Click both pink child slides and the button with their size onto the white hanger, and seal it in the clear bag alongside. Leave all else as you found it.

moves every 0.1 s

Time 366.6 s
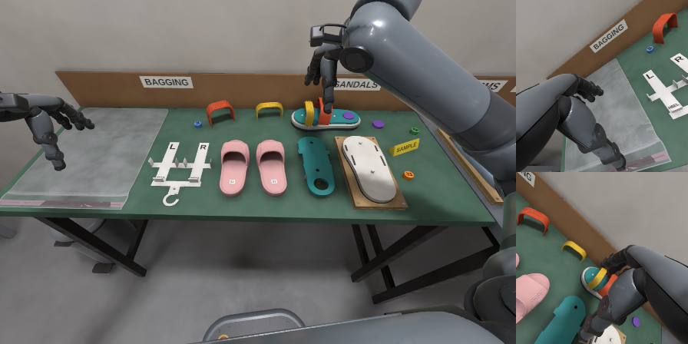C551 R537566368500600501487499599096t517487622i529606624m506607625r482607621e608563301 L404576335500600500513500401096t517513622i529394623m506393625r482393621e382583244 E493551

hold
R504501496500496500500 L506500500500503500500
R510503491500489500500 L514501501500506500500m500501500r500501500
R514505488500484500500 L526502503500511500500t500497501i500502501
R515505488500483500500 L536503504500516500500t500493502i500504501m500502500r500502500
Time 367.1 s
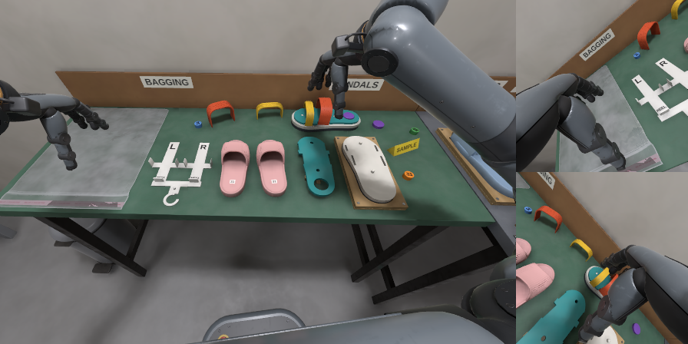C551 R541567365500600501473500596096t517487622i529606623m506607625r482607621e612564295 L410576336500600500504500400096t517512622i529394624m506394625r482394621e382583246 E493551

R515505488500483500500 L540505505500518500500t500497501i500501501m500501500
R514505488500483500500 L541505505500518500500i500501500m500502500r500502500
R514504488499483500500 L541504505500519499500t500502499i500499500m500501500r500501500
R514504488499484500500 L541504504500519499500t500501500i500501500m500502500r500501500
R515505488500484500500 L541504505500518500500i500498499m500501500
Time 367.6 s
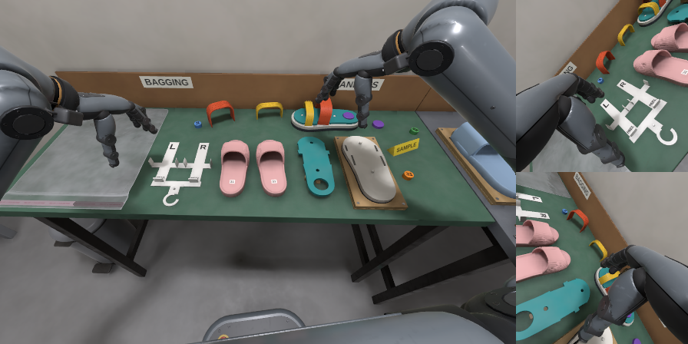C551 R550570358500600501441500581096t517487622i529606623m506607625r482607621e619567284 L435579339499600500466500406095t517510623i528400625m506396624r482396621e384583255 E493551

R514505487500483500500 L541504505500518500500t500499500i500499500m500502500r500501500
R514505488499483500500 L541504505500519499500t500499500m500501500
R514505488499483500500 L541504504500519499500i500498499m500502500r500502500
R514505488499483500500 L541504504500518499500m500501500
R515505488500484500500 L541504505500518499500t500499501i500501500m500501500
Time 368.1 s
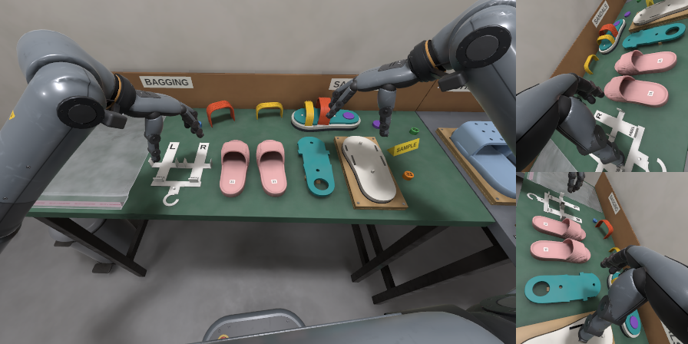C551 R557573351500600500418500558096t517487622i529606623m506607625r482607621e621572277 L458581342500600500435499424094t517509623i529399625m506398624r482398621e390583269 E493551

R511503491500488500500 L541504505501519500500m500501500r500501500
L541504505501519500500t500498501i500501500m500502500r500501500
L540504505500518499500i500501500r500501500
L540505505500518499500
L541504505500518499500t500497500i500501500r500501500
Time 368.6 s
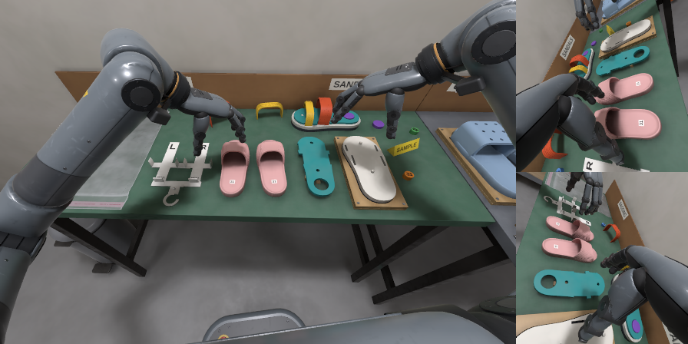C551 R559573349500600500414500551096t517487622i529606623m506607625r482607621e621574275 L481584345500600500412500452090t517507624i528400625m506400624r483399621e401582283 E493551

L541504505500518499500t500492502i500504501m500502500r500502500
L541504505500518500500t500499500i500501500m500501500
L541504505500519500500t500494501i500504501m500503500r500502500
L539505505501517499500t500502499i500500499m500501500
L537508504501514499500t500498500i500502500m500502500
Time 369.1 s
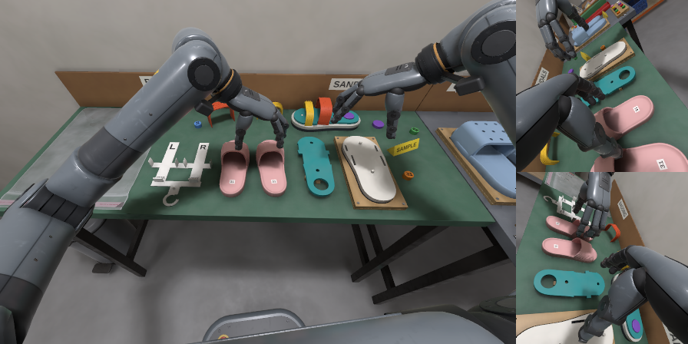C551 R559573349500600500414500551096t517487622i529606623m506607625r482607621e621574275 L501586348500600500402499482081t517501625i528404625m506402624r483402621e416579296 E493551

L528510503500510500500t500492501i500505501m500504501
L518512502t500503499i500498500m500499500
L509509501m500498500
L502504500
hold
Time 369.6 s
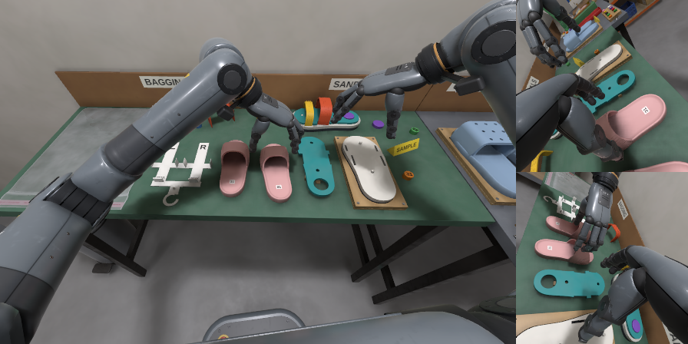C551 R559573349500600500414500551096t517487622i529606623m506607625r482607621e621574275 L510591349499600499400499490086t517504624i528402625m506402625r483402621e423579300 E493551

hold
hold
L500500499
L505502492t500499500i500501500m500501500
L510505484m500502500r500502500
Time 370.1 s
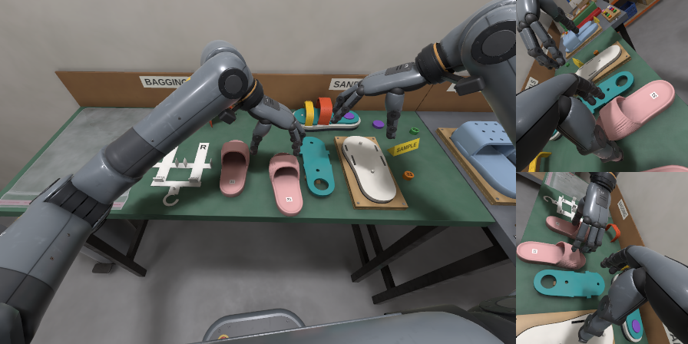C551 R559573349500600500414500551096t517487622i529606623m506607625r482607621e621574275 L511591348499600500400499490086t517504624i528402625m506402625r483402621e423580299 E493551

L515509477500501499500t500495501i500501500
L517514474t500499500m500501500r500501500
L511523482500501500500
R500500500 L504528493
L500527499
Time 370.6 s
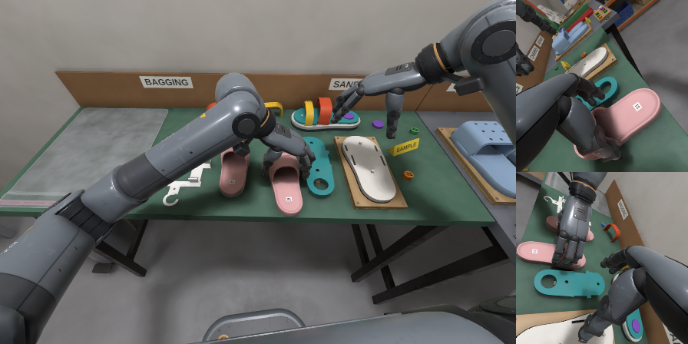C551 R559573349500600500414500551096t517487622i529606623m506607625r482607621e621574275 L518603338500600500400500492083t517503624i528403625m506403625r483403621e423586296 E493551

L499522500
L500518500
L500515500
L500509500
hold
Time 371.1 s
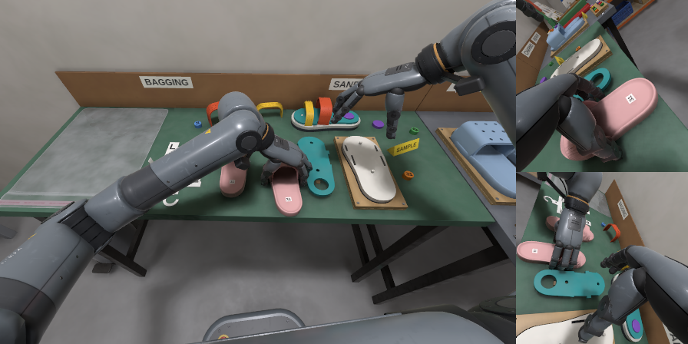C551 R559573349500600500414500551096t517487622i529606623m506607625r482607621e621574275 L518610339500600500400500492083t517503624i528403625m506403625r483403621e423590293 E493551

hold
Lt500497500i500501500m500503500
Lt500492500i499507500m500508500
Lt500488500i499510500m500512500
Lt500489500i499510500m500511500
Lt500499500i500498500m500501500
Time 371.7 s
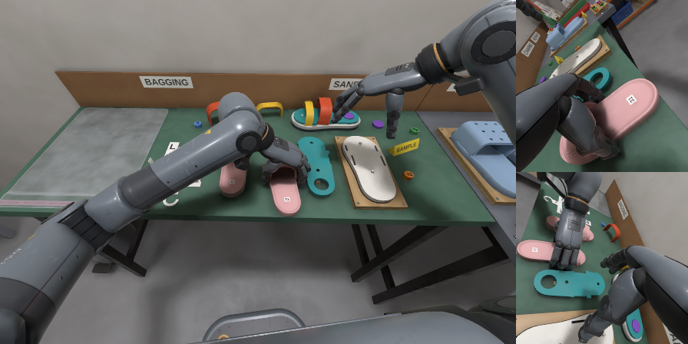C551 R559573349500600500414500551096t517487622i529606623m506607625r482607621e621574275 L518611338500600500400500492069t517497623i527412625m506410625r483403621e422590293 E493551

Lt500490500i500500501m500502499r500502500
Lt500480499i500506500m500504499r500503500
Lt501475499i499512500m500508500r500504501
Lm500510500r500504501
Lt502476498i499513499m500512499
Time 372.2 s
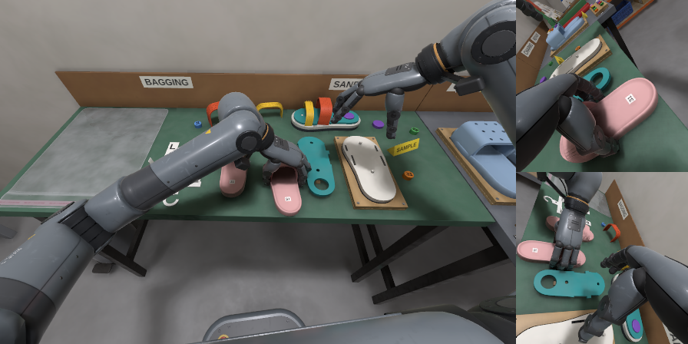C551 R559573349500600500414500551096t517487622i529606623m506607625r482607621e621574275 L518611339500600500400500492068t517494624i527411625m506408625r483405621e423590293 E493551

Lr500503500
hold
Li499512500
L500499500
L499493500
L498485501
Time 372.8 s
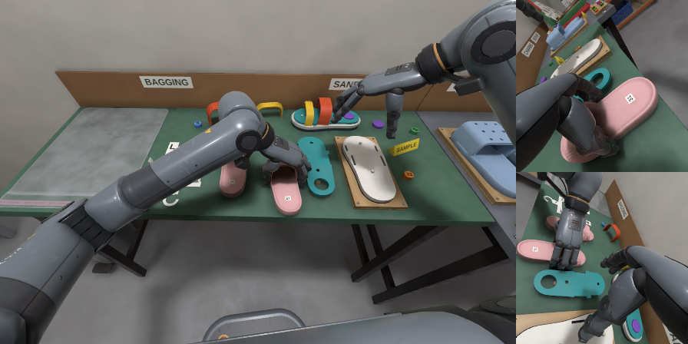C551 R559573349500600500414500551096t517487622i529606623m506607625r482607621e621574275 L518610338500600500400500492067t517494624i527411625m506409624r483406621e423589293 E493551

L496477501
L495470501
L495468501
L494469502
L491473503
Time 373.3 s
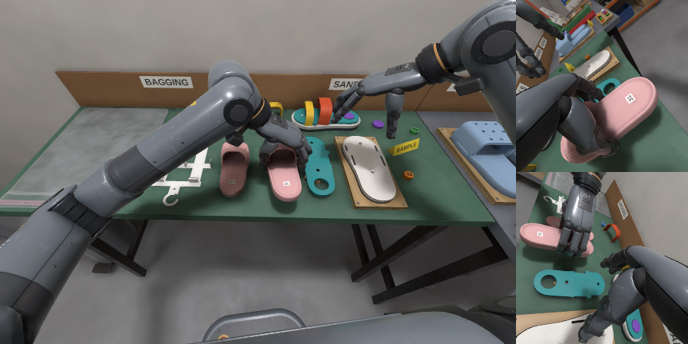C551 R559573349500600500414500551096t517487622i529606623m506607625r482607621e621574275 L515594339500600500400500492067t517494624i527411625m506409624r483406621e422583297 E493551

L486477504
L476483507500501500500
L466488510500502500500
L458494513e482500491
L454498514500502500500
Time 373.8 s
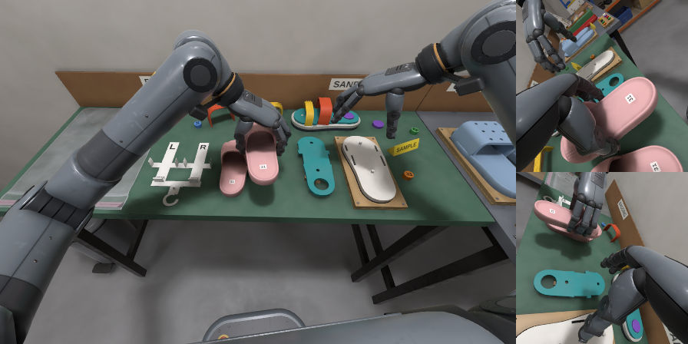C551 R559573349500600500414500551096t517487622i529606623m506607625r482607621e621574275 L500586344500600500400500493067t517494624i527411625m506409624r483406621e415580295 E493551

L454500514
L454500514500502501500
L454500514
L454500514499502500500
L453500514
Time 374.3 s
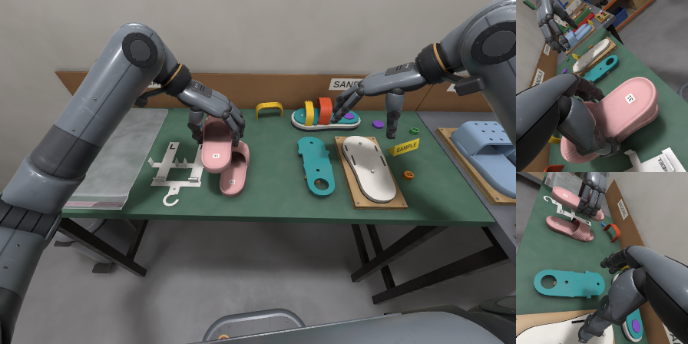C551 R559573349500600500414500551096t517487622i529606623m506607625r482607621e621574275 L474586351500600500400500497067t517494624i527411625m506409624r483406621e405579289 E493551

L453500515500501500500
L454499515501502501500
L454499514500502501500
L455501514
L458504513500501500500
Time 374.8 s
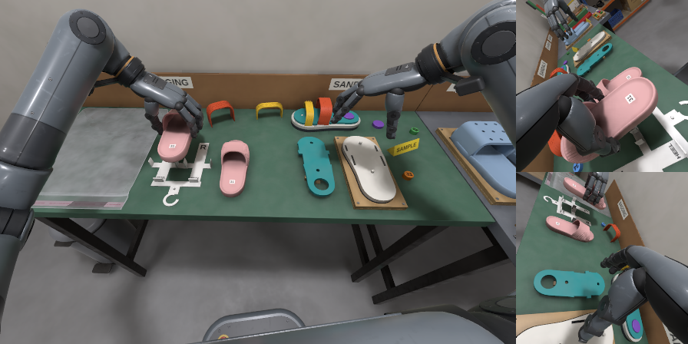C551 R559573349500600500414500551096t517487622i529606623m506607625r482607621e621574275 L448586359500600500400500500067t517494624i527411625m506409624r483406621e399575286 E493551

L467510510
L477517507500501501500
L485525504
L491528503
L494524502
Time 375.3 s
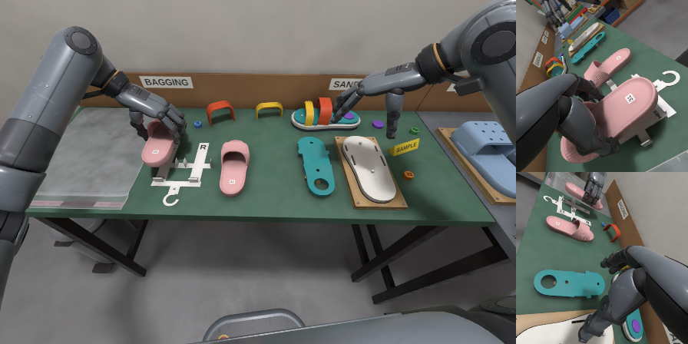C551 R559573349500600500414500551096t517487622i529606623m506607625r482607621e621574275 L436597362500600499400500502067t517494624i527411625m506409624r483406621e398577284 E493551

L496517501
L499509500
hold
hold
hold
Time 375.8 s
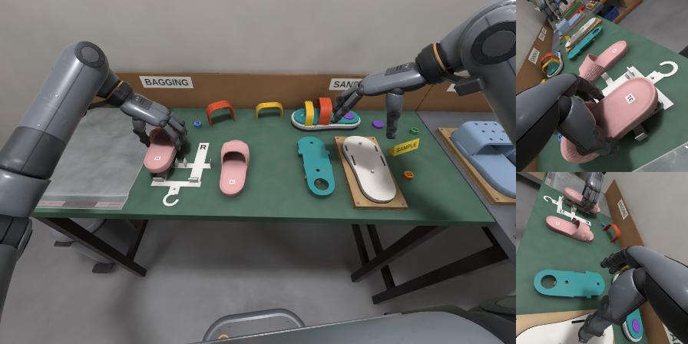C551 R559573349500600500414500551096t517487622i529606623m506607625r482607621e621574275 L435602362500600499400500501067t517494624i527411625m506409624r483406621e398578283 E493551

E502500
E519497
E548492
E579487
E598484
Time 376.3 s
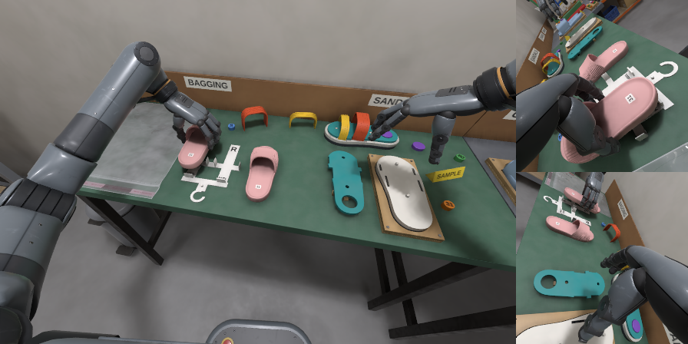C550 R577574338500600500424500565096t517487622i529606623m506607625r482607621e626574255 L457602371499600500402500518067t517494624i527411625m506409624r483406621e408579299 E503549

E596485
E574488
hold
hold
hold
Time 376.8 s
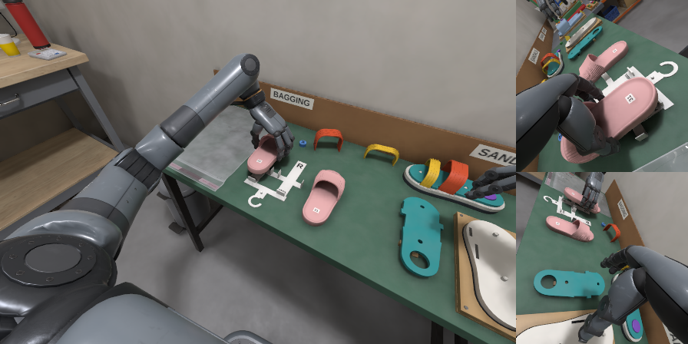C546 R610575304500600500452500588096t517487622i529606623m506607625r482607621e625575208 L509603378499600500415500552067t517494624i527411625m506409624r483406621e437580329 E524546

hold
hold
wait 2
L500503503501501498500
L500507506502502497500
L500510504
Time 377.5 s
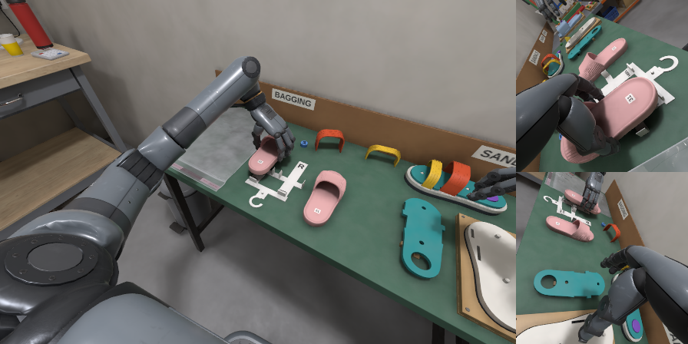C546 R610575303500600500453500588096t517487622i529606623m506607625r482607621e625575208 L509605380502600502416501554067t517494624i527411625m506409624r483406621e438580329 E524546

L501511502
L501511501500501500500
L500510500
L499508500
L499506500
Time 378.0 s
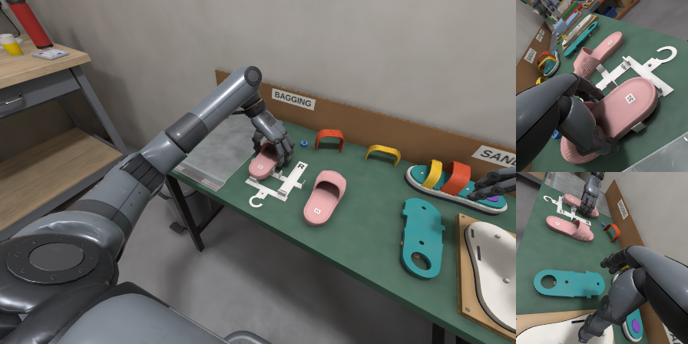C546 R610575303500600500453500588096t517487622i529606623m506607625r482607621e625575208 L509611380502600501416501555067t517494624i527411625m506409624r483406621e438582328 E524546

L500504500
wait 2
Lt501482499i500509500m500508500r500502500
Lt500494500i500503500m500503500r500501500
Lt500501500i500499500m500499500r500499500
Lt500501500i500499500m500499500r500498500
Lt500501500i500498500m500498500r500497500
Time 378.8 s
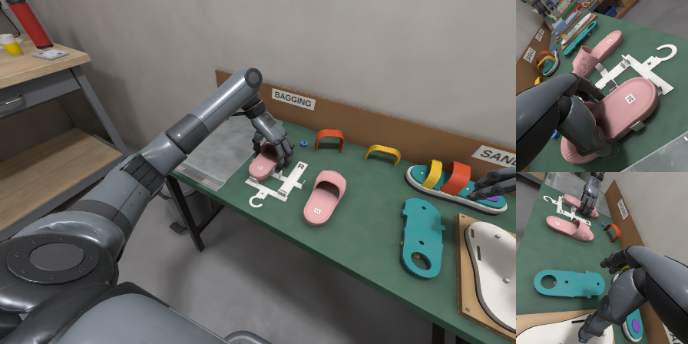C546 R610575303500600500453500588096t517487622i529606623m506607625r482607621e625575208 L510611380502600502416501555071t517496624i528410625m506408624r483405621e438582328 E524546

Lt500501500i500497500m500498500r500497500
Lt500505500i500495500m500495500r500496500
Li500497500m500497500r500498500
Lm500499500r500501500
Lm500501500r500503500
L500499500r500504500
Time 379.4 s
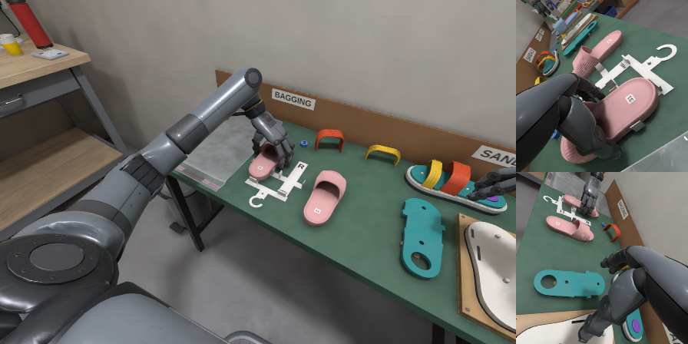C546 R610575303500600500453500588096t517487622i529606623m506607625r482607621e625575208 L510611380502600501416501555080t517502624i528406625m506404625r483402621e438582328 E524546

L500493500
L500486500
L500478500
L499472499
L500469499
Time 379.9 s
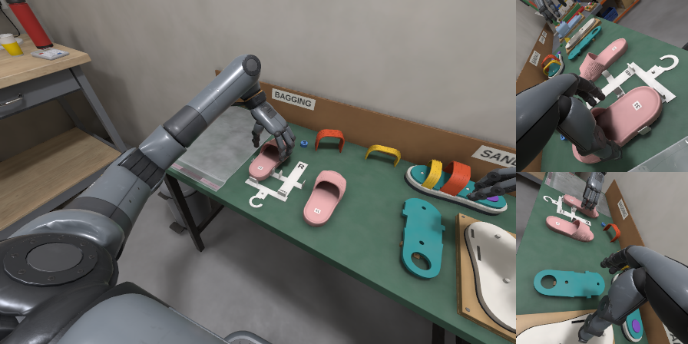C546 R610575303500600500453500588096t517487622i529606623m506607625r482607621e625575208 L509602380502600502416501555080t517502624i528406625m506404625r483405621e438579329 E524546

L501471498i500499500
L505475495
L509479490t500502500i500498500m500499500r500498500
L517486481
L525493472t500502500i500498500m500497500r500497500
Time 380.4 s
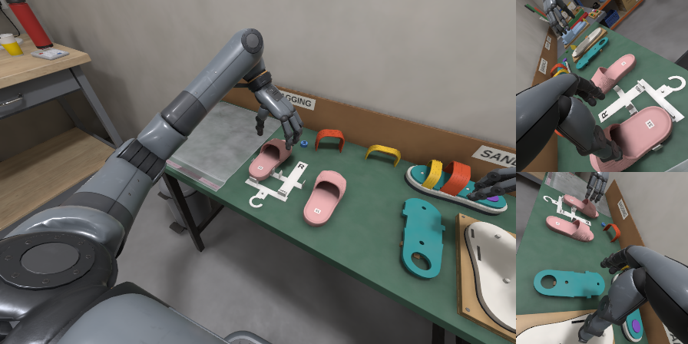C546 R610575303500600500453500588096t517487622i529606623m506607625r482607621e625575208 L514589375502600502416501555083t517503623i528404625m506404625r483403621e440576331 E524546

L529497467499499501500i500498500
L530498466t500502500i500498500m500497500r500498500
L530499465t500502500i500498500r500498500
L530500465499500500500t500503500i500498500m500498500r500498500
L530499466i500498500m500498500r500498500
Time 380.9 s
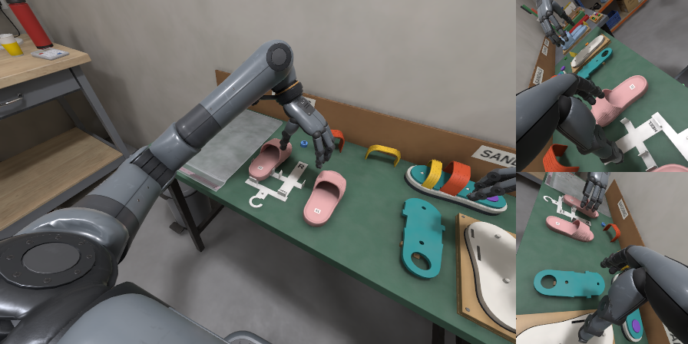C546 R610575303500600500453500588096t517487622i529606623m506607625r482607621e625575208 L531589357501600501416500554090t516507623i528400625m506400625r483400621e445580330 E524546

L530499466499500501500t500502500i500498500m500498500r500498500
L527503469
L523508474m500499500
L515510482
L508511489
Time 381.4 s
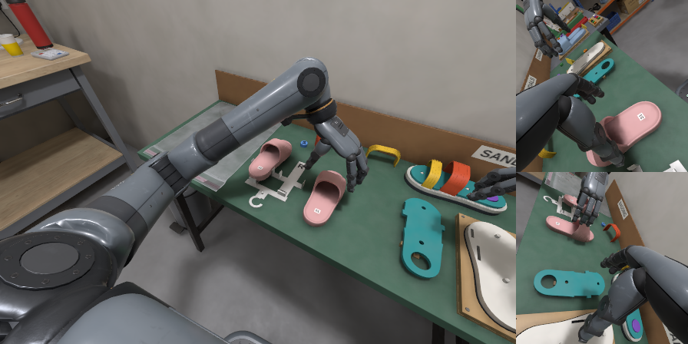C546 R610575303500600500453500588096t517487622i529606623m506607625r482607621e624575208 L544591342499600500416500554094t516508623i529398625m506398625r483399621e452583330 E524546

L503507496
hold
hold
L500507500t500499500i500501500m500501500
L500516500t500497500i500503500m500502500r500502500
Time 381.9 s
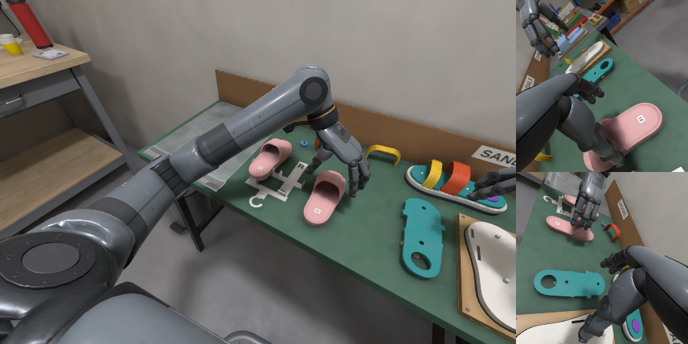C546 R610575303500600500453500588096t517487622i529606623m506607625r482607621e625575208 L545594341500600500416500554093t516508623i529399625m506398625r483399621e452584329 E524546

L500525501t500494502i500503501
L500530501t500499500i500501500m500502500
L500528500r500501500
L500522500
L500518500
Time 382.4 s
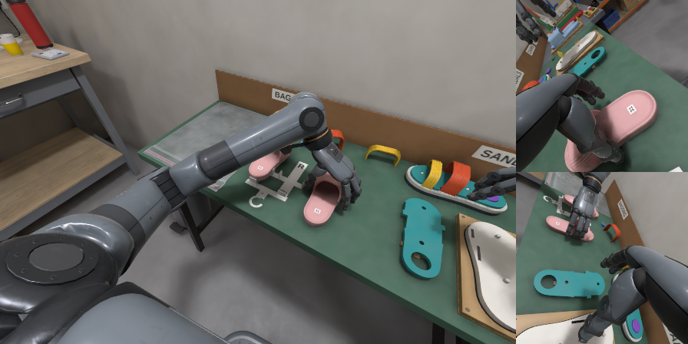C546 R610575303500600500453500588096t517487622i529606623m506607625r482607621e625575208 L545608341500600500416500554088t516505624i528401625m506401625r483401621e450590326 E524546

L500515500
L500508500
hold
hold
Lt500494500i500505500m500505500r500505500
Lt500489500i499511500m500511500r501511500
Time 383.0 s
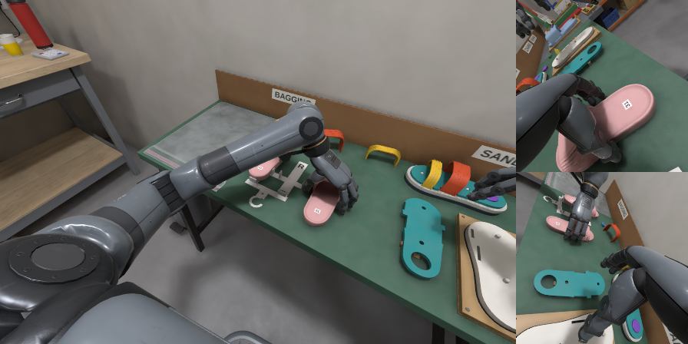C546 R610575303500600500453500588096t517487622i529606623m506607625r482607621e625575208 L545612341500600500416500554088t516506623i528401625m506401625r483401621e449591325 E524546

Lt500488500i499511500m500512500r501511500
Lt500489500i499510500m500512500r501511500
Lt500496500i501500500m500500499r500501500
Lt501486500i500503500m500501499r500501500
Lt501476499i500508500m500503499r500502500
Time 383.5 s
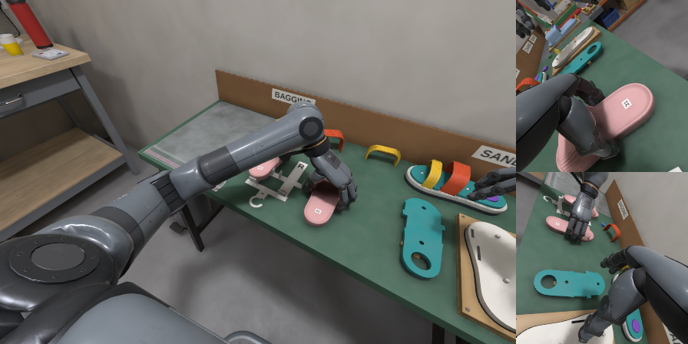C546 R610575303500600500453500588096t517487622i529606623m506607625r482607621e625575208 L545612341500600500416500554068t517495624i527412625m506411624r484410621e449591325 E524546

Lt501476499i499511500m500506500
Lt501475498i499514500m500510500
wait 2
L499494501m500509499
L499486501
L498477502
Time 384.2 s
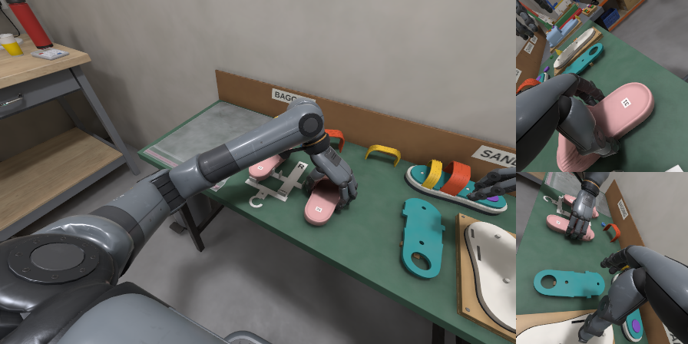C546 R610575303500600500453500588096t517487622i529606623m506607625r482607621e625575208 L545609341500600500416500554065t517494624i527412625m506411625r484410621e449590325 E524546

L498471503
L498469504
L497470505
L495473507
L493477511
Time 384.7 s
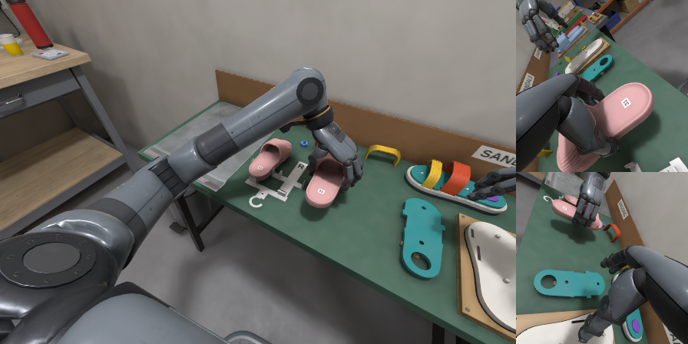C546 R610575303500600500453500588096t517487622i529606623m506607625r482607621e625575208 L543594344500600500416500554065t517494624i527412625m506411625r484410621e451583329 E524546

L488482519
L484487527500499500500
L480495533
L479502535t500476497i499513499
L483511527
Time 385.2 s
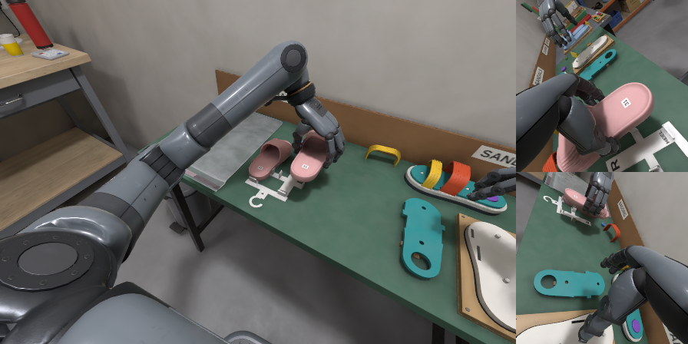C546 R610575303500600500453500588096t517487622i529606623m506607625r482607621e625575208 L534589358500600499415500553065t517494624i527413625m506411625r484410621e449578331 E524546

L489518518
L493524511500499501500
L495527508
L497523505
L498516503
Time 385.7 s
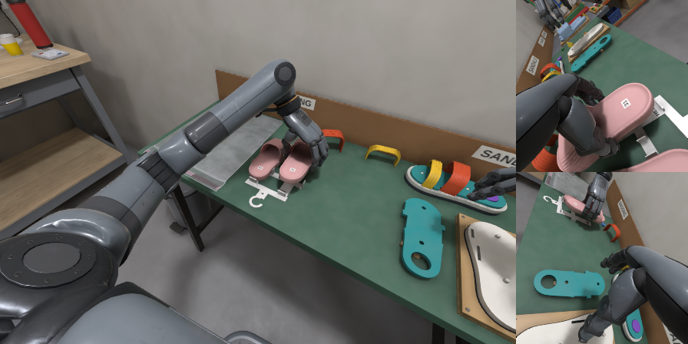C546 R610575303500600500453500588096t517487622i529606623m506607625r482607621e625575208 L530601365499600499415500552065t516494623i527413625m506411625r484410621e446582330 E524546

L499509501
hold
hold
hold
hold
L499505499501501499500
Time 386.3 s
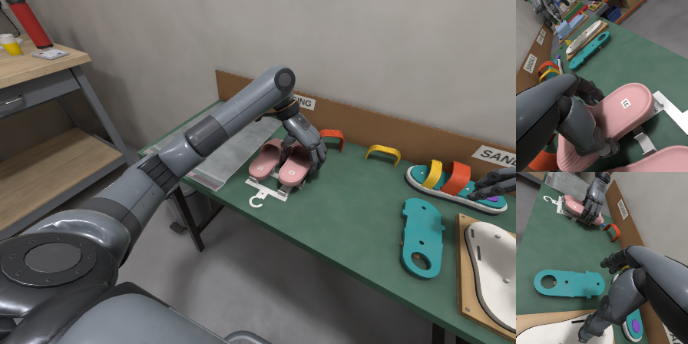C546 R610575303500600500453500588096t517487622i529606623m506607625r482607621e625575208 L530603365499600499415500552065t516494623i527413625m506411625r484410621e446583329 E524546

L498511499502501498500t502475498
L498514500
L499513500
L500511500
L500509500
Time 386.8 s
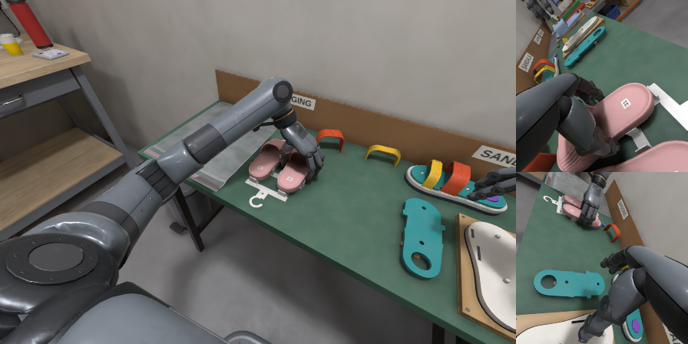C546 R610575303500600500453500588096t517487622i529606623m506607625r482607621e625575208 L529610365501600501415500553065t516494623i527413625m506411625r484410621e444586327 E524546

L500505499
hold
L500500500
hold
R501501499 Lt502481499i499509500m500506499r500503500
R508504494500499499500 Lt501494500i500503500m500502500r500501500
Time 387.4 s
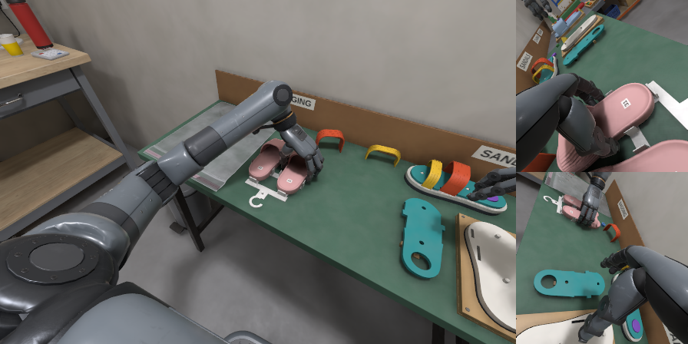C546 R610575303500600500453500588096t517487622i529606623m506607625r482607621e625575208 L529611365501600501415500553066t516494623i527413625m506411624r484410621e444586327 E524546

R517507487501498498500 Lt500501500i500499500m500499500r500499500
R528510480502496496500 Li500499500m500499500r500498500
R536514474503495495500 Lt499501500i500498500m500498500r500498500
R539516472503496495500 Lt500502500i500498500m500497500r500497500
R539516472503496495500 L500499500t500505500i500496500m500496500r500496500
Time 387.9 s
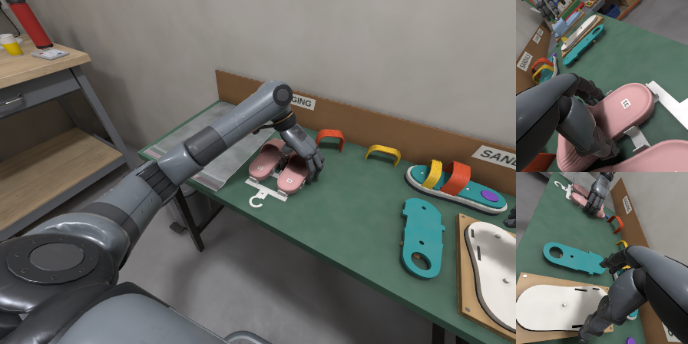C546 R626581292507600505447499585096t517487622i529606623m506607625r482607621e620581198 L529611365501600501415500553071t516497623i527410625m506409625r483407621e444586327 E524546

R538516472503495495500 L500493500t501504500r500498500
R536517474502495495500 L500486500t501502500m500499500r500501500
R529520479501497496500 L500477500t501499500e500489506
R520525485501498497500 L500471500t500499500m500501500e500486507
R513528490 L499469500
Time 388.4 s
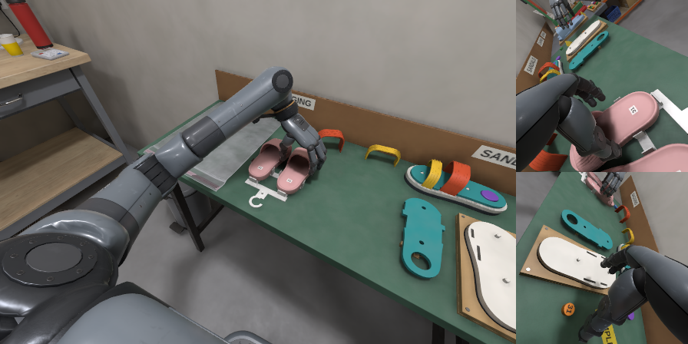C546 R644592280513599511441499581096t517487622i529606623m506607625r482607621e614587191 L529602365501600501415500553077t517500623i528407625m506406624r483407621e444582329 E524546

R508529494 L499470500
R505525497 L497470501
R503518498 L493470504
R502509499 L484476509500498500500
R500503499 L474483513500496500500
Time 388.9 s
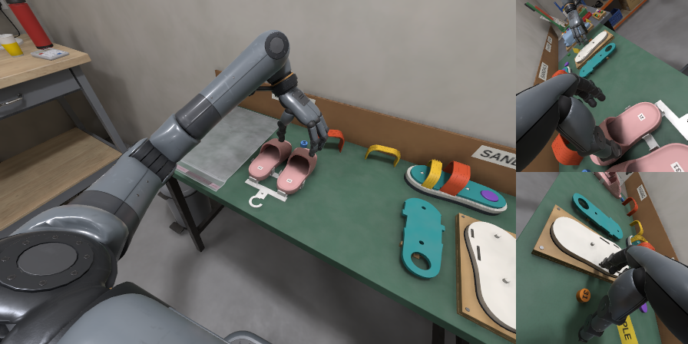C546 R647604278514598511441500580096t517487622i529606623m506607625r482607621e611591189 L525586367501600502415500552076t517500623i528407625m506407624r483407621e444575332 E524546

R499500500 L465490517500493500500
L459495520500491500500
L457496521499490501500
L458496521499490501500
L459496521500490500500
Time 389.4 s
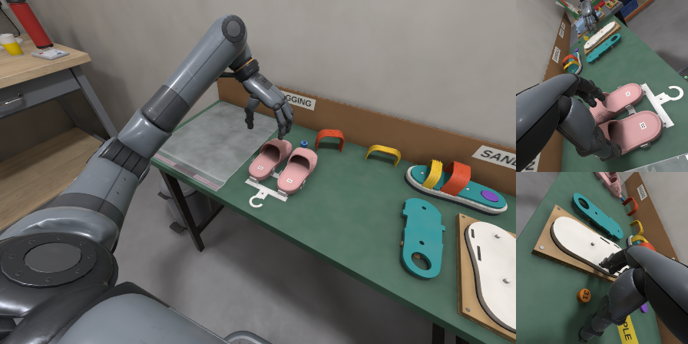C546 R647604278514598510441500580096t517487622i529606623m506607625r482607621e611591188 L504582377500600501407500537076t517500623i528407625m506407624r483407621e431573329 E524546

L458496521500490500500
L457496521500490500500
L458496521500490501500
L458496521499490501500
L458496522500490500500
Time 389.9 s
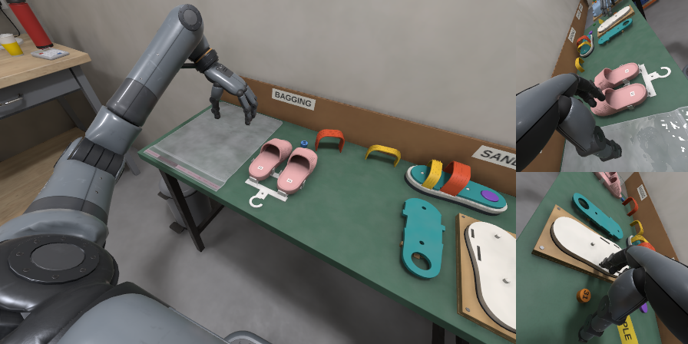C546 R647604278514598510441500580096t517487622i529606623m506607625r482607621e611591189 L483580387500600501402500521076t517500623i528407625m506407624r483407621e422570326 E524546

L458496521500491500500
L459496520500491501500
L467496517500492501500
L477497512500494501500
L488499506
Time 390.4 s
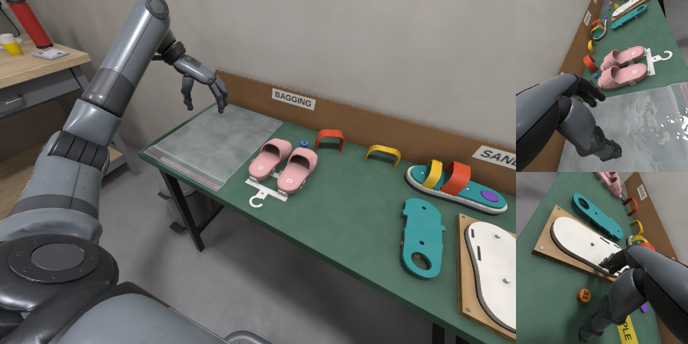C546 R647604278514598510441500580096t517487622i529606623m506607625r482607621e611591188 L461578398500600500400500503076t517500623i528407625m506407624r483407621e418566325 E524546

hold
L500500500
hold
E498501
E483502
E455503
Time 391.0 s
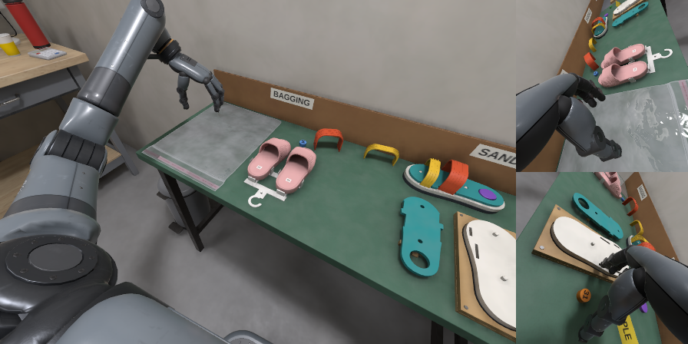C547 R646604280514598511439500579096t517487622i529606623m506607625r482607621e612591190 L457578398500600500400500501076t517500623i528407625m506407624r483407621e416566323 E523546

E420505
E391507
E373508
E370508
E382507
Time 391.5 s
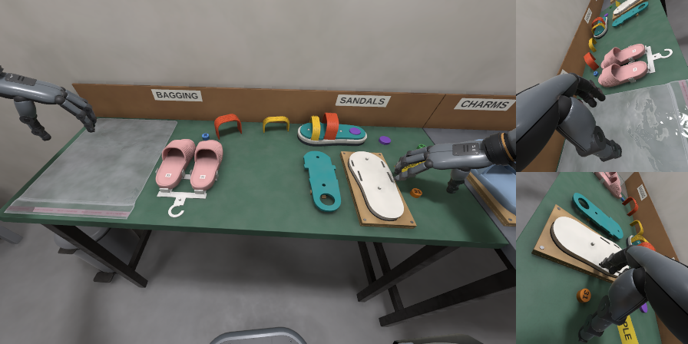C548 R608603342507598516409500542096t517487622i529606623m506607625r482607621e619590247 L386578358500600500411500454076t517500623i528407625m506407624r483407621e384565273 E495548

E409505
E445503
hold
hold
hold
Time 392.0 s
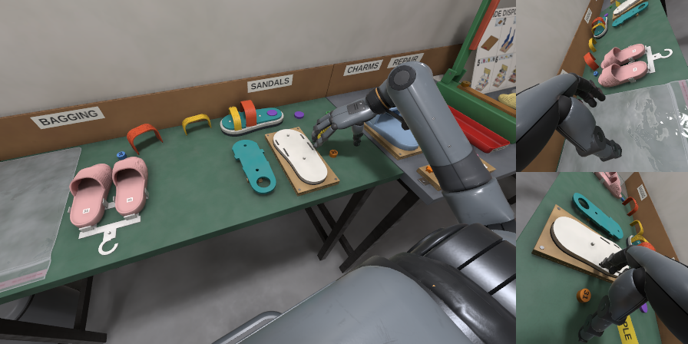C550 R559603375501598517400500504096t517487622i529606623m506607625r482607621e606590291 L348577304500600500435500424076t517500623i528407625m506407624r483407621e379565225 E473549

hold
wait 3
Rm500493500r500499500
Rm500467495r502480501
Rm500445474r504449488
Ri500499500m500449458r505438458
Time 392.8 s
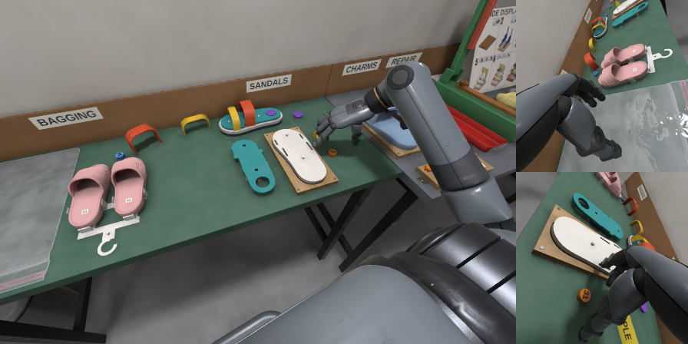C550 R558603375501598517400500504085t517487622i529606623m506572617r484582621e606590291 L347577304500600500436500424076t517500623i528407625m506407624r483407621e379565225 E473549

Rm500472462r503459448
Rm500492479r500486461
Rm500498492
Rm500500494r500500495
Rt500503501i499492502m500500496
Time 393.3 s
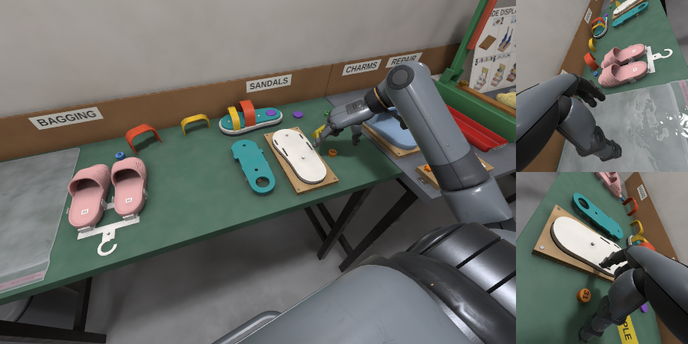C550 R558603375501598517400500504071t517487622i529605624m506544576r487540567e606590291 L347577304500600500436500423076t517500623i528407625m506407624r483407621e379565225 E473549

R500503500t500508502i499487502
R500507500t500512501i499485498
Rt500510501i499489495
Rt500510498i499490489
R500500500t500511492i499489487
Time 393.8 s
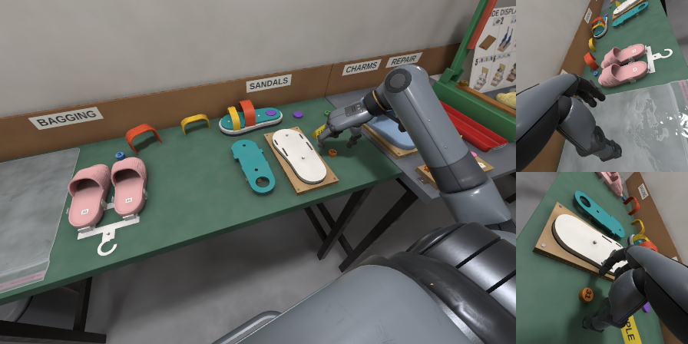C550 R558605375501598517400500504047t517501623i527584619m506544575r487540567e606591291 L347577304500600500436500423076t517500623i528407625m506407624r483407621e379565225 E473549

Rt500512486i499489490
Rt500511486i500497495
Rt500509491i500498498
Rt500503496i500498499
Rt500503499
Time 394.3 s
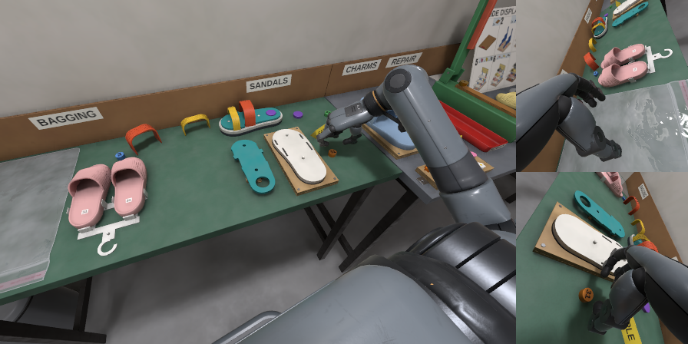C550 R558605375501598517400500504025t517517607i526574609m506544575r487540567e606591291 L347577304500600500436500423076t517500623i528407625m506407624r483407621e379565225 E473549

R500500500500501500500t500503499i500497499m500500499
R501501500500508500500t500502500i500499500m500500499
R501503500500515500500t500503500i500497500r500500499
R500504499500518500500t500500501i500501501m500500501r500499500
R500504499500518500500r500499500
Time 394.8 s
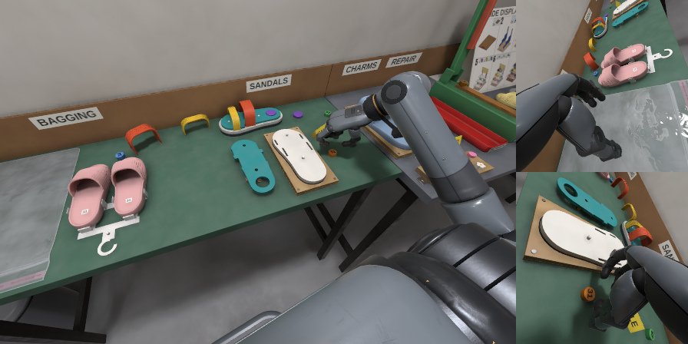C550 R558606375504599517403500526021t517520608i526572609m506544575r487540567e606592287 L347577304500600500436500423076t517500623i528407625m506407624r483407621e379565225 E473549

R500504500500518500500t500499500r500500501
R500505500500518500500r500501500
R501504500501518500500
R501504500501518500500
R500504500500518500500
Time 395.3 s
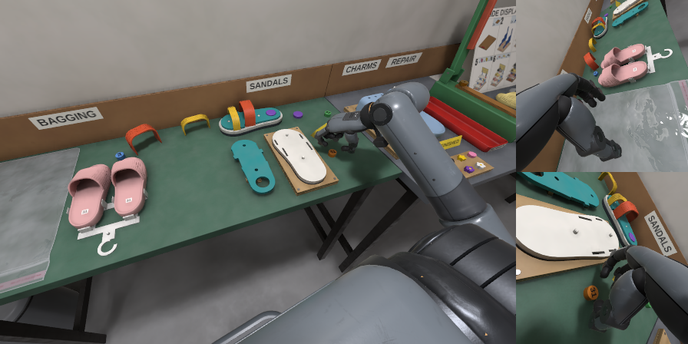C550 R559609375509598515416500554022t517520608i526573609m506544575r487541567e606595280 L347577304500600500436500424076t517500623i528407625m506407624r483407621e379565225 E473549

R500504500500517500500
R501502500500510500500
hold
R500500500
hold
R500501500
R501505501
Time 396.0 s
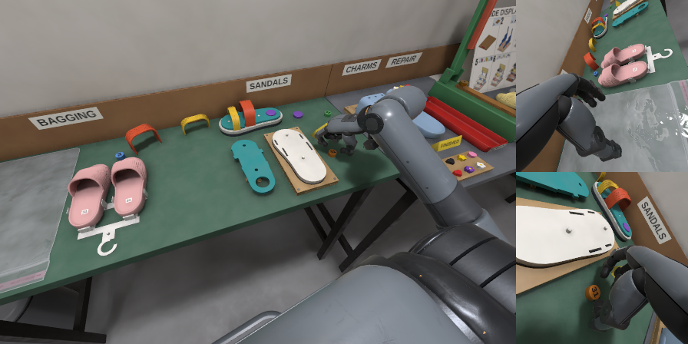C550 R559610375511599513426500567022t517520608i526573609m506544575r487541567e605597279 L347577304500600500436500424076t517500623i528407625m506407624r483407621e379565225 E473549

R501509501
R500510501
R500509500
R500509500
R500508500
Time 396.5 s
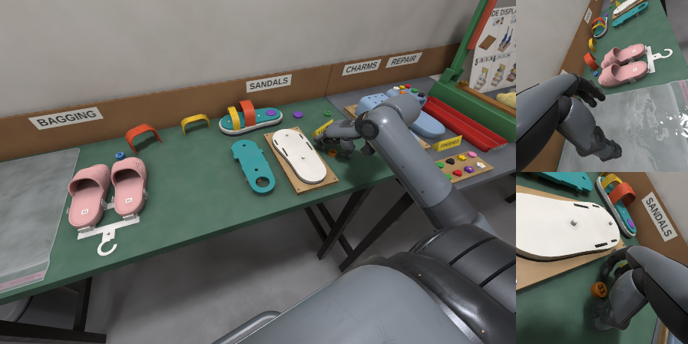C550 R559615375511599513426500567022t517520608i526573609m506544575r487541567e605598277 L347577304500600500436500423076t517500623i528407625m506407624r483407621e379565225 E473549

hold
hold
Rt500503500i500497500
Rt500505500i500495500
hold
Ri500495500
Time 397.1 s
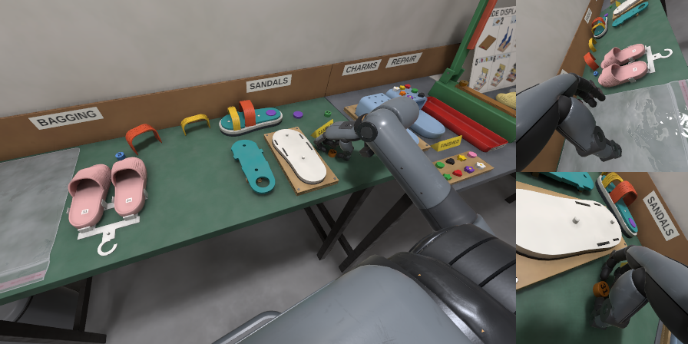C550 R559616375511599513426500567016t517524608i526569609m506544575r487541567e605598277 L347577304500600500436500423076t517500623i528407625m506407624r483407621e379565225 E473549

Ri500495500
Rt500501500i500495500
Rt500502500i500495500
Rt500503500i500496500
Rt500500499i500500501
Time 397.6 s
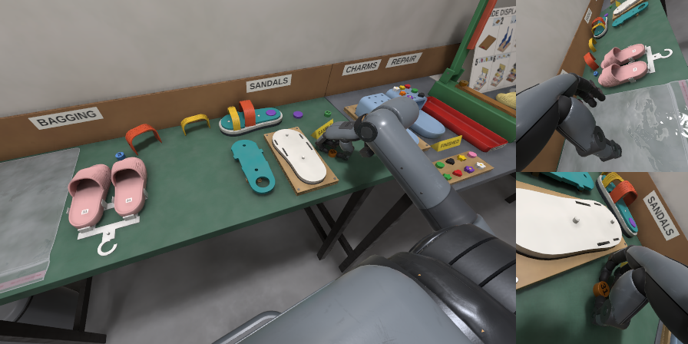C550 R559616375511599513426500567011t517526608i525563609m506544575r487541567e605598277 L347577304500600500436500423076t517500623i528407625m506407624r483407621e379565225 E473549

Rt500502499i500499499m500500498r500500499
Rt501503498i500497498m500500497r500500497
hold
Rt500503500i499496499m500500497r500500497
Rm500500497r500500497
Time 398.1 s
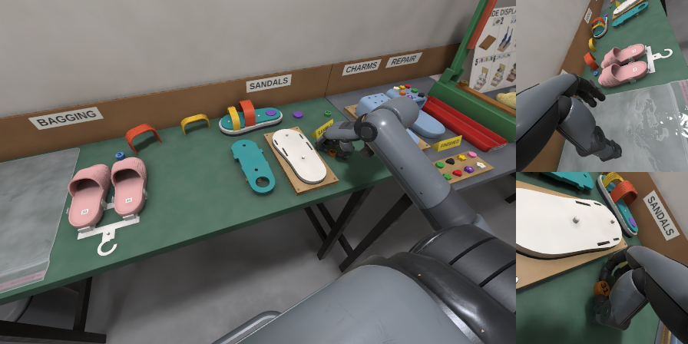C550 R559616375511599513426500567009t518527607i525563608m506544572r487541564e605598277 L347577304500600500436500423076t517500623i528407625m506407624r483407621e379565225 E473549

Rm500500497r500500497
Rt501503499m500500497r500500497
R500497500
R500493500m500500497r500501498
R500491500
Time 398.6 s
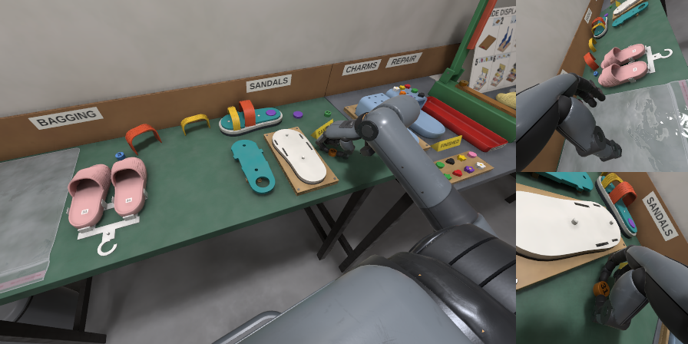C550 R559614375511599513426500567009t517527608i525562609m506544568r487541559e605598277 L347577304500600500436500423076t517500623i528407625m506407624r483407621e379565225 E473549

R499489500
R498482499
R496473498
R495468498
R494468498
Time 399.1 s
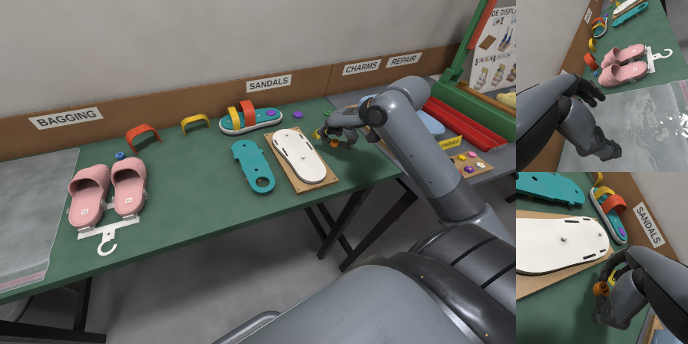C550 R558605375511598513426500567009t517527608i525562609m506544566r487542559e606595282 L347577304500600500436500423076t517500623i528407625m506407624r483407621e379565225 E473549

R493471497
R490475495500499500500
R480480491500496500500
R470486486500493500500
R462493483500492500500
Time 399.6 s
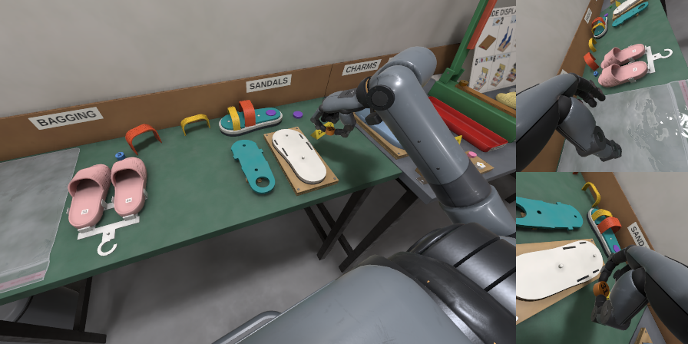C550 R548590370511598514422500562009t517527608i525562609m506544566r487542559e606591288 L347577304500600500436499423076t517500623i528407625m506407624r483407621e379565225 E473549

R458498481499491500500
R456499480499490500500
R456500480500489500500
R455500479500489501500
R459500481500491501500e488503518
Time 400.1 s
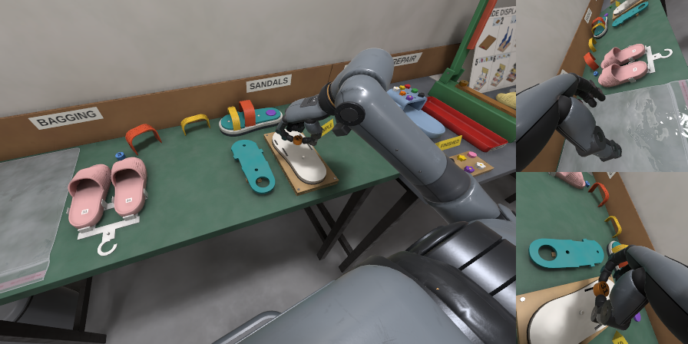C550 R524590359509598515412501547009t517527608i525562609m506544566r487542559e604589297 L347577304500600500436499424076t517500623i528407625m506407624r483407621e379565225 E473549

R473500488501494501500e462535514
R483500493500496501500e432562508
R487500494499497501500e431552504
R488500494500497500500e448530502
R489500494500497499500e463517501
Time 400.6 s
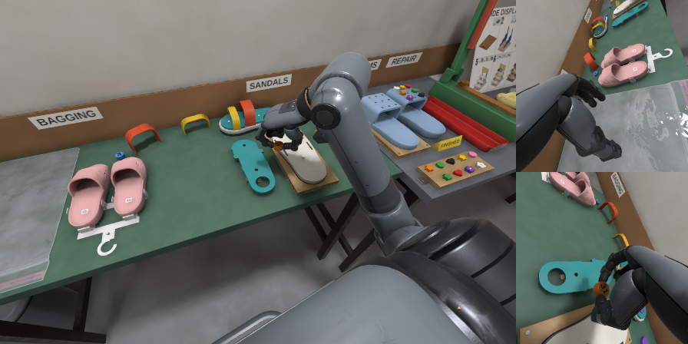C550 R514590354506598516408499539009t517527608i525562609m506544566r487542559e577610301 L347577304500600499436499423076t517500623i528407625m506407624r483407621e379565224 E473549

R490499495500498500500e471511501
R490500496500498500500e478507500
R490500495500498500500e482505501
R480500491500496500500e479505502
R466499484500492500500e481501506
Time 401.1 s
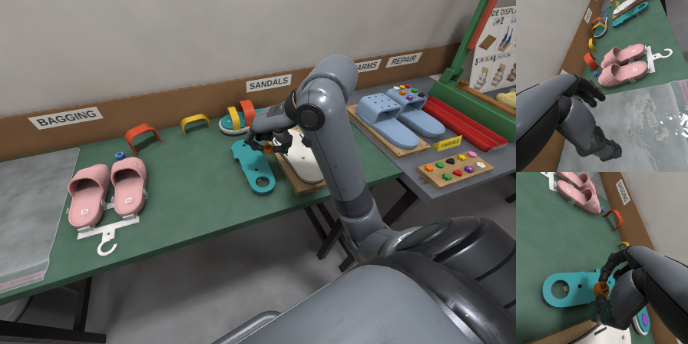C550 R506590351505598516406500534009t517527608i525562609m506544566r487542559e563614301 L347577304500600499436499423076t517500623i528407625m506407624r483407621e379565225 E473549

R457499481500490500500e497492514
R455500480500490500500e512483522
R456501479500490500500e512480526
R457501479499489501500e496485522
R456500480499489501500
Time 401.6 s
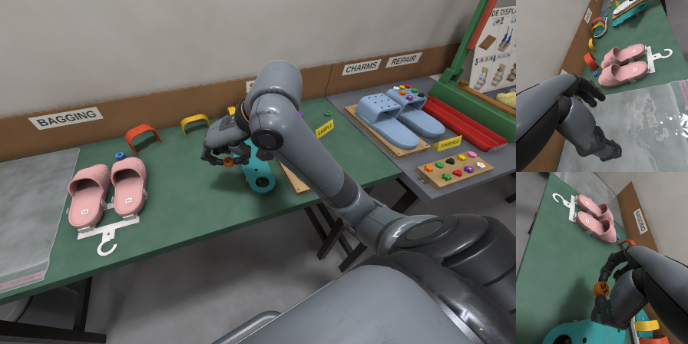C550 R482590339503598517401501515009t517527608i525562609m506544566r487542559e563607312 L347577304500600500436499424076t517500623i528407625m506407624r483407621e379565225 E473549

R455500480500490501500
R455500479500490501500
R455499479499490501500
R455499480499490501500
R456500480500490501500
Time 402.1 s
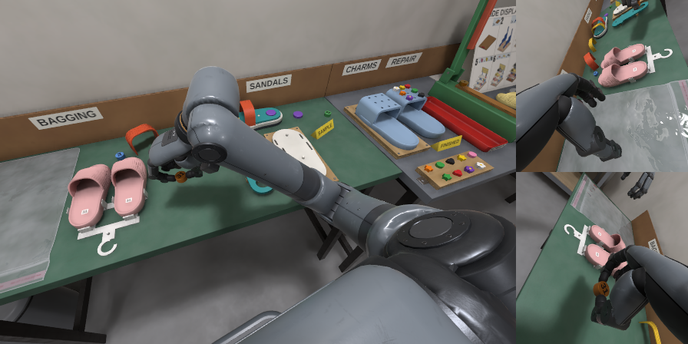C550 R457590328500599517400501496009t517527608i525562609m506544566r487542559e546602319 L347577304500600499436499424076t517500623i528407625m506407624r483407621e379565225 E473549

R456500480500489501500e466493503
R455500480500489501500e465493501
R455500479500490501500
R456500480500490501500
R457502481500490501500
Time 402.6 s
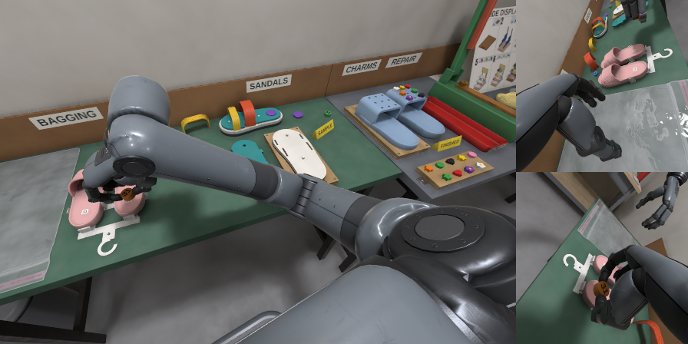C550 R435590317497598517402501478009t517527608i525562609m506544566r487542559e527597321 L347577304500600499436499423076t517500623i528407625m506407624r483407621e379565225 E473549

R460505482500491501500e477482506
R469510486499493501500e486486506
R480513491499496501500e493496500
R488516494e499500499
R492519497500499501500e505498504
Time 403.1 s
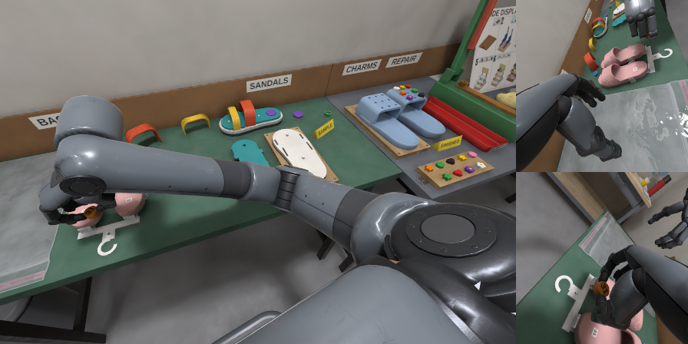C550 R418596309495599516406500466009t517527608i525562609m506544566r487542559e519591322 L347577304500600500436500423076t517500623i528407625m506407624r483407621e379565225 E473549

R495521498e507500504
R496523498e506505499
R496523499
R497523498
R498517499
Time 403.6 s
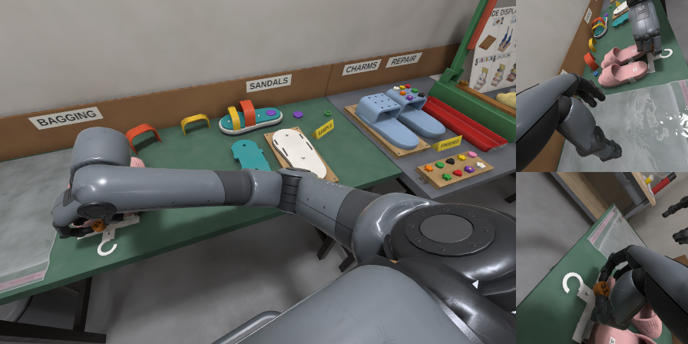C550 R415608308494599516406500465009t517527608i525562609m506544566r487542559e522593322 L347577304500600500436500423076t517500623i528407625m506407624r483407621e379565225 E473549

R499508499
hold
hold
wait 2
E503500
E519499
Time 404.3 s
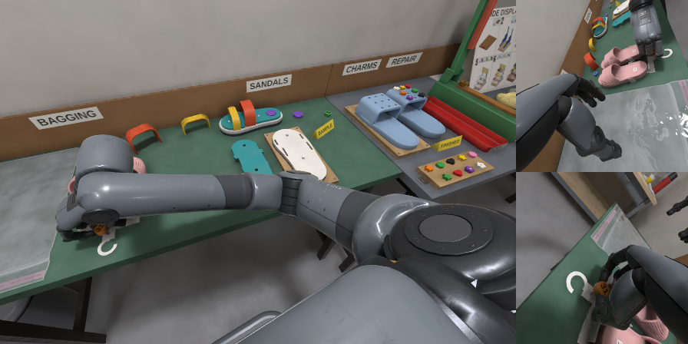C550 R415610308494598516406500465009t517527608i525562609m506544566r487542559e522594321 L347577304500600500436500424076t517500623i528407625m506407624r483407621e379565225 E473549

Ri500495497m500500499r500501499 E548497
E582494
E611491
E629490
E633490
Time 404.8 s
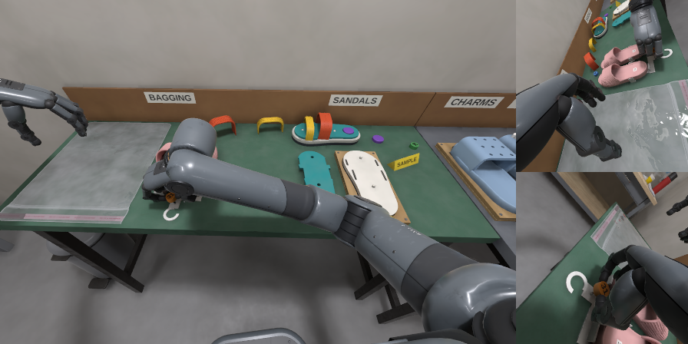C548 R447611334500598517400500501009t517527608i525562609m506544565r486543558e552594308 L382578354500600500412500452076t517500623i528407625m506407624r483407621e383565269 E494548

E623491
E600492
E565495
hold
hold
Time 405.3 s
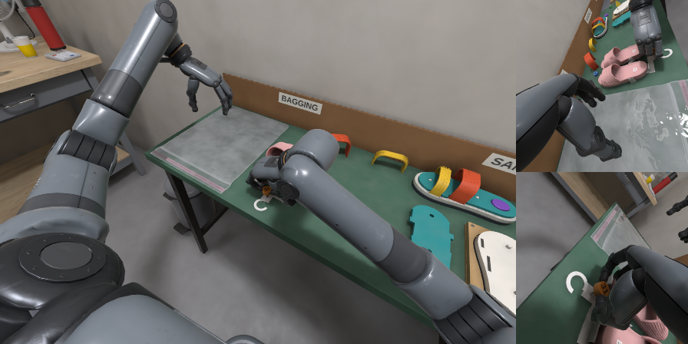C546 R510611348509598515417500555009t517527608i525562609m506544565r486543558e584595269 L467578400500600500400500507076t517500623i528407625m506407624r483407621e421566328 E527545

hold
hold
hold
hold
R501502500
R502505500
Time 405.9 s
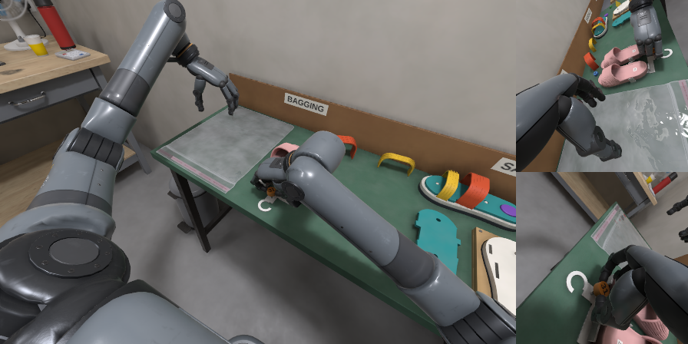C545 R512612348510598514417500556009t517527608i525562609m506544565r486543558e584595268 L469578400500600500400500508076t517500623i528407625m506407624r483407621e423566329 E527545

R502507500
R501506500
R500505500
R500505500
R500505500
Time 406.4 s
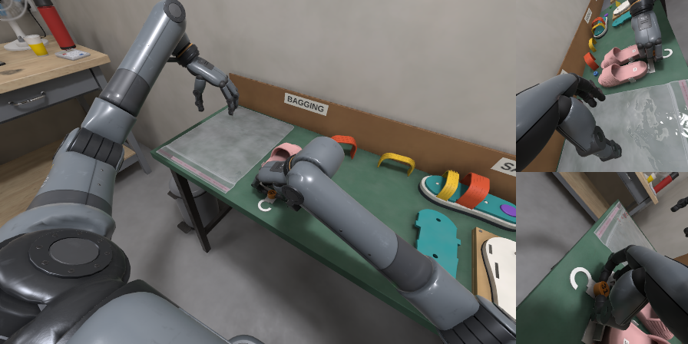C545 R512615348510598514417500556009t517527608i525562608m506544565r486543558e584596267 L469578400500600500400500508076t517500623i528407625m506407624r483407621e423566329 E527545

R500504499
hold
R500500500
hold
hold
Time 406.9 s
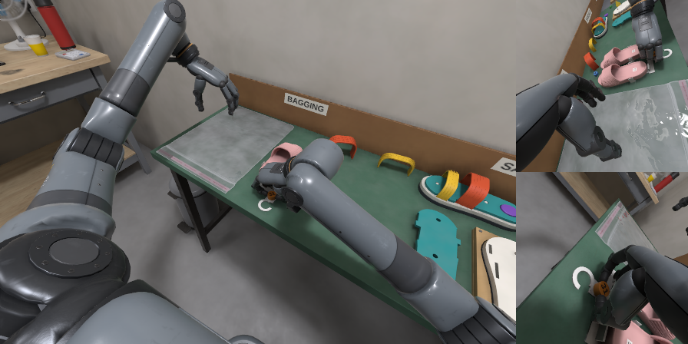C545 R512616348510598514417500557009t517527608i525562608m506544565r486543558e584597266 L469578400500600500400500508076t517500623i528407625m506407624r483407621e423566329 E527545

Rt501502499i500497499
Rt500501500i500499500
Rt500499500i500501500
Rt500498500i500501500
Rt500498500i500502500
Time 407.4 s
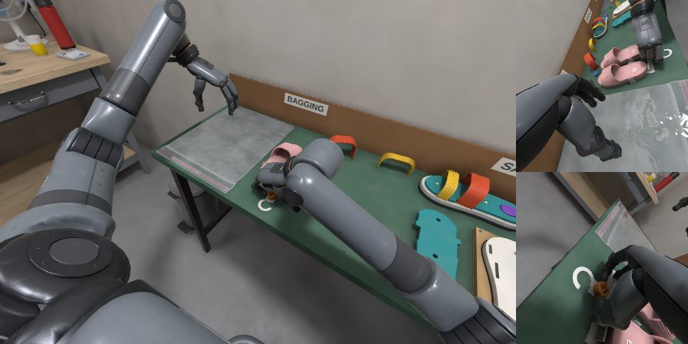C545 R512616348510598514417500557012t517526608i525564609m506544565r486543558e584597266 L469578400500600500400500508076t517500623i528407625m506407624r483407621e423566329 E527545

Rt500497500i500502500
Rt500494500i501506500m500500502r500499501
Rt500495500i501507500m500499505r500499504
Rm500500506r500499505
Rm500500506r500499506
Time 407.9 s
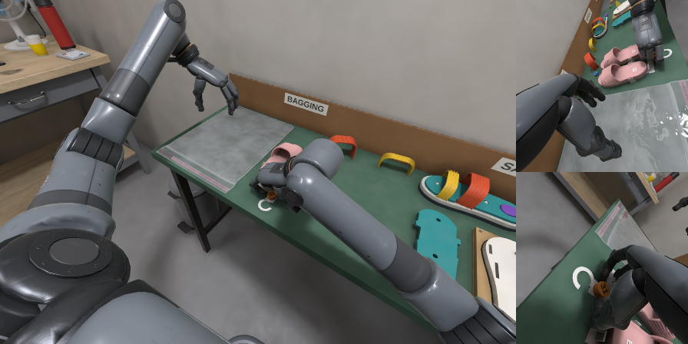C545 R512616348510598514417500557021t517520608i526571609m506544571r487541562e584597266 L469578400500600500400500508076t517500623i528407625m506407624r483407621e423566329 E527545

R500499500m500500504r500499505
R500493500t500501500m500500503
R500485500
R500479500498500502500
R500475500496500503500
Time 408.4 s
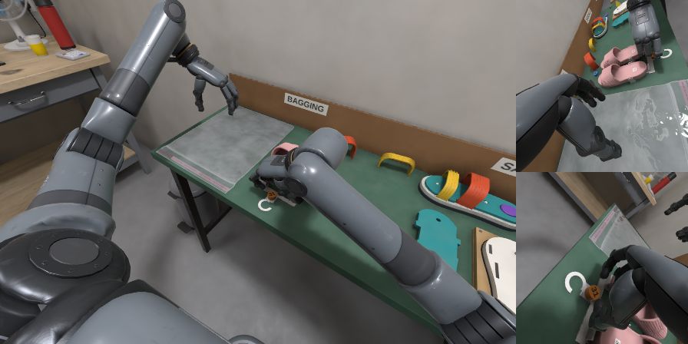C545 R512610348508599513418499557021t517521608i526572609m506544574r487540566e584595268 L469578400500600500400500508076t517500623i528407625m506407624r483407621e423566329 E527545

R499471501493500504500
R499470502491500505500e500480515
R499474502493500505500e505477513
R500481502495501504500e504483509
R500490501
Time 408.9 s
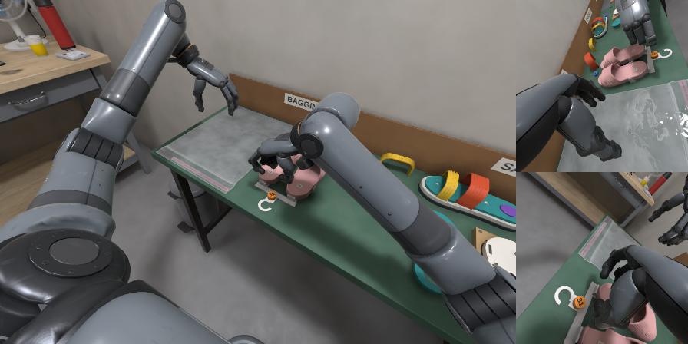C545 R511596349500600500418500557021t517521608i526572609m506544574r487540566e585585275 L469579400499600500400500508076t517500623i528407625m506407624r483407621e423566329 E527545

hold
hold
hold
Rt504502501i500503502m500500501
Rt525515503i502520507m500499515r500499507
Rt544535496i504540506m500529545r500508533
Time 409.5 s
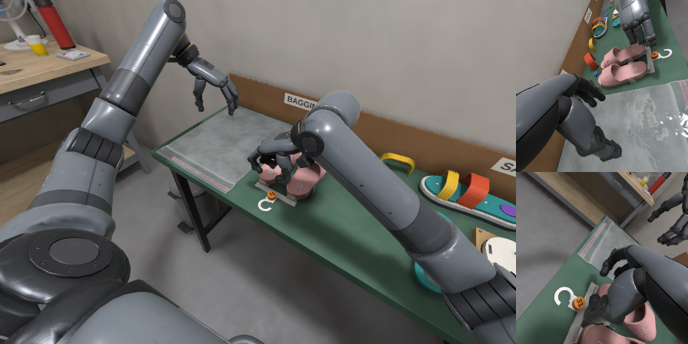C545 R511596349500600500418500557019t533528611i527585615m506542585r487539571e585585275 L469578400500600500400500508076t517500623i528407625m506407624r483407621e423566329 E527545

Rt545554482i506558491m500581543r497549552
Rt522562468i505548482m500600512r492593530
Rt498549469i503524486m500574485r492590499
Ri501509492m500532482
Rt494507496i500496503m500507495
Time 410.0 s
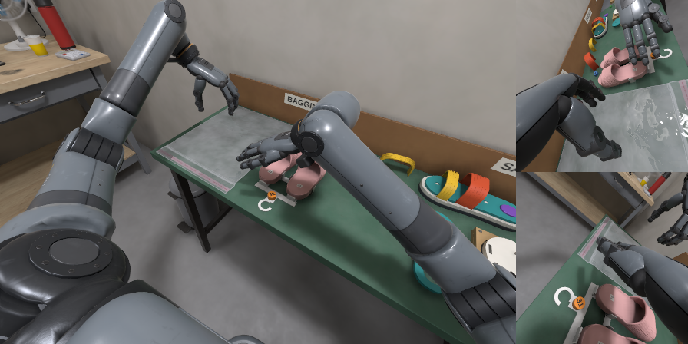C545 R511596349500600500418500557028t563599576i533640600m506647607r479638604e585585275 L469578400500600500400500508076t517500623i528407625m506407624r483407621e423566329 E527545

Rt498496506i495457519m500476514r500496502
Rt496483516i492414502m500422512r505447518
Rt485474521i493414461m500399473r508406493
Rt478474518i497450446m500426446r507413453
Rt480479513m500471452r503453444
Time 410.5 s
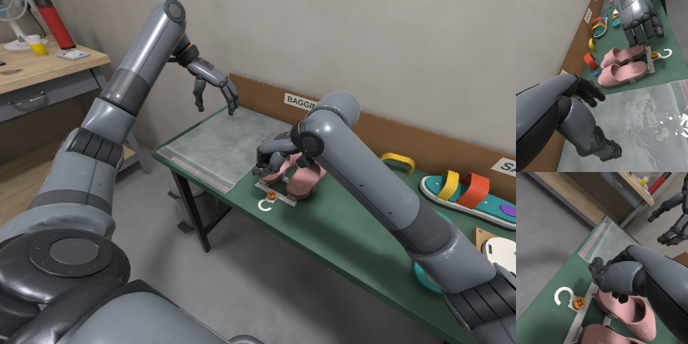C545 R511596349500600500418500557000t550575597i524542577m506543590r487546597e585585275 L469578400500600500400500508076t517500623i528407625m506407624r483407621e423566329 E527545

Rt488493502r500490467
Rt495497500i500500496m500499493
Rt498498499m500501494r500501494
R501503500t498499499
R502508501t498499500r500501496
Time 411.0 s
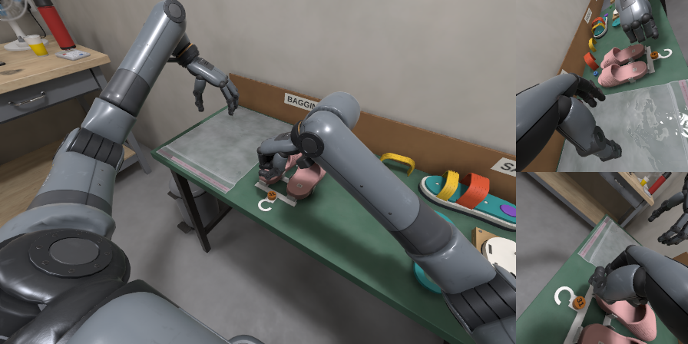C545 R511596349500600500418500557000t539565601i525542565m506540565r487537561e585585275 L469578400500600500400500508076t517500623i528407625m506407624r483407621e423566329 E527545

R503516503t499500501
R503523504t499500501
R503527505t499500501
R504527505t499500500
R503524504
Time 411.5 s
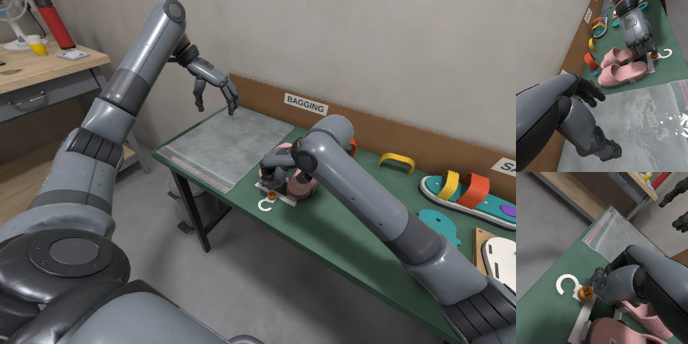C545 R513610351500600500418500557000t538564602i525542565m506540565r487537559e585590272 L469578400500600500400500508076t517500623i528407625m506407624r483407621e423566329 E527545

R502517502
R500511500
R500509500
R500509500
R500509500
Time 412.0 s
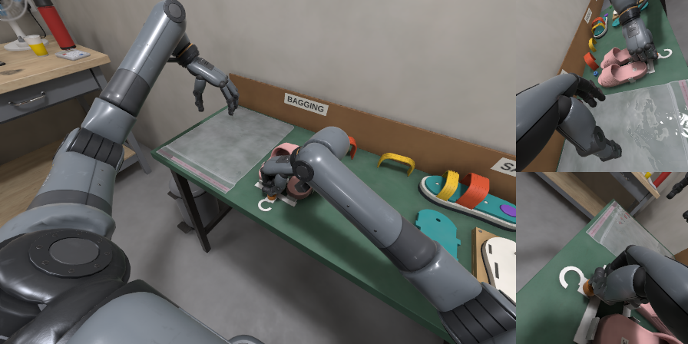C545 R513615352500600501418499557000t538564601i525542565m506540565r487537559e585592270 L469578400500600500400500508076t517500623i528407625m506407624r483407621e423566329 E527545

R500510499
R500513499
R501517500t499499501
R501520500499500499500t498498502
R501521500
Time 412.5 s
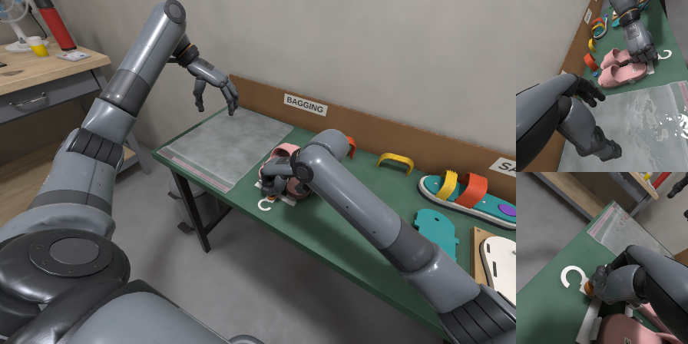C545 R513616353499600501418498557000t538566599i525543564m506540565r487537559e584593271 L469578401499600500400499508076t517500623i528407625m506407624r483407621e422566330 E527545

Rt498498503i500501500
Rt498497505
Rt498496505
Rt497496505
R501522501t497496506
R501525501t497495506
R501526501
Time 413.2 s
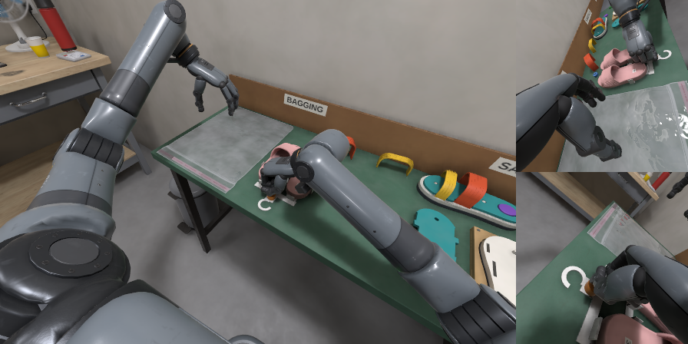C545 R513616353498600501418498557000t538566599i525544564m506540565r487537559e584593271 L469578401499600500400499508076t517500623i528407625m506407624r483407621e423566330 E527545

hold
R500503504499500500500t497495505i500501500
hold
R500504503t498496504
Rt499499501
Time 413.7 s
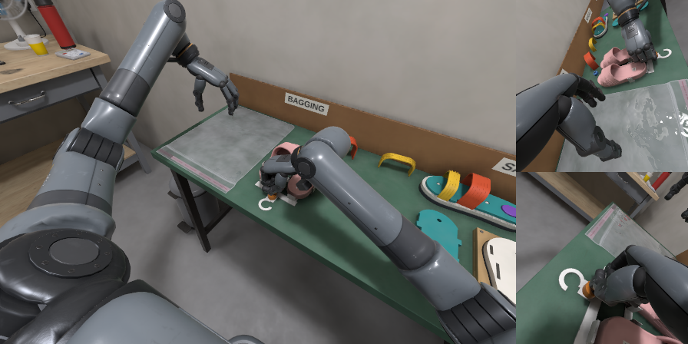C546 R513615352497600499418498557000t536563603i525545564m506540565r487537559e584592270 L469578400500600500400500508076t517500623i528407625m506407624r483407621e423566329 E527545

Rt500499501 L502500500
R501505500
R502501500t500499501
R502496499t500500501 L500500500
R501486499501500499500
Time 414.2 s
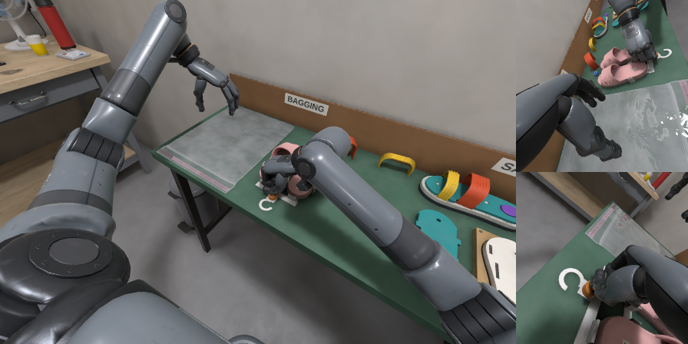C546 R513615352498600500418498557000t536562603i525545564m506540565r487537559e585592270 L469579400500600500400500508076t517500623i528407625m506407624r483407621e423566329 E527545

R501476498501500498500t501501499
R501473499t501501498
R500474500500500499500i500499500 L499500500
R502480507500500499500
R507488518t500501499
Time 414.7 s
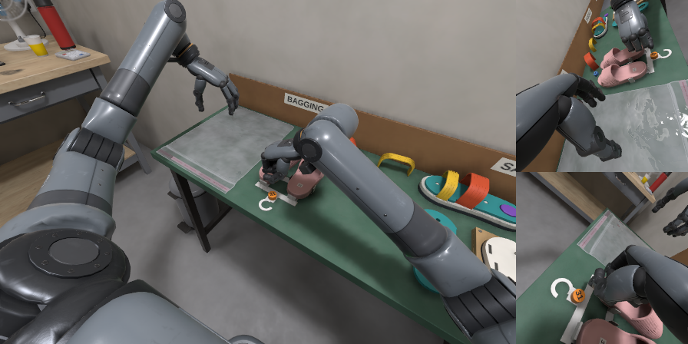C545 R514602353500600501418500557000t537563602i525545564m506540565r487537559e585586274 L469578400500600500400500508076t517500623i528407625m506407624r483407621e423566329 E527545

R510496527t499502499i500498500
R512502533500500499500e496477514
R512505536e499469515
R514505536i500499500e495470515
R512506532i500499500e488480512
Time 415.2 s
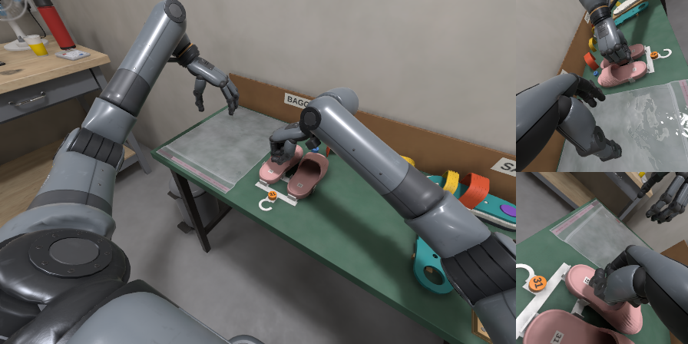C546 R520602371501600500418501557000t537563602i525543564m506540565r487537559e582573282 L469578400499600500400499508076t517500623i528407625m506407624r483407621e423566329 E527545

R509508525e486488509 L500500499
R506511515t500502499
R503513506
R500513501 L500500500
R501516500
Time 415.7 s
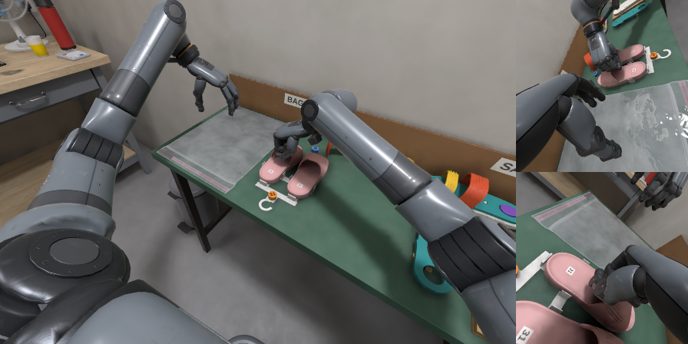C545 R522606379500600501418500557000t537563603i525543564m506540564r487537559e577570285 L469578400500600500400500508076t517500623i528407625m506407624r483407621e423566329 E527545

R501520500
R502524499
R503528499
R503533499
R503534498
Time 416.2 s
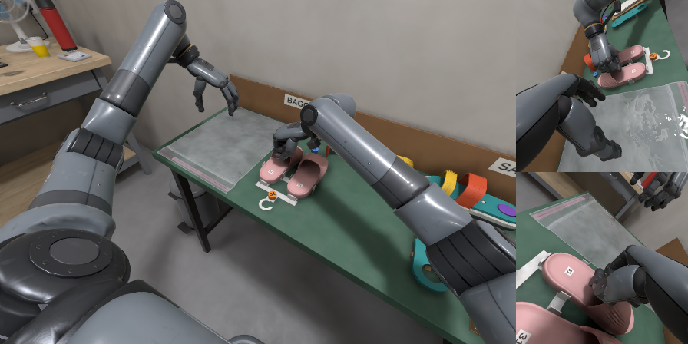C545 R522607380499600506418496557000t537563603i525543564m506539562r487537559e577572286 L469578401500600500400500508076t517500623i528407625m506407624r483407621e423566331 E527545

R501504504499500500500m500503505
hold
Rm500502504
hold
hold
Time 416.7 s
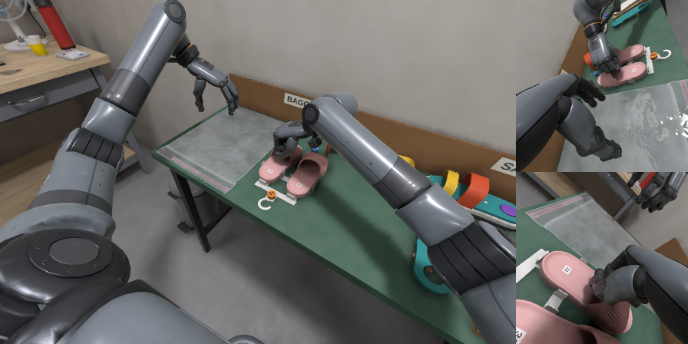C545 R522607380498600506418495557000t537563603i525543564m506541566r487537559e577572284 L469578401500600500400500508076t517500623i528407625m506407624r483407621e423566329 E527545

L500501501
R499504500
R500502499498500499500m500500501
R500495495495500498500m500499500
R504490491494500498500m500500499
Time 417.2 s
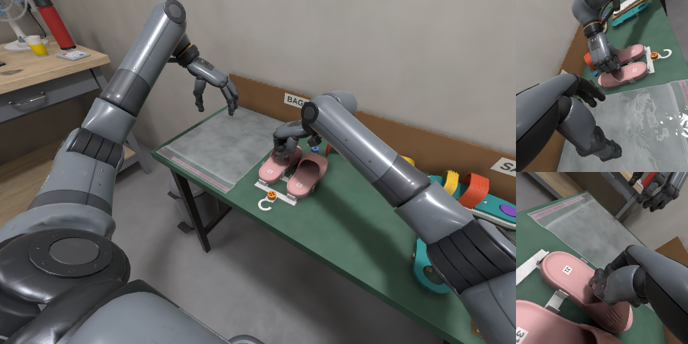C545 R522606379499600503418498557000t537563603i525543564m506541567r487537559e577571285 L469579400499600500400499508076t517500623i528407625m506407624r483407621e423566329 E527545

R514490486496500499500
R525493481498500499500m500500499
R531497477
R531500478
R527502481
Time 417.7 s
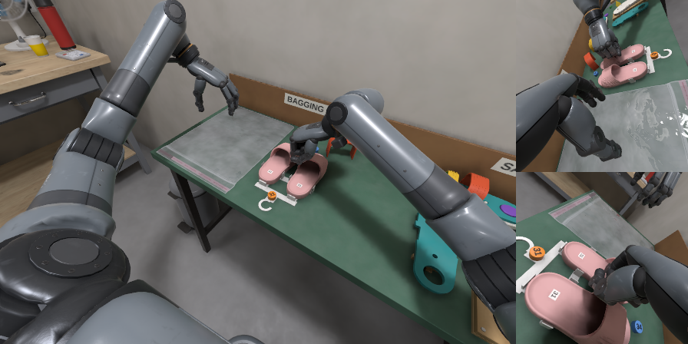C545 R533603370501600499418501557000t537563603i525543564m506541565r487537559e589574278 L469579400500600500400500508076t517500623i528407625m506407624r483407621e423566329 E527545

R522505484
R512509491
R504512497
R500513500
R500514499
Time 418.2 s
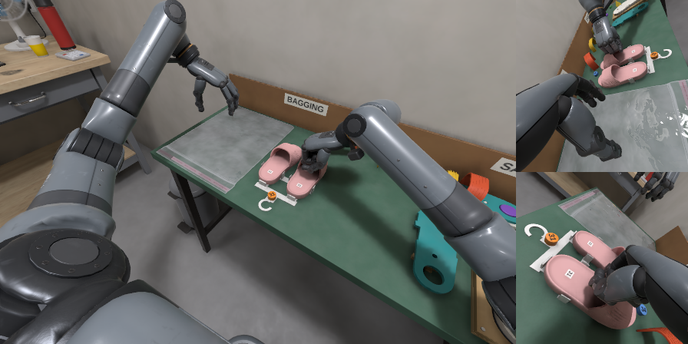C545 R541606365500600500418500557000t537563603i525543564m506540564r487537559e594578273 L469579401500600500400500508076t517500623i528407625m506407624r483407621e423566329 E527545

R501519499e500503498
R501523499
R502527499
R503530499
hold
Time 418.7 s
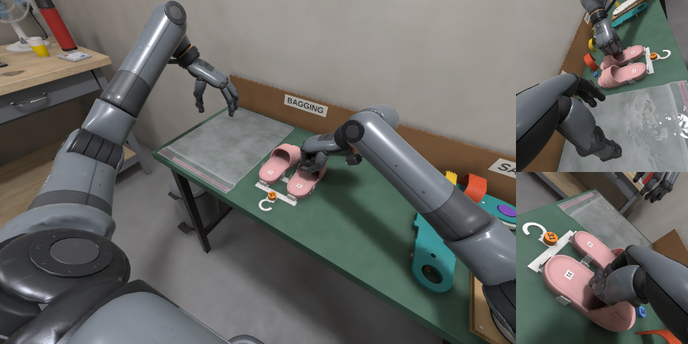C545 R540608367499600505418497557000t537563603i525543564m506539562r487537559e595579274 L469579401500600500400500508076t517500623i528407625m506407624r483407621e423566330 E527545

R501503503499500500500
hold
Rm500501503
hold
hold
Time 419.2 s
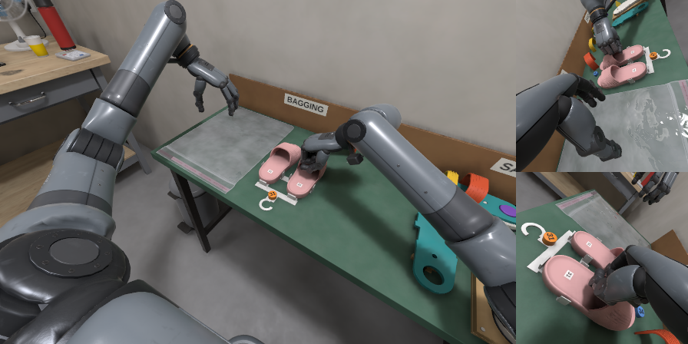C545 R540607366499600505418496557000t537563603i525543564m506540565r487537559e595579272 L469579401500600500400500508076t517500623i528407625m506407624r483407621e423566329 E527545

E505500
E524503
E554506
E588511
Rm500501500 E616514
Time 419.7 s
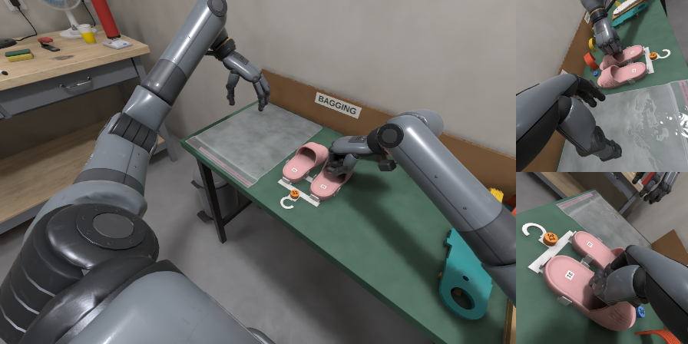C547 R564607357500600505430497571000t537563603i525543564m506540565r487537559e601579254 L501579404500600500404500527076t517500623i528407625m506407624r483407621e442566343 E538546

E633516
E636516
E624515
E599512
E564508
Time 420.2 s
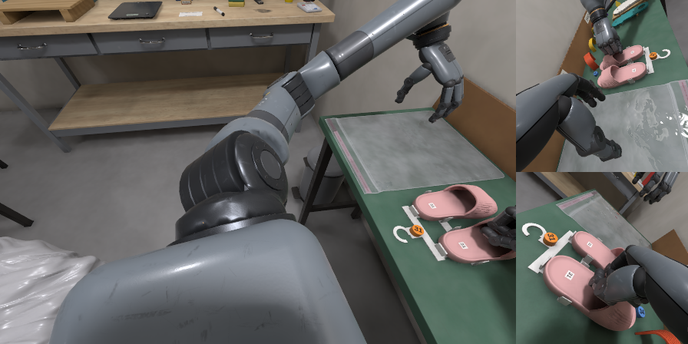C551 R628606292503600504491497600000t537563603i525543564m506541565r487537559e591577189 L609577368500600500442500582076t517500623i528407625m506407624r483407621e524565358 E577551

Rm500499500
hold
hold
hold
hold
hold
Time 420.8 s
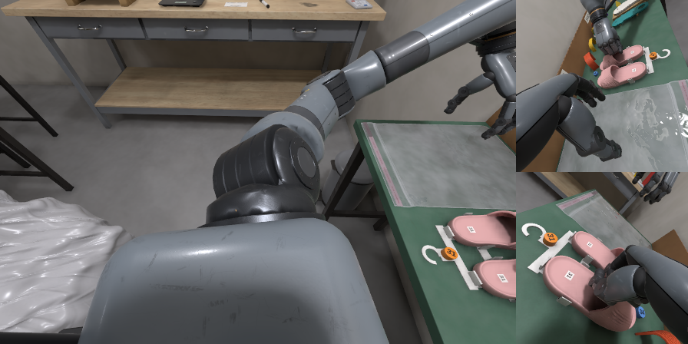C552 R634605277503600503502497600000t537563603i525543564m506540565r487537559e585577180 L623577355500600500452500588076t517500623i528407625m506407624r483407621e538564355 E584552

R501494499498500502500 L493501494
R501484498 L485501486
R500477498498500502500 L476500479
R499476498498500502500 L468499473
R499477498 L465500470
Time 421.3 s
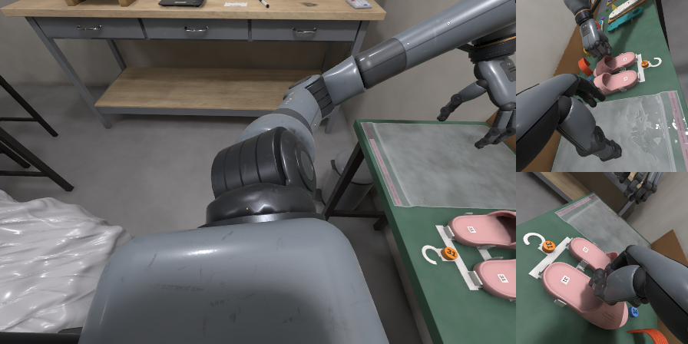C552 R633597276500600500502500600000t537563603i525543564m506540565r487537559e587572181 L613577346500600501452499588076t517500623i528407625m506407624r483407621e527569358 E584552

R497477498499500501500 L466500470
R491474497499500501500 L467500470
R484472495 L467500471
R481477495 L472500477
R483483496 L481500483
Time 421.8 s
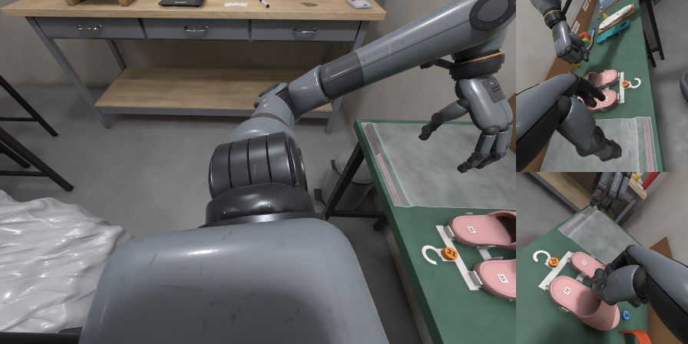C552 R628584274499600499502501600000t537563603i525543564m506540565r487537559e589568179 L596577331500600501452499588076t517500623i528407625m506407624r483407621e512575360 E584552

R491492498 L491500491
R498499499
hold
R500500500 L500500500
hold
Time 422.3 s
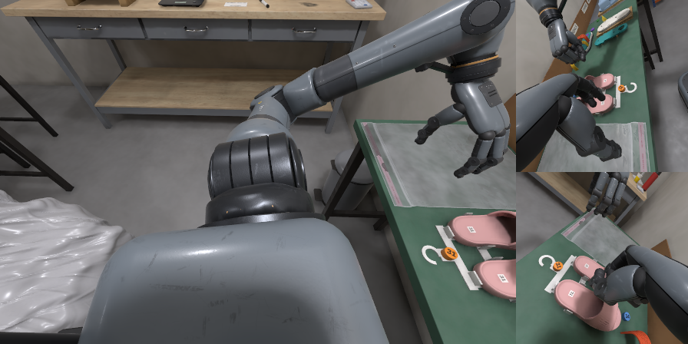C552 R625582273499600499502501600000t537563603i525543564m506540565r487537559e588568178 L594577329500600500452500588076t517500623i528407625m506407624r483407621e510575360 E584552

R500496500e500494499 L500497500e500496500
R500491500e500488499 L500491500e500490500
R500485500e500483499 L500484500e500484500
R499479499e500480500 L499479499e501480500
R500474499e501477501 L500474500e502477500
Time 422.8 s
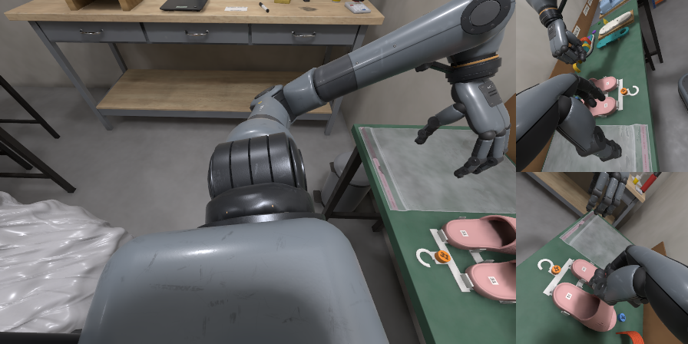C552 R625581273499600499502501600000t537563603i525543564m506540565r487537559e588567177 L594577329500600500452500588076t517500623i528407625m506407624r483407621e511575360 E584552

R500473500e501476501 L500473500e502476501
R500478500e500479501 L500479500e501479500
R500480500e500480500 L500480500e500480500
R500480500e500479500 L500480500e500479500
R500479500e500479500 L500479500e500479500
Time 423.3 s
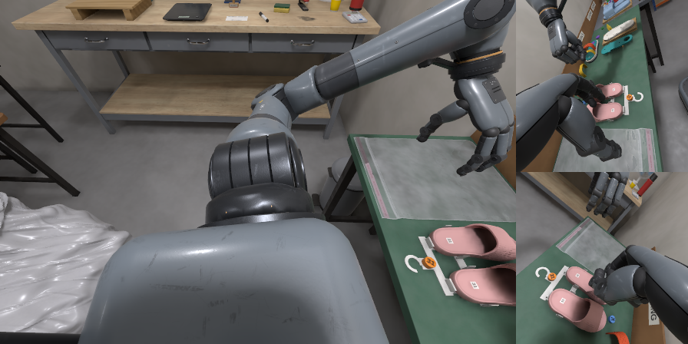C552 R625580273499600499502501600000t537563603i525543564m506540565r487537559e589566178 L594576329500600500452500588076t517500623i528407625m506407624r483407621e511574360 E584552

R500480500e500480500 L499480500e500480500
R500481500e500481500 L499481500e500481500
R500482500e500481500 L500482500e500481500
R499482500e500481500 L500482499e500481500
R499481499e500481500 L500481499e500481500
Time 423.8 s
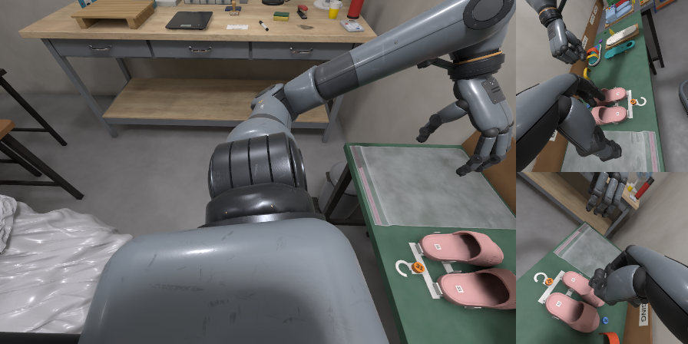C552 R625580274499600499502501600000t537563603i525543564m506540565r487537559e589567178 L594576329500600500452500588076t517500623i528407625m506407624r483407621e511575360 E584552

R500480499e500481500 L500480500e500480500
R500483500e500482500 L500483500e499481500
R500490500e499486499 L500489500e498486499
R500496500
hold
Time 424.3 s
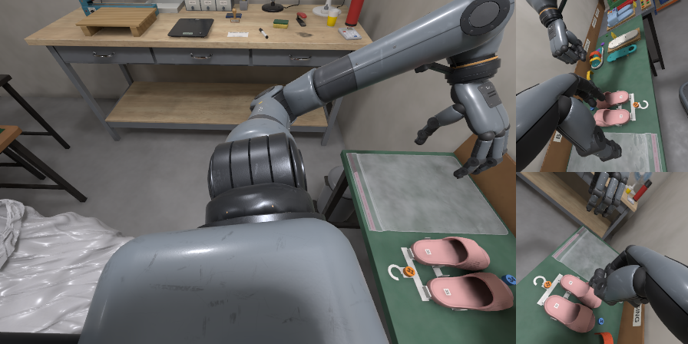C552 R625582273499600499502501600000t537563603i525543564m506540565r487537559e588568177 L594578329500600500452500588076t517500623i528407625m506407624r483407621e511576359 E584552

hold
hold
hold
hold
B500500496
B500500489
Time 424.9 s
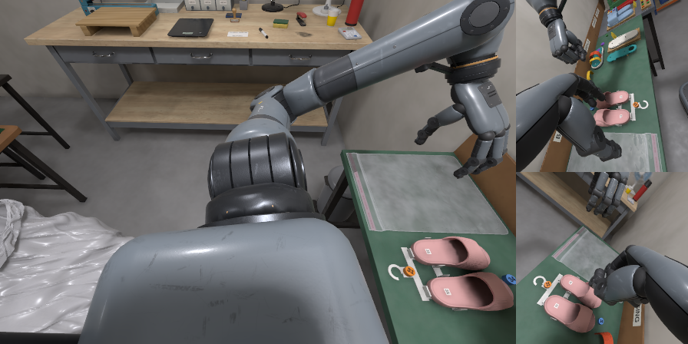C552 R625582273499600499502501600000t537563603i525543564m506540565r487537559e588568177 L594577329500600500452500588076t517500623i528407625m506407624r483407621e511576359 E584552

B500500480
B500500472
L501499498 B500500465
R500499498 B500500459
R500500498500501500500 B500500452
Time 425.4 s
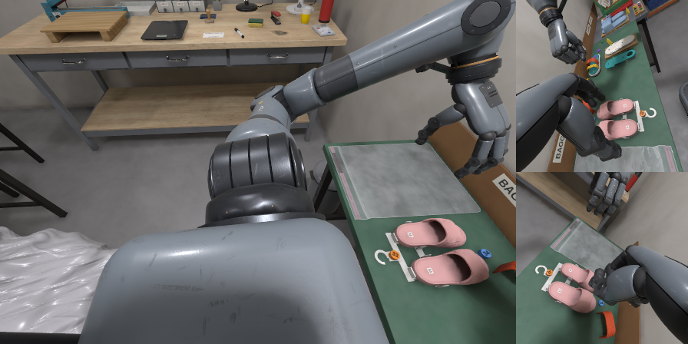C552 R625582273499600499502501600000t537563603i525543564m506540565r487537559e588568177 L594577329500600500452500588076t517500623i528407625m506407624r483407621e511576359 E584552

R500500499 L500500499 B500500446
B500500441
B500500436
R500500499 L500499499 B500500431
B500500426
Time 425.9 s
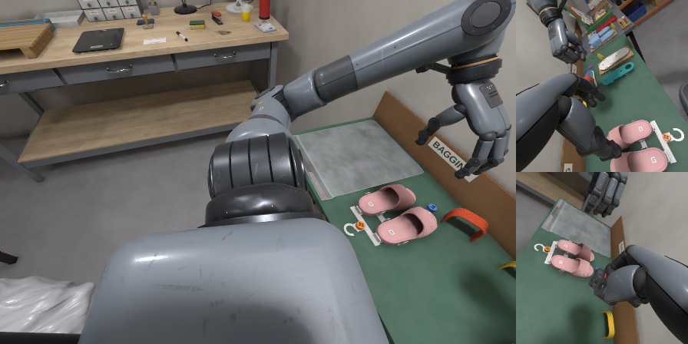C552 R625582273499600499503501600000t537563603i525543564m506540565r487537559e588568177 L594578328500600500452500588076t517500623i528407625m506407624r483407621e511576359 E584552

B500500423
R500499499 L500500499500501500500 B500500420
B500500418
B500500417
B500500417
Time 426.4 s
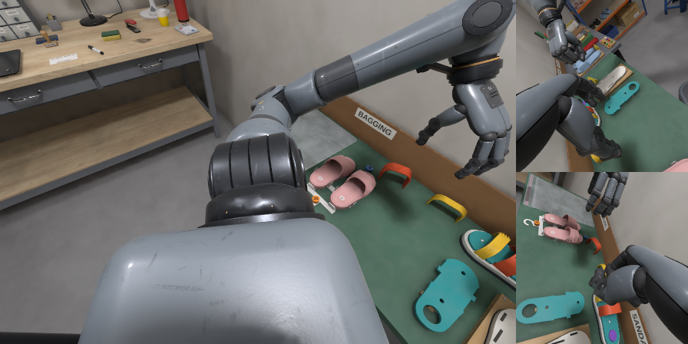C552 R625582273499600499503501600000t537563603i525543564m506540565r487537559e588568177 L594578328500600500453500588076t517500623i528407625m506407624r483407621e511576359 E584552

B500500417
B500500418
B500500420
B500500423
L499499500 B500500426
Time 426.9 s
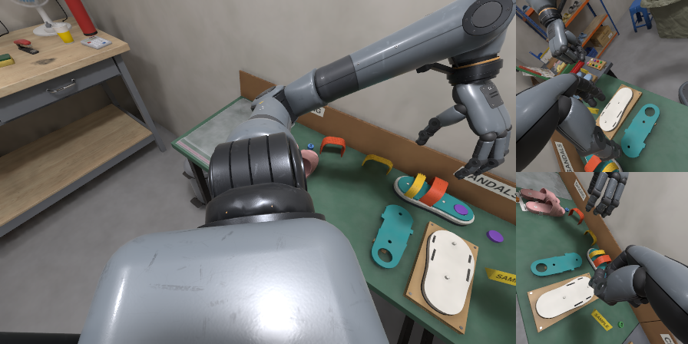C552 R625582273499600499503501600000t537563603i525543564m506540565r487537559e588568177 L594578328500600500453500588076t517500623i528407625m506407624r483407621e511576360 E584552

B500500429
B500500434
B500500439
B500500445
B500500452
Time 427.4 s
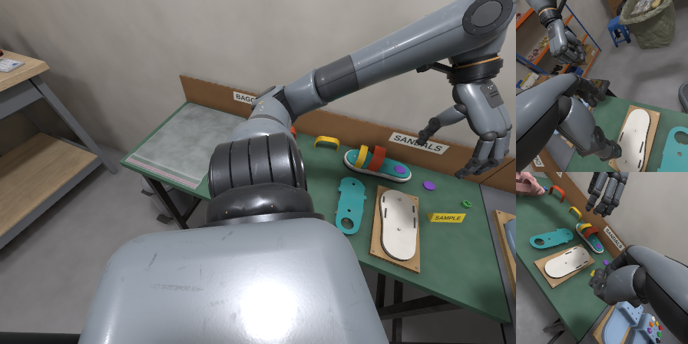C552 R625582273499600499503501600000t537563603i525543564m506540565r487537559e588568177 L594577328500600500453499588076t517500623i528407625m506407624r483407621e511575360 E584552

R499500501 L499500501 B500500459
B500500465
L499500501500499500500 B500500472
B500500479
B500500487
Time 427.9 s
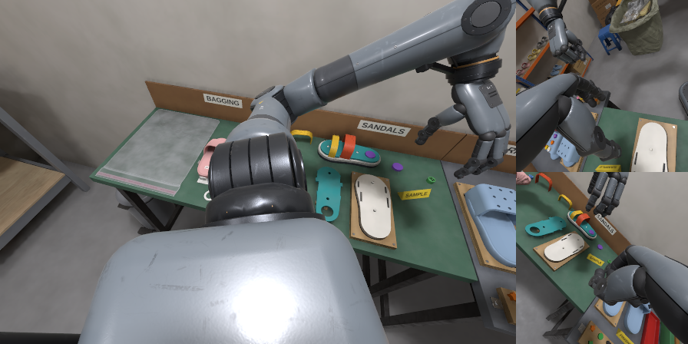C552 R625582273499600499503501600000t537563603i525543564m506540565r487537559e588568177 L594577329500600501452499588076t517500623i528407625m506407624r483407621e511576360 E584552

R499499502 L499500501
B495500500
B486500501
B476500501
B466500501
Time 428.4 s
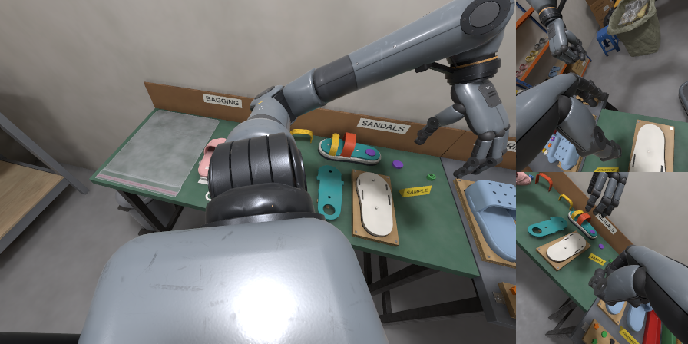C552 R625582274498600499503501600000t537563603i525543564m506540565r487537559e587568177 L593578329499600500452499588076t517500623i528407625m506407624r483407621e509576359 E584552

B457500500
B449500500
B443500500
B438500500
B435500500
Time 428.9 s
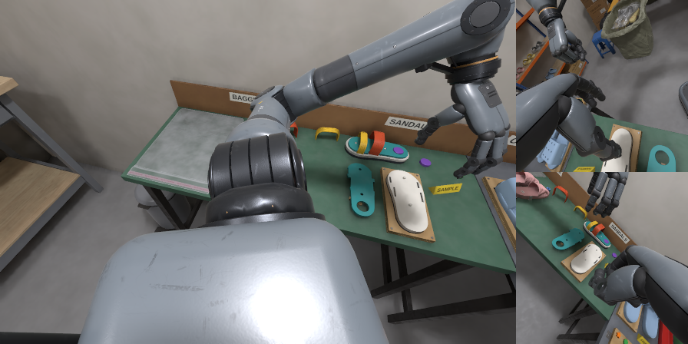C552 R625582274499600499503501600000t537563603i525543564m506540565r487537559e588568177 L594578329500600500452499588076t517500623i528407625m506407624r483407621e510576359 E584552

B434500500
B434500500
B436500500
L501500500 B439500500
B445500500
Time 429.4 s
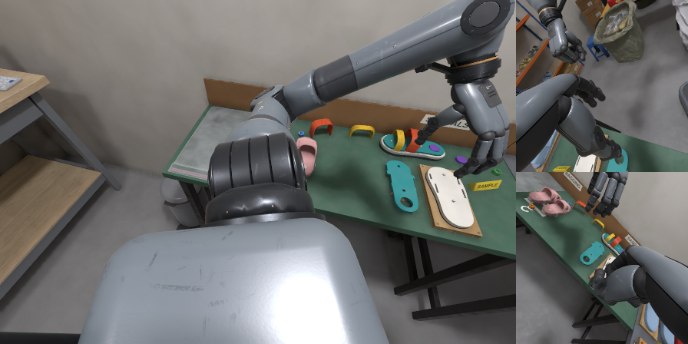C552 R625581274499600499503501600000t537563603i525543564m506540565r487537559e589568177 L594577329500600500452500588076t517500623i528407625m506407624r483407621e511576360 E584552

B451500500
B459500500
B468500500
B478500500
R503502500 B489500500
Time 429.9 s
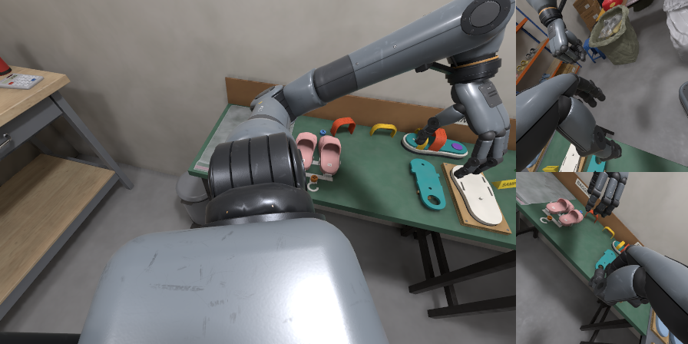C552 R625581274499600499503501600000t537563603i525543564m506540565r487537559e588568177 L594577329500600500452500588076t517500623i528407625m506407624r483407621e511576360 E584552

B497500502
B501500507
B501500516
B500500526
R497498501500499500500 L497499502 B500500535
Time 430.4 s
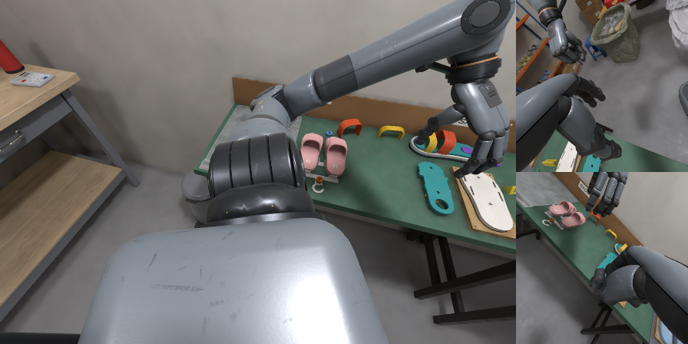C552 R625582274499600499503501600000t537563603i525543564m506540565r487537559e588568178 L594578329499600501452499588076t517500623i528407625m506407624r483407621e510576360 E584552

R497499502 L497499502 B500500542
B500500548
B500500554
B500500560
R499499501 B500500566
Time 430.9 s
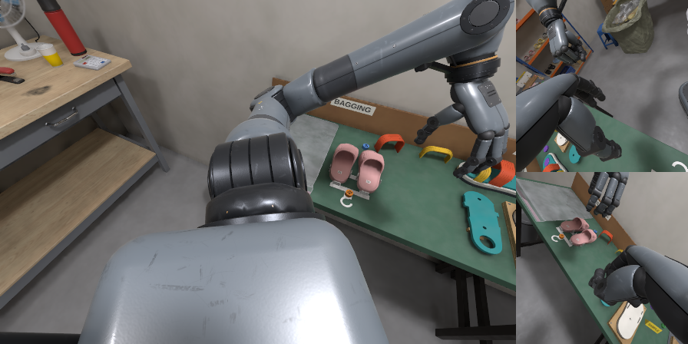C552 R625582274499600499502501600000t537563603i525543564m506540565r487537559e588568178 L594577329500600501452499588076t517500623i528407625m506407624r483407621e510576360 E584552

L498500501 B500500571
B500500575
B500500578
B500500580
B500500582
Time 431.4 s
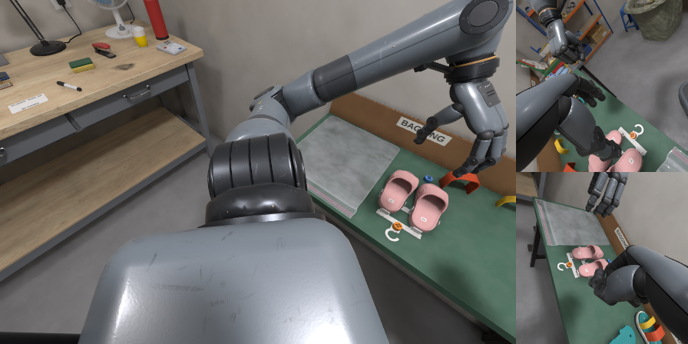C552 R625582274499600499502501600000t537563603i525543564m506540565r487537559e588568178 L593578329500600500452499588076t517500623i528407625m506407624r483407621e510576359 E584552

L499499500 B500500583
B500500582
B500500580
B500500578
B500500576
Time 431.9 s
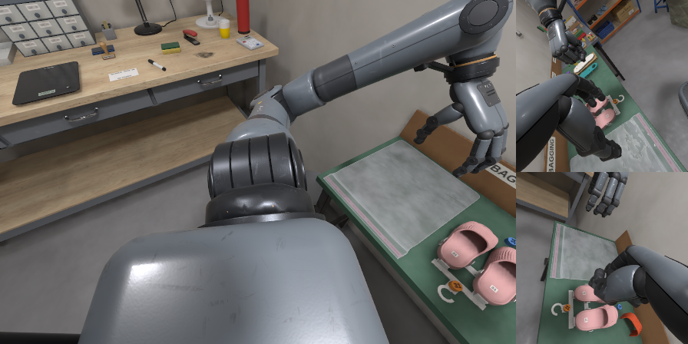C552 R625582274499600499502501600000t537563603i525543564m506540565r487537559e588568178 L593577329500600500452500588076t517500623i528407625m506407624r483407621e510576359 E584552

B500500572
B500500566
B500500561
B500500555
B500500548
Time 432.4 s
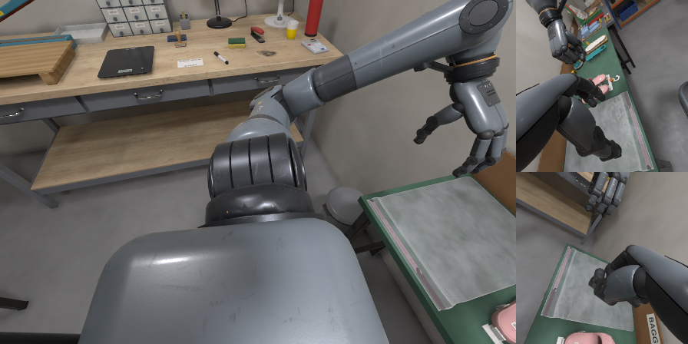C552 R625582274499600499502501600000t537563603i525543564m506540565r487537559e588568178 L593577329500600500452500588076t517500623i528407625m506407624r483407621e510576359 E584552

L500500499 B500500541
R500500498 B500500534
L501500498 B500500526
B500500517
R501500498 B500500508
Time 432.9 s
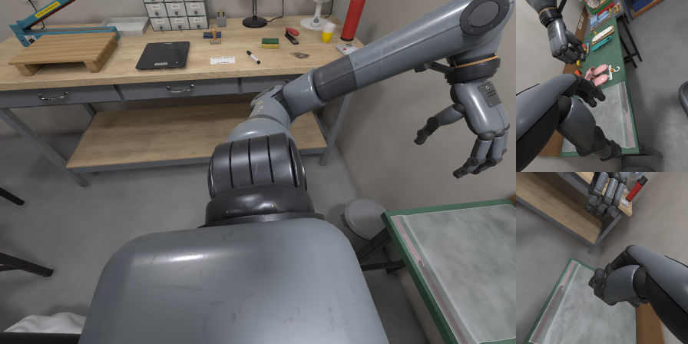C552 R625582274499600499502501600000t537563603i525543564m506540565r487537559e589568178 L594578329500600500452500588076t517500623i528407625m506407624r483407621e510576359 E584552

hold
hold
hold
hold
L500500500
hold
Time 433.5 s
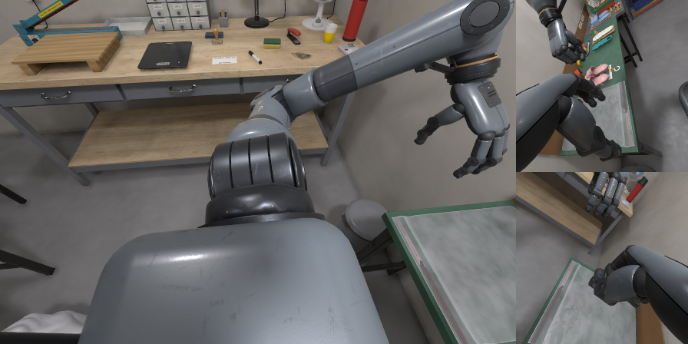C552 R625582273499600499502501600000t537563603i525543564m506540565r487537559e588568177 L594578329500600500452499588076t517500623i528407625m506407624r483407621e511576359 E584552

hold
Rt500500501i500499502
Rt499489509i499494524m500499512r500498505
Rt494466521i500511551m500511540r501500529
Rt489443519i503549557m500542555r499522554
Rt482447509i505561541m500565544r496557554
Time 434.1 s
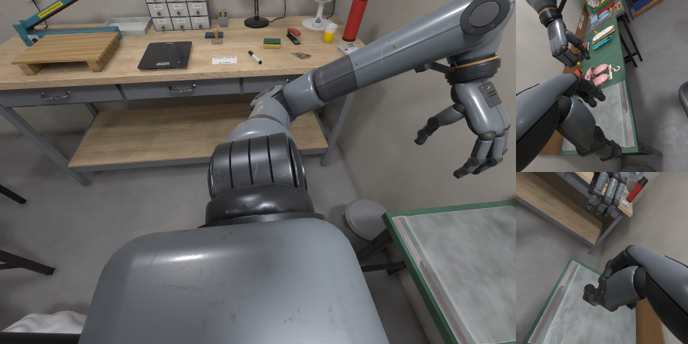C552 R625582273499600499502501600006t533529623i524553616m506550605r488537591e588568177 L594577329500600500452499588076t517500623i528407625m506407624r483407621e511576359 E584552

Rt487462500i504549509m500554519r495562532
Rt490479496i502521497r496542508
Rt495489497i501511497m500511499r498518499
Rr499511498
Rr499508499
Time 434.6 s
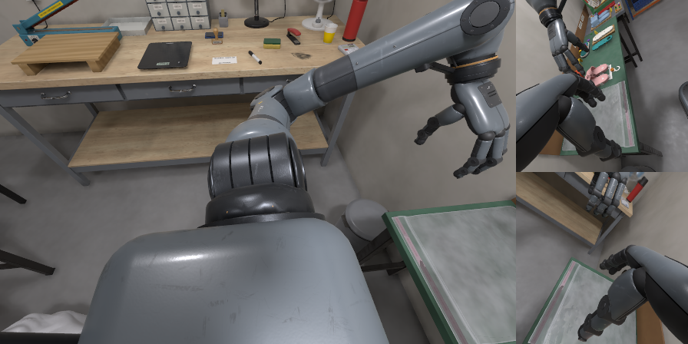C552 R625582273499600499502501600096t518488622i529603624m506606625r483602622e588568177 L594577329500600500452499588076t517500623i528407625m506407624r483407621e511576360 E584552

hold
R501503496500500499500t500501500i500501500m500499500r500501500 L503504500500501500500m500499500
R504508488500499497500 L509511499500503500500
R507514478500498496500t499504501i500499500r500497500 L517519498500506500500t500502500i500498500m500498500r500498500
R510520469501497494500t499502501i500498501m500497500 L524528497499508500500
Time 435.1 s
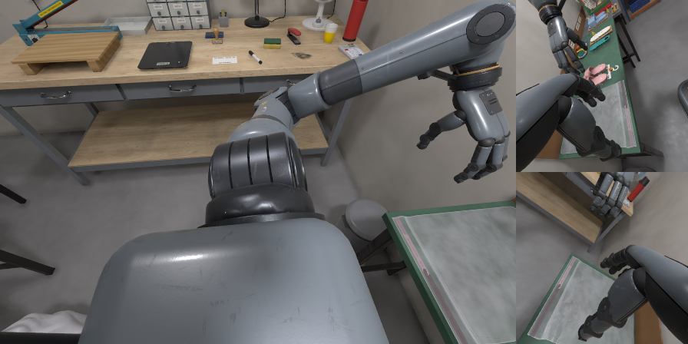C552 R627585268503600499501501600096t517489622i529605624m506606625r482605621e587570173 L598582329500600500457500590077t517500623i528407625m506406624r483406621e514576359 E584552

R512524464501497493500t500503501i500497501m500495500r500496500 L528532497499509500500t500502500i500497500m500498500r500497500
R513525463501497492500t500502501m500496500 L529534497500510499500
R512524464501497492500t500503501i500496500m500496500r500496500 L529534497500510499500t500502500i500498500m500498500r500498500
R511524464500497492500t500507502i500497501m500499500 L529534497499510499500
R512525464500497492500t500503500i500499500m500498500r500499500 L529533497499510499500t500502500i500498500m500498500r500498500
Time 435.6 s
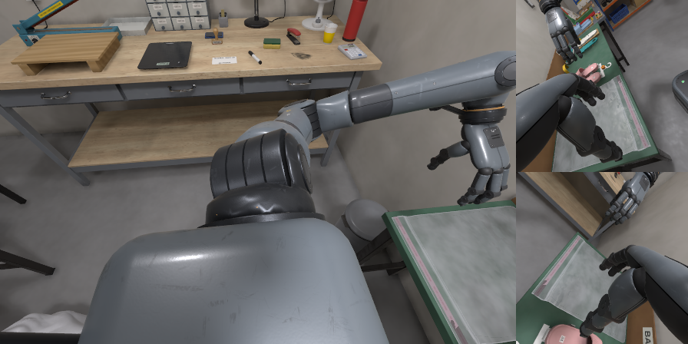C552 R634598249518598501495500600090t517494624i528600625m506601625r483600621e579578156 L614601327499600499474501597084t516503623i528403625m506403625r483403621e527581353 E584552

R512525464500497492500t500506501i500497500m500498500r500498500 L529533497500510499500m500498500
R512525463500497492500t500516502i499490501m500494500r500496500 L525530498500509499500t500502500m500498500r500498500
R512525463501497492500t500501499i500498499m500496500 L519523498500507499500
R512524464501497492500t500498498i500498499m500495500r500496500 L511513499500504499500
R511524464500497492500t500494498i500500499r500497500 L504505500
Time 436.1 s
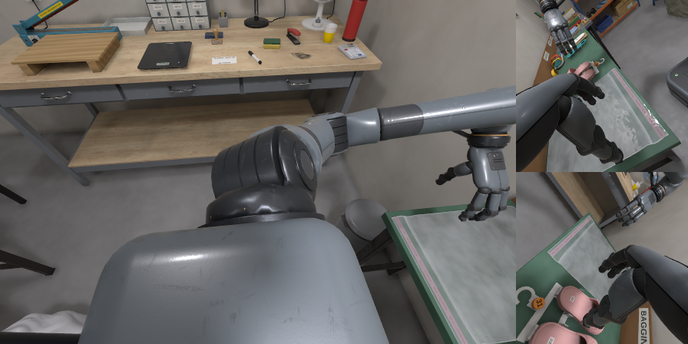C552 R642612229533594504489499599077t517502624i528594625m506595624r483595621e569583143 L625615326499600498489502599088t516506623i528402625m506401625r483401621e540582346 E584552

R510525466500497493500t500501500i500498500r500497500
R510525471500498495500t500513501i499492501m500495500
R508522478500499497500t500501500i500499500m500499500
R505517486t500504500i500497500m500498500
R503510493t500494499i500503499m500501500
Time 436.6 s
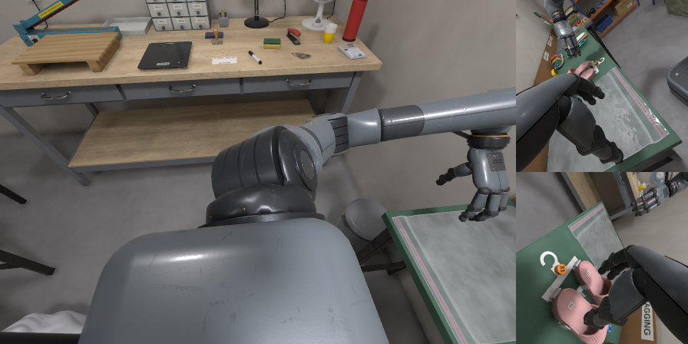C552 R647624215540591506485500599069t517505624i527590625m506591624r483593621e562586137 L626616326500600498489502599088t516506623i528402625m506401625r483401621e540582346 E584552

R501504498i500502500
hold
R499500500
hold
E494500
E476499
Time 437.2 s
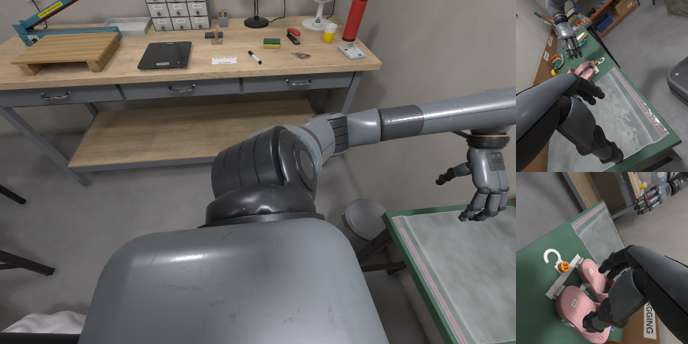C552 R647626215540591506485500599074t517501624i528592625m506592624r483593621e562586137 L625616327500600498488502599088t516506623i528402625m506401625r483401621e540582346 E584552

E449498
E418497
E389497
E366496
E349495
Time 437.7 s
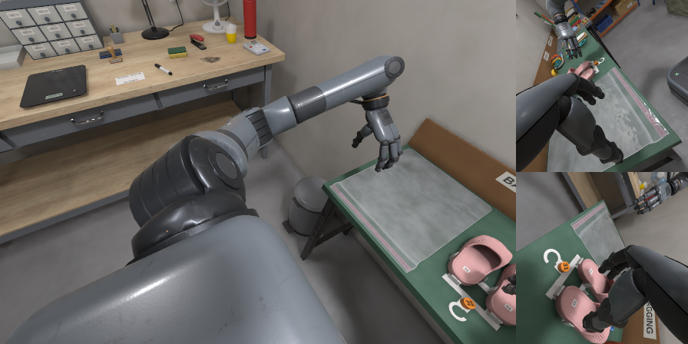C551 R642626280534591523443500582074t517501624i528592625m506592624r483593621e599586173 L573616371501600498446502584088t516506623i528402625m506401625r483401621e487583351 E558551

E341494
E341494
E349495
E365496
E389496
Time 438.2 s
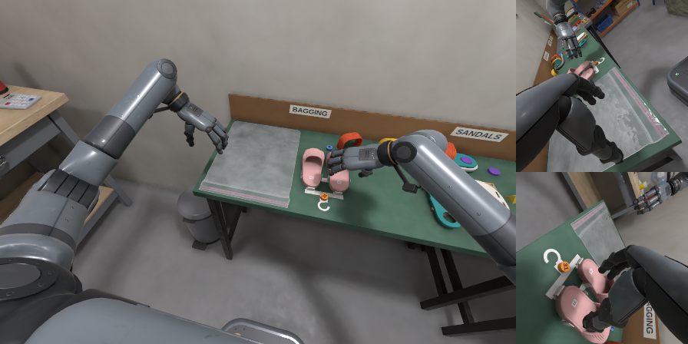C550 R572626364508591540402500520074t517501624i528592625m506592624r483593621e615587258 L459616381502600499403502523088t516506623i528402625m506401625r483401621e411583308 E514550

E418497
E451498
hold
hold
hold
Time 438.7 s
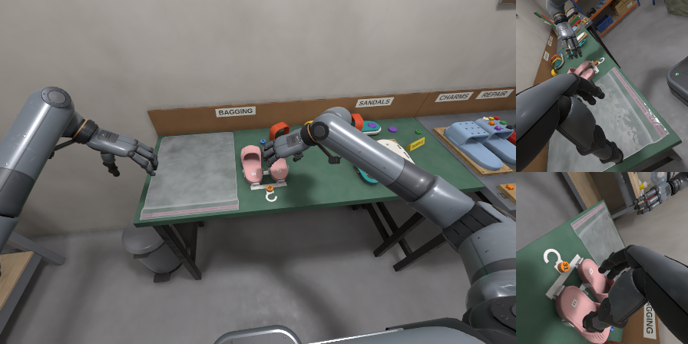C549 R522626380494591540401500484074t517501624i528592625m506592624r483593621e600587296 L410616356502600500401502487088t516506623i528402625m506401625r483401621e392583270 E493549

hold
hold
hold
R500506500
R500513501
R501521501
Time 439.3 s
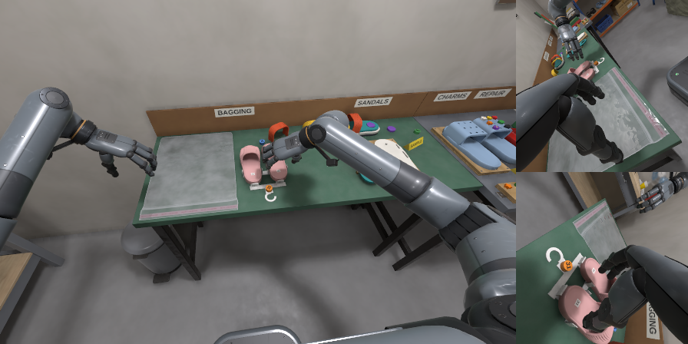C549 R521629380493591540401500484074t517501623i528592625m506592624r483593621e599588296 L409616356502600500401502487088t516506623i528402625m506401625r483401621e391583270 E493549

R501526501
R500525502
R500521504
R500517504
R499514504
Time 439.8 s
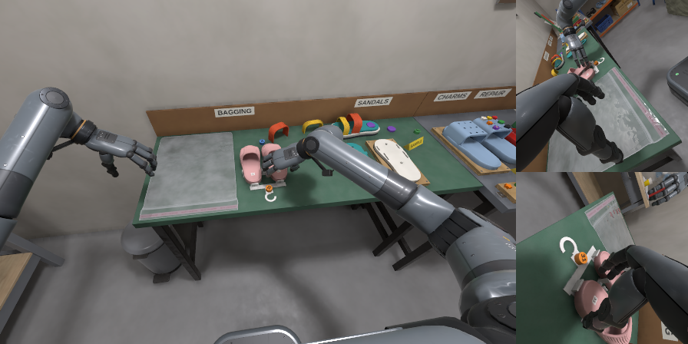C549 R521642382493591540401500483074t517501623i528592625m506592624r483593621e596592296 L409616356502600500401502487088t516506623i528402625m506401625r483401621e391583270 E493549

R499512505
R500512505
R499512505
R498511505
R500507503
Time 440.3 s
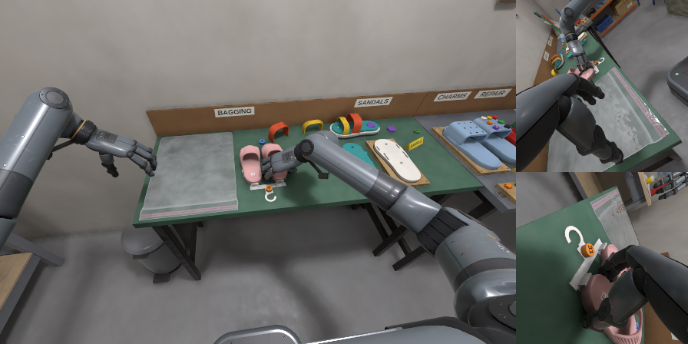C549 R521648385493591540401500483074t517501624i528592625m506592624r483593621e593594297 L409616356502600500401502487088t516506623i528402625m506401625r483401621e391583270 E493549

hold
hold
Rt500503500i500498500m500497500r500498500
Rt500509500i499493500m500492500r501492500
Rt500512500i499489500m500488500r501489500
Rt500512500i499489500m500492500r501489500
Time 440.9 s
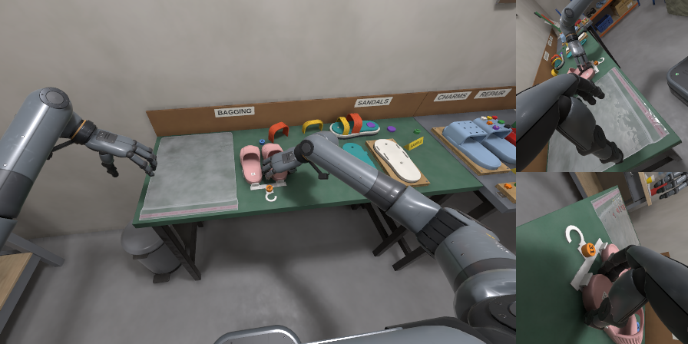C549 R521649385493591540401500483062t517507624i527585625m506585625r484587621e592594297 L409616356502600500401502487088t516506623i528402625m506401625r483401621e391583270 E493549

Rt500499500i499489500m500503500r500501500
R500500500t500507500i500499500m500498500r500500499
Rt501523498i500493499m500493499r500498499
Rt502538493i499486497m500488498r500495500
Rt503540491i499481496m500487497r500493500
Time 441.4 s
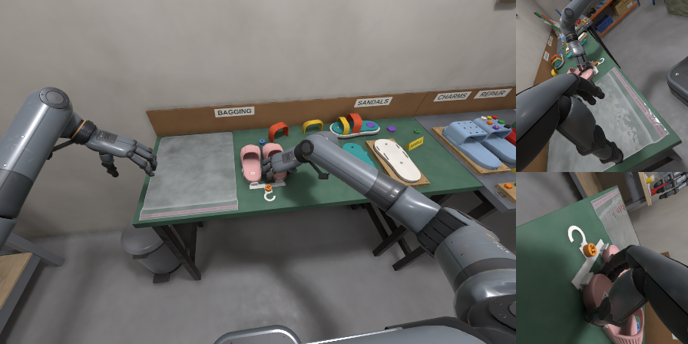C549 R521649385493591540401500484055t517510624i527580625m506585625r484586621e592594297 L409616356502600500401502487088t516506623i528402625m506401625r483401621e391583270 E493549

Rt503540490i498479496m500484497
hold
Rt502540490
hold
R500499500
R500494500
R500489500i498478496m500483496r500494500
R500486500
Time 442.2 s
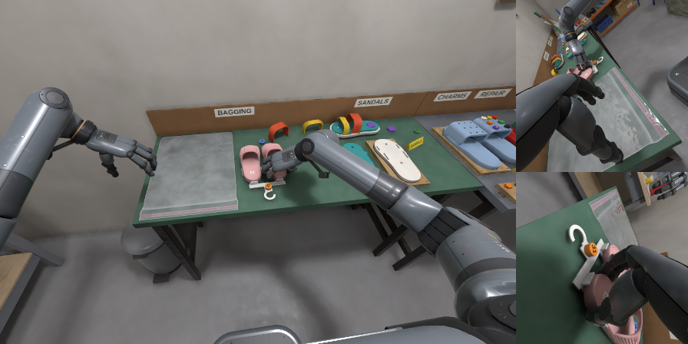C549 R521646385493591540401500484055t516511624i527580625m506585625r484584621e593593297 L409616356502600500401502487088t516506623i528402625m506401625r483401621e391583270 E493549

R500486500
R500485500
R500486500
R500491500
hold
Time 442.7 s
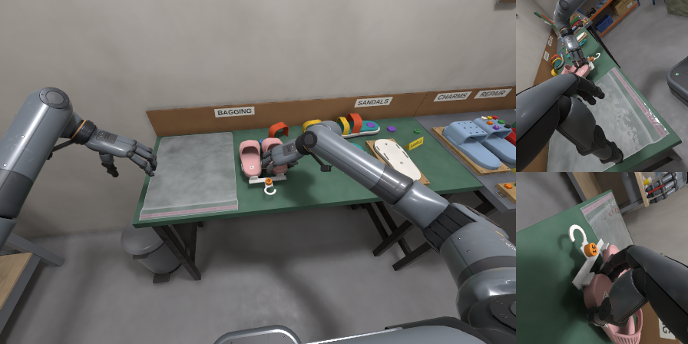C549 R521640385494591540401500483055t516511624i527580625m506585625r484584621e594591298 L409616356502600500401502487088t516506623i528402625m506401625r483401621e391583270 E493549

hold
hold
R495499493
R490498485500500501500
R485496477
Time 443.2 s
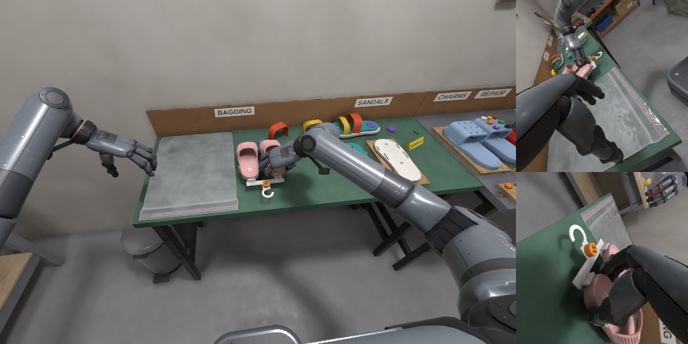C549 R518639380493592540401500484055t516511624i527580625m506585625r484584621e595592296 L409616356502600500401502487088t516506623i528402625m506401625r483401621e391583270 E493549

R481495472
R479495469500501501500t504540490
R479496468
R479496469500500501500
R478495469
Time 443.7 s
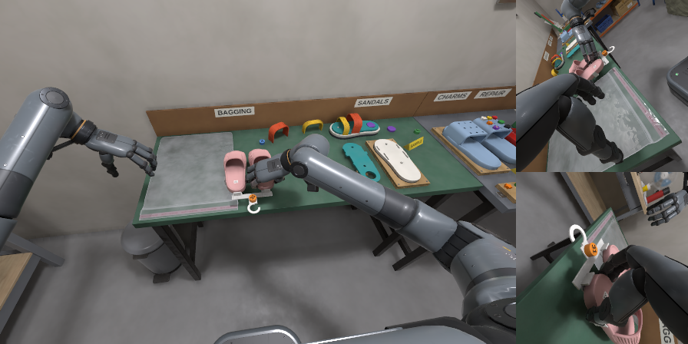C549 R507637364493592540401499484055t517511624i527580625m506585625r484584621e598595291 L409616356502600500401502487088t516506623i528402625m506401625r483401621e391583270 E493549

R478496469500500501500
R478496469
R478497469500500501500
R477497469
R476498468499500501500
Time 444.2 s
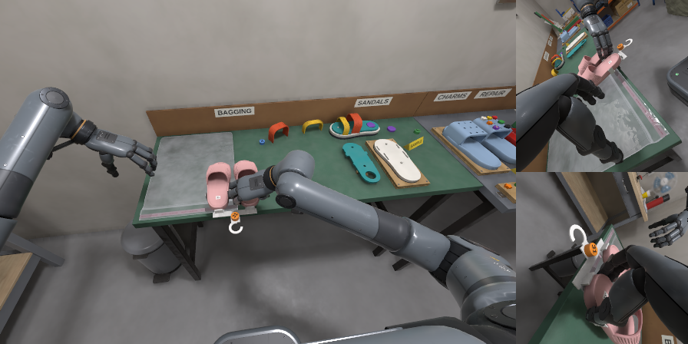C549 R494636346492592539401498485055t517511624i527580625m506585625r484584621e596600286 L409616356502600500401502487088t516506623i528402625m506401625r483401621e391583270 E493549

R475498468
R474498468500500501500
R473499467
R473500467
R473499468
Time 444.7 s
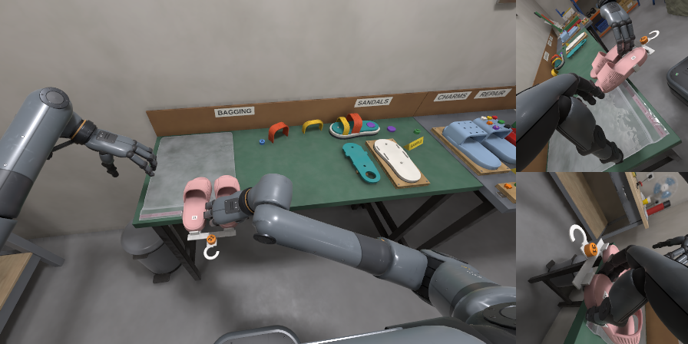C549 R481636330492592539401498485055t517511624i527580625m506585625r484584621e588608283 L409616356502600500401502487088t516506623i528402625m506401625r483401621e391583270 E493549

R474500469499500500500
R474501469
R476502472t505540490m500482496
R479504476500499501500
R483506481
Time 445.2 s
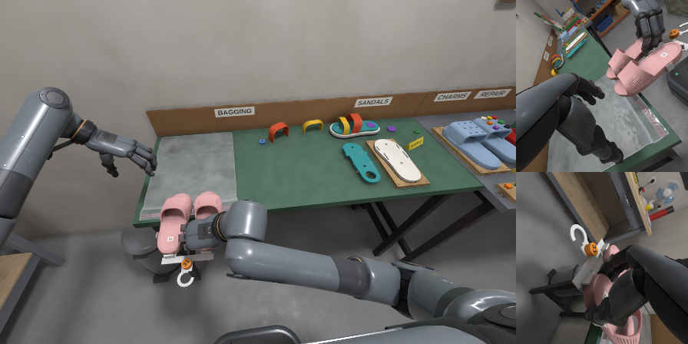C549 R468637314492592538401498485055t518511624i527580625m506585625r484583621e578614280 L409616356502600500401502487088t516506623i528402625m506401625r483401621e392583270 E493549

R487506486
R493504493
R498501498
hold
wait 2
E502501
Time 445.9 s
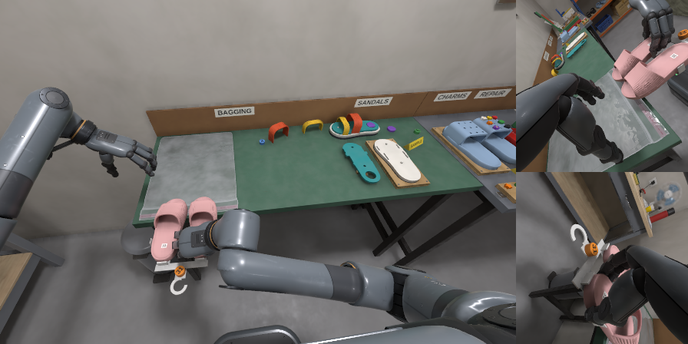C549 R464639310492592537401497485055t518511624i527580625m506584625r484583621e575616278 L409616356502600500401502487088t516506623i528402625m506401625r483401621e391583270 E493549

E519503
E548507
E578511
E596513
Rt502540490r500495500 E594513
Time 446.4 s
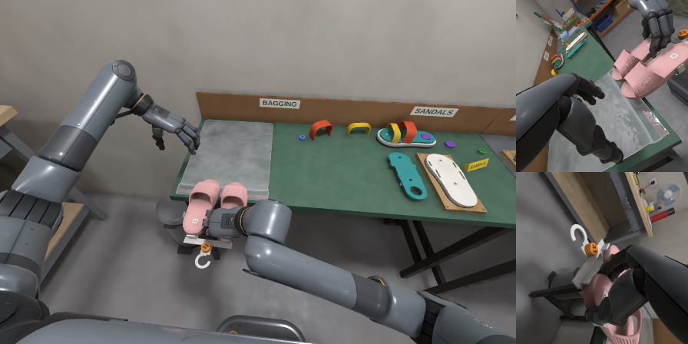C551 R486639319502592538401497512055t518511624i527580625m506584625r484583621e584615258 L446616377502600500401502514088t516506623i528402625m506401625r483401621e405583300 E509551

E571509
hold
hold
hold
hold
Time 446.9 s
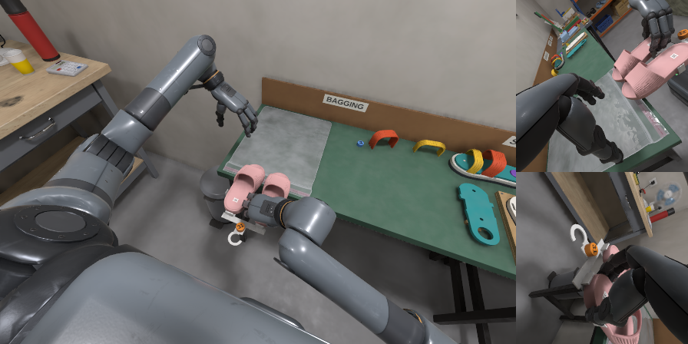C553 R507638321511592537407497536055t517511624i527580625m506585625r484583621e587615237 L482615387502600499407502538088t516506623i528402625m506401625r483401621e424582322 E523553

hold
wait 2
R499503499500500499500 L509503496
R499507499499500499500 L520508491
R499509500499499499500 L531513485
R500508500499499499500 L539517482
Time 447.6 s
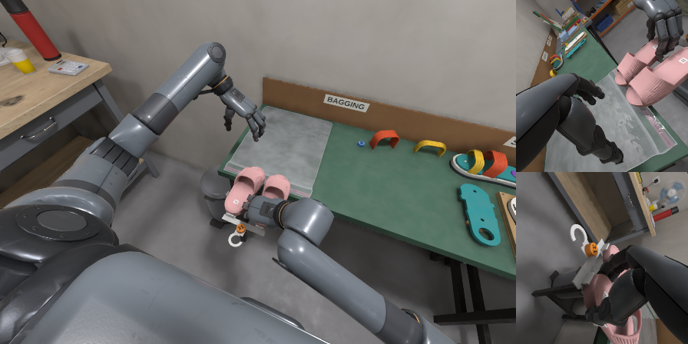C553 R507641320513593535407499536055t517511624i527580625m506585625r484583621e587615238 L490619384502600499407502538088t516506623i528402625m506401625r483401621e426585321 E523553

R500506499500499499500 L542518481
R500505499 L541518480
R500504500 L534521483
R500504500 L525525487
R499504500 L516528491
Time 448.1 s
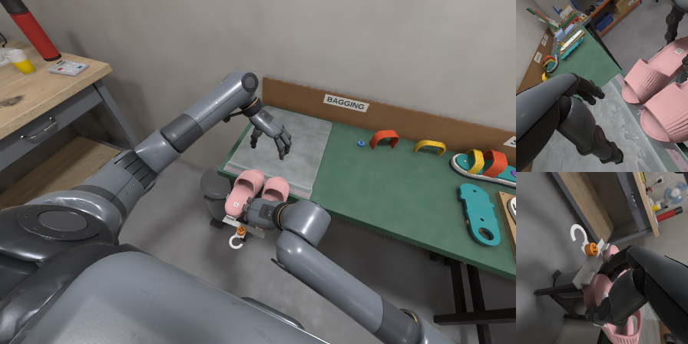C553 R507644321513593535406500535055t517511624i527580625m506585625r484583621e587615238 L510630375501600499407502538088t516506623i528402625m506401625r483401621e433592320 E523553

R500504500 L509530494
L505530495
R500500499 L503528497
L502521498
L501513499
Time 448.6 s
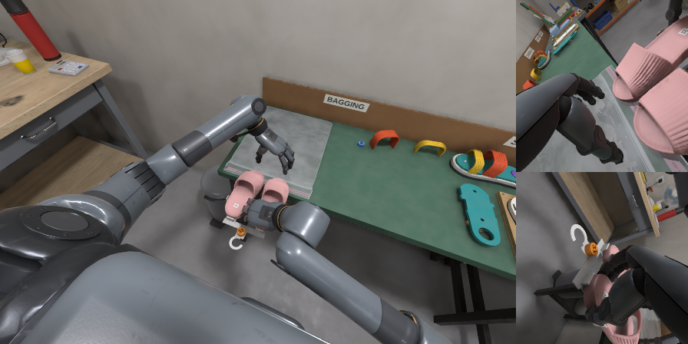C553 R507645320513593535406500535055t517511624i527580625m506585625r484583621e587615237 L513646373502600499407502538088t516506623i528402625m506401625r483401621e436597317 E523553

L501508500
L500507500
L500505499
L500502499
hold
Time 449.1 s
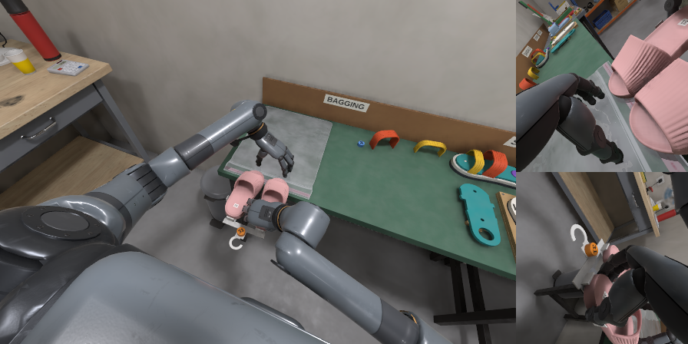C553 R507645320513593535406500535055t517511624i527580625m506585625r484583621e587615237 L513649373502600499407502538088t516506623i528402625m506401625r483401621e437598316 E523553

hold
hold
L500500500
L500501500
L500502500
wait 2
L500501500
L500502500t501499501
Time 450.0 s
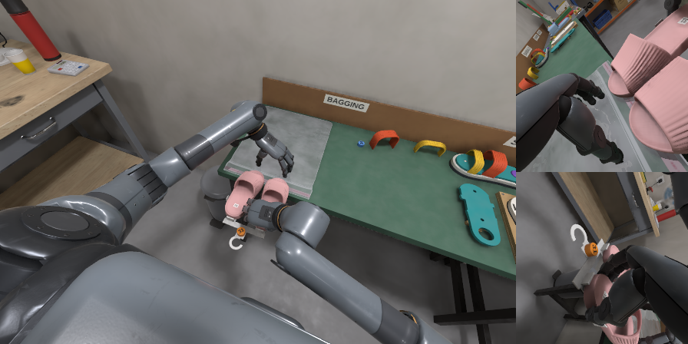C553 R507645320513593535406500535055t517511624i527580625m506585625r484583621e587615237 L513649373502600499407502538088t516506623i528402625m506401625r483401621e437598316 E523553

hold
hold
Lt501499500
hold
Lt501498500i500503500m500503500r500502500
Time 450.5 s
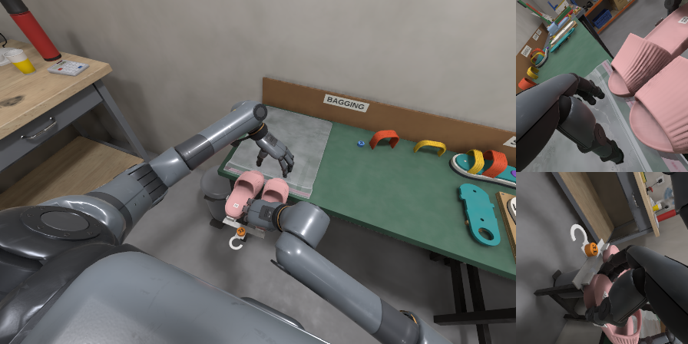C553 R507645320513593535406500535055t517511624i527580625m506585625r484583621e587615237 L513650373501600500407501538088t517506624i528402625m506401625r483401621e437598317 E523553

Lt500492500i499508500m500509500r501508500
Lt500488500i499512500m500512500r501511500
Lt500488500i499511500m500512500r501511500
Lt500490500i500504500m500505500r500504500
Lt501494500i500503500m500504500r500504500
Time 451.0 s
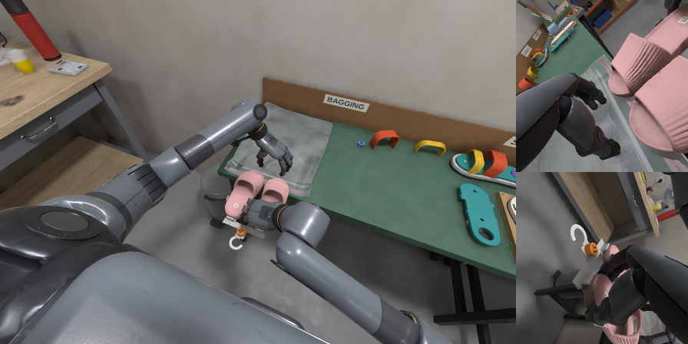C553 R507645320513593535406500535055t517511624i527580625m506585625r484583621e587615237 L513649373501600500407501538065t516496623i527415625m506414624r484413621e437598317 E523553

Lt501499500i500501500m500501500r500504500
Lt501486500i499508500m500505500r501507500
Lt502472498i499515499m500508499r501506500
Lt502468496i499517498m500510499r500505500
Lt502480497m500509499r501508500
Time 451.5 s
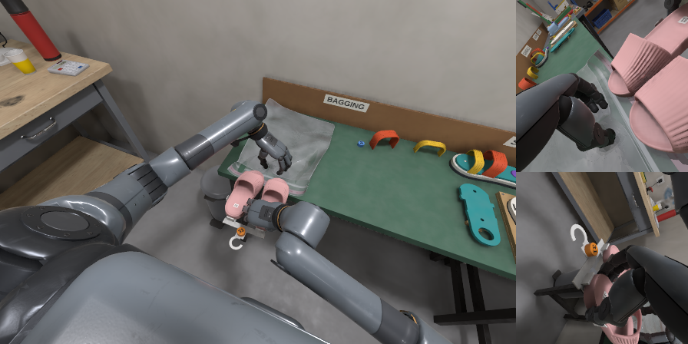C553 R507645320513593535406500535055t517511624i527580625m506585625r484583621e587615237 L513650373501600499407501538031t517473622i526428624m506422624r485421621e437598317 E523553

Rt502540490i499479496m500482495r499495500 Lt500494499i499508499m500509500r501512500
L499499500t500503501i500504500m500507500r501512500
Lt499500500i500504500m500506500r501509500
Lt501489497i499509498m500507499r501507499
Lt500492498i499506499
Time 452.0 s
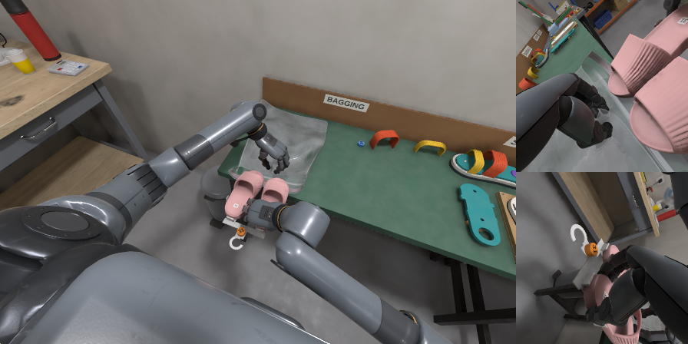C553 R507645320513593535406500535055t517511624i527580625m506585625r484583621e587615237 L513650373502600499407502538016t518467621i525437623m506433624r486434621e437598316 E523553

L501498500t500498500i500503500m500503500r500504500
L501496499t500499500i500502500m500503500r500504500
Lt501487496i499509498m500506499r500504500
L500498500t503477489i499515494m500509497r500503500
L500494501t503477489i499515494m500508497r500503500
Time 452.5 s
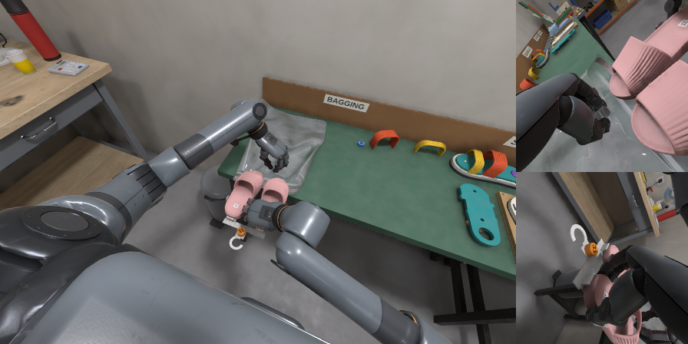C553 R507645320513593535406500535055t517511624i527580625m506585625r484583621e587615237 L513648373502600499407502538000t518459620i524443623m506442622r486440621e437597316 E523553

L500489501t503478490i499515494m500507498r500505500
L500486501
L500485501t503477489i499517493m500508498r500504499
L501484501t503477488i498518493m500509497r500504499
L501484501t503476488i498519493r500504499
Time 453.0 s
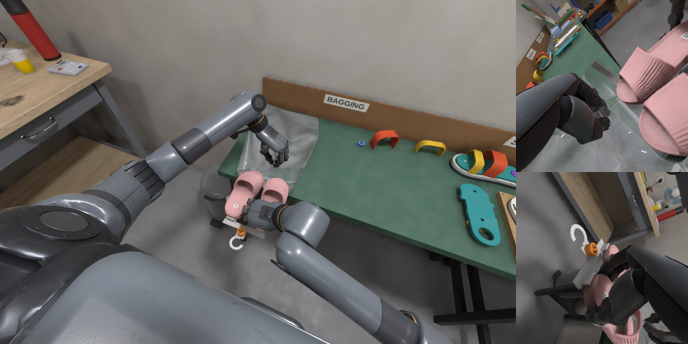C553 R507645320513593535406500535055t517511624i527580625m506585625r484583622e587615237 L514641373502600499407502538000t518458620i524443624m506443623r487443622e436596318 E523553

L501482502m500509497r500504499
L501480502t504474488i498519492r500504499
Ri499479496r499495500 L501480502t504473487i498520491m500509496
Ri499479496r499495500 L501480503m500510496r500504500
Ri499479496r499495499 L501479503t504473486i498521491
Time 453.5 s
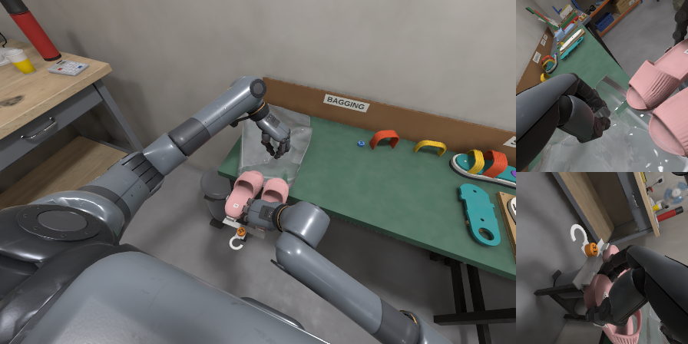C553 R507645320513593535406500535055t517511624i527580625m506585625r484583622e587615237 L514632374502600499407502538000t518459621i524443625m506444624r487446621e436593320 E523553

Ri499479496r499495499 L501480502
Ri499479496r499495499 L501489501t504472485i498522490m500510495r500503499
Ri499479496r499495500 L500497501m500511495
Rt503540490i499479496r499495500
Ri499479496r499495500
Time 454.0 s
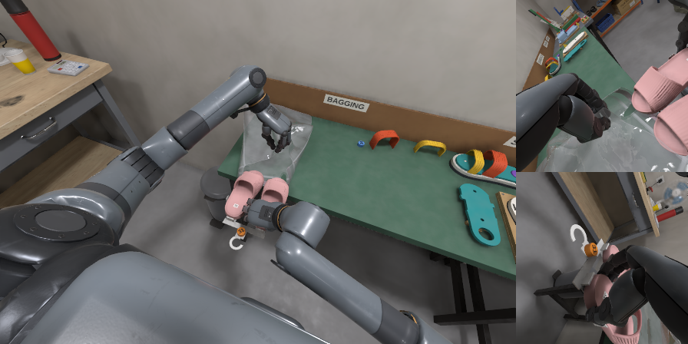C553 R507645320513593535406500535055t517511624i527580625m506585625r484584621e587615237 L514625376502600499407502538000t518459621i524443625m506445624r487448622e437591322 E523553

Ri499479496r499495500 Lt504471485
Ri499479496r499495500
Ri499479496r499495500
Ri499479496r499495500
R499498500501500500500t504540490i499479496r499495499 L501500499
R497496500502500499500i499479496r499495499 L502500498
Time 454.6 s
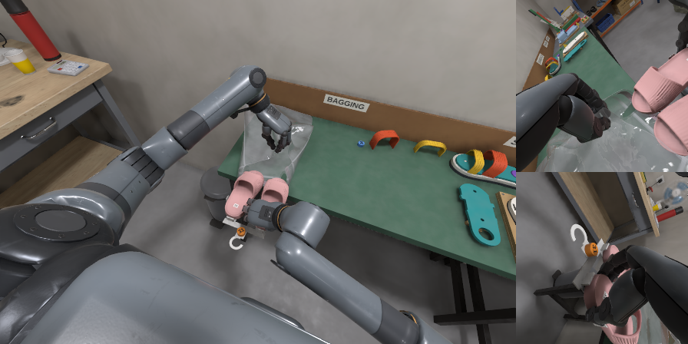C553 R507645320513592536406500535055t517511624i527580625m506585625r484583622e587615237 L515625375502600499407502538000t518459621i524443625m506445624r487448622e437591322 E523553

R496495501503500499500i499479496r499495499 L503499497
R496496504504500499500i499479496r499495500 L503499497
R496498504503500499500i499479496r499495500 L503500498
Ri499479496r499495500 L503500498
Ri499479496r499495500 L503500498
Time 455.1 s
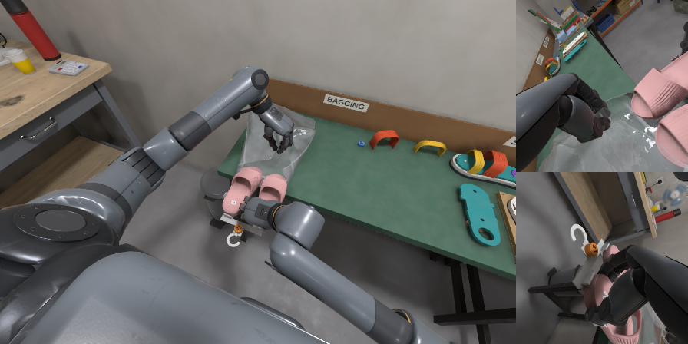C553 R505643322515591539406501535055t517511624i527580625m506585625r484583621e585615238 L516625374502600499407502538000t518459621i524443625m506445624r487448622e437591321 E523553

Ri499479496r499495500
Rr499495500
Rr499495500
Rr499495499
Rr499495499
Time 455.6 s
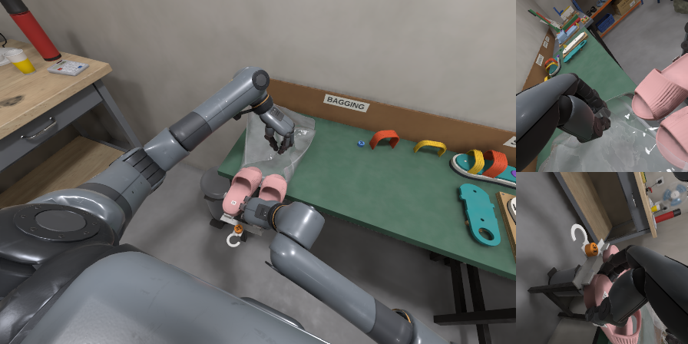C553 R505644322515591539406501535055t517511624i527580625m506585625r484583621e585615238 L517625374502600499407502538000t518459621i524443625m506445624r487449622e437591321 E523553

Rr499495499
Rr499495500
Rr499495500
Rr499495500
Rr499495500
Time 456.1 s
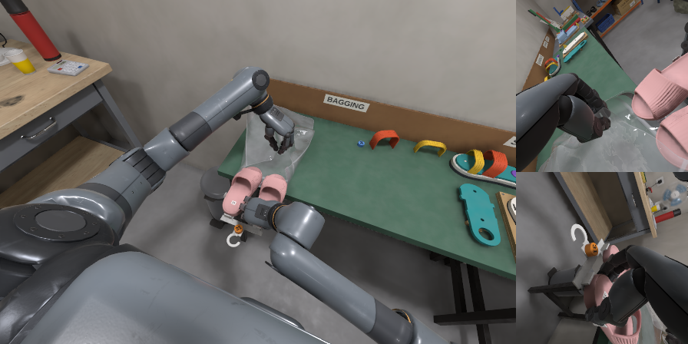C553 R505644322515591539406501535055t517511624i527580625m506585625r484583621e585615238 L517625374502600499407502538000t518459621i524443625m506445624r487449622e437591321 E523553

Rr499495500
Rr499495500
Rr499496499
R499501500501500500500r499496499 L500499500
R498502502502500500500r499496499 L500498499
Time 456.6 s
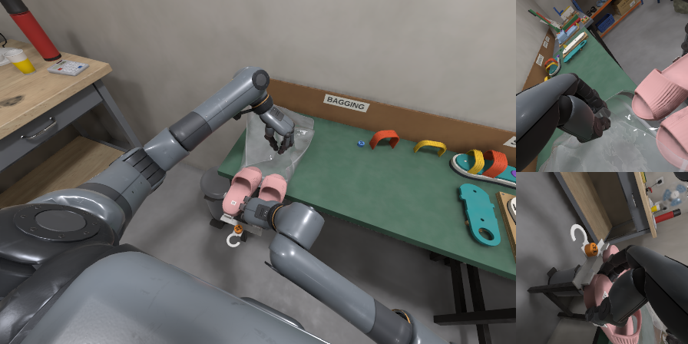C553 R505644322515590540406500535055t517511624i527580625m506585625r484583621e585615238 L517625374502600499407502538000t518459621i524443625m506445624r487449622e437591321 E523553

R497503503r499495500 L501498499
R498502505502500499500r499495500 L501498499
R501501507r499495500 L501498499
R503500509r499495500 Li498522490
R504500511r499495500
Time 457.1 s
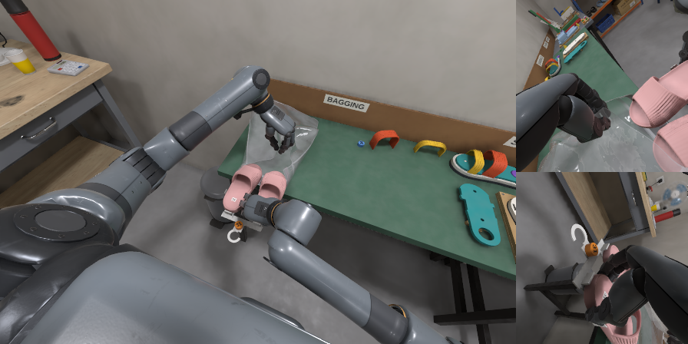C553 R505645325516589542406501535055t517511624i527580625m506585625r484583621e584615240 L517624374502600499407502538000t518459622i524443625m506445624r487449622e437591322 E523553

R504500511501500500500t503540490i499479497r499495500
R505500511i499479496r499496500 Lr500503499
R505500511i499479496r499496500
R504500508i499479496r499496499
Ri499479496r499496499
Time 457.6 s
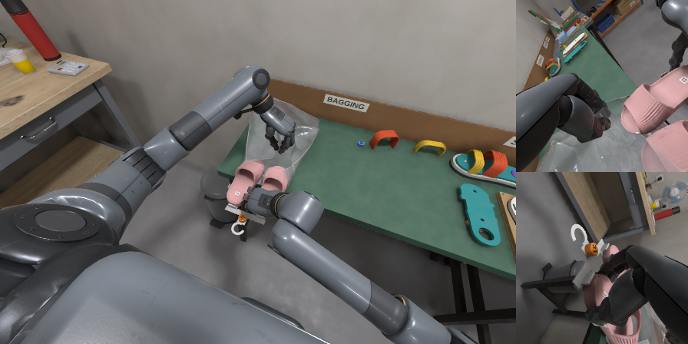C553 R507645331516589542406501535055t517511624i527580625m506585625r484583622e585614243 L517624374502600499407502538000t518459622i524444625m506446624r487449622e437591322 E523553

Ri499479496r499495500
R500499500i499479496r499495500
Ri499479496r499495500
Ri499479496r499496500
Ri499479496r499496500
R502500504i499479496r499496500
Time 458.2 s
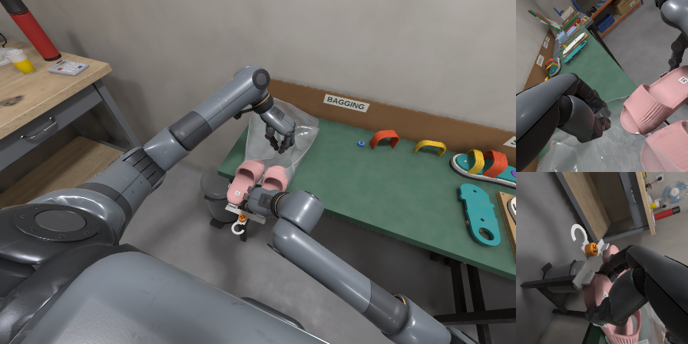C553 R507645331516589542406501535055t517511624i527580625m506585625r484583622e585614243 L517624374502600499407502538000t518459622i524444625m506446624r487449622e437591322 E523553

R505500512i499479496r499496500 L499499500
R508499518i499479496r499496500
R509499520i499479496r499496499 L498500501
R509500520i499479496r499496499 L498501501
R509500519i499479496r499496500
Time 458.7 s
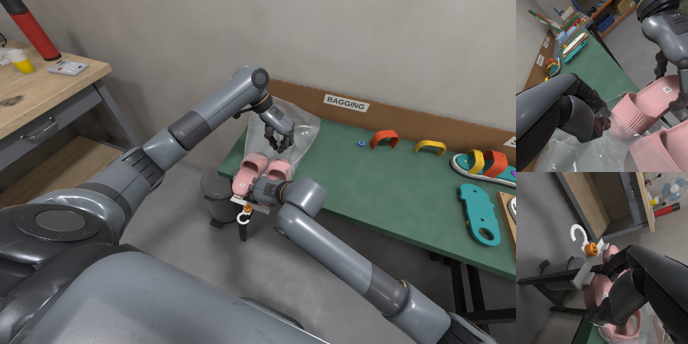C553 R511645341516589542406501535055t517511624i527580625m506585625r484583621e585611249 L516624374502600499407502538000t518459622i524444625m506446624r487449622e437591321 E523553

R509499519i499479496r499495500 L499500501
R509499520i499479496r499495500 L498500501
R508500519i499479496r499495500
R507501515501501500500i499479496r499495500
R505504510502500500500i499479496r499496500
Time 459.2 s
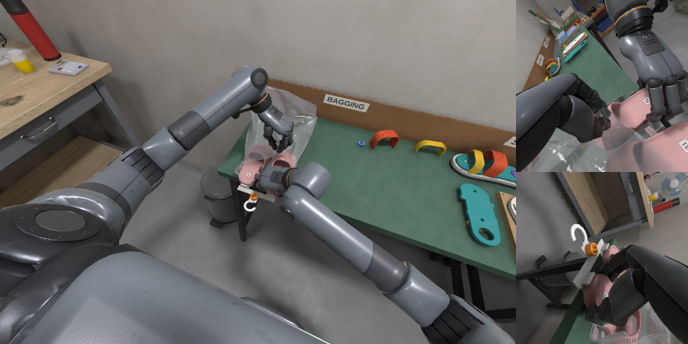C553 R516646351517589542406501535055t517511624i527580625m506585625r484583622e586608255 L516625374502600499407502538000t518459622i524444625m506446624r487450622e437591321 E523553

R503506505502500500500i499479496r499496500 Li498522490
R502506501i499479496r499496499
R500503499501500500500i499479496r498496499
Ri499479496r498496500 Lt504470485
Ri499480496r499495500
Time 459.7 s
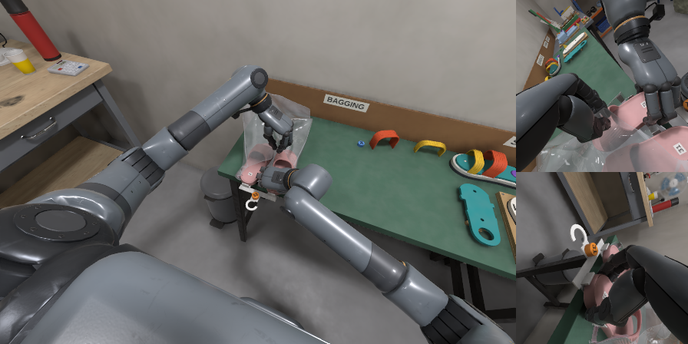C553 R516648352516588544406500535055t517511624i527580625m506585625r484583621e586609255 L516624374502600499407502538000t517459622i524444625m506446624r487450621e437591322 E523553

Ri499479496r498495500
Ri499479496r498495500 Li498523490m500511495
Ri499480496r498496500
Rt501523497i500489499m500490498r499498500 Lt504470484i498523489
Rt500502500i500499500m500499500r500499500 Lt504469484i498523489r500503499
Rt500499500i500501500m500501500r500501500 Lm500511494
Rt500499500i500501500m500502500r500502500
Rt500499500i500502500m500502500r500503500
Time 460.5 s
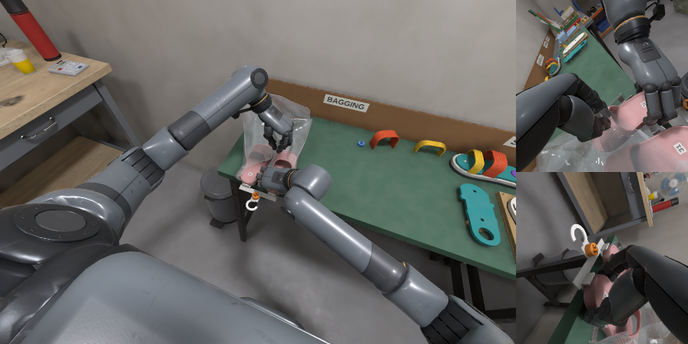C553 R516648352516588544406500535059t517508624i527581625m506586625r484583621e586609254 L516624374502600499407502538000t517460622i524444625m506446625r487450622e437591322 E523553

Rt500498500i500502500m500503500r500504500
Rt500492500i501508500m500507500r499510500
Rt500493500i501508500m500507500r499512500
Rt500496500m500504500r499510499
Rm500499500r500501500
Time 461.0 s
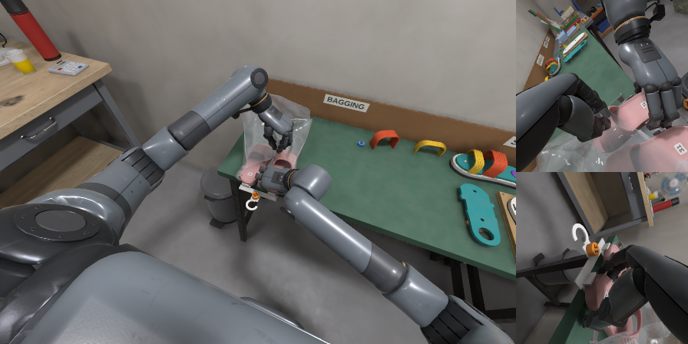C553 R516648352517588544406500535074t517501624i528590625m506594625r483596621e586609254 L516624374502600499407502538000t517460622i524444625m506446625r487450622e437591322 E523553

R499496499t500501500r500496500
R498490496m500498499r501494500
R498485493
R497484491
R496483489
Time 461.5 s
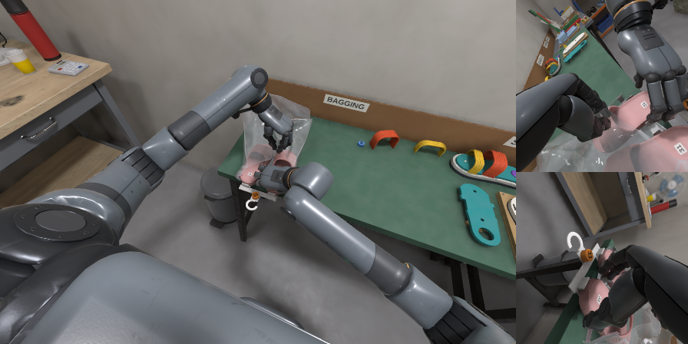C553 R515642350517588544406500535072t517502624i528591625m506591624r483591621e587608254 L516624374502600499407502538000t517460622i524444625m506446625r487450622e437591322 E523553

R495482486
R494483485
R495486488
R497491492
R498496496
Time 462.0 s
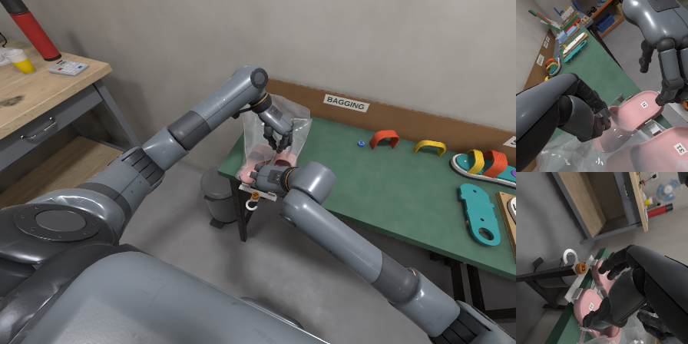C553 R513634343517588544406500535072t517502624i528591625m506591624r483591621e588609252 L516624374502600499407502538000t517460622i524444625m506446625r487450622e437591322 E523553

R499499499
hold
hold
Ri500501500
Rt500497500i500504500m500488497r500495500
Rt500492500i501509500m500466484r502473492
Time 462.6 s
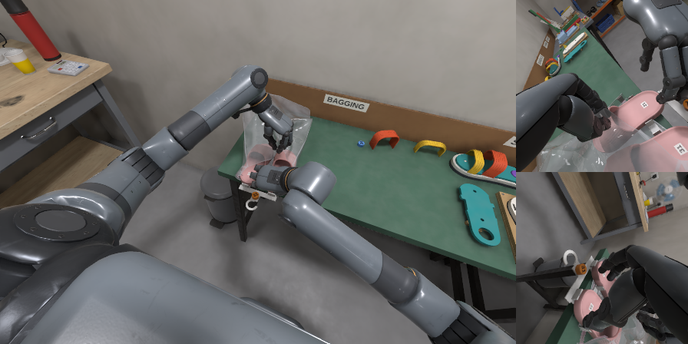C553 R513634343517588544406500535072t517500624i528593625m506583622r484587621e588609252 L516624374502600499407502538000t517460622i524444625m506446625r487450622e437591322 E523553

Rt500488499i501512499m500458466r504454471
Rt500489498i501510499m500470460r503459454
Rm500486472r501479457
Rr500495475
Rm500498493
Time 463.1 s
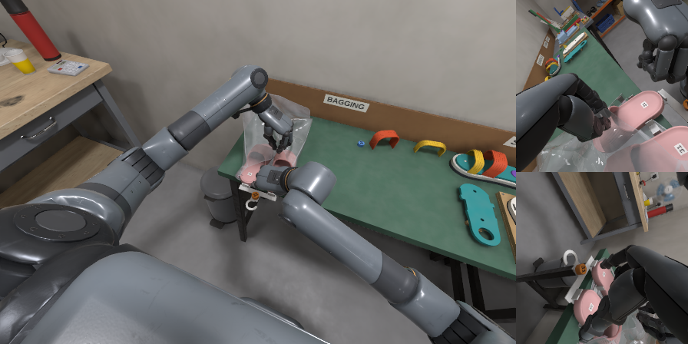C553 R513634343517588544406500535070t516488622i529604624m506544579r487540568e588609252 L516624374502600499407502538000t517460622i524444625m506446625r487450622e437591322 E523553

Rr500500497
R497501500499501500500t500504502i499495501
R490502499498504502500
R485503498497506504500t500509501i499492500
R484504498497507504500i499494499
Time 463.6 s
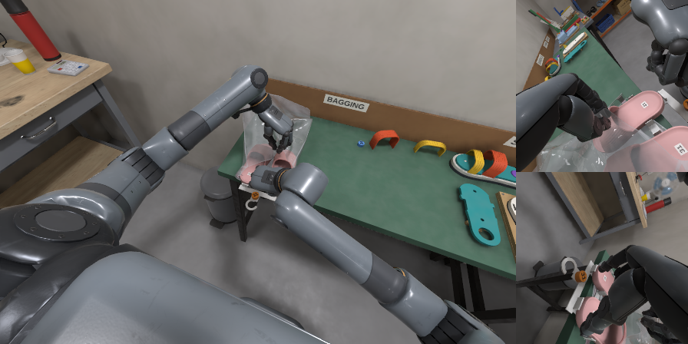C553 R508635342516590540409498541057t517495624i528594627m506543575r487540567e584610253 L516624374502600499407502538000t517460622i524444625m506446625r487450622e437591322 E523553

R484504499497507504500t500510500i499494498
R484504499497506504500t500512500i499493499
R484504498497506504500t500513500i499490500
R484504498497507504500t500512500i499488500e490502503
R487504499498506504500t500506500i499494500e496498506
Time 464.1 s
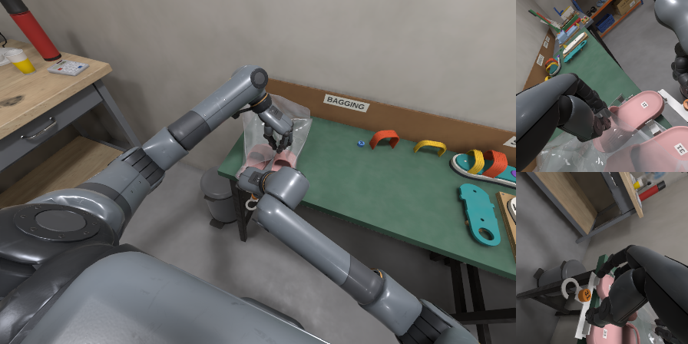C553 R499638341514594532415494553033t517512624i526579625m506543575r487540567e576613253 L516624374502600499407502538000t517460622i524444625m506446625r487450622e437591322 E523553

R493502500499502502500t500509500i499492499m500500498r500500499
Rt500498500i500498500m500500499r500499500
R500500499500500500500t500501500i500498500
Ri500498500
Rt501516498i499484497m500500499r500501498
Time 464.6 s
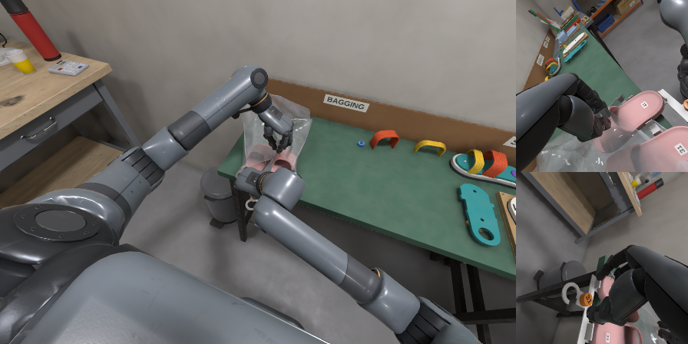C553 R498638341513594532416493554027t517515624i526574625m506543574r487540567e576613254 L516625374502600499407502538000t517460622i524444625m506446625r487450622e437591322 E523553

Rt500501500i500499500m500500501r500501500
R501503501t500500501i500504501
R502510505t500495501r500500501
R501515507t500499500
R501516507i500501500e506495507
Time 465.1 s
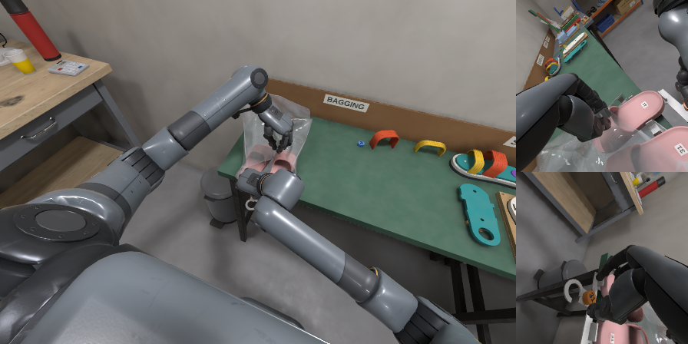C553 R498642343513594532416494554025t517517624i526574625m506543575r487540567e575613254 L516625374502600499407502538000t517460622i524444625m506446625r487450622e437591322 E523553

R501514505e510492508
R502510504
R502508503
R501507502
R501506502
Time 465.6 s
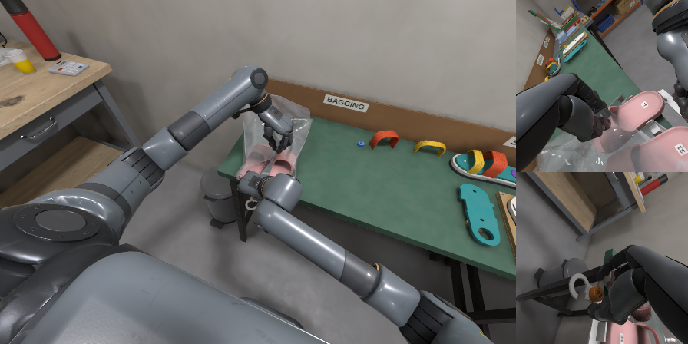C553 R499649345513594532416494554025t517518624i526575625m506543575r487540567e578611256 L516625374502600499407502538000t517460622i524444625m506446625r487450622e437591322 E523553

R500503501
hold
hold
Rt500505500i500494500
R500500500
Rt500505500i500494500
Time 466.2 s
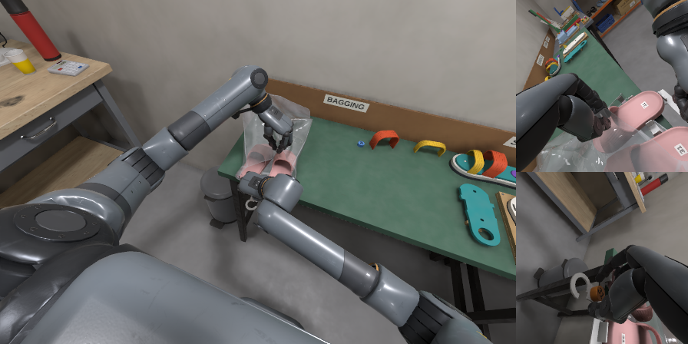C553 R499649345513594532416493554019t517521624i526570625m506543575r487540567e577611256 L516625374502600499407502538000t517460622i524444625m506446625r487450622e437591322 E523553

Rt500504500i500494500
Rt500504500i500494500
Rt500504500i500494500
Rt500505500i500494500
Rt499500500i500494500
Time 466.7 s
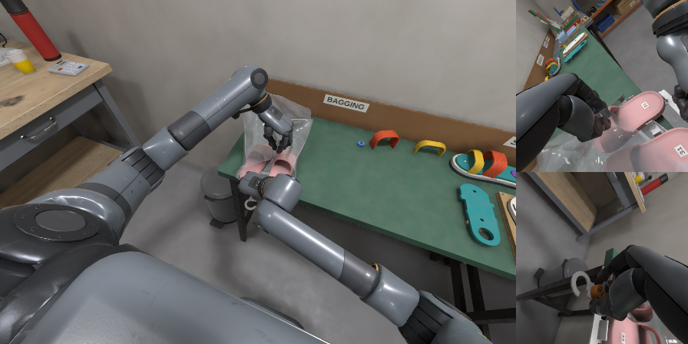C553 R499649345513594532416493554011t517525624i525563625m506543575r487540567e577611256 L516625374502600499407502538000t517460622i524444625m506446625r487450622e437591322 E523553

Rt500508498i499491497m500500499r500500499
Rt502518495i499483493m500500497r500500497
Rt503528490i498477488
Rm500500497r500500497
Rt504528490i498477489m500500497r500500497
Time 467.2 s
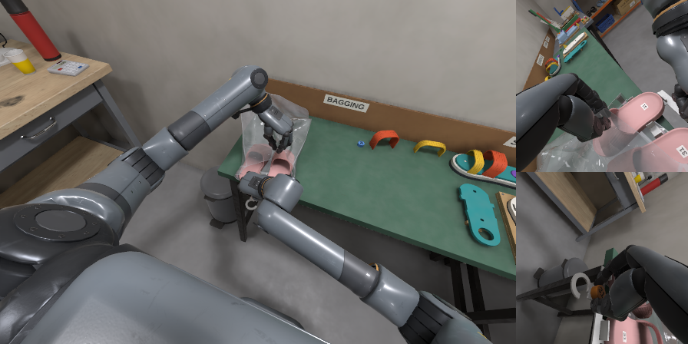C553 R499649345513594532416493554008t515527623i525559624m506543572r487541563e577611256 L516625374502600499407502538000t517460622i524444625m506446625r487450622e437591322 E523553

Rt505527491m500500497r500500497
Rt505526491m500500497r500500497
hold
Rt505527491m500500497r500501497
hold
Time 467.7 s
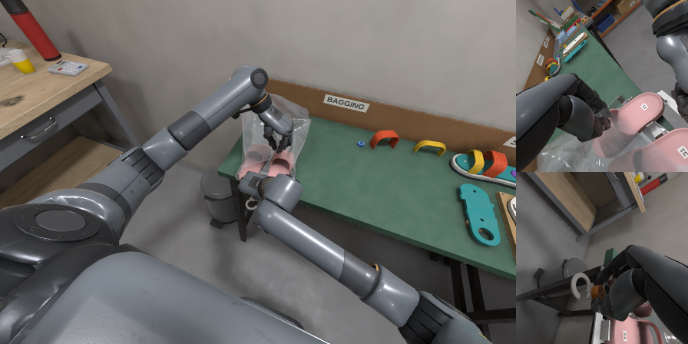C553 R499649345513594532416493554007t515527623i525559624m506544568r487541559e577611256 L516625374502600499407502538000t517460622i524444625m506446625r487450622e437591322 E523553

R500497500m500500497r500501498
R501490501
R501484502
R501482502t506526491m500501498r500501499
R501481502
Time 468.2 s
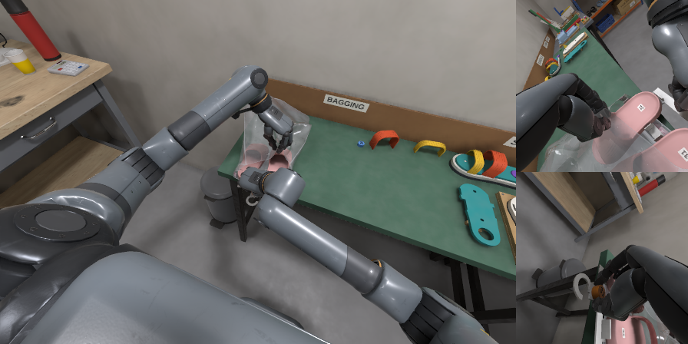C553 R499643346513594532416493554007t514528623i525559624m506544564r487542557e578610258 L516625374502600499407502538000t517460622i524444625m506446625r487450622e437591322 E523553

R502481503
R502480504
R502479505
R502483504t508526491
hold
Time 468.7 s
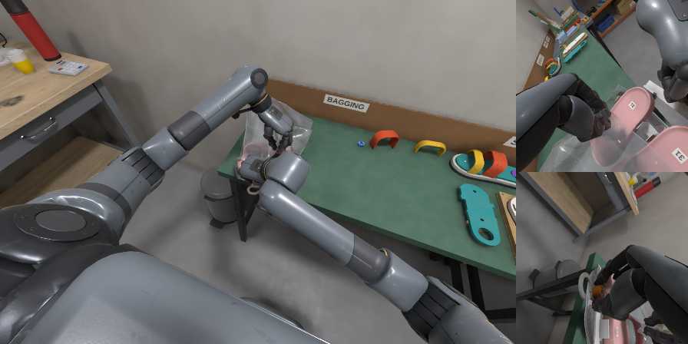C553 R500633348513594532416493554007t514528623i525559624m506545563r486543556e579607262 L516625374502600499407502538000t517460622i524444625m506446625r487450622e437591322 E523553

hold
R500500500
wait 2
Lt504472486i498521490m500509495r500501499
Rt509526491i498476489 Lt502487495i499508496m500500498r499493500
Lt500509501i501492499m500488500r498482501
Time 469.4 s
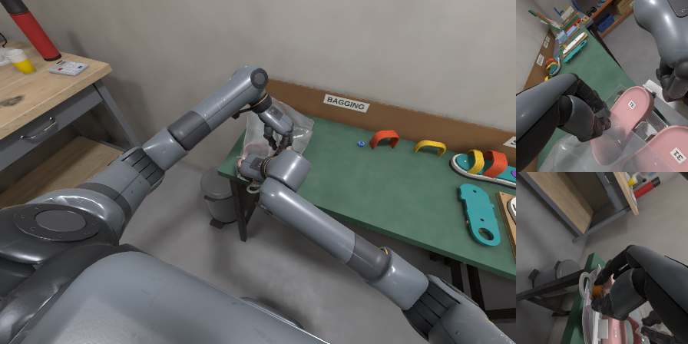C553 R500633348513594532416493554007t515528623i525559624m506545563r486543556e579607262 L516625374502600499407502538000t518459622i524443625m506443625r487446622e437591322 E523553

Lt499518502i501485500m500485500r498481499
Lt499521502i501484500m500486500r499487499
Lt499513501i501491500m500493500
Lt500504500r500498500
hold
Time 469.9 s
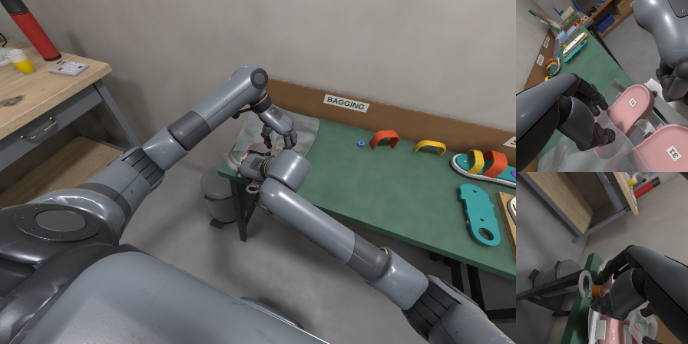C553 R500633348513594532416493554008t516528623i525559624m506545563r486543556e579607262 L516625374502600499407502538033t517478624i526428625m506429625r485429621e437591322 E523553

L500494500i500501500
L500483500
L496477500
L490478499
L478483499
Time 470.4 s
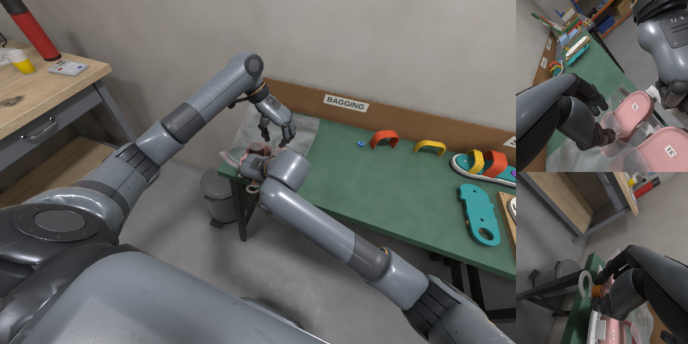C553 R500633348513594532416493554008t516528623i525559624m506545563r486543556e579607262 L512615374502600499407502538032t517478624i526429625m506429625r485429621e435589323 E523553

L463490500
L454495499
L451496499
L451497498500499500500
L453499497500497500500
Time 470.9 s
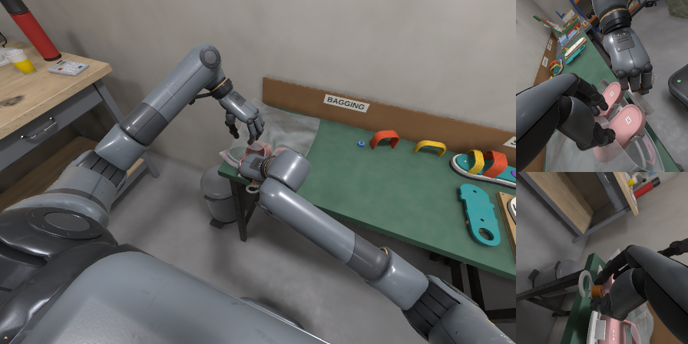C553 R500633348513594532416493554008t516528623i525559624m506545563r486543556e579607262 L487613373502600500407502536032t517478624i526429625m506429625r485429621e419587316 E523553

L457500494499494499500
L466502492499490498500
L474504490500488497500e474501474
L479505489500488497500
L482506489499487497500
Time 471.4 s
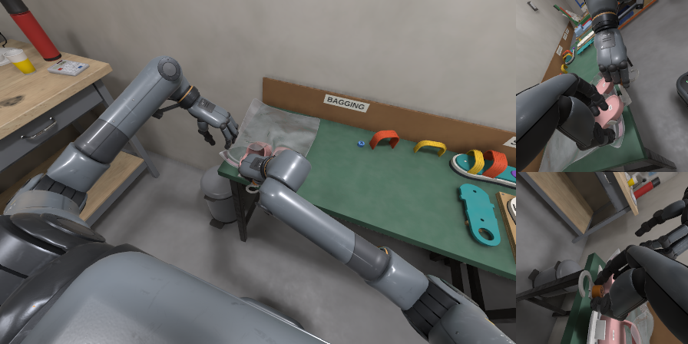C553 R500633348513594532416493554008t516528623i525559624m506545563r486543556e579607262 L471614368507600501402507517032t517478624i526429625m506429625r485429621e405588302 E523553

L484507488499485496500
L484508486500483496500
L484508485500483496500
L484508485500483495500
L485508486500483495500
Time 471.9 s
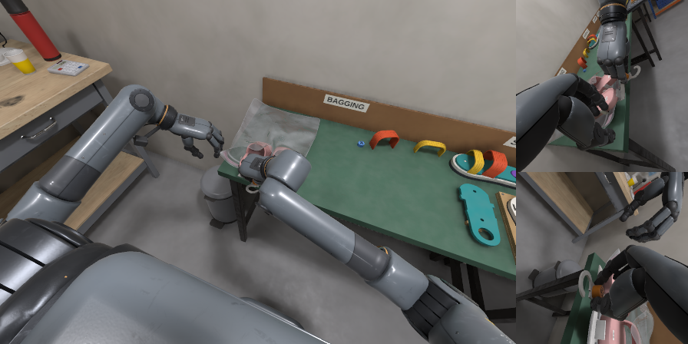C553 R500633348513594532416493554008t516528623i525559624m506545563r486543556e579607262 L462619361515599504402516485032t517478624i526429625m506429625r485429621e397593281 E523553

L485508486499482495500
L484508485499482495500
L484508485500483496500
L485508485500483496500
L485508486500482495500
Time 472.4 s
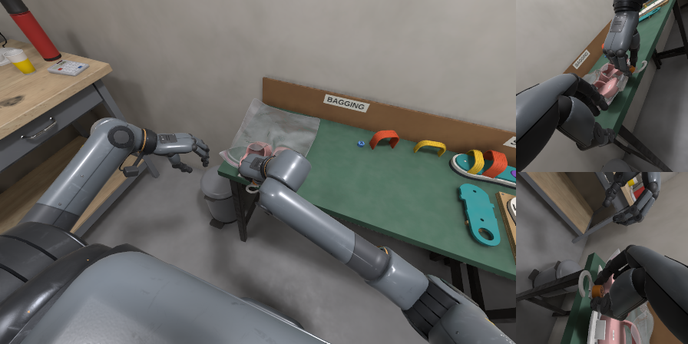C553 R500633348513594532416493554008t516528623i525559624m506545563r486543556e579607262 L454623353522597510415524453032t517478624i526429625m506429625r485429621e396597258 E523553

L485508486500482495500
L488506488500486497500
L494503494
L499501499500499500500
hold
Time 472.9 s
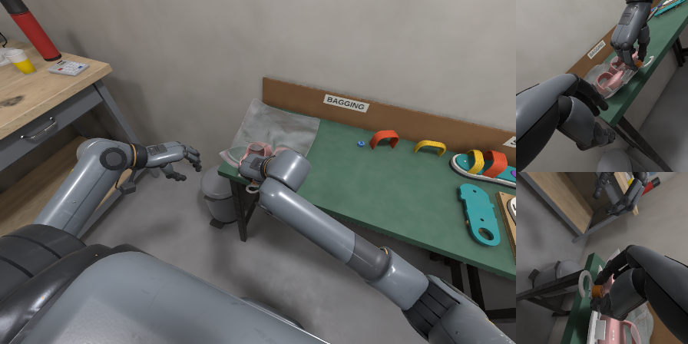C553 R500633348513594532416493554008t516528623i525559624m506545563r486543556e579607262 L449625349524596515425528440032t517478624i526429625m506429625r485429621e399598244 E523553

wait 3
L500500499
hold
hold
Li500499500
Lt512494500i501490501m500497501
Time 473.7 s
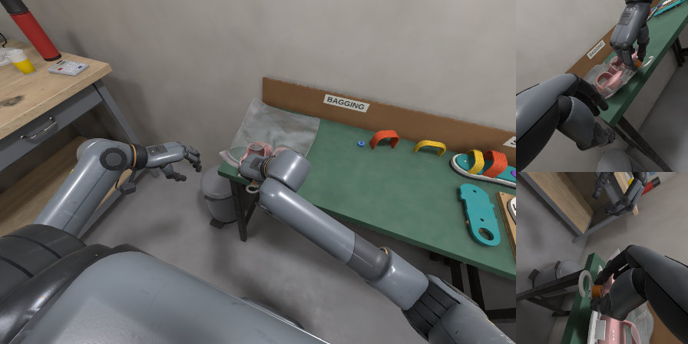C553 R500633348513594532416493554008t516528623i525559624m506545563r486543556e579607262 L449625349524596514424527440033t517478624i526429625m506429625r485429621e399598244 E523553

L501500500t537478494i503469498m500483503r499489502
Lt550458480i506446486m500450498r497466500
Lt539443464i506446476m500436487r495448491
Lt505440457i504461475m500447480r495447479
Lt486457469m500468479r497466481
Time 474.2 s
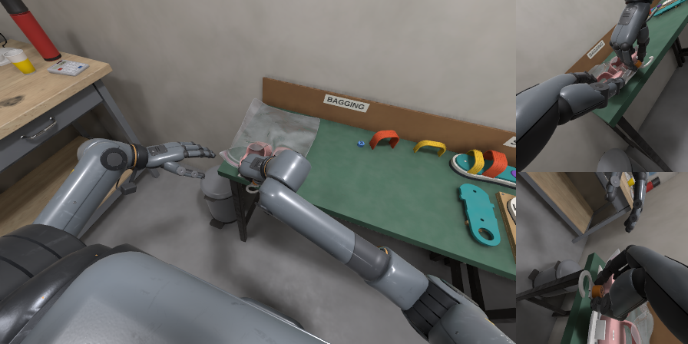C553 R500633348513594532416493554008t516528623i525559624m506545563r486543556e579607262 L450625349524596514424527440038t574418589i532365604m506363616r480377614e399598244 E523553

Rt507527490i498477489 Lt485479485i501492492m500486487
Lt493494497m500492492r499492492
L500500499t497498499r499494494
R500498500 L500505492
R500497501 L500513484
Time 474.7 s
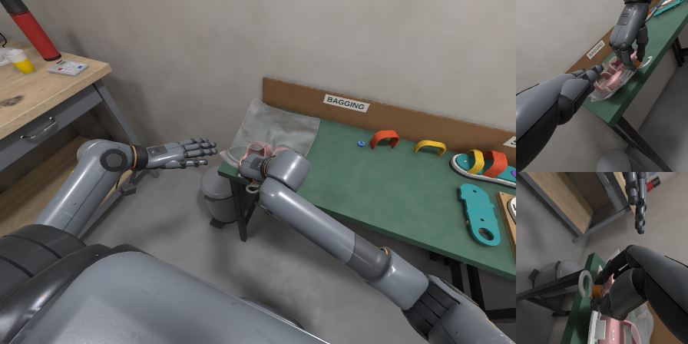C553 R500632348513594532416493554008t517528623i525560624m506545563r486543556e579607262 L450626347523596514424527440029t559397574i533357597m506347601r478356598e400598242 E523553

R500496501 L500521475
R500496500 L501527467
R500496500 L501530463500500499500t501500500
R500497501 L501530464
R500498501 L507527471t499500500e515496473
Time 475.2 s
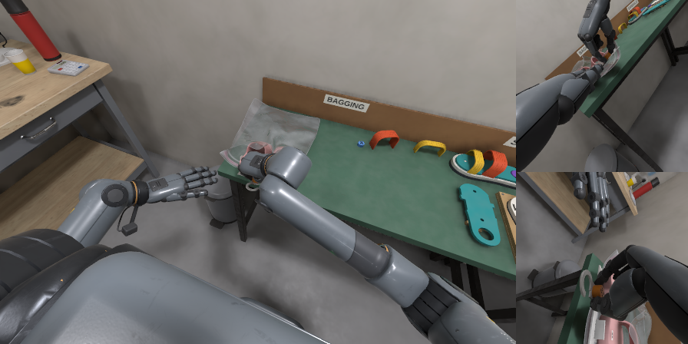C553 R500631349513594532416493554008t517528623i525560624m506545563r486543556e579606263 L450641330524596515425528441029t560397574i533357597m506347601r478356597e406594224 E523553

L514524481t497499500
L523520493
L530516503t499499500
L534513509
L536511512
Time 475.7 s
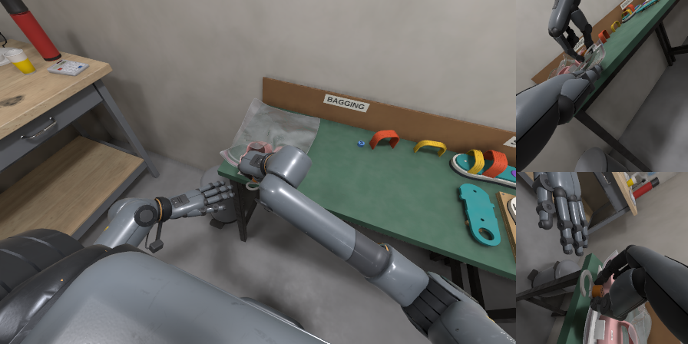C553 R500630349513594532416493554008t517528623i525560624m506545563r486543556e579606263 L463652327524596514424528441029t559397574i533357597m506347601r478356597e412600223 E523553

L533508513
L528505514e518520515
L524503515t498499500
L522501516
L520501517
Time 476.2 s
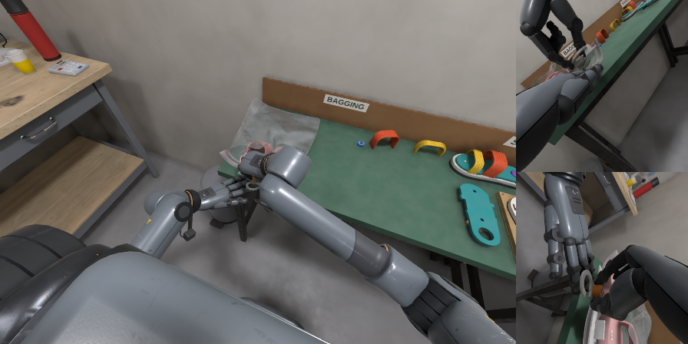C553 R500631349513594532416493554008t517528623i525560624m506545563r486543556e579606263 L479655336524596514424527441028t559397574i533357597m506347601r478356597e420610233 E523553

L520501517t501500500
L516501515
L511502513
L508502513t499500500r500499499
L506503514
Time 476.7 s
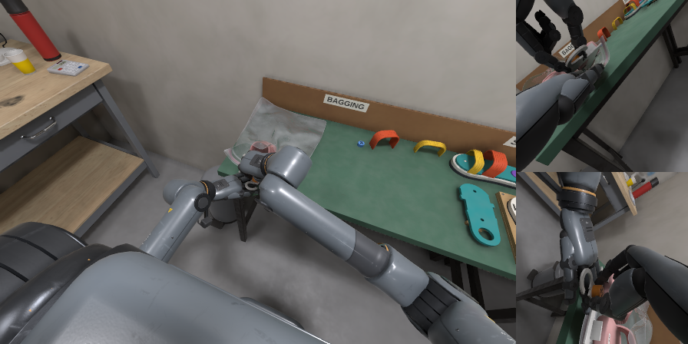C553 R500630349513594532416493554008t519528623i525560625m506545563r486543556e579606263 L486656344524596514425527440029t560398574i533357597m506347601r478357598e425616242 E523553

L505505514r500498498
L505506514
L505507514t497499500r500498498
L505506513t499500500
L504505513
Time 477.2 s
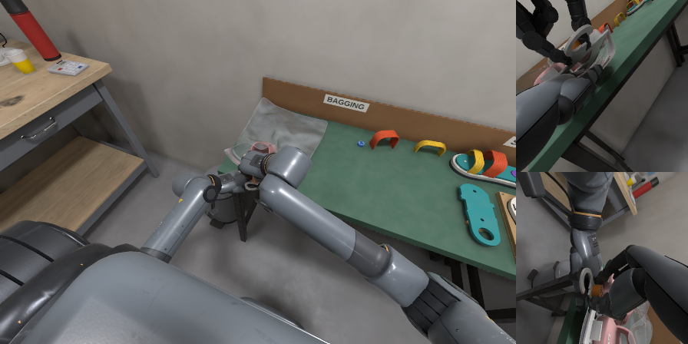C553 R500631349513594532416493554008t519528623i525560625m506545563r486543556e579606263 L489660352524596514425528441028t557397574i533357597m506347601r478354596e427618250 E523553

L504505512t500499500r500501501
L503503508
Lr500501501e505502501
hold
Rt503527490
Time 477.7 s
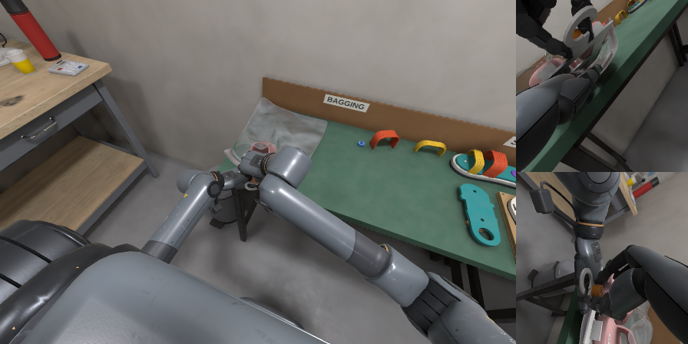C553 R500631349513594532416493554008t519528623i525560625m506545563r486543556e579606263 L490661355524596514425528441028t558396574i533357597m506347601r478355597e429619253 E523553

hold
Lr500499499
hold
Lr500501500
Lr500500499
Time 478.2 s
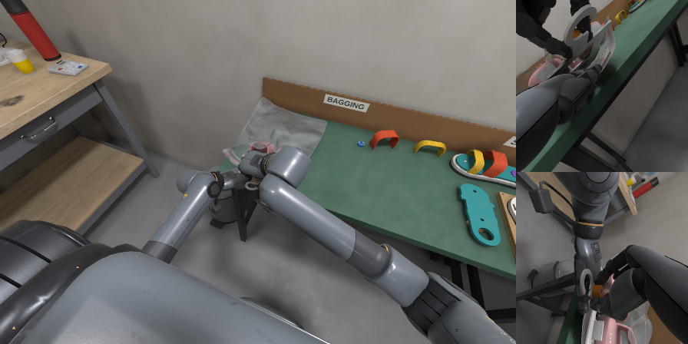C553 R500630349513594532416493554008t517528623i525560624m506545563r486543556e579606263 L490661355524596514425528441028t557396574i533357597m506347601r478355596e429619253 E523553

Lr500499499
Lr500499500
hold
hold
hold
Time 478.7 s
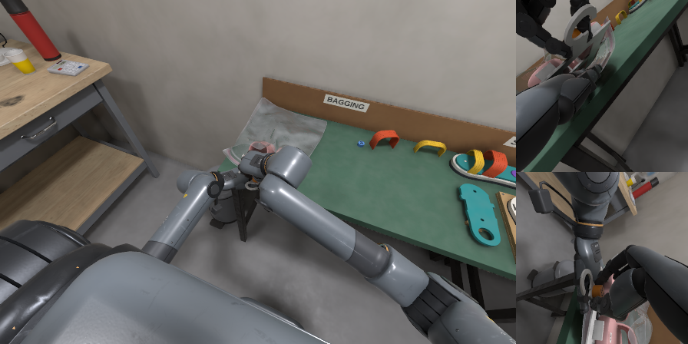C553 R500630349513594532416493554008t517528623i525560624m506545563r486543556e579606263 L490661355524596514425528441028t557396574i533357597m506347601r478355597e429619253 E523553

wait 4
L500503500
L500508501
L500510501
L500510500
L500511500m500501500
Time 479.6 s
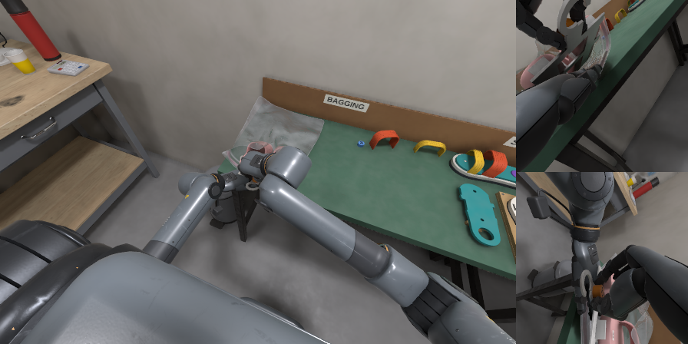C553 R500631349513594532416493554007t516528623i525560624m506545563r486543556e579606263 L490664356525596515425528441029t557396574i533357597m506346600r478355596e429619253 E523553

L500512499
L500510499i500501501m500504504r500503502
hold
L499508499i500503503m500505507r501504504
Lm500506508r501505505
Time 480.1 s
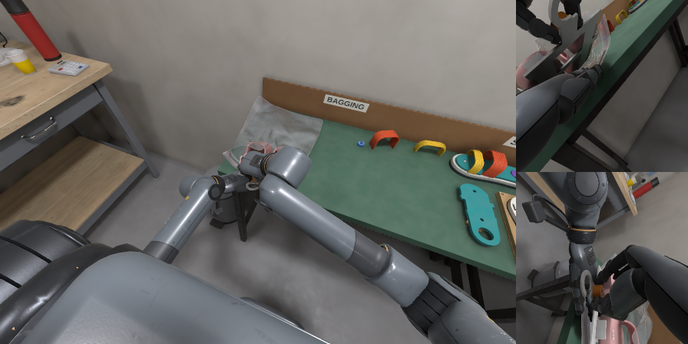C553 R500631349513594532416493554007t515528623i525560624m506545563r486543556e579606263 L491666357526595517425531441030t557396574i534355594m506344597r478353593e429619254 E523553

Li500504504m500507508r501505506
Lm500508509r501506507
Rt507526491 Li500504504m500508509
Lm500509510r501506507
Li500503504r501506507
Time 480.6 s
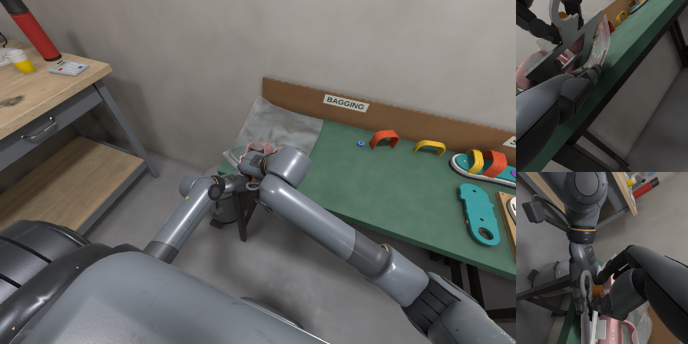C553 R500630349513594532416493554007t516528623i525560624m506545563r486543556e579606264 L491665357527595518425532442029t557396574i533357595m506345598r478354594e429619254 E523553

R501502504501500499500 Lm500509510r501506508
R502506510504500498500 Li500503504m500510510
R502509515507500497500 Lm500510511r501507508
R503510517508500496500
R503510517508500496500
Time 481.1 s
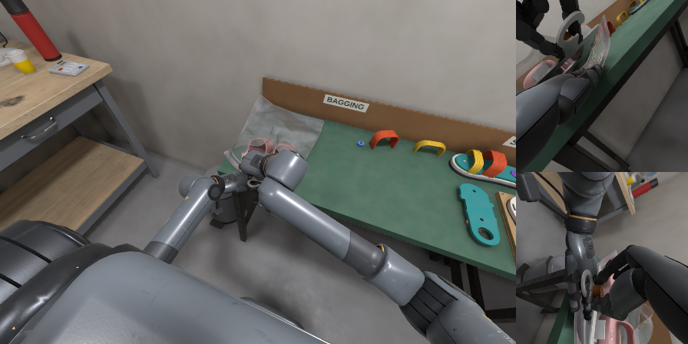C553 R502634355517590540416492553007t516528623i525560624m506545563r486543556e578606264 L491665357527595518426532442028t557396574i533358597m506346600r478355596e429619254 E523553

R503510517508500497500 L498510498495500504500m500510510r501507507
R503509517508500497500 Lm500510510
R503509517508500497500
R503508518508500497500 L498510498m500510511r501507507
R503508518508500497500
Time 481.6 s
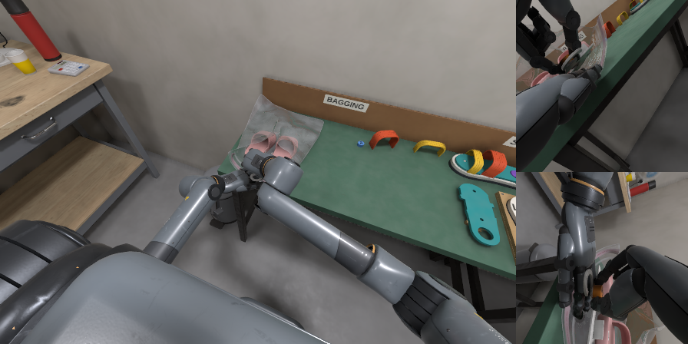C553 R503638364522582553415489552007t516528623i525560624m506545563r486543556e575607264 L491665357527595518426532442028t557396574i533358597m506346601r478356597e429619254 E523553

R503508518508500497500
R504508518508500496500 Lm500511511r501506507
R503506514506499497500t507527490 Li500501501
R502503507503499499500
Lm500510510
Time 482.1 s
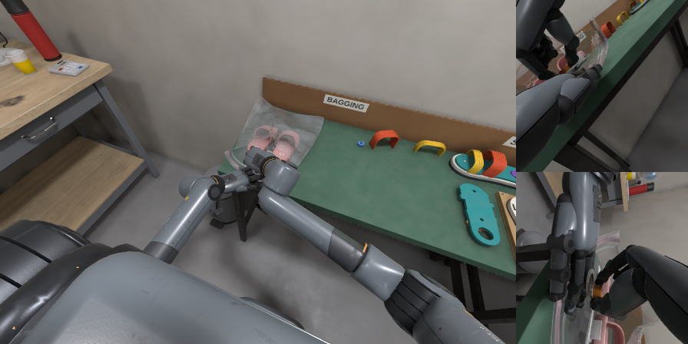C553 R505641372525574562414487550008t517528623i525560625m506545563r486543556e572607265 L491665357527595518426533442028t557396574i533358597m506347601r478356597e429619253 E523553

hold
hold
Li500500501m500511510
R500501502
R500502503 Li500501500
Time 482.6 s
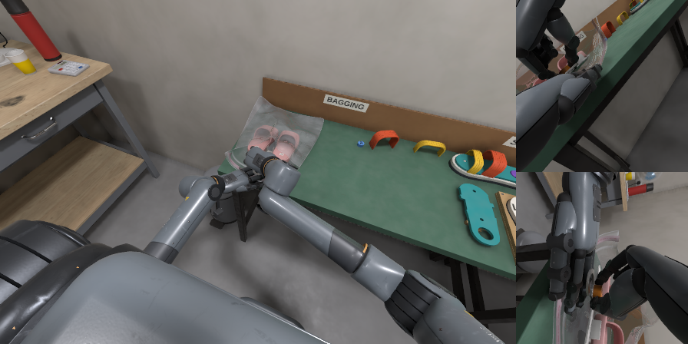C553 R505641372525574562414487550008t517528623i525560624m506545563r486543556e573607265 L491665357527595518426532442028t557396574i533358597m506347601r478356597e429619253 E523553

R500502503 Li500499499m500511511
Li500500499m500512512
hold
Lr501507507
hold
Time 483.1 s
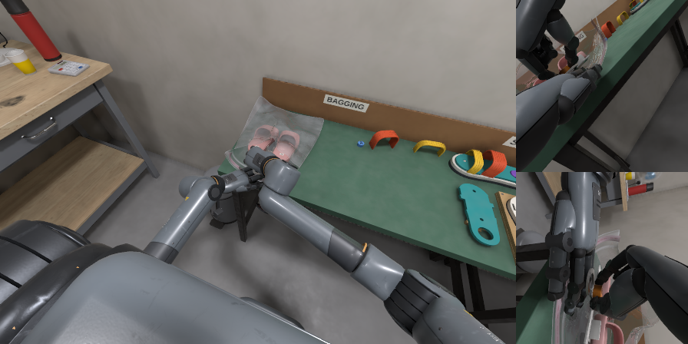C553 R505641373525574562414487550008t518528623i525560624m506545563r486543556e572607265 L491665357527595518426532441028t557396574i533358597m506347601r478356597e429619253 E523553

hold
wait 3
R504503508503501498500
R507505515505501497500 Lm500512513
R508505518505500498500
R508505519505500498500 Lm500513513
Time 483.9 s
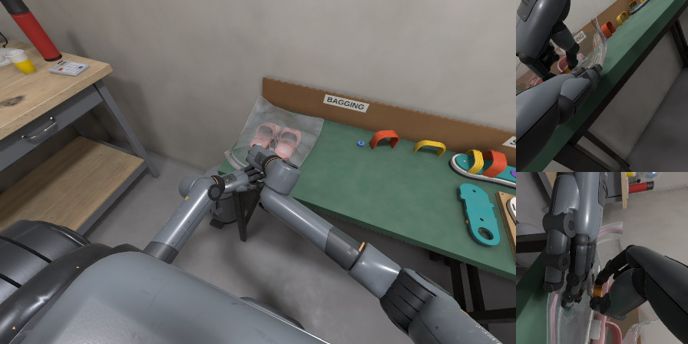C553 R507642377527570566414486549008t518528623i525560625m506545563r486543556e571607266 L491665357527595518426533442028t557396574i533358596m506346601r478356597e429619253 E523553

R508504519504500498500 Lr501507507
R507503518503500499500 Lm500513512
R506503518503500499500t502526491i498474488
R506503518503500499500
R504501512
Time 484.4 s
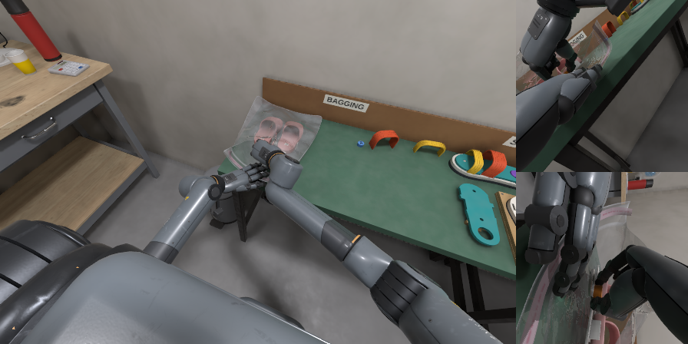C553 R511643387529565570414485549008t516527623i525558624m506545563r486543556e566606269 L491665357527595518426532441028t557396574i533358596m506347601r478356597e429619254 E523553

R503501507501500499500 Lr501506506
hold
hold
hold
R500501500 Lr501505506
hold
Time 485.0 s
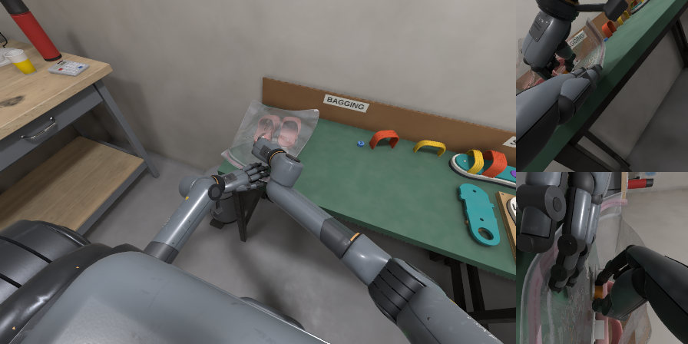C553 R512643388529564571414485549007t513527623i524558624m506545563r486543556e566605269 L491665357527595518426532441028t557396574i533358596m506347601r478356597e429619253 E523553

R500501500
hold
hold
hold
hold
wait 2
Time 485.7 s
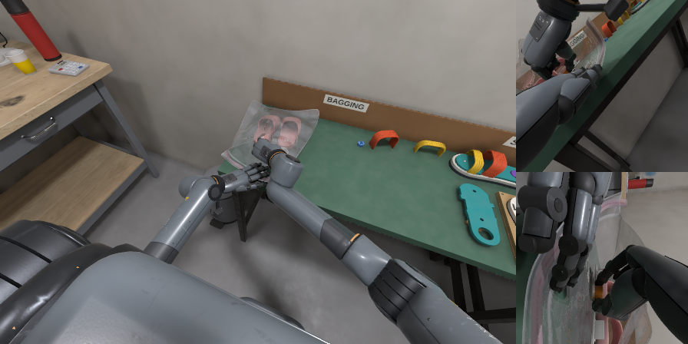C553 R512643388529564571414485549007t513527623i524558624m506545563r486543556e566606269 L491665357527595518426532441028t557396574i533358596m506347601r478356597e429619253 E523553

R500506500
R500511499
R500512498 Lm500513513
R500511499t506527491i498476489
R500509499t506520494i499485493m500500503r500499502
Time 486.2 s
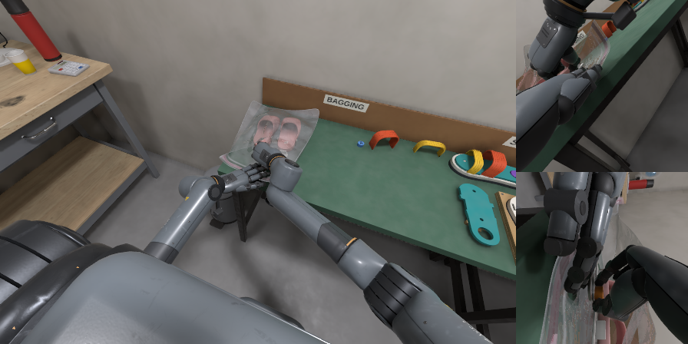C553 R511647387529564572414485548007t512527623i524558624m506545563r486543556e564607268 L491665357527595518426532441028t557396574i533358596m506347601r478356597e429619254 E523553

Rt505505499i500501499m500500506r500499505
Rt505494500i501513500m500501508r500497507 Lm500513512
Rt504493501i501514501m500499508r500498507
Rt504493500i501514501m500500505r500499505
Rt501497500i500506500m500499503r500500503
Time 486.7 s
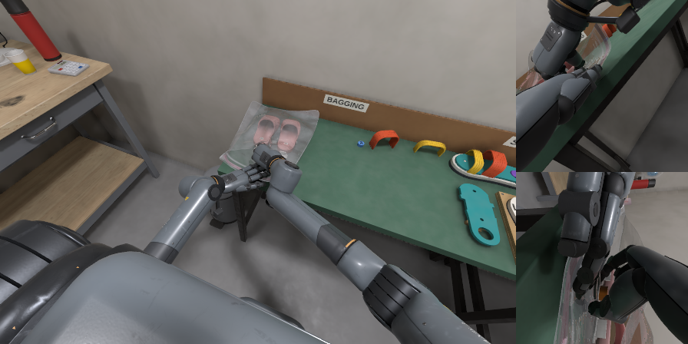C553 R512649387529564571414485549021t517521624i526572625m506544573r487540565e564607267 L491665357527595518426533441028t557396574i533358596m506347601r478356597e429619253 E523553

Ri500501500 Lm500513512
R500499500i500498500 Lr501506505
R498494495t500501500
R495489489
R494486485 Lm500513513r501505505
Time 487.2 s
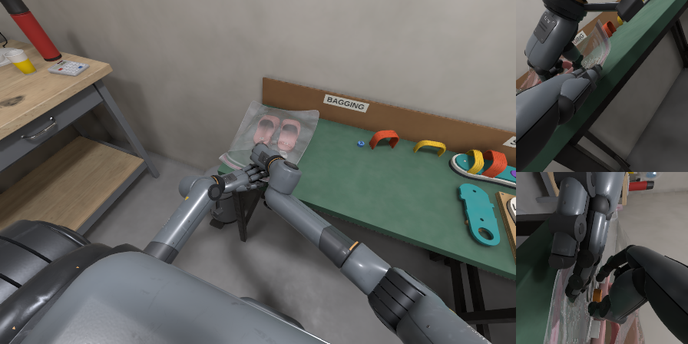C553 R510645383529564571414485548021t517520623i526572625m506544575r487540566e566608266 L491665357527595518426533441028t557396574i533358596m506347601r478357597e429619253 E523553

R494486485 Lr501505506
R494487485
R495487484499500500500 Lr501505506
R497488481
R499489477498500501500e514503490
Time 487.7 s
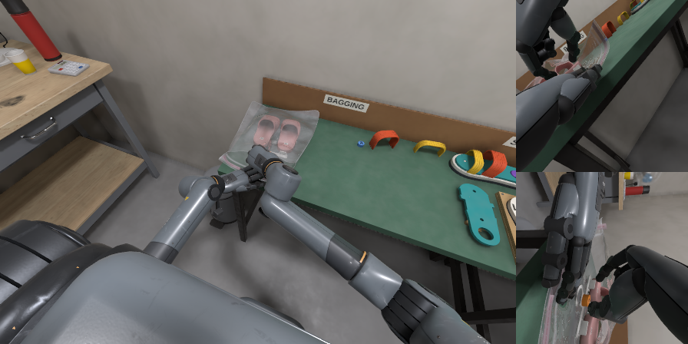C553 R507637373529565571414486548021t517521623i526572625m506544575r487540566e571610261 L491665357527595518426533441028t557396574i533358596m506347601r478356597e429619253 E523553

R500491473497500502500e516503488
R502493471497500501500 Lr501505505
R503494470497500501500 Lm500514513
R504494470496500501500
R507494471496500501500
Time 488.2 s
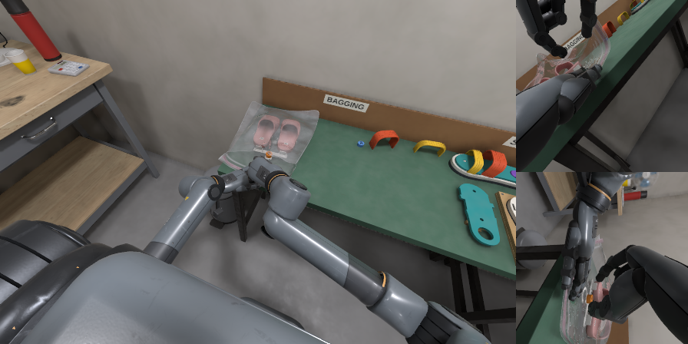C553 R509633355527569567414486549021t517521623i526572625m506544575r487540566e580612253 L491665357527595518426533441028t557396574i533358596m506347601r478356597e429619253 E523553

R510493473497501501500 Lr501504505
R516492475496501501500
R521492476496500502500
R524493478496500502500
R525493479496500501500
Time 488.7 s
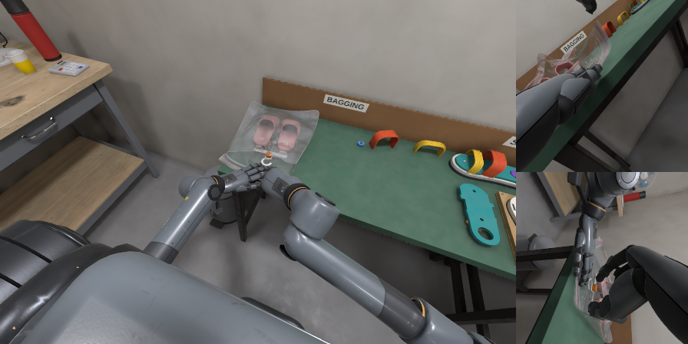C553 R519629341525574562414487550021t517521623i526572625m506544575r487540566e591612242 L491665357527595518426533441028t557396574i533358596m506347601r478356597e429619253 E523553

R521494483496500501500
R515496489
R508498495
R502500499499500500500
hold
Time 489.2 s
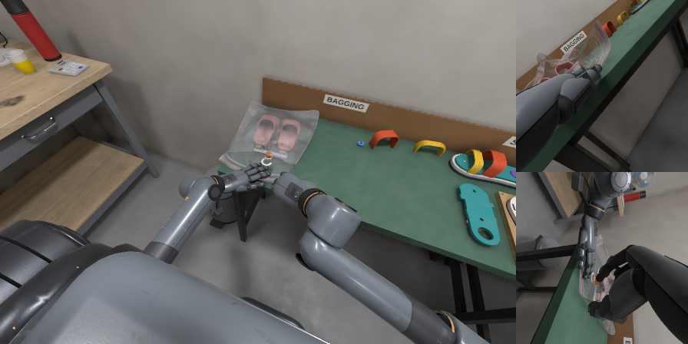C553 R525627336524576560414487550021t517521623i526572625m506544575r487540566e597609237 L491665357527595518426533441028t557396574i533358596m506347601r478356597e429619253 E523553

R500501502 Lr501504504
hold
hold
R500501502
R501501503
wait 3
Rt500499501i500502501m500500501
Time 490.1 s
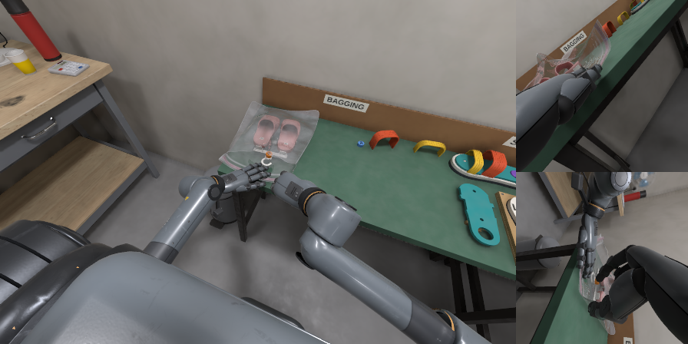C553 R525627336524576560414488550021t517521623i526572625m506544575r487540566e598609237 L491665357527595518426533441028t557396574i533358596m506347601r478356597e429619253 E523553

Rt499492501i501510502m500501511
Rt499480501i502520501m500515534
Rt500472499i503528499m500538546
Rt501475497m500558535
Ri501513497m500543516
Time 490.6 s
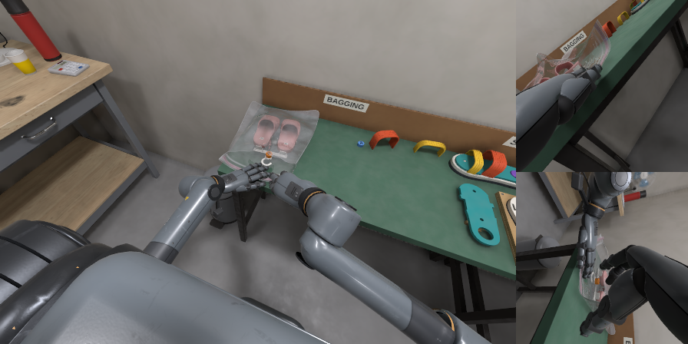C553 R525627336524576560414488550080t517493624i529602625m506579623r487540566e597609237 L491665357527595518426533441028t557396574i533358596m506347601r478356597e429619253 E523553

Rm500527501
Rm500511499
hold
hold
Rm500501500
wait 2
Lr501503504
hold
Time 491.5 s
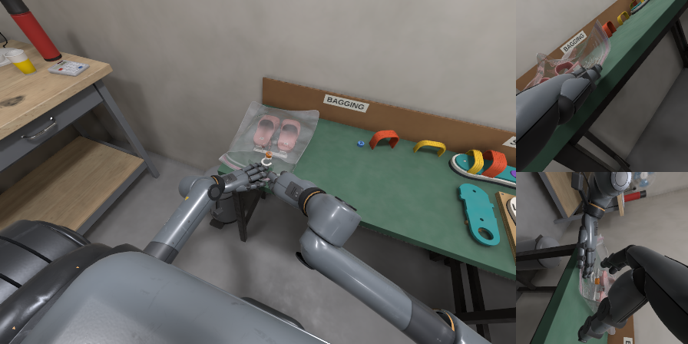C553 R525627336524576560414488550096t517487622i529606623m506607625r487540566e597609237 L491665357527595518426533441028t557396574i533358596m506347601r478356597e429619253 E523553

hold
hold
hold
hold
Lr501504504
hold
hold
hold
hold
hold
Lm500514514
hold
hold
Lm500514513
hold
hold
hold
hold
hold
hold
Lm500514513
hold
hold
Lm500515514
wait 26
Lr501503504
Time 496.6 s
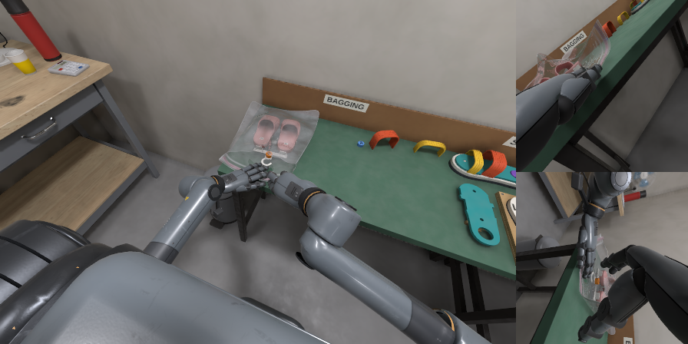C553 R525627336524576560414488550096t517487622i529606623m506607625r487540566e597609237 L491665357527595518426533441028t557396574i533358596m506347601r478356597e429619253 E523553

hold
hold
Lm500515515
hold
hold
Lr501504503
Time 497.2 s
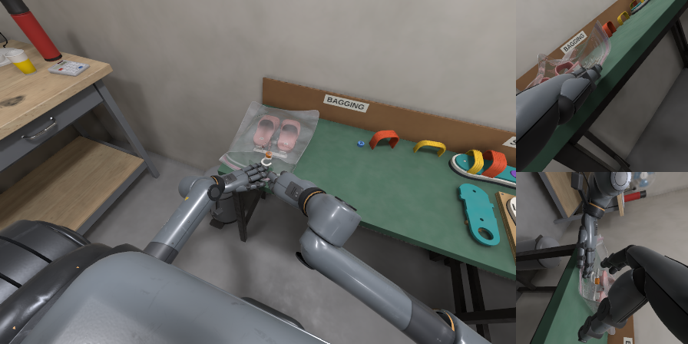C553 R525627336524576560414488550096t517487622i529606623m506607625r487540566e598609237 L491665357527594518426533441028t557396574i533358596m506347601r478356597e429619253 E523553

Lm500516515
hold
hold
Lm500516514
hold
Lm500515513
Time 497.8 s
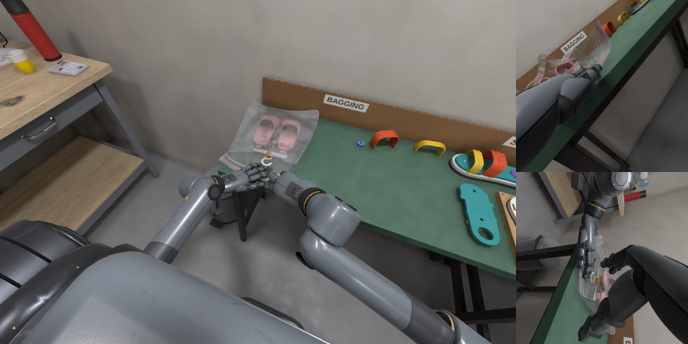C553 R525627336524576560414488550096t517487622i529606623m506607625r487540566e597609237 L491665357527594518426533441028t557396574i533358596m506347601r478357597e429619253 E523553

hold
Lr501502504
hold
Lr501503504
Lr501502502
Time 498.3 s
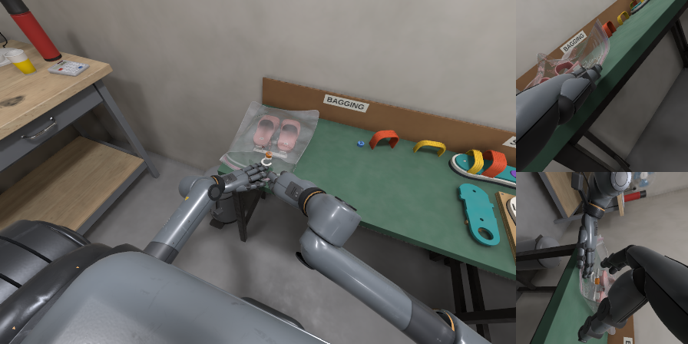C553 R525627336524576560414488550096t517487622i529606623m506607625r487540566e597609237 L491665357527595518426532441028t557396574i533358596m506347601r478355597e429619253 E523553

hold
Lr501503503
hold
hold
Lm500516515
hold
hold
hold
hold
Lr501504504
hold
hold
hold
Lr501503504
hold
hold
hold
Lm500516515
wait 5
Lm500516516
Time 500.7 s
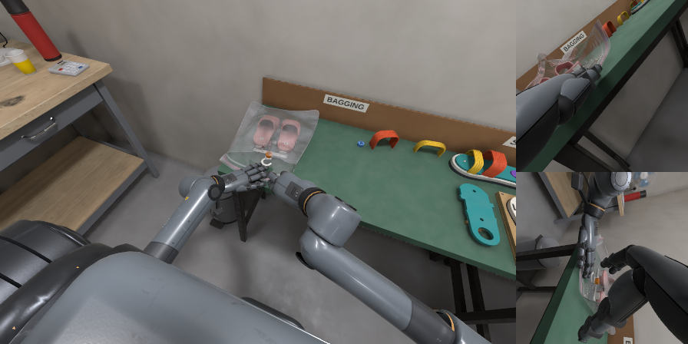C553 R525627336524576560414488550096t517487622i529606623m506607625r487540566e597609237 L491665357527595518426532441028t557396574i533358596m506347601r478356597e429619253 E523553

hold
Lr501504503
Lm500518516
Lm500519517r501503503
Lm500518516
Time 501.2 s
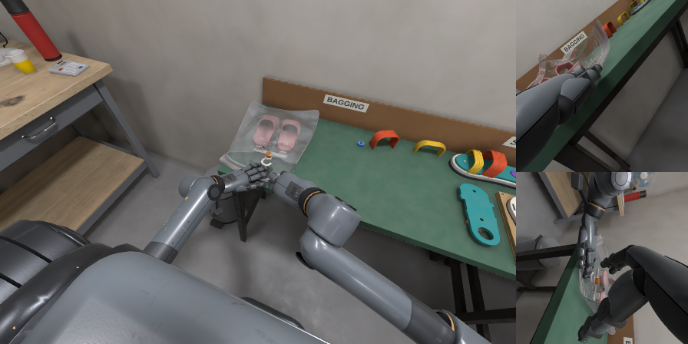C553 R525627336524576560414488550096t517487622i529606623m506607625r487540566e597609237 L491665357527594519426533441027t557396574i533358596m506347602r478357598e429619253 E523553

Lm500517515
Lr501501502
Lm500516514
Lm500514513
Lm500515513r501502502
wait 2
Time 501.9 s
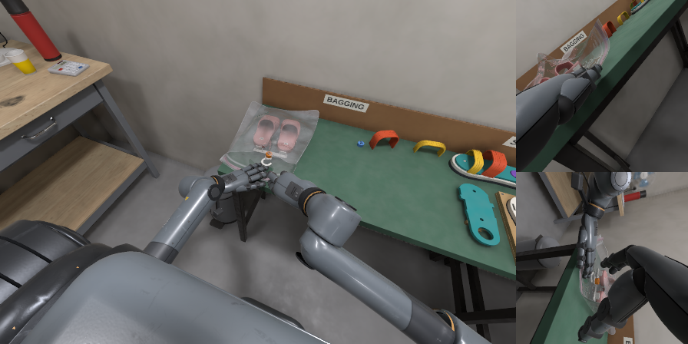C553 R525627336524576560414488550096t517487622i529606623m506607625r487540566e597609237 L491665357527595518426532441028t557396574i533358596m506347601r478356597e429619253 E523553

Lr501502502
Lm500516515
hold
hold
hold
hold
hold
Lr501502503
hold
hold
Lm500517516r501503503
Lr501503503
Lr501503503
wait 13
Lr501502503
Lm500517516
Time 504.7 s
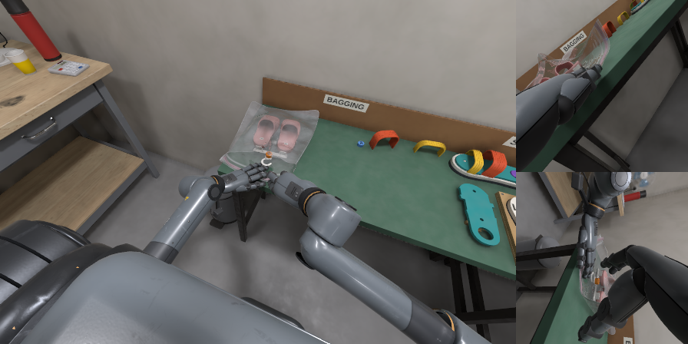C553 R525627336524576560414488550096t517487622i529606623m506607625r487540566e597609237 L491665357527595518426533441028t557396574i533358596m506347601r478356597e429619253 E523553

Lr501502503
hold
hold
Lm500517515r501502502
hold
hold
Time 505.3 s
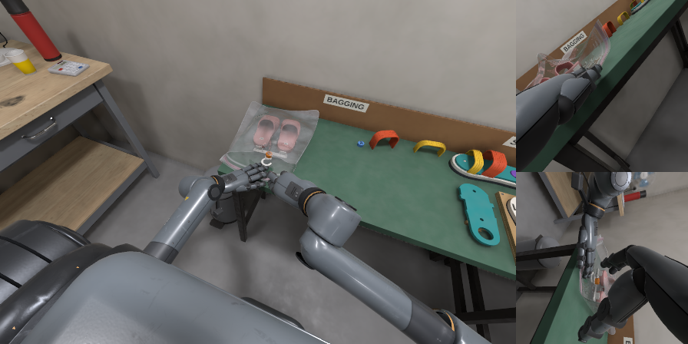C553 R525627336524576560414488550096t517487622i529606623m506607625r487540566e597609237 L491665357527595518426533441028t557396574i533358596m506347601r478356597e429619253 E523553

Lr501502502
L499510498r501502502
L499507498r501502502
L499504498r501502502
L499503498496502504500
L498503498496503503500
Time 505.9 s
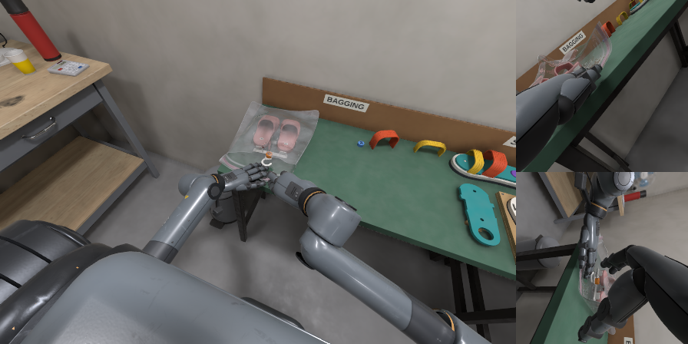C553 R525627336524577560414488550096t517487622i529606623m506607625r487540566e597609237 L491664357526595517425531442026t557396574i533358596m506350604r478358599e429619253 E523553

L496504498496504503500r500499499
L495506498497504503500m500513511
L495506499497504503500m500512510r500498498
L495506499497504503500m500511510
L495507498497505503500
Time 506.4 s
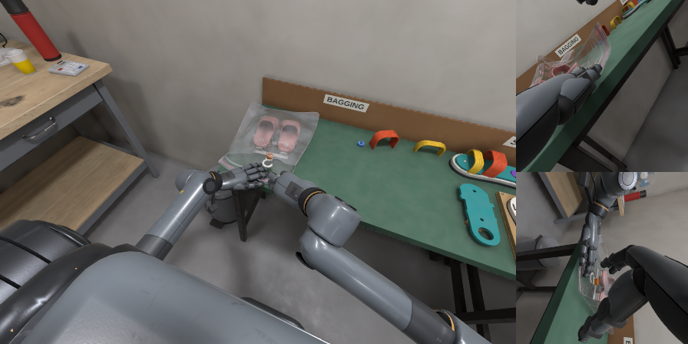C553 R525627336524577560414488550096t517487622i529606623m506607625r487540566e597609237 L489663357527595514421530447026t557396574i533358596m506350604r478356598e426618256 E523553

L495507498498505502500m500510509
L496506499498504502500m500510510
L496505499498504503500m500510509
Lm500509509
hold
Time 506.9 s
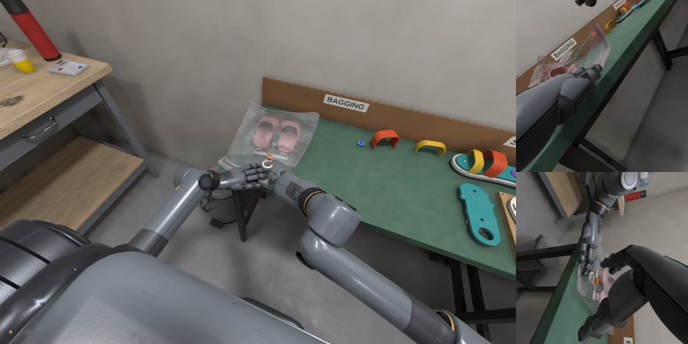C553 R525627336524577560414488550096t517487622i529606623m506607625r487540566e598609237 L488664357527595513418530452027t557396574i533358596m506349603r478356597e423617259 E523553

hold
Lm499508508
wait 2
Lm499508507
Lm499507507
hold
Lm499507507
hold
L499505499m499507506
hold
Lm499506507
Lm499508508
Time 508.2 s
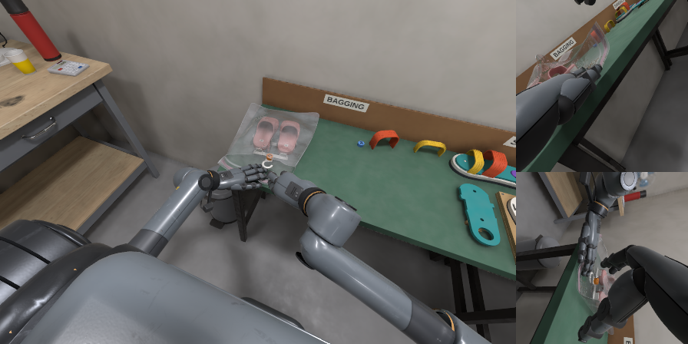C553 R525627336524577560414488550096t517487622i529606623m506607625r487540566e597609237 L488664356527595513418530452027t557396574i533358596m506348602r478356597e423617259 E523553

Lm499507508
Lm499507507
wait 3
Lm499506507
hold
hold
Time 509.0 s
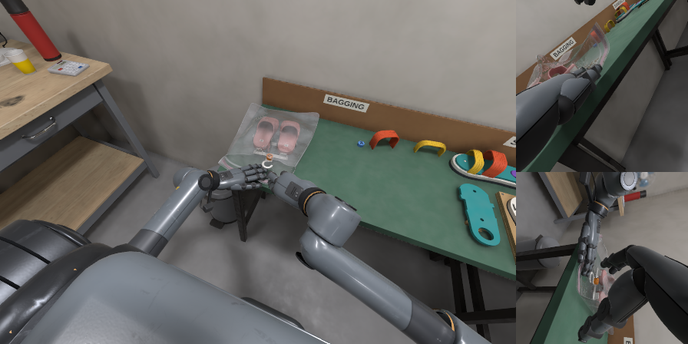C553 R525627336524577560414488550096t517487622i529606623m506607625r487540566e598609237 L488664356527595513418530452028t557396574i533358596m506347602r478356597e423617259 E523553

Lm499506506
Lm499505506
hold
Lm499505505
Lm499506506
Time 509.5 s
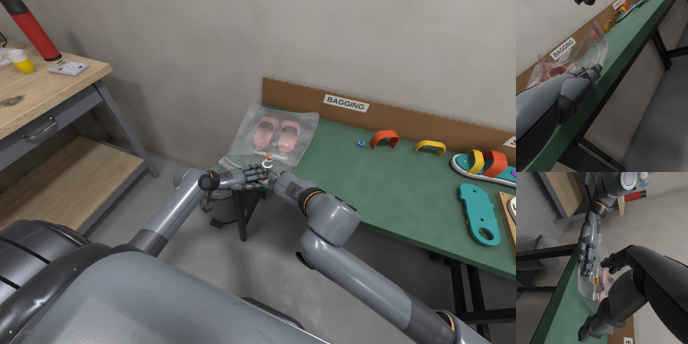C553 R525627336524577560414488550096t517487622i529606623m506607625r487540566e598609237 L488664356527595513418530452028t557396574i533358596m506347601r478356597e423617259 E523553

hold
hold
Lm499507506
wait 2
Lm499508508
Lm499507507
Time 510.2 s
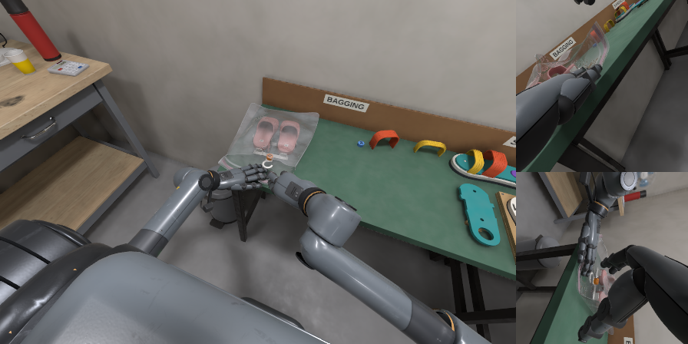C553 R525627336524577560414488550096t517487622i529606623m506607625r487540566e597609237 L488664356527596512418530452027t557396574i533358596m506348601r478356597e423617259 E523553

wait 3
Lm499507508
hold
hold
Lm499507508
Lm499506507
Lm499506507
Lm499506507
Lm499506507
Lm499505506
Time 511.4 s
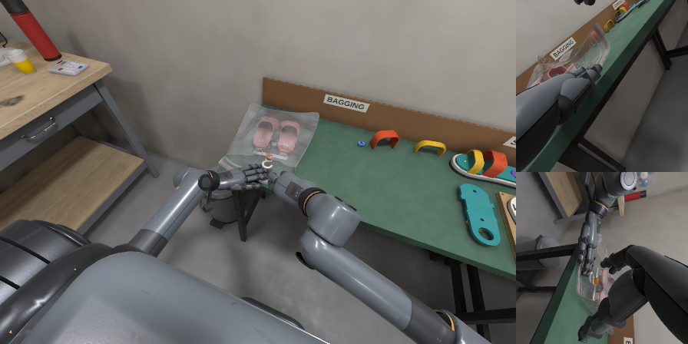C553 R525627336524577560414488550096t517487622i529606623m506607625r487540566e598609237 L488664356527595513418530452028t557396574i533358596m506347602r478356597e423617259 E523553

Lm499507507
Lm499509509
Lm499509509
Lm499506506
Lm499505505
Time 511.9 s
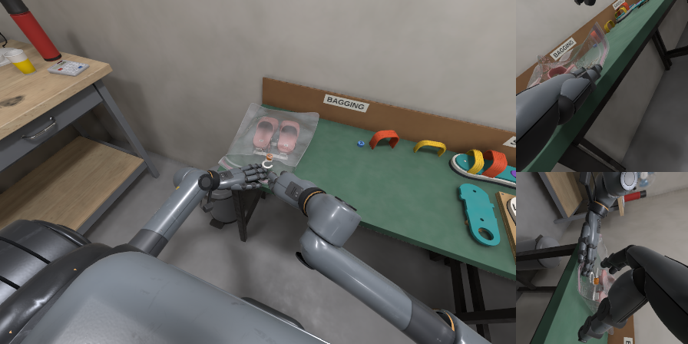C553 R525627336524577560414488550096t517487622i529606623m506607625r487540566e597609237 L488664357527595513418530452027t557396574i533358596m506347602r478356597e423617259 E523553

Lm499505505
Lm499506506
Lm499506506
Lm499506506
Lm499506506
Lm499506507
Lm499506507
Lm499506507
Rm500498500
Rm500481499 Lm499507507
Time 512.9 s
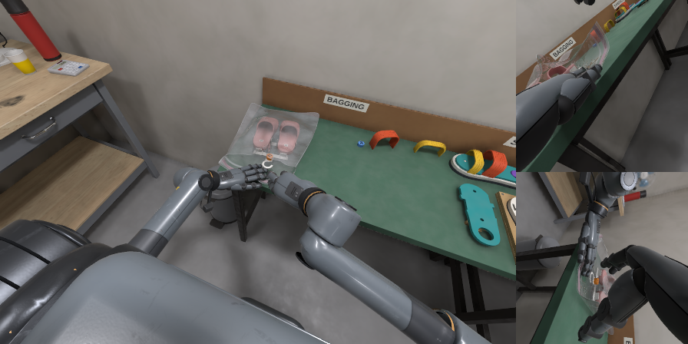C553 R525627336524577560414488550096t517487622i529606623m506606625r487540566e597609237 L488664356527595512418530452028t557396574i533358596m506347601r478356597e423617259 E523553

Rm500455486 Lm499507507
Ri500499500m500445463 Lm499507507
Rm500460458 Lm499507507
Rm500483470
Lm499506507
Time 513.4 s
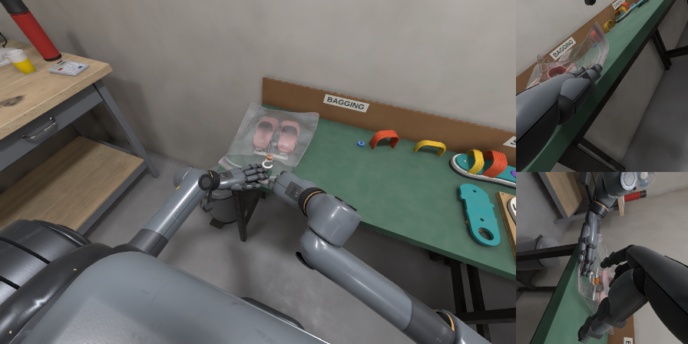C553 R525627336524577560414488550071t517487622i529605624m506545583r487540566e597609237 L488664356527595513418530452028t557396574i533358596m506347601r478356597e423617259 E523553

Rm500498493 Lm499506507
Rm500500495 Lm499507507
Lm499507507
Lm499507507
Lm499507507
hold
Rt500505501i500497501 Lm499506507
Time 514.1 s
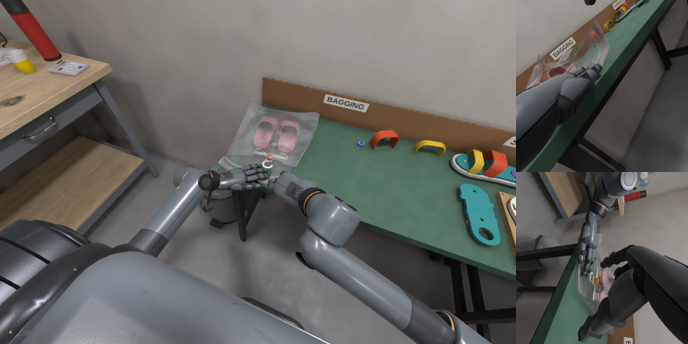C553 R525627336524577560414488550070t517488622i529605624m506544575r487540566e597609237 L488664356527595513418530452028t557396574i533358596m506347601r478356597e423617259 E523553

R501500506496498500500t499508502i499493502 Lm499506507
R502499514491494500500t500515503i499487503m500500498r500501499
R503498519488492500500t500506501i500495501m500499500r500501500 Lm499507507
R504498520488492500500t500508500i499494500r500500501 Lm499506507
R503498519488492500500t500508499i500493499m500500501 Lm499507507
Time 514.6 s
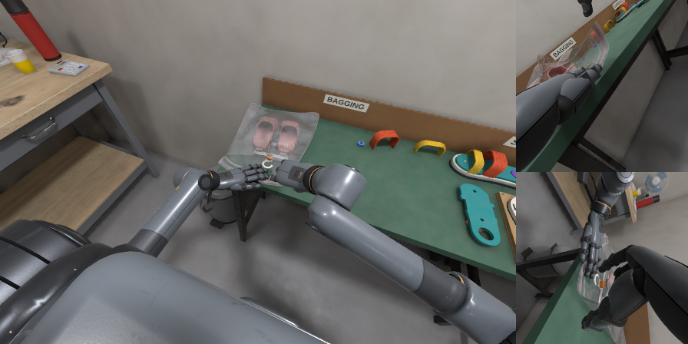C553 R526627344518586548409496542050t517501624i528593626m506543575r487540567e602601249 L488664356527595513418530452028t557396574i533358596m506347601r478356597e423617259 E523553

R503498519487492501500t499509499i499492499 Lm499507507
R503498519487492501500t500511500i499491500 Lm499505505
R503498519488492500500t500512500i499489500 Lm499506506
R502498513491495500500t500511500i499489500 Lm499506507
R500499505496498501500t500508500i499489500 Lm499507507
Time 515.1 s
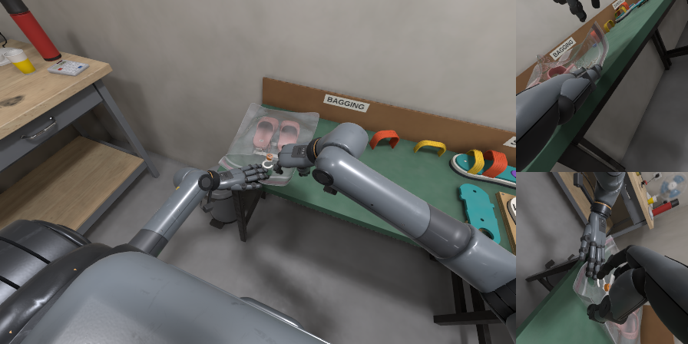C553 R527626352513594532405503530026t517518624i526577625m506544575r487540567e602589264 L488664356527595513418530452028t557396574i533358596m506347601r478356597e423617259 E523553

R500505502t500507500i499494500 Lm499507507
R502511503t500505500i499494500 Lm499507507
R502515504t500502500i500495500 Lm499506507
R502516505t500501499i500495499 Lm499506507
R502515506t500509498i499489497m500500498r500500498 Lm499506507
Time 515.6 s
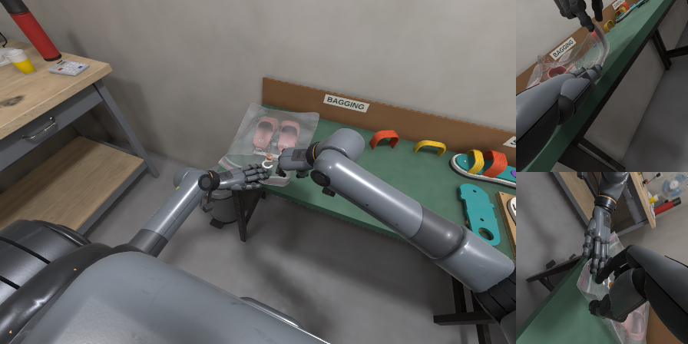C553 R528632354513594532405503530015t517524623i525567625m506544575r487540567e601590265 L488664356527595513418530452028t557396574i533358596m506347601r478356597e423617259 E523553

R502515505t500501500i500500499m500499500r500500499 Lm499506506
R502511504i500503501m500500501 Lm499506506
Rm500500501r500500501 Lm499506506
Lm499507506
Lm499507507
Lm499506507
Lm499508508
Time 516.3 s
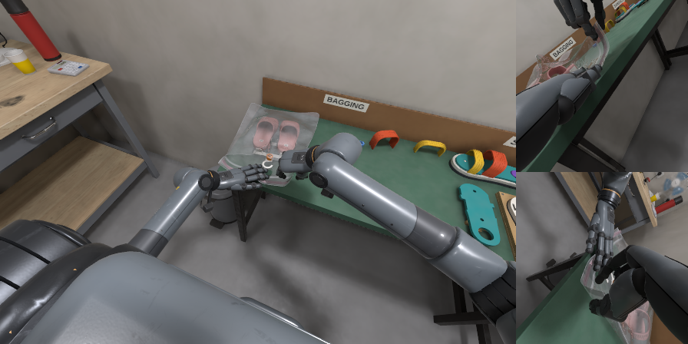C553 R528636355513594532405503530015t517525623i525568625m506544575r487540567e600591265 L488664356527595513418530452028t557396574i533358596m506347601r478356597e423617259 E523553

R500500500 Lm499507507
R500499499 Lm499507507
Lm499507507
Lm499507508
Lm499507508
Lm499507507
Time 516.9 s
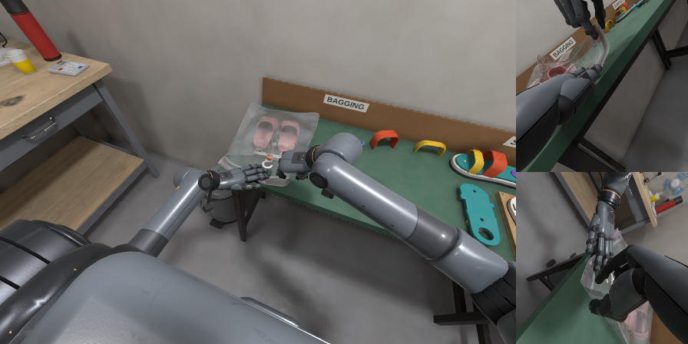C553 R528635355513594532405503530015t517524623i525568625m506544575r487540567e600591264 L488664356527595513418530452028t557396574i533358596m506347602r478356597e423617259 E523553

Lm499507507
Lm499506507
Lm499506507
Lm499506507
Lm499506506
Lm499505506
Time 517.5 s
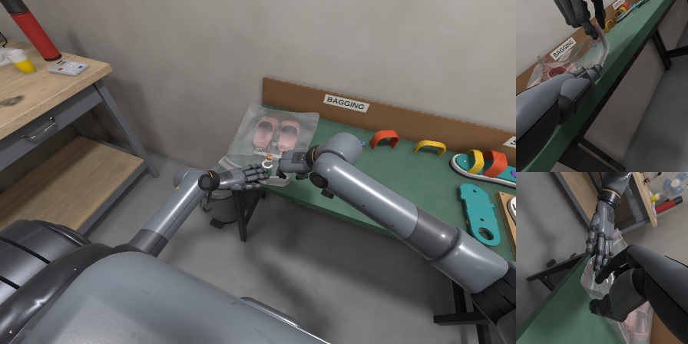C553 R528635355513594532405503530015t517524623i525568625m506544575r487540567e600591264 L488664356527595513418530452028t557396574i533358596m506347602r478356597e423617259 E523553

Lm499506506
Lm499507506
Lm499508508
Lm499507506
Lm499506507
Lm499506507
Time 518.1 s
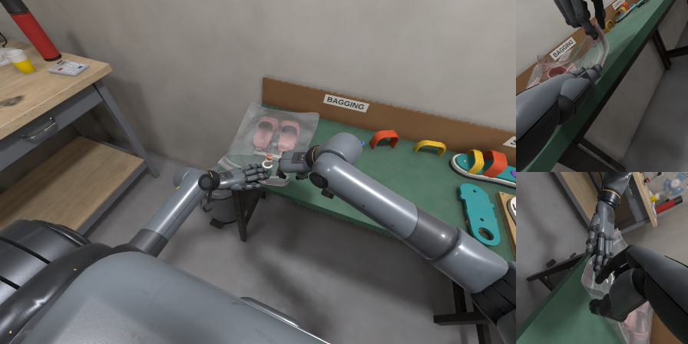C553 R528635355513594532405503530015t517524623i525568625m506544575r487540567e600591264 L488664356527595513418530452028t557396574i533358596m506347601r478356597e423617259 E523553

Lm499507507
Lm499507507
Lm499507507
Lm499506507
Lm499506507
Lm499506507
Lm499507507
Lm499506506
Lm499506506
Lm499506506
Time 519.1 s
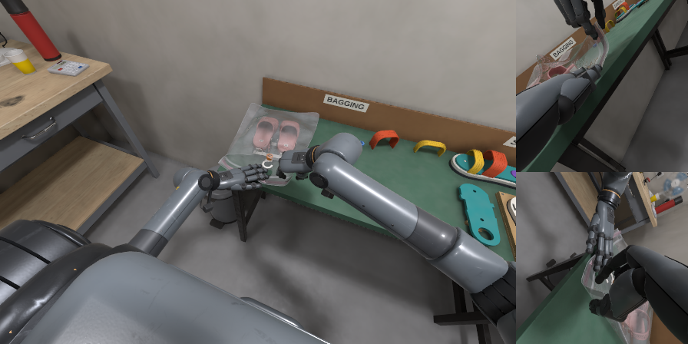C553 R528635355513594532405503530015t517524623i525568625m506544575r487540567e600591264 L488664356527595513418530452028t557396574i533358596m506347601r478356597e423617259 E523553

Lm499506507
Lm499506507
Lm499507507
Lm499506506
Lm499507506
Lm499507507
Lm499507507
Lm499506507
Lm499507507
Lm499507508
Lm499507507
Lm499507508
R501499502 Lm499507507
R502498503 Lm499507507
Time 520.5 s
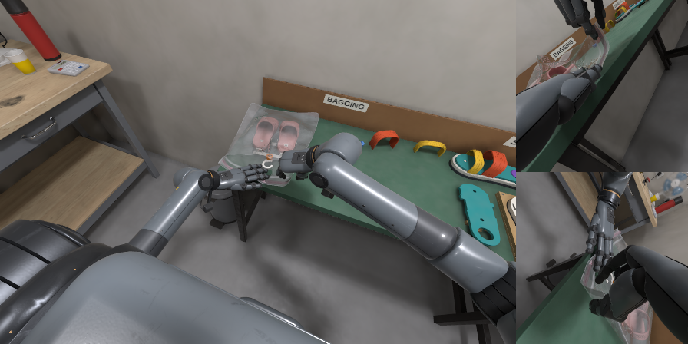C553 R529635355513594532405503530015t517524623i525568625m506544575r487540567e600591265 L488664356527595513418530452028t557396574i533358596m506347601r478356597e423617259 E523553

R502498503 Lm499507507
R502498503 Lm499506507
Lm499507507
Lm499506507
Rt500503500i500497500 Lm499507507
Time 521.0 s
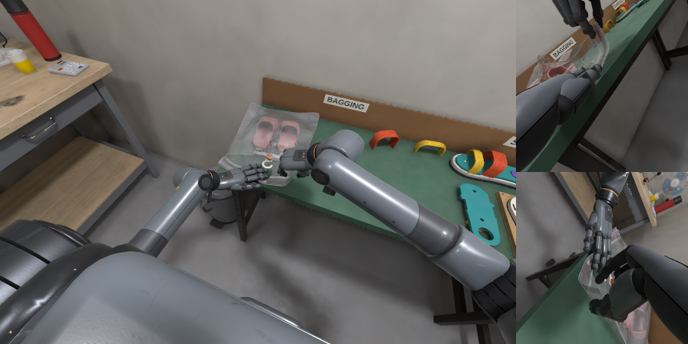C553 R529634356513594532405503530015t517524623i525568625m506544575r487540567e600591265 L488664356527595513418530452028t557396574i533358596m506347601r478356597e423617259 E523553

Rt500505500i499494500 Lm499507507
Rt500505500 Lm499507507
Rt500504500i499494500 Lm499506507
Rt500504500i499494500 Lm499506507
Rt500504500i500494500 Lm499506507
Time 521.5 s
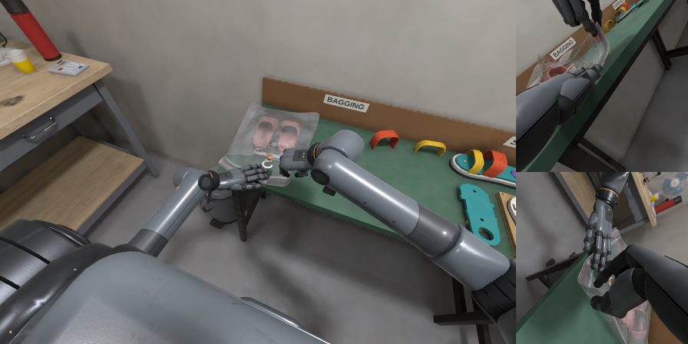C553 R529634356513594532405503530003t517531623i525559625m506544575r487540567e600591265 L488664356527595513418530452028t557396574i533358596m506347601r478356597e423617259 E523553

Rt500504500i499493499 Lm499506507
Rt500504500i500493499 Lm499506506
Rt500504500i500494500 Lm499505506
Rt500504500i500496500 Lm499505506
Rt500505500i500495499 Lm499505505
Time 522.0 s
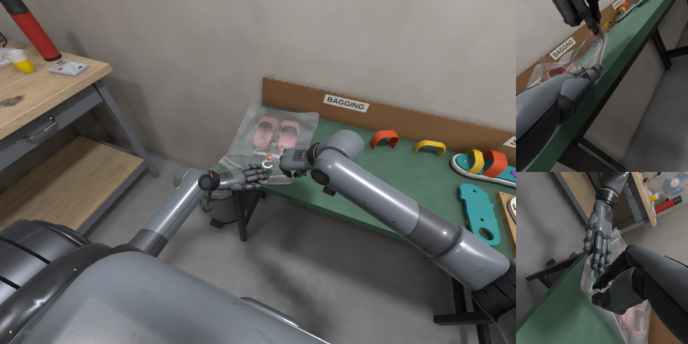C553 R529634356513594532405503530000t517536624i524552625m506544575r487540567e600591265 L488664356527595513418530452028t557396574i533358596m506346601r478356597e423617259 E523553

Rt500506500i500494498 Lm499507507
Rt500507499 Lm499507507
R501500501t501505498 Lm499506506
Rt501509497i499490496m500500498r500500498 Lm499505504
Rt501511497i499488496m500500497r500500497 Lm499503502
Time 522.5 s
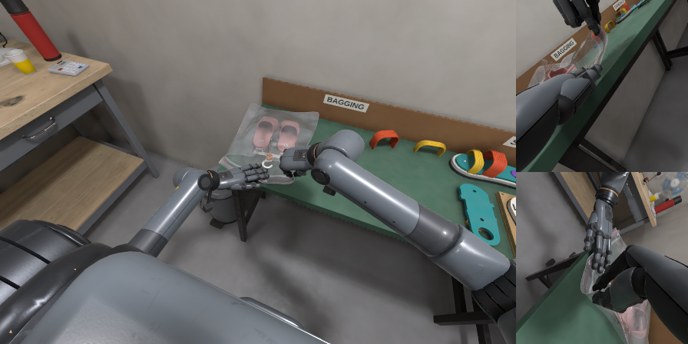C553 R529634356513594532405503530000t516537624i524551625m506544574r487540566e600591265 L488664357528595513418530452027t557396574i533358596m506348603r478356597e423617259 E523553

Rm500500497 Lm499503501
Rm500500497r500500497 Lm499504501
Rm500500497r500500497 Lm499503500
Rm500500497r500500497 Lm499506503
Rm500500497r500500497 Lm499504502
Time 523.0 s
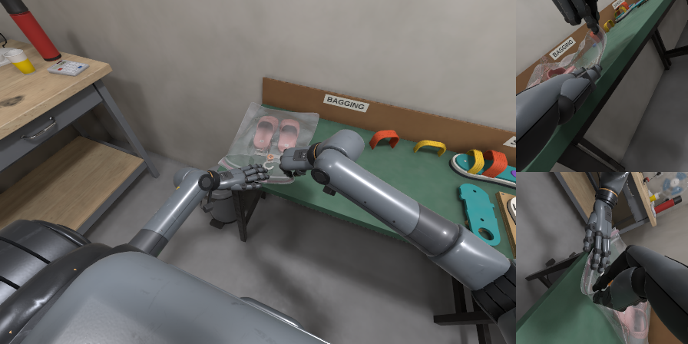C553 R529634356513594532405503530000t515538624i524551625m506544570r487540561e600591265 L488664356527596512418530452027t557396574i533358596m506348600r478355596e423617259 E523553

Rm500500497r500500497 Lm499505505
Rm500500497 Lm499504504
Rm500500497r500501498 Lm499503505
Rm500500497 Lm499504505
Rm500501498r500501499 Lm499505506
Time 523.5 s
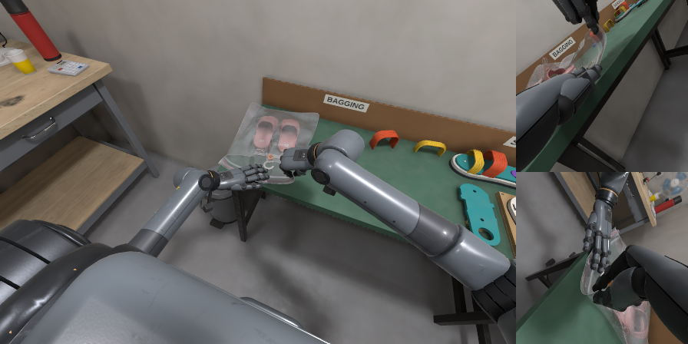C553 R529634356513594532405503530000t515538624i524551625m506544564r487541558e600591265 L488664356527596512417529452028t557396574i533357596m506347600r478355596e423617259 E523553

Rr500501499 Lm499506507r500501501
Rr500501499 Lm499506508
Rr500501499 Lm499506508r500501501
Lm499504506
Lm499504506
Lm499505505
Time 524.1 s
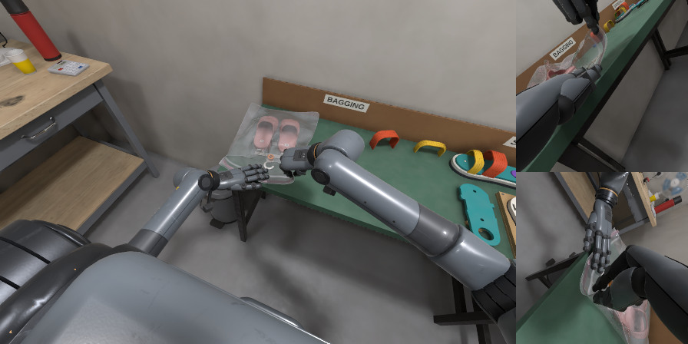C553 R529634356513594532405503530000t515538624i524551625m506545564r486542556e600591265 L488664356527595513418530452028t557396574i533357596m506346601r478356597e423617259 E523553

Lm499505506
Lm499505505
Lm499505505
Lm499505504r500499500
Lm499505504
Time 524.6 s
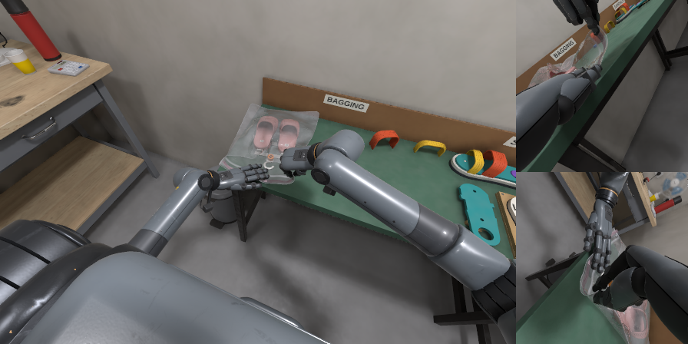C553 R529634356513594532405503530000t515538624i524551625m506545564r486542556e600591265 L488664356527595513418530452027t557396574i533357596m506348603r478355597e423617259 E523553

Lm499505504
Lm499505503r500500499
R503502498 Lm499505502r500501500
R507504496 Lm499503500
R510505495 Lm499503501
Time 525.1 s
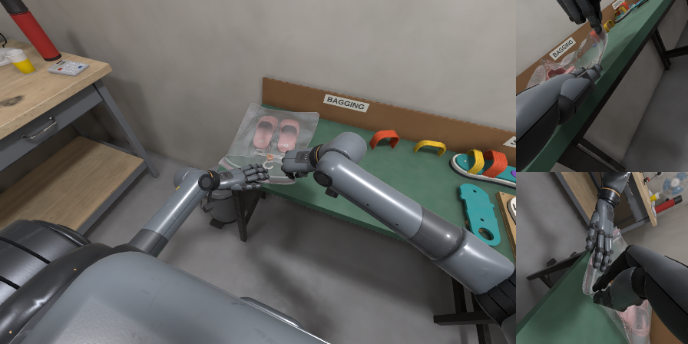C553 R531635355513594532405503530000t515538624i524551625m506545564r486542556e601591264 L488664356527596512417529452027t557396574i533357596m506348600r478356596e423617259 E523553

R510505494 Lm499505504
R509506495 Lm499504504r500500501
R509508496 Lm499503504
R508508496 Li500500501m499503504
R507508495 Lm499504505r500501502
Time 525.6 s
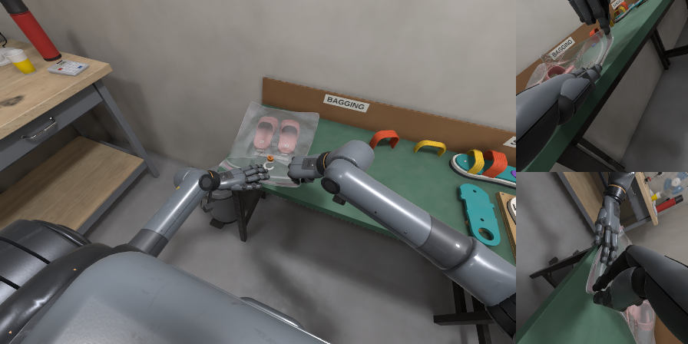C553 R536639353512594532405502530000t515538624i524552625m506545564r486542556e604592260 L488664356527596512417529452028t557396574i533357596m506347599r478355596e423617259 E523553

R507507496 Lm499505507r500502502
R507504496 Lm499505507
R507502497t503510497 Lm499506508
R506501497 Lm499503505r500502501
R506501497 Li500500499m499503504r500502501
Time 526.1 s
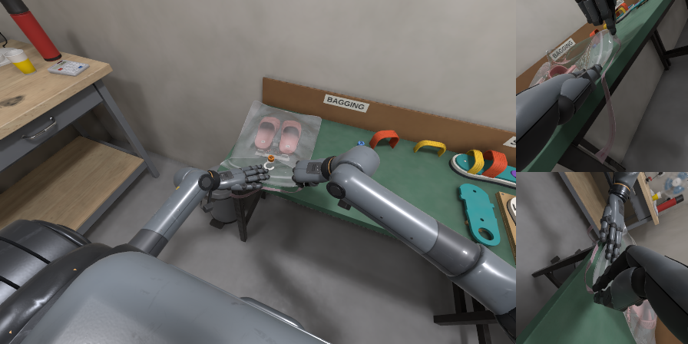C553 R539641351512594532405502530000t514539624i524551625m506545564r486542556e606592257 L488664356527595513417530453028t557396574i533357597m506347602r478357598e423617259 E523553

R506501497 Lm499503504r500502500
R506501496 Lm499503503
R506500496 Lm499503503r500500497
R506500497i499490496 Lm499504504
R506501497 Li500500501m499504504r500499499
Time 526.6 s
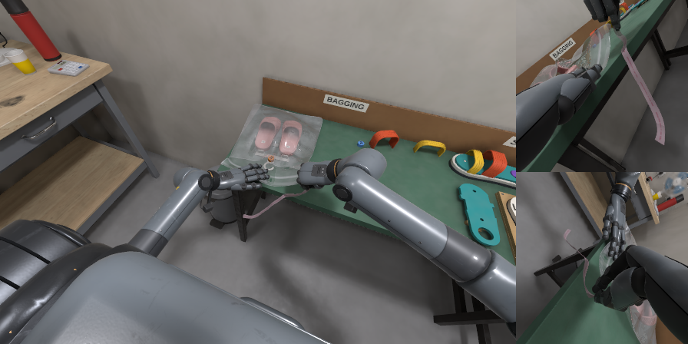C553 R542641349513594532405503530000t514540624i524549625m506545564r486542556e608591255 L488664356527595513417530452028t557396574i533357596m506348602r478357596e422617259 E523553

Lm499504504r500499501
Lm499504503
R500500501 Lm499504503
Li500500499m499504502
Lm499504502
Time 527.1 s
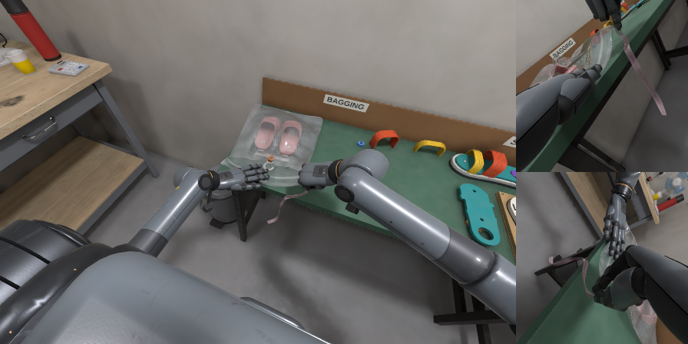C553 R543641348513594532405503530000t514539624i524549625m506545564r486542556e608591254 L488664356527595513417530452028t557396574i533357597m506347601r478356597e423617259 E523553

Li500500499m499503500
Lm499502501
Lm499502502
Lm499502503
Lm499503504
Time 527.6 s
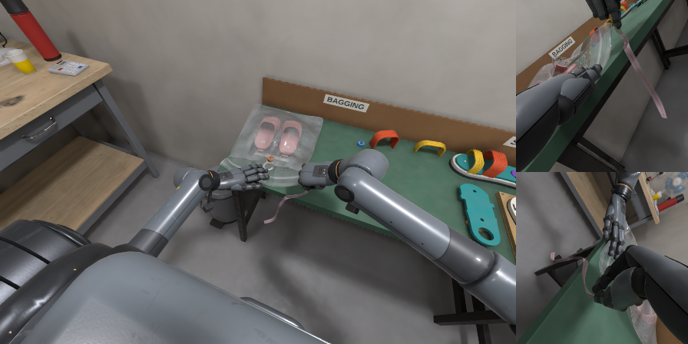C553 R543641348513594532405503530000t514539624i524549625m506545564r486542556e608591254 L488664356526596512417529452028t557396574i533357596m506347599r478355596e423617259 E523553

Lm499504505r500502502
Lm499504505
Lm499504505r500502502
Lm499505506
Lm499504505
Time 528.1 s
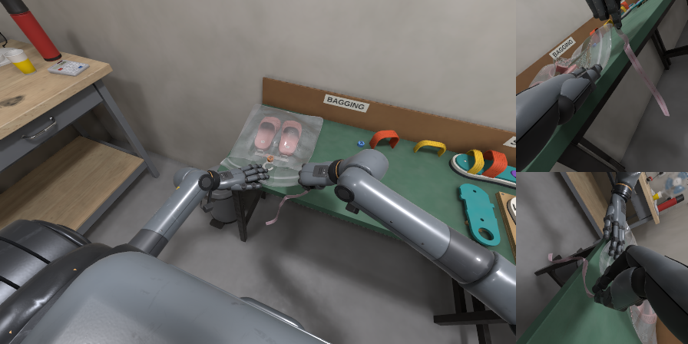C553 R543641348513594532405503530000t514539624i524549625m506545564r486542556e608591254 L488664356527596512417529452028t557396574i533357596m506347601r478356596e423617259 E523553

Lm499504505r500501502
Lm499504505
Lm499504505
Lm499504505r500502502
Lm499504505
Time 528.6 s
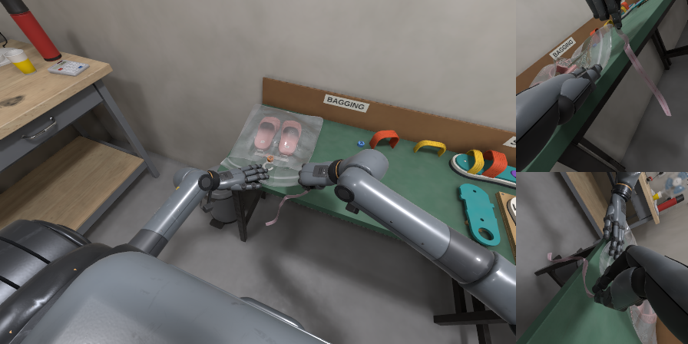C553 R543641348513594532405503530000t514539624i524549625m506545564r486542556e608591254 L488664356527595513418530452028t557396574i533357596m506347601r478356597e423617259 E523553

Lm499504505
Lm499504505
Lm499505505
Lm499505505
Lm499505505
Lm499505505r500501501
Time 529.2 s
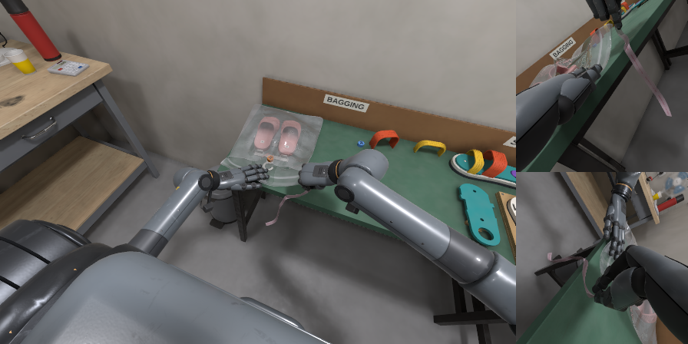C553 R543641348513594532405503530000t514539624i524549625m506545564r486542556e608591254 L488664356527595513418530452028t557396574i533357596m506347601r478356597e423617259 E523553

Lm499505505
Lm499504505
Lm499504505
Lm499505505
Lm499505505
Lm499505505
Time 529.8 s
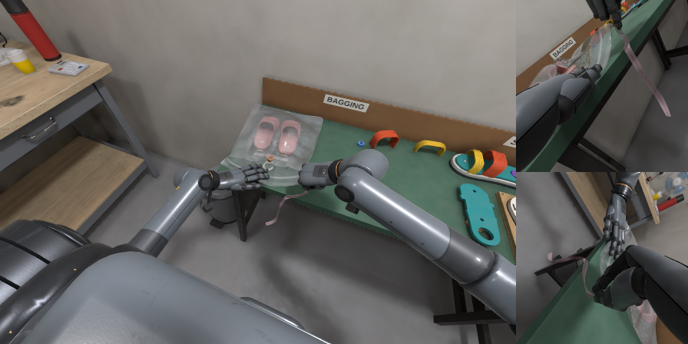C553 R543641348513594532405503530000t514539624i524549625m506545564r486542556e608591254 L488664356527596513418530452028t557396574i533357596m506347601r478356597e423617259 E523553

Lm499505505
Lm499505505
Lm499505505
Lm499505505
Lm499505505
R500500500 Lm499505505r500501501
R507498497 Lm499505506
R517495493 Lm499505506
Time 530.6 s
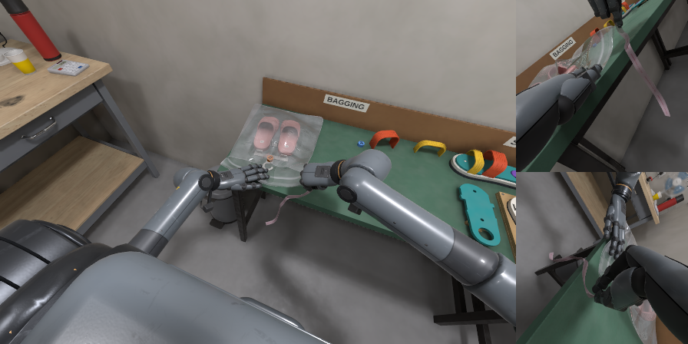C553 R545640347513594532405503530000t514539624i524549625m506545564r486542556e609591253 L488664356527595512418530452028t557396574i533357596m506347601r478356597e423617259 E523553

R524494491 Lm499505506
R525494491 Lm499505506
R524494492 Lm499505506
R524493493 Lm499505505
R524495493 Lm499505505
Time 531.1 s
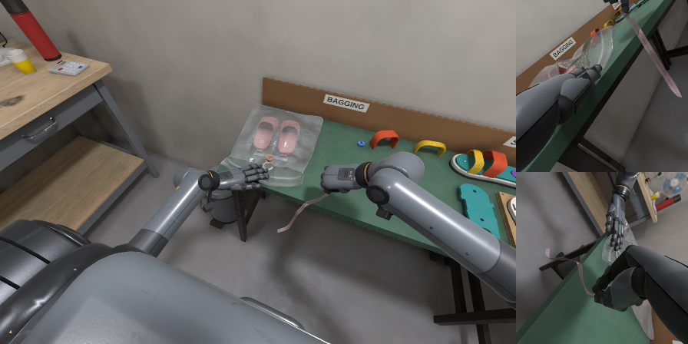C553 R559637343513594532405503530000t514539624i524549625m506545564r486542556e616586245 L488664356527595513418530452028t557396574i533357596m506347601r478356597e423617259 E523553

R524495495 Lm499505505
R525496497 Lm499505506r500500501
R527496500 Lm499505506
R529497504 Lm499505506
R531498508 Lm499505506r500500499
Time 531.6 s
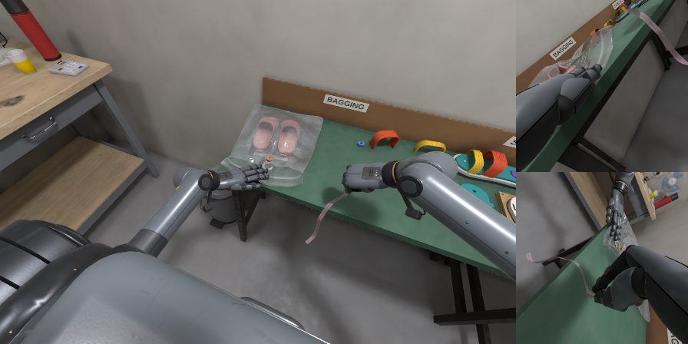C553 R572634342513594532405503530000t514539624i524549625m506545564r486542556e621580240 L488664356527595513418530452028t557396574i533357596m506347601r478355597e423617259 E523553

R532499511 Lm499505505r500499498
R533500513 Lm499505505
R533501514 Lm499505505r500499498
R532501514501501500500 Lm499505505
R532501513502502500500 Lm499505505r500499497
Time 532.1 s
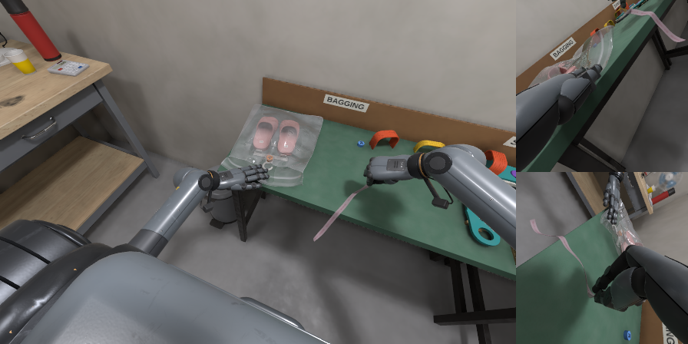C553 R591634350512594533405502531000t514539624i524549625m506545564r486542556e621578242 L488664356527595513418530452028t557396574i533357596m506347602r478356598e423617259 E523553

R533503512503503500500 Lm499505505r500499497
R534504511504504500500 Lm499505505r500499497
R535505510505505500500 Lm499505505r500499496
R536506508507506501500 Lm499504505r500498495
R535507507509508501500e501503493 Lm499505505r500498495
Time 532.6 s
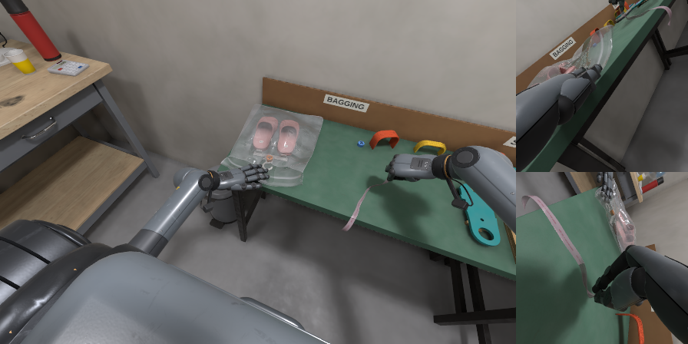C553 R611637355514590541408497539000t514540624i524549625m506545564r486542556e621579242 L488664356527596512418530452028t557396574i533357596m506347601r478355595e423617259 E523553

R536507506510509501500 L499503499m499505505r500500501
R536508506510508501500 Lm499505506r500502504
R536509506510508501500 Lm499505506
R536508506510509501500 Lm499505506r500501501
R536508506510509501500 Lm499506506
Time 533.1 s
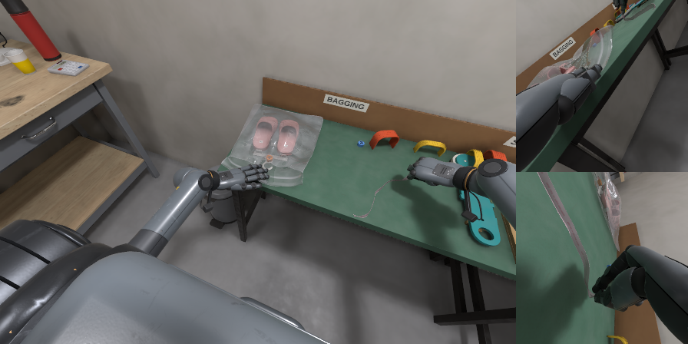C553 R631640359520581554416486552000t514540624i524549625m506545564r486542556e619583240 L488664356527596512418529452028t557396574i533357596m506347601r478356597e423617259 E523553

R535508507510508501500 Lm499506506
R532509506509508501500 Lm499506506
R529509505507507501500 Lm499505506
R522510504504504500500 Lm499505506
R514510503 Lm499506506
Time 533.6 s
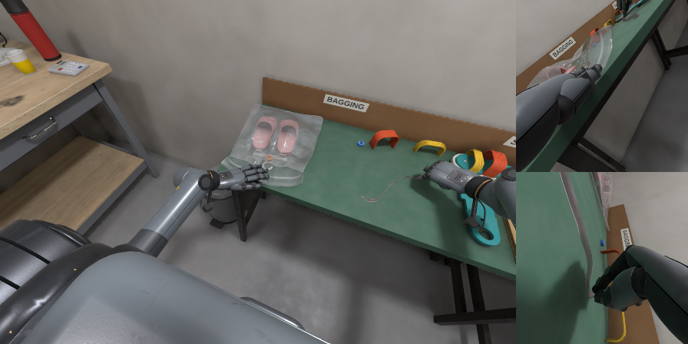C553 R646645362525575562422477559000t514540624i524549625m506545564r486542556e614588245 L488664356527596512418529452028t557396574i533357596m506347601r478356596e423617259 E523553

R508508502 Lm499506506
R503503501 Lm499506506
R500501500500501500500 Lm499506506
Lm499506506
R500501500500500500500 Lm499506506
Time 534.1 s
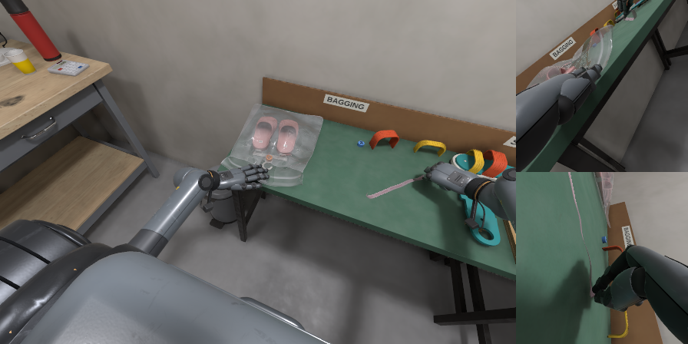C553 R648647363525574562423477559000t514540624i524549624m506545564r486542556e613589248 L488664356527596512418529452028t557396574i533357596m506347601r478356596e423617259 E523553

Lm499506506
Lm499506506
Lm499505506
Lm499505506
Lm499506507
Lm499506507
Lm499506506
Lm499506506
Lm499506506
Lm499506506
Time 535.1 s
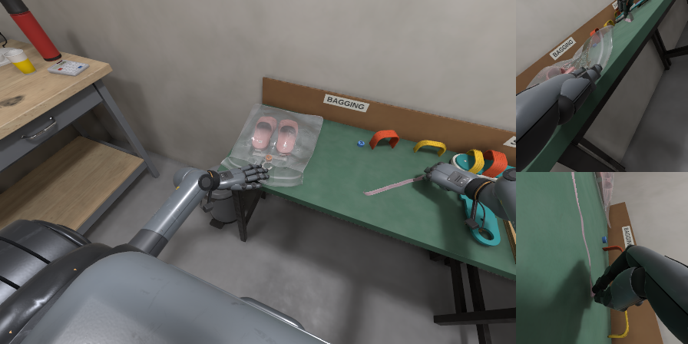C553 R648647362525574562423477559000t514540624i524549624m506545564r486542556e613589248 L488664356527596512418530452028t557396574i533357596m506347601r478356596e423617259 E523553

Lm499506506
Lm499506506
Lm499505506
Lm499505507
Rt504505498i500495498m500500501r500500502 Lm499506507
Rt503496499i500506500m500500506r500499505 Lm499506507
Rt503489500i501516501m500499509r500498508 Lm499505505
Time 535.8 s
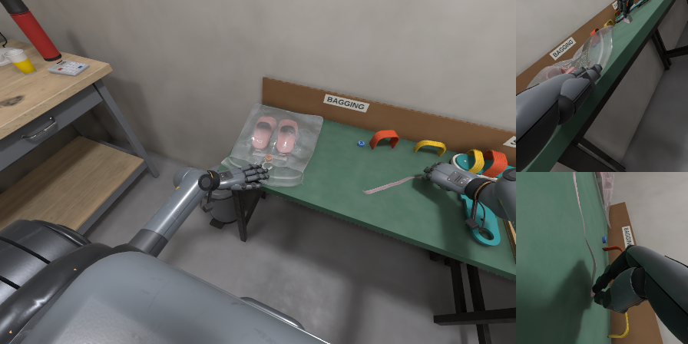C553 R648647362525574562423477559000t514539623i524550624m506545566r487542558e613589248 L488664356527595512418530452028t557396574i533357596m506347602r478356596e423617259 E523553

Rt503488500i502516500m500501507r500499505 Lm499506506
Ri501512500m500500505r500499505 Lm499506506
Ri500504500m500500503 Lm499506506
Rt500499500m500499502 Lm499506506
R500499500r500500501 Lm499506506
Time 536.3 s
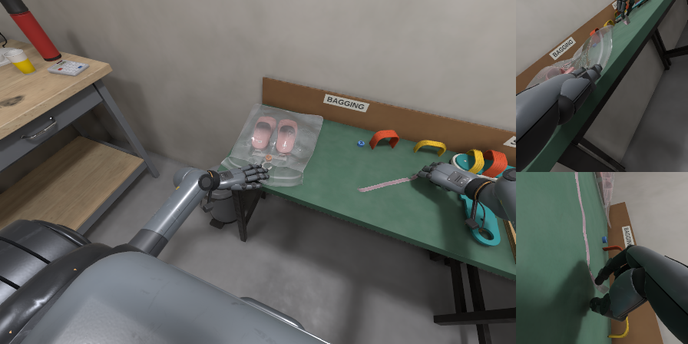C553 R648647362525574562423477559011t517527623i525565625m506544575r487540566e613589248 L488664356527596512418529452028t557396574i533357596m506347601r478356596e423617259 E523553

R499494500 Lm499506506
R498488499 Lm499506506
R498480498e510492487 Lm499506507
R497473497e512489484 Lm499506507
R495471496500500501500e512489484 Lm499506507
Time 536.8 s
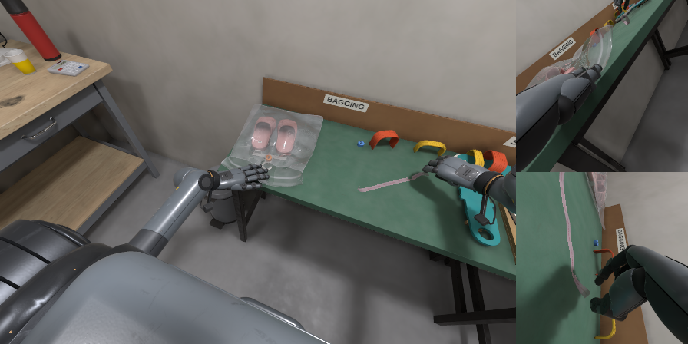C553 R646637361525574562423477559011t517527623i525565625m506544575r487540566e617586242 L488664356527596512418529452028t557396574i533357596m506347601r478356596e423617259 E523553

R492475496499500502500 Lm499506506
R484480495498502504500 Lm499506506
R474485492497503507500 Lm499506506
R463492488495503511500 Lm499506507
R456497487494504514500 Lm499506507
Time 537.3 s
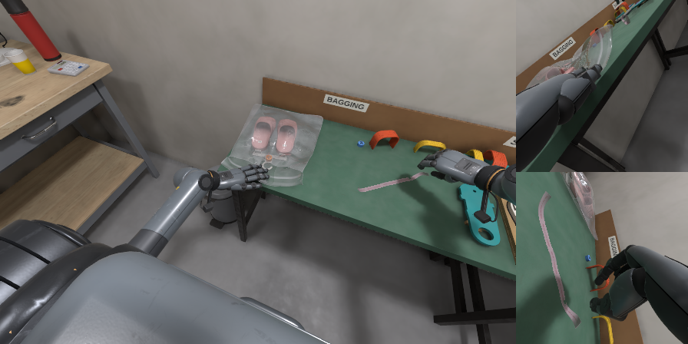C553 R632629356518581556429471564011t517527623i525565625m506544575r487540566e622580232 L488664356527596512418529452028t557396574i533357596m506347601r478356596e423617259 E523553

R453501486493505515500 Lm499506507
R453502486493505515500e506488485 Lm499507506
R453501487493505514500 Lm499507506
R453501487493505514500 Lm499506506
R453502486493505515500 Lm499506506
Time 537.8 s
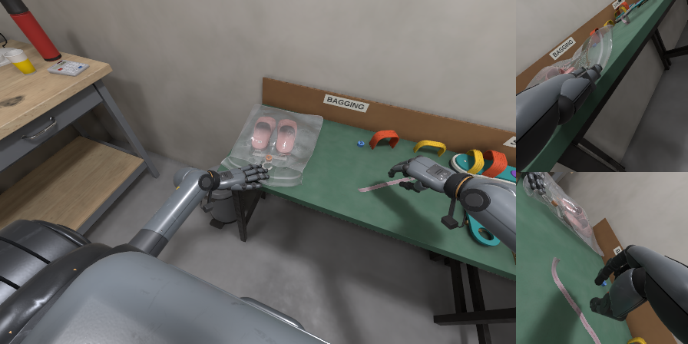C553 R606630348499590543445463575011t517527623i525565625m506544575r487540566e625575224 L488664356527596512418529452028t557396574i533357596m506347601r478356596e423617259 E523553

R453502486494506515500 Lm499506507
R454501486494506515500 Lm499506507
R453501486493505515500 Lm499506507
R453502487493505515500 Lm499506507
R454502487493505515500 Lm499506506
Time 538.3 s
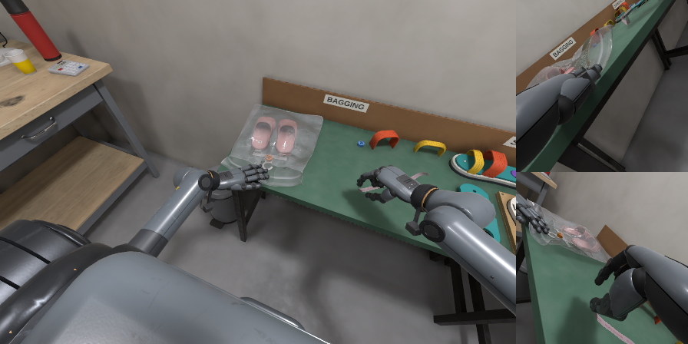C553 R579631339478592533464461585011t517527623i525565625m506544575r487540566e621584218 L488664356527595512418530452028t557396574i533357596m506347602r478356596e423617259 E523553

R454502486493505514500 Lm499506506
R454502486494505514500 Lm499506506
R454502487494505515500 Lm499506506
R453502486493505515500 Lm499506506
R453502486493505514500 Lm499506506
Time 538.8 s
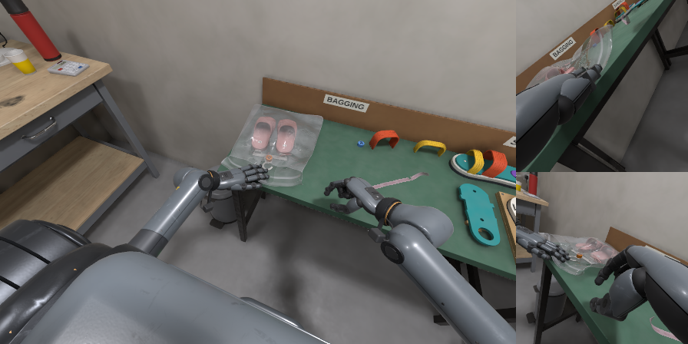C553 R555632332458587525481464591011t517527623i525565625m506544575r487540566e609600213 L488664356527596512418529452028t557396574i533357596m506347601r478356596e423617259 E523553

R454503486494505514500 Lm499506506
R454503486494505514500 Lm499506506
R453503486493505514500 Lm499506506
R453503486493505514500 Lm499506507
R454503486494505514500 Lm499505507
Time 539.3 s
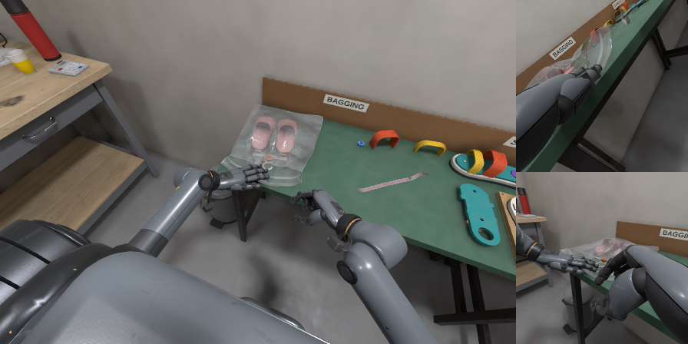C553 R526633322436575519500475597011t517527623i525565625m506544575r487540566e589614206 L488664356527596512418529452028t557396574i533357596m506347601r478356596e423617259 E523553

R461502488495504512500 Lm499506507
R472501492496503509500 Lm499506507
R485501496497501505500 Lm499506506
R495501499 Lm499506506
Lm499506505
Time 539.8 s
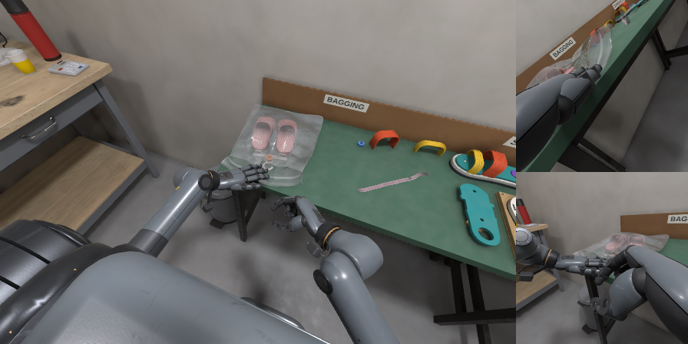C553 R515634319429568518506481598011t517527623i525565625m506544575r487540566e577618202 L488664356527595512418530452028t557396574i533357596m506347601r478356596e423617259 E523553

Lm499506506
Lm499506506
Lm499506506
Lm499506506
Rt502501501i500502500 Lm499506506
Rt522511499i501514502m500500511r500499504 Lm499506507
Rt544529489i504545495m500521540r500504526 Lm499506507
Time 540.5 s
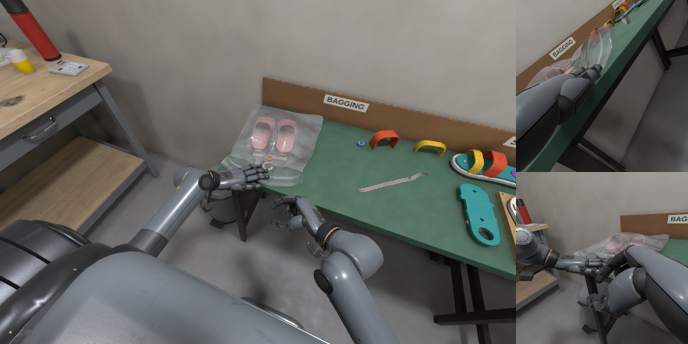C553 R515634319429568518506481598010t524529624i526570626m506543577r487540567e577618202 L488664356527596512418529452028t557396574i533357596m506347601r478356596e423617259 E523553

Rt547546472i506563481m500570547r498540551 Lm499506507
Rt526556459i506554475m500601516r492592534 Lm499506507
Rt499549461m500582489r492594504 Lm499506506
Rt487530477i501512490 Lm499506506
Rt490512492i501508492m500512490 Lm499506506
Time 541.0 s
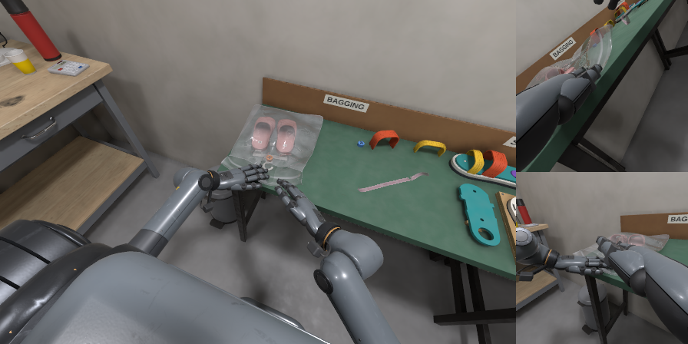C553 R516634319429568518506481598027t563600576i533639601m506647607r479638603e577618202 L488664356527596512418530452028t557396574i533357596m506347601r478356596e423617259 E523553

Rt496504498m500507493r499508493 Lm499506506
Rt496503499r499505495 Lm499506506
Lm499506506
R499502501500500499500t499501499 Lm499506506
R497507504501500496500r500501499 Lm499506507
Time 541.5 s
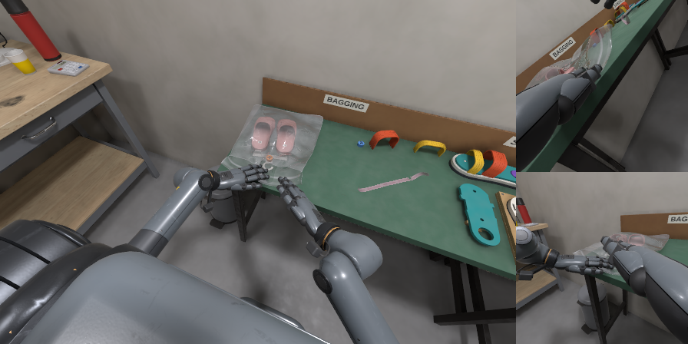C553 R515634319430569518506480598028t559603574i533643596m506653602r478644597e576619202 L488664356527596512418529452028t557396574i533357596m506347601r478356596e423617259 E523553

R495513509501500492500t499500500 Lm499506507
R492519513502500487500t499500500 Lm499506507
R491523516502500484500 Lm499506506
R490525517502500484500 Lm499506506
R491524517502501486500 Lm499506506
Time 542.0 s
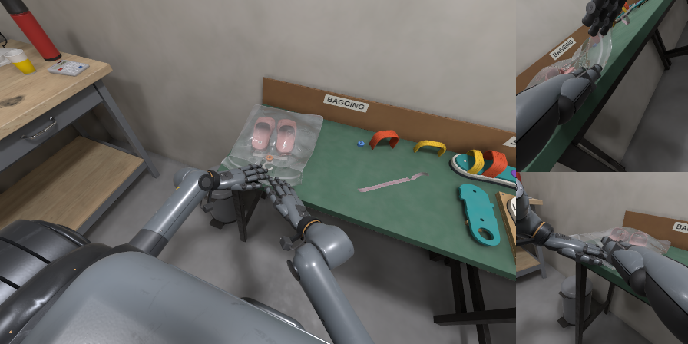C553 R511646327450584521500476597029t558603574i533643596m506653602r478644597e568622209 L488664356527596512418529452028t557396574i533357596m506347601r478356596e423617259 E523553

R492519517502501489500 Lm499506506
R494515518501500493500e497503520 Lm499506506
R496511519e509501524 Lm499505506
R498508520500500499500e513499525 Lm499505507
R498507520e510498524 Lm499506507
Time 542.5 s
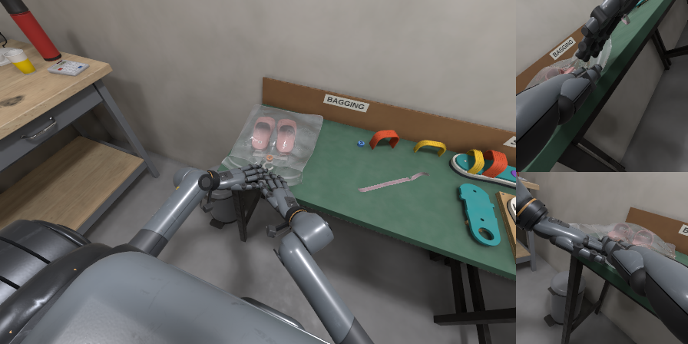C553 R509653336457588522498475597029t558603574i533643596m506653602r478644597e567623221 L488664356527596512418529452028t557396574i533357596m506347601r478356596e423617259 E523553

R497507519e505498521 Lm499506507
R496505518e505498520 Lm499505506
R496503516e507496521 Lm499505506
R496502515e508495520 Lm499504504
R495502514e506496519 Lm498504503
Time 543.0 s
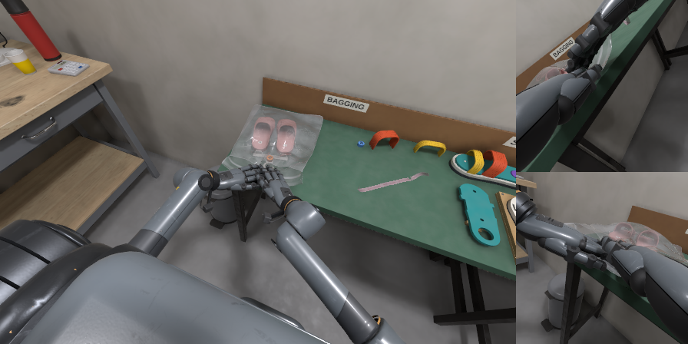C553 R507656346458588522498475597029t558603574i533643596m506653602r478644597e571621233 L488664356527595513418530452028t557396574i533357596m506347602r478356596e423617259 E523553

R495501514 Lm498503503
R494501514 Lm499504503
R494501514 Lm499504503
R495501513 Lm499504503
R497501511 Lm499504502
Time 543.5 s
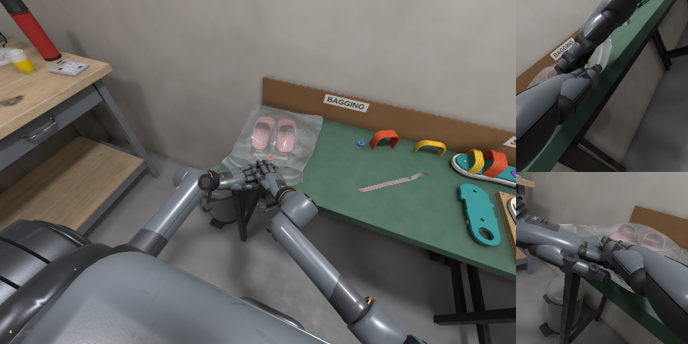C553 R504656354457588522498475597029t558603574i533643596m506653602r478644597e569620241 L488664356527595513418530452027t557396574i533357596m506348603r478356596e423617259 E523553

R497500510 Lm498503501
R497501510 Lm498501498
R498501508 Lm498503501
Lm498503503r500500501
R500500501 Lm498502503r500501502
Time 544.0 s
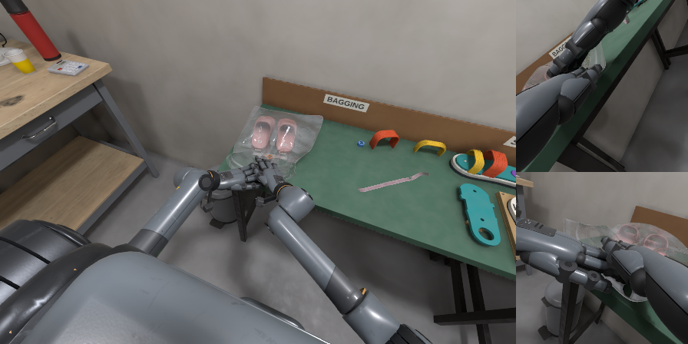C553 R503656357457588522498475597029t558603574i533643596m506653602r478644597e567619244 L488664356527596512417529452028t557396574i533357596m506347599r478354596e423617259 E523553

Lm498502503
Lm498503505
Lm498504505r500502502
Lm498504506
Lm498505506r500502502
Lm498504505r500502502
Lm498505505
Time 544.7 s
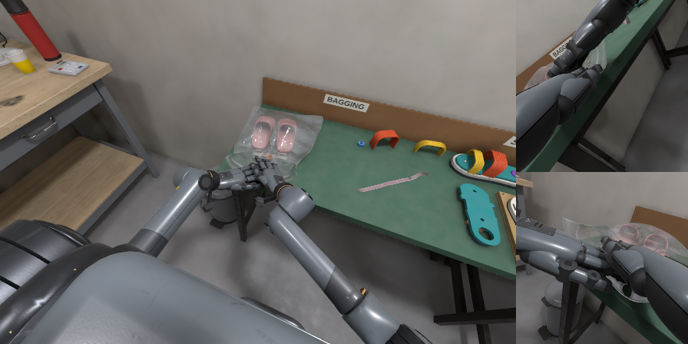C553 R503656357457588522498475597029t558603574i533643596m506653602r478644597e567619244 L488664356527596512418529452028t557396574i533357596m506347601r478356597e423617259 E523553

Lm498504505
Lm498504505
Lm498504505
Lm498505505r500501502
Lm498505505
Lm498505505
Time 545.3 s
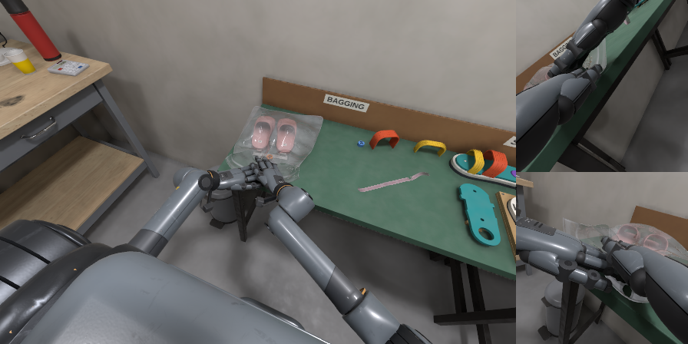C553 R503656357457588522498475597029t558603574i533643596m506653602r478644597e567619244 L488664356527596512418530452028t557396574i533357596m506347601r478356597e423617259 E523553

Lm498505505
Lm498505505r500501501
R500500501 Lm498504505r500501500
R499500505 Lm498504505
R499500509 Lm498505505r500501501
R498500510 Lm498505505
R498500510 Lm498505505
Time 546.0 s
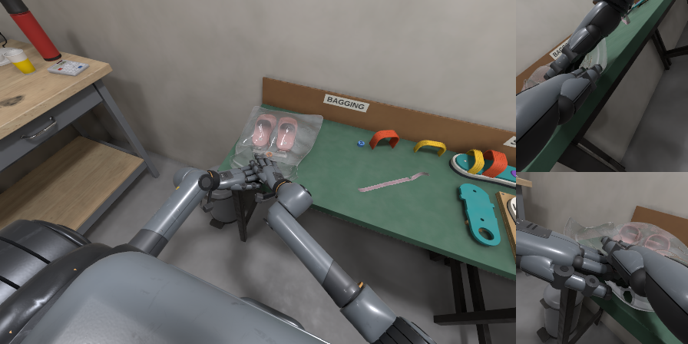C553 R502656360457588522498475597029t558603574i533643596m506653602r478645597e566618247 L488664356527596512418529452028t557396574i533357596m506347601r478356597e423617259 E523553

R498500510 Lm498505506
R498501510 Lm498505506
R498500511 Lm498505506
R498500511 Lm498505505
R498501510 Lm498505505
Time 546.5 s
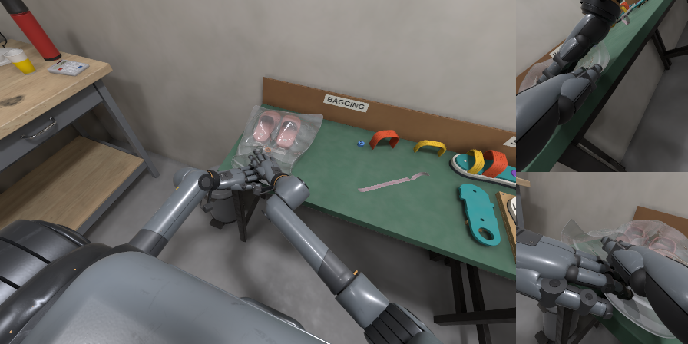C553 R501656366457588522498475597029t558603574i533643596m506653602r478644597e563616252 L488664356527595512418530452028t557396574i533357596m506347601r478356597e423617259 E523553

R498500510 Lm498505505
R498500510 Lm498505505
R498500510 Lm498505506
Lm498505506
R500500502 Lm498505506
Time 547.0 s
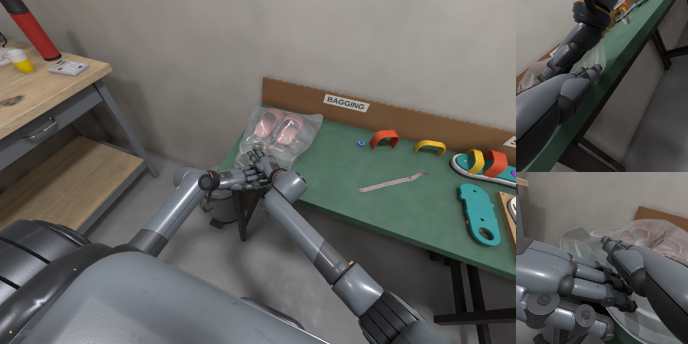C553 R500656370457588522498475597029t558603574i533643596m506653602r478644597e561614256 L488664356527595512418530452028t557396574i533357596m506347601r478356597e423617259 E523553

Lm498505505
Lm498505505
Lm498505505
Lm498505506r500501500
Lm498505506
R501500497 Lm498505506
R502499489 Lm498505505
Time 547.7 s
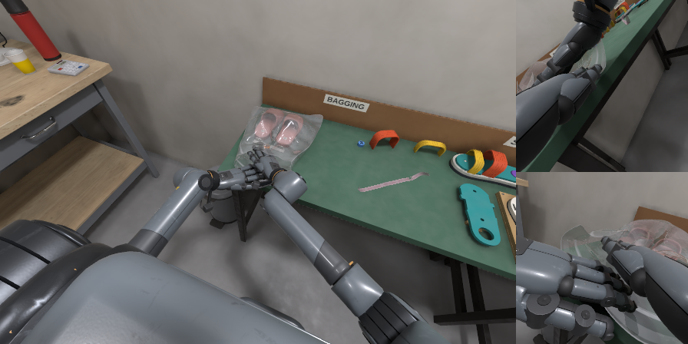C553 R500656370457588522498475597029t558603574i533643596m506653602r478644597e562614256 L488664356527595512418530452028t557396574i533357596m506347601r478356597e423617259 E523553

R503499483 Lm498505505r500500501
R504499480 Lm498505505
R504499480 Lm498505506
R504499481 Lm498505506
R503499481e510504485 Lm498506506
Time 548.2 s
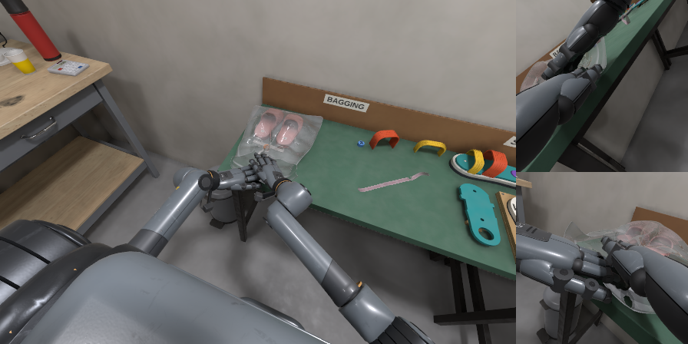C553 R502655361457588522499475597029t558603574i533643596m506653602r478644597e565618246 L488664356527596512418530452028t557396574i533357596m506347601r478356597e423617259 E523553

R503499481500500499500 Lm498506506
R505499481500501498500 Lm498506505
R505499482500501497500 Lm498506505
R506501482500502497500e510501486 Lm498505505
R506501482500503496500e512500488 Lm498505506
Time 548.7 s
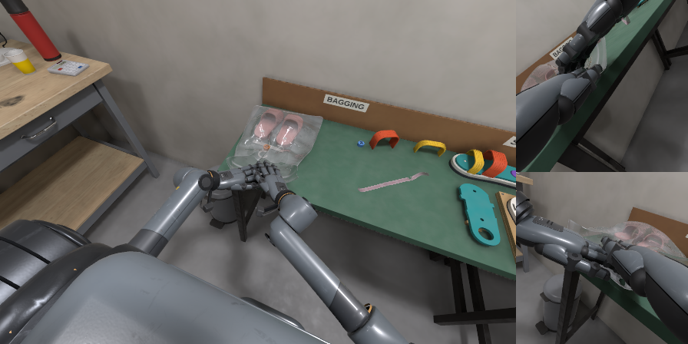C553 R505655349461589524500474597029t558603574i533643596m506653602r478644597e570620237 L488664356527596512418529452027t557396574i533357596m506348601r478356597e423617259 E523553

R507501482500503496500 Lm498505506
R506500482500503496500 Lm498505506
R505500486500502496500e495504482 Lm498505506
R503500493 Lm498505506
Lm498505506
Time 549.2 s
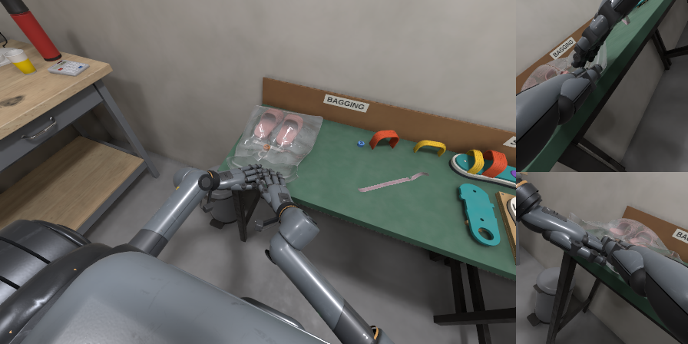C553 R508655341469591526502474596029t558603574i533643596m506653602r478644597e570622229 L488664356527595513418530452028t557396574i533357596m506347601r478356597e423617259 E523553

Lm498505506
Lm498505506
Lm498506505
Lm498506505r500500499
Lm498505505r500500499
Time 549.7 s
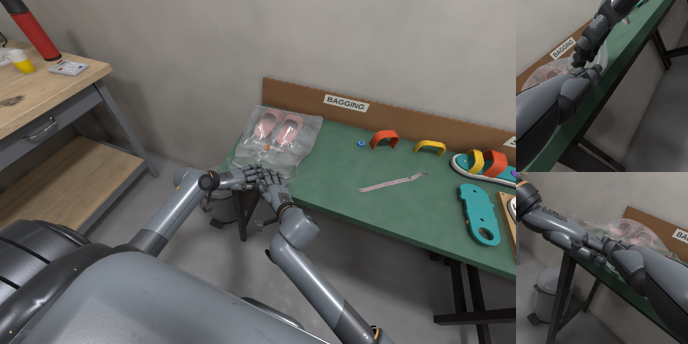C553 R508655341469591525502474596029t558603574i533643596m506653602r478644597e570622229 L488664356527595513418530452028t557396574i533357596m506347602r478356597e423617259 E523553

Lm498505505
Lm498505506
Lm498505506r500500501
Lm498506506
Lm498506506
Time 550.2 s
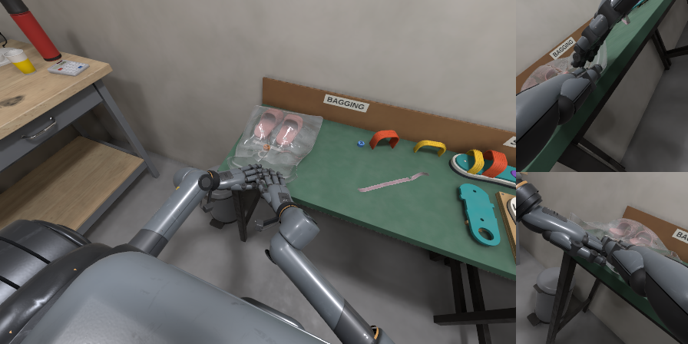C553 R508655341469591525502474596029t558603574i533643596m506653602r478644597e570622229 L488664356527596512418529452028t557396574i533357596m506347601r478356597e423617259 E523553

Lm498506506
Lm498505506
Lm498505506
Lm498505506
Lm498506506
Lm498506506
Lm498506506
Lm498505506
Lm498505506
R501501500500501499500 L499502499m498505506
R502504501500502496500e499500502 L499496499m498506506
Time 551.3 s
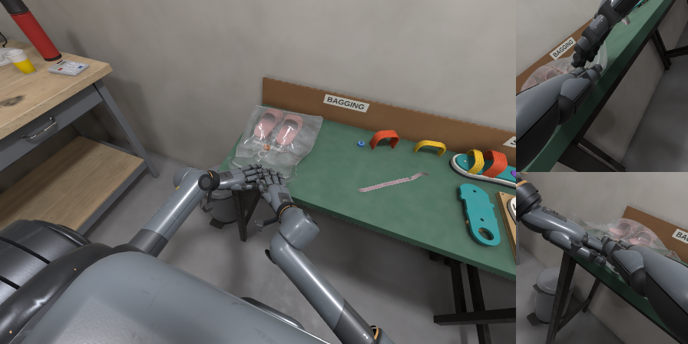C553 R508655341469592526502474596029t558603574i533643596m506653602r478644597e570622229 L488664356527596512418530452028t557396574i533357596m506347602r478356597e423617259 E523553

R503506501500503494500e500500504 L498493500498499502500m498506505
R504505501500504493500e500499505 L493495501499496502500m498504503
R505506502500504492500i500500499e500499506 L489498502501492501500i500501501m498501501
R504506503500504493500i500499501e500499509 L487499502502490501500i500499500m498500500
R504505505500504493500e500498511 L488500503501488501500m499497497
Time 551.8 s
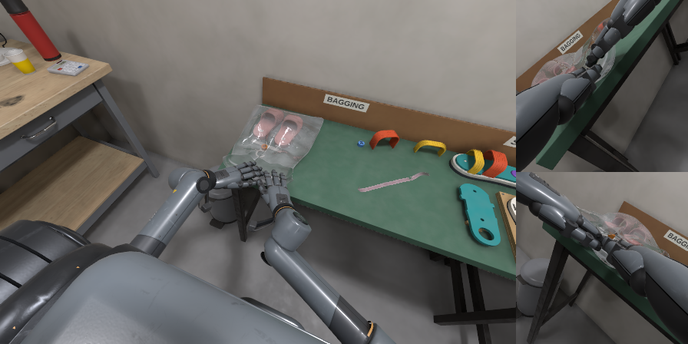C553 R511658342482594527505473596029t558603574i533643596m506653602r478644597e570621232 L484662357524596514421528445025t557396574i533358597m506352606r478356597e423617254 E523553

R505504507499504493500e499497513 L490500506501486501500m500496496
R505504508499505494500e497498513 L493501507501487501500m500496496
R505504509500505494500e494499512 L497500504500493501500i500500499
R504504509500505493500e492499511 Li500499499
R504504509499505493500 Li500501500
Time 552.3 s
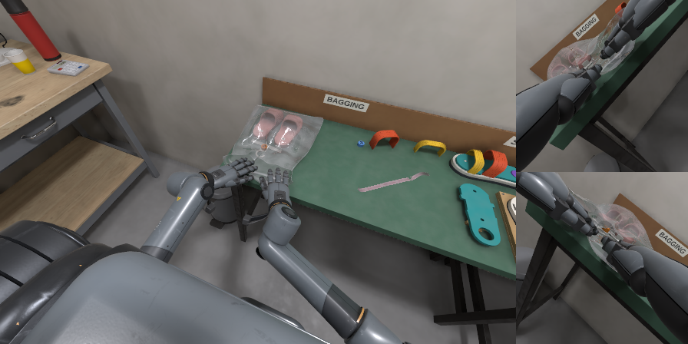C553 R514660347498596528511473596028t558603574i533643596m506653602r478644597e567620238 L480662359519596519433527431028t557396574i533357596m506347602r478356597e429619250 E523553

R503504507499504495500 L500500500i500501501
R502503504500503497500
R501500501
hold
hold
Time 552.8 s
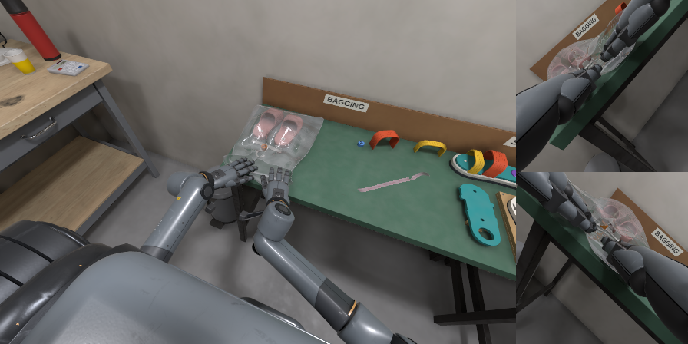C553 R515661349504596527514472595028t558603574i533643596m506653602r478644597e565620241 L480662359519596519433527431028t557396574i533357597m506347602r478356597e429619250 E523553

hold
hold
L500501501
hold
hold
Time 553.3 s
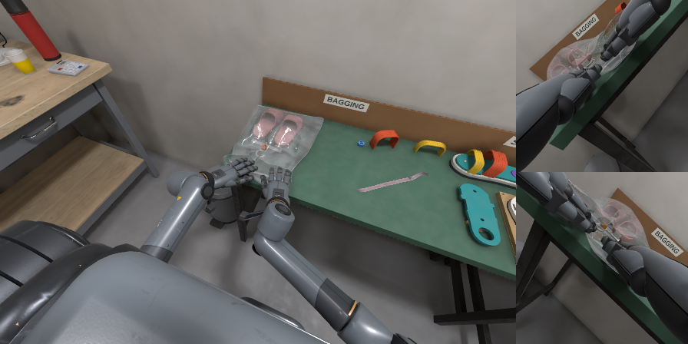C553 R515662349504596527514472595028t558603574i533643596m506653602r478644597e565620241 L480662359519596519433527431028t557396574i533357597m506347602r478356597e429619250 E523553

R506500498 L495500503500496500500
R511500497 L489500505500492500500
R513500496 L488500505500490500500
R514500496 L487500505500490500500e505500495
R514501497 L487500505500491500500e501499496
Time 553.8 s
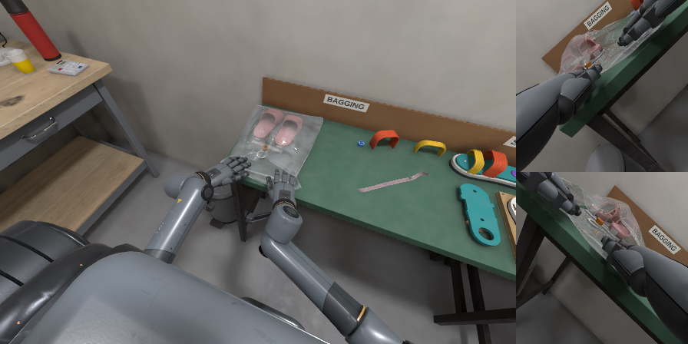C553 R521662347504596527514472595028t558603574i533643596m506653602r478644597e569620238 L475662362517596522443527423028t558396574i533357597m506347602r478356597e432619248 E523553

R513500497 L488500505500492500500e501500497
R513500496 L493501503500495500500e502501498
R514500496 Le501500499
R514501496
R513501497
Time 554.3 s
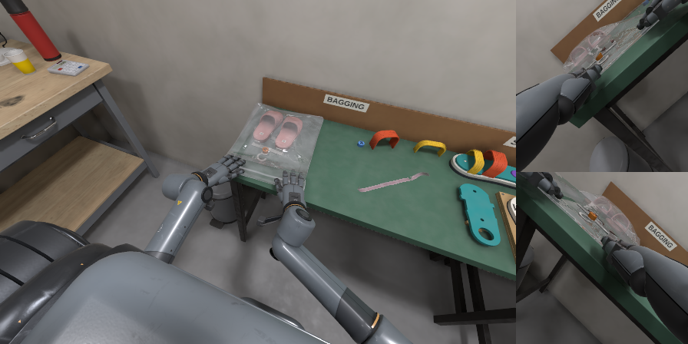C553 R527662345504596527513472595029t558603574i533643596m506653601r478645596e574620235 L472662363515596523448528419028t558396574i533357597m506347601r478356597e432619247 E523553

R509501498r500499501
L498500501
hold
hold
hold
hold
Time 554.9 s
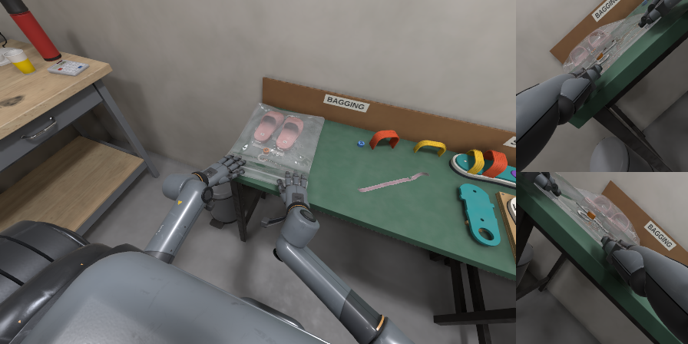C553 R529662345504596527512472595029t558603574i533643596m506653601r478644597e575620234 L472662363515596523447527420028t558396574i533357597m506347601r478356597e432619247 E523553

R502504500 L499503501e498500500
R502507499 L499506500e495499500
R501506494 L498506496e494497497
R500504489 L498504493e494497494
R500504486 L499502490e496497491
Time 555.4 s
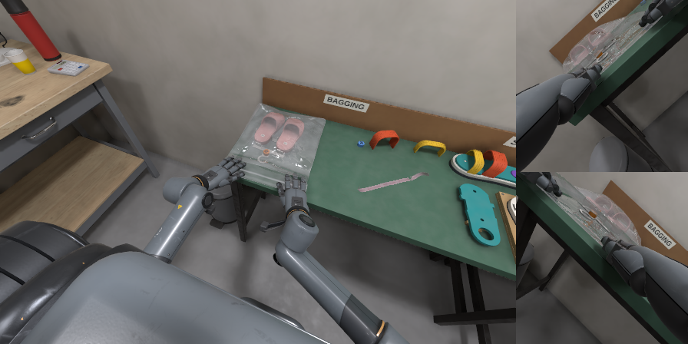C553 R529663343505596528512472595029t558603574i533643596m506654600r478645596e575620232 L472664362515596524448528420028t558396574i533357596m506347601r478354595e429618246 E523553

R501503484m500498502 L499502488r500502502e499498489
R500503483i500499501 L498502488e501498488
R500503483m500497503 L498502489m500501501r500503503e502497488
R500502483 L498502489e502497489
R500502484i500498502m500497504r500498502 L498502489r500503503e501497489
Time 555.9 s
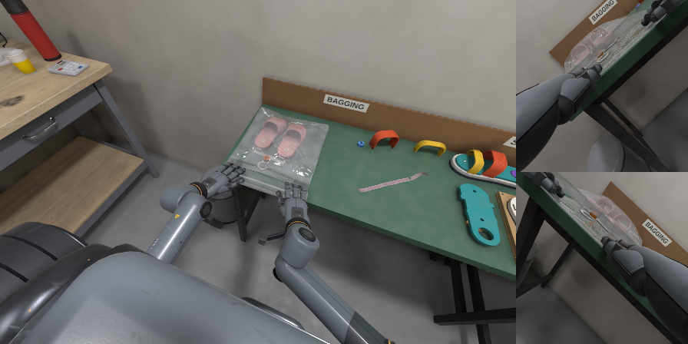C553 R528663334505596528513472595029t558603574i533643596m506654600r478644597e576621225 L472664355515596524447529420028t558396574i533357596m506347601r478355595e429616240 E523553

R501503490 L499501493m500501502r500503504e502499493
R501503496m500497504 Le503500497
Rm500497504
Rm500496504 Lm500501501
Lr500503503
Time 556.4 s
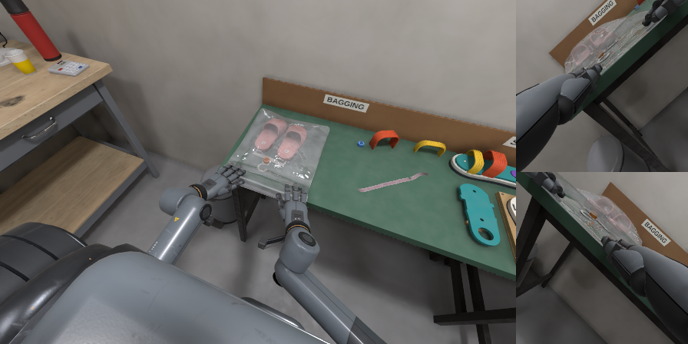C553 R528663332505596528513471595029t558603574i533643596m506654601r478644597e577621223 L472664353515596525447529420028t558396574i533357597m506347602r478355597e429616238 E523553

hold
hold
Rr500500501
R499501500r500501500 L500501499m500501500
R495498501 L504497498e501500499
R492495499m500496504 L505494494e496498497
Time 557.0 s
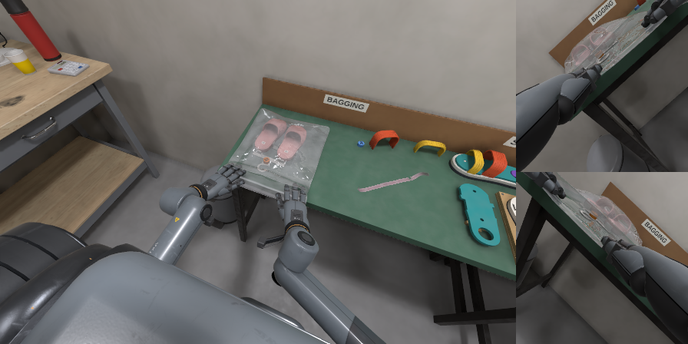C553 R527663332505596528513472595028t558603574i533642597m506652602r478644597e576621224 L473663353515596524448528419027t558396574i533357597m506348602r478357598e429616238 E523553

R489494493i500501500 L503494488m500499499e493495491
R487494486 L499494482r500498498e494492484
R487494482m500502498 L496494478e495490480
R489491480m500503497 L494492478e494488479
R491486479 L492487480e493486480
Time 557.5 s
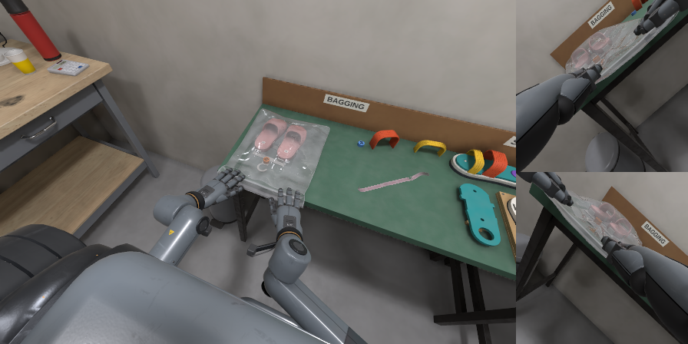C553 R521659325504596527514472595028t558603574i533643597m506651603r478644597e574622219 L472659343515596523449528419028t558396574i533357597m506347601r478356597e426611229 E523553

R493480479 L491481481e491485481
R494476479 L490476482e490485482
R495477482 L491477485e491486485
R497482487 L493482489e493489489
R498490492 L496489494e495493494
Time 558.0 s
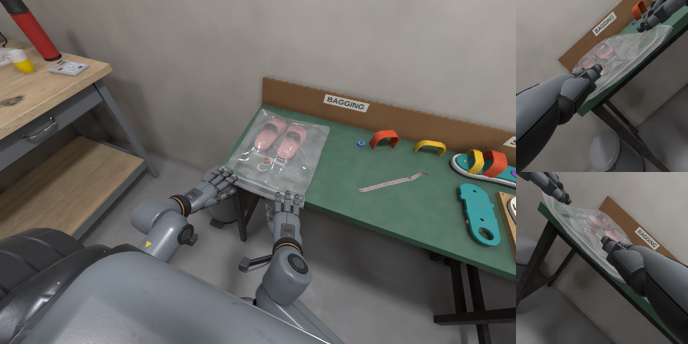C553 R518648315504596528514472595028t558603574i533643597m506652602r478644597e574621213 L467648334515596523448528419028t558396574i533357597m506347601r478356597e421603220 E523553

R499496497 Le497497498
hold
L500500500
hold
Lt504502502i500501502m500500501
Lt517517510i499509510m500506507r500502502
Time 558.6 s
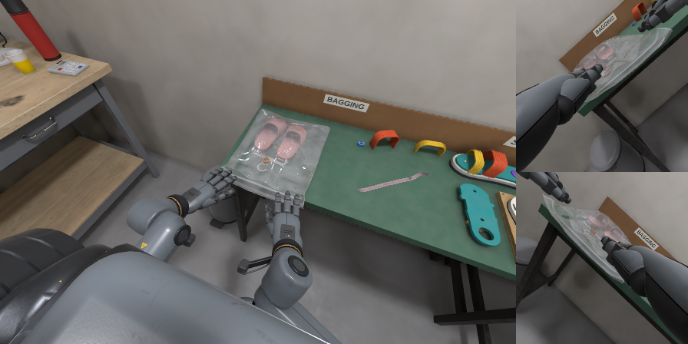C553 R518647314504596527514472595028t558603574i533643597m506652602r478644597e573621212 L467647334515596523448528419029t560398575i533358598m506347601r478356597e420602219 E523553

Lt522544528i497522520m500519516r501510510
Lt502572542i496531522m500536520r502523518
Lt462588540i497523514m500536515r503530519
Lt440575522i498516508m500523507r502520511
Lm500512502r501515506
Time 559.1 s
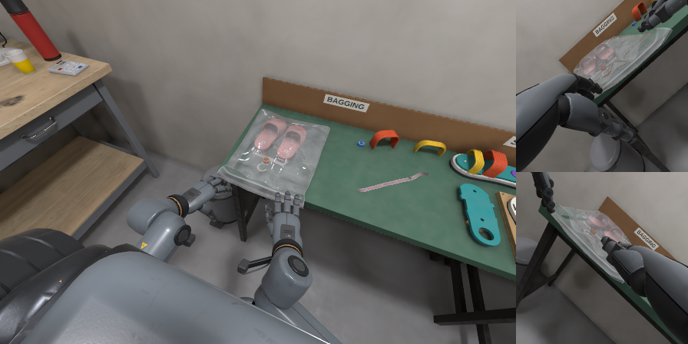C553 R518647314504596527514472595028t558603574i533643597m506652602r478644597e573621212 L467647334515596523448528419086t543492625i529390621m506388624r481386618e420603219 E523553

Lt476521497m500505501
Lt491508497
hold
hold
hold
Rt512491506i499495506m500498503r500499500
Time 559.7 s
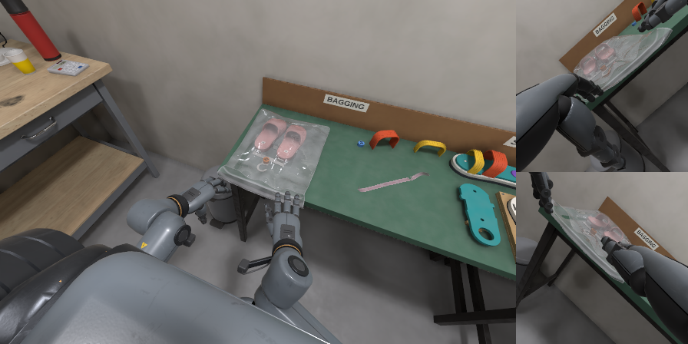C553 R518647314504596527514472595028t558603574i533643597m506652602r478644597e573621212 L467647334515596523448528419096t517513622i529394623m506393625r482393621e420603219 E523553

Rt522465522i498483516m500486512r500496504
Rt511435540i497472522m500474519r502483514
Rt474414544i497472519m500464518r502477517
Rt441418528i498479511m500472511r502476515
Rt451447510m500483504r502483509
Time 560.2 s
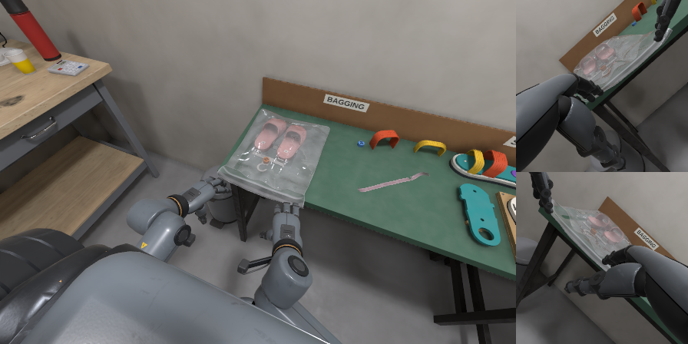C553 R518647314504596527514472595072t562528620i530613621m506620623r480624613e573621212 L467647334515596523448528419096t517513622i529394623m506393625r482393621e420603219 E523553

Rt473472498m500492501r501486506
Rt487489497m500496500
hold
hold
hold
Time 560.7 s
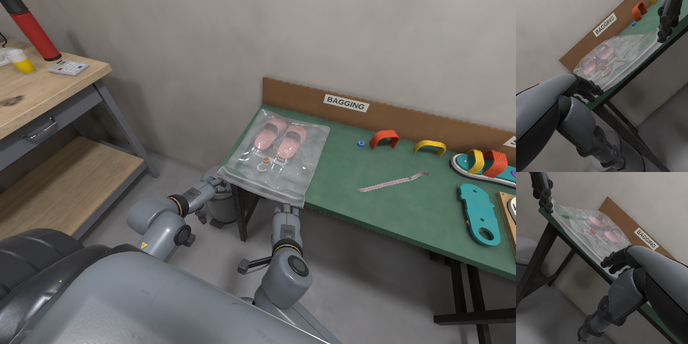C553 R518647314504596527514472595096t517487622i529606623m506607625r482607621e573621212 L467647334515596523448528419096t517513622i529394623m506393625r482393621e420603219 E523553

hold
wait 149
R502500504502498500500t500502501i500498501m500498500r500498500 L501500505502501499500t500498501i500502501m500502500r500502500
R503500509504496500500t500504501i500496501m500495500r500496500 L502500510503502497500t500496502i500504502m500504500r500505500
R504501511505495500500i500497501 L503500512504503496500
R504501511506494500500i500496501m500498500 L503500512504503497500i500504501
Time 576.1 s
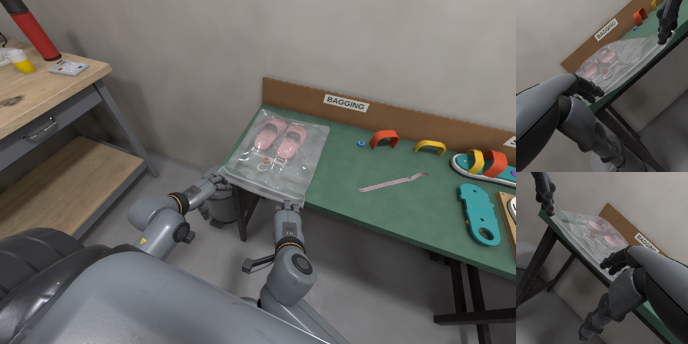C553 R519647317503595532509468594096t517490623i529603624m506603625r482603621e576620213 L468647337519595527447533422096t517510623i529398625m506396625r482397621e418603223 E523553

R504501510506495500500t500503501i500497501r500497500 L502499511504503497500t500497501r500502500
R504501510505495500500t500511503i499493502m500497501r500495500 L502499511505503497500t500488502i499508501m500504500r500504500
R505501511505495500500t500504501i500497500m500495500r500496500e513496506 L503499511505503496500t500496501i500502500m500505500
R505501511506495500500t500509502i500495501m500497500r500496500e513495506 L503500511504503496500t500491501i500503500m500502500r500504500
R504501511506495500500t500495499i500502499r500499500 L503500511504503497500t500503499i500498499m500501500
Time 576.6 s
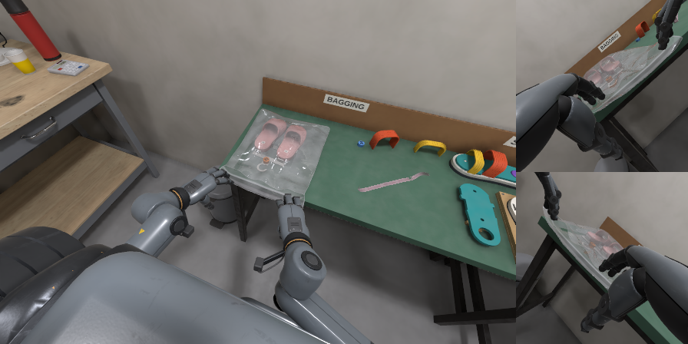C553 R521647323499591542500458591083t517498625i528596626m506599625r483598621e583618215 L469646344527591533445542428083t517501625i528403625m506401625r483402621e412603229 E523553

R504501511505495501500t500500499i500499499m500495500r500496500 L502500511504503497500t499500500i501500500m500501500r500504500
R504501511505495500500 L502500511504503497500t500489501i500507501m500506500
R504501511506495500500i500497500m500495500r500496500 L502500512504503497500t500499499i500504500m500504500r500504500
R504501511506496500500t500502499i500496500m500496500r500497500 L503500511504503497500m500505500r500503500
R504502510505496500500t499503500i500495500m500495500r500495500 L503501510504503496500t500504498i500500499m500505500r500505500
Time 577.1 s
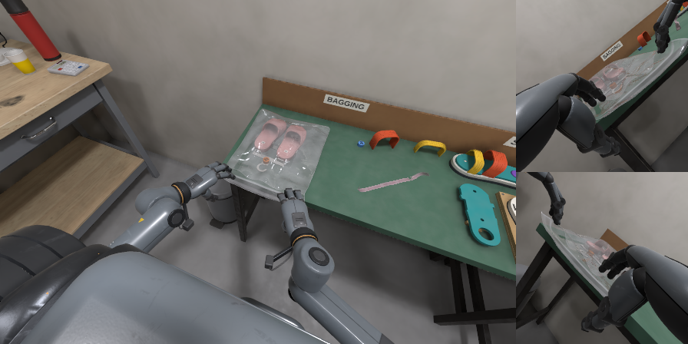C553 R523648330495586551492449585078t517499624i528594625m506593625r483593621e587617217 L471646351533586538444551435075t517498624i528408625m506405625r483407621e404601238 E523553

R504503509505497501500t499504500 L503502509504502496500t500498499i500502499m500505500
R503504509505498501500t500504500i500496500m500495500r500495500 L502504508503501497500t500496500i500503500m500505500r500505500
R503506508504499500500i500496500m500496500r500496500 L503505507503500498500t500494500i500505500m500505500
R503506507504499500500t500503500i500496500m500495500r500495500 L503506507503500497500t500492501m500502500r500505500
R502506506504500501500t500504500i500496500m500496500r500496500 L503507507503500497500t501481499i499510500m500505499
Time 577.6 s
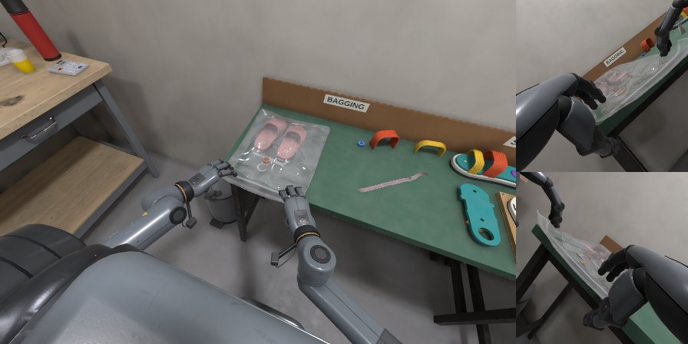C553 R524650334493582557489442581067t517504624i527587625m506587625r484587621e586617218 L473648355539582543445558439066t517494624i527412625m506413625r484413621e399599246 E523553

R502507507503500501500t500504500i500496500m500497500r500497500 L503506507503500498500t500497500i500503500m500504500r500504500
R502506508502500500500t500504500m500498500r500498500 L503506507t500498500i500503500
R503505508t500504500i500497500m500498500r500498500 L504505507501500499500t500496499i500505499m500504500
R503504508501500500500t500504500 L504504507t500495500i500505500
R503503508t500508500i500495500m500497500r501494500 L504503507t500501500i500501500m500501500
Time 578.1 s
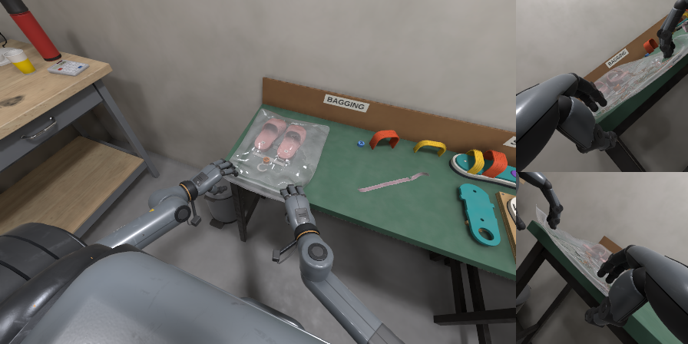C553 R526653339492579561489439578055t517510624i527582625m506582625r484582621e584618219 L475651360542579546447562442045t518482623i526421624m506419624r484418621e399599252 E523553

R502502505t500501500i500499500m500500499r500499500 L503503504t499506500i500497500m500499500
Ri500501500m500501500r500501500 Lt499506500
Li500498500
Rt500499500 Lt500502500
hold
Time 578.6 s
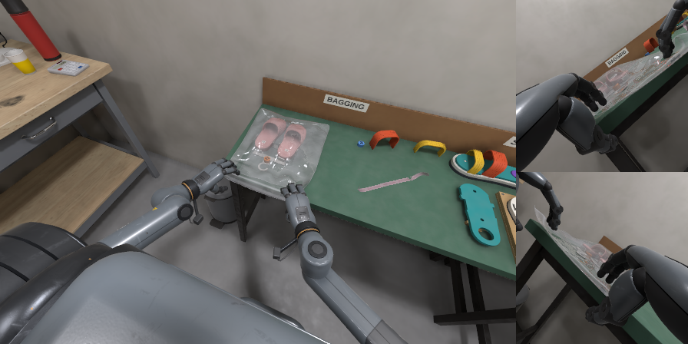C553 R526654340492579561489438578054t517512624i527582625m506582625r484582621e584618220 L475652361541579546447562442054t517488623i527418625m506418624r484418621e400600253 E523553

hold
hold
R501500502t500505500i499495500m500494500r501494500 L501499502t500494500i499506500m500505500r501506500
R502499503t500511500i499489500m500489500r501489500e504499505 L501498504t500488500i499511500m500511500r501511500
Rt500512500i499488500m500488500r501488500 Lt500488500i499512500m500512500r501512500
R501499501t500511500i499489500m500489500r501489500 Lt500499500i500501500m500500501r501505500
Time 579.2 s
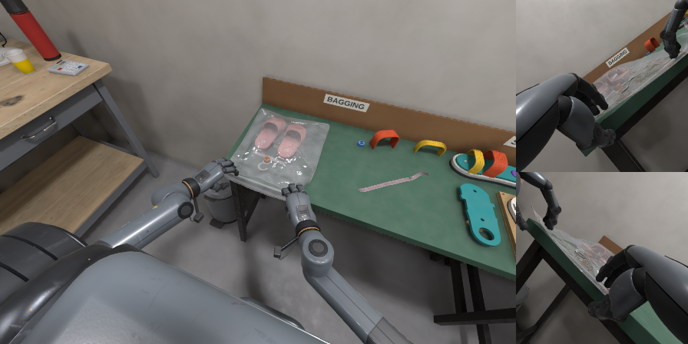C553 R527653341492579561489438578035t517520624i526572625m506572625r485572621e585618221 L476651362541579546447562442035t517479624i526428625m506428624r485427621e400601254 E523553

R500497501499500500500t500504500m500495500r500494500 L501498500499500501500t501494499i500503500m500501500r500505500
R500496501498500500500t500504500i499494500m500494500r501494500 L501496501t500498500i500505500m500505500
R501496502t500504500 L501495502499500501500t500492500i500505500m500506500r500505500
R501496502498500500500t500505500i499495500m500494500r500495500 L501495502499500501500t500496501i500505500m500507500r500505500
R501496501t500506500 L501496501499500501500t500494500i500505500m500506500r500505500
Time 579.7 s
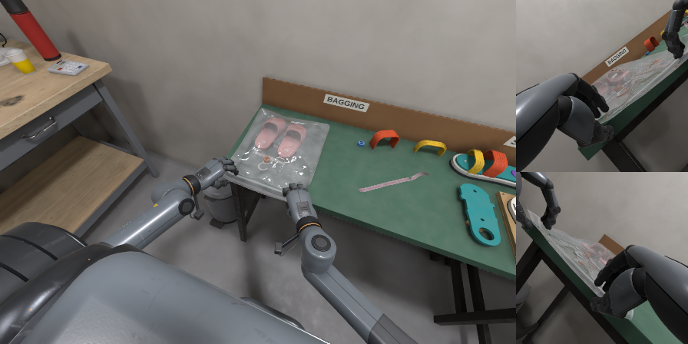C553 R527651342492581558489441580016t517529624i525562625m506562625r486562621e586617223 L476649362540580544446560440022t517472624i525434625m506434625r486435621e403603252 E523553

R500496501498500500500t500506500i499494500m500494500r500495500 L500496501499500502500i500505500m500506500r500505500
R500495501t500506500 L500495501t500495500i499505500m500506500r500505500
R500496501499500499500t500505499i500496499m500498499r501493500 L501496502499500501500t500496500i499505500m500506500r500505500
R500498501t501511497i499493498m500496499r501492500 L501498501t500496500i500505500
Rt501513495i499492497m500496498 Lt500498499i500502499m500501499r500505500
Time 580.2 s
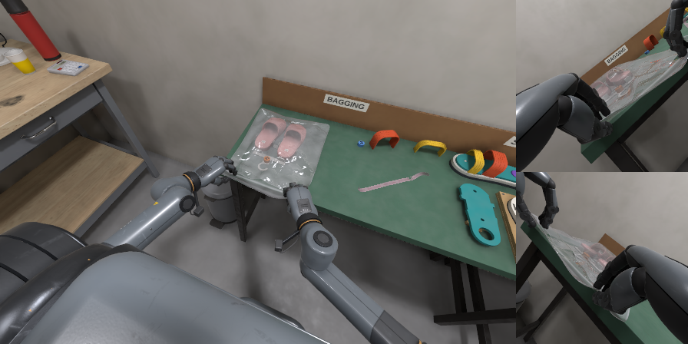C553 R527649342493582557489443581001t517538623i524555624m506557624r487553622e587617224 L476648363538582543445557439007t517466624i525442625m506442625r486442621e405605251 E523553

Rt501508497i500495498 Lt500492498i500505499m500503499r501506500
Rt501508497i500495498 Lt501486495i499507497m500504498
Rt501512496i499493498m500496499 Lt501486495i499508497m500505498r500503500
Lr500502500
Lt501491497
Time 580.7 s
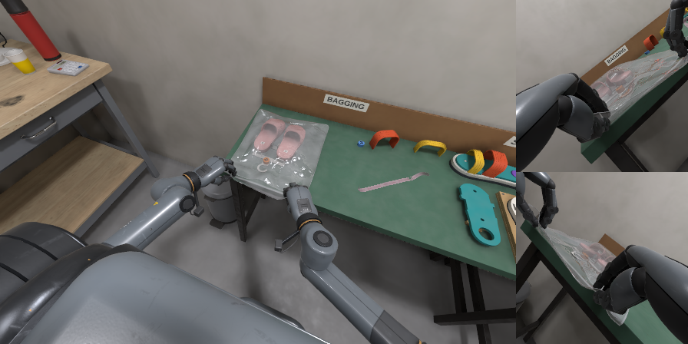C553 R527649342493582557489443581000t517539623i524554624m506556624r487551621e587617225 L476648363538582543445557439000t517459621i524445623m506445624r487448621e405605251 E523553

R501500501499501500500t502513495i499492497m500495498r500499500 L501499500499500501500
R501496502494504500500 L503496502495497504500
R500493504489507500500 L503494504490494508500e543528488
R500493505487509500500 L503494505488492510500
R501493505486510499500 L503494506487491510500
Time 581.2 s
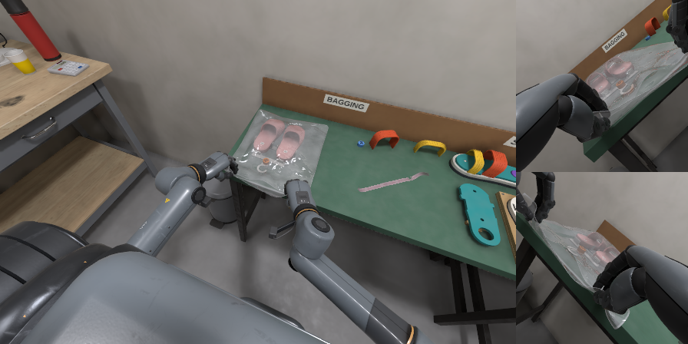C553 R527647344498590544499456590000t517539622i524554624m506555624r487550621e586616230 L477646364525591532446541427000t517458621i524445623m506444624r487448621e419614248 E523553

R500494505486509499500 L503495507487491510500
R500494506487509500500 L503496507487491510500
R501494506487510501500 L503497507487491509500
R502495506487510501500 L504497508486491508500
R502496507487509502500e487498522 L504498508486492508500
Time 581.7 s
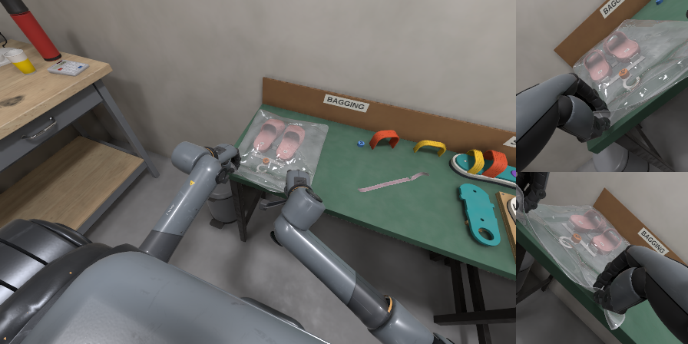C553 R528645346503598522514478596000t517540622i524554624m506555624r487550621e579617241 L478645367508599512455514412000t517458621i524445623m506444624r487448621e431620260 E523553

R503497508487509502500e488496523 L504498508487493508500
R503498507487510502500e491493525 L502499505492495505500
R502498506488509502500e496490525
R501498504492505502500e499493516
hold
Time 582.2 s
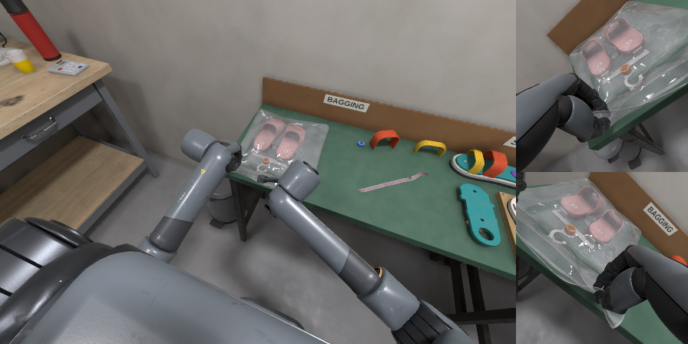C553 R529644349500600500530500596000t517540622i524554624m506555624r487550621e575613253 L479644369500600500461500408000t517458621i524445623m506444624r487448621e435621268 E523553

hold
hold
R503500503494500502500e504493511 L500500505493500503500
R506501506487500504500e507486522 L500501509487500506500
R508501509485500504500e507483525 L501501511485500507500
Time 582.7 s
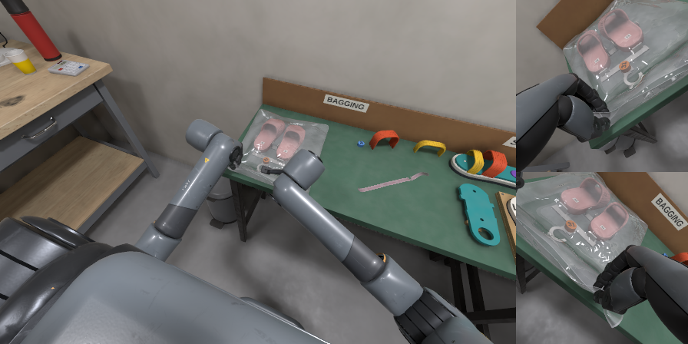C553 R530644350496599487529513595000t517540622i524554624m506555624r487550621e576610258 L479644371495599488461487409000t517458621i524445623m506444624r487449621e437620276 E523553

R507501509485500504500e507482525 L501501510486500507500
R506501508486500504500e506480524 L500500509487500506500
R506501506487500504500e505481521 L500500508488500506500
R505500503492500502500e503488512 L499500505493500504500
Rt501512496
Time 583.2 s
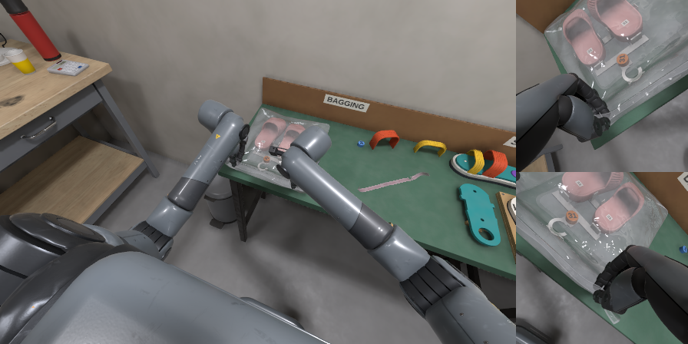C553 R532644352490594467528534590000t517540622i524555625m506554624r487550621e578602269 L480644373487594468463466414000t517458621i524445623m506444624r487449621e441617290 E523553

hold
R502500499500500500500 L498500500
L498501501500500500500
hold
hold
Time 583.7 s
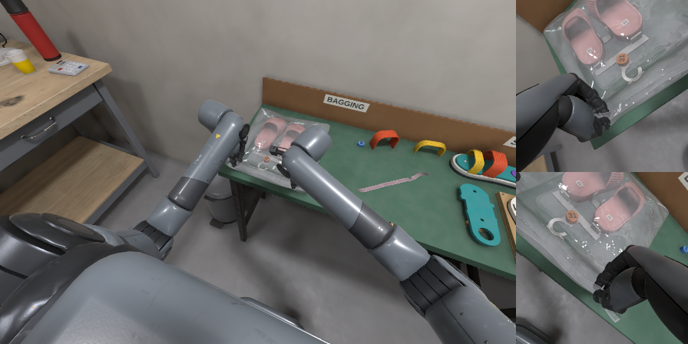C553 R532644353490594467527534590000t517540622i524555625m506555624r487550621e578601269 L480645373487594468463465414000t517458621i524445624m506444624r487449621e441617291 E523553

hold
R504501503495500501500e502492509 L500500504496500503500
R505502507490500503500e502483517 L502501508491500505500
R506503510490500503500e502479519 L502502511490500505500
R506503509491500503500e501480518 L502503510491500504500
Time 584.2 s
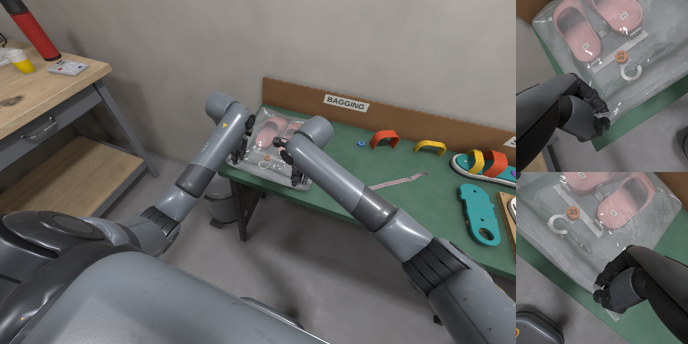C553 R533645355486588456526547585000t517541622i524555625m506555624r487550621e579595275 L481645376482588457465453419000t517458621i524444624m506444624r487449621e444613298 E523553

R506503507491500502500 L501503508492500504500
R505502506493500502500 L501502506494500504500
R504502504496500501500 L500501504497500502500
L499501502
hold
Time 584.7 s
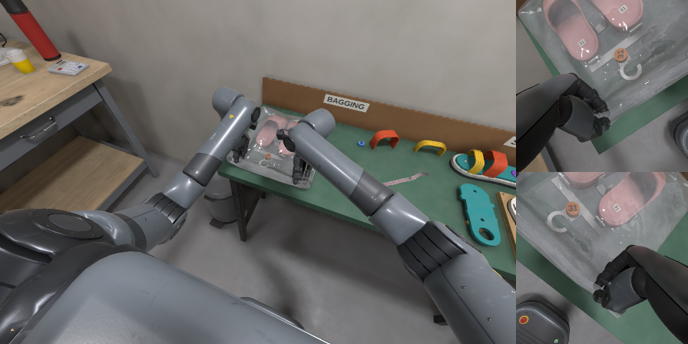C553 R534645357484584448524555580000t518541622i524555625m506554624r487550621e576590280 L482645378479584450467445423000t517458621i524444624m506444624r487449621e448610305 E523553

hold
hold
hold
R503500502507501497500m500497499
R503499503514501495500t500507497i500494497m500499499r500502500
R503499501515500495500t500498500i500501499m500504500r499508500
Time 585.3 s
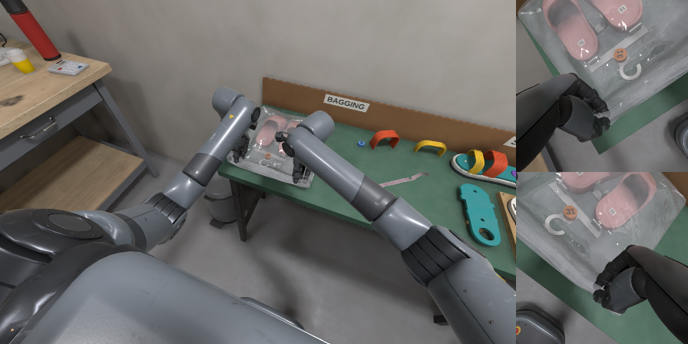C553 R534645358487589457527545585000t518541622i524555625m506554624r487550621e579592278 L482645378479584450467446423000t517458621i524444624m506444624r487449621e448610305 E523553

R502500500513500496500t499495501i500503500m500505501r499508500
R502500501511500497500t499489501i501508500m500509501r499508499
R501500501509500497500t499491501i500505500m500504501r500505500
R500500502506500498500t499490501i501508500m500507501r499508500
R500500502504500499500t500497500i500503500m500503500r500505500
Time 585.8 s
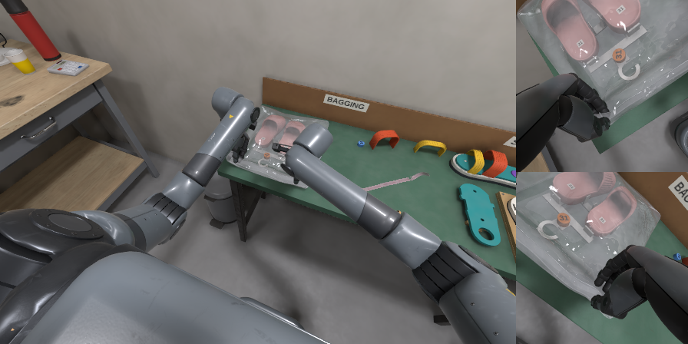C553 R535645360492596474529527592017t517530623i525563624m506562625r486562621e583595273 L481645378479584450467446423000t517458621i524444624m506444624r487449621e448610305 E523553

R500500502503500499500t500495500i500505500m500506500r499507500
R501500502502500499500t500499500i500501500m500502500r500503500
R501501502499500500500t500495500i500505500m500506500r499506500
R501502503497500501500t500498500i500502500m500503500r500502500
R501502503495500502500t500495500i501506500m500506500r500505500
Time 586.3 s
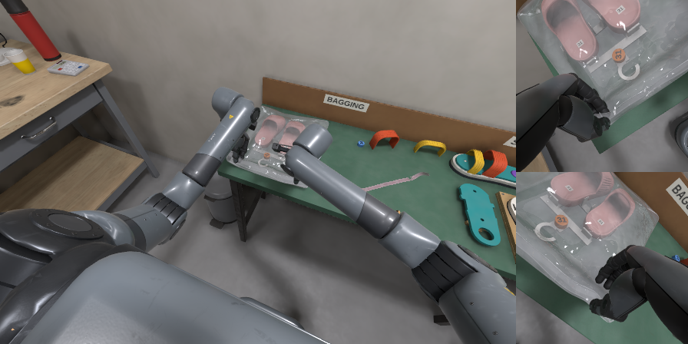C553 R536645361492596475529526592028t517524623i526569624m506570624r485570621e582595274 L481645378479584450467446423000t517458621i524444624m506444624r487449621e448610305 E523553

R501502503493500502500t500498500i500502500m500502500r500502500
R501503503491500503500t500495500i500505500m500504500r500505500
R501504503489500504500t500497500i500502500m500502500r500502500
R500504502488500504500t500496500i500504500m500504500r500504500
R500504502489500503500
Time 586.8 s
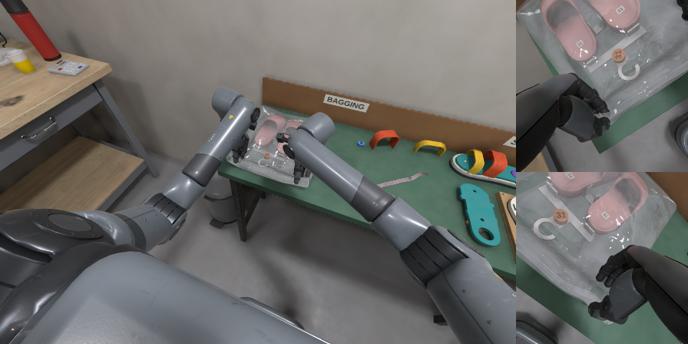C553 R536646362487590458527544586037t516519623i526573624m506573624r485575621e576591280 L481645378479584450467446423000t517458621i524444624m506444624r487449621e448610305 E523553

R500504500493500502500i500504500m500504500
Ri500505501
Ri501506501m500505501
R500505499
R500505499i501507501m500505501
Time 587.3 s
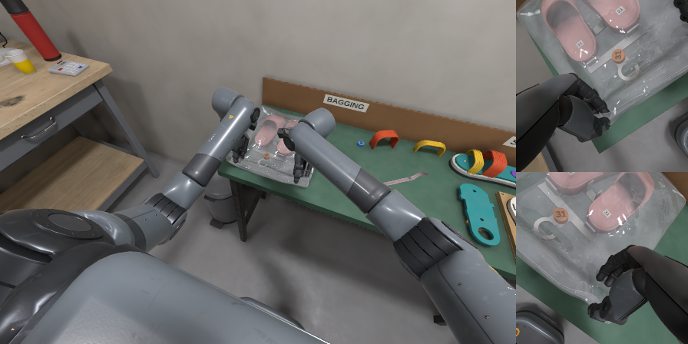C553 R536646363485587453526549583039t516518623i526573624m506574624r485577621e574589282 L481645378479584450467446423000t517458621i524444624m506444624r487449621e448610305 E523553

hold
Rt500501500i500504501m500503501r500497500
R500505499502500499500t501506500i500499501m500500501r501493500 L501501503506500497500t501495499i500504499m500502499r500498500
R500504499504500499500t501512498i500496500m500499500 L502501504512500494500t500504501i500499500m500498500r499493500
R501504499504500499500t501517497i499493499m500497500r500495500 L501500502514500494500t500509502i500495501m500495501r499491500
R501503499505500498500i499493499m500497500r500497500e508502496 L501499501512500495500
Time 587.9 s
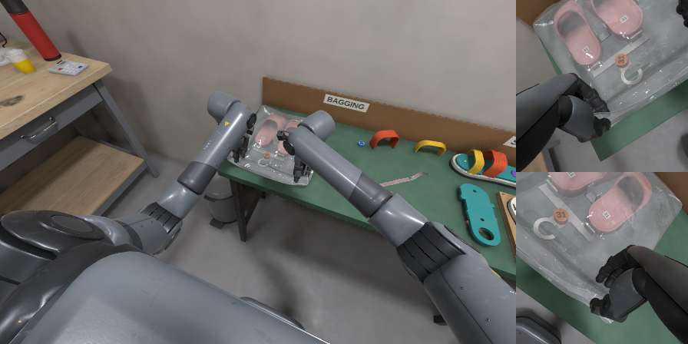C553 R536647363486589457527545585025t517529622i526569624m506571623r485570621e576591280 L482646380484592463464460416003t517462622i524443624m506442624r486443621e445613299 E523553

Rt500505499i500496499r500497500 L501499501510500495500t499509502i501494501m500494501r499494500
Rt500499501m500498501r500496500 L501500502508500496500t500504500i500497500m500496500r500497500
Rt500496502i500501501r500496500 L501500502506500497500t500506500i501495500m500494500r500495500
Rt500496501 L501500502504500498500t500501500i500498500m500498500r500499500
Rt500497501r500497500 L501500502503500499500t500505500i501494500m500493500r500495500
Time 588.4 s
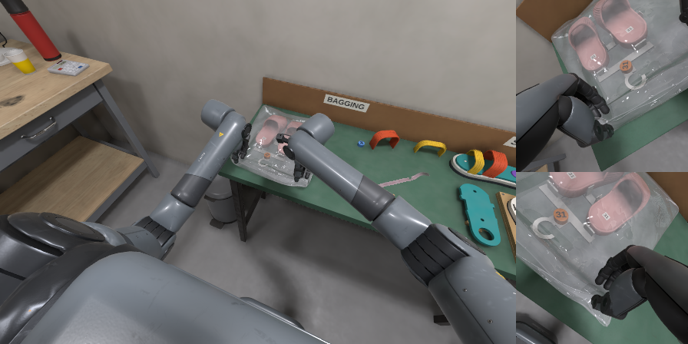C553 R536647363488591460527542587018t517532622i525565624m506568624r486565621e578591279 L482646381490597476462474411018t517471623i525436625m506436625r486436621e442616293 E523553

L501501502t500502500i500497500m500498500r500497500
Rt500498501 L501502502499500501500t500506500i501494500m500495500r499494500
Rr500499500 L501502503497500502500t500503500i500498500m500499500r500498500
L501502504495500502500t500506500i501494500m500494500r500495500
L501502503494500502500t500502500i500497500m500496500r500498500
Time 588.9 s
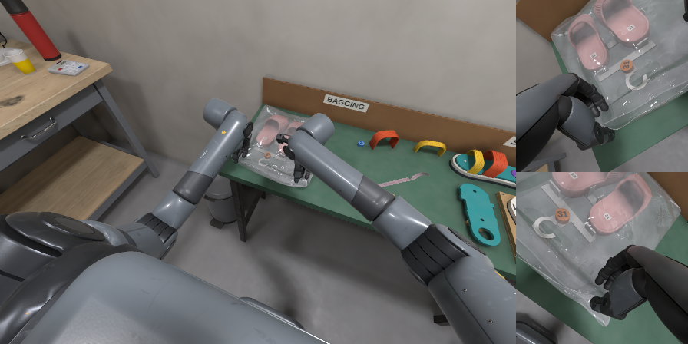C553 R536647363488591460527542587021t517529623i525566624m506567624r486562621e578591279 L483646383489596474462471412030t517476624i526430624m506431624r485430621e443615296 E523553

Rm500500501 L501502502t500504500i500496500m500493500r500496500
L501501501498500501500
Rr500499500 L501502501495500503500t500503500i500497500m500495500r500497500
L501503502491500504500m500498500
L500502502493500503500i500499500m500501500
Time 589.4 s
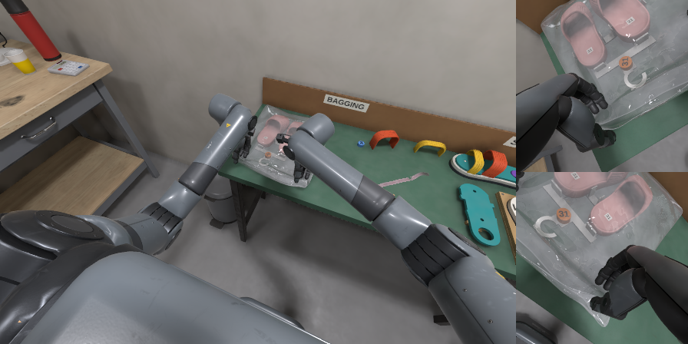C553 R536647363488591460527542587021t517529623i525565624m506567624r486561621e578591279 L483647383485593466463462415039t517480624i526426624m506423624r485426621e446612301 E523553

L500501500
Lm500501501
hold
Li500498501
Lm500501500
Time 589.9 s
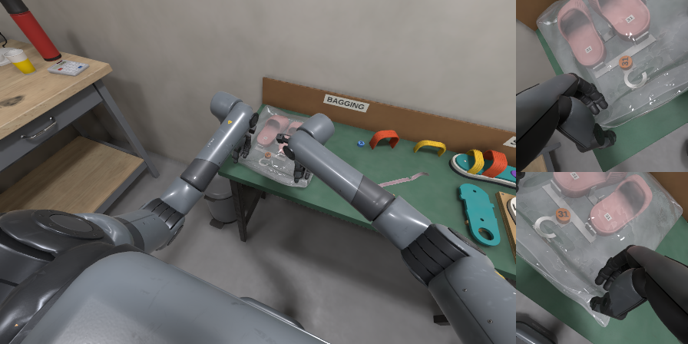C553 R536647363488591460527542587021t517529623i525565624m506566624r486561621e578591279 L483647383484591462464458416039t517481624i526426624m506425625r485425621e447612302 E523553

hold
hold
hold
Li500497500
hold
hold
Li500497500
hold
Li500496500
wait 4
Li500497501
hold
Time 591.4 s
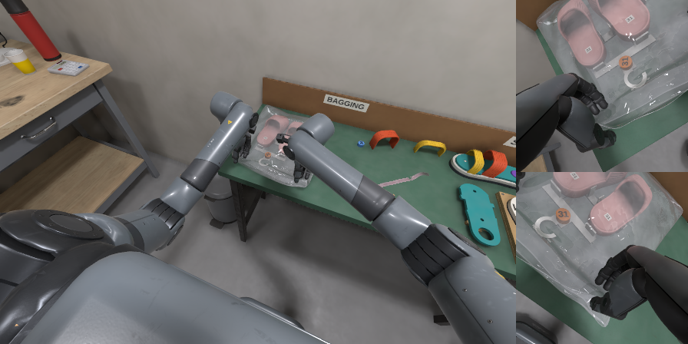C553 R536647363488591460527542587021t517529623i525565624m506566624r486561621e578591279 L483647383484591462464458416039t517481624i526426625m506425625r485425621e447612302 E523553

hold
Lm500500499
hold
Li500496500
Lm500500501
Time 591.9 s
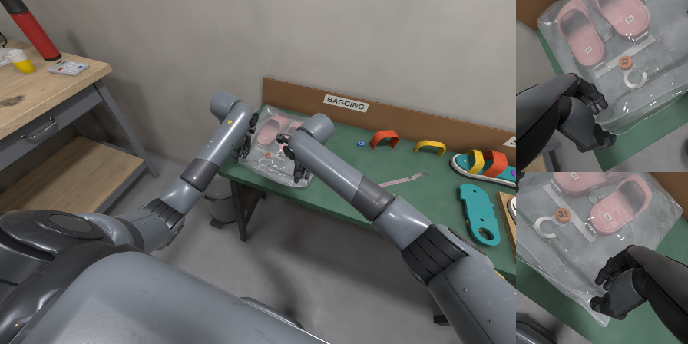C553 R536647363488591460527542587021t517529623i525565624m506566624r486561621e578591279 L483647383484591462464458416039t517481624i526425625m506426624r485425621e447612302 E523553

hold
hold
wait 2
Li500497501m500499500
hold
hold
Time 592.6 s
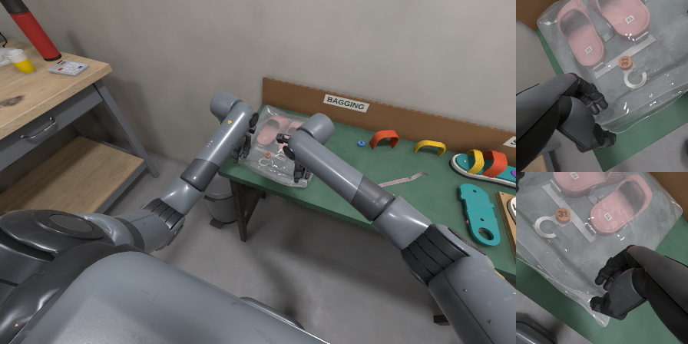C553 R536647363488591460527542587021t517529623i525565624m506566624r486561621e578591279 L483647383484591462464458416039t517481624i526425625m506425625r485425621e447612302 E523553

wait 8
Li500496500
hold
hold
hold
hold
hold
hold
Li500497500m500501500
hold
hold
hold
hold
hold
hold
Li500497501
hold
hold
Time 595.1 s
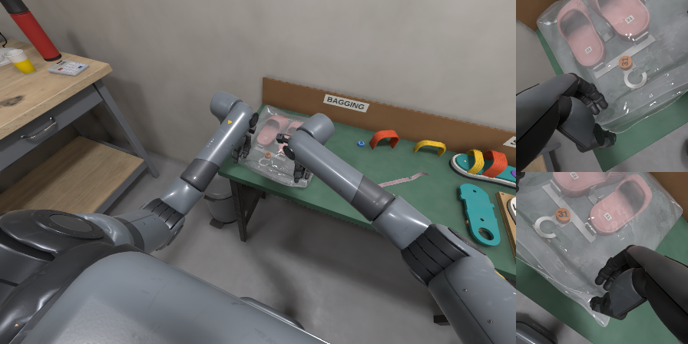C553 R536647363488591460527542587021t517529623i525565624m506566624r486561621e578591279 L483647383484591462464458416039t517481624i526425625m506425625r485425621e447612302 E523553

hold
hold
R500501500 L499499499507500497500t500501500i500496500m500499500
R500502500 L499497499514500494500t500503500i501494500m500497500r500498500
Rm500501500 L500496499515500493500i501494500r500497500
L501497501513500494500t500503500i500499500m500497500
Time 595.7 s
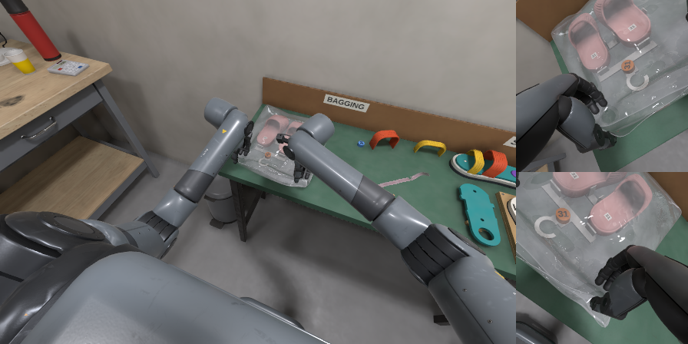C553 R536647363488591460527542587020t517529623i525565624m506566624r486561621e578591279 L483646383489596474462472412044t517483624i526421625m506424625r485424621e443615295 E523553

L502499503t500504500i500499500m500497500r500496500
L502501504500500500500i500501500m500497500
L502502504494500502500t500504500i500498500m500496500r500496500
L501504504491500504500t500502500i500499500m500498500r500498500
L501504504489500505500t500503500i500497500m500497500r500497500
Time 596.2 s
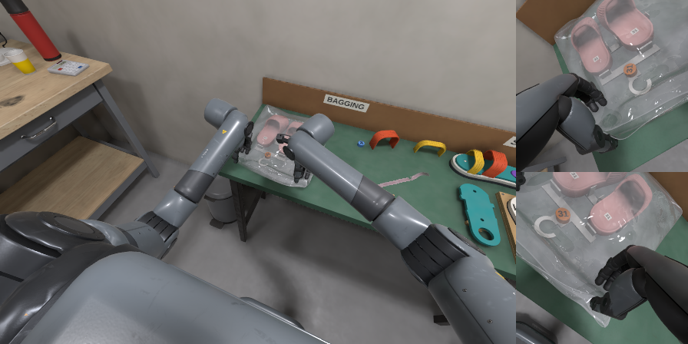C553 R536647363488591460527542587020t517528623i525565624m506566624r486561621e578591279 L484647385490596475462473412053t516488624i527419625m506419625r484419621e444614297 E523553

L501504503490500505500
L501504501494500503500
L500504499497500502500t500498500i500500499m500501500r500503500
L500504500497500501500i500499500r500502500
L500505502496500501500t500497500i500502500m500503500r500502500
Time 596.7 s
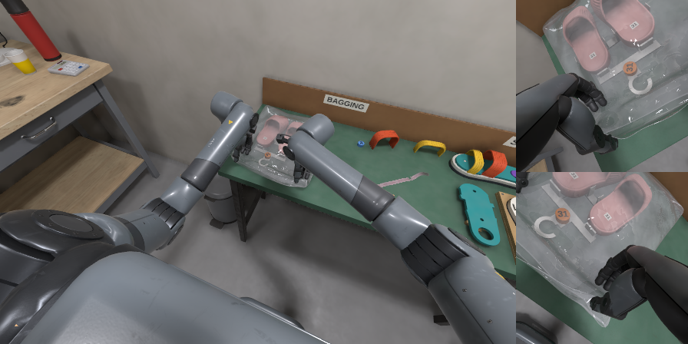C553 R536647363488591460527542587020t517528623i525565624m506566624r486561621e578591280 L484647386485593466463463415053t516489624i527420624m506418624r484418621e447611303 E523553

L501504503496500502500t500496500m500501500r501506500
L501504502496500502500t501490499i500504500m500502500r501507500
L500505502497500502500t501484498i499507500m500504500
L500505502497500502500t501484498i499508500m500504500r500504500
L500504502t501488498i499508499m500505500r500505500
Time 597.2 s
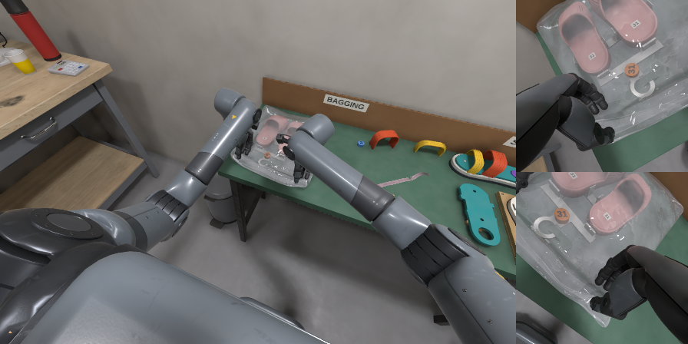C553 R536647363488591460527542587020t517528623i525565624m506566624r486561621e578591279 L485647387483591461464458417033t517475622i526428624m506425624r485426621e449609307 E523553

L500504502t501491498i499507499m500505500r501506500
L500504502499500500500t500495499i500506499m500505500r501506500
Rm500501501 L501503502t499500500i500502500r500505500
Lt499503502m500501501r500505500
Lt499504502i500499501
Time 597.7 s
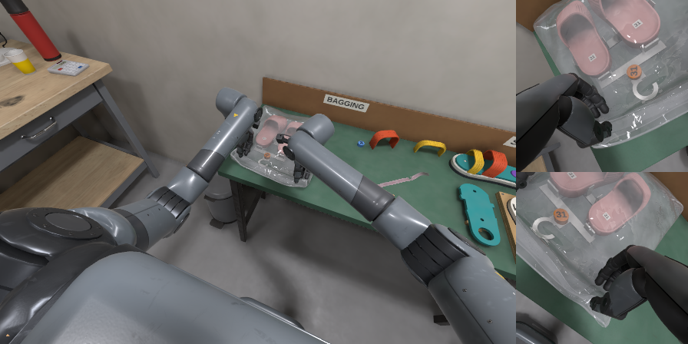C553 R536647363488591460527542587020t517528623i525564624m506566624r486561621e578591279 L485648388483590459465456418016t517467621i525436623m506433623r486435621e450608308 E523553

Lt500504501r500503500
Lt500502501r500502500
Lt500502501m500500501r500502500
hold
Lr500501500
Lr500501500
Lr500501500
L500502500500500500500t500501500
R500502502t500498500i500503501m500502501r500504500 L500502500502500499500t500502500i500497501m500498501r500496500
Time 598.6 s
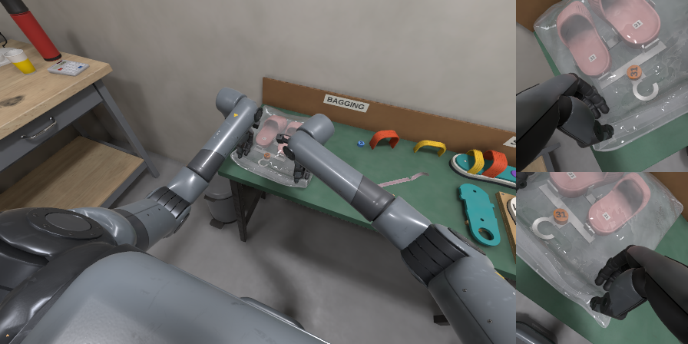C553 R536647363488591460527542587020t517528623i525565624m506566624r486561621e578591279 L485648388483590460464456418020t517471623i525436624m506434624r486439621e450608308 E523553

R501503502502500500500t500499500i500502501m500501501r500505500 L500503500503500498500t500503500r499494500
R501503502504500499500i500502501 L500503500504500498500i500496501r499493500
R502503501507500498500t500501500r500499500 L500504500506500497500t500499500i500498501m500499501r500498500
R502504501509500497500t500508499i500499500m500499500r500495500 L500504500509500496500t500499500i500497501
R501504500511500496500t501513497i500496499m500498499 L500505500510500495500t500497499i500499500m500499500r500505500
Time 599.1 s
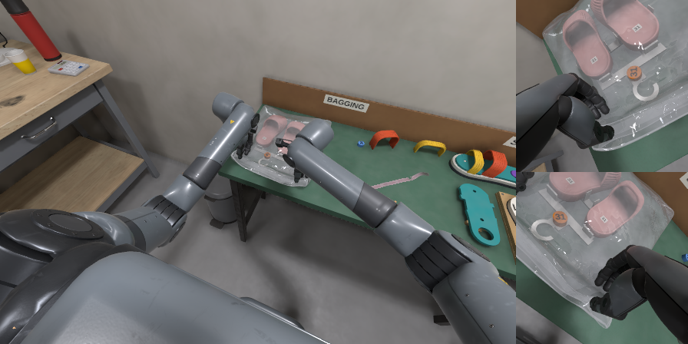C553 R537648364490595469528532591018t517529623i525563624m506564624r486563621e580593277 L486649389487594470462467413020t517473623i525437624m506435624r486433621e447611303 E523553

R500504499513500495500t501516495i500494498m500497499r500496500 L499505499511500495500t501491498i500502499m500501499r501507500
R500504499515500495500t501512496m500497499 L499505498513500494500t501486497i500505499m500503500
R500503498515500496500i500496499 L499505498514499494500t501486497i500505499m500503500
R500502497515500496500m500499500r500499500 L498504497514499494500
R499503497515500495500t500502500m500499500r500499500 L498504497514500493500t500496499i500502500m500501500r500502500
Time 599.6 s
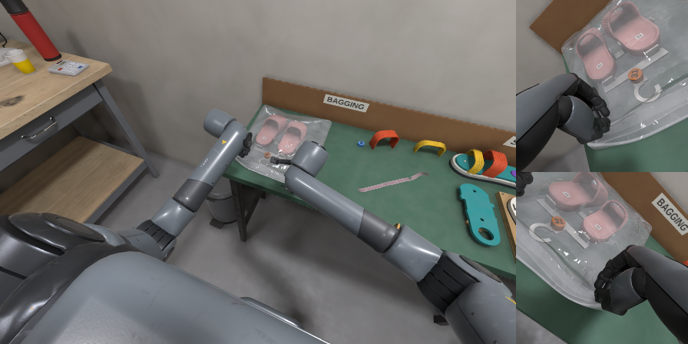C553 R537649364498600493529507595000t518544619i524557622m506560623r486559621e585598269 L486650389496600491461490408002t518459620i525442622m506440623r486440621e442617290 E523553

R499503498515500495500t500502500i500498500r500498500 L498504497514500493500t500502501i500500501r500502500
R499503498514500496500i500498500m500498501 L499504497513500494500t499504502i500499501m500500501r500503500
R500503498510500497500t500501500r500498500 L499504498510500496500t499506502
Rt500499501i500499500r500498500 Li500499501r500502500
Rt500496502 Lt499507503i500498501
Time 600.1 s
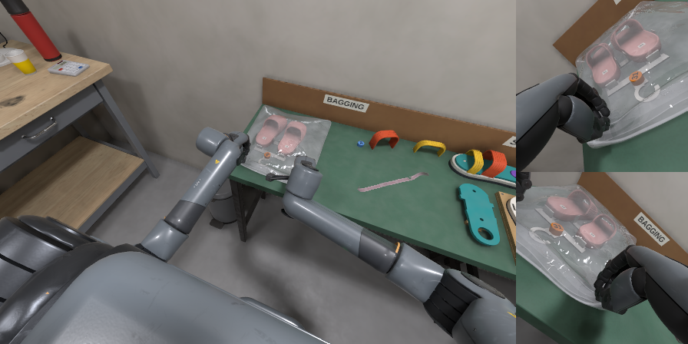C553 R537649364505599516529483594000t518545620i524557623m506558624r487557621e587602264 L485650389506599514461515409000t518458620i525442624m506440624r487443621e439620280 E523553

Rt499495502i500500501m500501500r500498500 Lr500501500
Rt499494503i500501501 Lt499507502r500501500
Rt499493503m500501501 Lt499507502r500501500
Rt499487504i500504501m500503501r499507500 Lr500501500
Rt499485504
Rt499483503 Lt499508502
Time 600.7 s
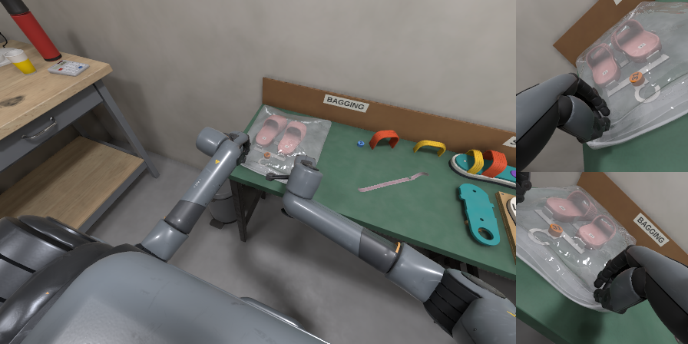C553 R537649364505598517529483594003t518542621i525561625m506561624r486560621e587602264 L485650389506599514461515409002t518458621i525441624m506440624r487445621e440620280 E523553

Rt498483503
Rt498483503
Rt498484503 Lm500500501
Rt498484503 Lt499512503i500496501m500496501r499494499
Rt498485503 Lt499514503
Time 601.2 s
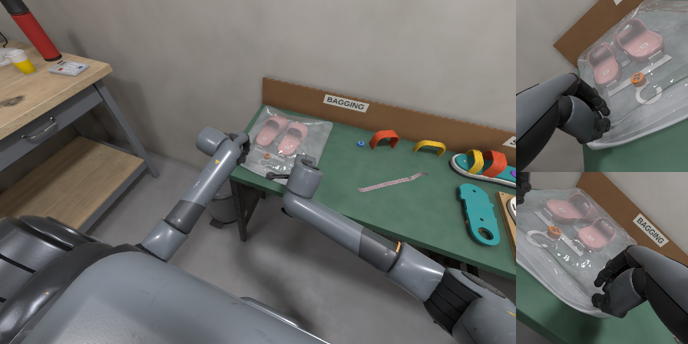C553 R536648364505598517529483594011t517534622i525562625m506561625r486562621e587602265 L486650389506599514461515409004t518460621i525440624m506439625r487444621e440620280 E523553

Rt498485503 Lt499516503r499493500
Lt499516504r500495501
Lt499516504
Lt498515503
Lt498515503
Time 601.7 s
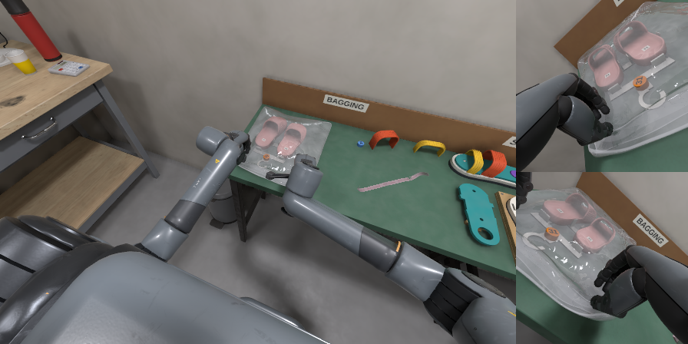C553 R536648364505598517529483594014t517531624i525562625m506561625r486562621e587602265 L486649389506599514461515409015t517468623i525437625m506436625r486436621e440620280 E523553

Lt498514502
Rt498489502 L498505499t498514502
L498499498
Rt498490502 L498492498t499512501
L498486497t499506500
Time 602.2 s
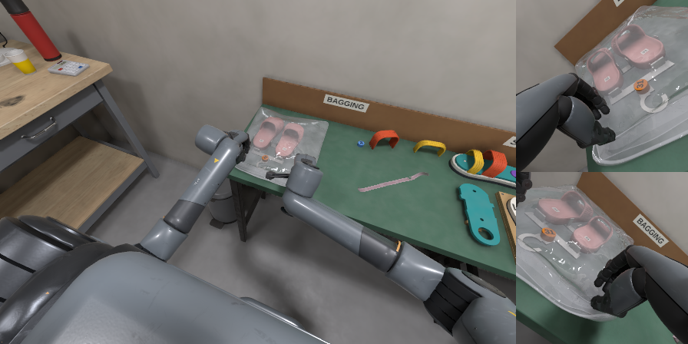C553 R536648364505599516529483594015t516530624i525562625m506561625r486562621e587602265 L485647388506599513461514409027t516480625i525437625m506436625r486436621e439620280 E523553

L499482494t500496500
Rt500491502 L500481490t501490499
Rt500491501 L501487482501501499500t501496499i501494500m500494500r499494500
Rt500492501 L503497471503502498500t501503499i501490500m500491500r499490500
L505505463505502498500t501501499i500496500m500497500r500496500
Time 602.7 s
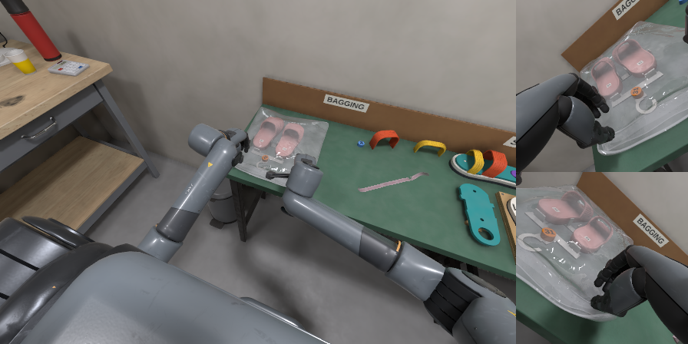C553 R536648364505599516529483594015t516530624i525562625m506561625r486562621e587602264 L485640381507599515460517410026t516475624i525434625m506433625r486433621e437621272 E523553

L506509459505502497500t500504500i501494500m500495500r500495500
Rt500493501 L507511458505502497500t500502500i500497500m500498500r500498500
L506512458505503497500t500508500i501492500m500492500r499492500e483492455
Rt500493501 L506512458504503497500t500502500i500498500m500498500r500498500e481488457
L506512458504503497500t500506500i501494500m500494500r499494500
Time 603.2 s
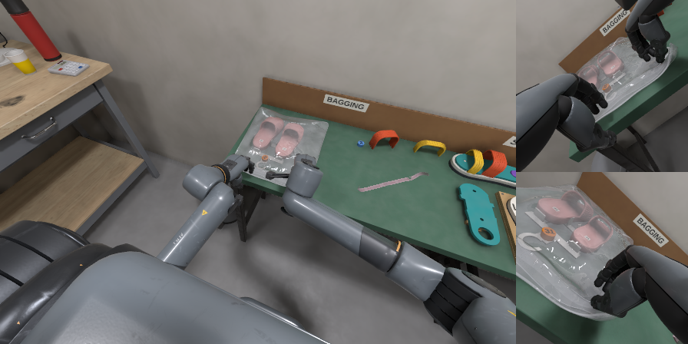C553 R536648364505599516529483594014t517531624i525562625m506561625r486562621e587602265 L489645356513596526457529414042t517482624i526424625m506424625r485423621e431619246 E523553

Rt500493501 L505510464504502498500t500502500i500498500m500498500r500498500
Rt500494501 L504508472503501499500t500508500i501493500m500493500r499493500e497488469
L503506483502501499500t500512500i501489500m500489500r499489500e494491483
Lt500516500i501485500m500484500r499485500
Lt500517500i502484500m500483500r499484499
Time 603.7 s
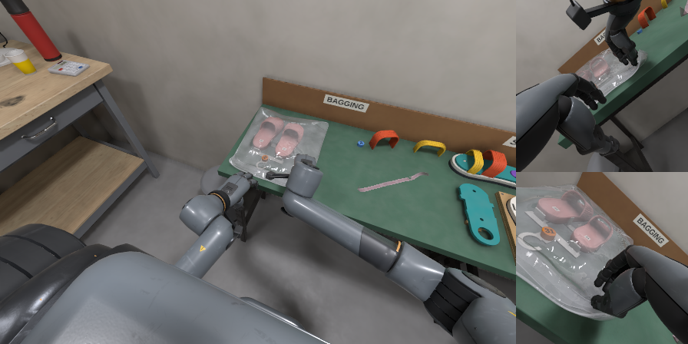C553 R536648364505599516529483594014t517531623i525562625m506561625r486562621e587602265 L491648343516594531456535417068t517495624i527411625m506411625r484411622e430613231 E523553

Rt500494502 Lt500517498i501485499m500483500r499484500
L501501501t500512498i501489498m500488500r499490500
Lm500493499r499493500
Rt500495501
Lt501500500i500499499
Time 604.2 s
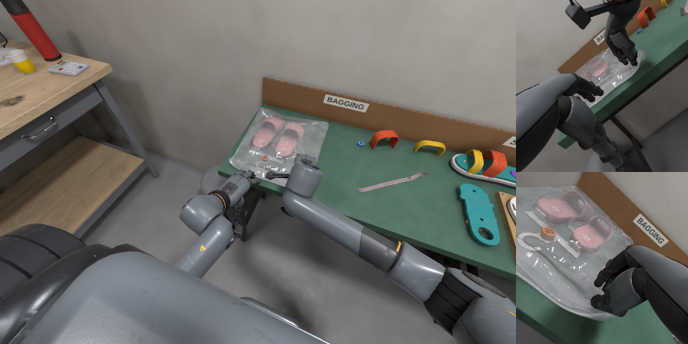C553 R536648364505599516529483594013t517532624i525562625m506561625r486562621e587602265 L491648343516594531456534417096t516513621i529394624m506393624r482394621e430613231 E523553

Lt521488503i501493497m500496500r500498499
Rt501495501 Lt551459496i502483491m500487497r499491497
Lt559429478i504468479m500469489r498479490
Lt534412459i503471478m500463481r497473484
Lt494422456m500475486r498477484
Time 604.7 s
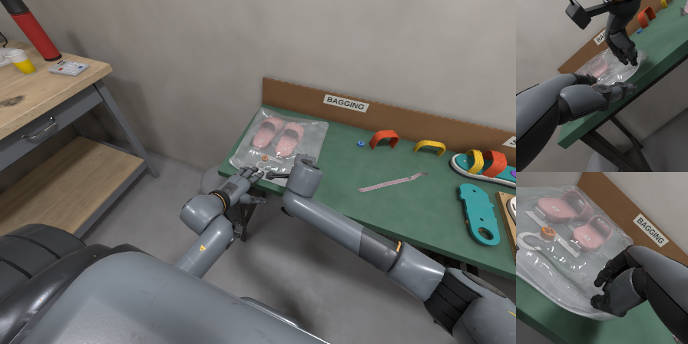C553 R536648364505599516529483594013t517532624i525562625m506561625r486562621e587602265 L491648343516594531456534417053t583431593i532366606m506357611r480369609e429613231 E523553

Lt478452472m500486489r499488490
Li501495494m500493493r499491492
Lt490494498r499494494
L501502501t495497499i501495493
L506505500499501500500
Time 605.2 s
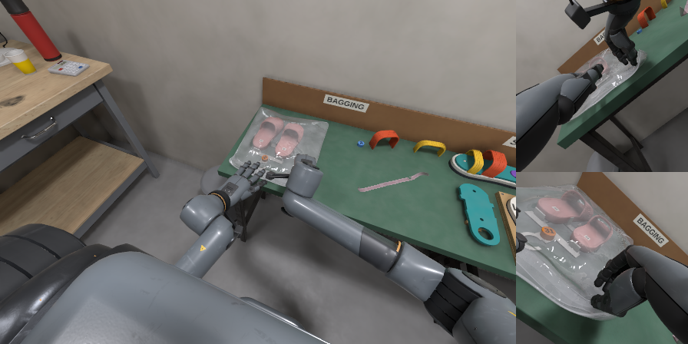C553 R536648364505599516529483594013t517532624i525562625m506561625r486562621e587602265 L491649343516594531456534417027t560397574i533362602m506347602r478356598e430613231 E523553

R502510500 L513510499499503500500t498499500
L520515499500504500500t500501500e497503511
Rt500496501 L523518499500504500500t499500500e497504513
L519518501500504500500e502505511
L513517504500504500500e503505509
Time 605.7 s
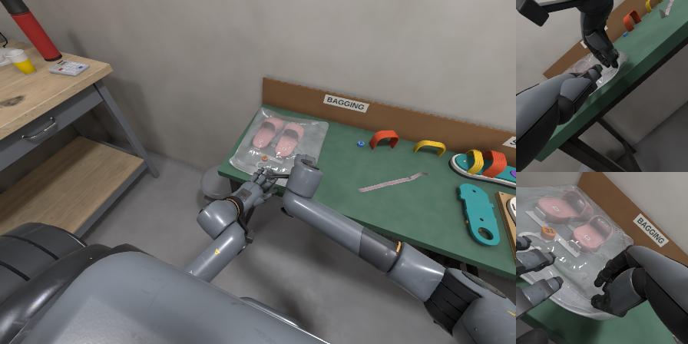C553 R536648364505599516529483594013t517532624i525562625m506561625r486562621e587602265 L502657342518594529450534421027t558397574i533360600m506347601r478356597e430616237 E523553

R502510501 L509517505500503500500
L506516506500502500500
L504514504
L502512503
L501511503
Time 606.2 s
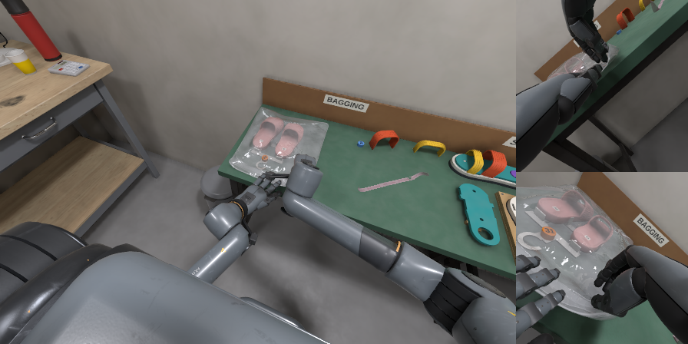C553 R536648364505599516529483594013t516532624i525562625m506561625r486562621e587602265 L504664344519594529448535422027t558397574i533360600m506347601r478355597e432617239 E523553

Rt501495501 L499511503499501500500
L493508505499501500500i500500499m500501501
L487506507i500500499
L484505508i500500498m500503503r500501501
Rt501495501 L482504509i500500498m500503503
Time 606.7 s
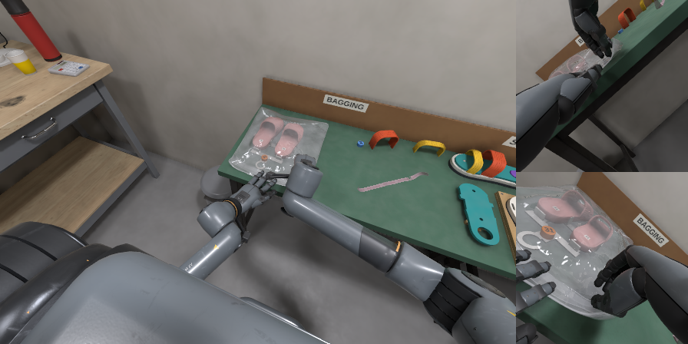C553 R536648364505599516529483594013t517532623i525562625m506561625r486562621e587602265 L499665346520593530447536424029t558397574i533358598m506346599r478355596e428617242 E523553

L482504509i500500498m500503504
L483504508i500500497
L483504508r500501502
L483504509498500501500i500498494m500503504
Rt500495501 L483504509i500499496m500504504r500502503
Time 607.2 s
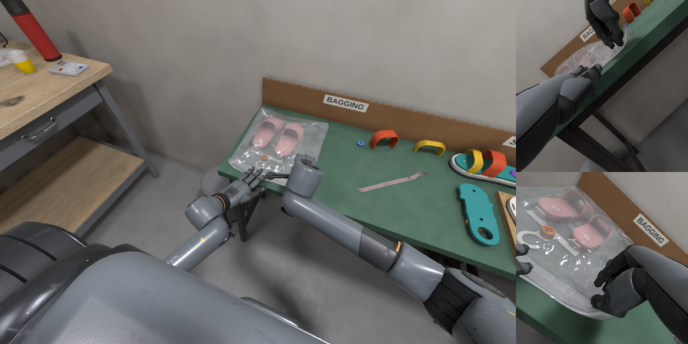C553 R536648364505599516529483594013t517532623i525562625m506561625r486562621e587602265 L491665350520593530446536424029t558397574i533357594m506346600r478354596e420614245 E523553

L483504508498500501500i500500501r500503502
L483504508
L483504508497500500500i500501504m500505505
L484504508i500502504
L483505509498500501500i500501502
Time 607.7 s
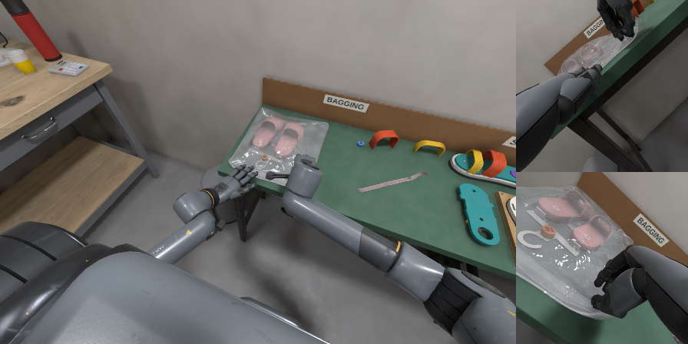C553 R536648364505599516529483594013t517532623i525562625m506561625r486562621e587602265 L483665353521593529445536425029t558397574i533357596m506346600r478356597e412610250 E523553

L483505509498501501500i500500501m500505506r500501502
L483505509
L483505509497500501500
L483505509497500501500i500500499
L483505509497501501500m500505506
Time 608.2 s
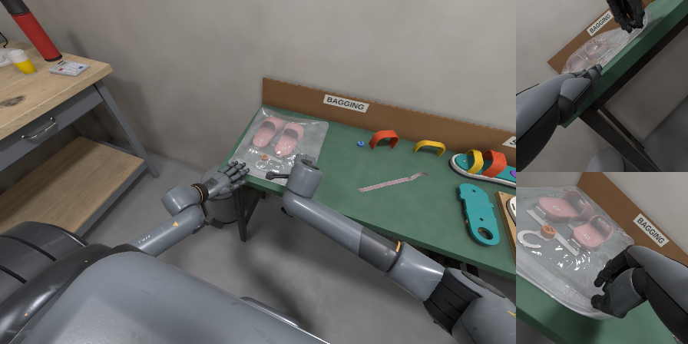C553 R536648364505599516529483594013t517532623i525562625m506561625r486562621e587602265 L474665358522593529443536427029t558397574i533357597m506347601r478355597e404605255 E523553

Rt500496502 L484506508
L488508506
Rt499495502 L492510504497499501500m500506506
L494510502i500499497
Li500499497
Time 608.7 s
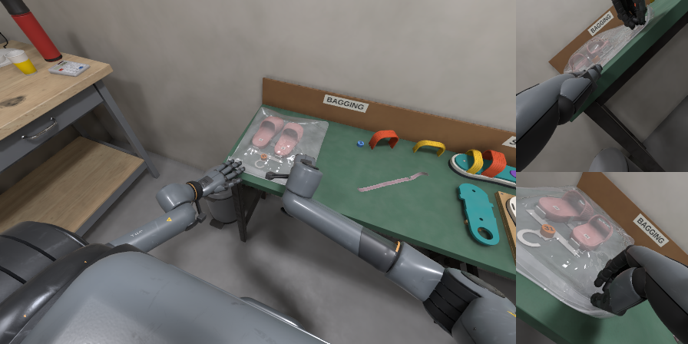C553 R536648364504599516529483594011t518534624i525562625m506561625r486562621e587602265 L471666360523593530441537428029t558397574i533357596m506346600r478355596e400601259 E523553

Rt498493501 Li500499497m500507508r500502503
Rt497493501 Li500499496
Li500498495r500503503
Rt497492502 Li500499495m500508509
Li500501501m500509509
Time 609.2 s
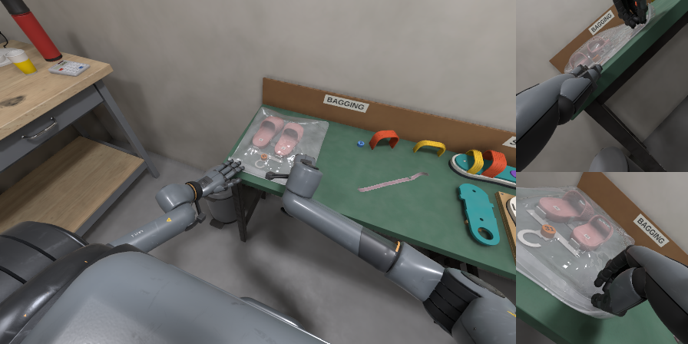C553 R536648364504599516529483594011t517534623i525562625m506561625r486562621e587602265 L470666360523593530442537428030t558397574i534355591m506345599r478355596e400602259 E523553

R503508500 Li500502505r501504504
R503502500t497492501e504498500 Lm500509510
R503494499t497491501e505496501 Lm500509510
R501486499e505496501 Li500502502m500510510
R498481498501500500500 Lm500510510r501504504
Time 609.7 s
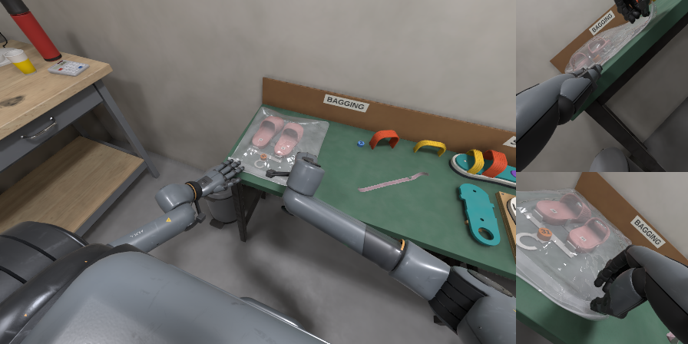C553 R536644363505599516529483594019t515526625i525562625m506561625r486562621e588600265 L470666360523593530442538428029t558397574i533356595m506346600r478356597e400601258 E523553

R495481494t501503499 Li500502502m500510510
R491484489501499499500t502503499i500503500m500503500r500503500
R484494481503497499500t502497499i501508500m500508500r499508500 L498508499
R478505474504496499500t501500500i500503500m500503500r500503500 Lm500510510r500503504
R475511469505495499500t500495500i501506500m500506500r499506500e501510485 Li500502502
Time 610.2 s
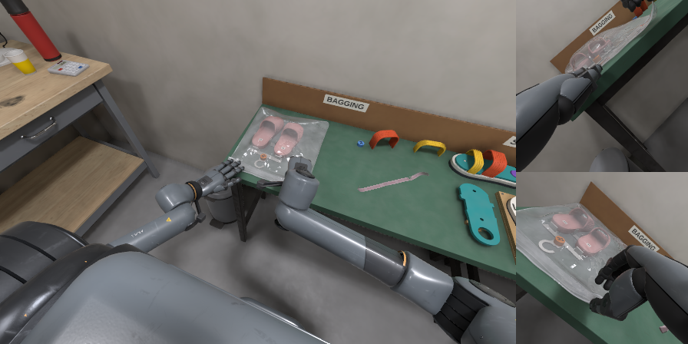C553 R528640353505597522524477594024t517526624i525567625m506567625r486567621e589603261 L470665360523593530442538428029t558397574i533357596m506347601r478356597e400602258 E523553

R474514468506494499500t500498500i500502500m500502500r500502500e502509484
R474516467506494498500t500493500i501507500m500508500r499507500e500510484
R475515469506495499500t500499500i500501500m500501500r500501500e498510485 Lm500510510
R480512475505496499500t500494500i501506500m500506500r500505500 Lr500502503
R486509483503497499500t500490500i501509500m500509500r499509500
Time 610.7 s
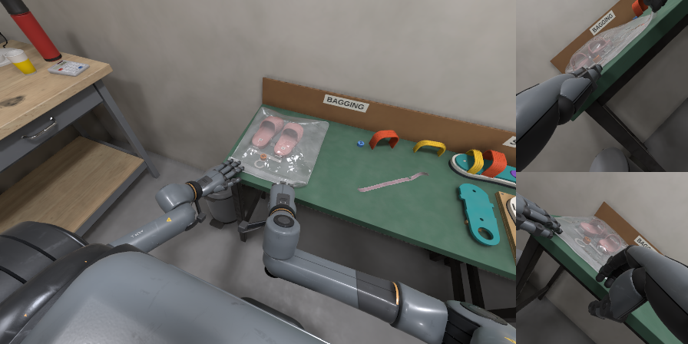C553 R516647337505594533515466593037t517520624i526574625m506574625r485574621e589608253 L470666360523593530442538428028t558397574i533357596m506347601r478356597e400602258 E523553

R492505492501498500500t500485500i501515500m500515500r499514500 Li500502502
Rt500483500i502517500m500517500r499516500 Lm500510511
Rt500482500i502517500m500517500r498517500 Lr500502502
Rt500482499i502516500m500517500r498518500 Lr500501501
Rt501486498i501511499m500515500r499515500 Li500501503r500502502
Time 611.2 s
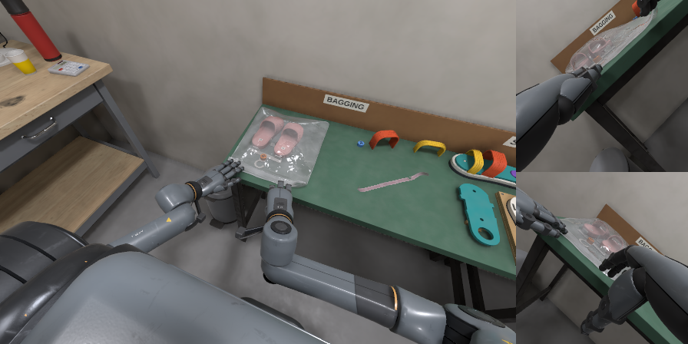C553 R515648335505594534514466593091t516492624i528600625m506601625r483601622e588609252 L470666360523592530442538428028t558397574i533357596m506347601r478356597e400602258 E523553

Ri501508499
R500502502t500496499 Lr501503503
R500502503 Lm500511510
hold
Li500501501r500502502
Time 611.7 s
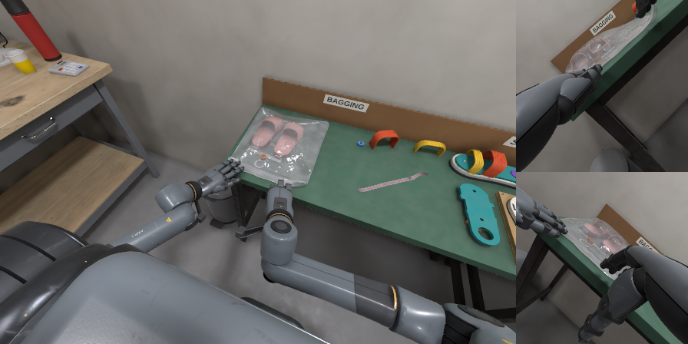C553 R515648336505594534514466593096t517487622i529604624m506607625r482607621e588609252 L470665360523592530442538428028t558397574i533357597m506347601r478356598e400602258 E523553

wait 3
Rt507504502i501505498
Rt537527502i501511495m500509498r500504498
Rt558557488i503527485m500523493r499515494 Li500502501
Rt551581468i504534476m500536484r498522489
Rt512586454i503528477m500530484r497525485 Lm500510511
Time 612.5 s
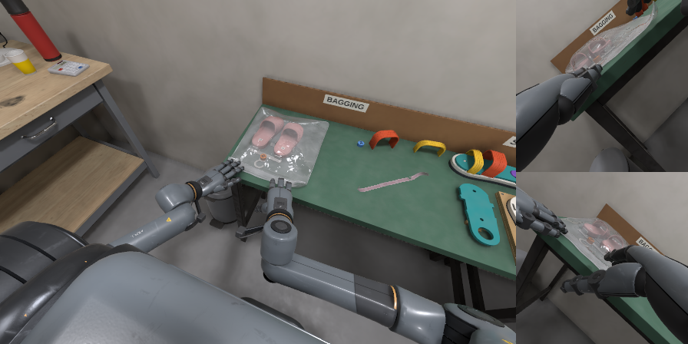C553 R515648336505594534514466593074t577539611i531628611m506631618r481621616e588609252 L470666360523592530442538428028t558397574i533358596m506347601r478356597e400602258 E523553

Rt483563463i502516484m500521484r498523482 Lr500501502
Ri501505494m500510491 Li500501502
Ri500503496m500505495r499507492 Lm500511511
Rt493504499i500501499m500502498 Lr500501500
Ri500503497r500501499 Lr500500499
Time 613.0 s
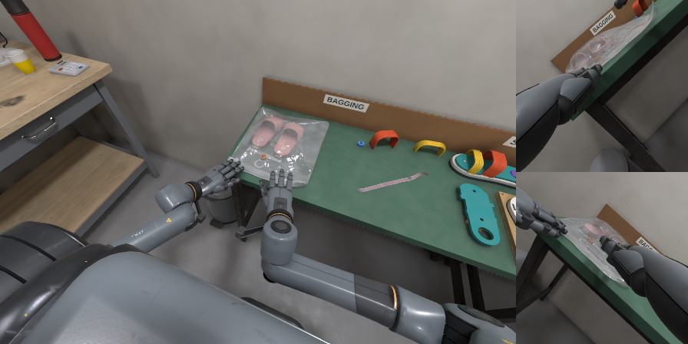C553 R515648336505594534514466593028t560602574i533640600m506652602r478643597e588609252 L470666360523592530442538428028t558397574i533357596m506347601r478356597e400602258 E523553

R499504503 Lm500511511r500501500
R496508505i500501498 Lr500502501
R493514508t500500499
R491520512 Lm500512511
R492520512i500501499e489501508 Lr500502503
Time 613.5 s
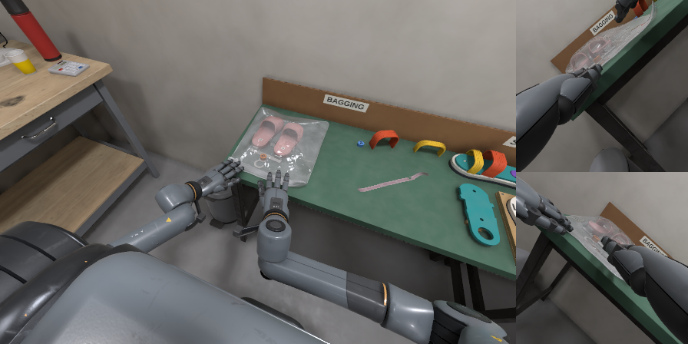C553 R512654339505594534514466593027t558603574i533640600m506653602r478644597e584610254 L470666360523592530442538428028t558397574i533357596m506347601r478356596e400602258 E523553

R495517510i500501499 Lr500501502
R497514508i500501498 Lr500501502
R497513507t499500500i500501498
R498513505i500502497
R499511503
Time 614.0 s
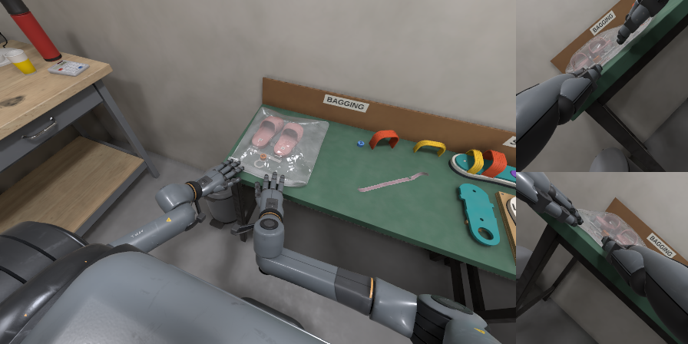C553 R510662343505594534514466593027t558603573i533639601m506653602r478644597e580610256 L470666360523592530442538428028t558397574i533357596m506347601r478356597e400602258 E523553

R500510502t499501500
R501510502 Lr500501501
R505508500t500500501
R511506496i500501498
R516504494t501500500i500501498e515497494
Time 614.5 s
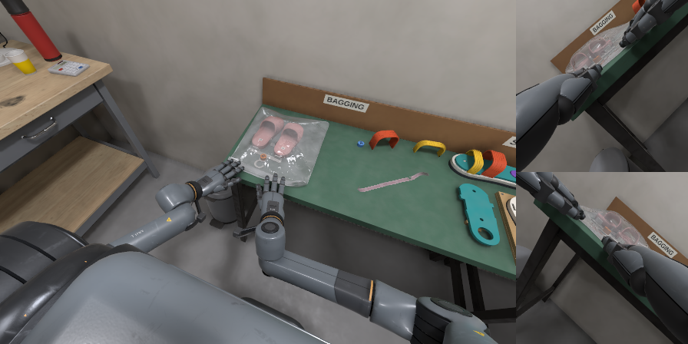C553 R512664342505593535513464593029t558603574i533642598m506655599r478645596e581611255 L470666360523593530442538428028t558397574i533357596m506347601r478356597e401602258 E523553

R518503494i500501498m500498503
R518503494i500501497m500497503r500498502
R517503494i500501497m500497504
R517503494t500499500i500501497m500497504 Lm500512512
R518504494i500501496m500497504
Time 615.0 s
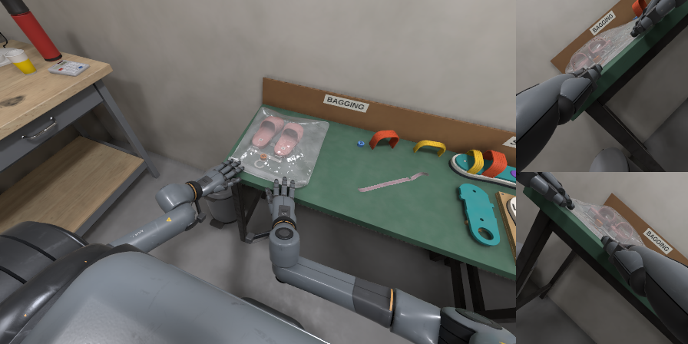C553 R521664339505593535512464593028t559603574i533642598m506654600r478645596e589609251 L470666360523592530442538428028t558397574i533357596m506347601r478356597e401602258 E523553

R519504494t499500500i500502494m500496504
R518503494i500503493m500497503e514495493 Lr500501502
R517503494i500501498m500496504r500498503e514494493
R517504494i500499503m500496504e512495492
R514505495i500498505r500497504
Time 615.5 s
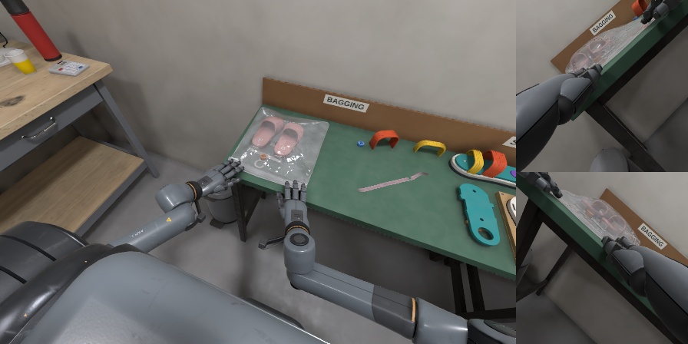C553 R529664335505593535512464593029t558603574i534644593m506654600r478645596e596607246 L470666360523592530442538428028t558397574i533357596m506347601r478356597e401602258 E523553

R510508497i500498504
R506508499i500499502m500495505
Rm500494506
Rm500494507
Rm500493508r500496504
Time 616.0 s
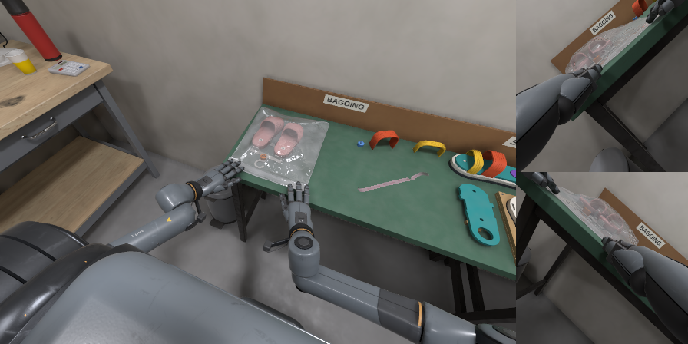C553 R531665335505593536512463592029t558603574i533643596m506655599r478646595e597606245 L470666360523593530442538428028t558397574i533357596m506347601r478356597e401602258 E523553

Lr500501501
Rm500493509r501495505
Ri500499501m500492509r501494505
R503501499m500492509 L499504499
R503494499r501495505 L499496499
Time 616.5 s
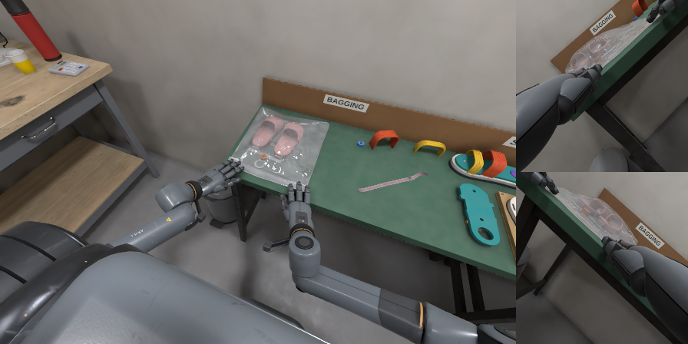C553 R532664334505593536512464592028t558603574i533642597m506653602r478643597e598606245 L470665360523593529442537427027t558397574i533358597m506348603r478356598e400602258 E523553

R502489500m500493508 L498490499
R501485500i500501499r500498503 L497486499i500500499r500500499
R503480494m500497502r500502498e509493499 L491481497i500499499m500505505
R506476487m500503496r500504497 L483475494m500499500r500499499
R509473481m500506493 L477473491m500493494
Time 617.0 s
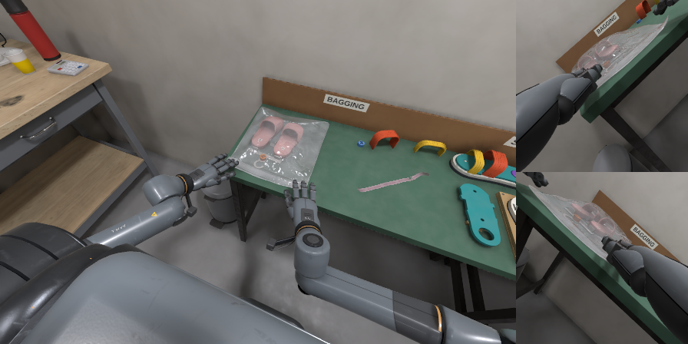C553 R534654330505594534513466593026t558603574i533643596m506648606r478643598e602603243 L464654357521594527442534426024t558397574i533357597m506356611r478356597e394594257 E523553

R510472477m500506494 L474472490m500493493
R511471476e518488485 L473472491
R511472476e518486485 L473472491m500496495
R509476480 L477476492m500497496
R507482485 L483482494
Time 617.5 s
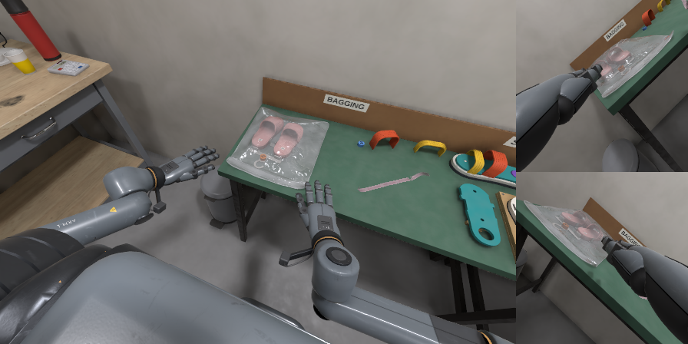C553 R539640319505594534513466593028t558603574i533643596m506653601r478644598e611597234 L452641353521594527442534426027t558397574i533357597m506349603r478356597e383572252 E523553

R505490491 L489490497
Lm500499499
R500500500
hold
hold
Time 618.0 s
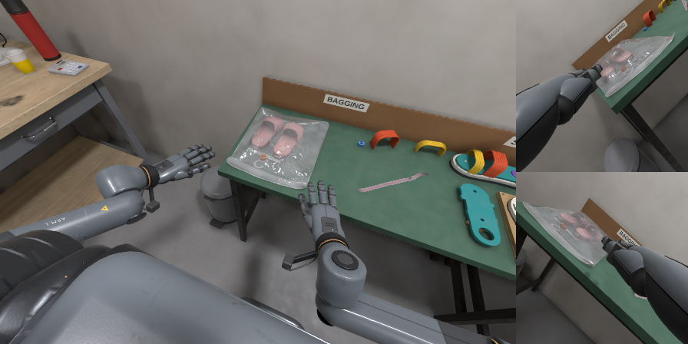C553 R540637316505594534513466593028t558603574i533643596m506653601r478644598e613596232 L449638352521594527442534426028t558397574i533357597m506347601r478356597e382568251 E523553

hold
hold
R500500499 L500500500
R500500498
hold
hold
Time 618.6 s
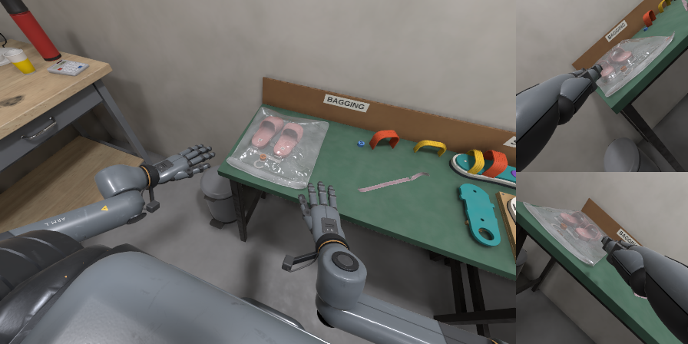C553 R540637316505594534513466593028t558603574i533643596m506653601r478644598e613596232 L449638352521594527442534426028t558397574i533357597m506347601r478356597e382568251 E523553

hold
hold
hold
hold
hold
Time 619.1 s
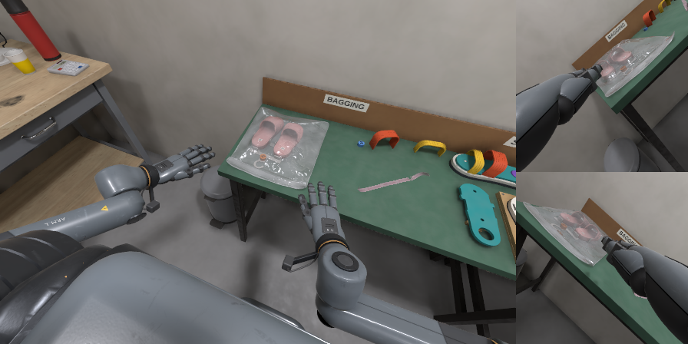C553 R540637316505594534513466593028t558603574i533643596m506653601r478644598e613596232 L449638352521594527442534426028t558397574i533357597m506347601r478356597e382568251 E523553

hold
hold
hold
hold
hold
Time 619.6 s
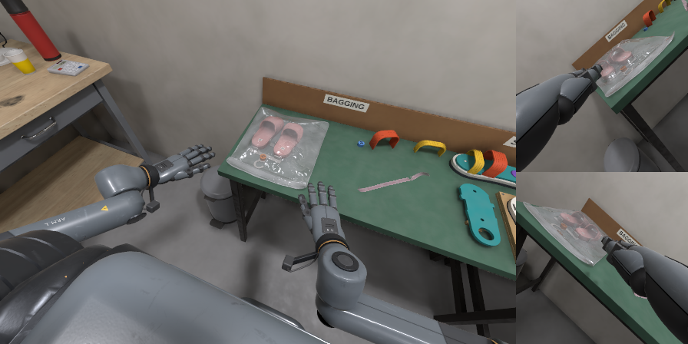C553 R540637316505594534513466593028t558603574i533643596m506653601r478644598e613596232 L449638352521594527442534426028t558397574i533357597m506347601r478356597e382568251 E523553

done
